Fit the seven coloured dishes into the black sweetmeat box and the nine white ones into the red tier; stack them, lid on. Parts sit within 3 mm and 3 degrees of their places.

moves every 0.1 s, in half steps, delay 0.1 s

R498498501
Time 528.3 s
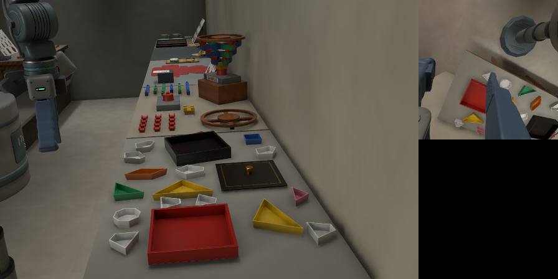C520 R416577468500600500473500596090e368440507

R498496506
R499494512500504500500
R503490534500510500500
R508488562498516499500
R514484592498524500500
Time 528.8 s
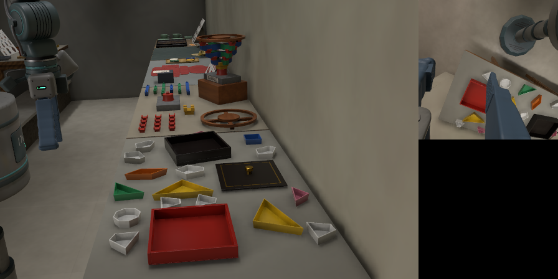C520 R417576473500600500477500597090e368438511

R517484612498530500475
R520484621498532500500
R520486623496532500467
R520490622496532498500
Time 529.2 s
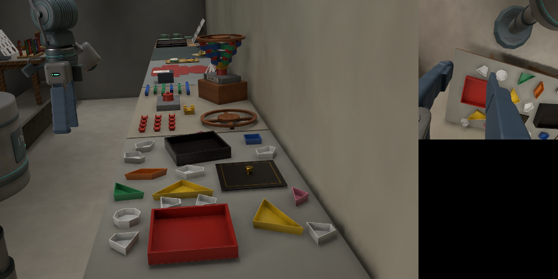C520 R421574495500600497498503600061e367434524

R518494624498534498473
R519496623498534500500
R520496625498534500485
R521498624496532501500
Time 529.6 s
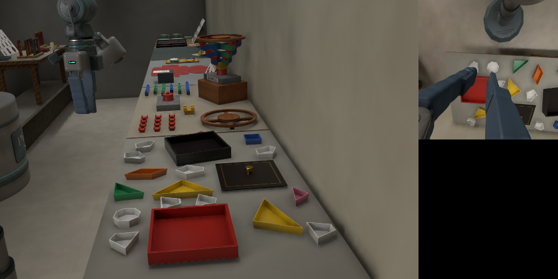C520 R426573520499600493522507597020e368434535

R520498625498534500500
R520498623498534501500
R521498624500534500500
R517498616500530500500
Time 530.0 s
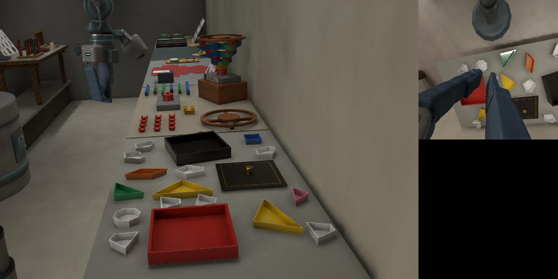C520 R430573545496600491544510589014e372436546

R515498601500526500500
R513498572502520499500
R508498542503512501500
R502498518
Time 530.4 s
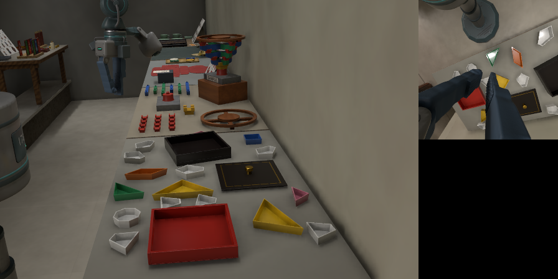C520 R434573564495599491559511580014e375438553

hold
R498498501502500499500
hold
hold
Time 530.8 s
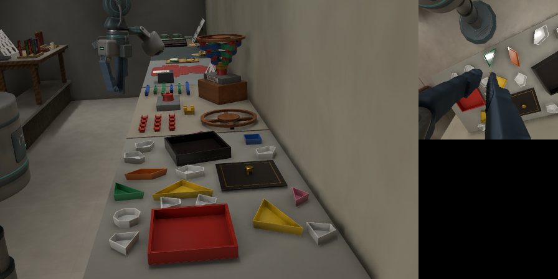C520 R434573565494600492560510580014e375438554

R499502498
R499508498e504512499
R497516499e503520501
R497524499e501530502
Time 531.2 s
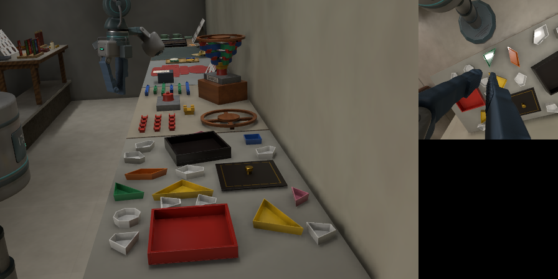C520 R434574565494600492560510580014e375440554

R497532499e503538501
R497542499e506546501
R497550499e508550502
R497554499e511550502
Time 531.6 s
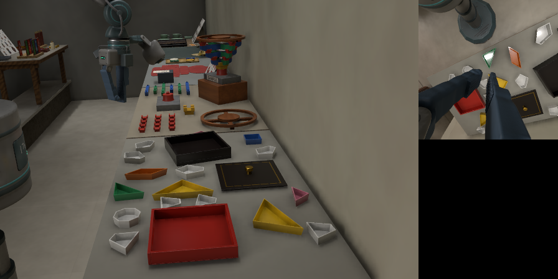C520 R434582565494600492560510580014e376448554

R497548499e508548502
R499540498e503544501
R497538499e503544501
R497538499e503544501
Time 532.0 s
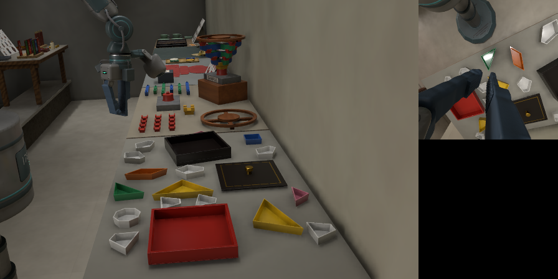C520 R434592565494600492560510580014e376457554

R498540501e503544501
R500538500e503546501
R499542498e503546501
R497540499e503546501
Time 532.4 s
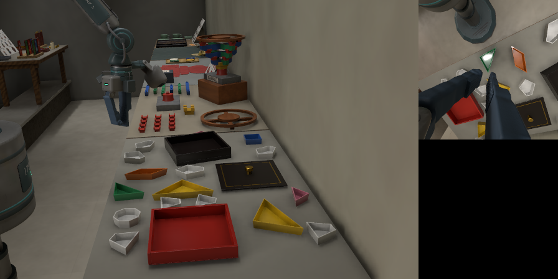C520 R434601565494600492560510580014e376466554

R497544499e504546502
R498540501e503546501
R497544499e504548502
R497540499e503546501
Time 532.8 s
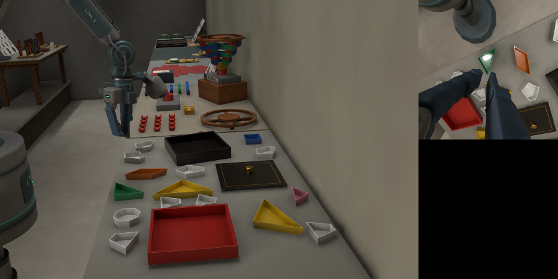C520 R434610565494600492560510580014e376475554

R497540499e503544501
R499540498e503544501
R499540498e503546501
R499542498e504548502
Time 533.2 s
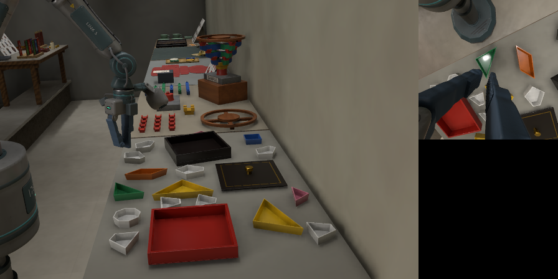C520 R434619565495600492560510580014e376484554

R498542501e503546501
R498542501e503546501
R497542499e503546501
R497540499e503546501
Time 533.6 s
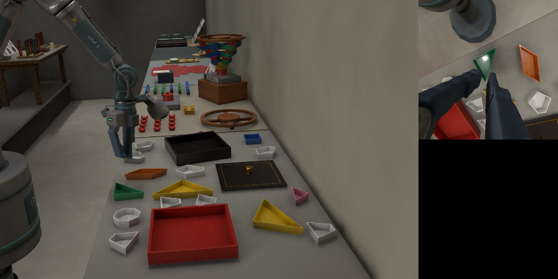C520 R434628565494600492560510580014e376493554

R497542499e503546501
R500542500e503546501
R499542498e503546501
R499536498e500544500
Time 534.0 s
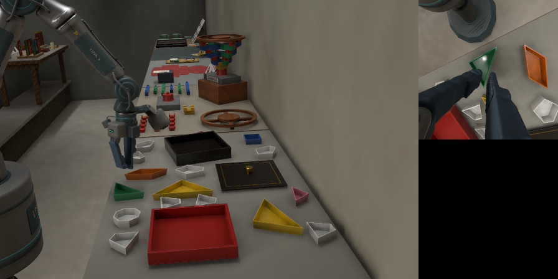C520 R434637565495600492560510580014e376502554

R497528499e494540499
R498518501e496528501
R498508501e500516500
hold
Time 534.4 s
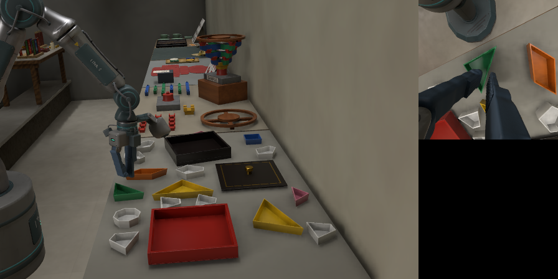C520 R434642565495600492560510580014e375508554

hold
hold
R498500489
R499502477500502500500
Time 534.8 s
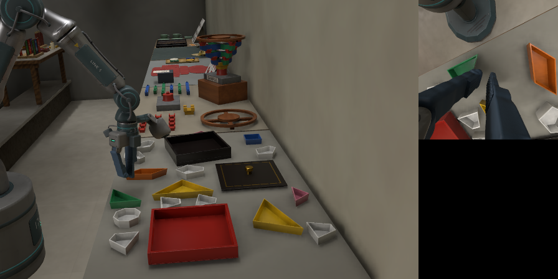C520 R434642565495600492560510580014e375508553

R498508453
R500516438502504499500
R500524445
R500526464499504498500
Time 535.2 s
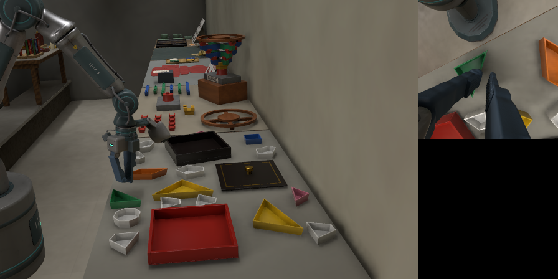C520 R434645555495600493561509578014e377508549

R500518486
hold
R497498500
hold
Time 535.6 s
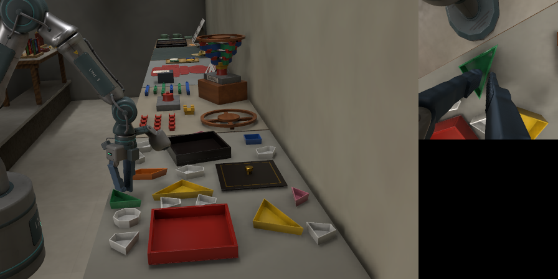C520 R434648552495600492562509578014e379509548

hold
R498500501
R498504501
R498506501
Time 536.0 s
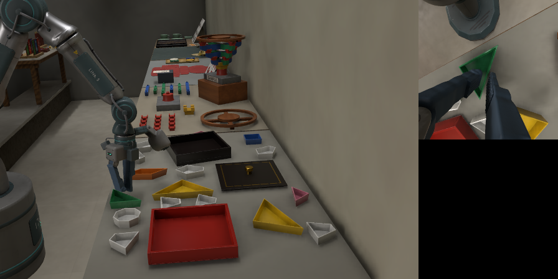C520 R434649552495600492562509578014e379509548

R498508501
R498510501
R497510500
R499510498
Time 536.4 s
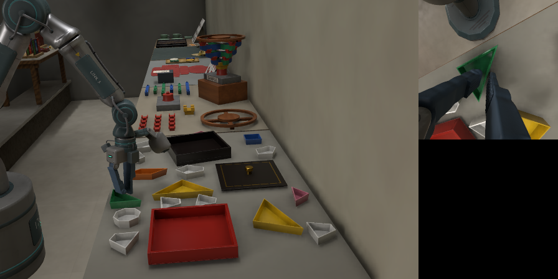C520 R434651552495600492562509578014e381510549

R499510498
R500510500
R498510501
R498510501
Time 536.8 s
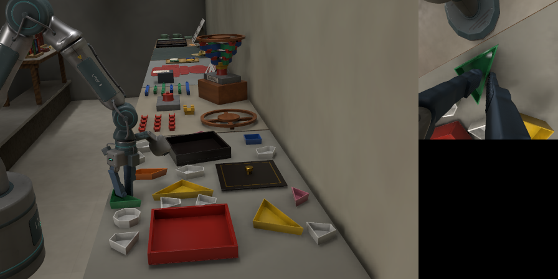C520 R434653552495600492562509578014e382512549

R497510500
R496508498
R496504498
R496502498
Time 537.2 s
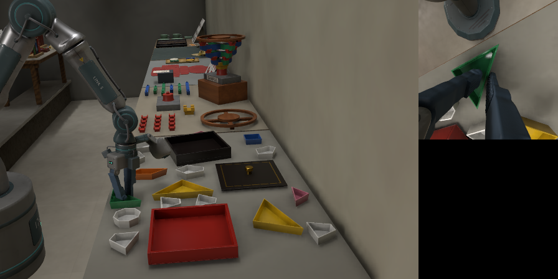C520 R434655552495600492562509578014e384513549

R496502498
R497504500
R498504501
R498504501
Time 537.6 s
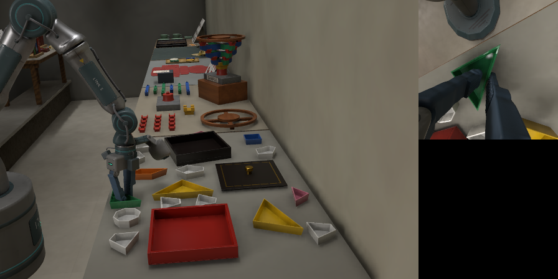C520 R434656552495600492562509578014e384513549

R498498501
hold
hold
R499498498
hold
hold
R497498500500500500486
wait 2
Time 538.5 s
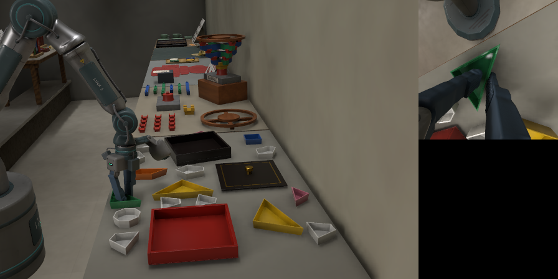C520 R434656552495600492562509578012e384513549

hold
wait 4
R497496500
hold
hold
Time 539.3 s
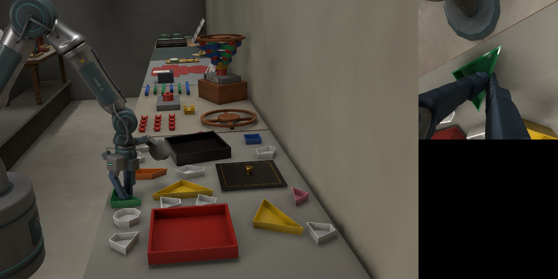C520 R434656552495600492562509578002e384513549

R498496501
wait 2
R498488501
R498472501
R504452512
R513434530500498500500
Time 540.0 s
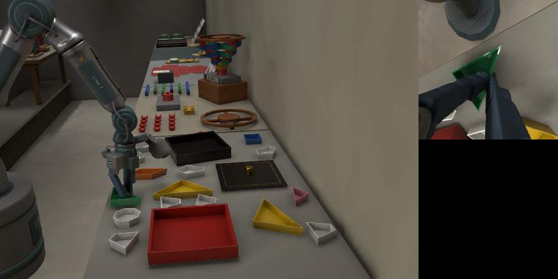C520 R434653552495600492562509578002e381511549

R529432558500496500500
R544440584500494500500
R554460604500492500500
R557480611500492500500
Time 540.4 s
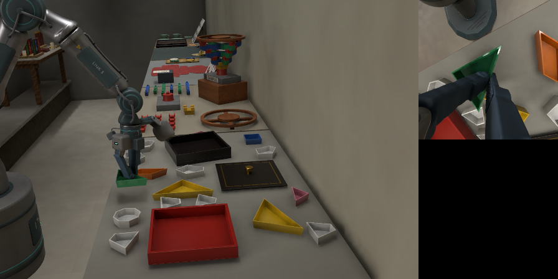C520 R441640565495600492560510580002e378510555

R558494613502492499500
R559498614502494499500
R559500614502492499500
R559502614502492499500
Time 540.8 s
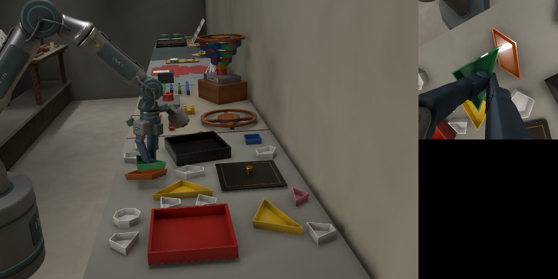C520 R453639588495599491556510582002e387519567

R560504613502492499500
R559504613504492498500
R559506611504492498500
R559506611502492499500
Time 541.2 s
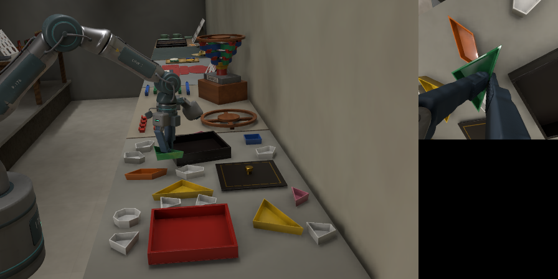C520 R465640612496599491551510586002e395532579

R554506605502494499500
R548506592502494499500
R534504564
R520502535501496497500
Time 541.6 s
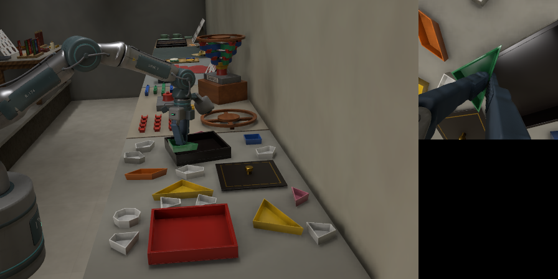C520 R476642633496599491547510588002e402550590

R510500513
hold
hold
hold
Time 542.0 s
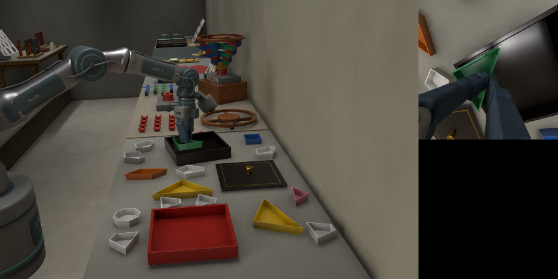C520 R478643636497600491546509588002e403552591

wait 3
R498496496
hold
hold
R498496496
R498498496502500499500
R497502497504500500500
R497506497
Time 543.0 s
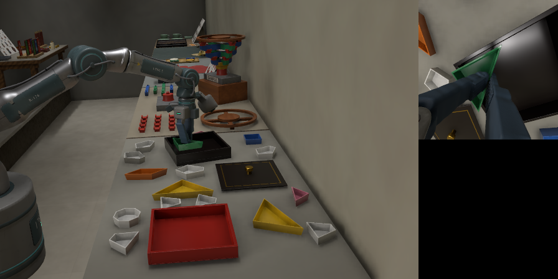C520 R478643636497600492546508589002e403552591

R497508499
R499508498
R499508498
R498508496
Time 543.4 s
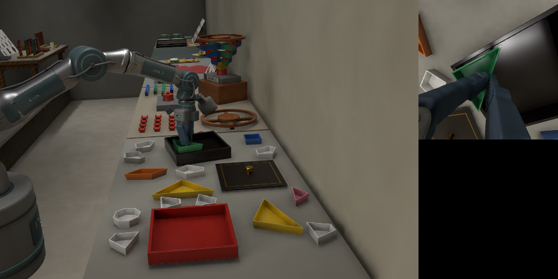C520 R478645636497600493546508589002e403553591

R497508497
R497508497
R499508498
R499510498
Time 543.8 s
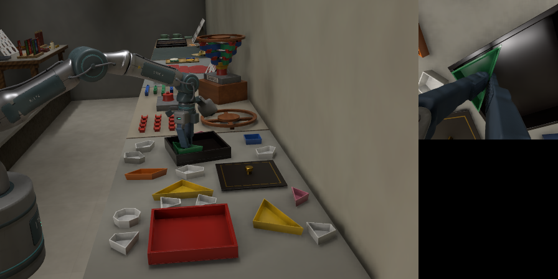C520 R478648636497600493546508589002e403553591

R498510496
R497510497
R498508496
R499508498
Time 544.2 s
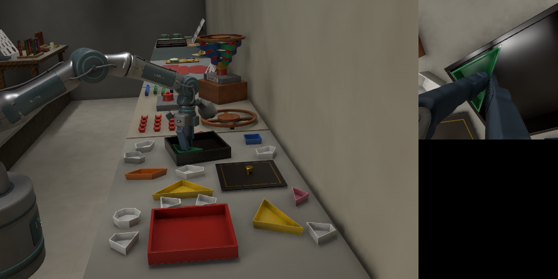C520 R478650636497600493546508589002e404554591

R498508496
R496506495
R495504494
R498500495
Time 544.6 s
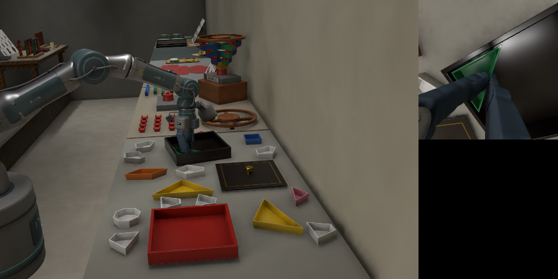C520 R477652635497600493546508589002e404555591

R498500496
hold
hold
hold
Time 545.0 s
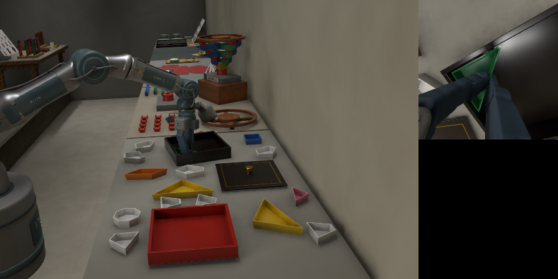C520 R477653635497600493546508589002e404555591

R498496496500500500510
R498496496500500500504
R499496498
R501496502
hold
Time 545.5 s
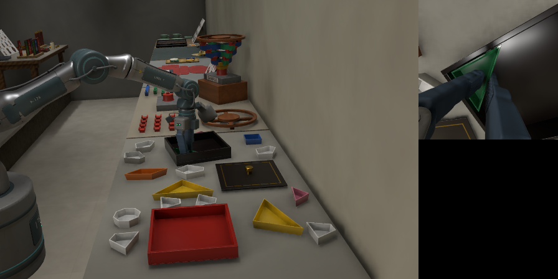C520 R477653635497600493546508589010e404555591

R498496501
R497496499
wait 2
R499482498
R499466498
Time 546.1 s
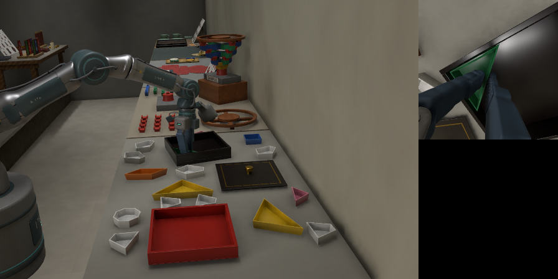C520 R478653636497600493546508589010e404555591

R499446498
R499440492500498500500
R505448478500490500500
R514464457500478500500
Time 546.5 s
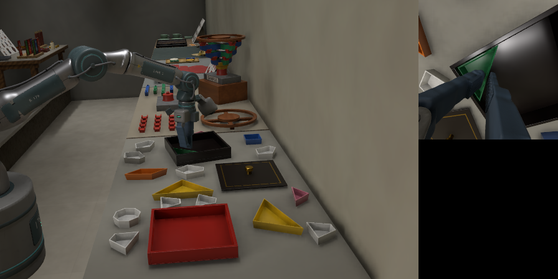C520 R478642635497600493545508589010e403550590

R527484428500464500500
R534492407500450500503
R538496392500444500503
R541496389500440500503
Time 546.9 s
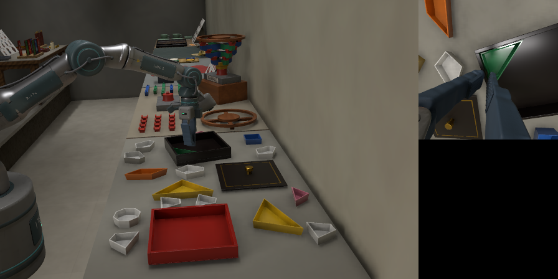C520 R484640620499600492518508598010e404545581

R542496387500440500503
R542498387498438500496
R540498387498440500500
R542500387498440499500
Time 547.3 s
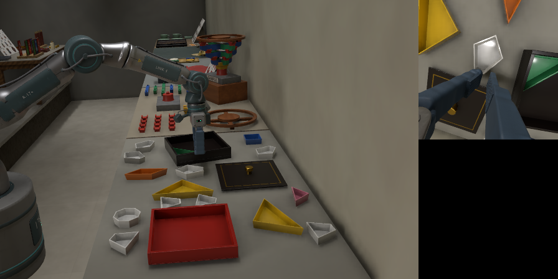C520 R493640597503600492475508596014e407542570

R543500388498440499500
R543500389498438499500
R542502389498440499500
R541502388498440499500
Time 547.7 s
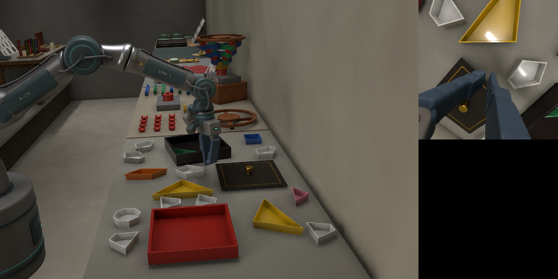C520 R502640575506600493437509577008e411542558

R540504389499440499500
R541504390499438498500
R542504389499438498500
R540504393499440498500
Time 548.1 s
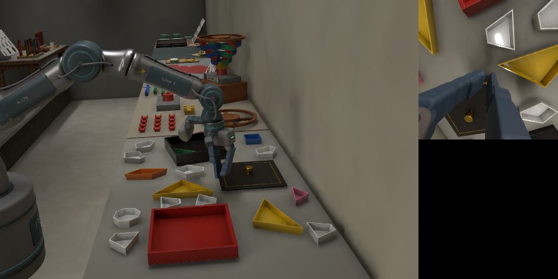C520 R510642552509600497410510543008e415547546

R535504404497448499500
R529502420498456500500
R519500447498470500500
R510500471500484498500
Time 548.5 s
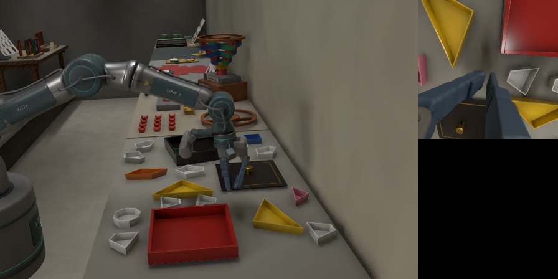C520 R518643533510600500401510509008e419555536

R502498492500494498500
hold
hold
hold
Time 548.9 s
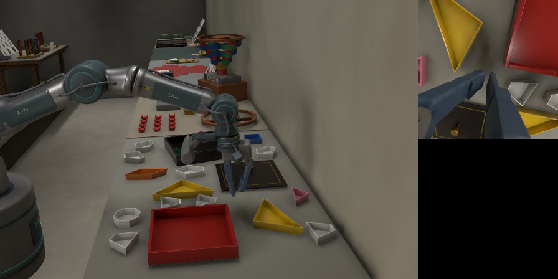C520 R519643531510599500401510504008e419556535

hold
R496496504
R496496506
hold
R496496502
hold
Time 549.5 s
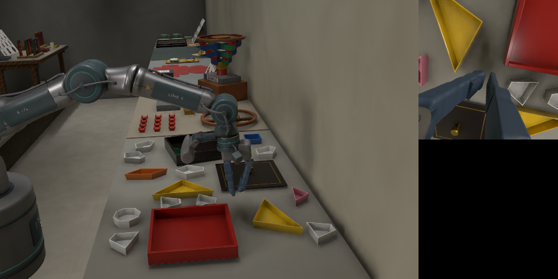C520 R519643531510599500401510504008e419556536

hold
B502500500
B510500500
B523500500
B537500500
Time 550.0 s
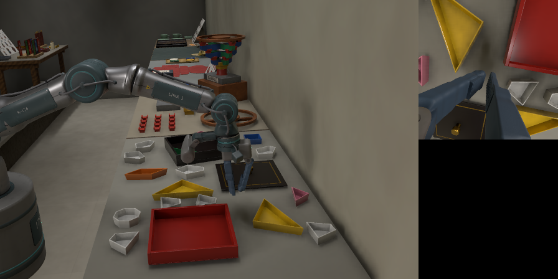C520 R520642532511599500401510505008e423556537

B548500500
B556500500
B559499500
B559499500
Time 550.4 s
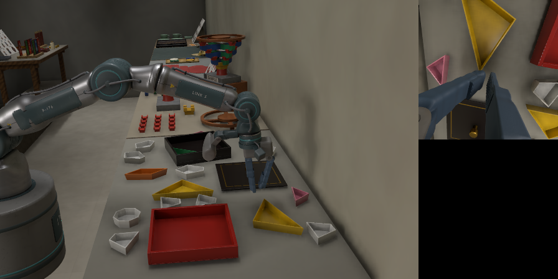C520 R540643537510599500401510505008e444556543

B554500500
B545500500
B534500500
B520500500
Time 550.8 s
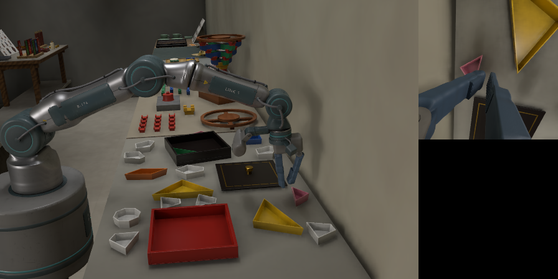C520 R560643543510600500401510505008e462555548

hold
hold
hold
hold
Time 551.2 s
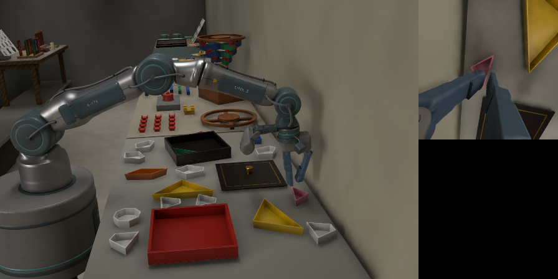C520 R563642543510599500401510505008e463555548

hold
hold
hold
R498504502
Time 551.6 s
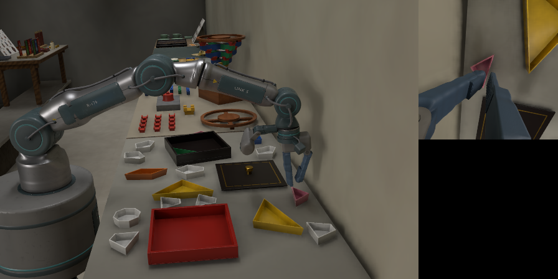C520 R563643544510599500401510505008e464555548

R498512502
R498522502
R498522500500498500500
R496516500
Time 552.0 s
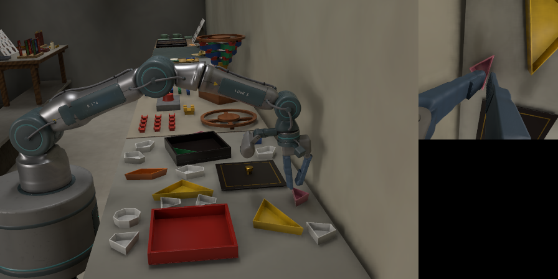C520 R563647544510600500401510504008e464557548

hold
hold
R498496502
hold
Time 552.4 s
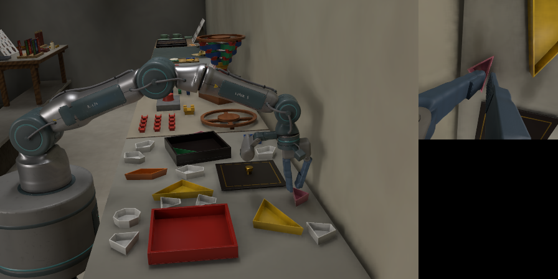C520 R563648543510599500401510504008e465558548

hold
hold
R498500502
R498504502
R498508502
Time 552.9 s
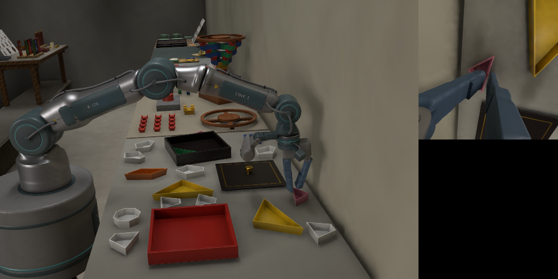C520 R563649544510600500401510504008e465558548

R498508500
R496508500
R496508500
R496510502
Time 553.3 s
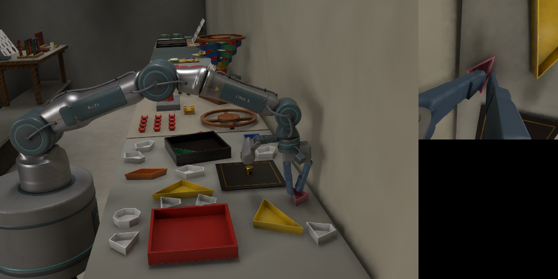C520 R563651544510600500401510504008e465559548

R498510502
R498510502
R498508500
R496510500
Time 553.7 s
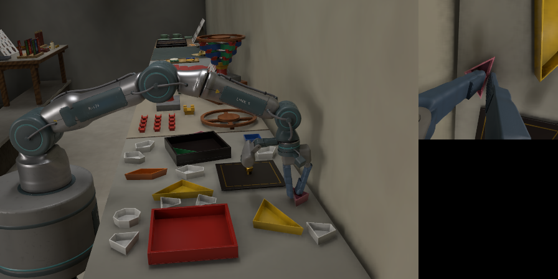C520 R563654544510600500401510504008e466561548

R496510502
R496508502
R498504502
R498502500
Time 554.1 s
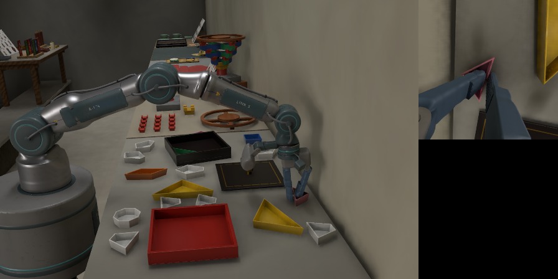C520 R563656544510600500401510504008e466562548

hold
R498496500500500500492
R498496502
hold
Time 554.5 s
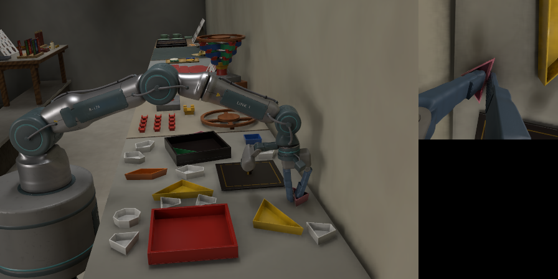C520 R563656543510600500401510504007e466562548

hold
hold
hold
R496480502
R494462504
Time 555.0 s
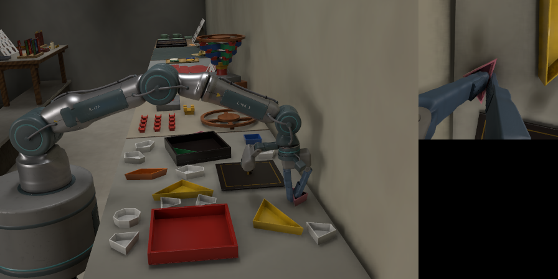C520 R563656544510600500401510504002e466562548

R482440518
R467432537500498500500
R447430565500494500500
R427444584500492500500
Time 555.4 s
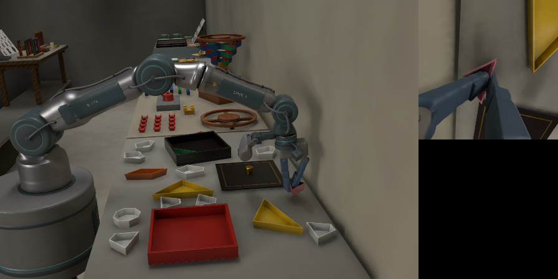C520 R559645549510599500401510503002e460548552

R416466594500490500500
R414486599500490502500
R413496601500490502500
R414498602500490502500
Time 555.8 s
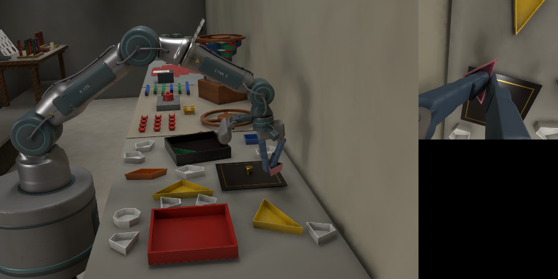C520 R543640568511599501401511496002e449532561

R412496601500490502500
R412498599502490502500
R415498598502490502500
R414498599502490502500
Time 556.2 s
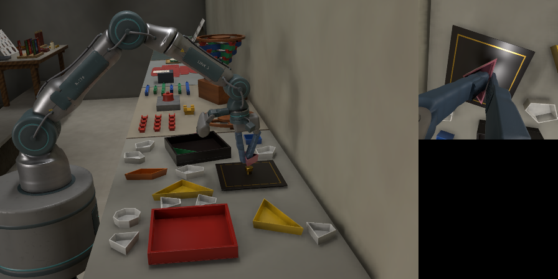C520 R526640588510599501401510489002e439523570

R415500600500490500500
R413502601500490500500
R413502600502490502500
R415502599501490502500
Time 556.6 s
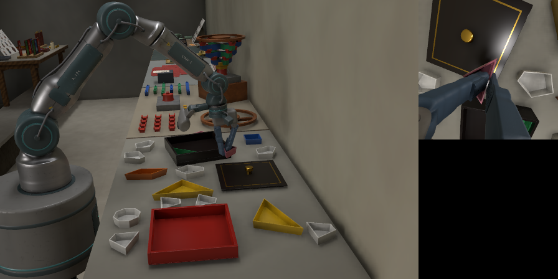C520 R508640609511599501402511482002e430518580

R415502598502490500500
R415502599502490501500
R415504598502490501500
R418504596501492503500
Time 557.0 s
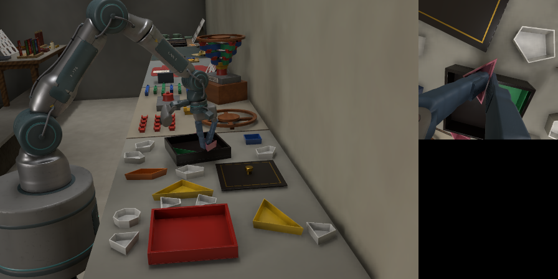C520 R491641629510599502404511476002e422516589

R425502587502492501500
R437500573502492501500
R457500548
R477500526
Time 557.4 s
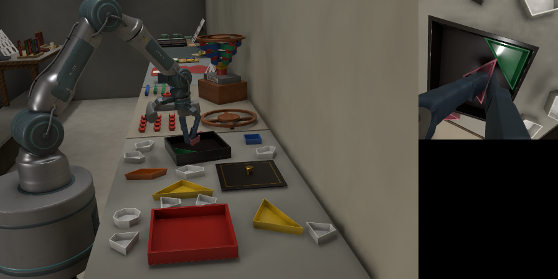C520 R477642646510599503405511470002e416516596

R493498508
hold
R499496497
hold
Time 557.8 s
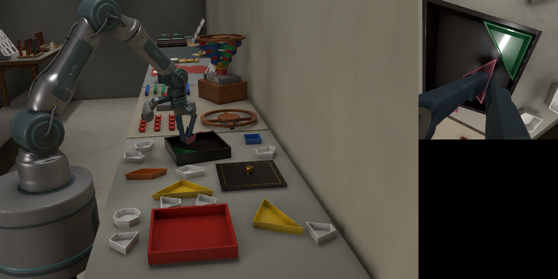C520 R475643649510599503405510470002e416516596

R499496497500498500500
hold
R499500497500500500500
R496504499
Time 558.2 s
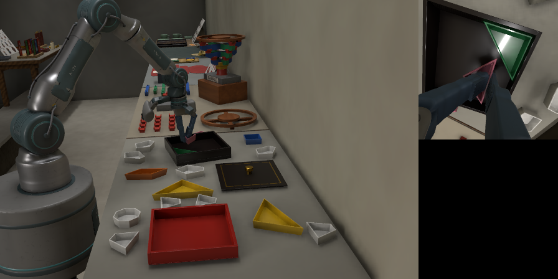C520 R475643649509599503405510470002e416516596

R496506499
R497508497
R497508497
R499510497
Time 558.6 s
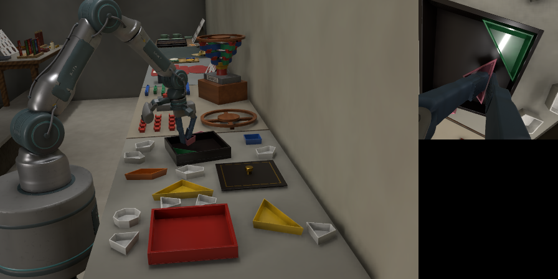C520 R475645649509599503405510470002e417517597

R499508497
R499510497
R499508497
R499510497
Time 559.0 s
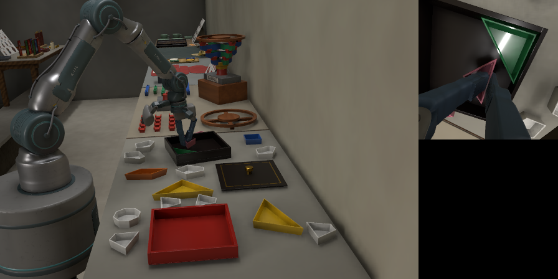C520 R475647648509600503405510470002e418518598

R499508497
R499510497
R499508497
R499510497
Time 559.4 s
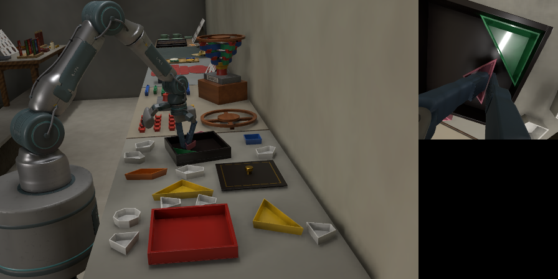C520 R475650648509600503405510470002e419519599

R498508499
R496508499
R493506495
R493504495
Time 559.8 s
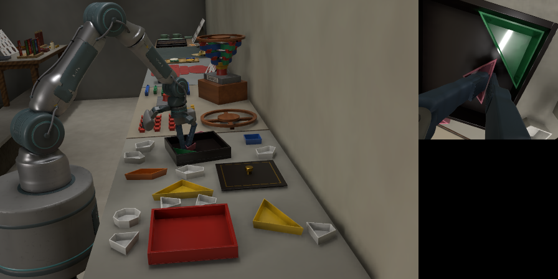C520 R474652648509600503405510470002e419520600

R495502496
hold
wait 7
R499498497500500500510
R499498497500500500504
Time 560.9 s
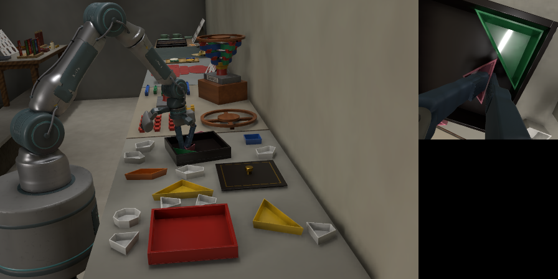C520 R474653648509600503405510470002e419520600

R501498498
hold
R502498501
hold
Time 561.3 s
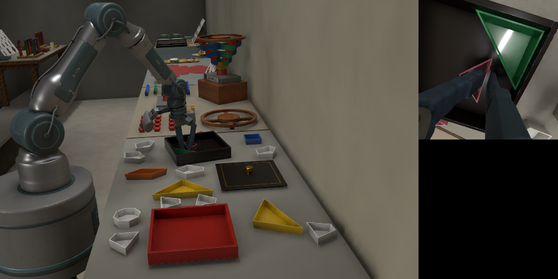C520 R474653648509600503405510470010e420520600

hold
R499496497
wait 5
R500498496
R500498494
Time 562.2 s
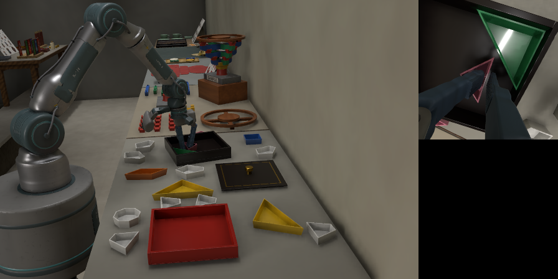C520 R474653648509600503405510470010e420520600

hold
hold
hold
R495496496
R491496495
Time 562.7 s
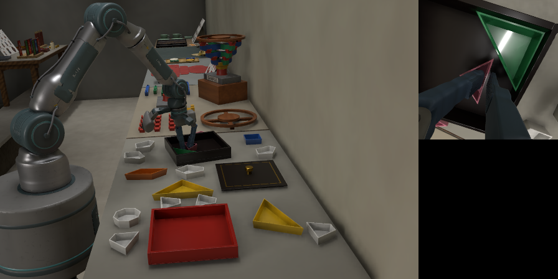C520 R474653648509600503405510470010e420520600

R493492497
R496486499
R499474497
R499466497
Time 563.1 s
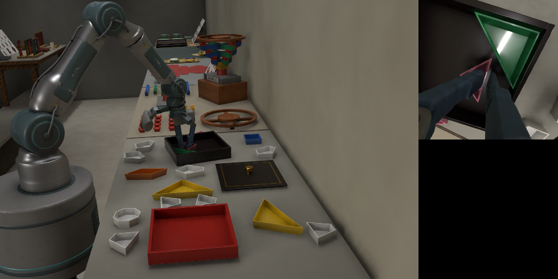C520 R473650648509600503405510470010e418519599

R499464497
R497464497500502500500
R489464489500514500500
R477466481500526500503
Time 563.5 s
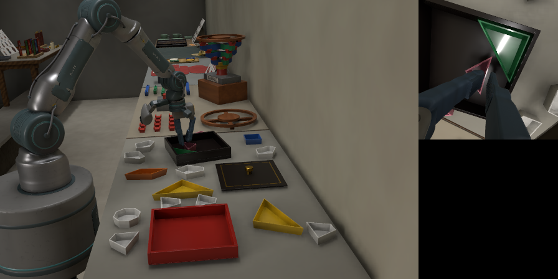C520 R473644647509600503404510473010e415515596

R462476470500546500500
R449490458500562500500
R442498452500572502500
R439498450500576502503
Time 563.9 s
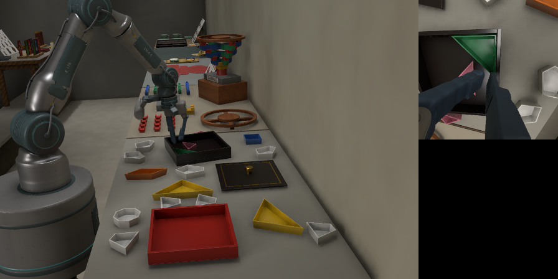C520 R464641640510600499401510512012e409510592

R439496448500578502497
R440498449500576500500
R445508454500568500500
R454520463500558500500
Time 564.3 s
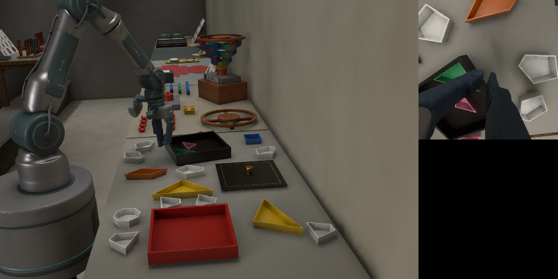C520 R452642630508600495421509561008e403506587

R469528475500538500500
R483528486500520500500
R493518493
hold
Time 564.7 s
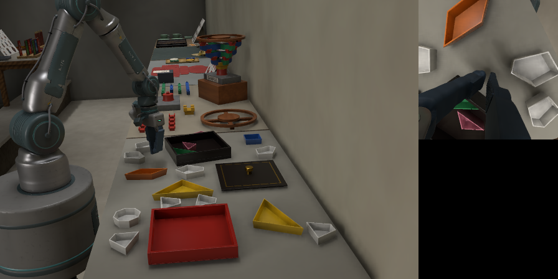C520 R448647627507600494434509574008e404507589

hold
hold
B497497500
B489489500
B477477500
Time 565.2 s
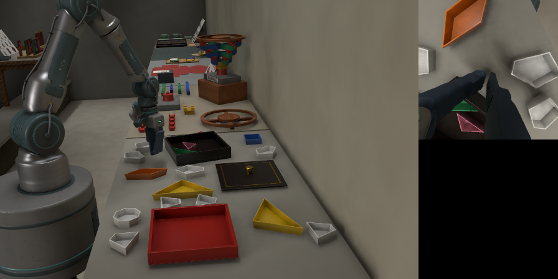C520 R447647626507600494434509574008e403507587

B467467500
B462461500
B462462500
B467467500
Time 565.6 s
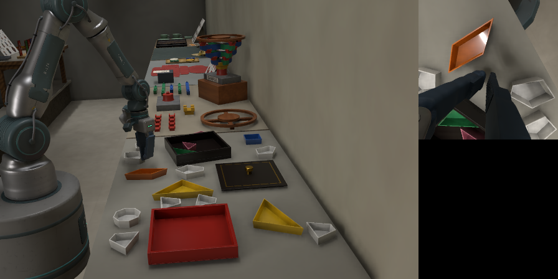C520 R438647609507600494434509574008e393507569

B477476500
B489488500
hold
hold
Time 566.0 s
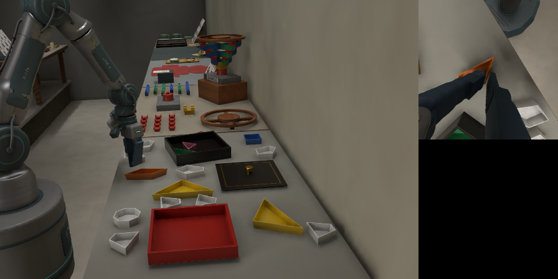C520 R433647599507600494434509574008e389507561

hold
hold
hold
hold
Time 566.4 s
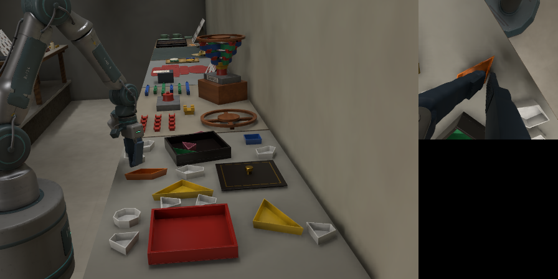C520 R433647599507600494434509574008e389507561

hold
R500502497
R500506497
R500510497500502500500
R500510497
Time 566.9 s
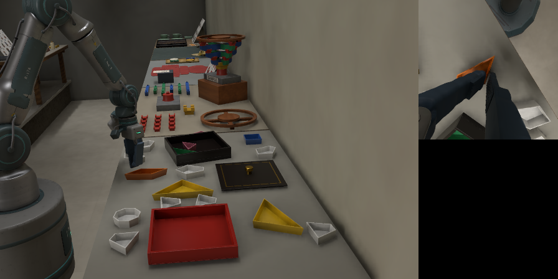C520 R433649599507600494434509575008e390507562

R499510499
R499510499
R499510499
R500510497
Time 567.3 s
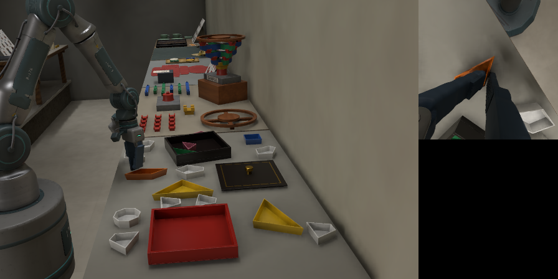C520 R433651599507600494434509575008e391509564

R499508499
R497508497
R497510497
R500510497
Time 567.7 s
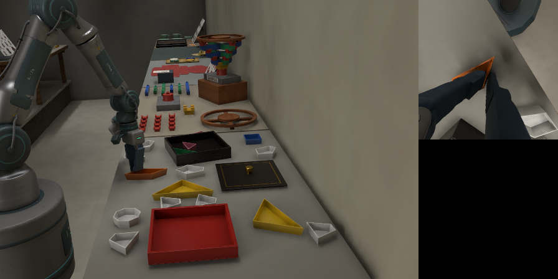C520 R433654599507600494434509575008e392510565

R500510497
R499508499
R499508499
R500504497
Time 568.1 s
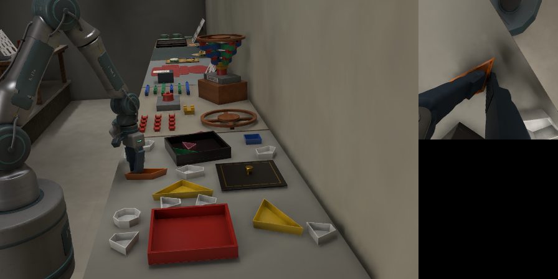C520 R433656599507600494434509575008e394511566

hold
hold
R499496499500500500493
hold
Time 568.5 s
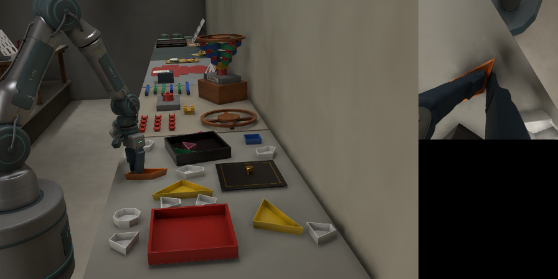C520 R433656599507600494434509575008e394511567

R499498499
hold
hold
hold
R499482499
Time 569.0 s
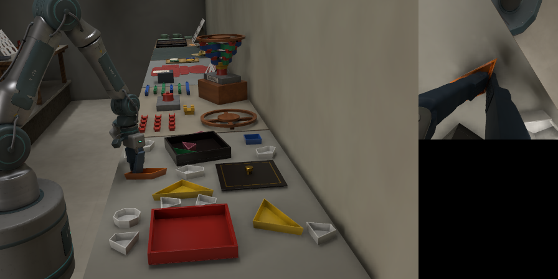C520 R433656599507600494434509575002e394511567

R500464503500502500500
R506442514500508500500
R516430530500518500500
R530432556500532500500
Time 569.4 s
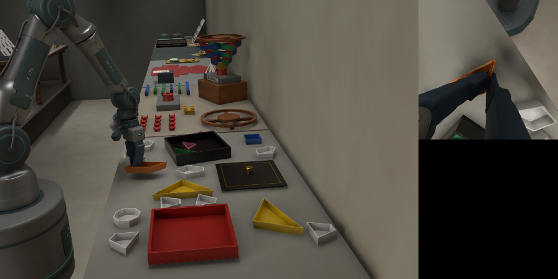C520 R434646602506600493439509579002e390508563

R541446578500542500500
R549470593500550500500
R552486597501554498500
R550498598501554498500
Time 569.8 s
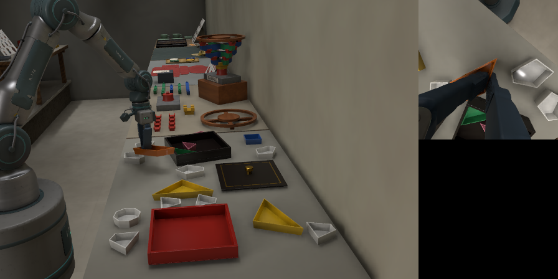C520 R444639620503600491469510595002e394513571

R551500598503554499500
R550502600502554499500
R550504599502554498500
R550506599502554498500
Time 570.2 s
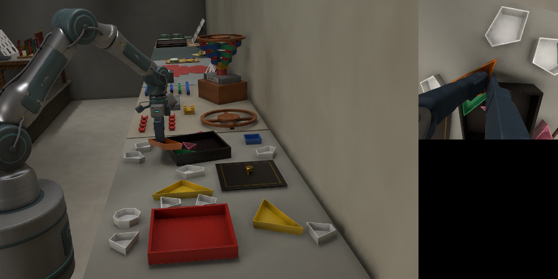C520 R454640641499600490507510599002e403527584

R551506596502554498500
R545506586502546498500
R537506570502538498500
R521502544503524497500
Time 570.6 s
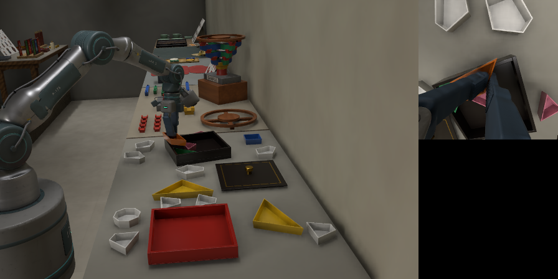C520 R464642659496600491540510591002e410545594

R510500522504514499500
R503496507
hold
hold
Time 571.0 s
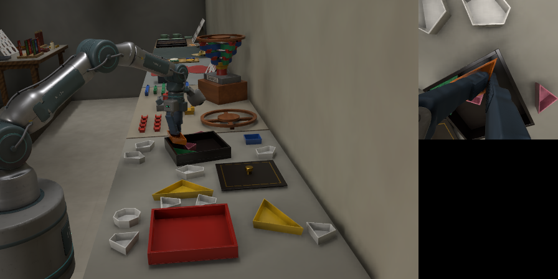C520 R465642662496600493546508589002e411548596

R498498496
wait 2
R498498496497498499500
R498502495496496500500
R498508495
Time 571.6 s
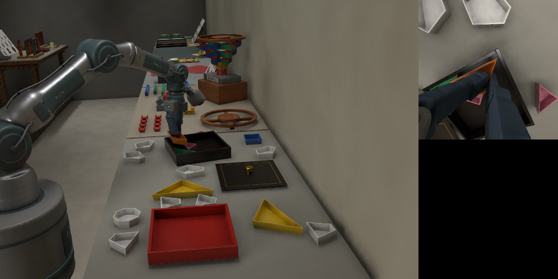C520 R465643662497600492545509589002e411548596

R498510496
R498508496
R498508496
R498508496
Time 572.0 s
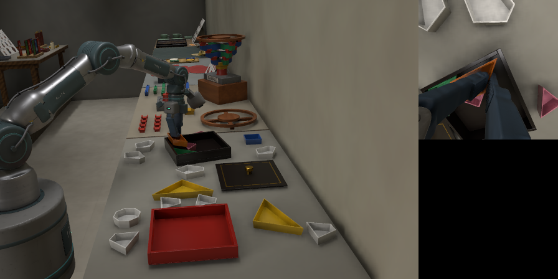C520 R465645661496599490544510589002e412550597

R499508498
R499508498
R499508498
R497508497
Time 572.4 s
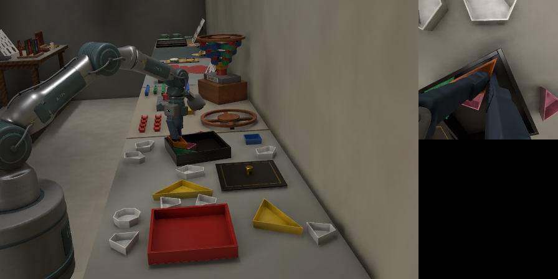C520 R466648661496599491544510589002e412551597

R497508497
R497508497
R499510498
R499508498
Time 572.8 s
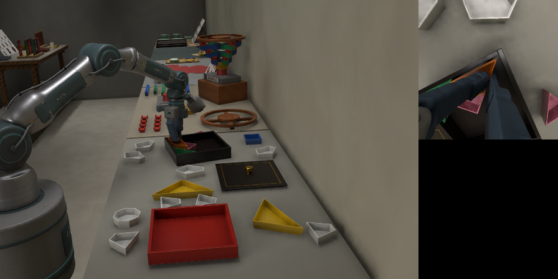C520 R465650661496599491544510589002e412552598

R500506500
R501504502
R501502502
R500500500
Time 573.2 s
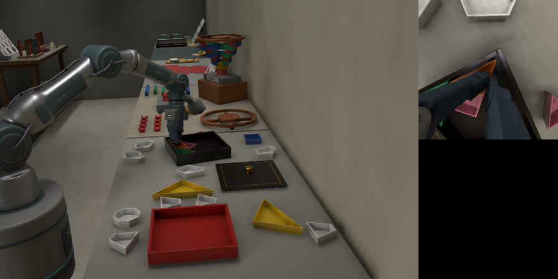C520 R466652662496599490544510589002e413553598

hold
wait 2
R497496499
R497496499500502500510
R497498499500502500504
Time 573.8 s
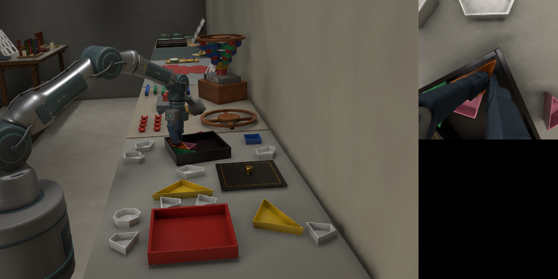C520 R466653662496599491544510589002e413554598

hold
R498496496
R496496495
hold
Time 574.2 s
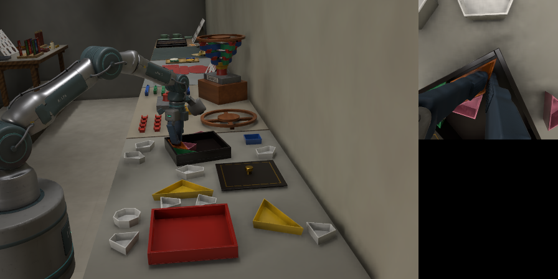C520 R465653662496599491545510589010e413553598

hold
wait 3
R500496500
R502496504
R502492504
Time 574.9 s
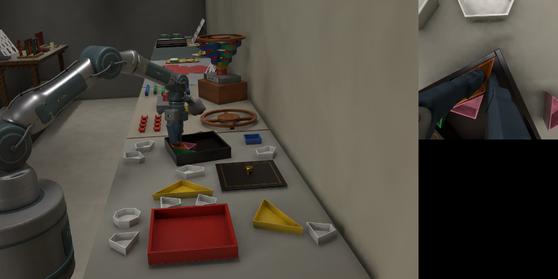C520 R466652663496599490545510589010e413554599

R500486500
R499474498
R498466496
R498462496
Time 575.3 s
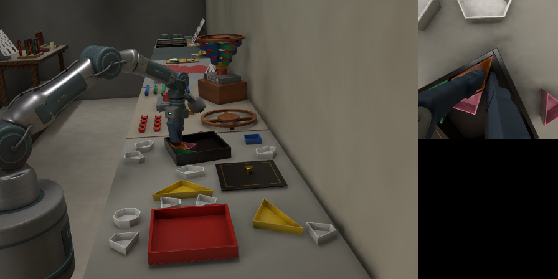C520 R466649663496599490545510589010e412553598

R501462493500498500500
R509460481500488500500
R518460464500476500500
R531470441500458500500
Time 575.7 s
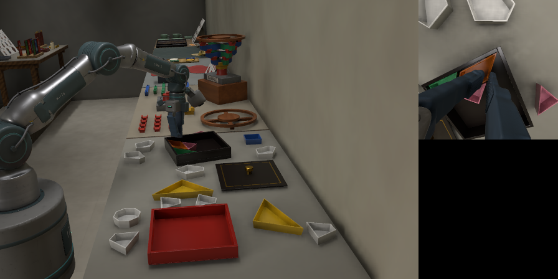C520 R468641660497599490537510592010e412548595

R542486421500444500500
R550496408500436500500
R551498405500432500503
R551496404498432500500
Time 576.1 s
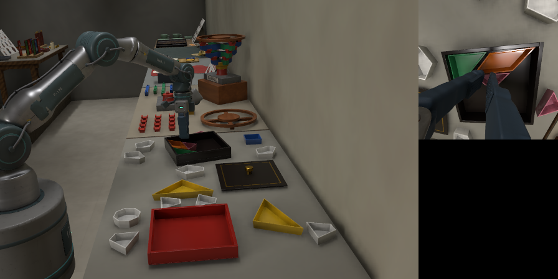C520 R477640643502600490495510599011e414539586

R551496403498432500500
R552496406500430500500
R553498405500430500500
R552498406500430500500
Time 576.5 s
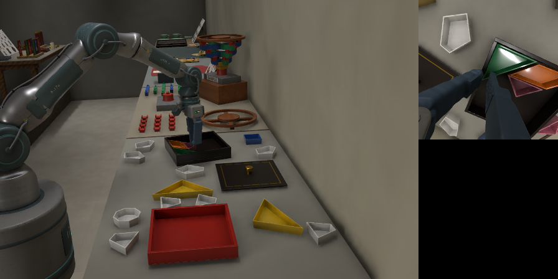C520 R488640624506599492448510585013e417533575

R552496405500432500500
R552496407500432500500
R551498406499432498500
R551502405497430499500
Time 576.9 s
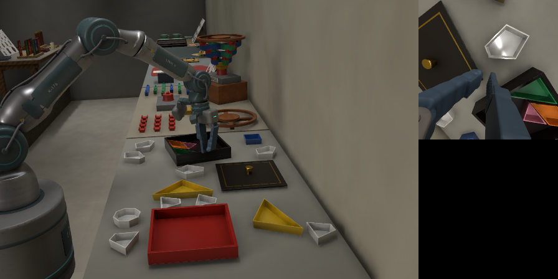C520 R499640605510599496414510551013e421529565

R550502405498430501500
R552504407500430500500
R551506407500432500500
R551508407498432498500
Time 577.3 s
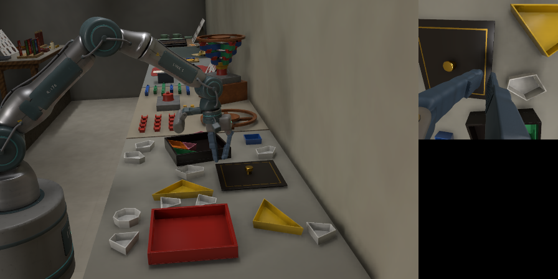C520 R510641586510599501401510504013e427529554

R550508405498430500500
R550510406500430500500
R551510406500430500500
R552510407499430497500
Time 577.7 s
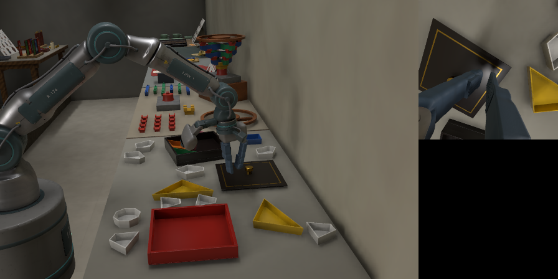C520 R521644567509599505411510456013e434533544

R548510408498430499500
R549508406498432499500
R548506410499434499500
R545506418499440498500
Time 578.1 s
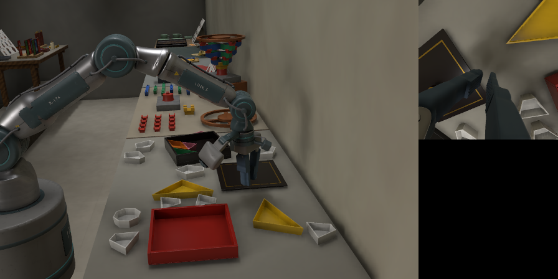C520 R531646548505600508442510419013e441542534

R536506433499448498500
R523504456499466498500
R510500477499482498500
R502498493499494498500
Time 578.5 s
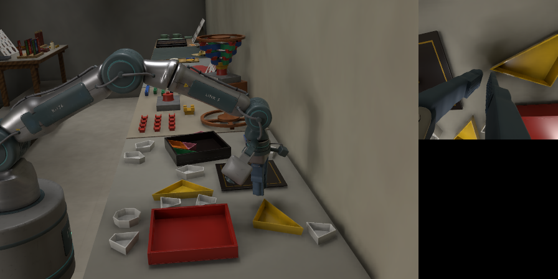C520 R537647537503599510466510407013e446549528

R499498498
hold
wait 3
R495496504
hold
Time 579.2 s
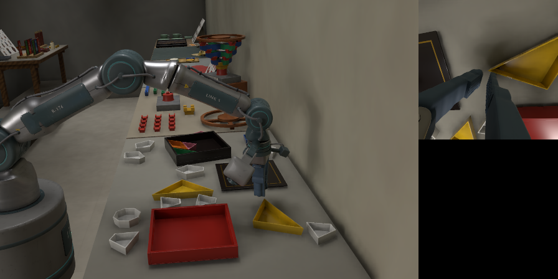C520 R537647537504599509466510406013e445549528

hold
hold
B500499500
B498491500
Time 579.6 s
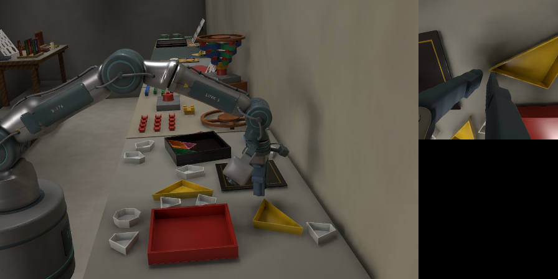C520 R537647537504600509466510406013e445548528

B495478500
B491462500
B489450500
R499498496 B488444500
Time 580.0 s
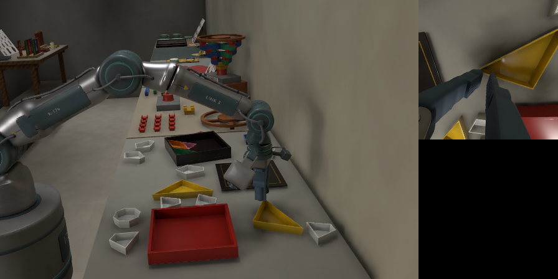C520 R538647524504600509466510406013e446548515

B488444500
B489450500
B491461500
B495476499
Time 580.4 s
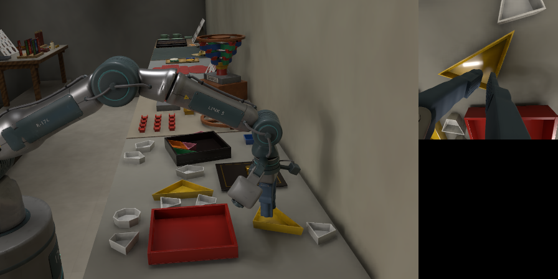C520 R539647502504599510466510406013e447549494

hold
hold
hold
hold
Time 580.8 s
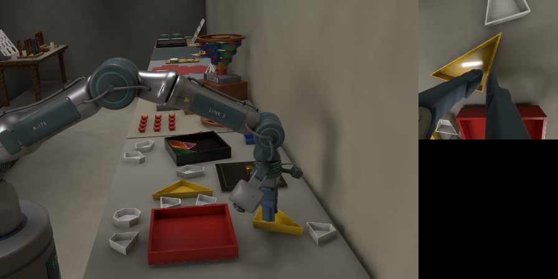C520 R539647501504600509466510406013e448549492

hold
hold
hold
R497502503
R495510504
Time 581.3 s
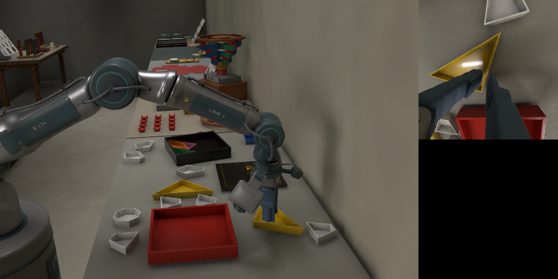C520 R539647500504599509466510406013e448549492

R495520504
R496526501
R498526501
R498522501
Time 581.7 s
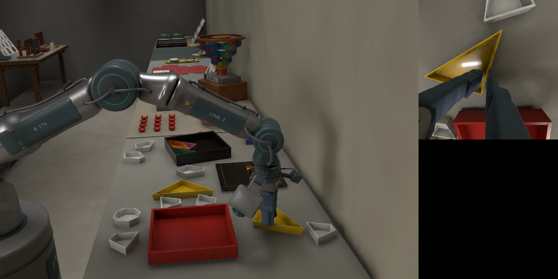C520 R539652501503600509466510406013e449551492

R499516502
R499512504
R499506504
hold
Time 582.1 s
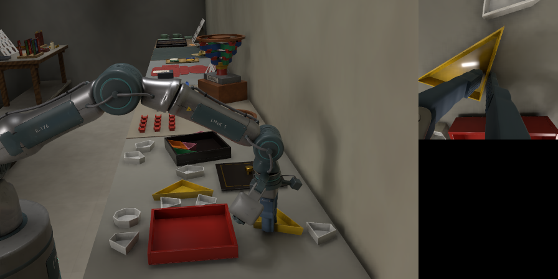C520 R539656501503600509466510406013e450553492

hold
R498496501498500501487
R498496501
hold
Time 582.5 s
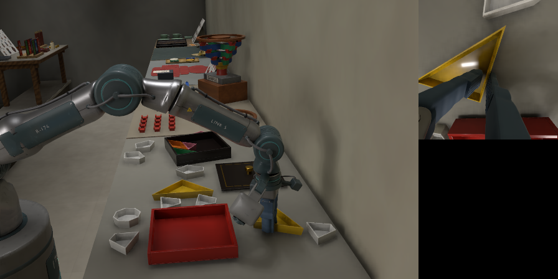C520 R539656501503600509466509406007e450553492

hold
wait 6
R498496499
hold
hold
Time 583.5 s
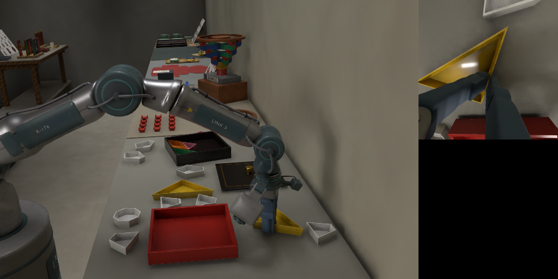C520 R539656501503600509466509406003e450553492

hold
R498480501
R497462503499502498500
R492442507501514498500
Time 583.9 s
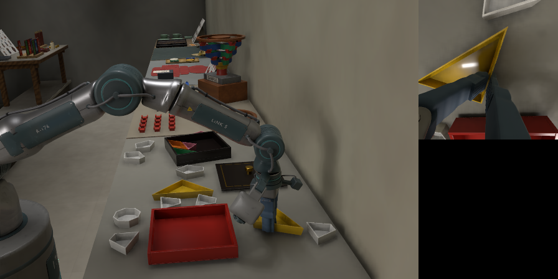C520 R539653501504600508466509406003e449551492

R485434511502530499500
R477436518500552500500
R470450523501568502500
R465472528501578502500
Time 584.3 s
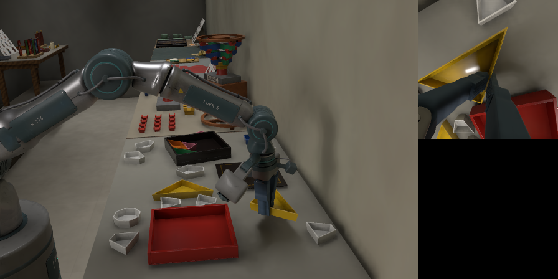C520 R535642504507600507437510423003e443540494

R466486527500580500500
R466496528500582500500
R464496528500582500500
R463496525502584501500
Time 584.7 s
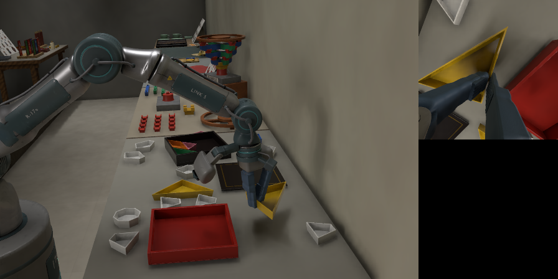C520 R529641509510600502405510471003e437533498

R464494527500582500500
R464496527500582500500
R464496528500582500500
R462498525500584500500
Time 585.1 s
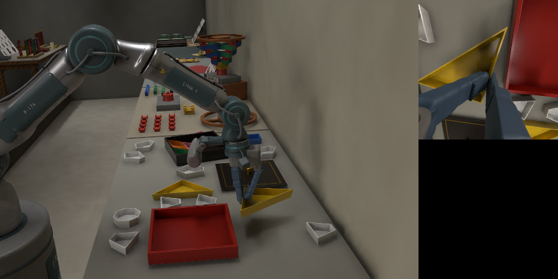C520 R522640515509600497405510529003e433529502

R463496525500584500500
R463496526500582500500
R463496527502582499500
R463498528502582499500
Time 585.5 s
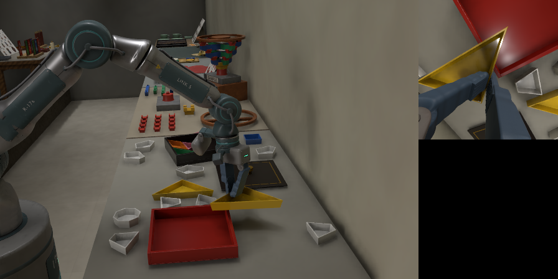C520 R515641520506600492437510577002e431527506

R463496526500584500500
R462496528500584500500
R463496527500582500500
R462496528500582500500
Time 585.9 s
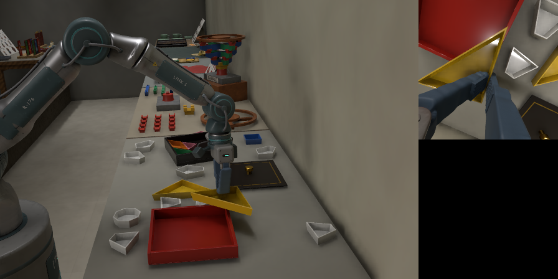C520 R507640526501600491492509599002e429526509

R462498527500584500500
R464498526500584500500
R464498528500582500500
R463498529500582500500
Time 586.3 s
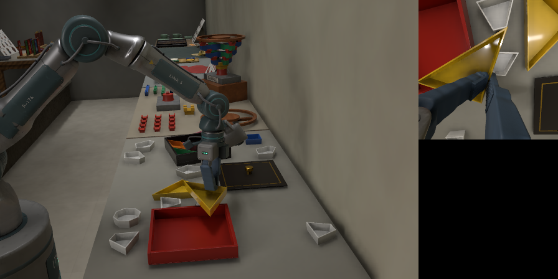C520 R500641532495600492549509587002e427525512

R462498527498582501500
R463496528498584501500
R464498528500584500500
R463498530500584500500
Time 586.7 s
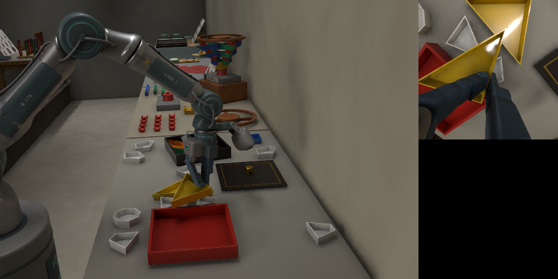C520 R493641538492600496589509544002e424523513

R464498528500582500500
R466496528500582500500
R465496527500580502500
R468498524500574502500
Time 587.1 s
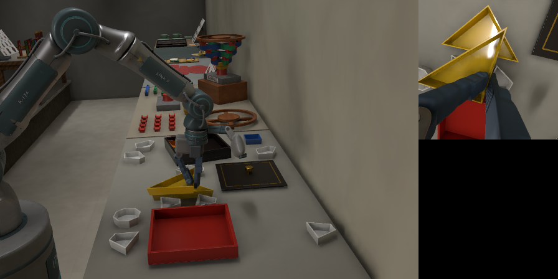C520 R486641543491600502599509487002e420520514

R473498520500562500500
R480496514500542500500
R488496508500522500500
R494498502501508502500
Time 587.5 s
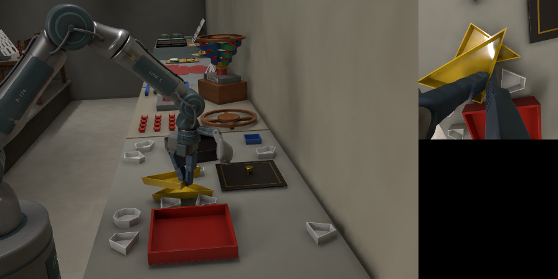C520 R482641547492600504589509456002e418518515

hold
R499496498501502502500
hold
hold
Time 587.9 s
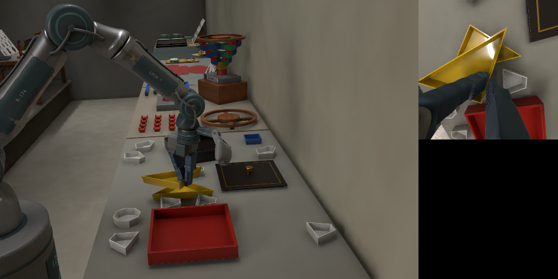C520 R482641547492600505589510454002e418518514

hold
hold
R499498498
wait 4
B501504500
B504511500
B508521500
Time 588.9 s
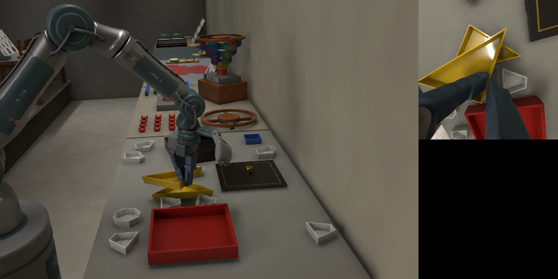C520 R482641547492600505589510455002e418518516

B511530500
B513538500
B516545500
B519552500
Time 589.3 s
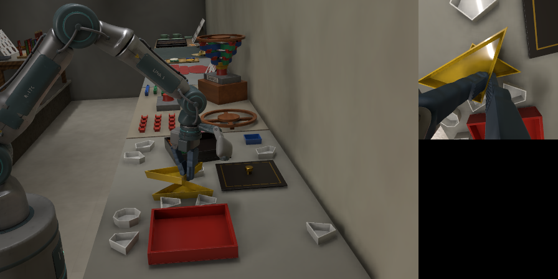C520 R483641561491600505589510455002e419518532

B521557500
B522562500
R497496499 B523566500
B524569499
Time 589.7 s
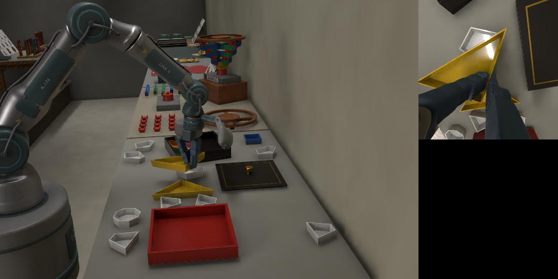C520 R485641586491600505589510454002e421518558

B525570499
B525571500
B525570500
B524567500
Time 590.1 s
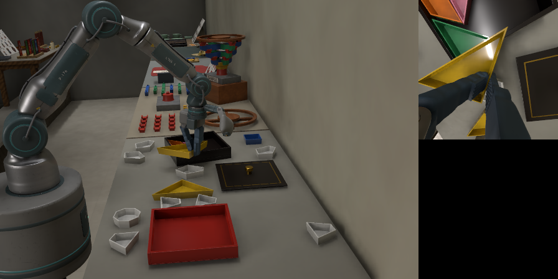C520 R487641616491600505588510454002e423518588

B523564500
B521560500
B519554500
B517547500
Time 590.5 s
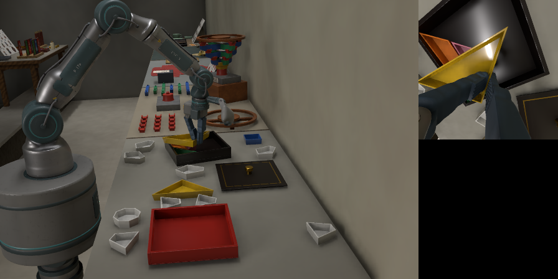C520 R489641644492600505588510454002e425518614

B515540500
B512533500
B508525500
B505516500
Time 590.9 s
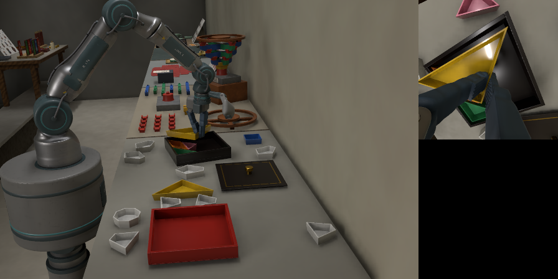C520 R490641660491600505588510454002e426518629

hold
hold
hold
hold
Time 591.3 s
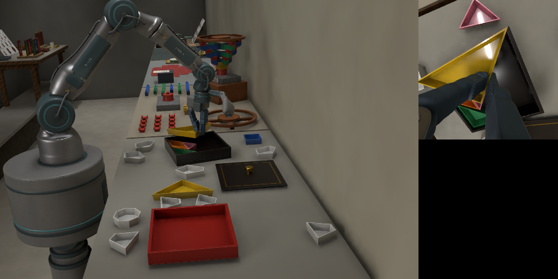C520 R490641663492600505588510454002e426518631

hold
R499498498
R500502496
R502506495498500501500
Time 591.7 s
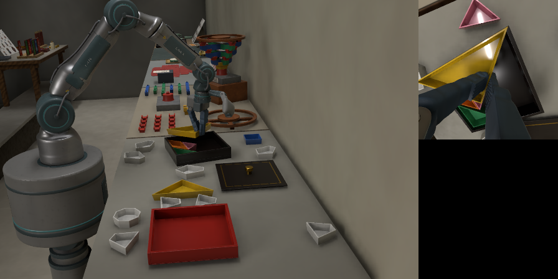C520 R490641663492600505588510454002e426518631

R501508497
R500510500
R497510499
R497508499
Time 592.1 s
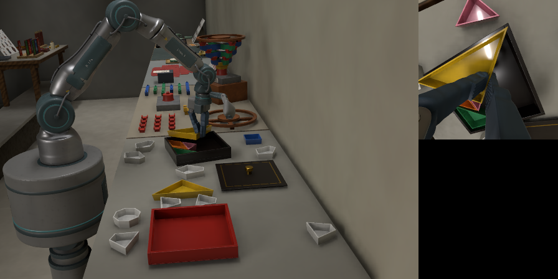C520 R491644662491600504588510454002e428520631

R499508498
R499508498
R497508499
R497508499
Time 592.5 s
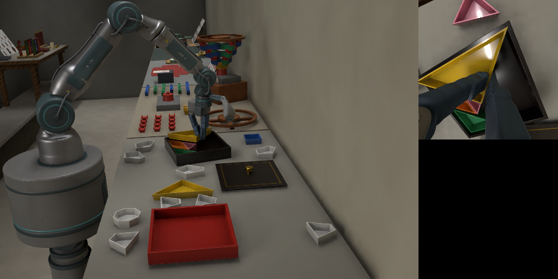C520 R491646662491600504588509454002e429521632

R497510499
R499510498
R499508498
R497508499
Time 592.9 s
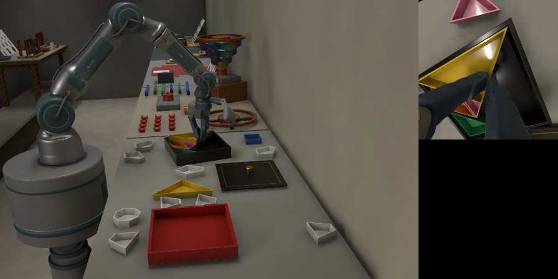C520 R491649662491600504588510454002e430522632

R497508499
R498508501
R500508500
R497508499
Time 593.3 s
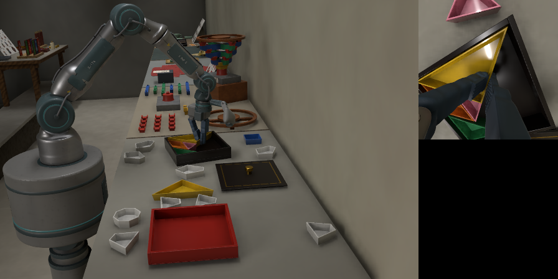C520 R491651662491600504588510454002e431523633

R497506499
R497502499
hold
hold
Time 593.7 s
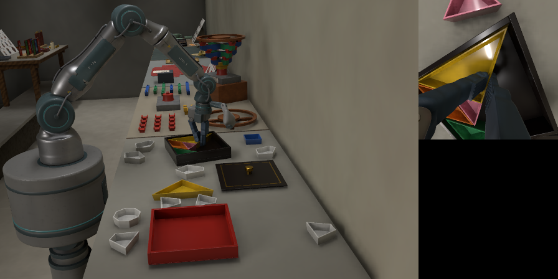C520 R491653662492600504588509454002e431523633

R499500498500500500510
R499500498500500500504
hold
R501498497
R502498495
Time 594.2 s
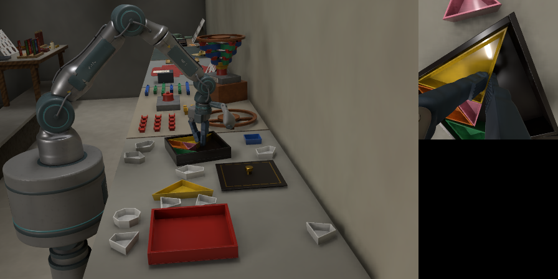C520 R491653662492600505588509454002e431523633

hold
hold
hold
hold
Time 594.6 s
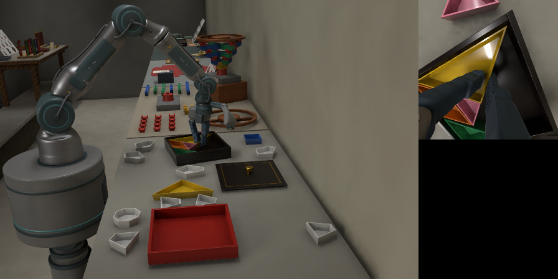C520 R491653662491600504588510454010e432524632

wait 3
R500496500
hold
R498498501
hold
hold
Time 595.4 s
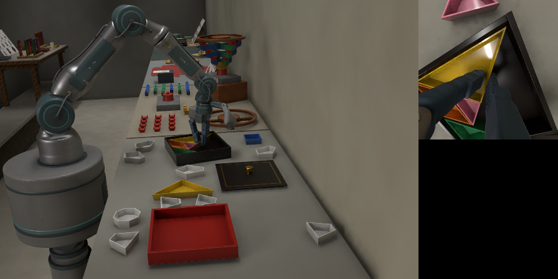C520 R491653662491600504588510454010e432524633

hold
R501496497500500500490
hold
hold
hold
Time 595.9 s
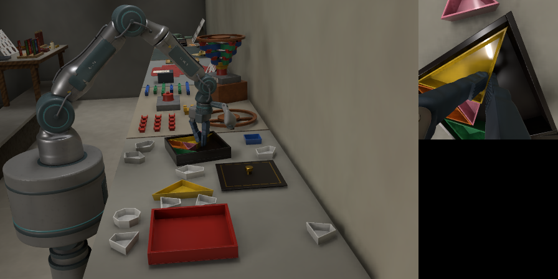C520 R491653662491600504588510454003e432524633

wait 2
R496498500
R492498501
R491498500
R492498497
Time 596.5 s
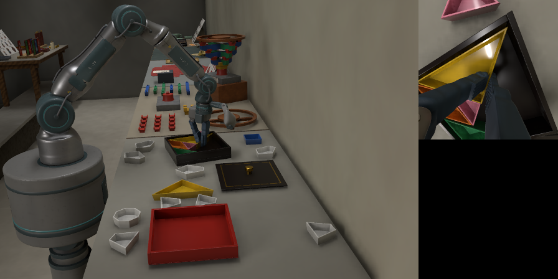C520 R491653662491600504588509454003e431523633

hold
hold
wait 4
R497496497
hold
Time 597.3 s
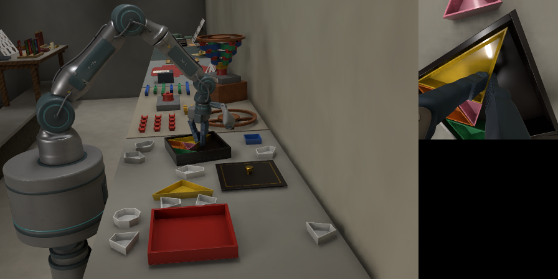C520 R490653662491600504588509454003e431523632

hold
hold
R501498502
R502498504
hold
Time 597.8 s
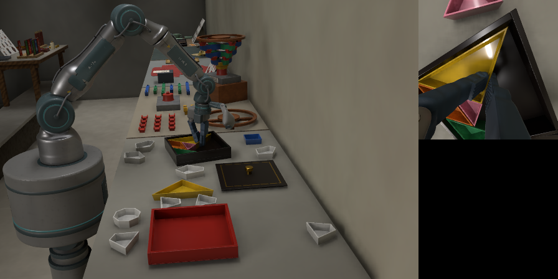C520 R490653662491600504588509454002e431523633

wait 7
R497496499500500500510
R497496499500500500504
R499496498
R503496497
hold
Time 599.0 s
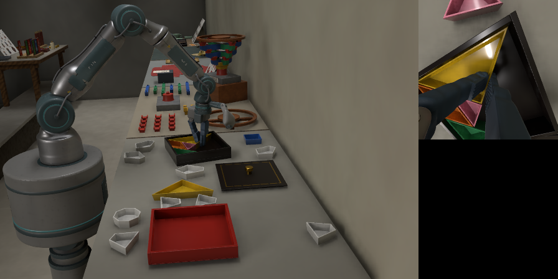C520 R490653662491600504588509454002e431523633

R501496497
hold
hold
R499498498
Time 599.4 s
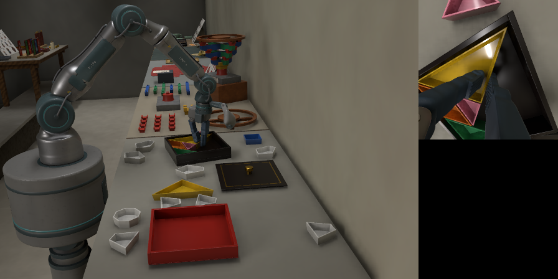C520 R491653662491600504588510454010e431523633

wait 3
R497496499
R496496500
R494496501
hold
hold
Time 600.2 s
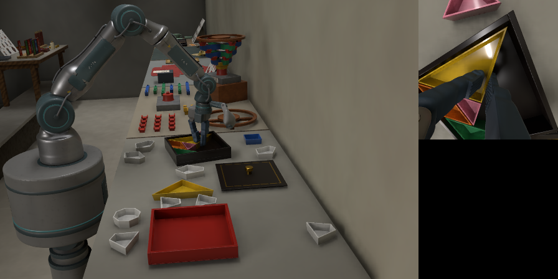C520 R490652662491600504588509454010e431523632

hold
R500496500
R503494497
R503490497
R501486497
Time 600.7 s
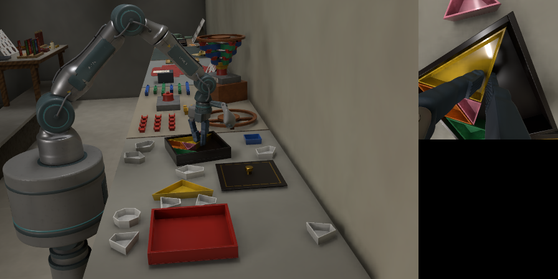C520 R491652662491600504588510454010e431523632

R498476501
R497470499
R497464499
R499464503500496500500
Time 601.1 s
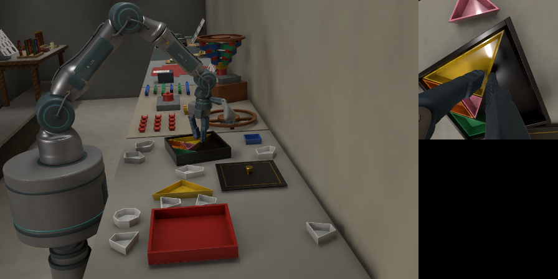C520 R491646662491600504588509454010e429521631

R500466515500486500500
R500468530500470500503
R502478553500450500503
R503490568500432500503
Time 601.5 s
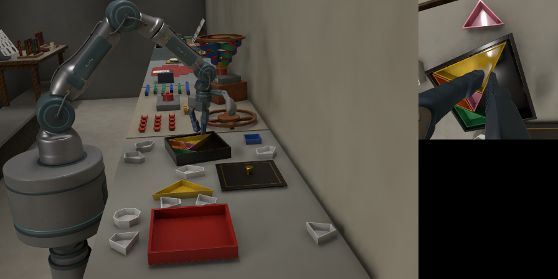C520 R491641668491600502596509473011e427520634

R503498581500422500503
R503500584500420500496
R504498584502420500500
R505500581502420500500
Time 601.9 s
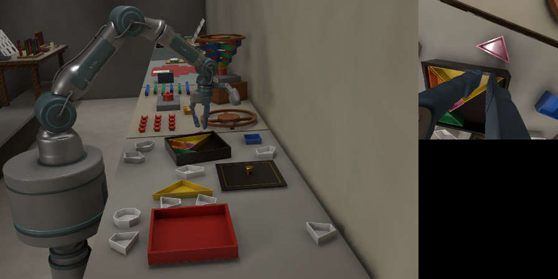C520 R492641685491600496595510528010e429526644

R504512574502428501500
R502526563502438501500
R502534541503458500500
R500530521501478499500
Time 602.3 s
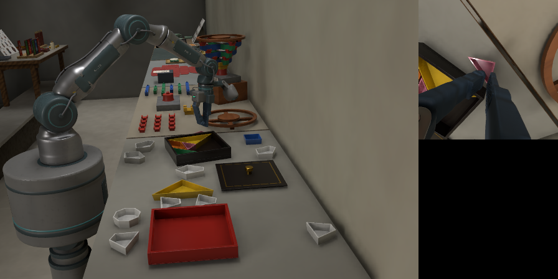C520 R493646698493599493574510567008e431534653

R500516506501492499500
hold
hold
hold
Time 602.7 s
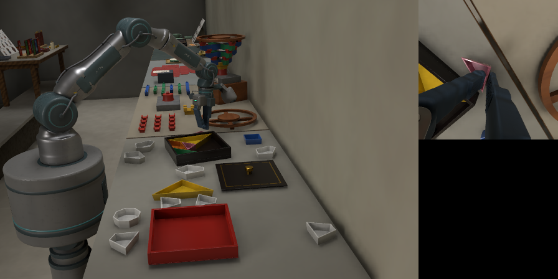C520 R493648699494600493571510570008e431536654

hold
hold
R499498496
hold
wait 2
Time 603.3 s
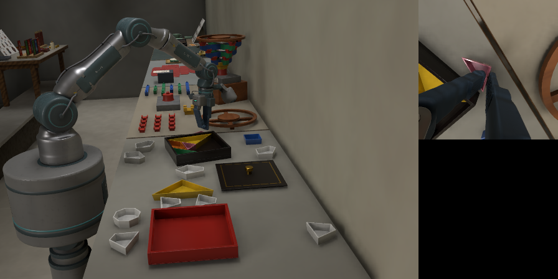C520 R493648699494600493571510569008e431536654

hold
R499500499
R499504499
R499508499
R499510499
R499510499
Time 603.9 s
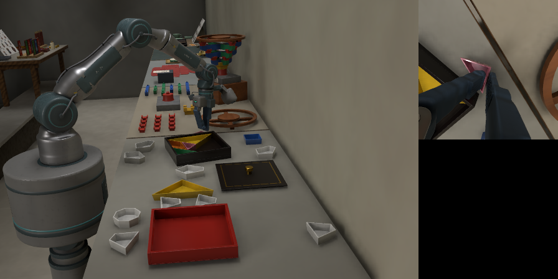C520 R493650699493600493571510569008e432537655

R499508499
R500508497
R500510497
R499510499
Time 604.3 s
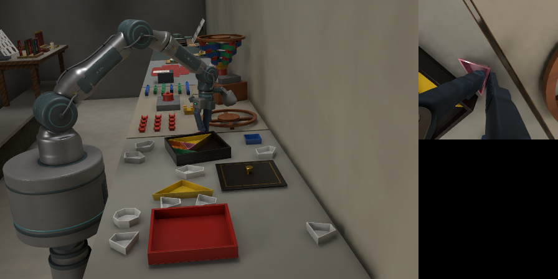C520 R494652699493600493571510569008e433538655

R497510497
R497508497
R497508497
R499508499
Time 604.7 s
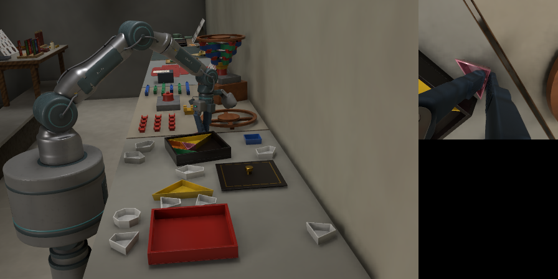C520 R493655699493600493571510569008e433539656

R499506499
R500502497
hold
R497498497500500500492
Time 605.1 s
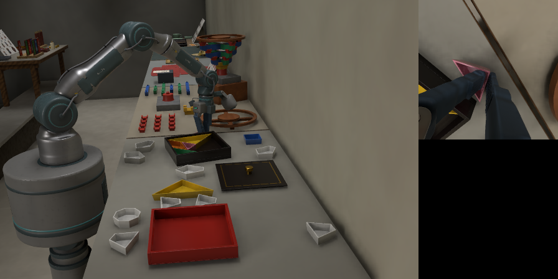C520 R493656699493600493571510569008e433539656

R499498499
hold
hold
hold
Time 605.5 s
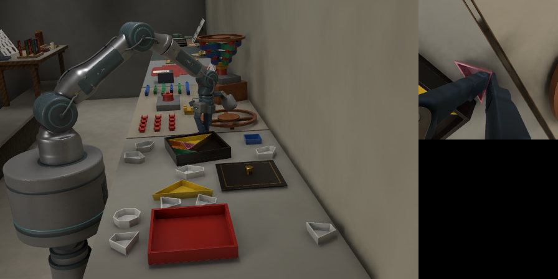C520 R494656699493600493571510569002e433540656

hold
R497480497
R497464497
R499442496
R502432487500498500500
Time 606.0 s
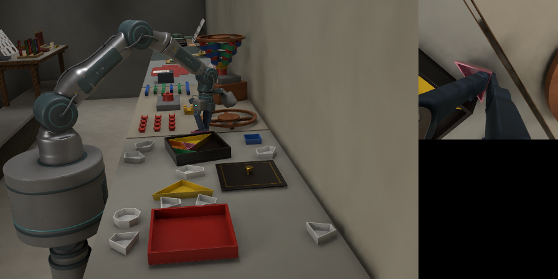C520 R493651699494600493571510569002e432536655

R508434464500494500500
R512448436500490500500
R518470405501486502500
R523486384501482502500
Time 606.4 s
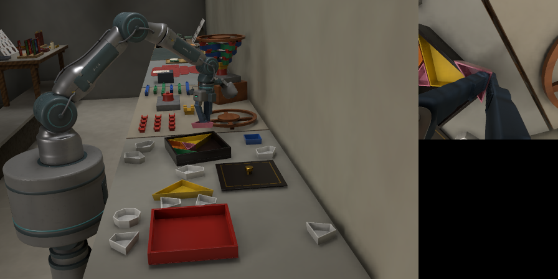C520 R496640687494600493567509574002e430529647

R525498370500480500500
R525502369497480500500
R526504371497480499500
R524506374498482501500
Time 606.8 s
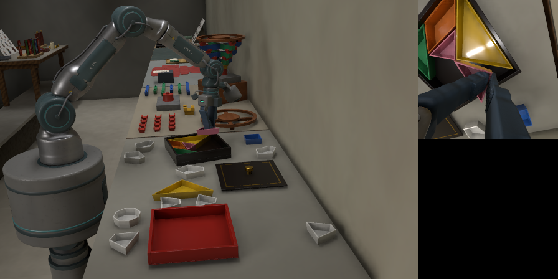C520 R501641661495600492555509583002e431524634

R522506386500484500500
R518504402499486498500
R511502434497490499500
R507502463497494499500
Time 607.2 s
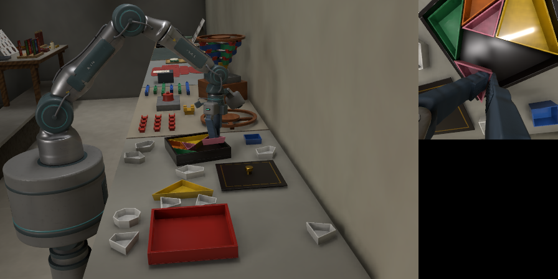C520 R505642641496600492547509588002e433522625

hold
hold
R498496501500500500500
hold
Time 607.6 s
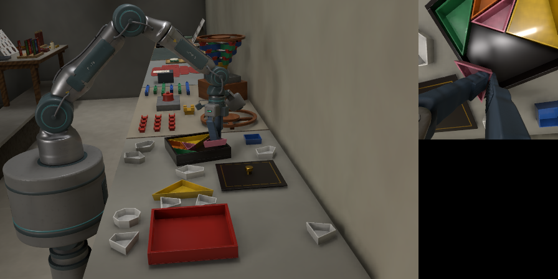C520 R506643640496600491546510588002e434523625

hold
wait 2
R496498502
hold
hold
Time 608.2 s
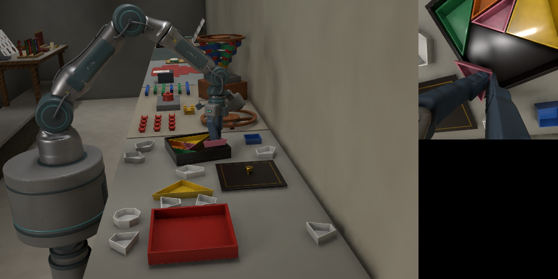C520 R506643640496600491546510588002e434523625

hold
R498498501
R498500501502500499500
R499504503
R500508500
R500510500
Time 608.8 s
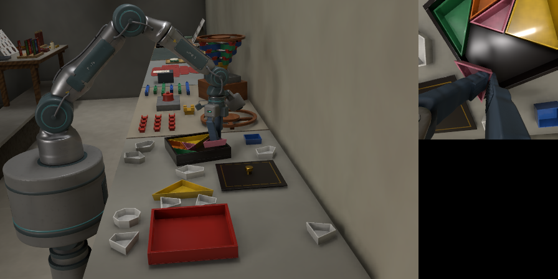C520 R506644640496600492546509589002e434523625

R497510499
R497508499
R497508499
R497510499
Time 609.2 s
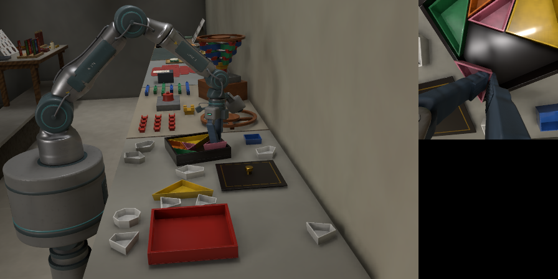C520 R506646640496600492546509589002e435524625

R497510499
R498510501
R498508501
R498510501
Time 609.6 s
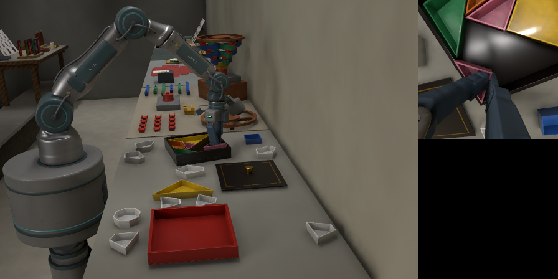C520 R506649640496600492546509589002e436525625

R499510498
R499510498
R499508498
R501506502
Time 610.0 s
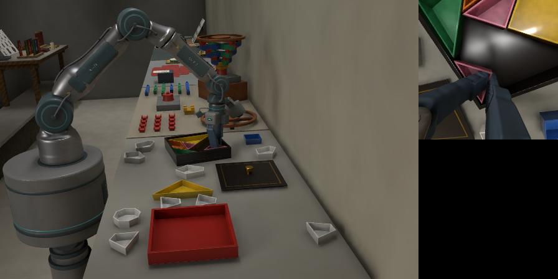C520 R506651640496600492546509589002e437527626

R504504505
R505502507
R502502504
hold
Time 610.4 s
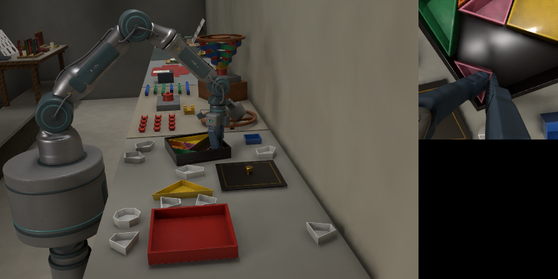C520 R507653641496600492546509588002e438528626

hold
hold
R503498501
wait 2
R503498501502500499510
R503498501502500499504
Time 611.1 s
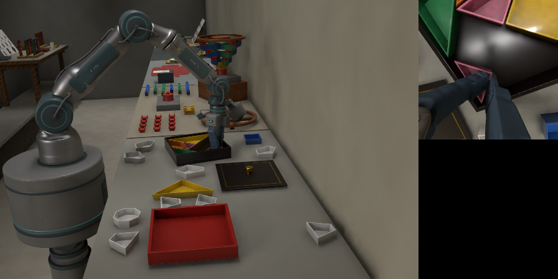C520 R507653641496600492547509588002e438528626

hold
R501498497500498500500
R497500495
R496498495
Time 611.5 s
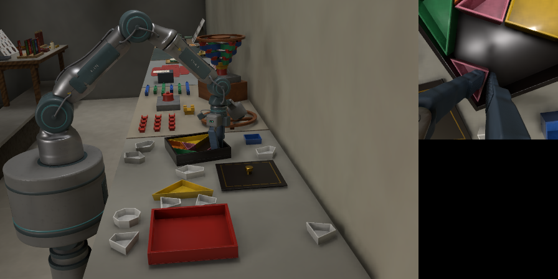C520 R507653641497600492546508588010e438528626

hold
hold
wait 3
R501496502
R502494504
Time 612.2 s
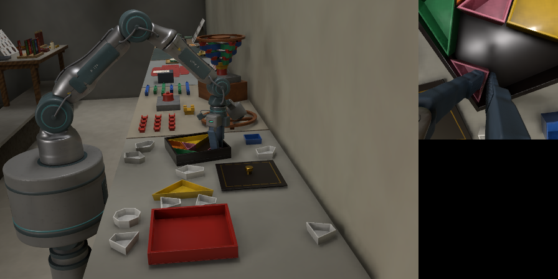C520 R507653641497600492546508588010e438528626

R500490504
R498484501
R497476499
R497470499
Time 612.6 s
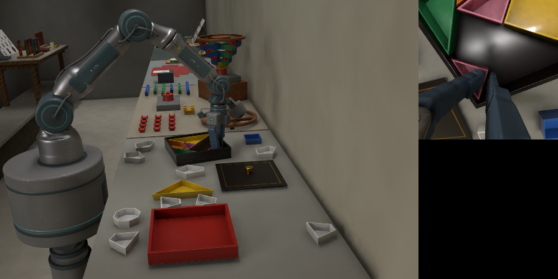C520 R507650642497600492546508588010e437527626

R498466501
R499462498
R495460494500496500500
R490458483500492500500
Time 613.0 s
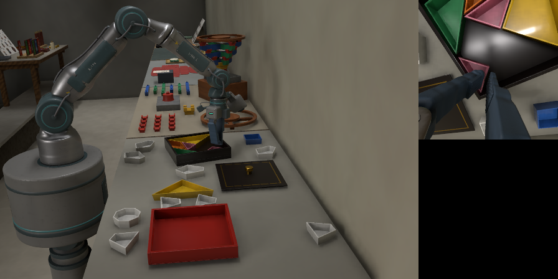C520 R507643641497600492545508589010e434523625

R476470460500480500500
R464486435500466500503
R452496411498454501500
R445496397498448501500
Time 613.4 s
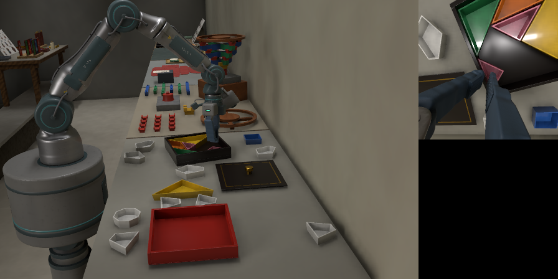C520 R501640629499600492525508597013e428517619

R442498391498444500500
R441500391498444502500
R440504392498444502500
R441508393498444500500
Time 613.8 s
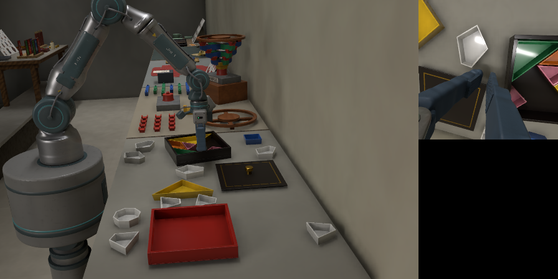C520 R489640607502600491485509599013e419510609

R440514394498444500500
R442516393497444501500
R442518392497444501500
R444518395497446501500
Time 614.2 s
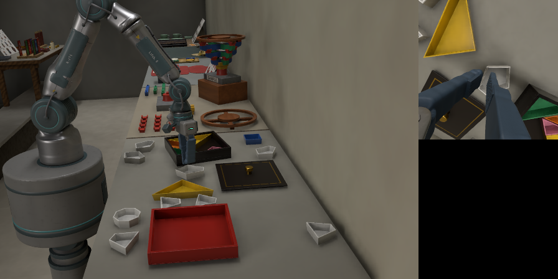C520 R478644585506600493448510585013e413506599

R446518406497450500500
R454516421497458500500
R470512449499472501500
R484506472498486501500
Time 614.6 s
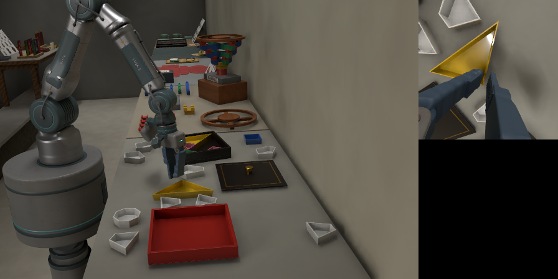C520 R469647569508599494425510565013e411506590

hold
hold
R498498501
hold
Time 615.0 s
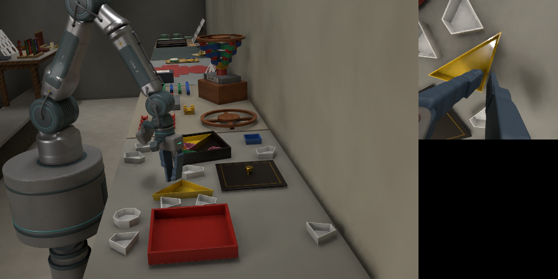C520 R468648567508599494424510564013e411506590

R498500501
R498512501
R497524500
R496530501
R498528501
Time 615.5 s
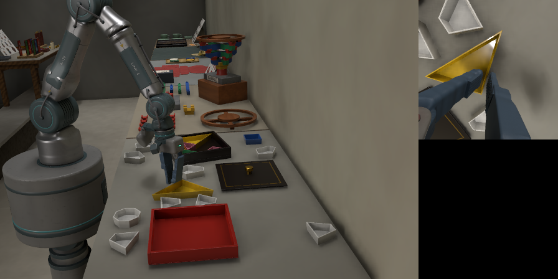C520 R468652567508599494424510564013e414508588

R500522500
R502514499
hold
hold
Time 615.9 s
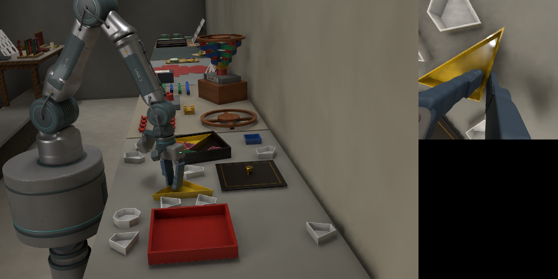C520 R469656567508599494424510564013e417510587

hold
R498498501500500500487
hold
hold
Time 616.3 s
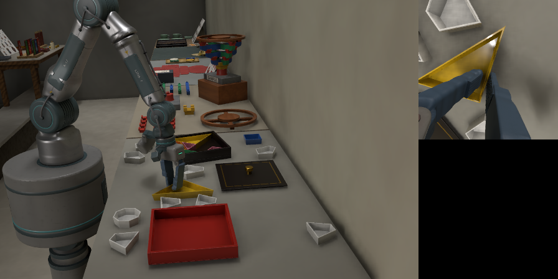C520 R469656567508599494424510564007e417510587

hold
hold
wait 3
R498482501
R499464506500496500500
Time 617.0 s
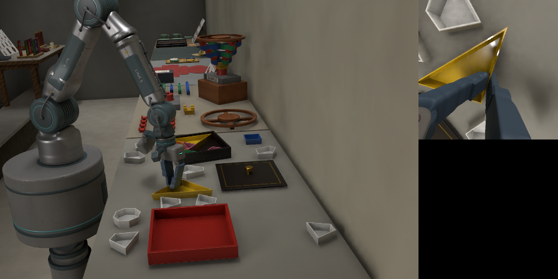C520 R469656567507600494424510564003e417510587

R504440519499486498500
R511430539499474498500
R523432566500458500500
R532446588500444500500
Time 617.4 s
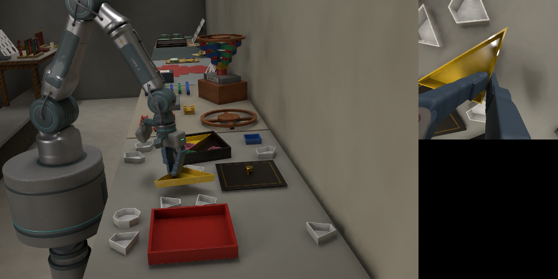C520 R471643574509599495414510550003e408504594

R537468602500436500500
R538486608502432499500
R536498609502430500500
R537500610502430500500
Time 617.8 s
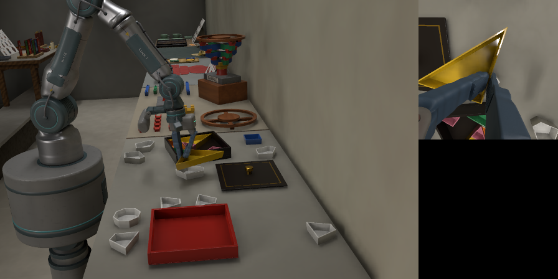C520 R479639596510600499401510505003e409504602

R535500610502430498500
R538502610502430498500
R538504609502430499500
R538506610503432499500
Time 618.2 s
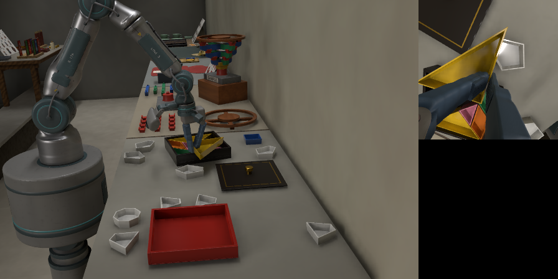C520 R487640618509600503410509457003e415507610

R536506609501432498500
R534506606501432498500
R534506596501438499500
R529504580502448499500
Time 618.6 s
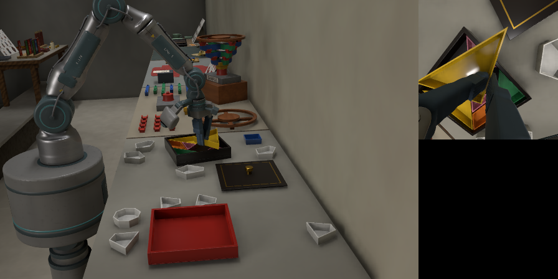C520 R494642639506600507440509421003e422512619

R520502554502464499500
R509502529503480498500
R503500510
R499498503
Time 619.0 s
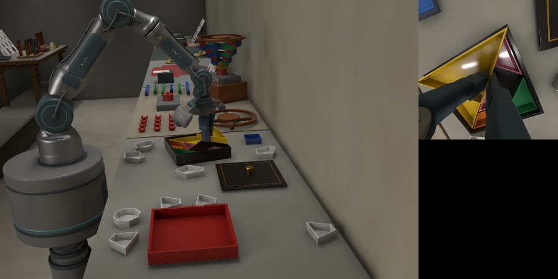C520 R497643647505599509454510412002e425515622

R498498501500500500500
hold
hold
R499500498
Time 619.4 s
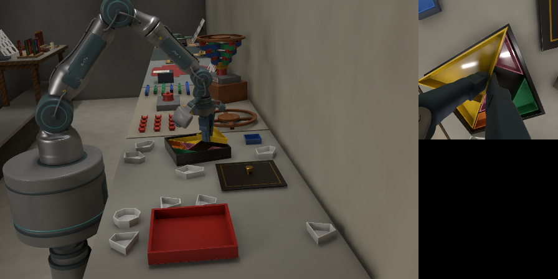C520 R497643647505600508454510412002e425515622

R497502499502500499500
R498506501
R498508501
R497510499
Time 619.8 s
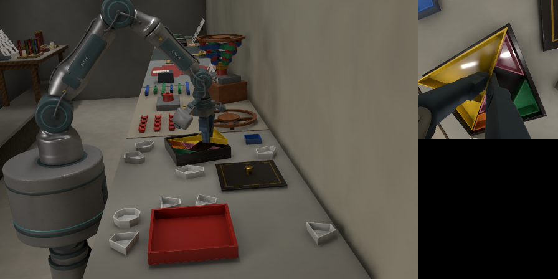C520 R497645647505599509454510412002e426516622

R497508499
R497508499
R498508501
R498510501
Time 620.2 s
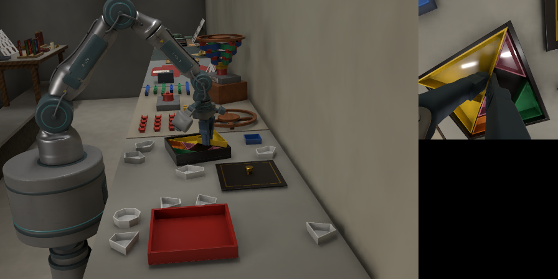C520 R497647647505599509454510412002e427517623

R498510501
R497510499
R497508499
R497508499
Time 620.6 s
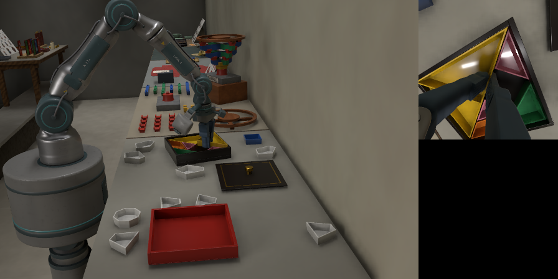C520 R497650647505599509454510412002e428518623

R499508498
R500508500
R499506498
R497506499
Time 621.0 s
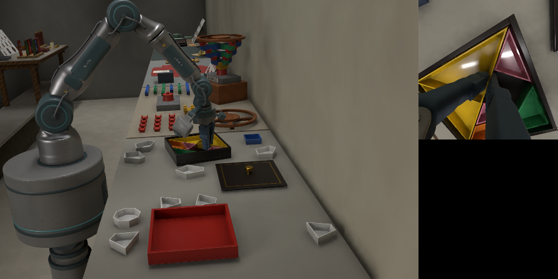C520 R497652647505599509454510412002e429519623

R497504499
R497502499
hold
hold
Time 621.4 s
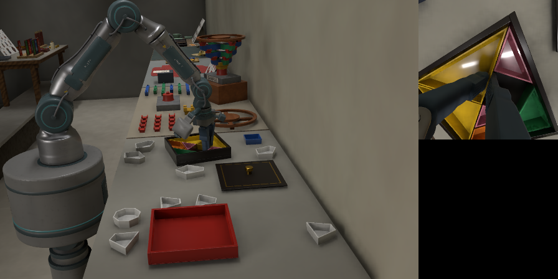C520 R497653647505599509454510412002e430519623

R498498501500502500510
R498498501500502500504
R497498499
R497496497
R496494495
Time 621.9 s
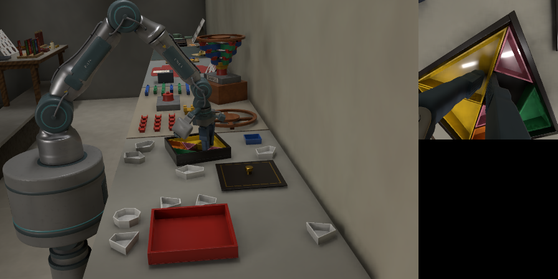C520 R496653647505599509454510412010e430519623

hold
hold
hold
R499484498
R499466498
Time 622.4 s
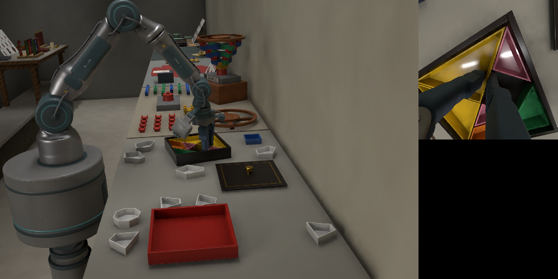C520 R496652646505599509454510412010e429518623

R500448500
R504442505500502500500
R516452512501512502500
R535468524501522502503
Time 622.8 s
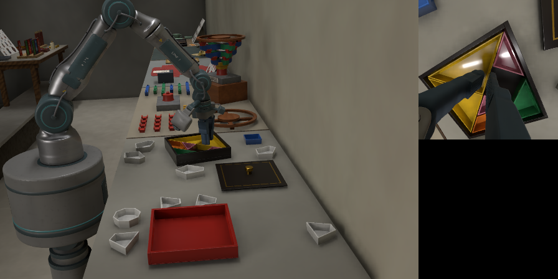C520 R497643647506599509453510413010e425515622

R556486537498536501503
R572496548496546502503
R579502556495552503500
R583506557495554504500
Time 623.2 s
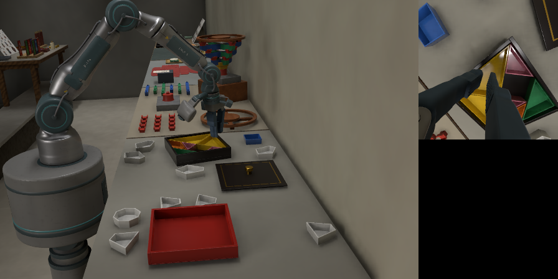C520 R509640655505600506431508428013e433523628

R584510558496554504500
R585514557498554506500
R584518558499554504500
R582520556499552502500
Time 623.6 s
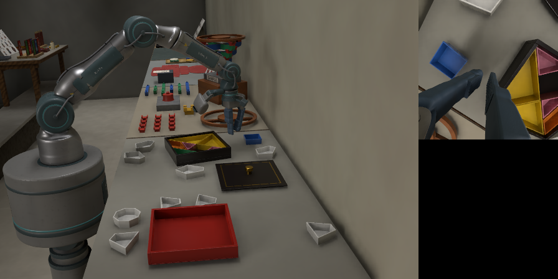C520 R527643667502600501408502460013e446541636

R569520548500546500500
R556518539500538500500
R536512525502524498500
R519508512502512498500
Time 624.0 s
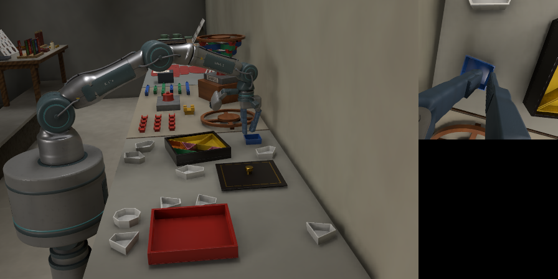C520 R540647676500600499401500490013e454562642

hold
hold
hold
hold
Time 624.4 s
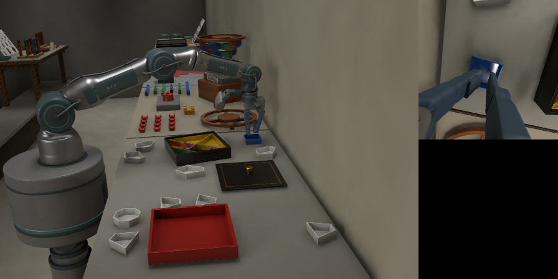C520 R542648677501600500400501493013e455563642

hold
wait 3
R496502496
R496506494
R496514494
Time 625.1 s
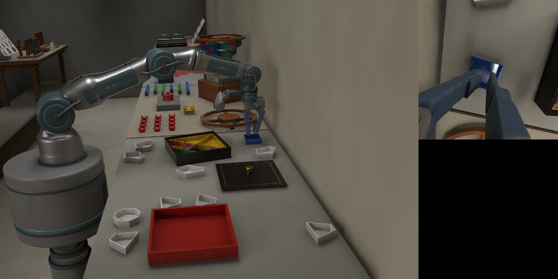C520 R542649677501600500400501493013e455563642

R498520496
R498524498
R498522498
R494514500
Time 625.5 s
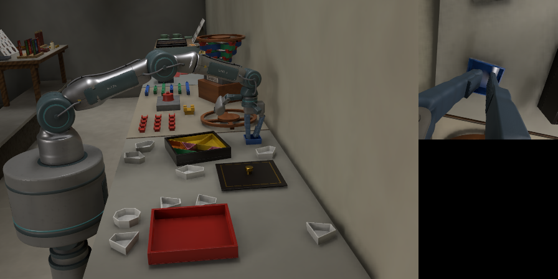C520 R542654676501600500400501493013e456565642

R490508499500500500516
R492502499
hold
R498498498
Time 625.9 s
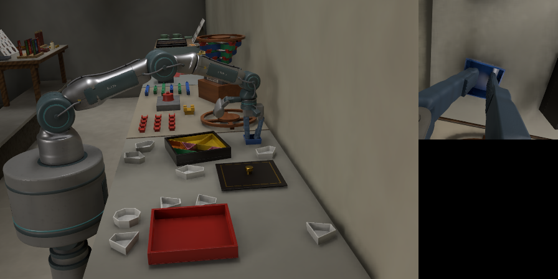C520 R541655677501600500400501493027e455565642

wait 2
R496486498
R494470496500502500500
R481450487500506500500
R462440475500510500500
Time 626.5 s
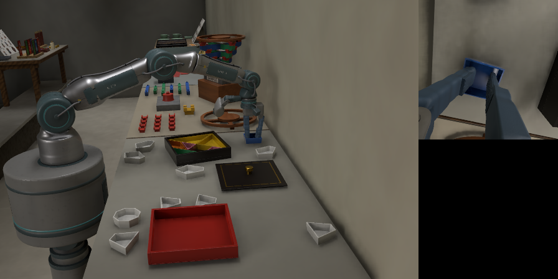C520 R540652676501600500400501494027e454560641

R436434458500518500500
R416440445500524500500
R400458435500528500500
R395476432500528500500
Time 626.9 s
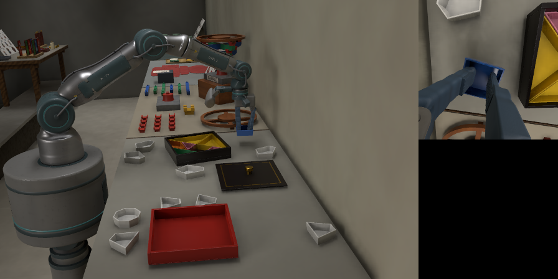C520 R527641667501600500400501507027e442535634

R394492431500530502500
R394500432500530502500
R393504431498530502500
R397506433499530502500
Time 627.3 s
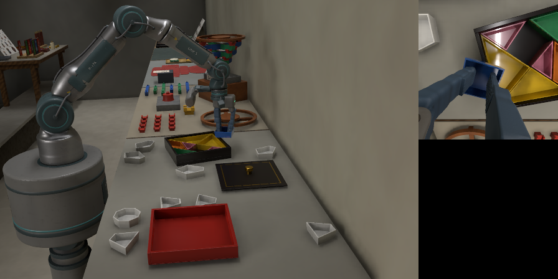C520 R506640654502600501404502528027e429519627

R408506440499526503500
R424506449501522502500
R449504467501514502500
R472502482499508503500
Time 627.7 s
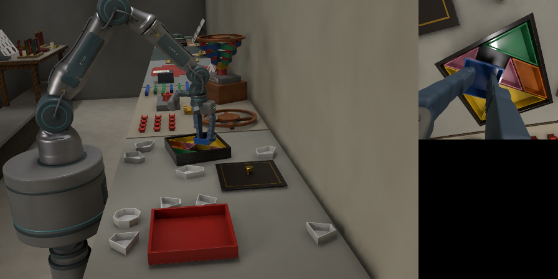C520 R488641642501600501410501544027e420511621

R490500494
hold
hold
R498498501
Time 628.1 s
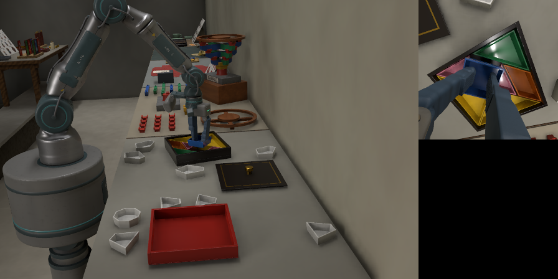C520 R486642641500600500411500546027e420511621

hold
hold
hold
R498496501
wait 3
R499500498
R499504498499498498500
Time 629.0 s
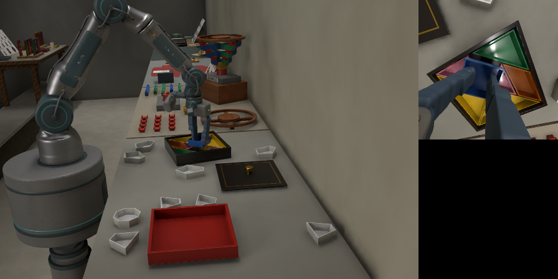C520 R486642641500600500411500546027e420511622

R500508496499496498500
R499508498
R497508499
R497510499
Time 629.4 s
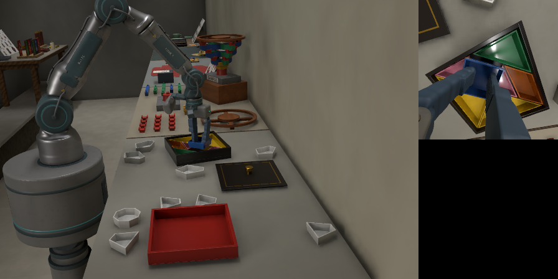C520 R487644641501600499410501544027e421512622

R497510499
R499510498
R497508499
R497510499
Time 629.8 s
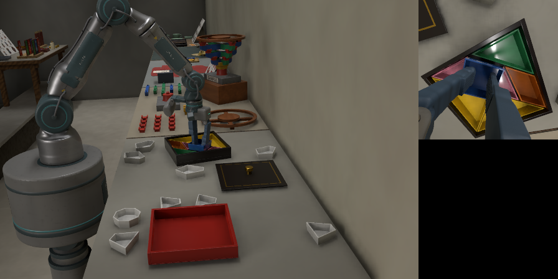C520 R487646641501600499410501544027e422513622

R498510501
R500510500
R500508500
R497508499
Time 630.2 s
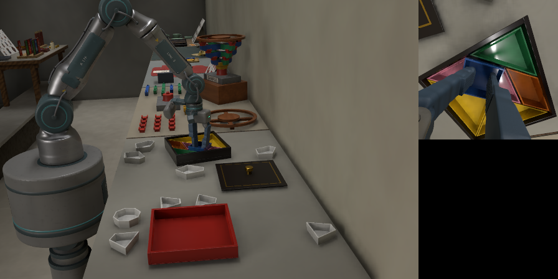C520 R487649641501600499410501544027e424514623

R497508499
R499508498
R499506498
R499504498
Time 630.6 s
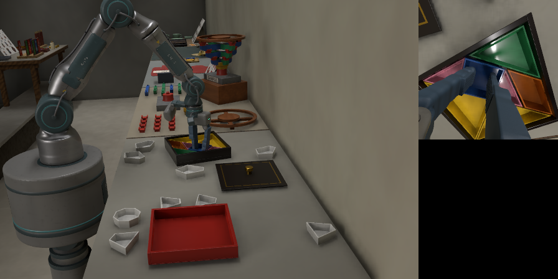C520 R487651641501600499410501544027e425515623

hold
R500500500
R500498500
hold
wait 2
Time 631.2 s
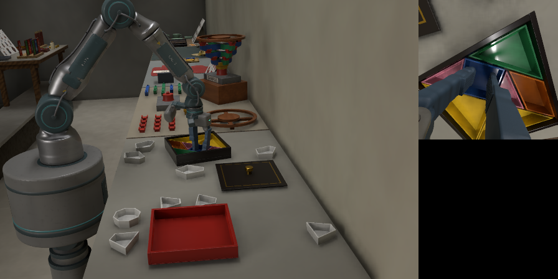C520 R487652641501600499410501544027e425516623

hold
hold
hold
R497498499500500500490
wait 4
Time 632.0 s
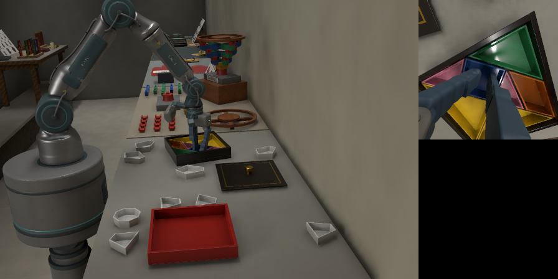C520 R487652641501600499410501544017e425516623

R502498499
R505496497
hold
hold
R499498498
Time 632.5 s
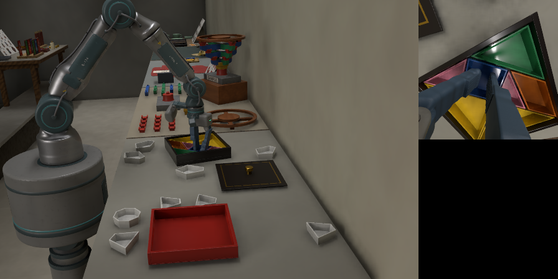C520 R488652640501600499410501544017e426516623

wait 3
R497482499
R497466499
R498450496499502498500
R498446487499504498500
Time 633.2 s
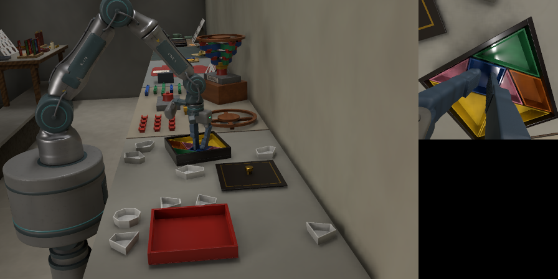C520 R488646640501600499411501545017e423513622

R498454463500510500500
R496470433500516500500
R495488401500524500500
R496494380500530500506
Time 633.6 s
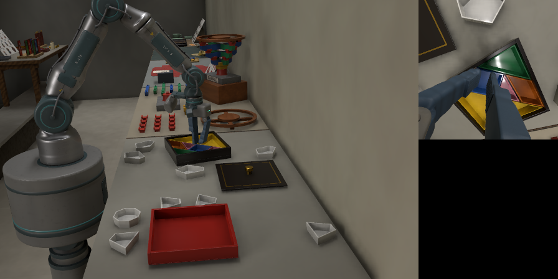C520 R487640628502600499416502554017e418509615

R497498367500534500500
R495498366500534500500
R497498366500534500500
R496498365499534501500
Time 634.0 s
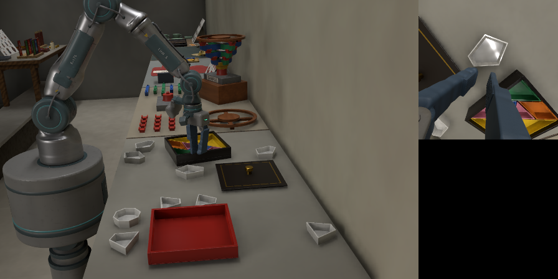C520 R487640601501600500431501572023e418509603

R496500366499534501500
R496502366497534500500
R496506368498534499500
R496506366498532499500
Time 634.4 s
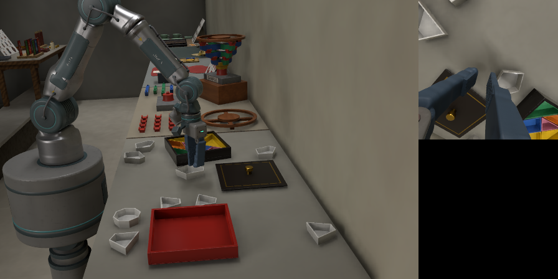C520 R486641573501600501450500587023e419510591

R496506366498532499500
R495506366497534501500
R496508368497534501500
R497508370498534499500
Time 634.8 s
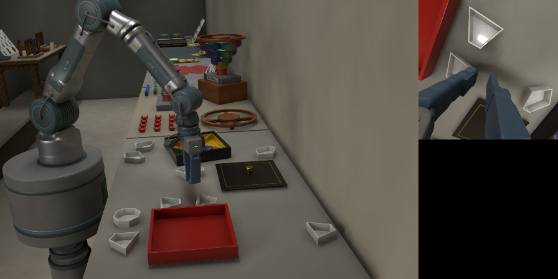C520 R486642546501600501472499596023e421515578

R495506380498530499500
R496504397498526500500
R497502431498518500500
R498502464498510500500
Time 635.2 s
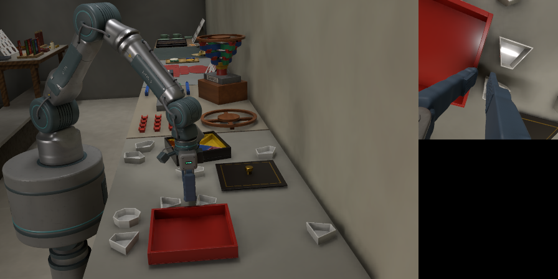C520 R485644525501600501490499599023e422521567

R499498488
hold
R498496500498500500500
hold
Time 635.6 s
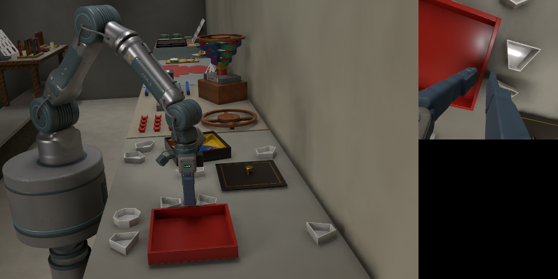C520 R485644523501600500491500600023e422521566

R498498502
R498502500
R498508498498500500500
R498518498
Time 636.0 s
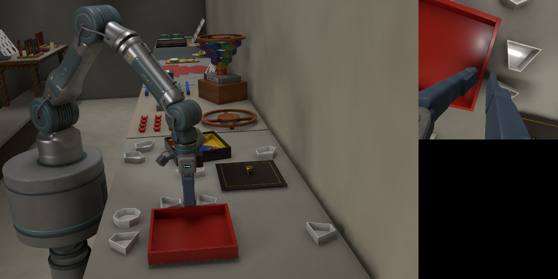C520 R485645523501600500491500600023e423521566

R498528500
R498534500
R498532500
R498524498
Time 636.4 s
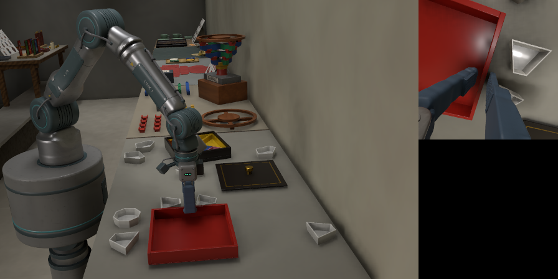C520 R485652522501600499491501600023e425525564

R499514494
R499506494
hold
hold
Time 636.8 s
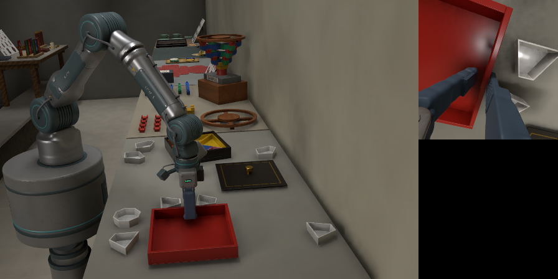C520 R485654521501600499491501600023e426526563

R498496502500500500478
hold
hold
hold
hold
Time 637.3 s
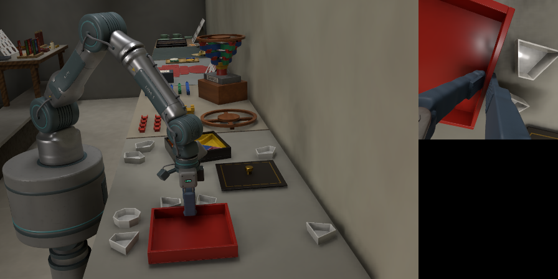C520 R485654521500600500491500600008e426526563

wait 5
R498494502
hold
hold
hold
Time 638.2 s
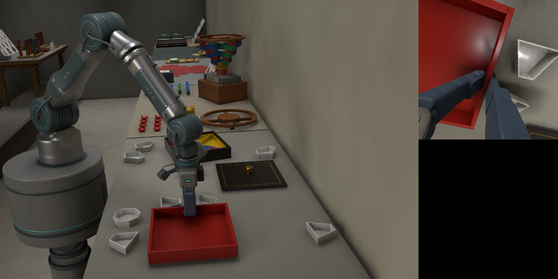C520 R485654521500600500492500600008e426526563

R498480502
R498462504
R497440512498496500500
R496428530498488500500
R493428560496474500500
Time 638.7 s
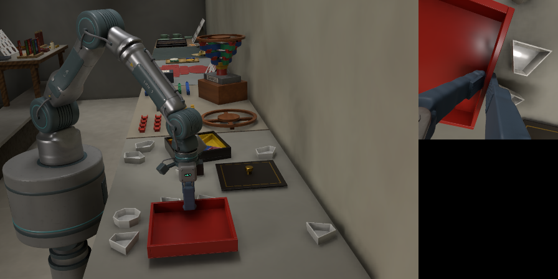C520 R485646523501600500490500599008e422521566

R488442587496464500500
R485466611498456500500
R485484620500452500500
R484496624500450500500
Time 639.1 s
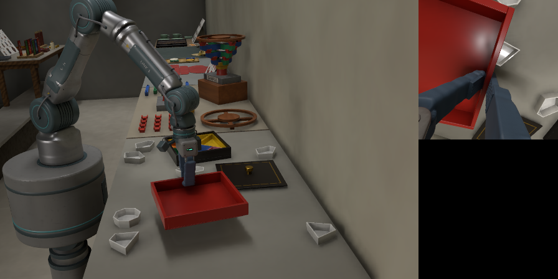C520 R483637542501600499463501593008e416512579

R486498623500450500500
R484496625500450500500
R485496623500450500500
R484496625500450500500
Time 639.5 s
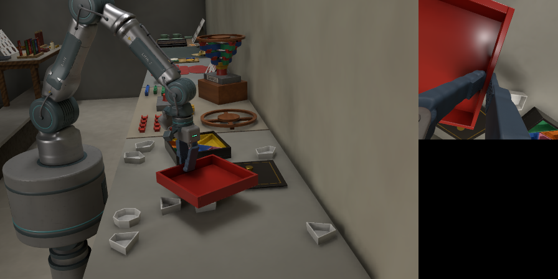C520 R480637567501600499433501574008e413507591

R484498623500452500500
R486498624502452499500
R486500624501450497500
R486500624501450497500
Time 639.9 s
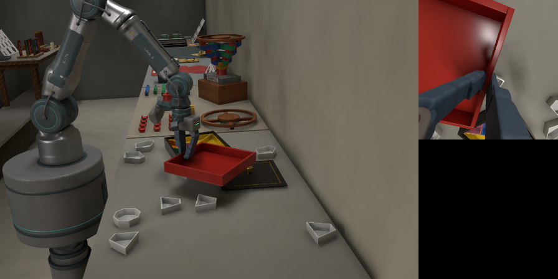C520 R478637592500600500411500546008e410505601

R485500626500450500500
R485500626500450500500
R486500625501450498500
R486500624502450498500
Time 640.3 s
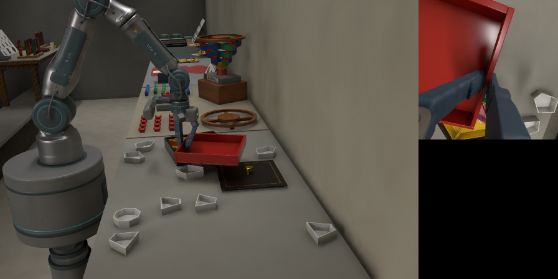C520 R475638617500600499401500511008e409504612

R486500621502452498500
R487500610502456498500
R490498591502462498500
R493498560502476498500
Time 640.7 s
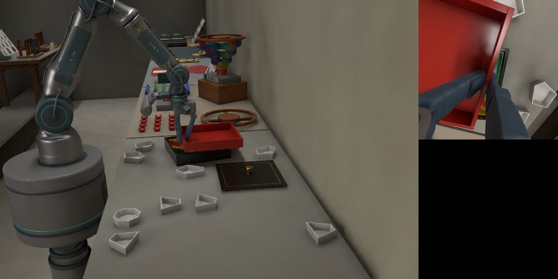C520 R472638640500600499402500478008e409505621

R498498532502488499500
R500498513
hold
hold
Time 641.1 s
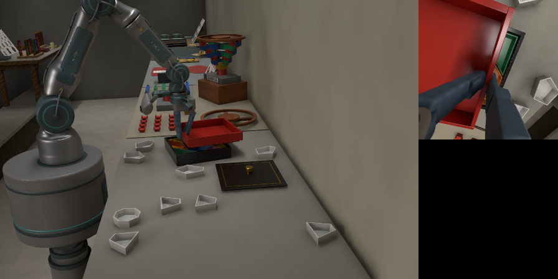C520 R472639647500600499405500470008e409506623

R498496499501500496500
hold
hold
R501496498
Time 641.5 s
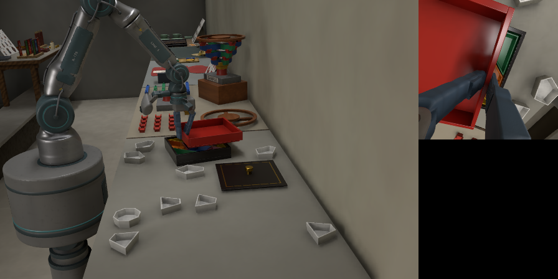C520 R471639647501600500405500470008e409506623

hold
R501496498
R501498496
hold
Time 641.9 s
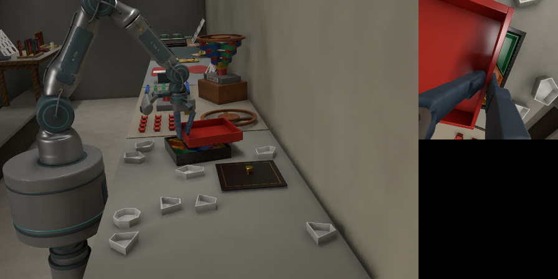C520 R472639647501600500405500470008e409506623

hold
hold
R489496496
R477496493
R463500490
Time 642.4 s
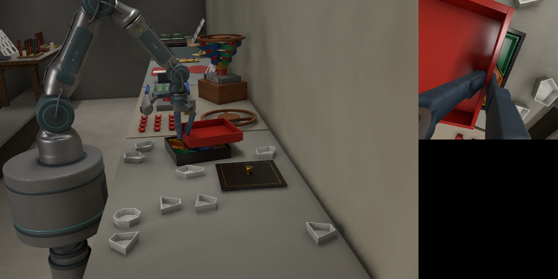C520 R471639646501600500405500470008e408505622

R456502488
R456506488
R463506490503500499500
R477504493
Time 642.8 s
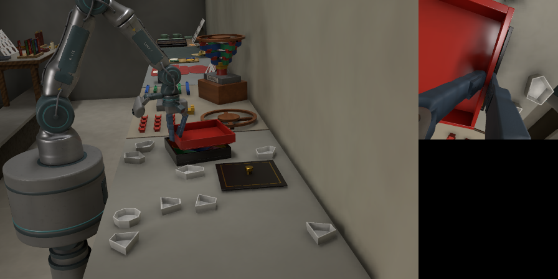C520 R463640644501600500405501470008e404503621

R487502496
hold
hold
hold
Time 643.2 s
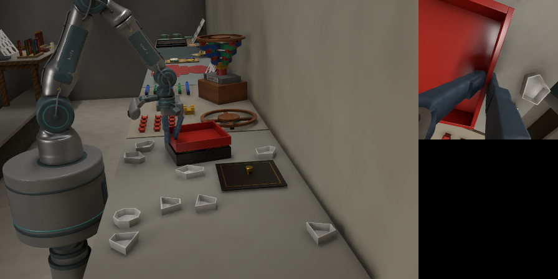C520 R460642643500600500405501470008e404503621

hold
hold
R498494499
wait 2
R498496499
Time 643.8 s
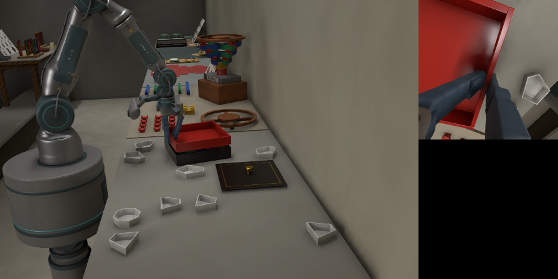C520 R460641643500600500405501470008e404503621

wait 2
R500498500
R500502500
R498504499
R498506499
R498506499
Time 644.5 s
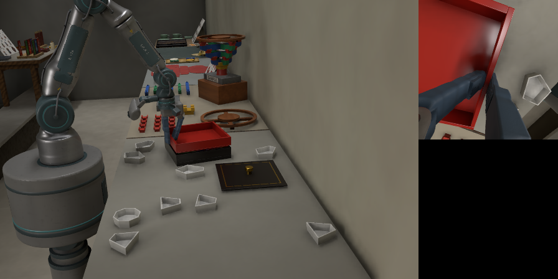C520 R460643643501600500405501470008e405503621

R498504499
R498502499
R500502500
R500500500
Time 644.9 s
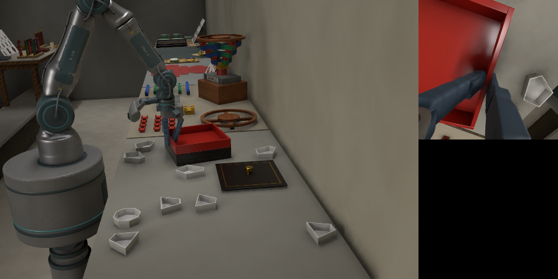C520 R460644643501600500405501470008e406504622

hold
hold
R498498499500500500512
hold
hold
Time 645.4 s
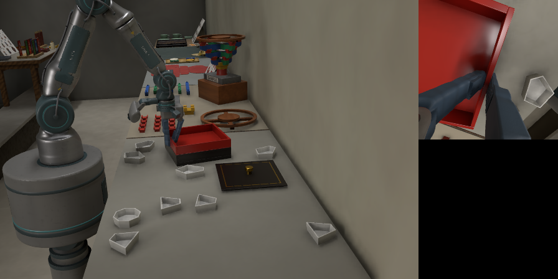C520 R460644643501600500405501470008e406504622

hold
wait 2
R496498499
R492498498
R490498497
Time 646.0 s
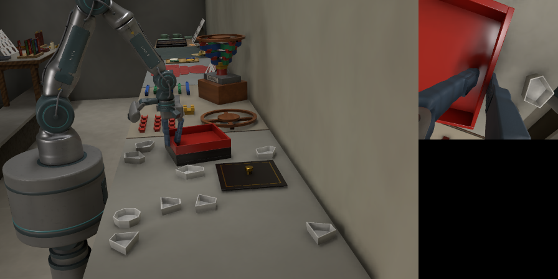C520 R460645643501600500405501470020e406504622

hold
hold
hold
R498482499
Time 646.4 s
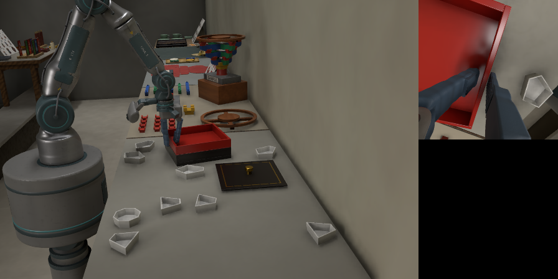C520 R459645643501600500405501470020e405504621

R498466499
R498448499
R499442496
R499448485500504500500
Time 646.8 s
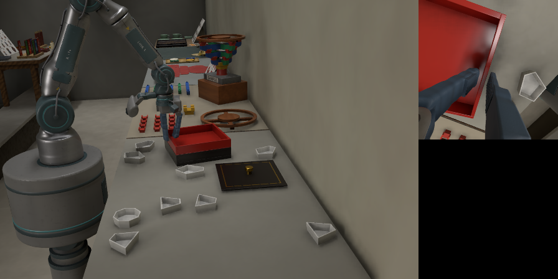C520 R459636643501600500405501470020e399501619

R496464467500512500500
R491482434500524500500
R488492405500534500500
R485498381500540500500
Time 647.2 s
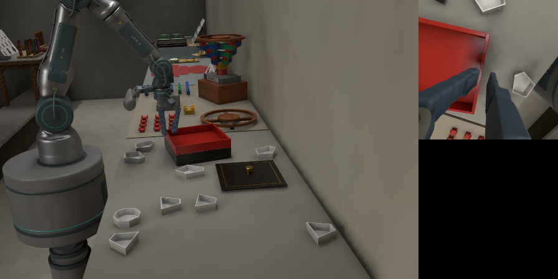C520 R458631631501600501401501484020e393498613

R485498372500542498493
R484498368498544498500
R482498368496546498500
R482500369496546498500
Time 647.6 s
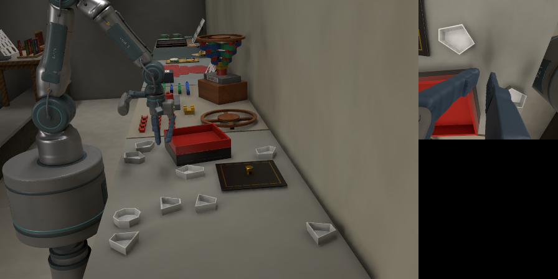C520 R455631605502600501401502515013e388497605

R484500369495546497500
R485502368495546497500
R483506369495546497500
R483512369495546498500
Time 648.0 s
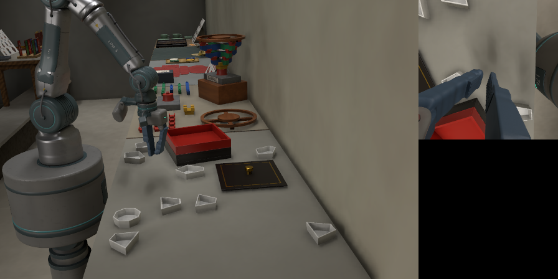C520 R452632578504600500411504546013e388497598

R483516368495546498500
R485520367495544499500
R485524367493544497500
R482526367493546498500
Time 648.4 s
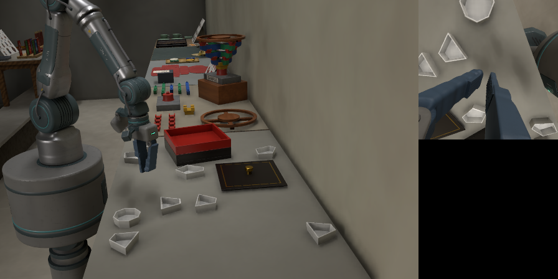C520 R449636551505600497430506571013e393500587

R483528368493546498500
R484528369496546499500
R483528368496546499500
R482526366496546499500
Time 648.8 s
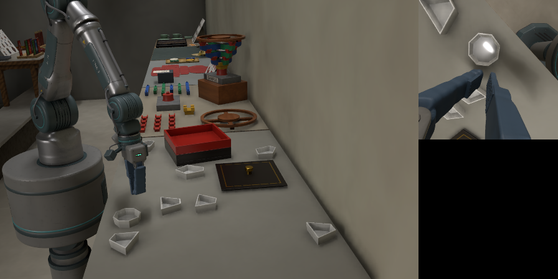C520 R445642525505600494457508590013e398505572

R484524371495544502500
R485520382496540500500
R487516400496534501500
R490510433496524499500
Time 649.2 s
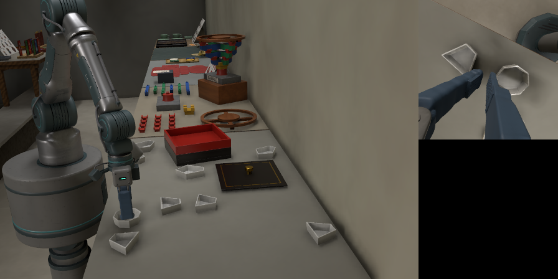C520 R442647501502600492483508598013e401513558

R496506464496514499500
R498502487
hold
hold
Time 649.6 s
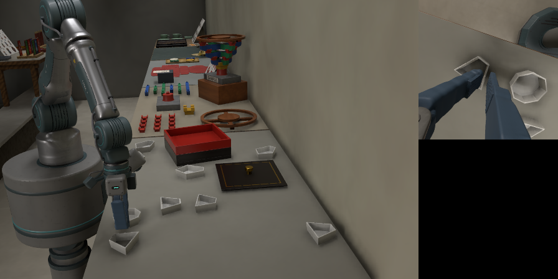C520 R442648496502600490490510599013e402515555

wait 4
R498498502
hold
hold
R496500499
R496506497
R496516497
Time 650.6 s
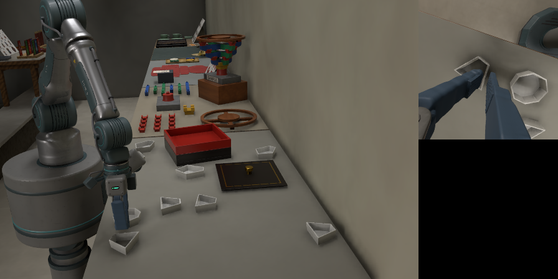C520 R442648496502599490489510599013e402515555

R498524498
R498526500
R498524502
R498518500
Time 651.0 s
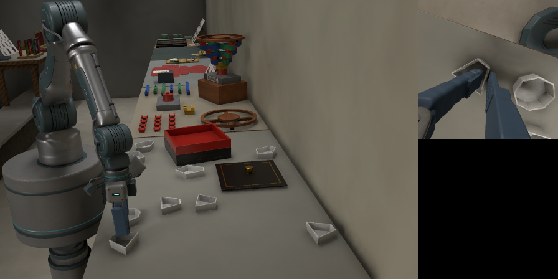C520 R442654495502600490489510599013e404518552

R498512498
hold
hold
hold
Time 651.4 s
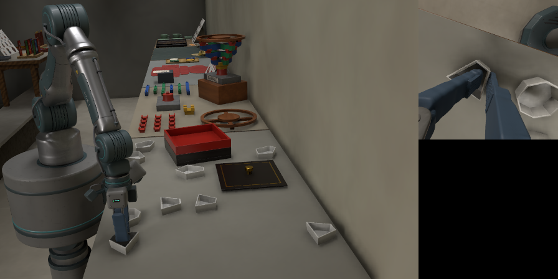C520 R442656495502600490489510599013e405519551

R498498502500498500488
hold
hold
hold
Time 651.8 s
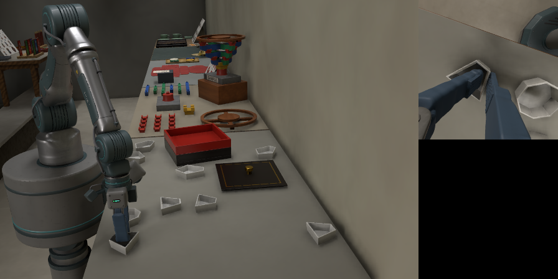C520 R442656495502600490489510599003e405519551

hold
hold
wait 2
R500478502
R501458506
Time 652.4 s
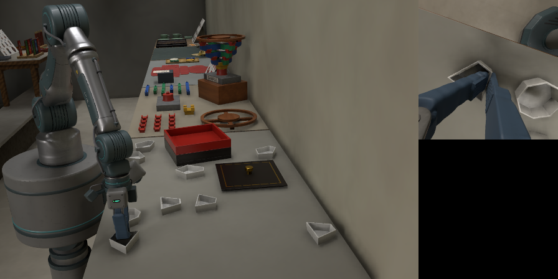C520 R442655495502600490489510599002e404519551

R506434521
R510418545500496500500
R523408575500492500500
R532412602500490500500
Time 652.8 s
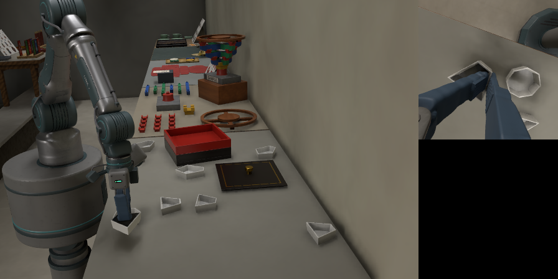C520 R445640503502599490486510598002e400510563

R537436616500488500500
R538460621502486500500
R541482624502486500500
R540492625502488501500
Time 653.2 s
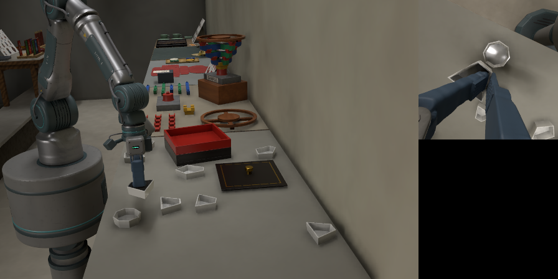C520 R453631527502599489478511597002e397503579

R539498627502488499500
R539498624503488499500
R541498625503486499500
R540500626503486499500
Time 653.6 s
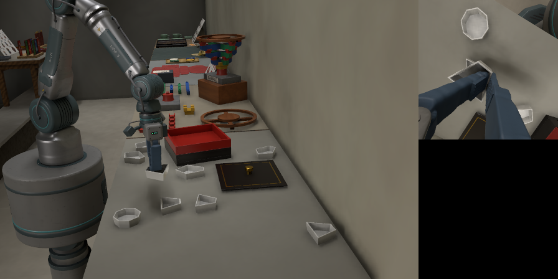C520 R461631552503599489469511594002e397501589

R540500626503486499500
R540500624503488499500
R540500624503488499500
R541502626503488499500
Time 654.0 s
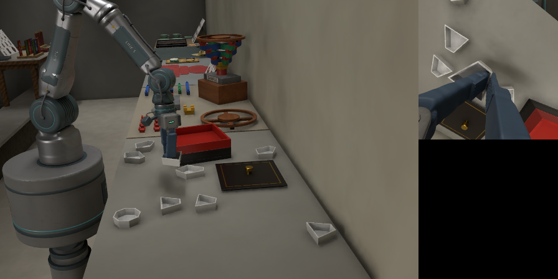C520 R470631577504599490461511591002e400500598

R541502626503486499500
R541502626503486499500
R540502624503486499500
R541502625503488499500
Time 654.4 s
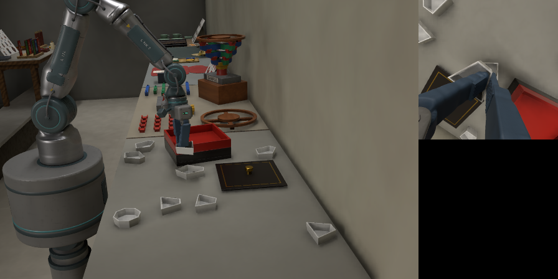C520 R478631602505599490453511587002e405502607

R541504626503488499500
R542506626503488499500
R540506625503486499500
R540504625503486500500
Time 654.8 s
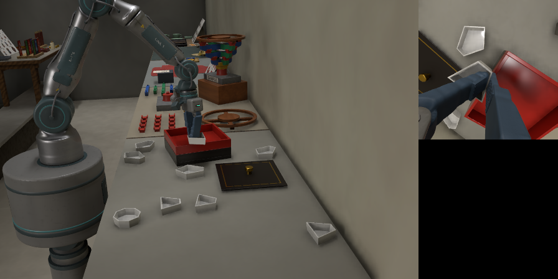C520 R487633627506599491445511583002e413506617

R540504626501486498500
R540504624501488498500
R537504612501490498500
R533502593503490500500
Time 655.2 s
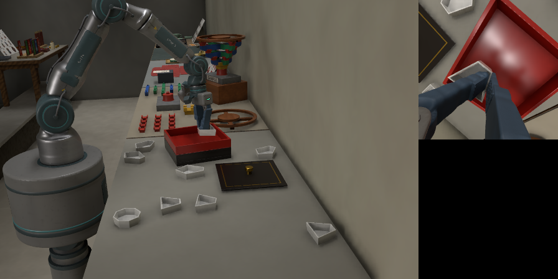C520 R495634652507599491439511578002e419513628

R520500561
R511500532503496500500
R503500511
R501498501
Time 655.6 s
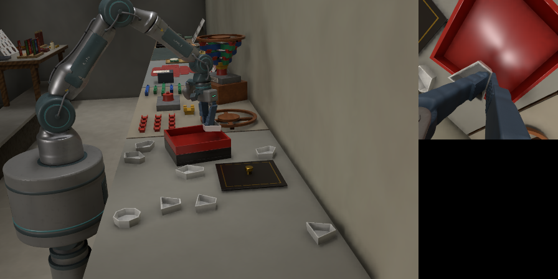C520 R498634661507599492436510576002e422516632

hold
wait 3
R498498496
hold
hold
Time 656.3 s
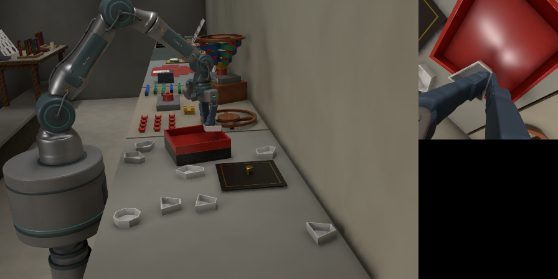C520 R498634660507600493436510576002e422516632

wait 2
R500500503
R500504506
R502508504501502499500
R500510500
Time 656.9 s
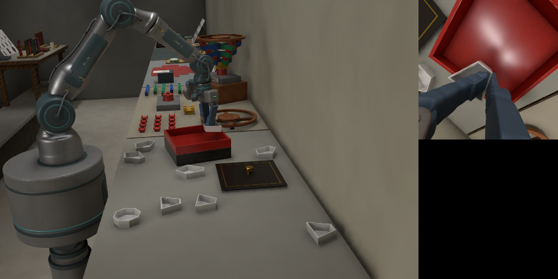C520 R498635661507600493436510576002e423516632

R497510497
R499510499
R499508499
R499508499
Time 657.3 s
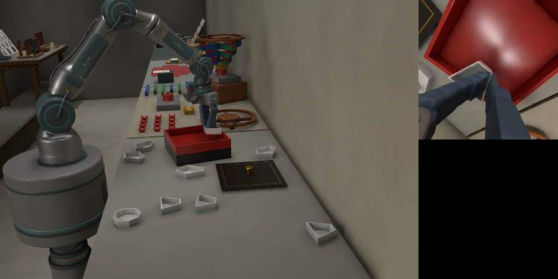C520 R498638661507600493437510577002e424517633

R499508499
R499510499
R499510499
R499508499
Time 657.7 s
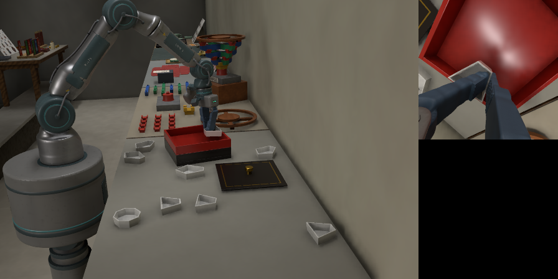C520 R498640661507600493437510577002e425518633

R499508499
R499510499
R499510499
R499508499
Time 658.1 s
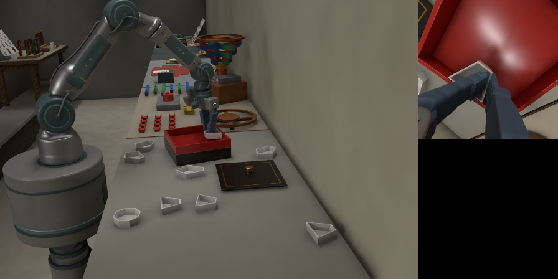C520 R498643661507600493437510577002e426519634

R500506500
R501504501
R501502501
hold
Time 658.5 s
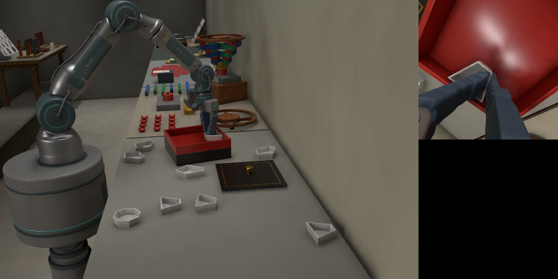C520 R499644662507600493437510577002e427520634

hold
R499498499500500500510
R499498499500500500504
hold
R496496502
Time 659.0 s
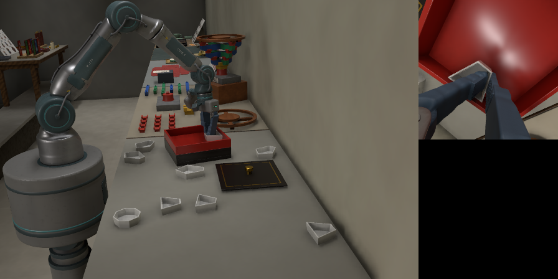C520 R499644662507600493437510577016e427520634

R494494503
hold
hold
hold
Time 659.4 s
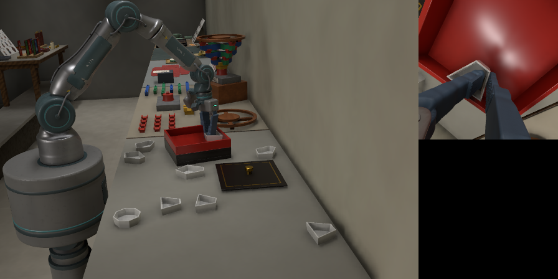C520 R498644662507600493437510577010e426520635

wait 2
R499482499
R499466499
R499448499
R503444497
R521452492500502500500
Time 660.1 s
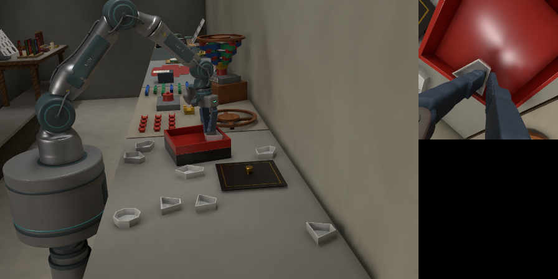C520 R498637662507599493437510577010e423517633

R542470485499506501503
R573488475499510501500
R599496468500512500500
R615498462500514500500
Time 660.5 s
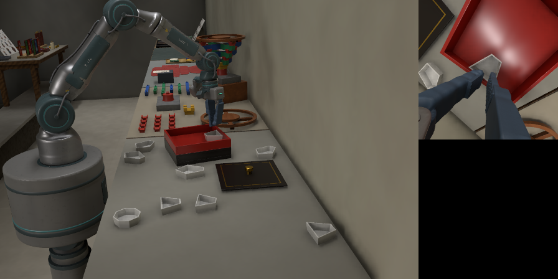C520 R509632659506600492440510580013e430522631

R618500461500516500500
R619516461500516497500
R618534460500516497500
R607554465499514497500
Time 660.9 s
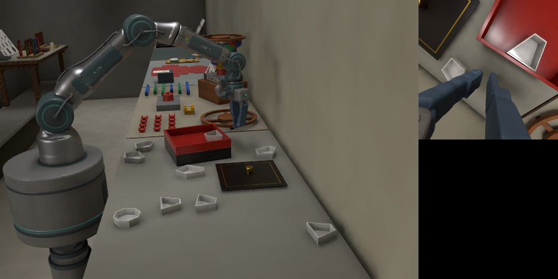C520 R534634651505600492449509586013e447540630

R589564470499510497500
R558560482499506497500
R529544490499504497500
R509522496
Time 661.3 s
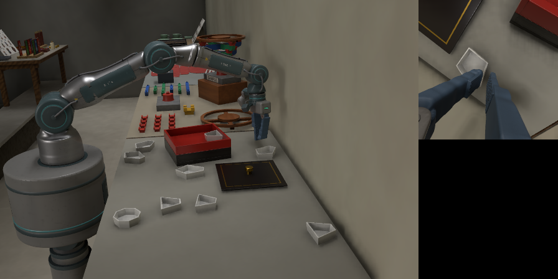C520 R550646646504600491455509589013e458560629

hold
hold
hold
hold
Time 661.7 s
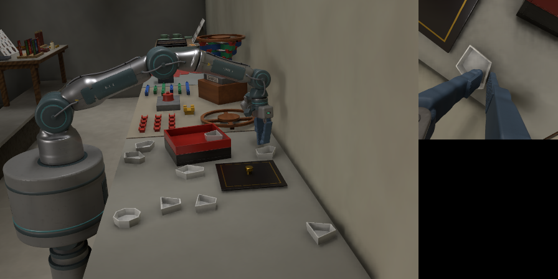C520 R551648645505599491456510589013e458560628

R499498502
R496496502
hold
hold
R498498499
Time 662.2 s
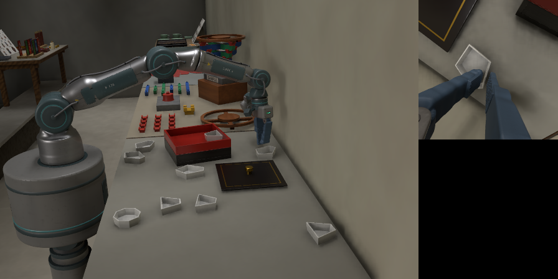C520 R551648646505599491456510589013e458560629

hold
R498500499
R497504498
R498512496
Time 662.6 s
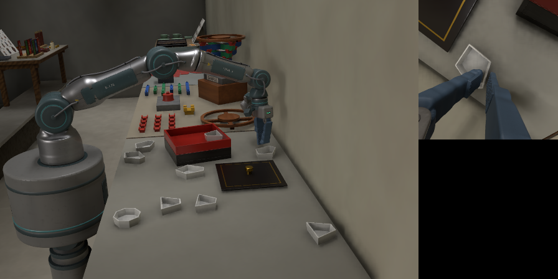C520 R551648646505599491456510589013e458560629

R497520498
R497526498
R496526500
R498520499
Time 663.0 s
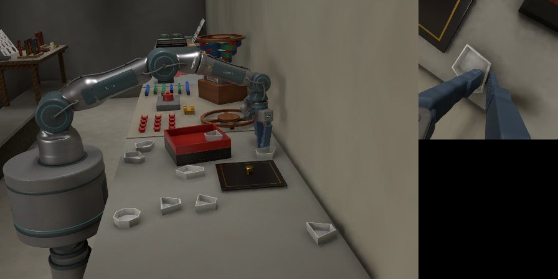C520 R551653645505599491456510589013e459562629

R499514497
R499508495
hold
hold
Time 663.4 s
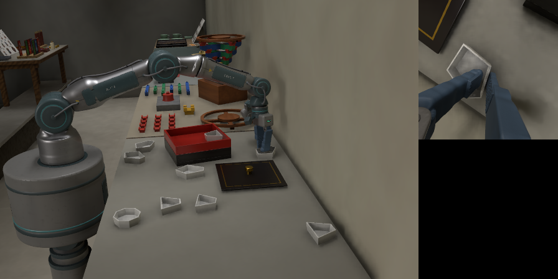C520 R551656645505599491456510589013e459563629

hold
R497498501500500500487
hold
hold
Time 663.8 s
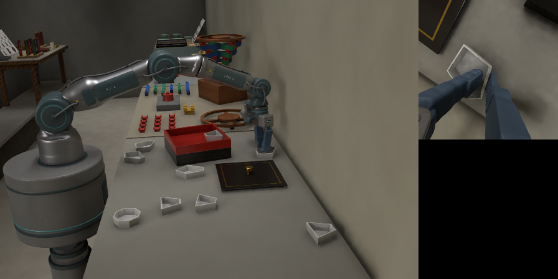C520 R551656645505599491456510589002e459564629

hold
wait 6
R497496498
hold
hold
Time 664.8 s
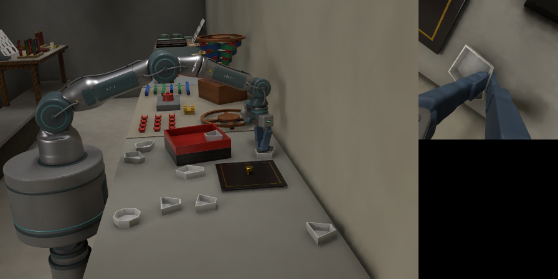C520 R551656645505599491456510589002e459563628

hold
R497482501
R494464499500496500500
R483438497501484498500
R466422494500470500500
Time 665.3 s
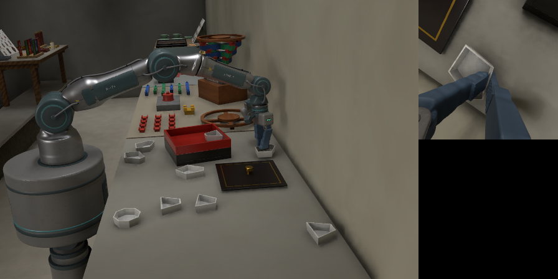C520 R550652645505600491454510588002e457558628

R446410492500450500500
R430414491499434502500
R419428489500424500500
R416448488498422501500
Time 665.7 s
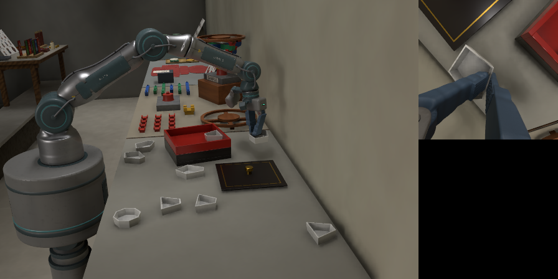C520 R539636643509599494424511564002e445535625

R414472488499420503500
R416490489499420503500
R416502489501420502500
R414504487500420502500
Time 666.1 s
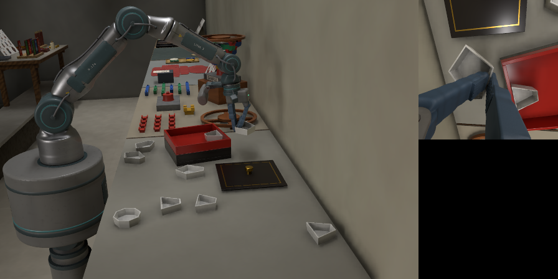C520 R523631641511599499401511513002e432520621

R414504487500420502500
R417506487498420500500
R424506489498428499500
R434504491499440502500
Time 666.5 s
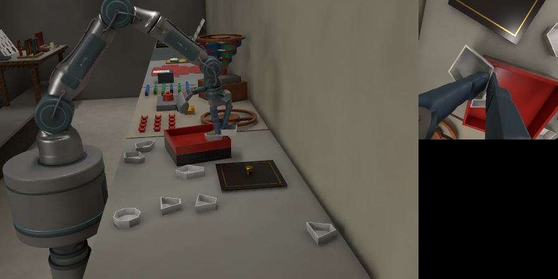C520 R506633638510599505410511458002e422512618

R455502493499460502500
R475502496499478502500
R490500499500490500500
hold
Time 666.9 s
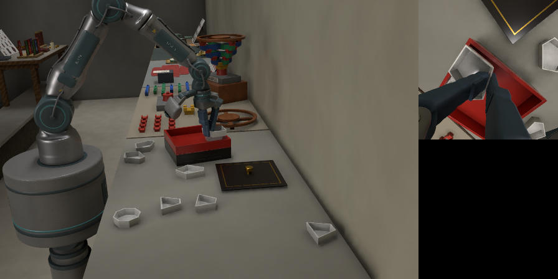C520 R498634637508599506424510436002e419510617

hold
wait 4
R500498500
hold
hold
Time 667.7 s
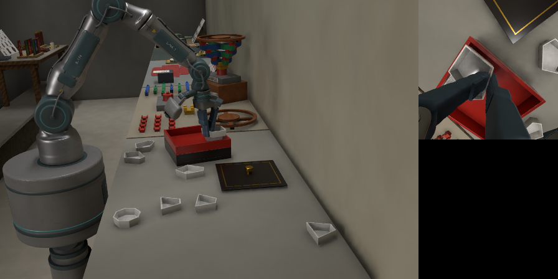C520 R498634637508599507424511436002e419510617

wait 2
R497500500499500501500
R497504500497500503500
R497506500
R497508500
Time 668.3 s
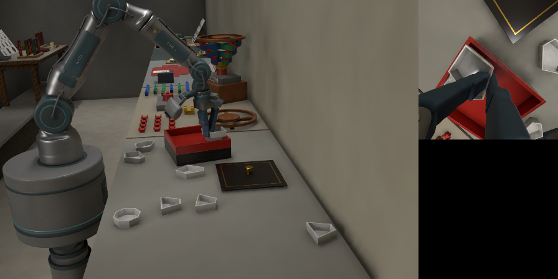C520 R498635637507600505424509436002e420511618

R497510500
R497510500
R499510499
R499508499
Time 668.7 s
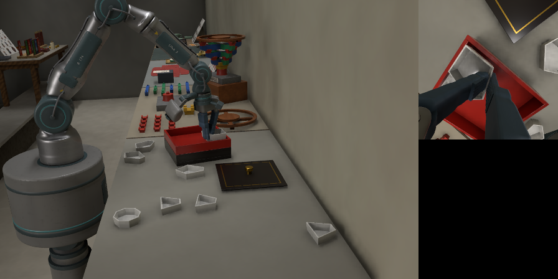C520 R498637637507600505424509436002e422512618

R499508499
R497508500
R497510500
R499510501
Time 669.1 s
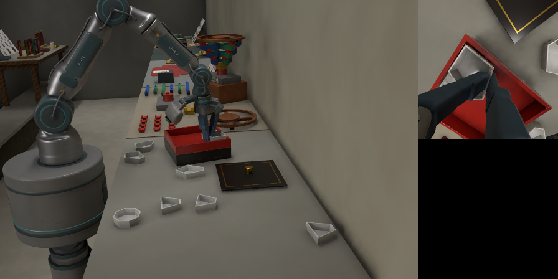C520 R498640637507600505424509436002e423513618

R500510500
R500508500
R499508499
R500506500
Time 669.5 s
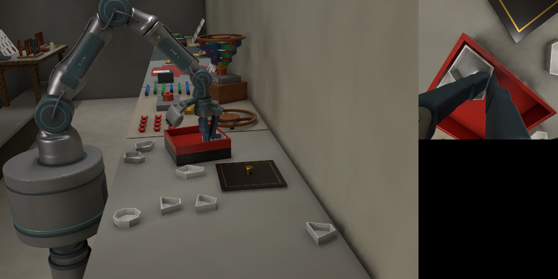C520 R498642637507600505424509436002e424514618

R503506500
R504504501
R503502500
hold
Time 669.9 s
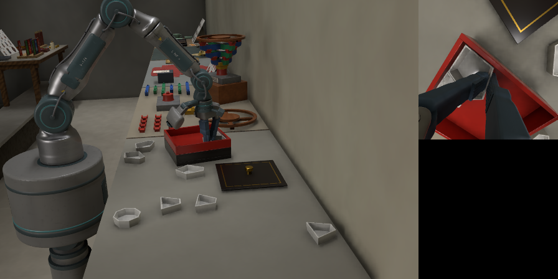C520 R499644637507600505424509436002e426515619

R499498499
hold
hold
R497498500500500500510
R497498500500500500504
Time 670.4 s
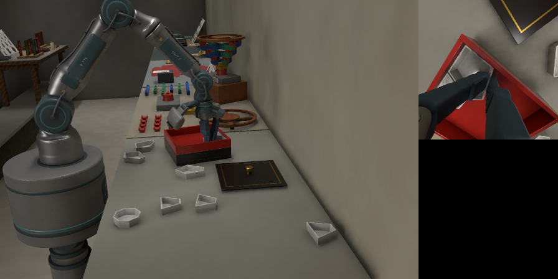C520 R499644637507600505424509436005e426515619

R497496500
R496494499
R494494497
R496496496
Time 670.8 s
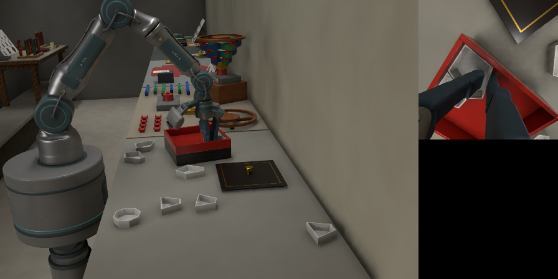C520 R498644637507600505424509436010e425515618

hold
hold
hold
R497482500
R497466500
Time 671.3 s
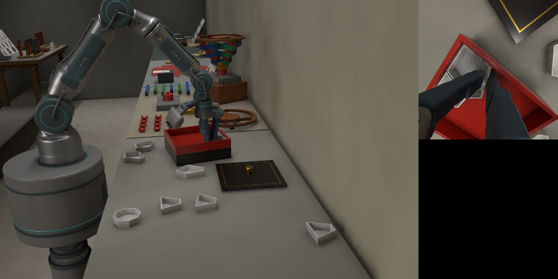C520 R498643637507600505424509436010e425514618

R497448497500502500500
R494442492500506500500
R485452472500516500500
R472468448500530500500
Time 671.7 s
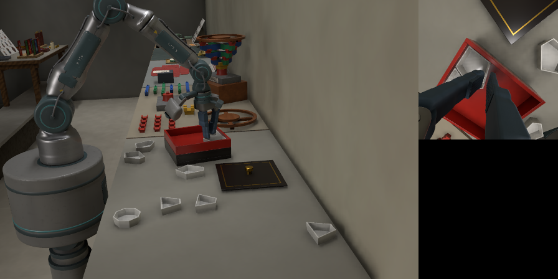C520 R497633635507600505421509440010e419510616

R460484421500544500500
R449494404499556502500
R444498397499560502500
R445498393498562504508
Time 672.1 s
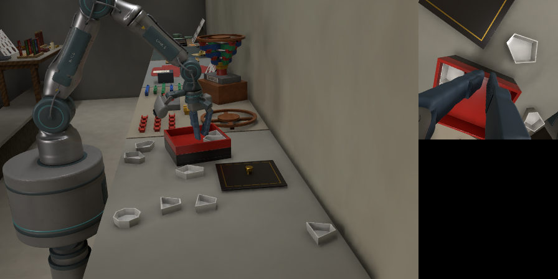C520 R488631617508600503404509472010e410505609

R445498393499564504500
R443498392499564504500
R441500393500562504500
R443502392498562504500
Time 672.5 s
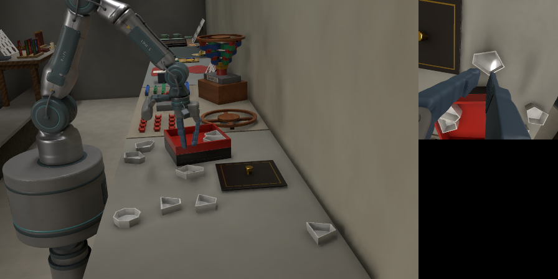C520 R477631595507600500402507516018e403501601

R443508394498562504500
R444512394499564504500
R443518395499564504500
R444522394500562504500
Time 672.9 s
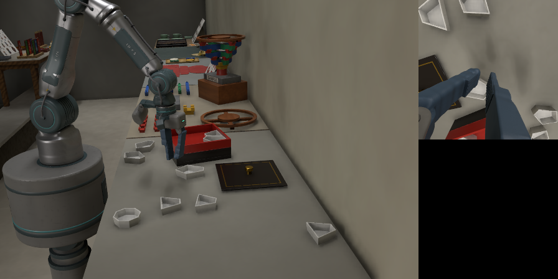C520 R466634573504600499418504557018e400501594

R445526395501562504500
R445528395500564503500
R444530396500564503500
R443530396499562502500
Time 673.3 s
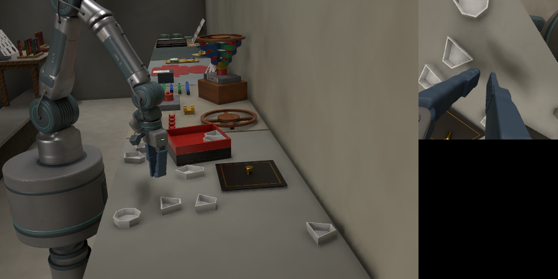C520 R455640552501600500451501587018e401503584

R443528394499562502500
R445526396499562502500
R451522406500556500500
R460518420498546500500
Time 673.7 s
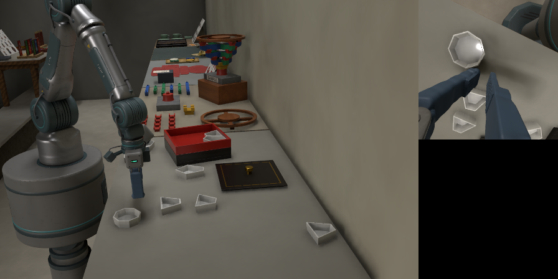C520 R444646531501600501492499600018e400506572

R472514446498532502500
R484508470498518502500
hold
hold
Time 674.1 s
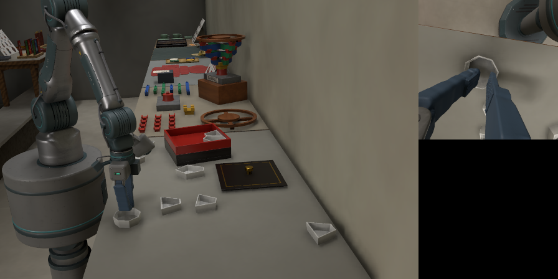C520 R440648523500600501507499600018e400508567

R498498500
hold
hold
R498502498498500498500
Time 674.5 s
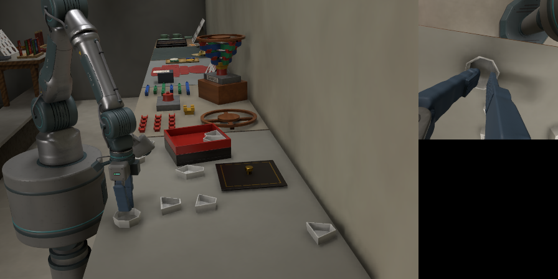C520 R440648523500600500507500600018e400508567

R500508498
R498516498
R500520498
R498522500
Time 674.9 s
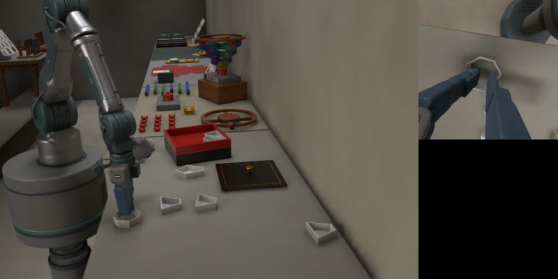C520 R440651522501600499507501600018e402510565

R498522502
R498516504
R498510506500500500516
R498504506
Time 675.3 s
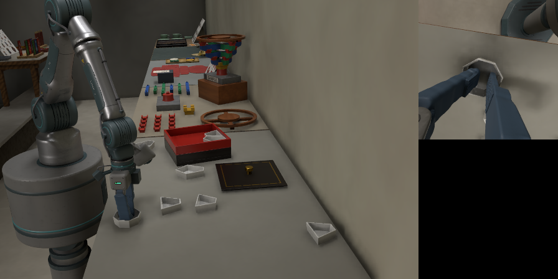C520 R440655523500600499507501600018e404512563

hold
hold
hold
hold
R498480502
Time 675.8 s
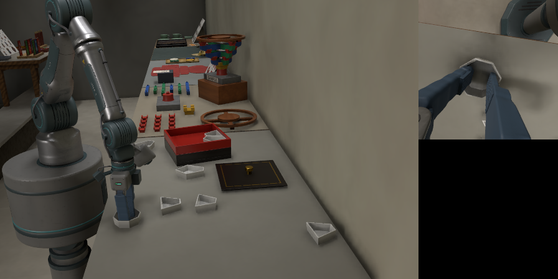C520 R440655523500600499507501600031e404512563

R500460506
R506432524500502500500
R515418547500504500500
R526410578500506500500
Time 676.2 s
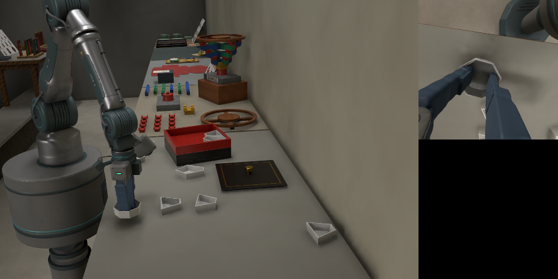C520 R442644527501600499509501600031e399506571

R535416604500508500500
R539436621500510500500
R542460626500512500500
R542482626502512500500
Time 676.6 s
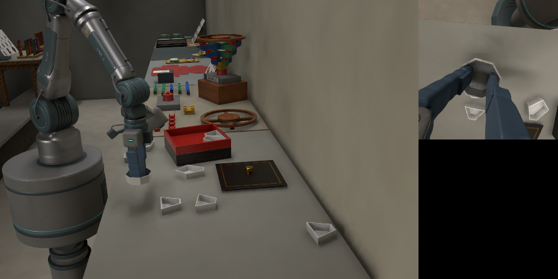C520 R450631550500600498516502599031e393499588

R542492625502510500500
R543498627504510499500
R544498628504512499500
R544500628502512500500
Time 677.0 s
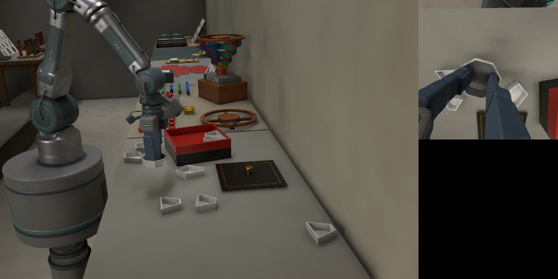C520 R459630576500600498523502597031e394499596

R543500628502510500500
R542502628504510499500
R542502628503510497500
R545504629501512498500
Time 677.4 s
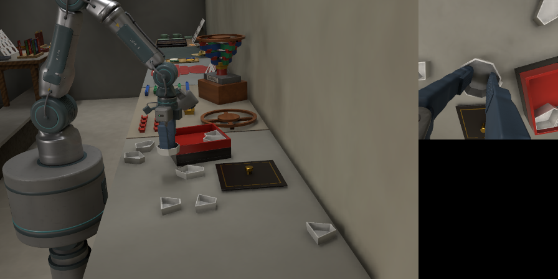C520 R468630601500600498531502595031e399500604

R544506629502512499500
R544506629504510499500
R545506626504510499500
R545504626502512499500
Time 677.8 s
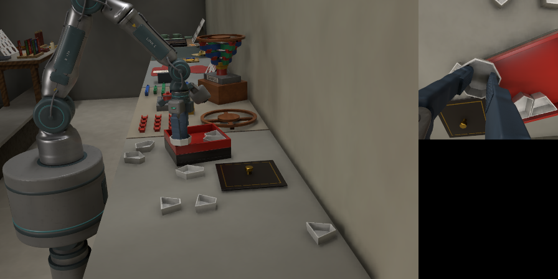C520 R477632627500600498538502592031e408504614

R543504625502512499500
R539504614502510499500
R532504597504508498500
R523504564
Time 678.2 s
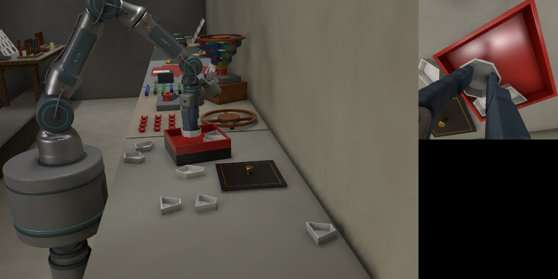C520 R486633650500600498545502589031e415509624

R512502534502502499500
R504500512
hold
hold
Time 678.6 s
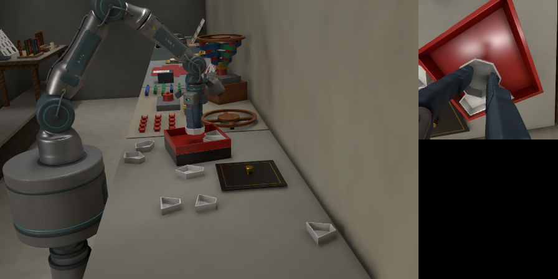C520 R487633655500600499546501589031e417511627

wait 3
R500500500502500499500
R499504503
R499508503502502499500
R498510501
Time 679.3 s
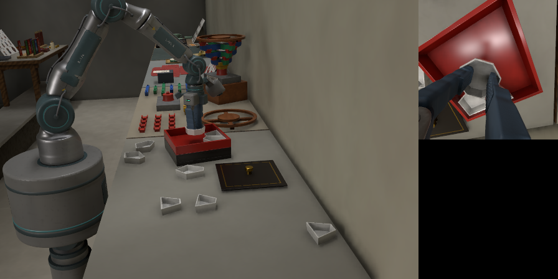C520 R487634655500600500546500589031e417511627

R497510499
R497510499
R497508499
R499508498
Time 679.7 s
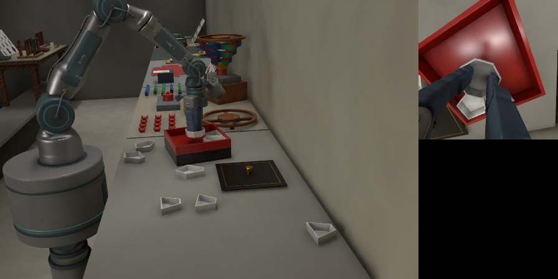C520 R487637655501600500546500589031e419512627

R499508498
R497510499
R497510499
R497510499
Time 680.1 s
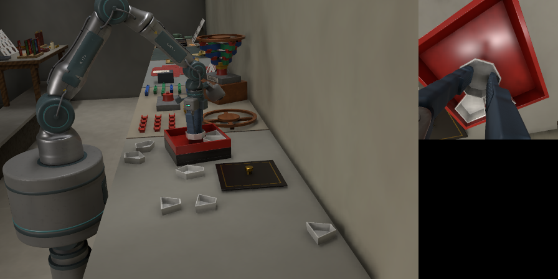C520 R487639655501600500546500589031e420513628

R499510498
R499510498
R499508498
R499506498
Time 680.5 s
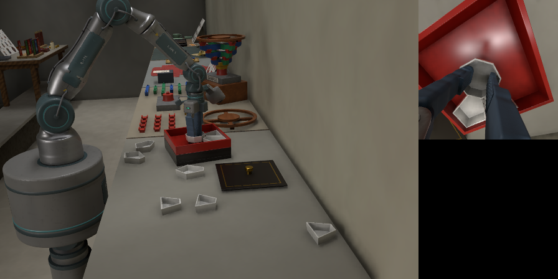C520 R487642655500600500546500589031e421514628

R501506497
R501504497
R501502497
hold
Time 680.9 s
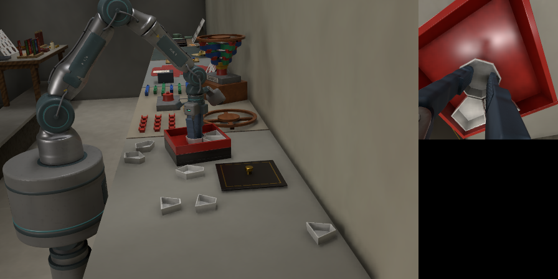C520 R488643655501600500546500589031e422514628

hold
hold
hold
R499500498
hold
hold
R499498498
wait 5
R497498499500500500490
hold
hold
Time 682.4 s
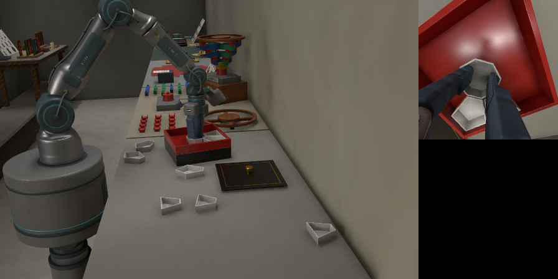C520 R488643655500600500547500588029e422515628

hold
hold
R497496495
R496496493
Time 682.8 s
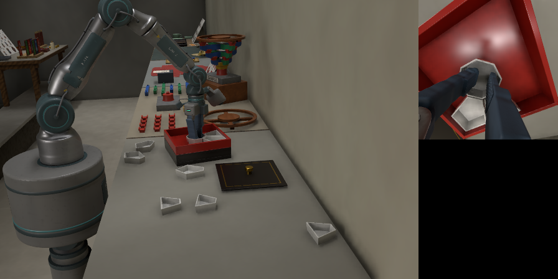C520 R488643655500600500546500589021e422514628

R495496494
hold
hold
hold
R499482498
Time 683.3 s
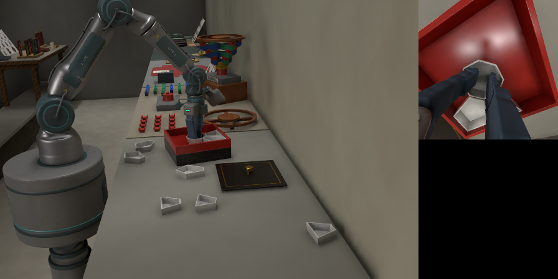C520 R487643654500600500547500589021e422514628

R499466498
R500448496
R499444489
R503454467
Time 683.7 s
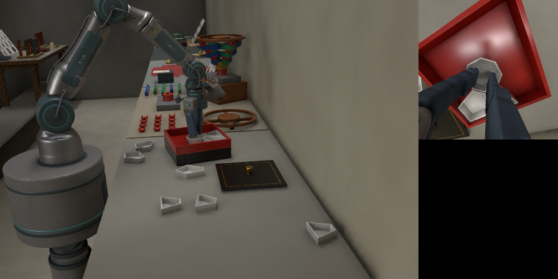C520 R487635653501600500547500589021e417511626

R507472440
R511488409
R512494385498500501492
R513498374
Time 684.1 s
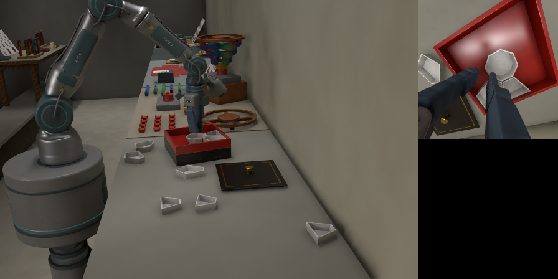C520 R490631637500600500546500589021e416508618

R512498372496500502500
R512500372
R514502371495500503500
R515508371
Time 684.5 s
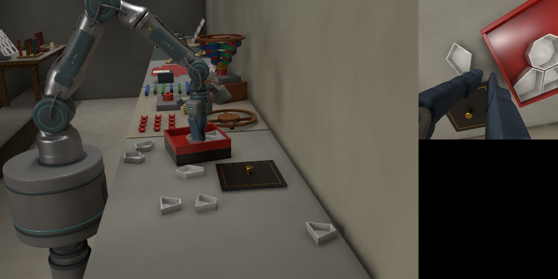C520 R492632610499600499546502589013e418509608

R515514371494502501500
R514522372494502501500
R514528372492500502500
R514534372
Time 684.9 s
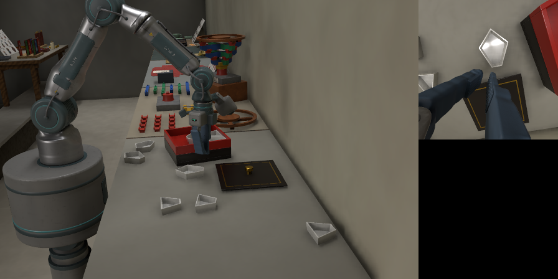C520 R496636584497600496547505588013e423512597

R515534372494500501500
R514534373
R513532376496500500500
R511530388496500500500
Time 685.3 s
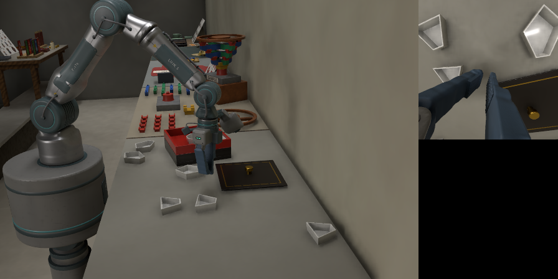C520 R499643558496600494547507588013e430520585

R511526406
R507518439
R504510467
R499504489
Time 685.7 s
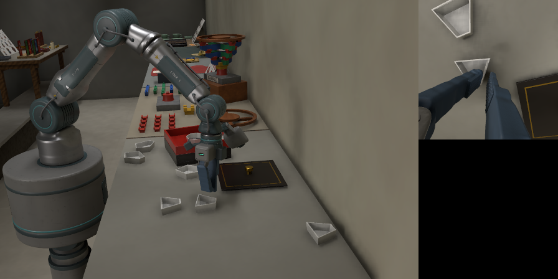C520 R500648544496600493547508588013e433525577

R499500498
hold
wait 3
R497496504
R498496505
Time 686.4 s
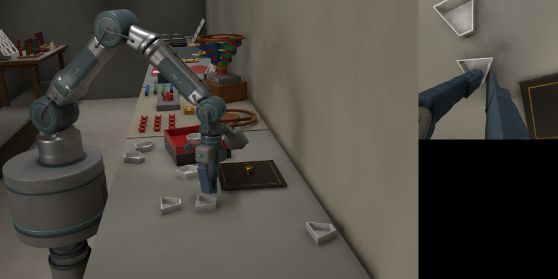C520 R501648543496600492547509588013e433525577

hold
hold
hold
R496502497
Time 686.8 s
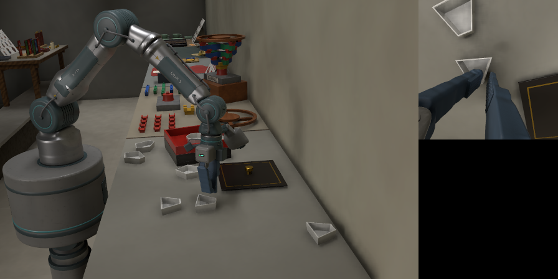C520 R501648544496600492547509588013e433525578

R496506497
R496516497
R498524501
R496528502
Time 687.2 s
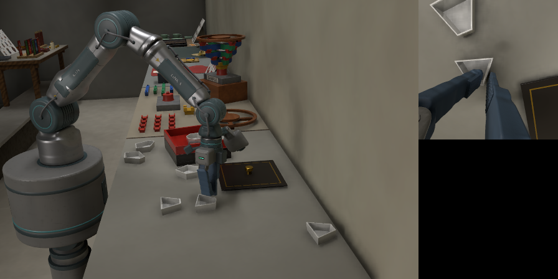C520 R500652543496600492547509588013e434527577

R498524501
R496516500
R496512497
hold
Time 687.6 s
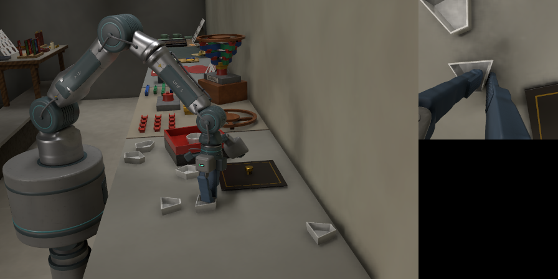C520 R500656543496600492547509588013e436529576

hold
hold
R496496502500500500487
hold
hold
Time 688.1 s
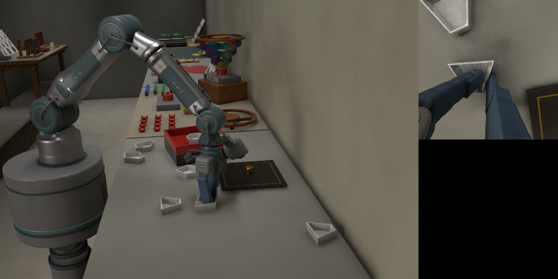C520 R500656543496600492547509588005e436529576

hold
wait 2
R498480501
R498460505500498500500
R496434520500488500500
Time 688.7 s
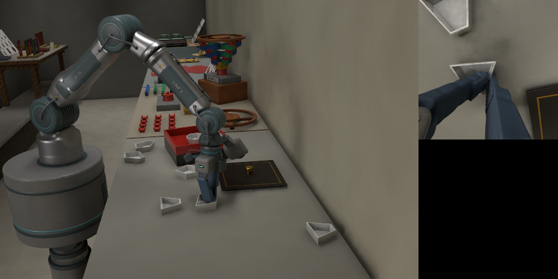C520 R500654543496600492547509588002e435527576

R492418539500476500500
R487408566498460501500
R484412589498446501500
R482434605501436502500
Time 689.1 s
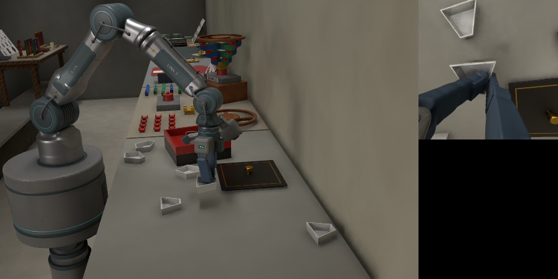C520 R498638552498600491527509596002e425516586

R481458608502434502500
R481482609502432502500
R482492611502432500500
R480498610502432500500
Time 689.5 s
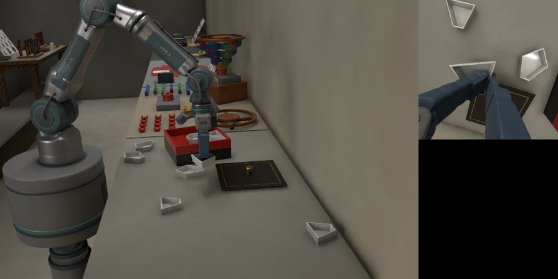C520 R495631574502600490480510598002e418509596

R480500611502432501500
R481502611500432500500
R480504610500432500500
R481504611502432501500
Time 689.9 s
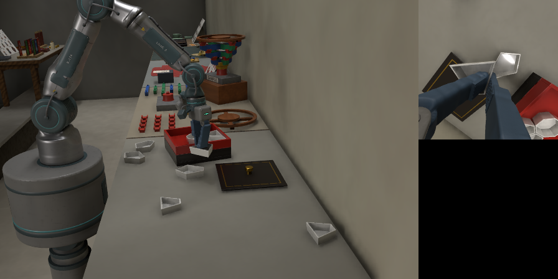C520 R492631597507599492437510577002e413506605

R481506613501432501500
R481506612501432502500
R481504608503434501500
R482504597503440501500
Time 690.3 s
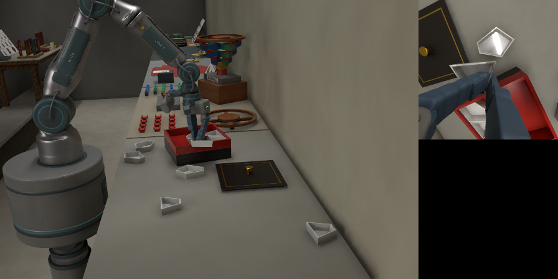C520 R488633619509600495408510539002e411505613

R485504582502450499500
R490502555502466500500
R495500531502482500500
hold
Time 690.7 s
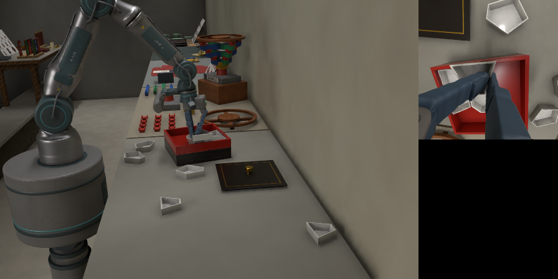C520 R485634634510600498401510509002e411506617

hold
R498498500
hold
hold
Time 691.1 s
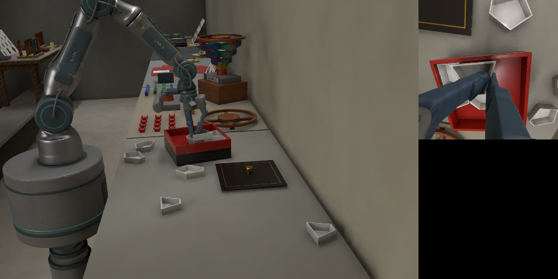C520 R485634635509600499401509508002e411506617

hold
R498498498
R500498496
hold
hold
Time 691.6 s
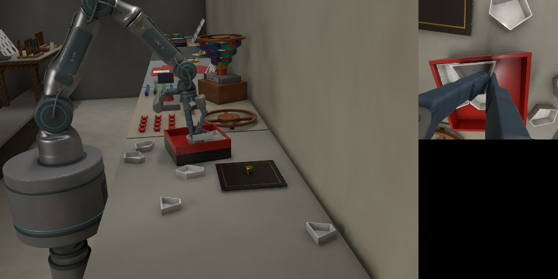C520 R486634634509600499401509508002e411506617

hold
R498500502
R496502504
R496506506
R498508504502502500500
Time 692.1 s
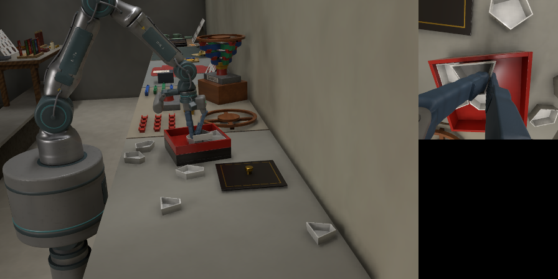C520 R485635635510600499401510508002e411506618

R498510502
R498510498
R498510498
R498508500
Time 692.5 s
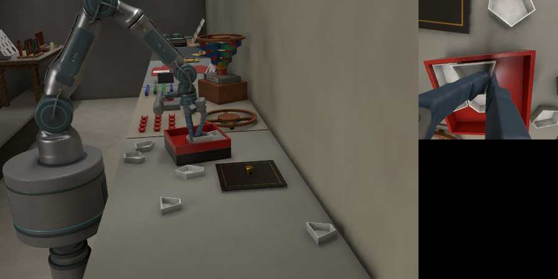C520 R485638635509600500401509509002e413507618

R498508500
R498508500
R498510498
R498510498
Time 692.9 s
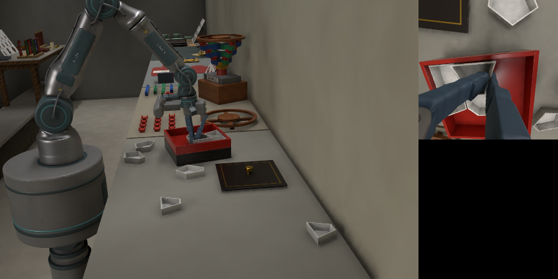C520 R485640635509600500401509509002e415508618

R498510500
R498510500
R498510500
R498508500
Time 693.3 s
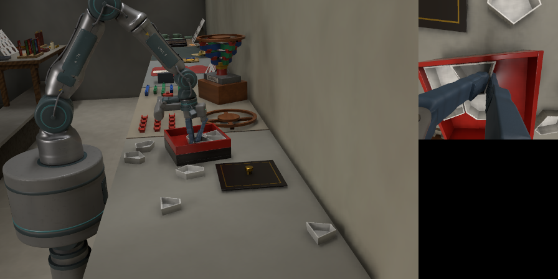C520 R485643635509600500401509509002e416509619

R498506500
hold
R498502500
hold
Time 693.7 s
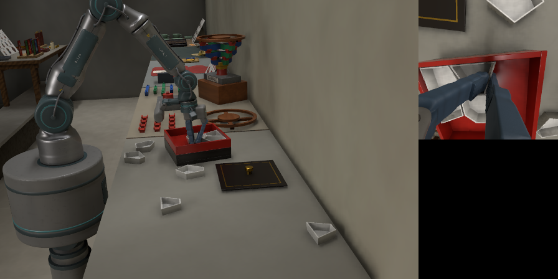C520 R485644635509600500401509509002e417509619

hold
hold
R498496498500500500510
R498498498500500500504
R496496500
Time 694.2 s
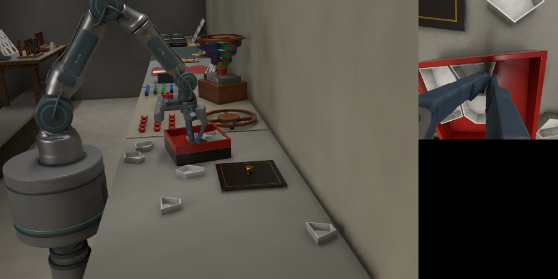C520 R485644635509600500401509509012e417509619

R494496500
R494494500
hold
hold
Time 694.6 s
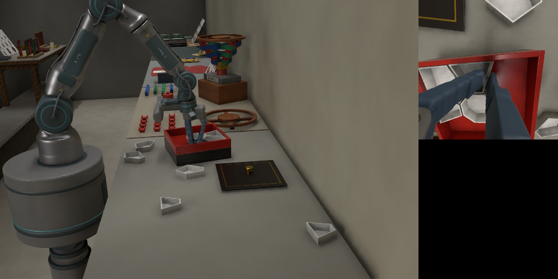C520 R485644635509600500401509509010e416509619

R498498500
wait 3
R498482500
R498466500
R496448502500498500500
R492444506500494500500
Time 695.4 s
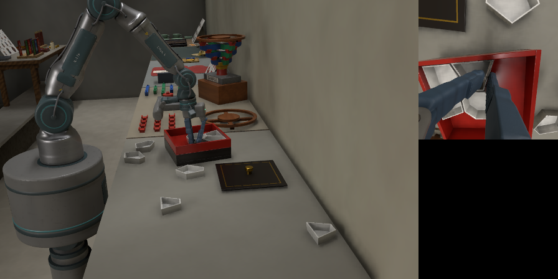C520 R484639636509600500401509509010e413507618

R481452521500484500500
R463470537500472500500
R445486557500458500500
R432492571500448500503
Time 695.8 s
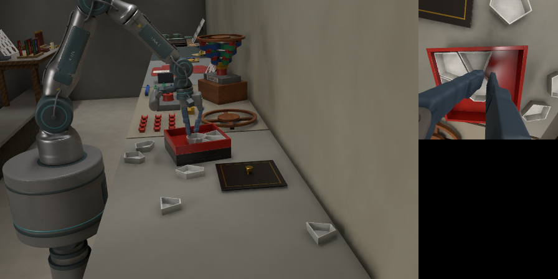C520 R480631641509600501401509494010e405503619

R424498579500442500500
R421498580500440500500
R420498581500438500500
R421498581502438501500
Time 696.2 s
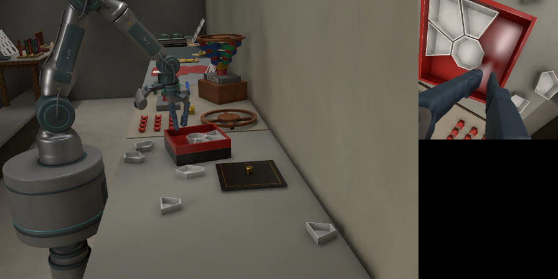C520 R465631657509600504411510455013e397501623

R420498581502438501500
R422502581502438501500
R422516581501438501500
R423534580501440502500
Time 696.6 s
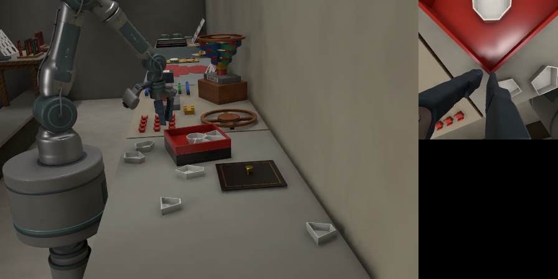C520 R449632674507600507439510421013e392500628

R432552572501448502500
R442562559501456502500
R462558536501470502500
R478544519502484501500
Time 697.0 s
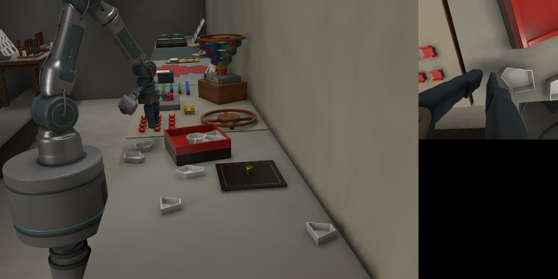C520 R436643688504600508470509405013e395504639

R491522504
hold
R500498498
R500498498500500500500
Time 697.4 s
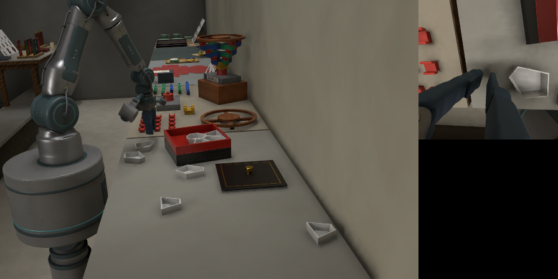C520 R434647689503600509474510404013e396506641

hold
hold
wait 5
B499497500
B495489500
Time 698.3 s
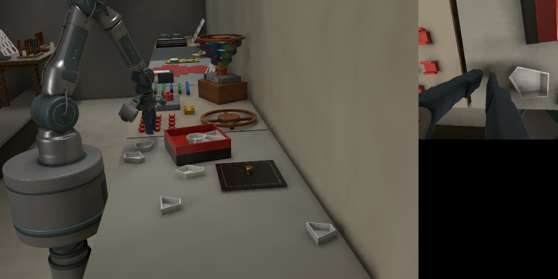C520 R434647689503600509474509404013e396506641

B489478500
B483466500
R499496494 B478455500
B474447500
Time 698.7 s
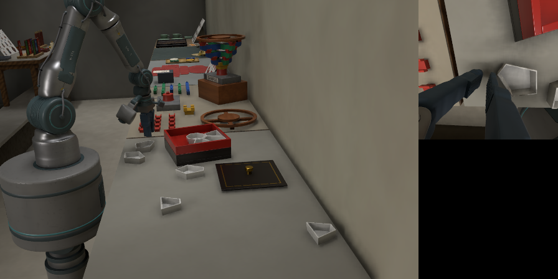C520 R432647678503600509474509404013e393505627

B472442499
B471439499
B471440500
B472443500
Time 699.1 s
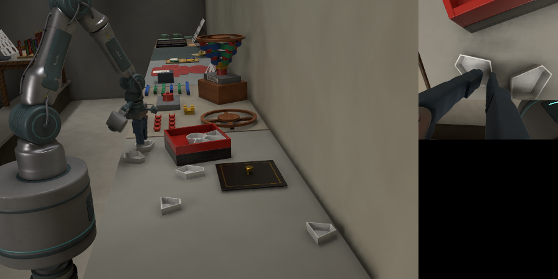C520 R428647652503600509473509404013e389506601

B475449500
B480458500
R500498500 B485469500
B490480499
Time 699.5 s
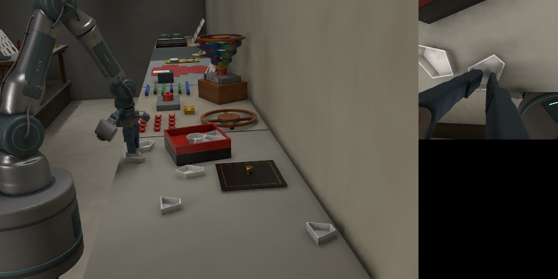C520 R424647630503600509474510404013e385506581

hold
hold
hold
hold
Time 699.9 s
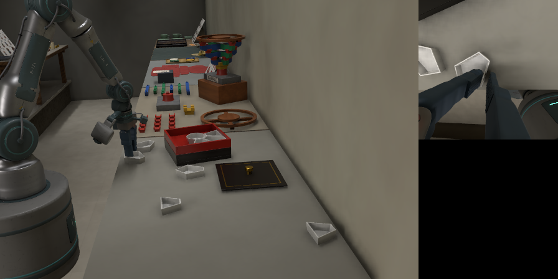C520 R424647627503600509473509404013e385506579

hold
hold
hold
R498506500
R497514503502500502500
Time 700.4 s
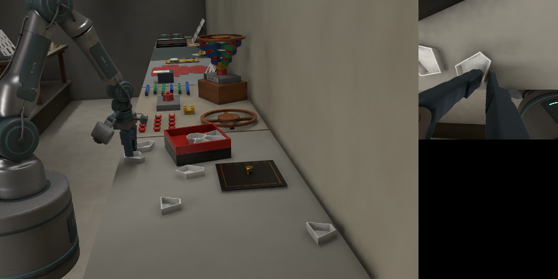C520 R423647627503600509473509404013e385506579

R497522503
R498526500
R498528498
R498524498
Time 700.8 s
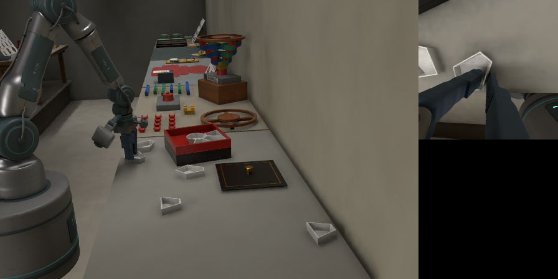C520 R423653628502600510473510404013e388509583

R500518500
R500512502
hold
hold
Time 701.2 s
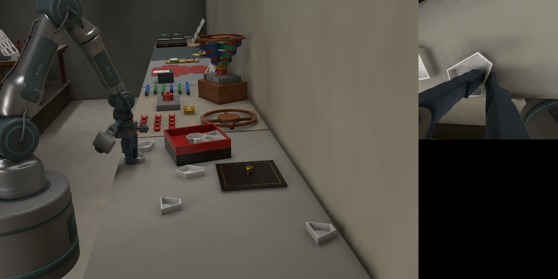C520 R423656628502600510473510404013e390510585

hold
R500498500500500500487
hold
hold
hold
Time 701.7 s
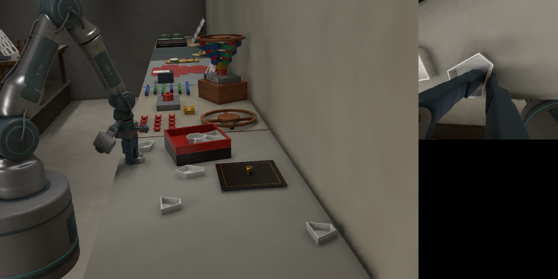C520 R423656628502600509473510404003e390510585

hold
hold
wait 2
R500484498
R502466500502502500500
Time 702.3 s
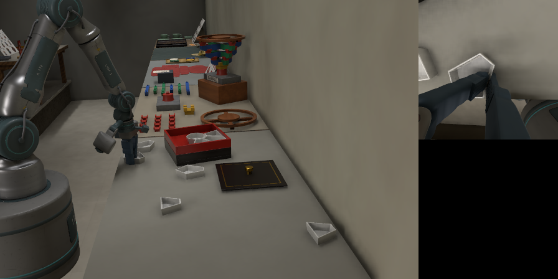C520 R423656628502600509473510404002e390510585

R517440511502512500500
R535424521500522500500
R561414541500538500500
R583416555500550500500
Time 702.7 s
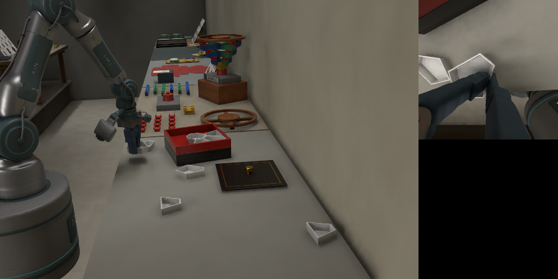C520 R430642633503599509459510409002e386506579

R597430564500558500500
R602450565499562498500
R602474565501562497500
R600490565502562499500
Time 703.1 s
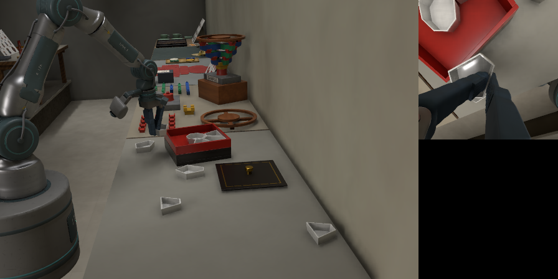C520 R450631646506600506425509435002e393512585

R599502565501562499500
R600504564502562497500
R599506564502560497500
R599506563502560496500
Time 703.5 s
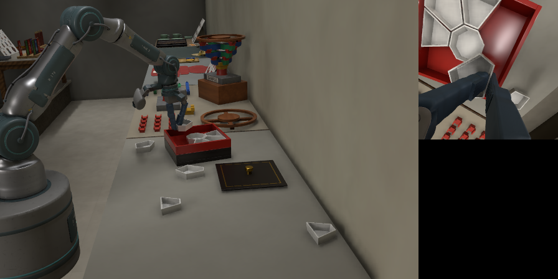C520 R471632660508600503404509473002e406526596

R590508560501554498500
R575506551502546498500
R548504532502530496500
R525500515502516496500
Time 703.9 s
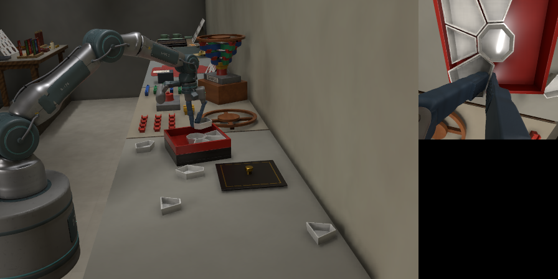C520 R487634670509600499401509506002e416543605

R508498504502506498500
R502496500
hold
hold
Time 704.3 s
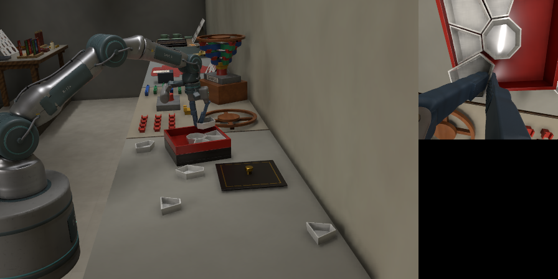C520 R488634671509600500401509508002e416545606

hold
R498500498
R500504498
R500508498500502500500
R500510496
R498510496
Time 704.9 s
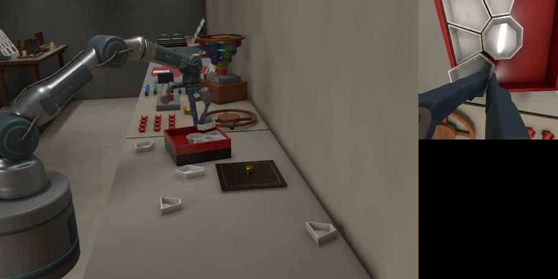C520 R488636671509600500401509509002e417546606

R498508496
R498508498
R498508498
R498508498
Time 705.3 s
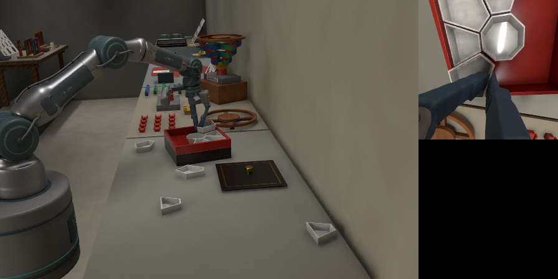C520 R488639671509600500401509509002e417547606

R498508498
R498508498
R498508498
R498508498
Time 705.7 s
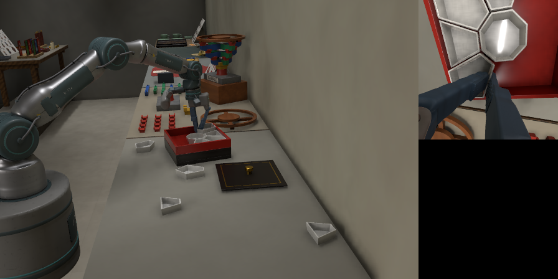C520 R488641671509600500401509509002e418548607

R498508496
R500508496
R500506498
R500504498
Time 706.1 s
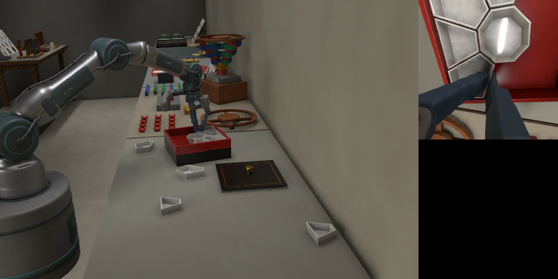C520 R488644671509600500401509509002e418549607

R498502498
hold
hold
R498498498500500500510
R498498498500500500504
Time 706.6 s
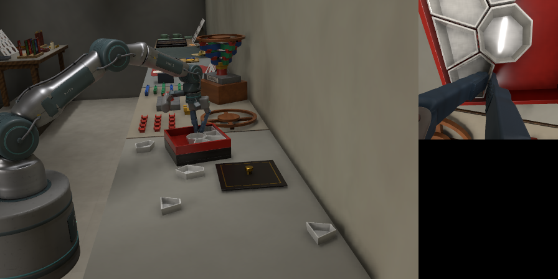C520 R488644671509600500401509509002e418549607

hold
R496496498
R494494498
R494494498
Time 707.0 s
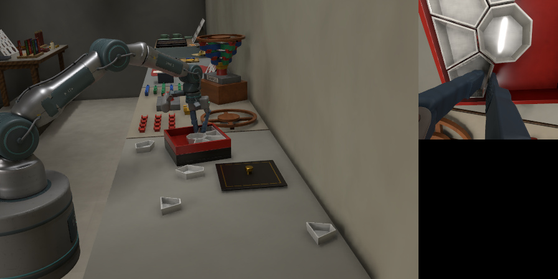C520 R488644671509600500401509509010e418549607

hold
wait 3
R498482498
R498466498
R498446498
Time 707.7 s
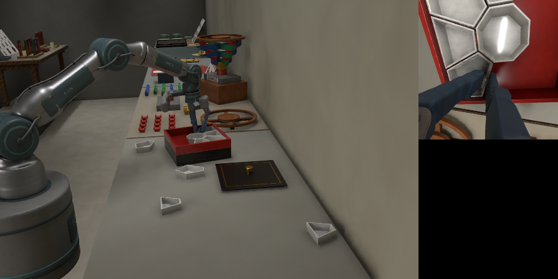C520 R487642671509600500401509509010e417547607

R494440496
R478450497500508500500
R456468500500518500503
R426484502500530500500
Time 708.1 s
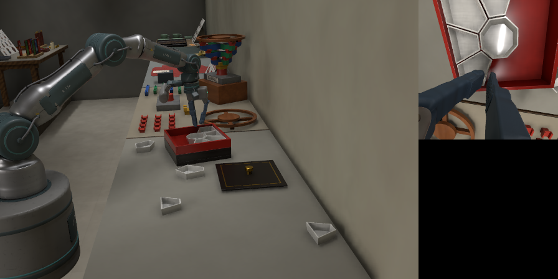C520 R485633671509600500401509513010e414541605

R402490503500540500500
R385496501500546500500
R379496501500548500500
R377498502500550500500
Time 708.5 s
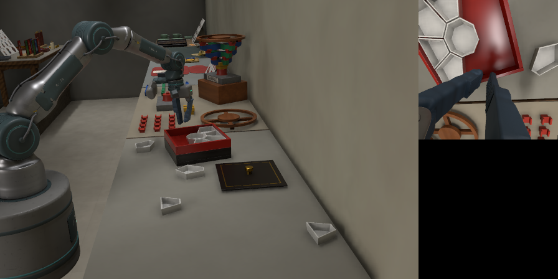C520 R465632672509600497409510540013e402530605

R377500502498550501500
R379516503498550501500
R385534503501546502500
R402554500501540502500
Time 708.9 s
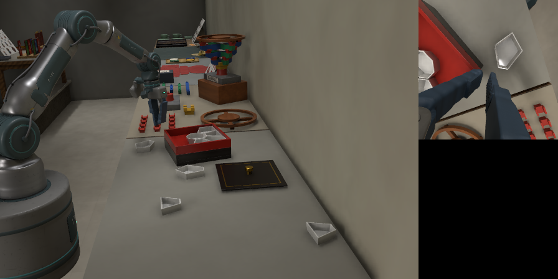C520 R440634673508599494429510569013e390524606

R424562500501530501500
R455558498499518501500
R479542500500508500500
R494522498
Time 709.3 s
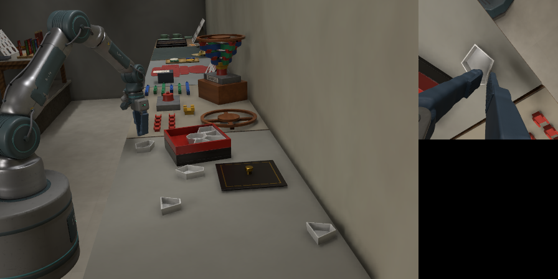C520 R427646674506599492443510581013e388527610

R497504497502500501500
hold
hold
R501512498
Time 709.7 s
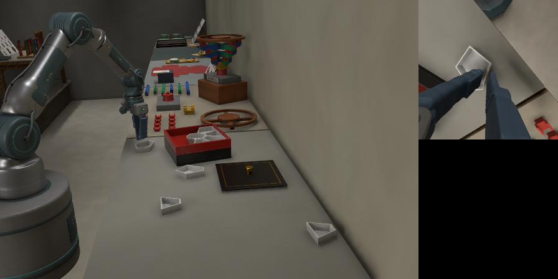C520 R426648674506600492443510582013e388527610

R501526498
R501532498
R500528500
R500520497
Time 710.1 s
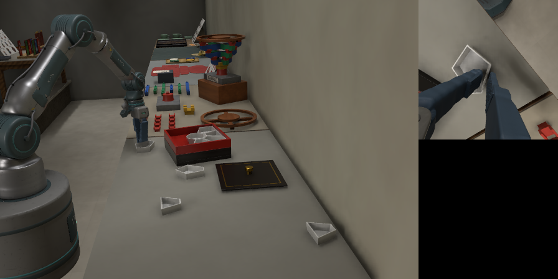C520 R427653674506600492443510582013e389530612

R499514494
hold
R501500496
hold
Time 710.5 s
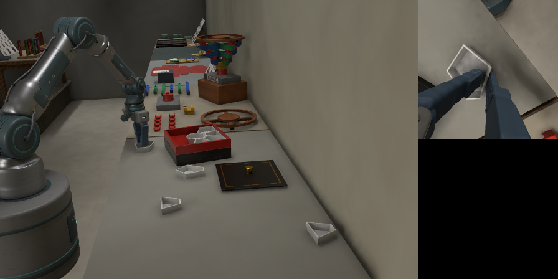C520 R427656673506600492443510582013e390531613

R500496497500500500487
R498496499
hold
hold
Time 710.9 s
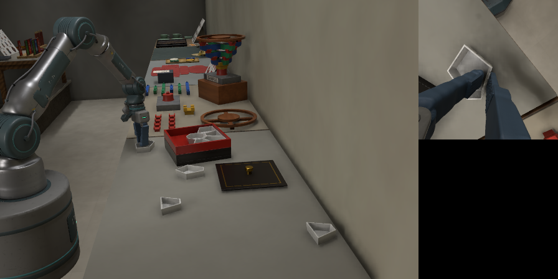C520 R427656673506600492443510582002e390531613

hold
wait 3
R500480497
R500460497
R501434496
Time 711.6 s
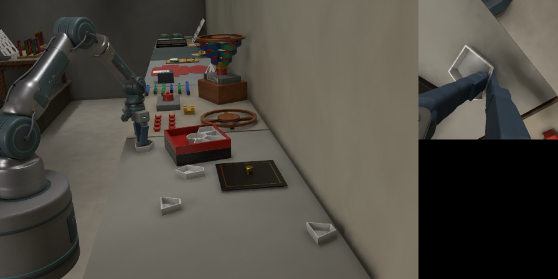C520 R427654673506600492443510582002e389529612

R506418492
R523410480500498500500
R544416464
R569438443500496500500
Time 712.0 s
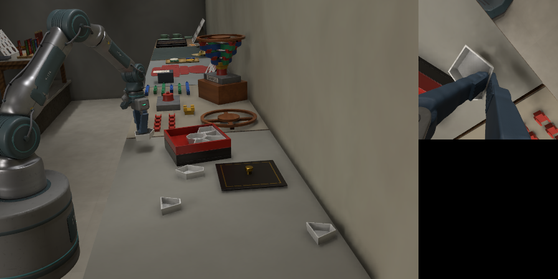C520 R430639671506600493442509581002e388521604

R586460428500496500500
R594484422500494500500
R598496423498494499500
R597504422498494499500
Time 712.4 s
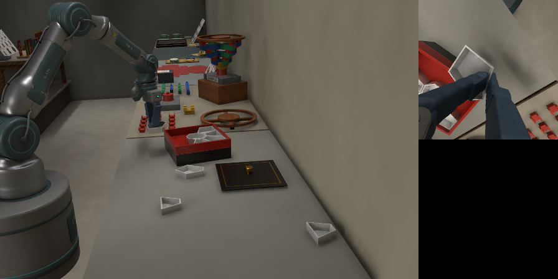C520 R448632657505600494439508579002e396519595

R597504422498494499500
R586504430
R571504443499496499500
R545502463
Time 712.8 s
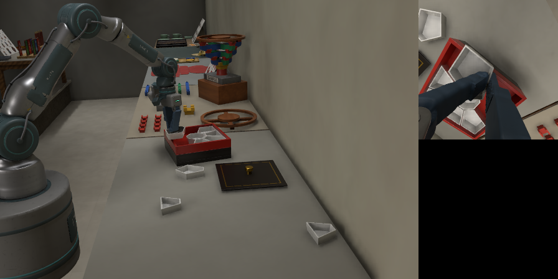C520 R467634642505600493437509577002e404521590

R523500478
R508498491
hold
hold
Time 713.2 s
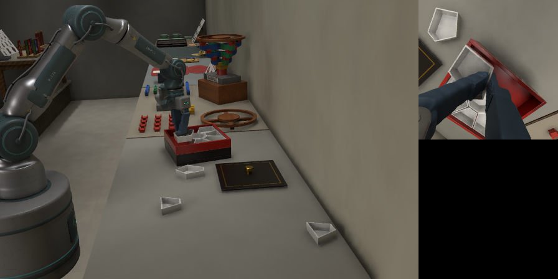C520 R472634639506600493436509576002e406521589

hold
R497498497
R497502497
R499506499
R499508499
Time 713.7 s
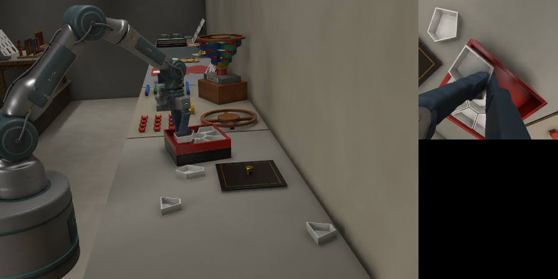C520 R472635639506600493436509576002e406521589

R499508499
R497508497501500499500
R498510496
R500508497
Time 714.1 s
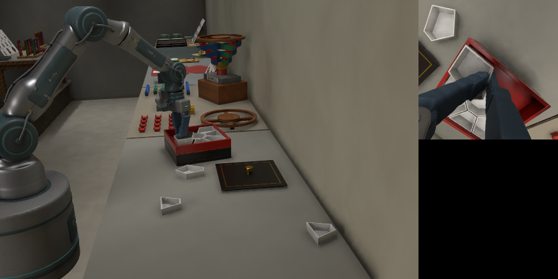C520 R472638639507600493436509576002e407522590

R500508497
R499508499
R497510497
R499510499
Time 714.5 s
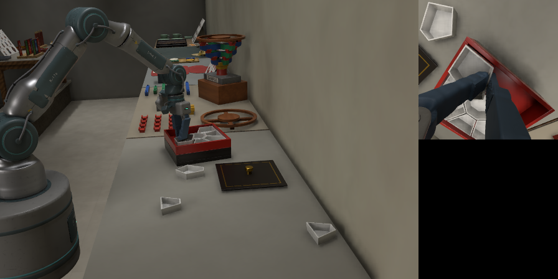C520 R472640639507600493436509576002e408523590

R499510499
R499508499
R497508497
R499508499
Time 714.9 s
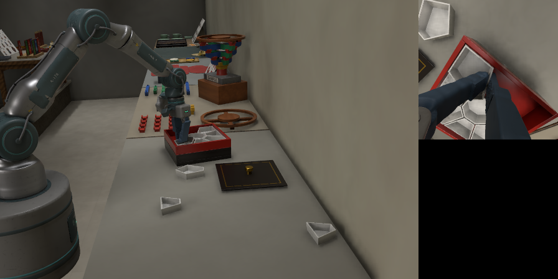C520 R472643639506600493436509576002e408524591

R499506499
R499504499
hold
R499500499
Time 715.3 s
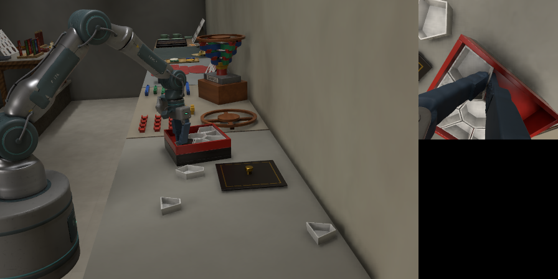C520 R472644639507600493436509576002e409525591

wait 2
R500498497500500500510
R500498497500500500504
R499496499
R496494502
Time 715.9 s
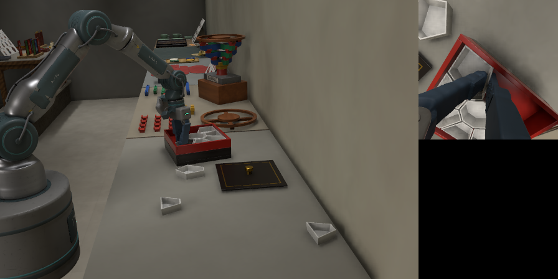C520 R472644639506600493436509576013e409525592

hold
hold
hold
R499482499
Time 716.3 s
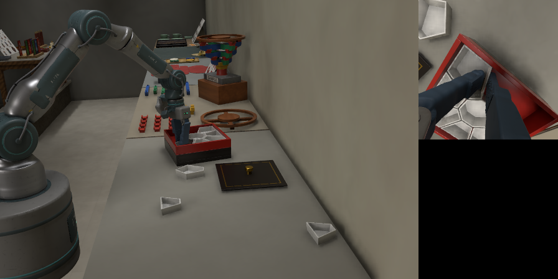C520 R471644639506600493436510576010e409525592

R499466499
R499446499
R503440494500498500500
R519450483500490500500
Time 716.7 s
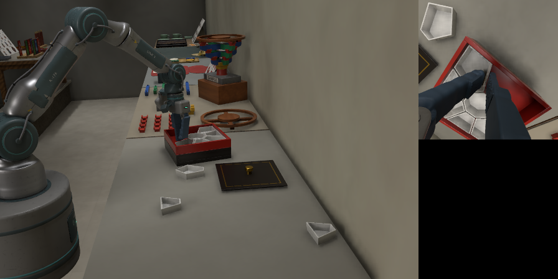C520 R471635639507600493436510576010e406521589

R540468467501482501500
R567486445501472501500
R589494428500462500503
R602498419499456498500
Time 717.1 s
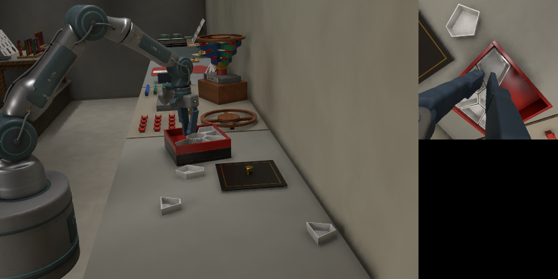C520 R484631629507600495422509562013e411522584

R605500417499456498500
R604506417499456498500
R604514417499454498500
R605522417499454498500
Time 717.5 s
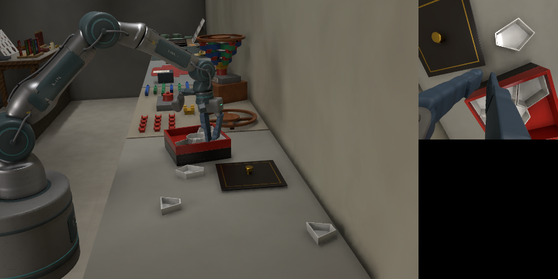C520 R506633613509600497407509535013e422528577

R606526415499456498500
R606530415500456498500
R604530419500456498500
R594528426500458498500
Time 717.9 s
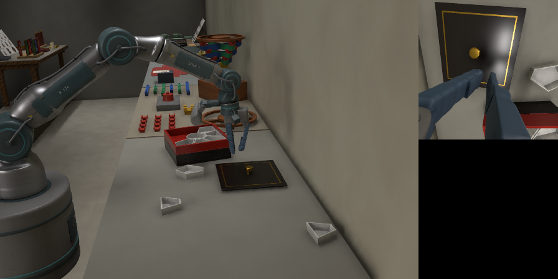C520 R528639596509600500400509503013e436541569

R581524436500464498500
R554518457500476496500
R530512476501488496500
hold
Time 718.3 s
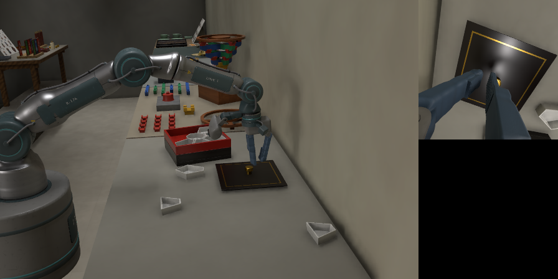C520 R540644586509600502402510485013e444553564

hold
R498498502498500500500
hold
hold
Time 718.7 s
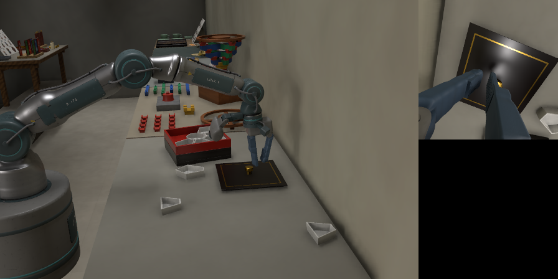C520 R541644586510600502402510484013e445554564

hold
hold
hold
R496496501
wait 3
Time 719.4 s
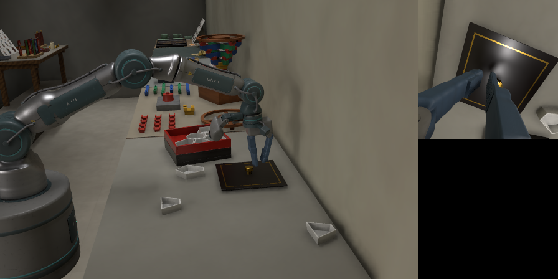C520 R540644586510600502402510484013e444553564

B500499500
B499493500
B496482500
B493469500
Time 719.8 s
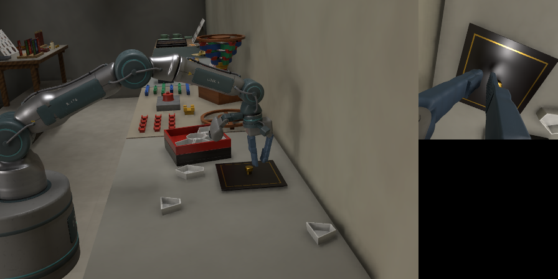C520 R541644584510600501402510484013e445553561

B491458500
B490448501
B488440501
B486435500
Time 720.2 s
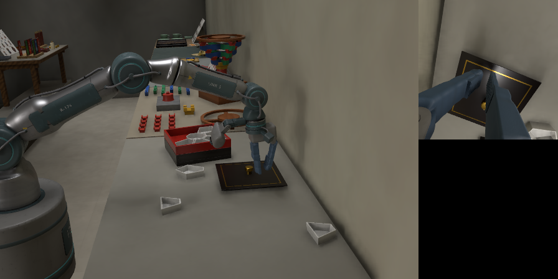C520 R542644564510600501402510484013e446553541

B486433500
B487434500
B487438500
B488445500
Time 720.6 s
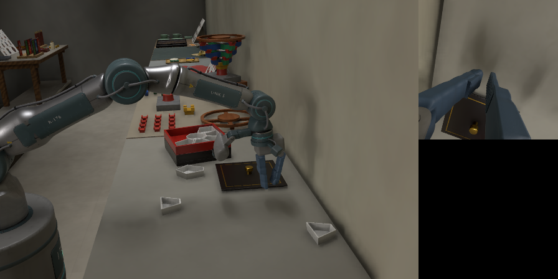C520 R544644536510600502402510484013e448554514

B490454501
B493465500
B496477500
B499489500
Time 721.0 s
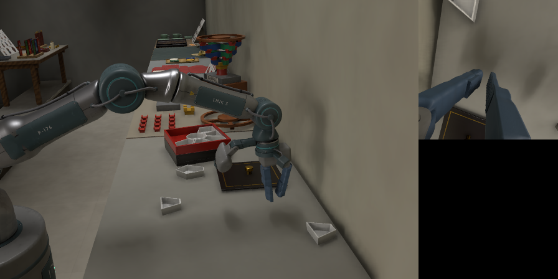C520 R545644520510600502402510484013e449554499

B503489500
B509478500
B515462500
B519451500
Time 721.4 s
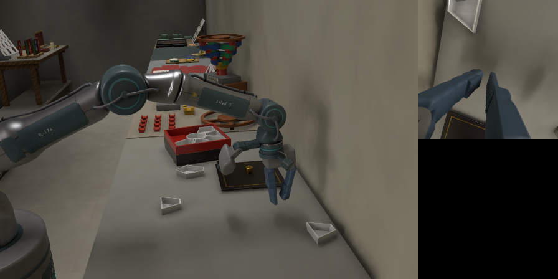C520 R550644514510599501402510484013e454554491

B520447500
B519448501
B517455501
B513467500
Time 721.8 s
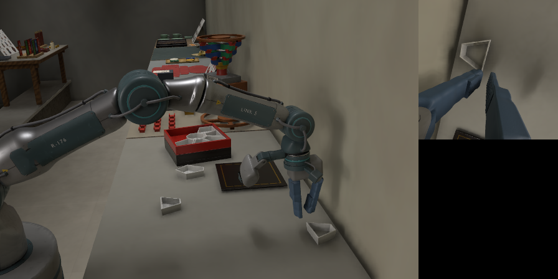C520 R563644496510600502402510484013e467553473

B507483499
hold
hold
hold
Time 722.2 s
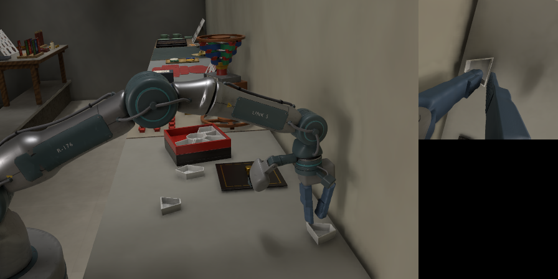C520 R566644492510600502402510484013e470553470

hold
hold
hold
R496516499500498500500
R495534497
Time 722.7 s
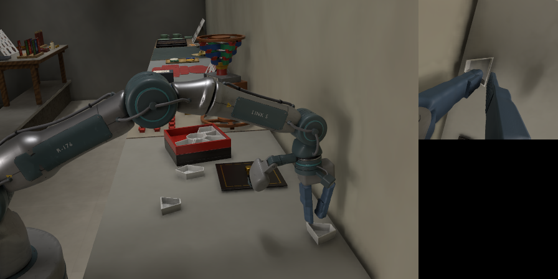C520 R566644492510600502402510484013e470554470

R495542497500498500500
R497534497
R496528499
R498524500
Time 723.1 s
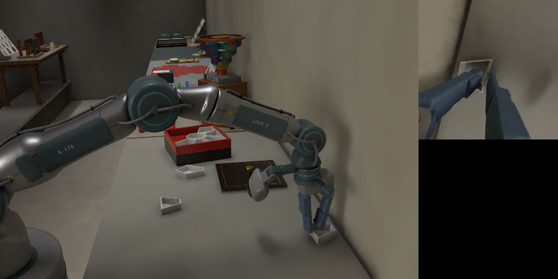C520 R565652491510600502402510483013e471557470

R500518500
R502512500
hold
hold
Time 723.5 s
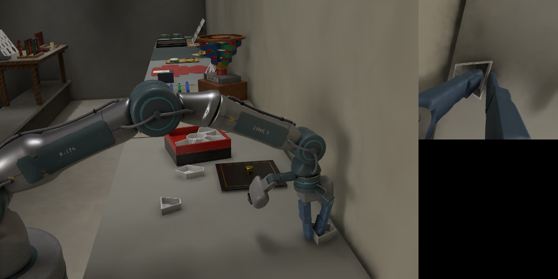C520 R566656492510600502402510483013e472559470

hold
R496496499500500500487
hold
R498498500
hold
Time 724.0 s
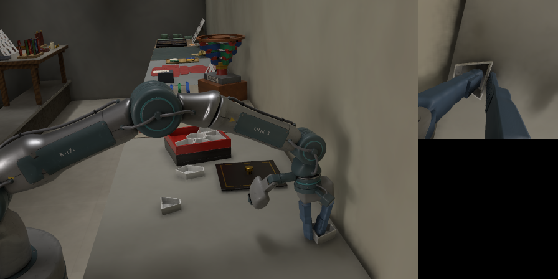C520 R566656492510600502402510483007e472559470

hold
hold
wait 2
R496486499
R492472500
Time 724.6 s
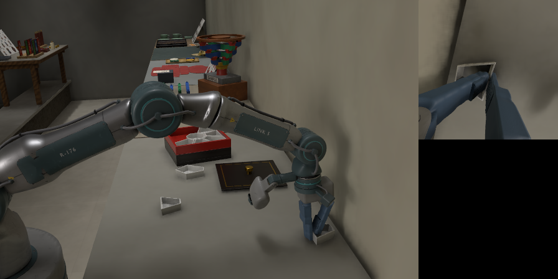C520 R566656492509600502402510483002e472559470

R478450507500506498500
R457436515500512500500
R429426523500520500500
R404426530500528502500
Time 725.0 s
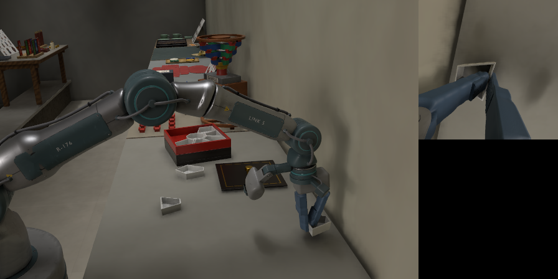C520 R560646493510599501401510488002e465545471

R387432535500534502500
R380442538500534502500
R378464537500534502500
R381480539500536502500
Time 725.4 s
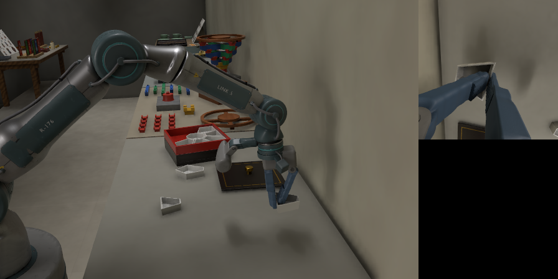C520 R538634501511599499401511512002e448525473

R381492538500536502500
R380496538500536502500
R379498536500534502500
R380498538501534502500
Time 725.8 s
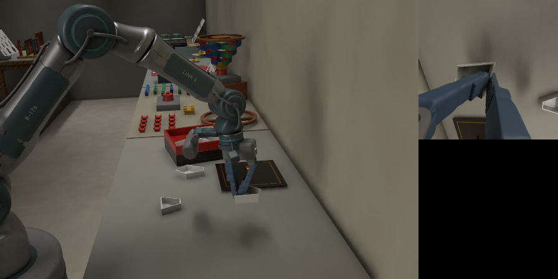C520 R514633509510599497408511536002e434514476

R380498538501534502500
R383498536501534502500
R395498532501532502500
R414496526501526502500
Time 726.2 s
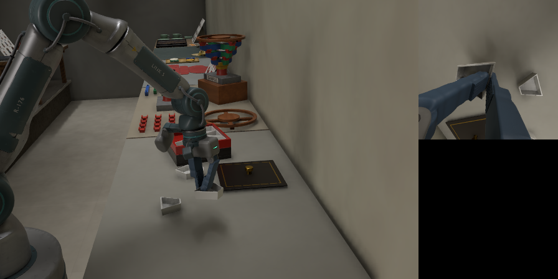C520 R490633516509599494419511558002e422508478

R443498518499516503500
R470498509500508503500
R490498503
hold
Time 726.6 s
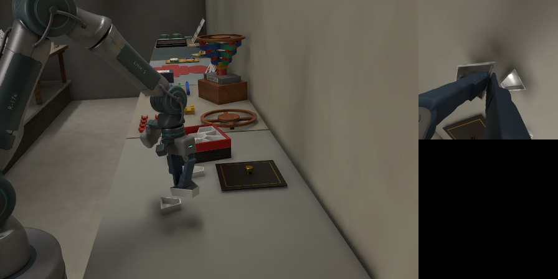C520 R480633520508599493425510566002e418507479

hold
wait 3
R501498494
hold
hold
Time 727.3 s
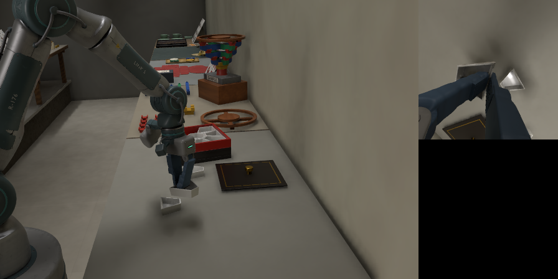C520 R480633520507600493425510566002e418507479

R499496498
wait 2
B497508500
B492522500
B486538500
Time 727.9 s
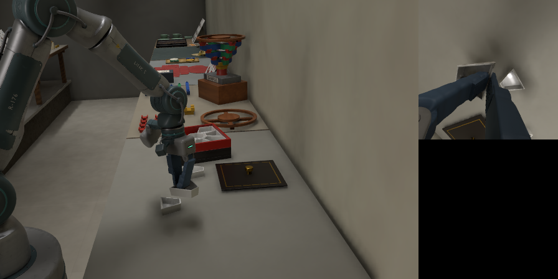C520 R478633522507600494425509566002e416507482

B482549500
B481554499
B481552499
B484545500
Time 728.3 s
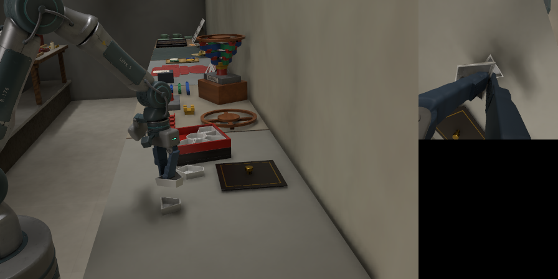C520 R465633541507599493425510566002e403507500

B488532500
B494517500
B499510500
B503515500
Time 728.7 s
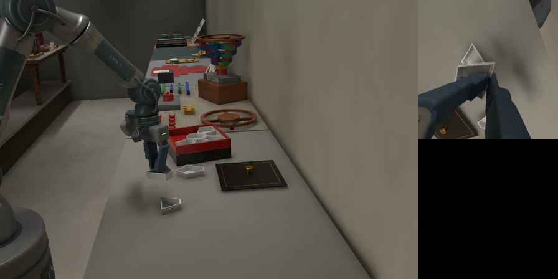C520 R460633548507600493425510566002e398507508

B506527500
B509540500
B511550500
B512558500
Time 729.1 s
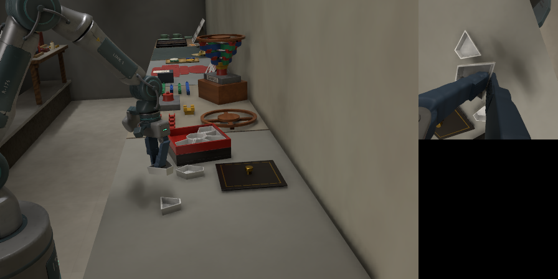C520 R459633563507600494425510566002e397507523

B513564499
B513567499
B513566500
B513563500
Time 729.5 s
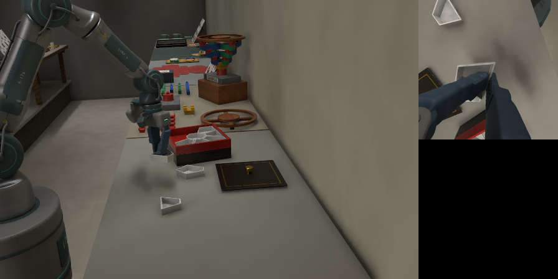C520 R457633590507600493426510566002e395507549

B512557500
B510548500
B507537500
B505524500
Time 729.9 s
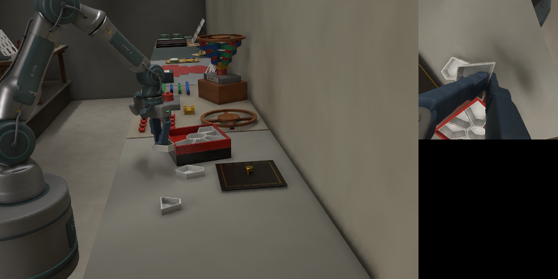C520 R456633611507599493426510566002e394507570

B502511500
hold
hold
hold
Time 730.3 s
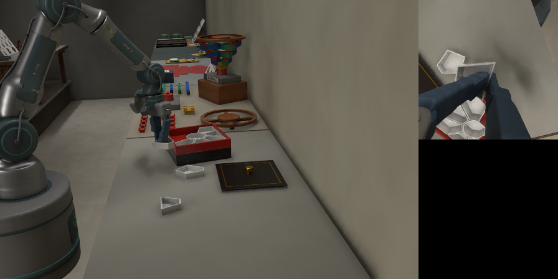C520 R455633613507600494426510566002e393507573

hold
R499528498
R497558500
R497580502503500500500
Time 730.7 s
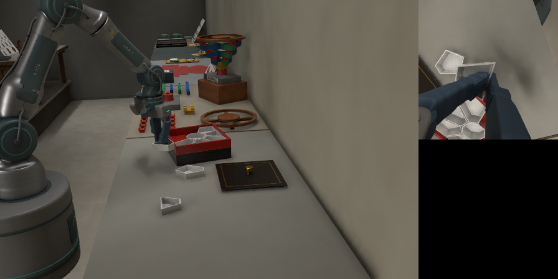C520 R455639613507600493426510566002e396509575

R497576505
R497562502
R496544501503500500500
R497522500
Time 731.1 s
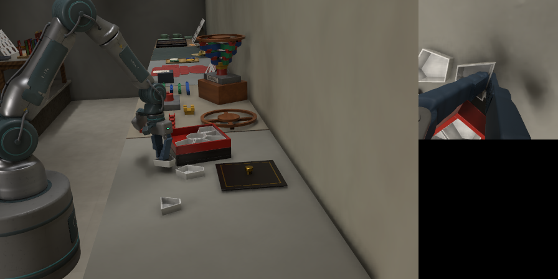C520 R455652614507600494425509566002e403514580

hold
hold
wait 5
R497500500
R496504498
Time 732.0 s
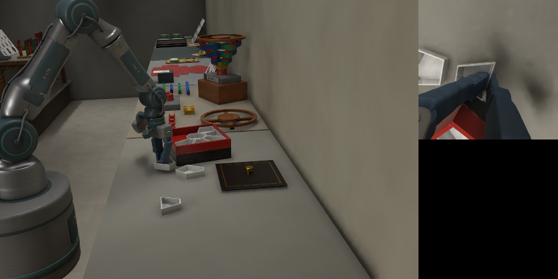C520 R455654615506600495426508566002e403515581

R497508497
R499508496
R500506497
R499504498
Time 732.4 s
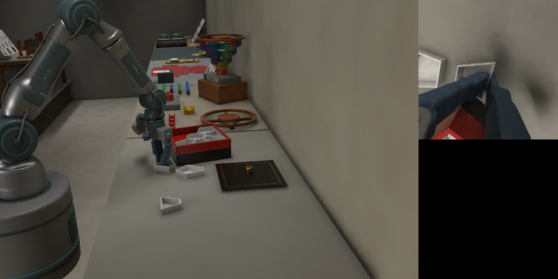C520 R455656614506600495425508566002e404516581

R499502498
hold
hold
R499500498500502500510
R499500498500502500504
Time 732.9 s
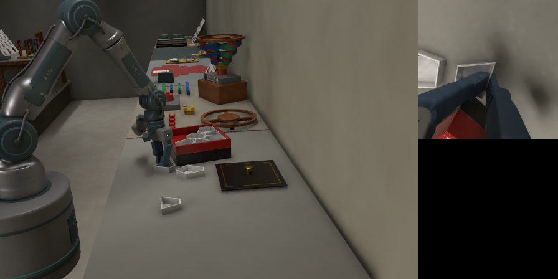C520 R455656614507600495426508566002e405516582

R497498500
R496496501
R496494501
hold
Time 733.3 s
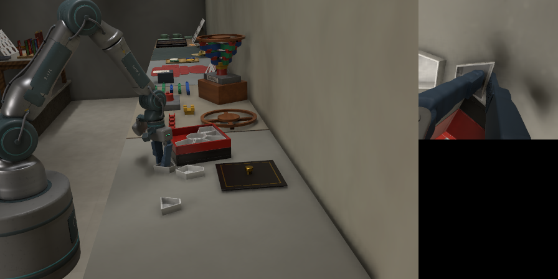C520 R454656615507600495426508567010e404516582

hold
R499496498
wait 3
R499482498
R499464498500498500500
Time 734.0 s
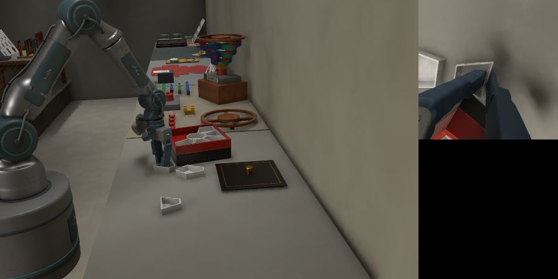C520 R454656615507600495426508567010e404516581

R497444497502494499500
R498436494500488500500
R501440492500470500500
R504452489500452500503
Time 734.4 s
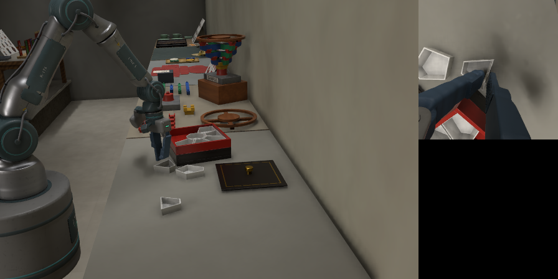C520 R454645614507600496422508562010e398510576

R504474483500434500500
R504490482500424500500
R504498482499420498500
R504500481500418498500
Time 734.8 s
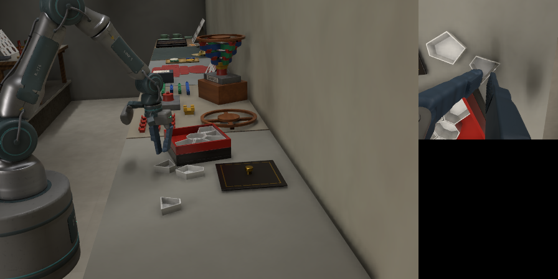C520 R455640612509600500402509519013e396508572

R503502482498418498500
R504508482498418500500
R502512482500418500500
R504516480501418498500
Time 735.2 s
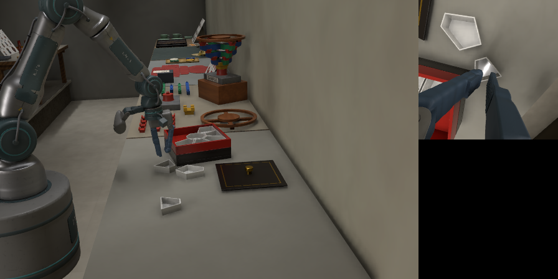C520 R456642608509600504408509462013e397507570

R502516480501418498500
R501518483500418500500
R502516485500426500500
R503514486499438498500
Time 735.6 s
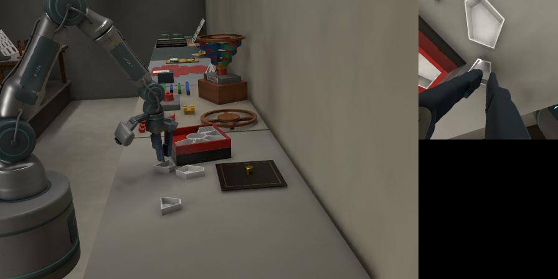C520 R457646605505599509444510418013e401509568

R499508489499460498500
R498506494500478500500
R499502496500492500500
hold
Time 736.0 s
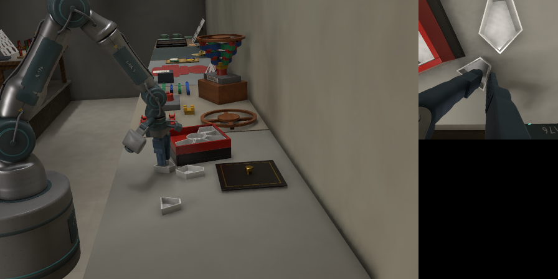C520 R457648603503599510467510406013e402510568

hold
hold
R498512499
R497526497
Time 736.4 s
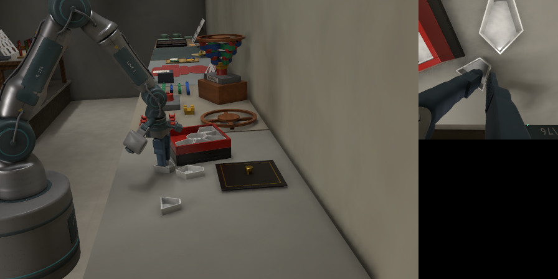C520 R457649603504599510467510406013e403510569

R497532497
R499528498
R498520501
R499514502
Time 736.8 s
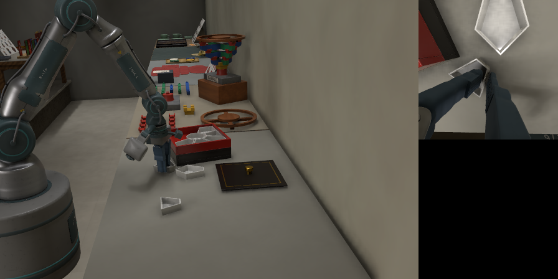C520 R457655603503599509467510406013e407513571

R499506502
hold
hold
R499498498500500500487
hold
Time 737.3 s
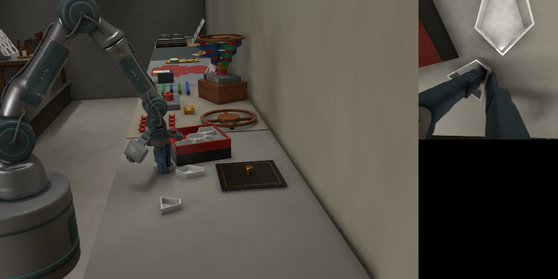C520 R457656604503600509467510406013e407514571

hold
hold
hold
hold
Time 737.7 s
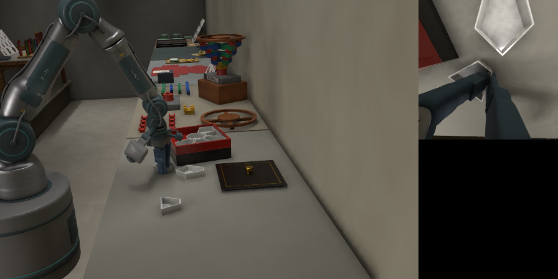C520 R457656604503600509467510406002e407514571

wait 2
R498480499
R498460499
R498434499
R501418502
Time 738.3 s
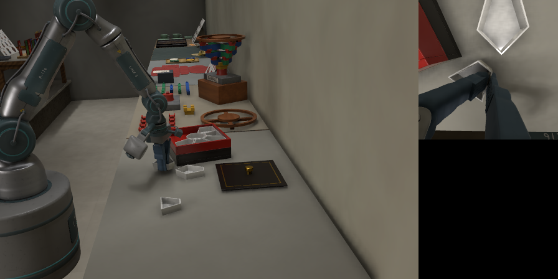C520 R457650603504600509467510406002e403510569

R503408512500502500500
R508414527500506500500
R517436558500514500500
R526462586500522500500
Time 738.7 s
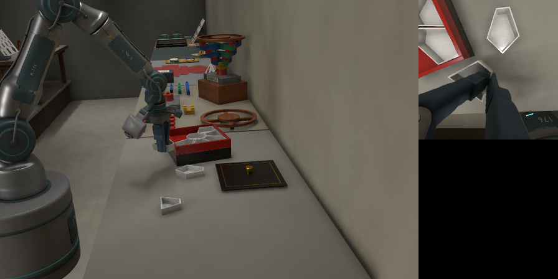C520 R459633609504600509463510408002e395506567

R532484607500528500500
R533496616502530499500
R533502619502530499500
R534504620502530499500
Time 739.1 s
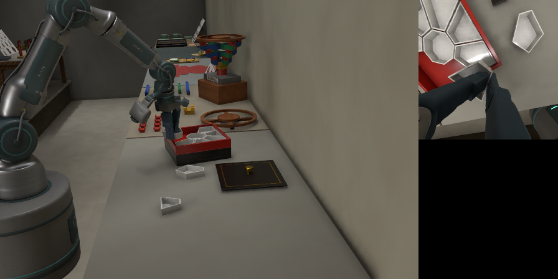C520 R466632632506600507444509417002e401513579

R536506621502530499500
R534506617503528498500
R530506605504526499500
R526504586504522499500
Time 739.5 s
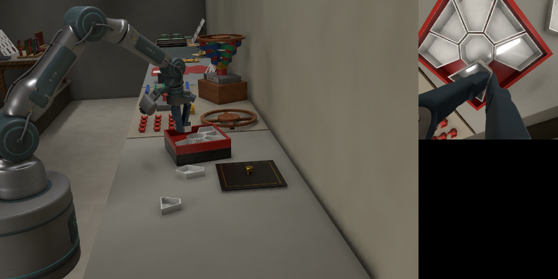C520 R473633656507600506428509431002e407525593

R518502557503514497500
R510500530503508497500
hold
hold
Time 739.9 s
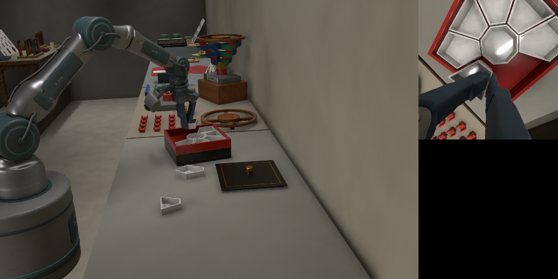C520 R475634665508599506424510436002e409530598

hold
R499500499
R499502499
R499506499501502501500
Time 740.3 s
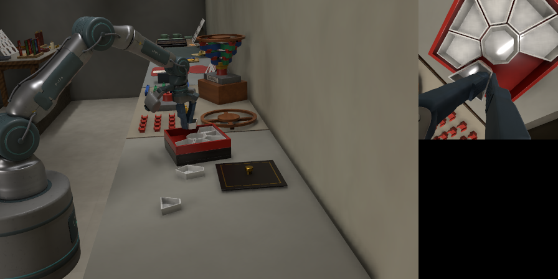C520 R475635665508599506424510436002e409531598

R499508499
R500508497
R497508497
R497508497500500500500
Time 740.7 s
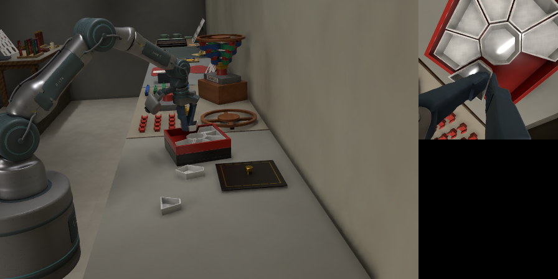C520 R475637665507599507423510437002e410531599

R499508499
R500508497
R500508497
R497510497
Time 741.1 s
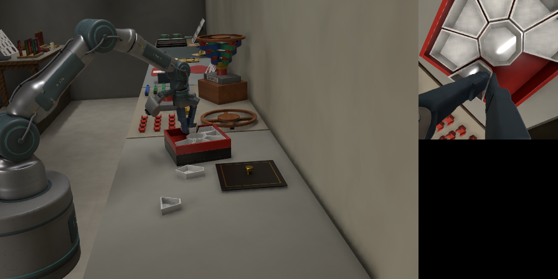C520 R475640665507600507423510437002e411532599

R499510499
R499510499
R500508497
R499506499
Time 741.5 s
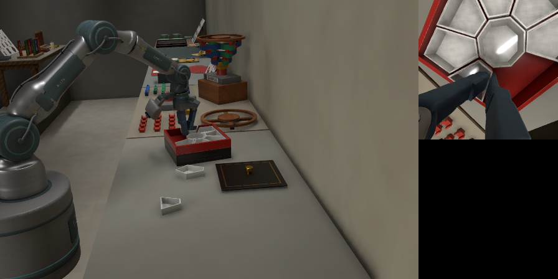C520 R475642665507600507423510437002e411534600

R499506499
R499506499
R500504497
R500502497
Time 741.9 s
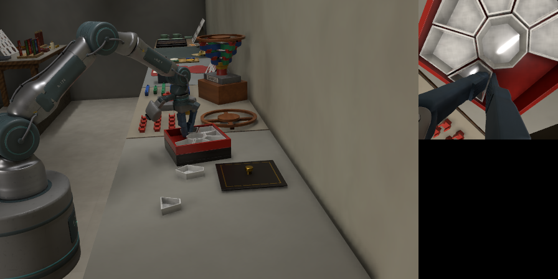C520 R475644665507600507423510437002e412534600

hold
R499500499
hold
R499498499
hold
R499498499500500500510
R499498499500500500504
R497498497
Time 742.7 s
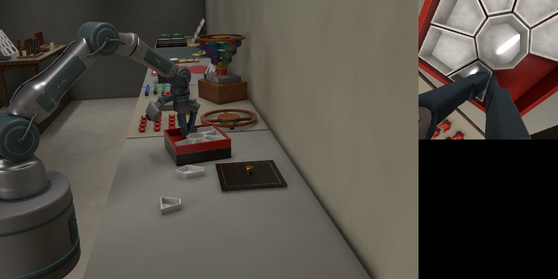C520 R475645665507600506423509437002e412535601

R496496496
R494494495
hold
hold
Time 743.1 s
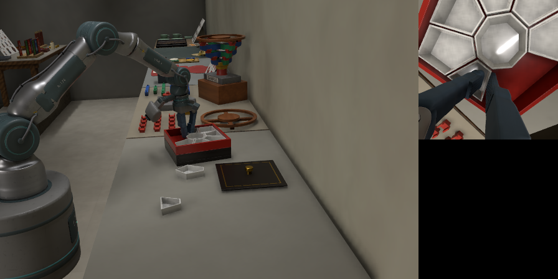C520 R475644665507600506423510437010e411534600

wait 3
R498480496
R498464496
R498446496
R498442493500502500500
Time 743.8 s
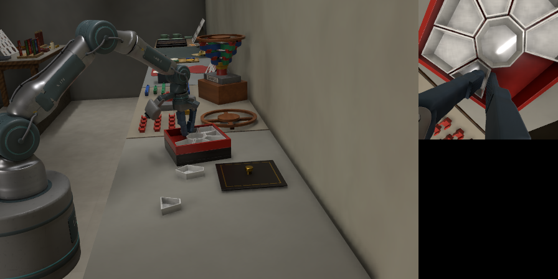C520 R475640664507600507423510437010e410532599

R498450479500512500500
R498466458500526500500
R498482426500542500500
R498492402500556500500
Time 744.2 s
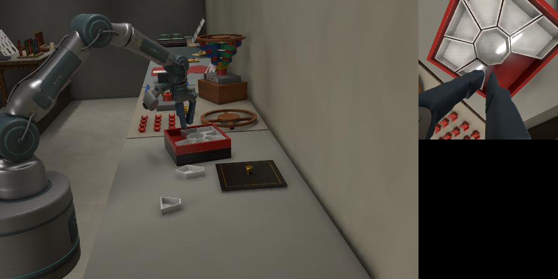C520 R475632659508600506416510447010e407525593

R497496388500564500500
R496498384500568500503
R494496383500570500500
R495498382500570502500
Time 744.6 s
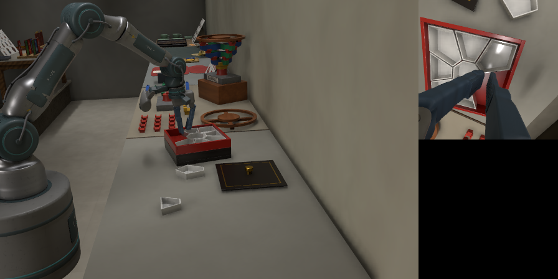C520 R474631636510599502401510490013e404516582

R494498383498568502500
R495502382498568500500
R495506383498568500500
R495510383498568501500
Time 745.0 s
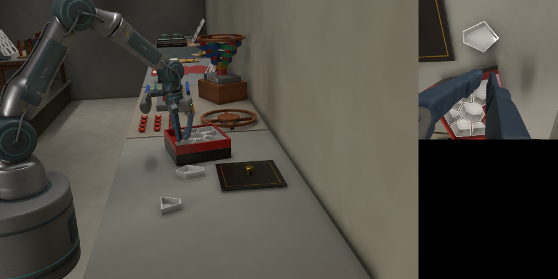C520 R473632613509600498408510538013e402511572

R495518383498568501500
R496520383498568501500
R493526383498570501500
R494528384499570499500
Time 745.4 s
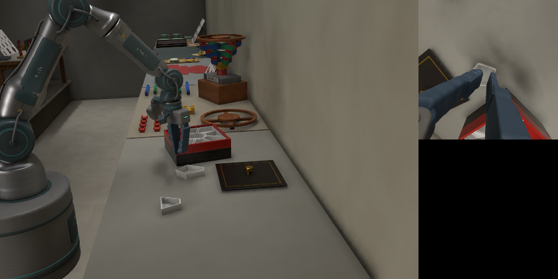C520 R473636589506600494436509577013e403509563

R494528384498568499500
R495528384498568499500
R494528385497568501500
R494526387497566501500
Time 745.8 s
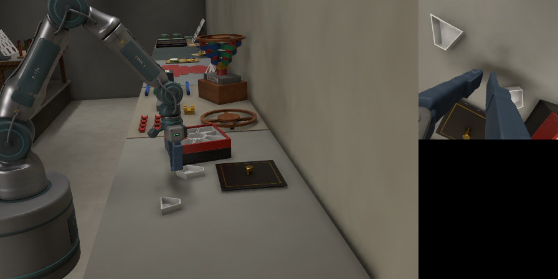C520 R472642565502600492481509598013e407509554

R495522399498560500500
R494518413498552500500
R496512442498534500500
R500508470498518498500
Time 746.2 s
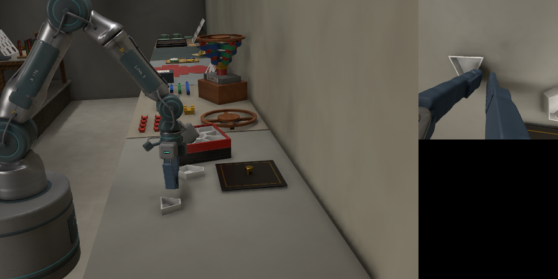C520 R471647546498600492521509597013e410511546

R500502490498506498500
hold
hold
hold
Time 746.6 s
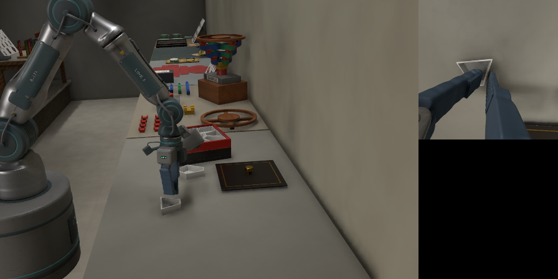C520 R471648543498600491526509596013e411511546

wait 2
R498498502
hold
R498498502
hold
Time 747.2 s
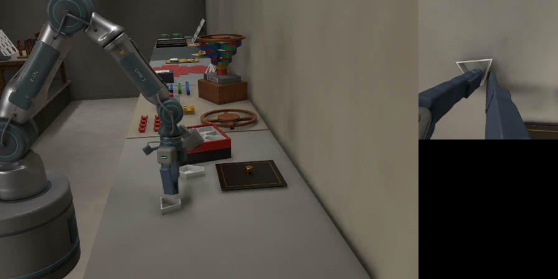C520 R471648544498600491526509596013e411511546

hold
R500502498
R501508496
R501516496
R500524500
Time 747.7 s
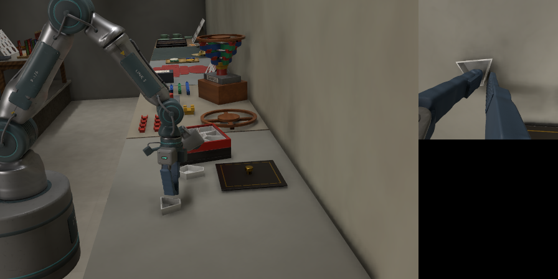C520 R472649543498600491526509596013e412512546

R498526500
R498524500
R498518498
R497512496
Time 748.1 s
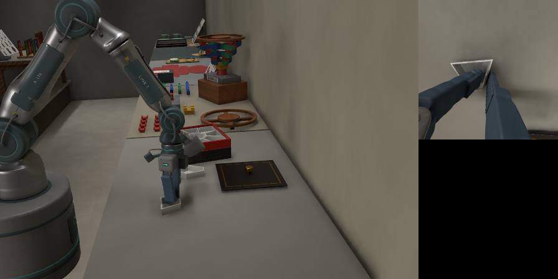C520 R472655543498600491526509596013e416515546

R497506496
hold
hold
R498496500500500500487
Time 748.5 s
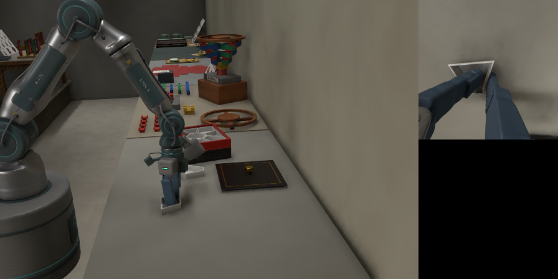C520 R472656543498600491526509596013e417515546

hold
hold
hold
hold
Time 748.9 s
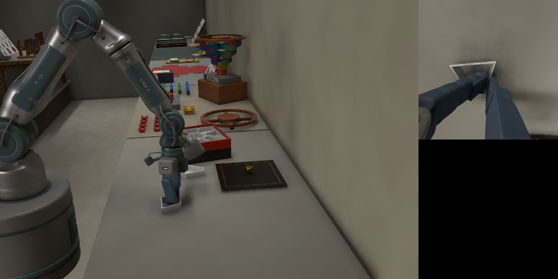C520 R472656543498600491526509596002e417515546

hold
R498482502
R499462506
R499434523
R497416546500498500500
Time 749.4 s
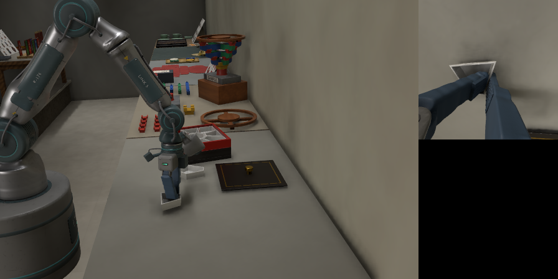C520 R472650544498600491526509596002e412512546

R496408580500496500500
R497414607500494500500
R497436625500494500500
R496460629500494502500
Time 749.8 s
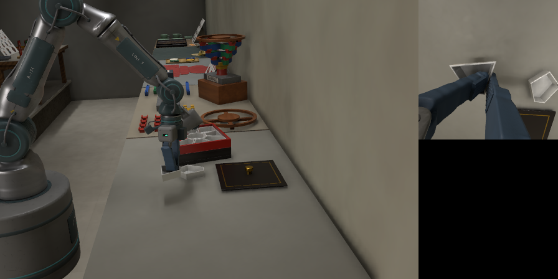C520 R471633564499600490523510597002e402506554

R495482631500494502500
R496494630502494500500
R496498632502494500500
R497502631502494500500
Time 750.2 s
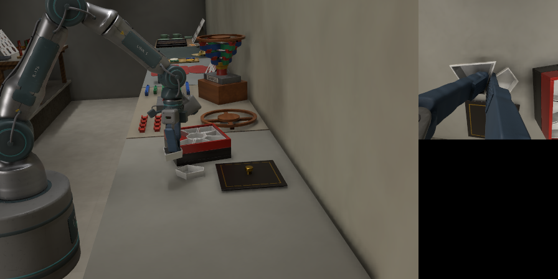C520 R471631590499599490518510598002e402509565

R497504631502494500500
R498506629502494500500
R496506629502494500500
R497506629502494500500
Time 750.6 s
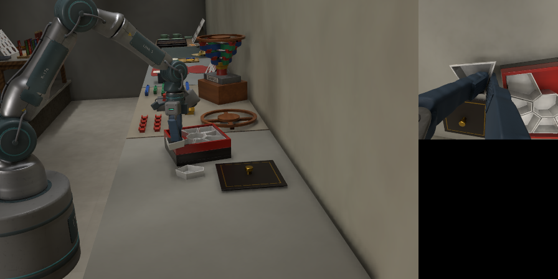C520 R470632617499599489514511598002e405515578

R498506629502492500500
R498506626
R498506614502494500500
R498506596
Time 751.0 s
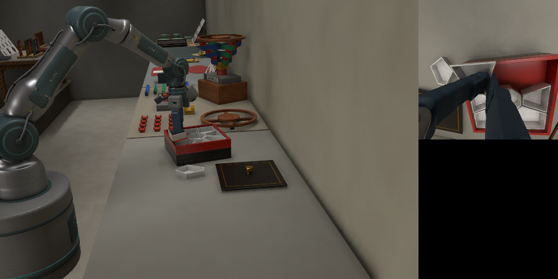C520 R470633643500599489510511599002e408525592

R498504562504496500500
R499502532
R500498510
hold
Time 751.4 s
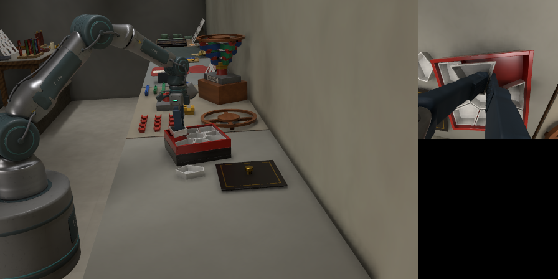C520 R470634652500600491508509599002e409529597

hold
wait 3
R500496494
hold
R498496494
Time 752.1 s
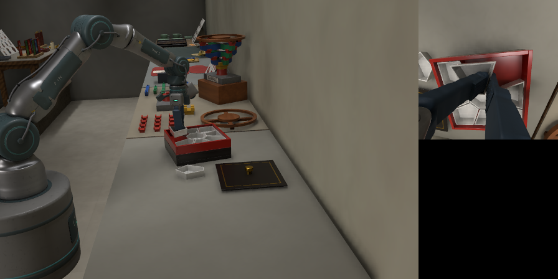C520 R470634652500600491508509599002e409529597

hold
hold
R500498498
R500500500502500500500
R498504502
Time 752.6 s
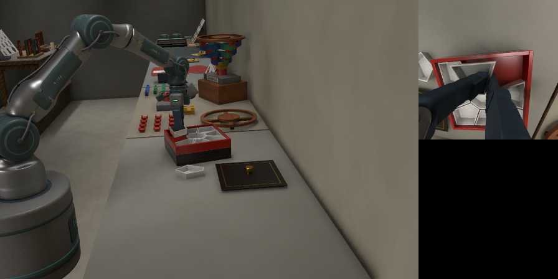C520 R470634652500600491508509599002e409529597

R496506500502502500500
R498508500
R498508498502500500500
R500508498
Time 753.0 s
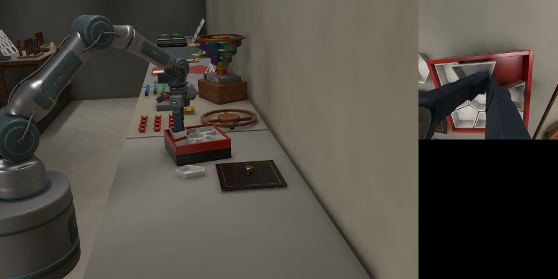C520 R470636652500600492509508599002e409529597

R498510498
R498510498
R498510498
R498508496
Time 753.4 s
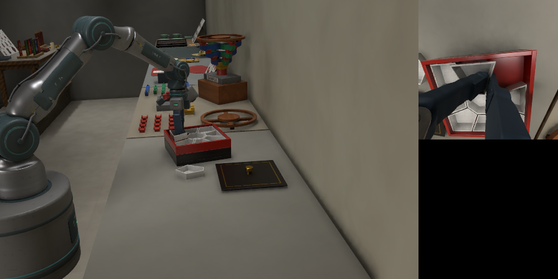C520 R470639652500600492509508599002e410530597

R498508496
R500508498
R500510498
R498510498
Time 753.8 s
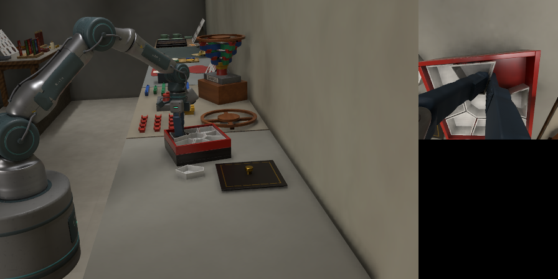C520 R470641652500600492509508599002e411531598

R498508496
R498506498
R500506498
R500504500
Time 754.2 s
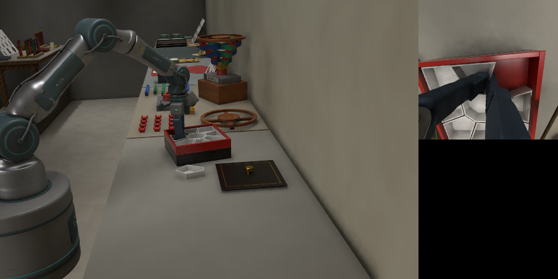C520 R470644652500600492509508599002e411532598

R498502500
R498500498
hold
hold
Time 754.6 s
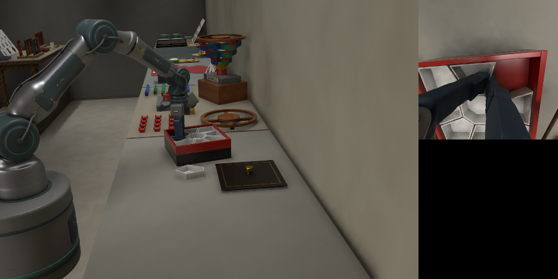C520 R470644652500600492509508599002e411532599

R498498498500500500510
R498498498500500500504
R498496500
R500494502
R500494502
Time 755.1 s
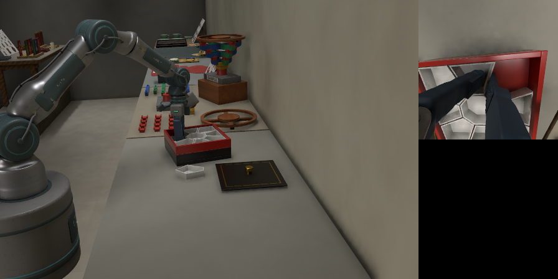C520 R470644653500600492509508599010e411533599

hold
R498496500
hold
hold
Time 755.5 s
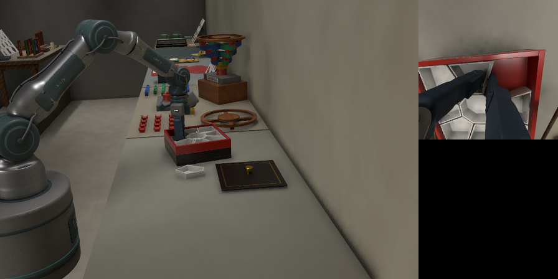C520 R470644653500600492509508599010e411533599

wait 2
R500482498
R500466496
R500448496502502500500
R500442492502504500500
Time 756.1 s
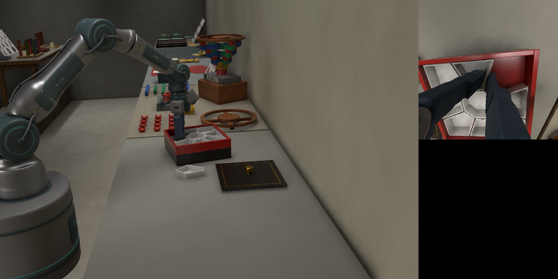C520 R470639653500600492509508599010e410531598

R505448478500516500500
R510466459500528500500
R517484438502544500500
R521494424502556500517
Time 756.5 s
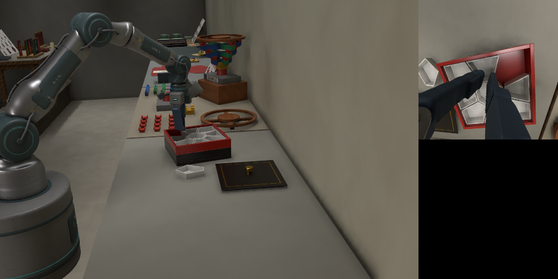C520 R472632646498600493527507596010e409526592

R525496414502564500500
R525498410504566499500
R524496410503566496500
R525496411502566496500
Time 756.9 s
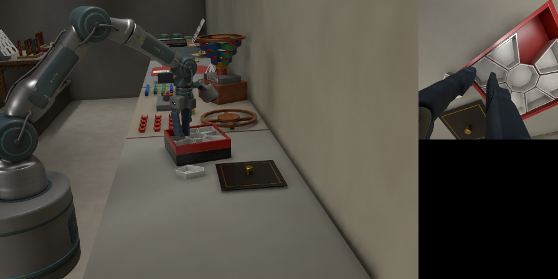C520 R477631628497600497568504574027e411521582

R528498413502566496500
R528502409501566496500
R527516409501566496500
R525534414500564496500
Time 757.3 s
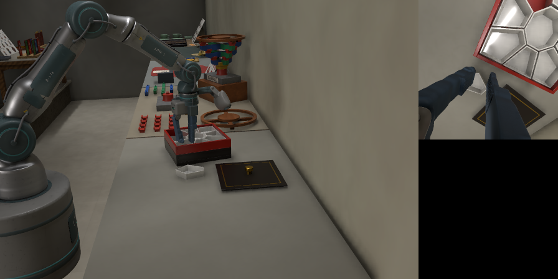C520 R483633611499600500594501534027e412517573

R522554425499556497500
R517564438499546498500
R510560459498530498500
R503544478500514498500
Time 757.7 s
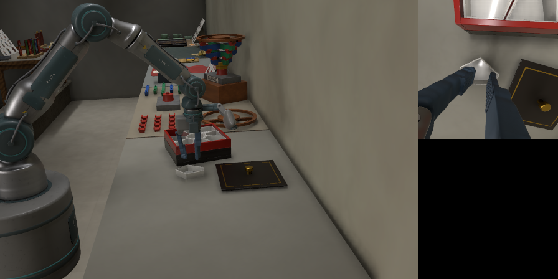C520 R487645598500600501600500501027e418521569

R500522492500504500500
hold
hold
hold
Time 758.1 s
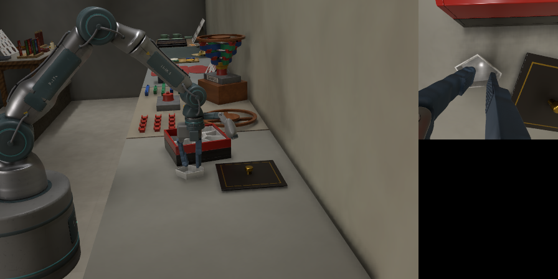C520 R487648597500600501600500499027e420522569

hold
hold
R498496502
hold
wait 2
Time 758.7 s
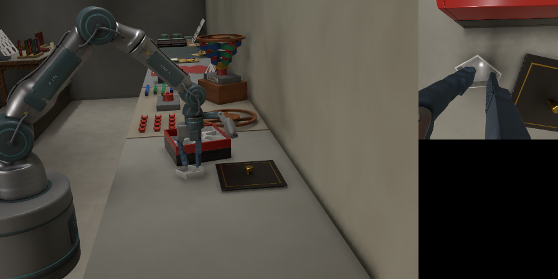C520 R487648597500600500600500499027e420522569

R498502498
R498506496
R498516496
R498522498
R498524498
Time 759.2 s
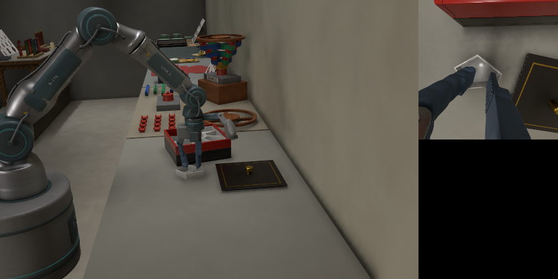C520 R487650597500600501600500499027e421523569

R500520498
R506516498
R510510500500500498518
hold
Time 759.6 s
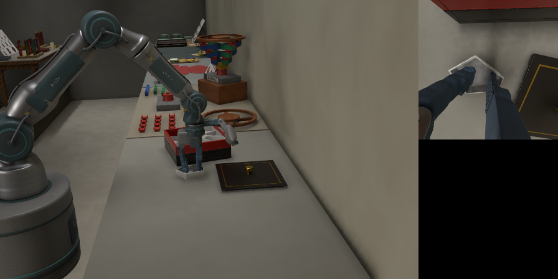C520 R488655597500600500600500499027e423526570

hold
R498498498
hold
hold
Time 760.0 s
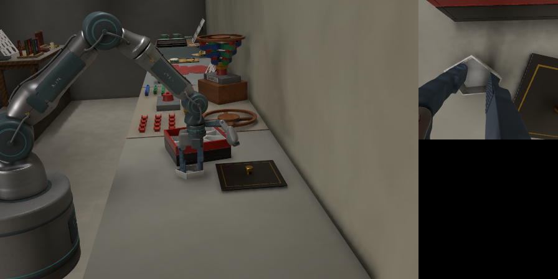C520 R489655597501600500600499499043e423526570

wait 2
R498484500
R498466500
R498440502
R496422506500502500500
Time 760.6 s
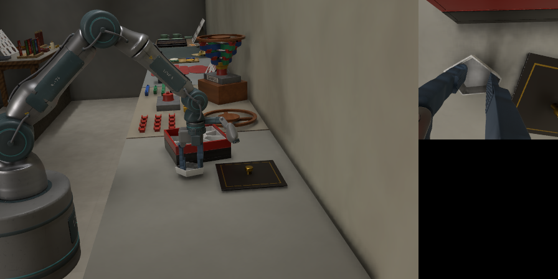C520 R489650597501600500600499499043e421523569

R492412526500506500500
R487416548498510502500
R480430577498516502500
R474450595500522500500
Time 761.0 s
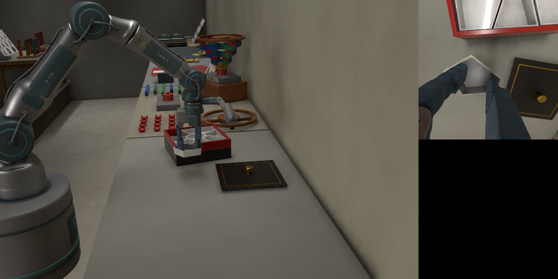C520 R487633606500600500600500492043e414518571

R468474609500524500500
R467490611500524500500
R468502613500524500500
R470504611502526500500
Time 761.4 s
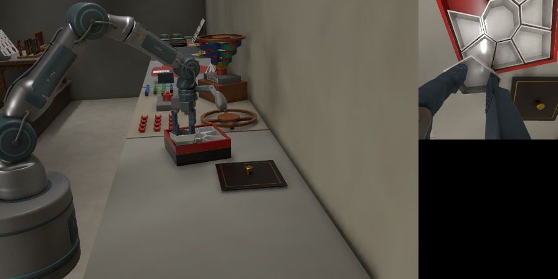C520 R480631629501600499597499475043e411520581

R469506611502526499500
R469506608503524501500
R471506596503520501500
R479504576502516499500
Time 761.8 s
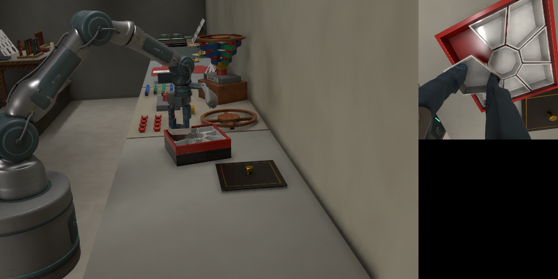C520 R474632651500600500591500459043e410527593

R486502546502510499500
R492500524502506499500
hold
R498498501501500502500
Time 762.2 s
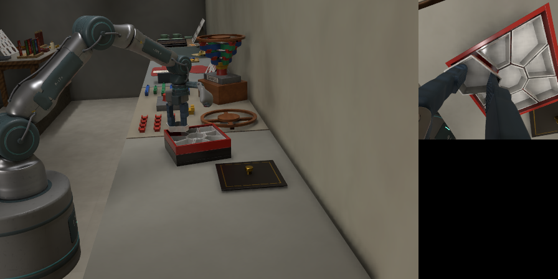C520 R473633658501600500589499454043e410530597

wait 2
R498496496
hold
R497494495
hold
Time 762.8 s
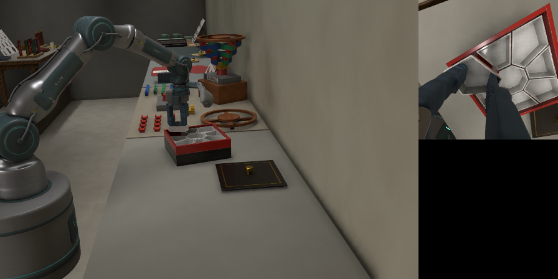C520 R473633658500600500589500454043e410530597

R500496496
hold
hold
R496496497
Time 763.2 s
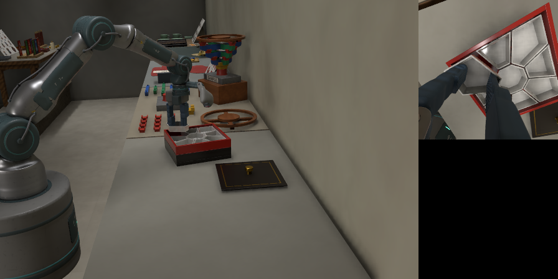C520 R473633658500600500589500454043e410530597

R496498497
R496502500502502499500
R496506500
R497508499
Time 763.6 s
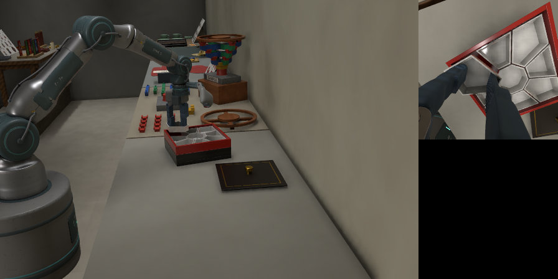C520 R472634658500600500588500453043e410530597

R499508498
R499508498
R498508496
R498508496
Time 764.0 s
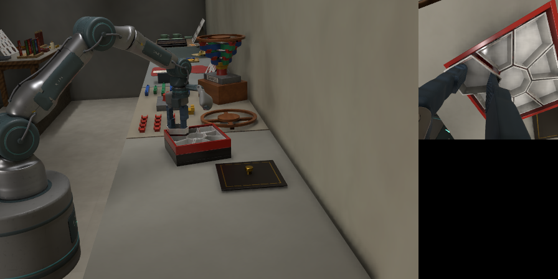C520 R472636658500600501588500453043e410531597

R499508498
R499508498
R497508499
R498508496
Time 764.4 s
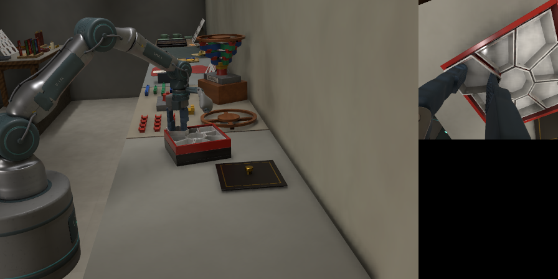C520 R472639658500600501588500453043e411531598

R498508496
R498510496
R499510498
R499508498
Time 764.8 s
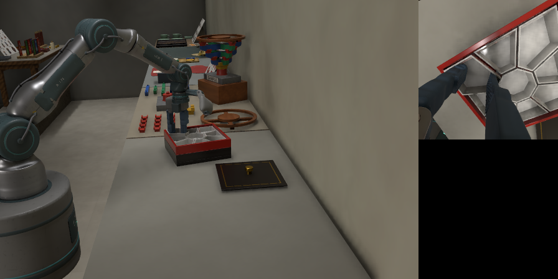C520 R472641658500600501588500453043e412532598

R499506498
R499504498
R499502498
hold
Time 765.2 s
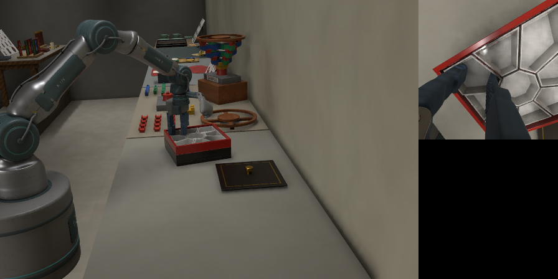C520 R472643658500600501588500453043e412533599

R498498496
hold
hold
R498498496500500500490
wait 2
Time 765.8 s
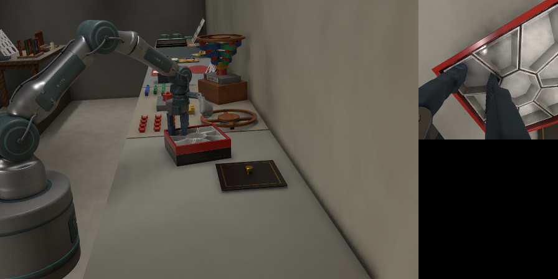C520 R472643658501600500588500453033e412533599

R499498498
R497498499
R496496500
R494496501
R494496501
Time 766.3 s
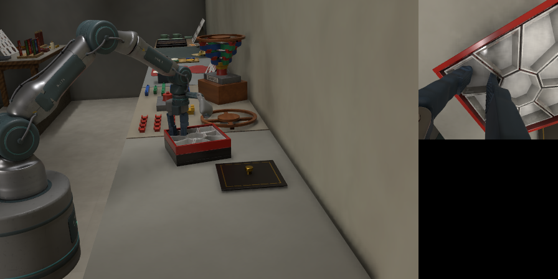C520 R472643658500600500588500453033e412533599

hold
hold
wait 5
R499482498
R499466498
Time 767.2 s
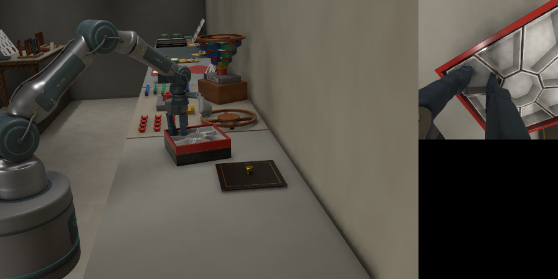C520 R471642659500600500588500453033e411533599

R501448497
R505444493501494502500
R518454479501482502500
R532472461500466500500
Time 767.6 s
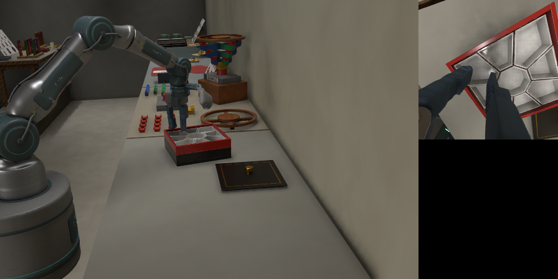C520 R473633657500600501591501458033e410529596

R550486445500450500500
R560492433501438502506
R567498426501432504500
R568498424500430502500
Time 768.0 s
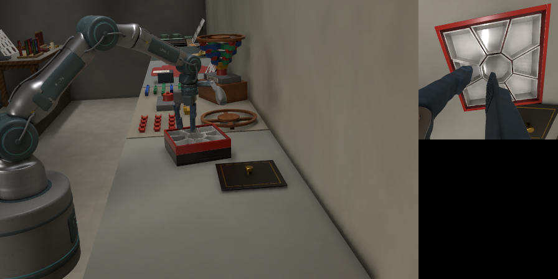C520 R485631645498600501600502498039e416530590

R569498423500428502500
R570496424500428502500
R570498423497428503500
R568498422497430503500
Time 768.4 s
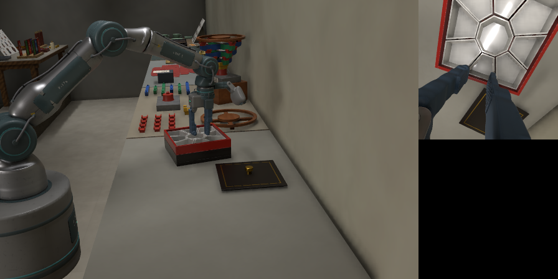C520 R499631630496600498588504547039e425535584

R569498424496430502500
R570496422498430503500
R570498423496428501500
R571498422497428500500
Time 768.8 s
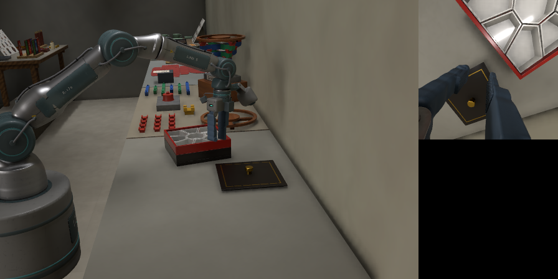C520 R514631614496600494554508584039e433542579

R570508425497428499500
R568522424498432501500
R560542432498438501500
R550554442498448498500
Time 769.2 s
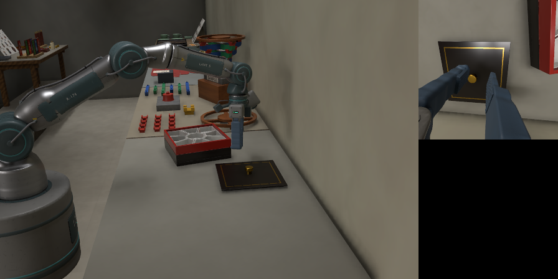C520 R528636599499600491509509599039e441551573

R533552463500464498500
R517540481500482498500
R505520495500494498500
hold
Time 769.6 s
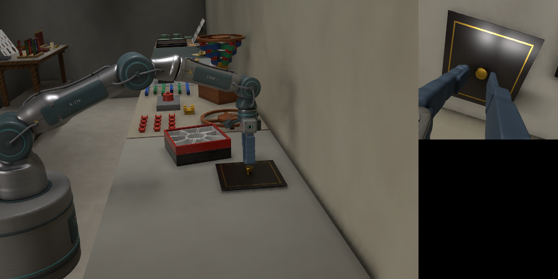C520 R533645594501600491492509599039e444557572

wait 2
R498498498
hold
R498506498
R498518500
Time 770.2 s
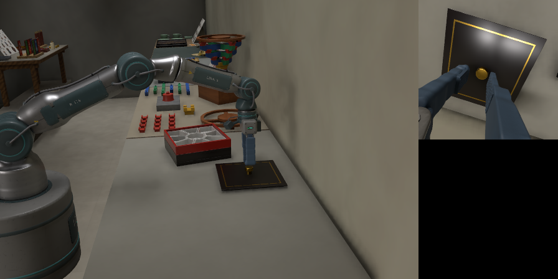C520 R533645594501600491492509599039e444557572

R498530500
R498532500
R498526498
R499516496
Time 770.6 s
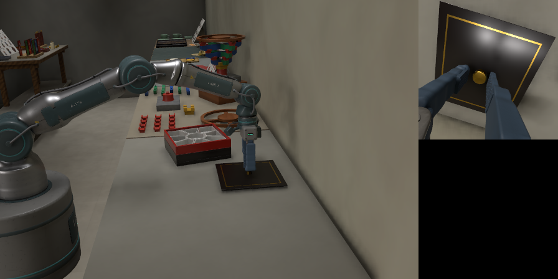C520 R533652594501600491492510599039e445560572

R499508496
hold
hold
R496498497500500500492
hold
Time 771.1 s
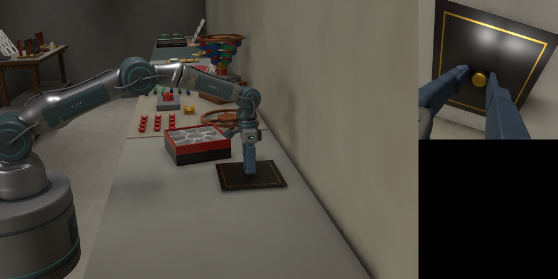C520 R534653594501600491492510599039e446560572

hold
hold
R498498500500500500492
hold
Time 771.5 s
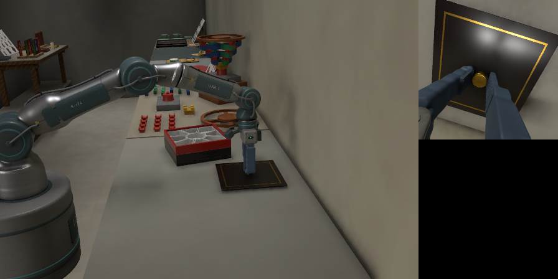C520 R533653593501600491492510599028e446560572

hold
hold
R498498500500500500490
R498498500500500500490
R498498500498500500490
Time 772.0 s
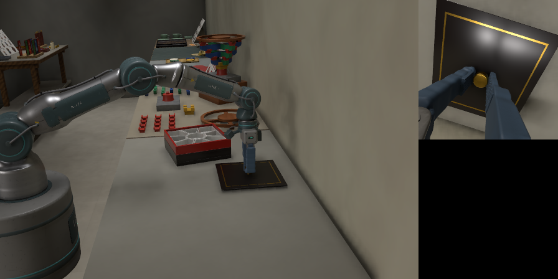C520 R533653594501600491492509599027e446560572

hold
hold
R498480500
R496460499
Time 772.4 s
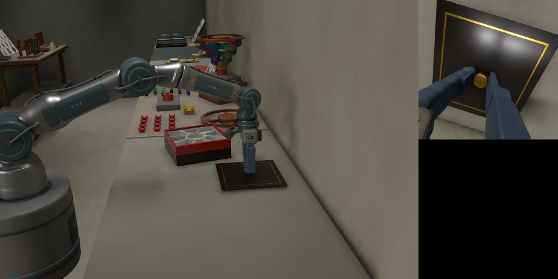C520 R534653594501600490492510599027e446560572

R493430503
R486412510500498500500
R472402528500496500500
R455410546500494500500
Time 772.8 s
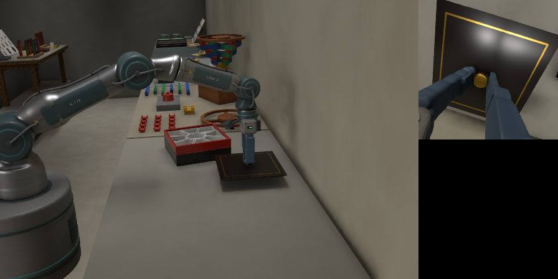C520 R532640595501600490491510599027e442552572

R437432567500492500500
R426458577500490500500
R419480585500488500500
R419492585500488500500
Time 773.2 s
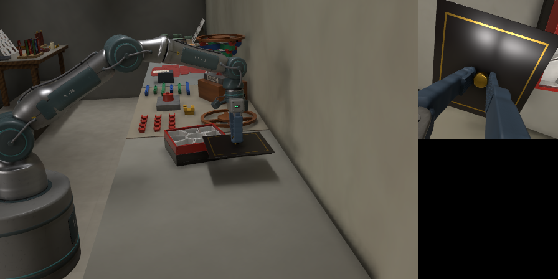C520 R519628609502599490485510598027e432540578

R419498586500488502500
R419500585500488502500
R419498583502490501500
R421498581502490501500
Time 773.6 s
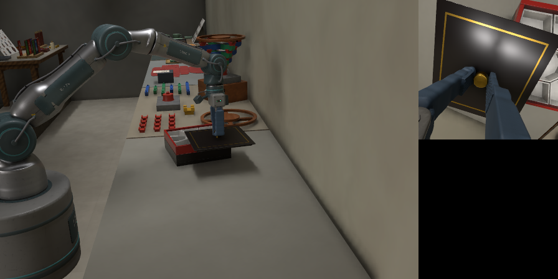C520 R503629627503599490477510597027e423534586

R431500570500490500500
R445500556500492500500
R464498534
R481496516502498501500
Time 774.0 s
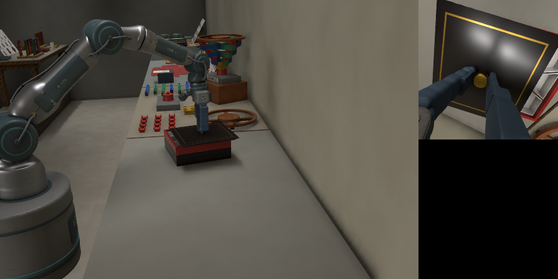C520 R490630641504599490471510595027e417532592

hold
hold
hold
R495496509
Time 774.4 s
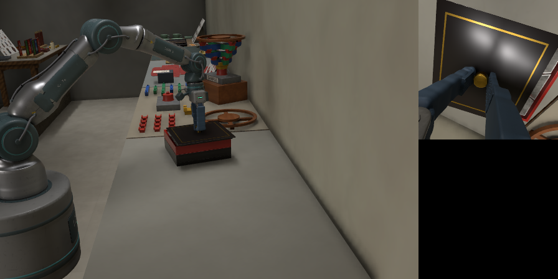C520 R489630642504600491470510595027e417532592

R490496522
R485500535
R484502541
R484504541
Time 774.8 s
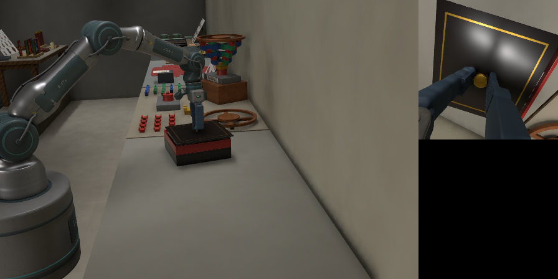C520 R487631649504600491471510595027e416534596

R488504536
R491502522
R494498510
hold
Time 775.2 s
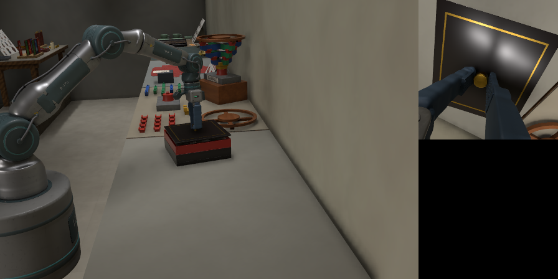C520 R485632655504600491470510595027e416537599

R498496499
hold
R499496497499500502500
hold
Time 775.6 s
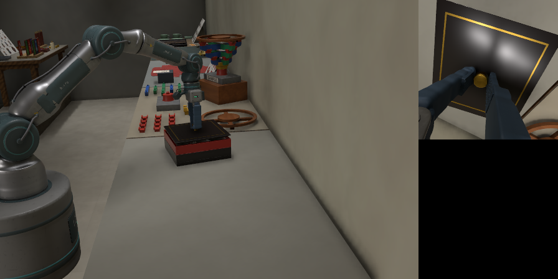C520 R485632655503600491470510595027e416538599

hold
hold
R498498499
R498500499
R499504497
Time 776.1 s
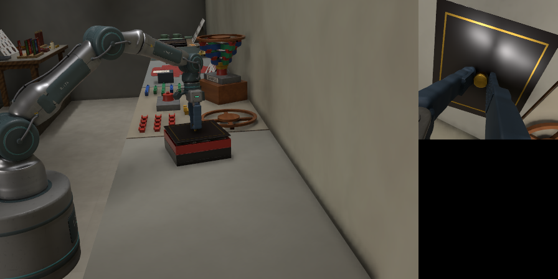C520 R485633655503600491470510595027e416538599

R499504497
R499504497
R497504497
R497502497
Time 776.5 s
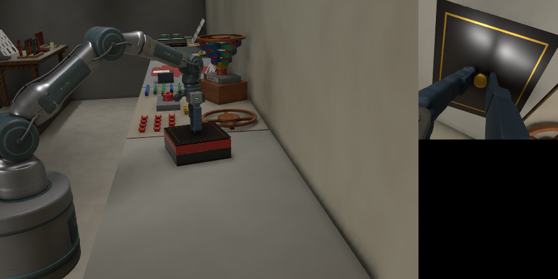C520 R485634655503600491470510595027e417539600

R499502497
hold
hold
R499498497501500498511
hold
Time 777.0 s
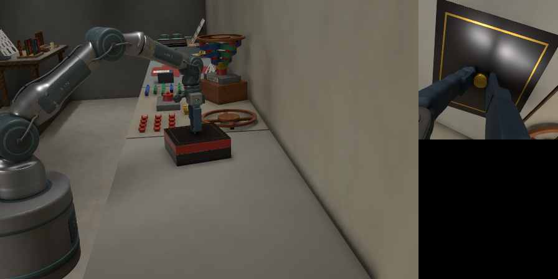C520 R485635655503600491470510595027e417539600

hold
hold
hold
R497498501
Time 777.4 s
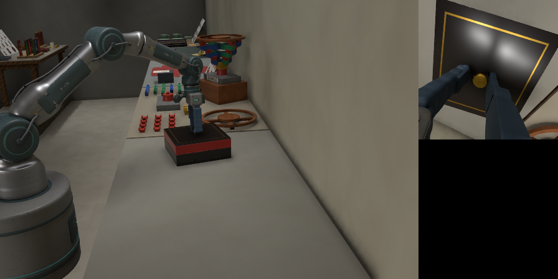C520 R485635655503600491470510595038e417539600

R496496505
hold
hold
hold
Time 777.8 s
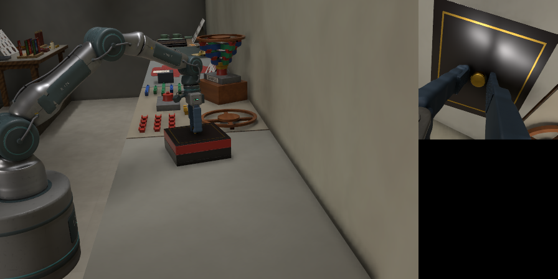C520 R485635656503600491470510595038e417539600

R499480497
R496462499
R493436497500500500500
R486422497500500500505
R468416494
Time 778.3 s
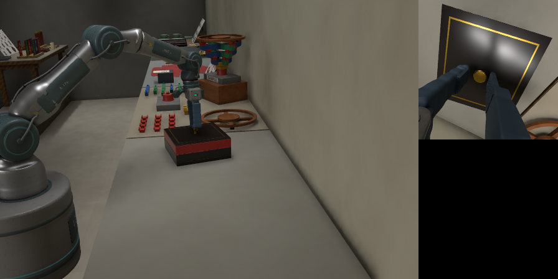C520 R484627656504600491470510595038e414535598

R445424492499500502521
R422444492
R413466492
R418486490500500500500
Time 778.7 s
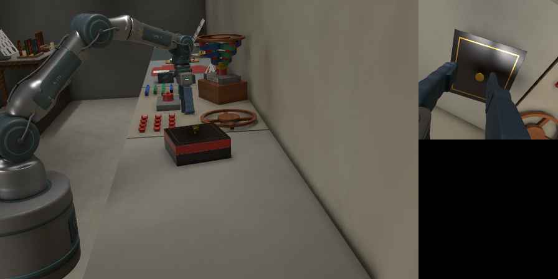C520 R472613655503600491470510595059e404523594

R433494491
R455498494
R475496497
R491498496
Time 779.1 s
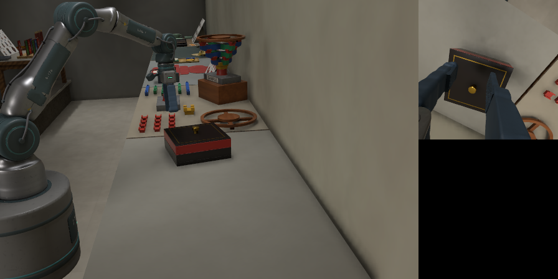C520 R460613654504600491470510595059e398518592

hold
hold
hold
R499496497
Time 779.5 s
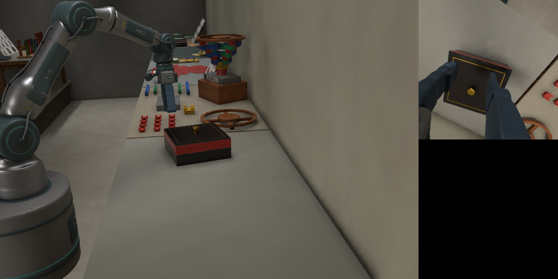C520 R460613654503600491470510595059e398518592

hold
hold
hold
hold
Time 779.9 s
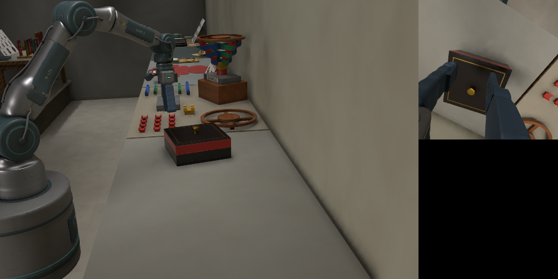C520 R460613654503600491470510595059e398518592

hold
hold
hold
hold
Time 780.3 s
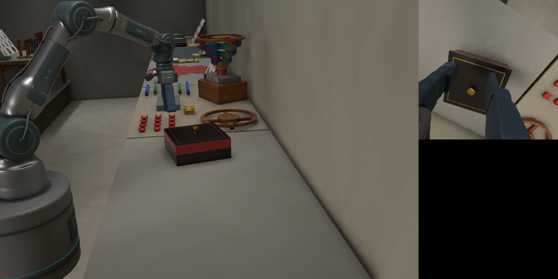C520 R460613654503600491470510595059e398518592

done
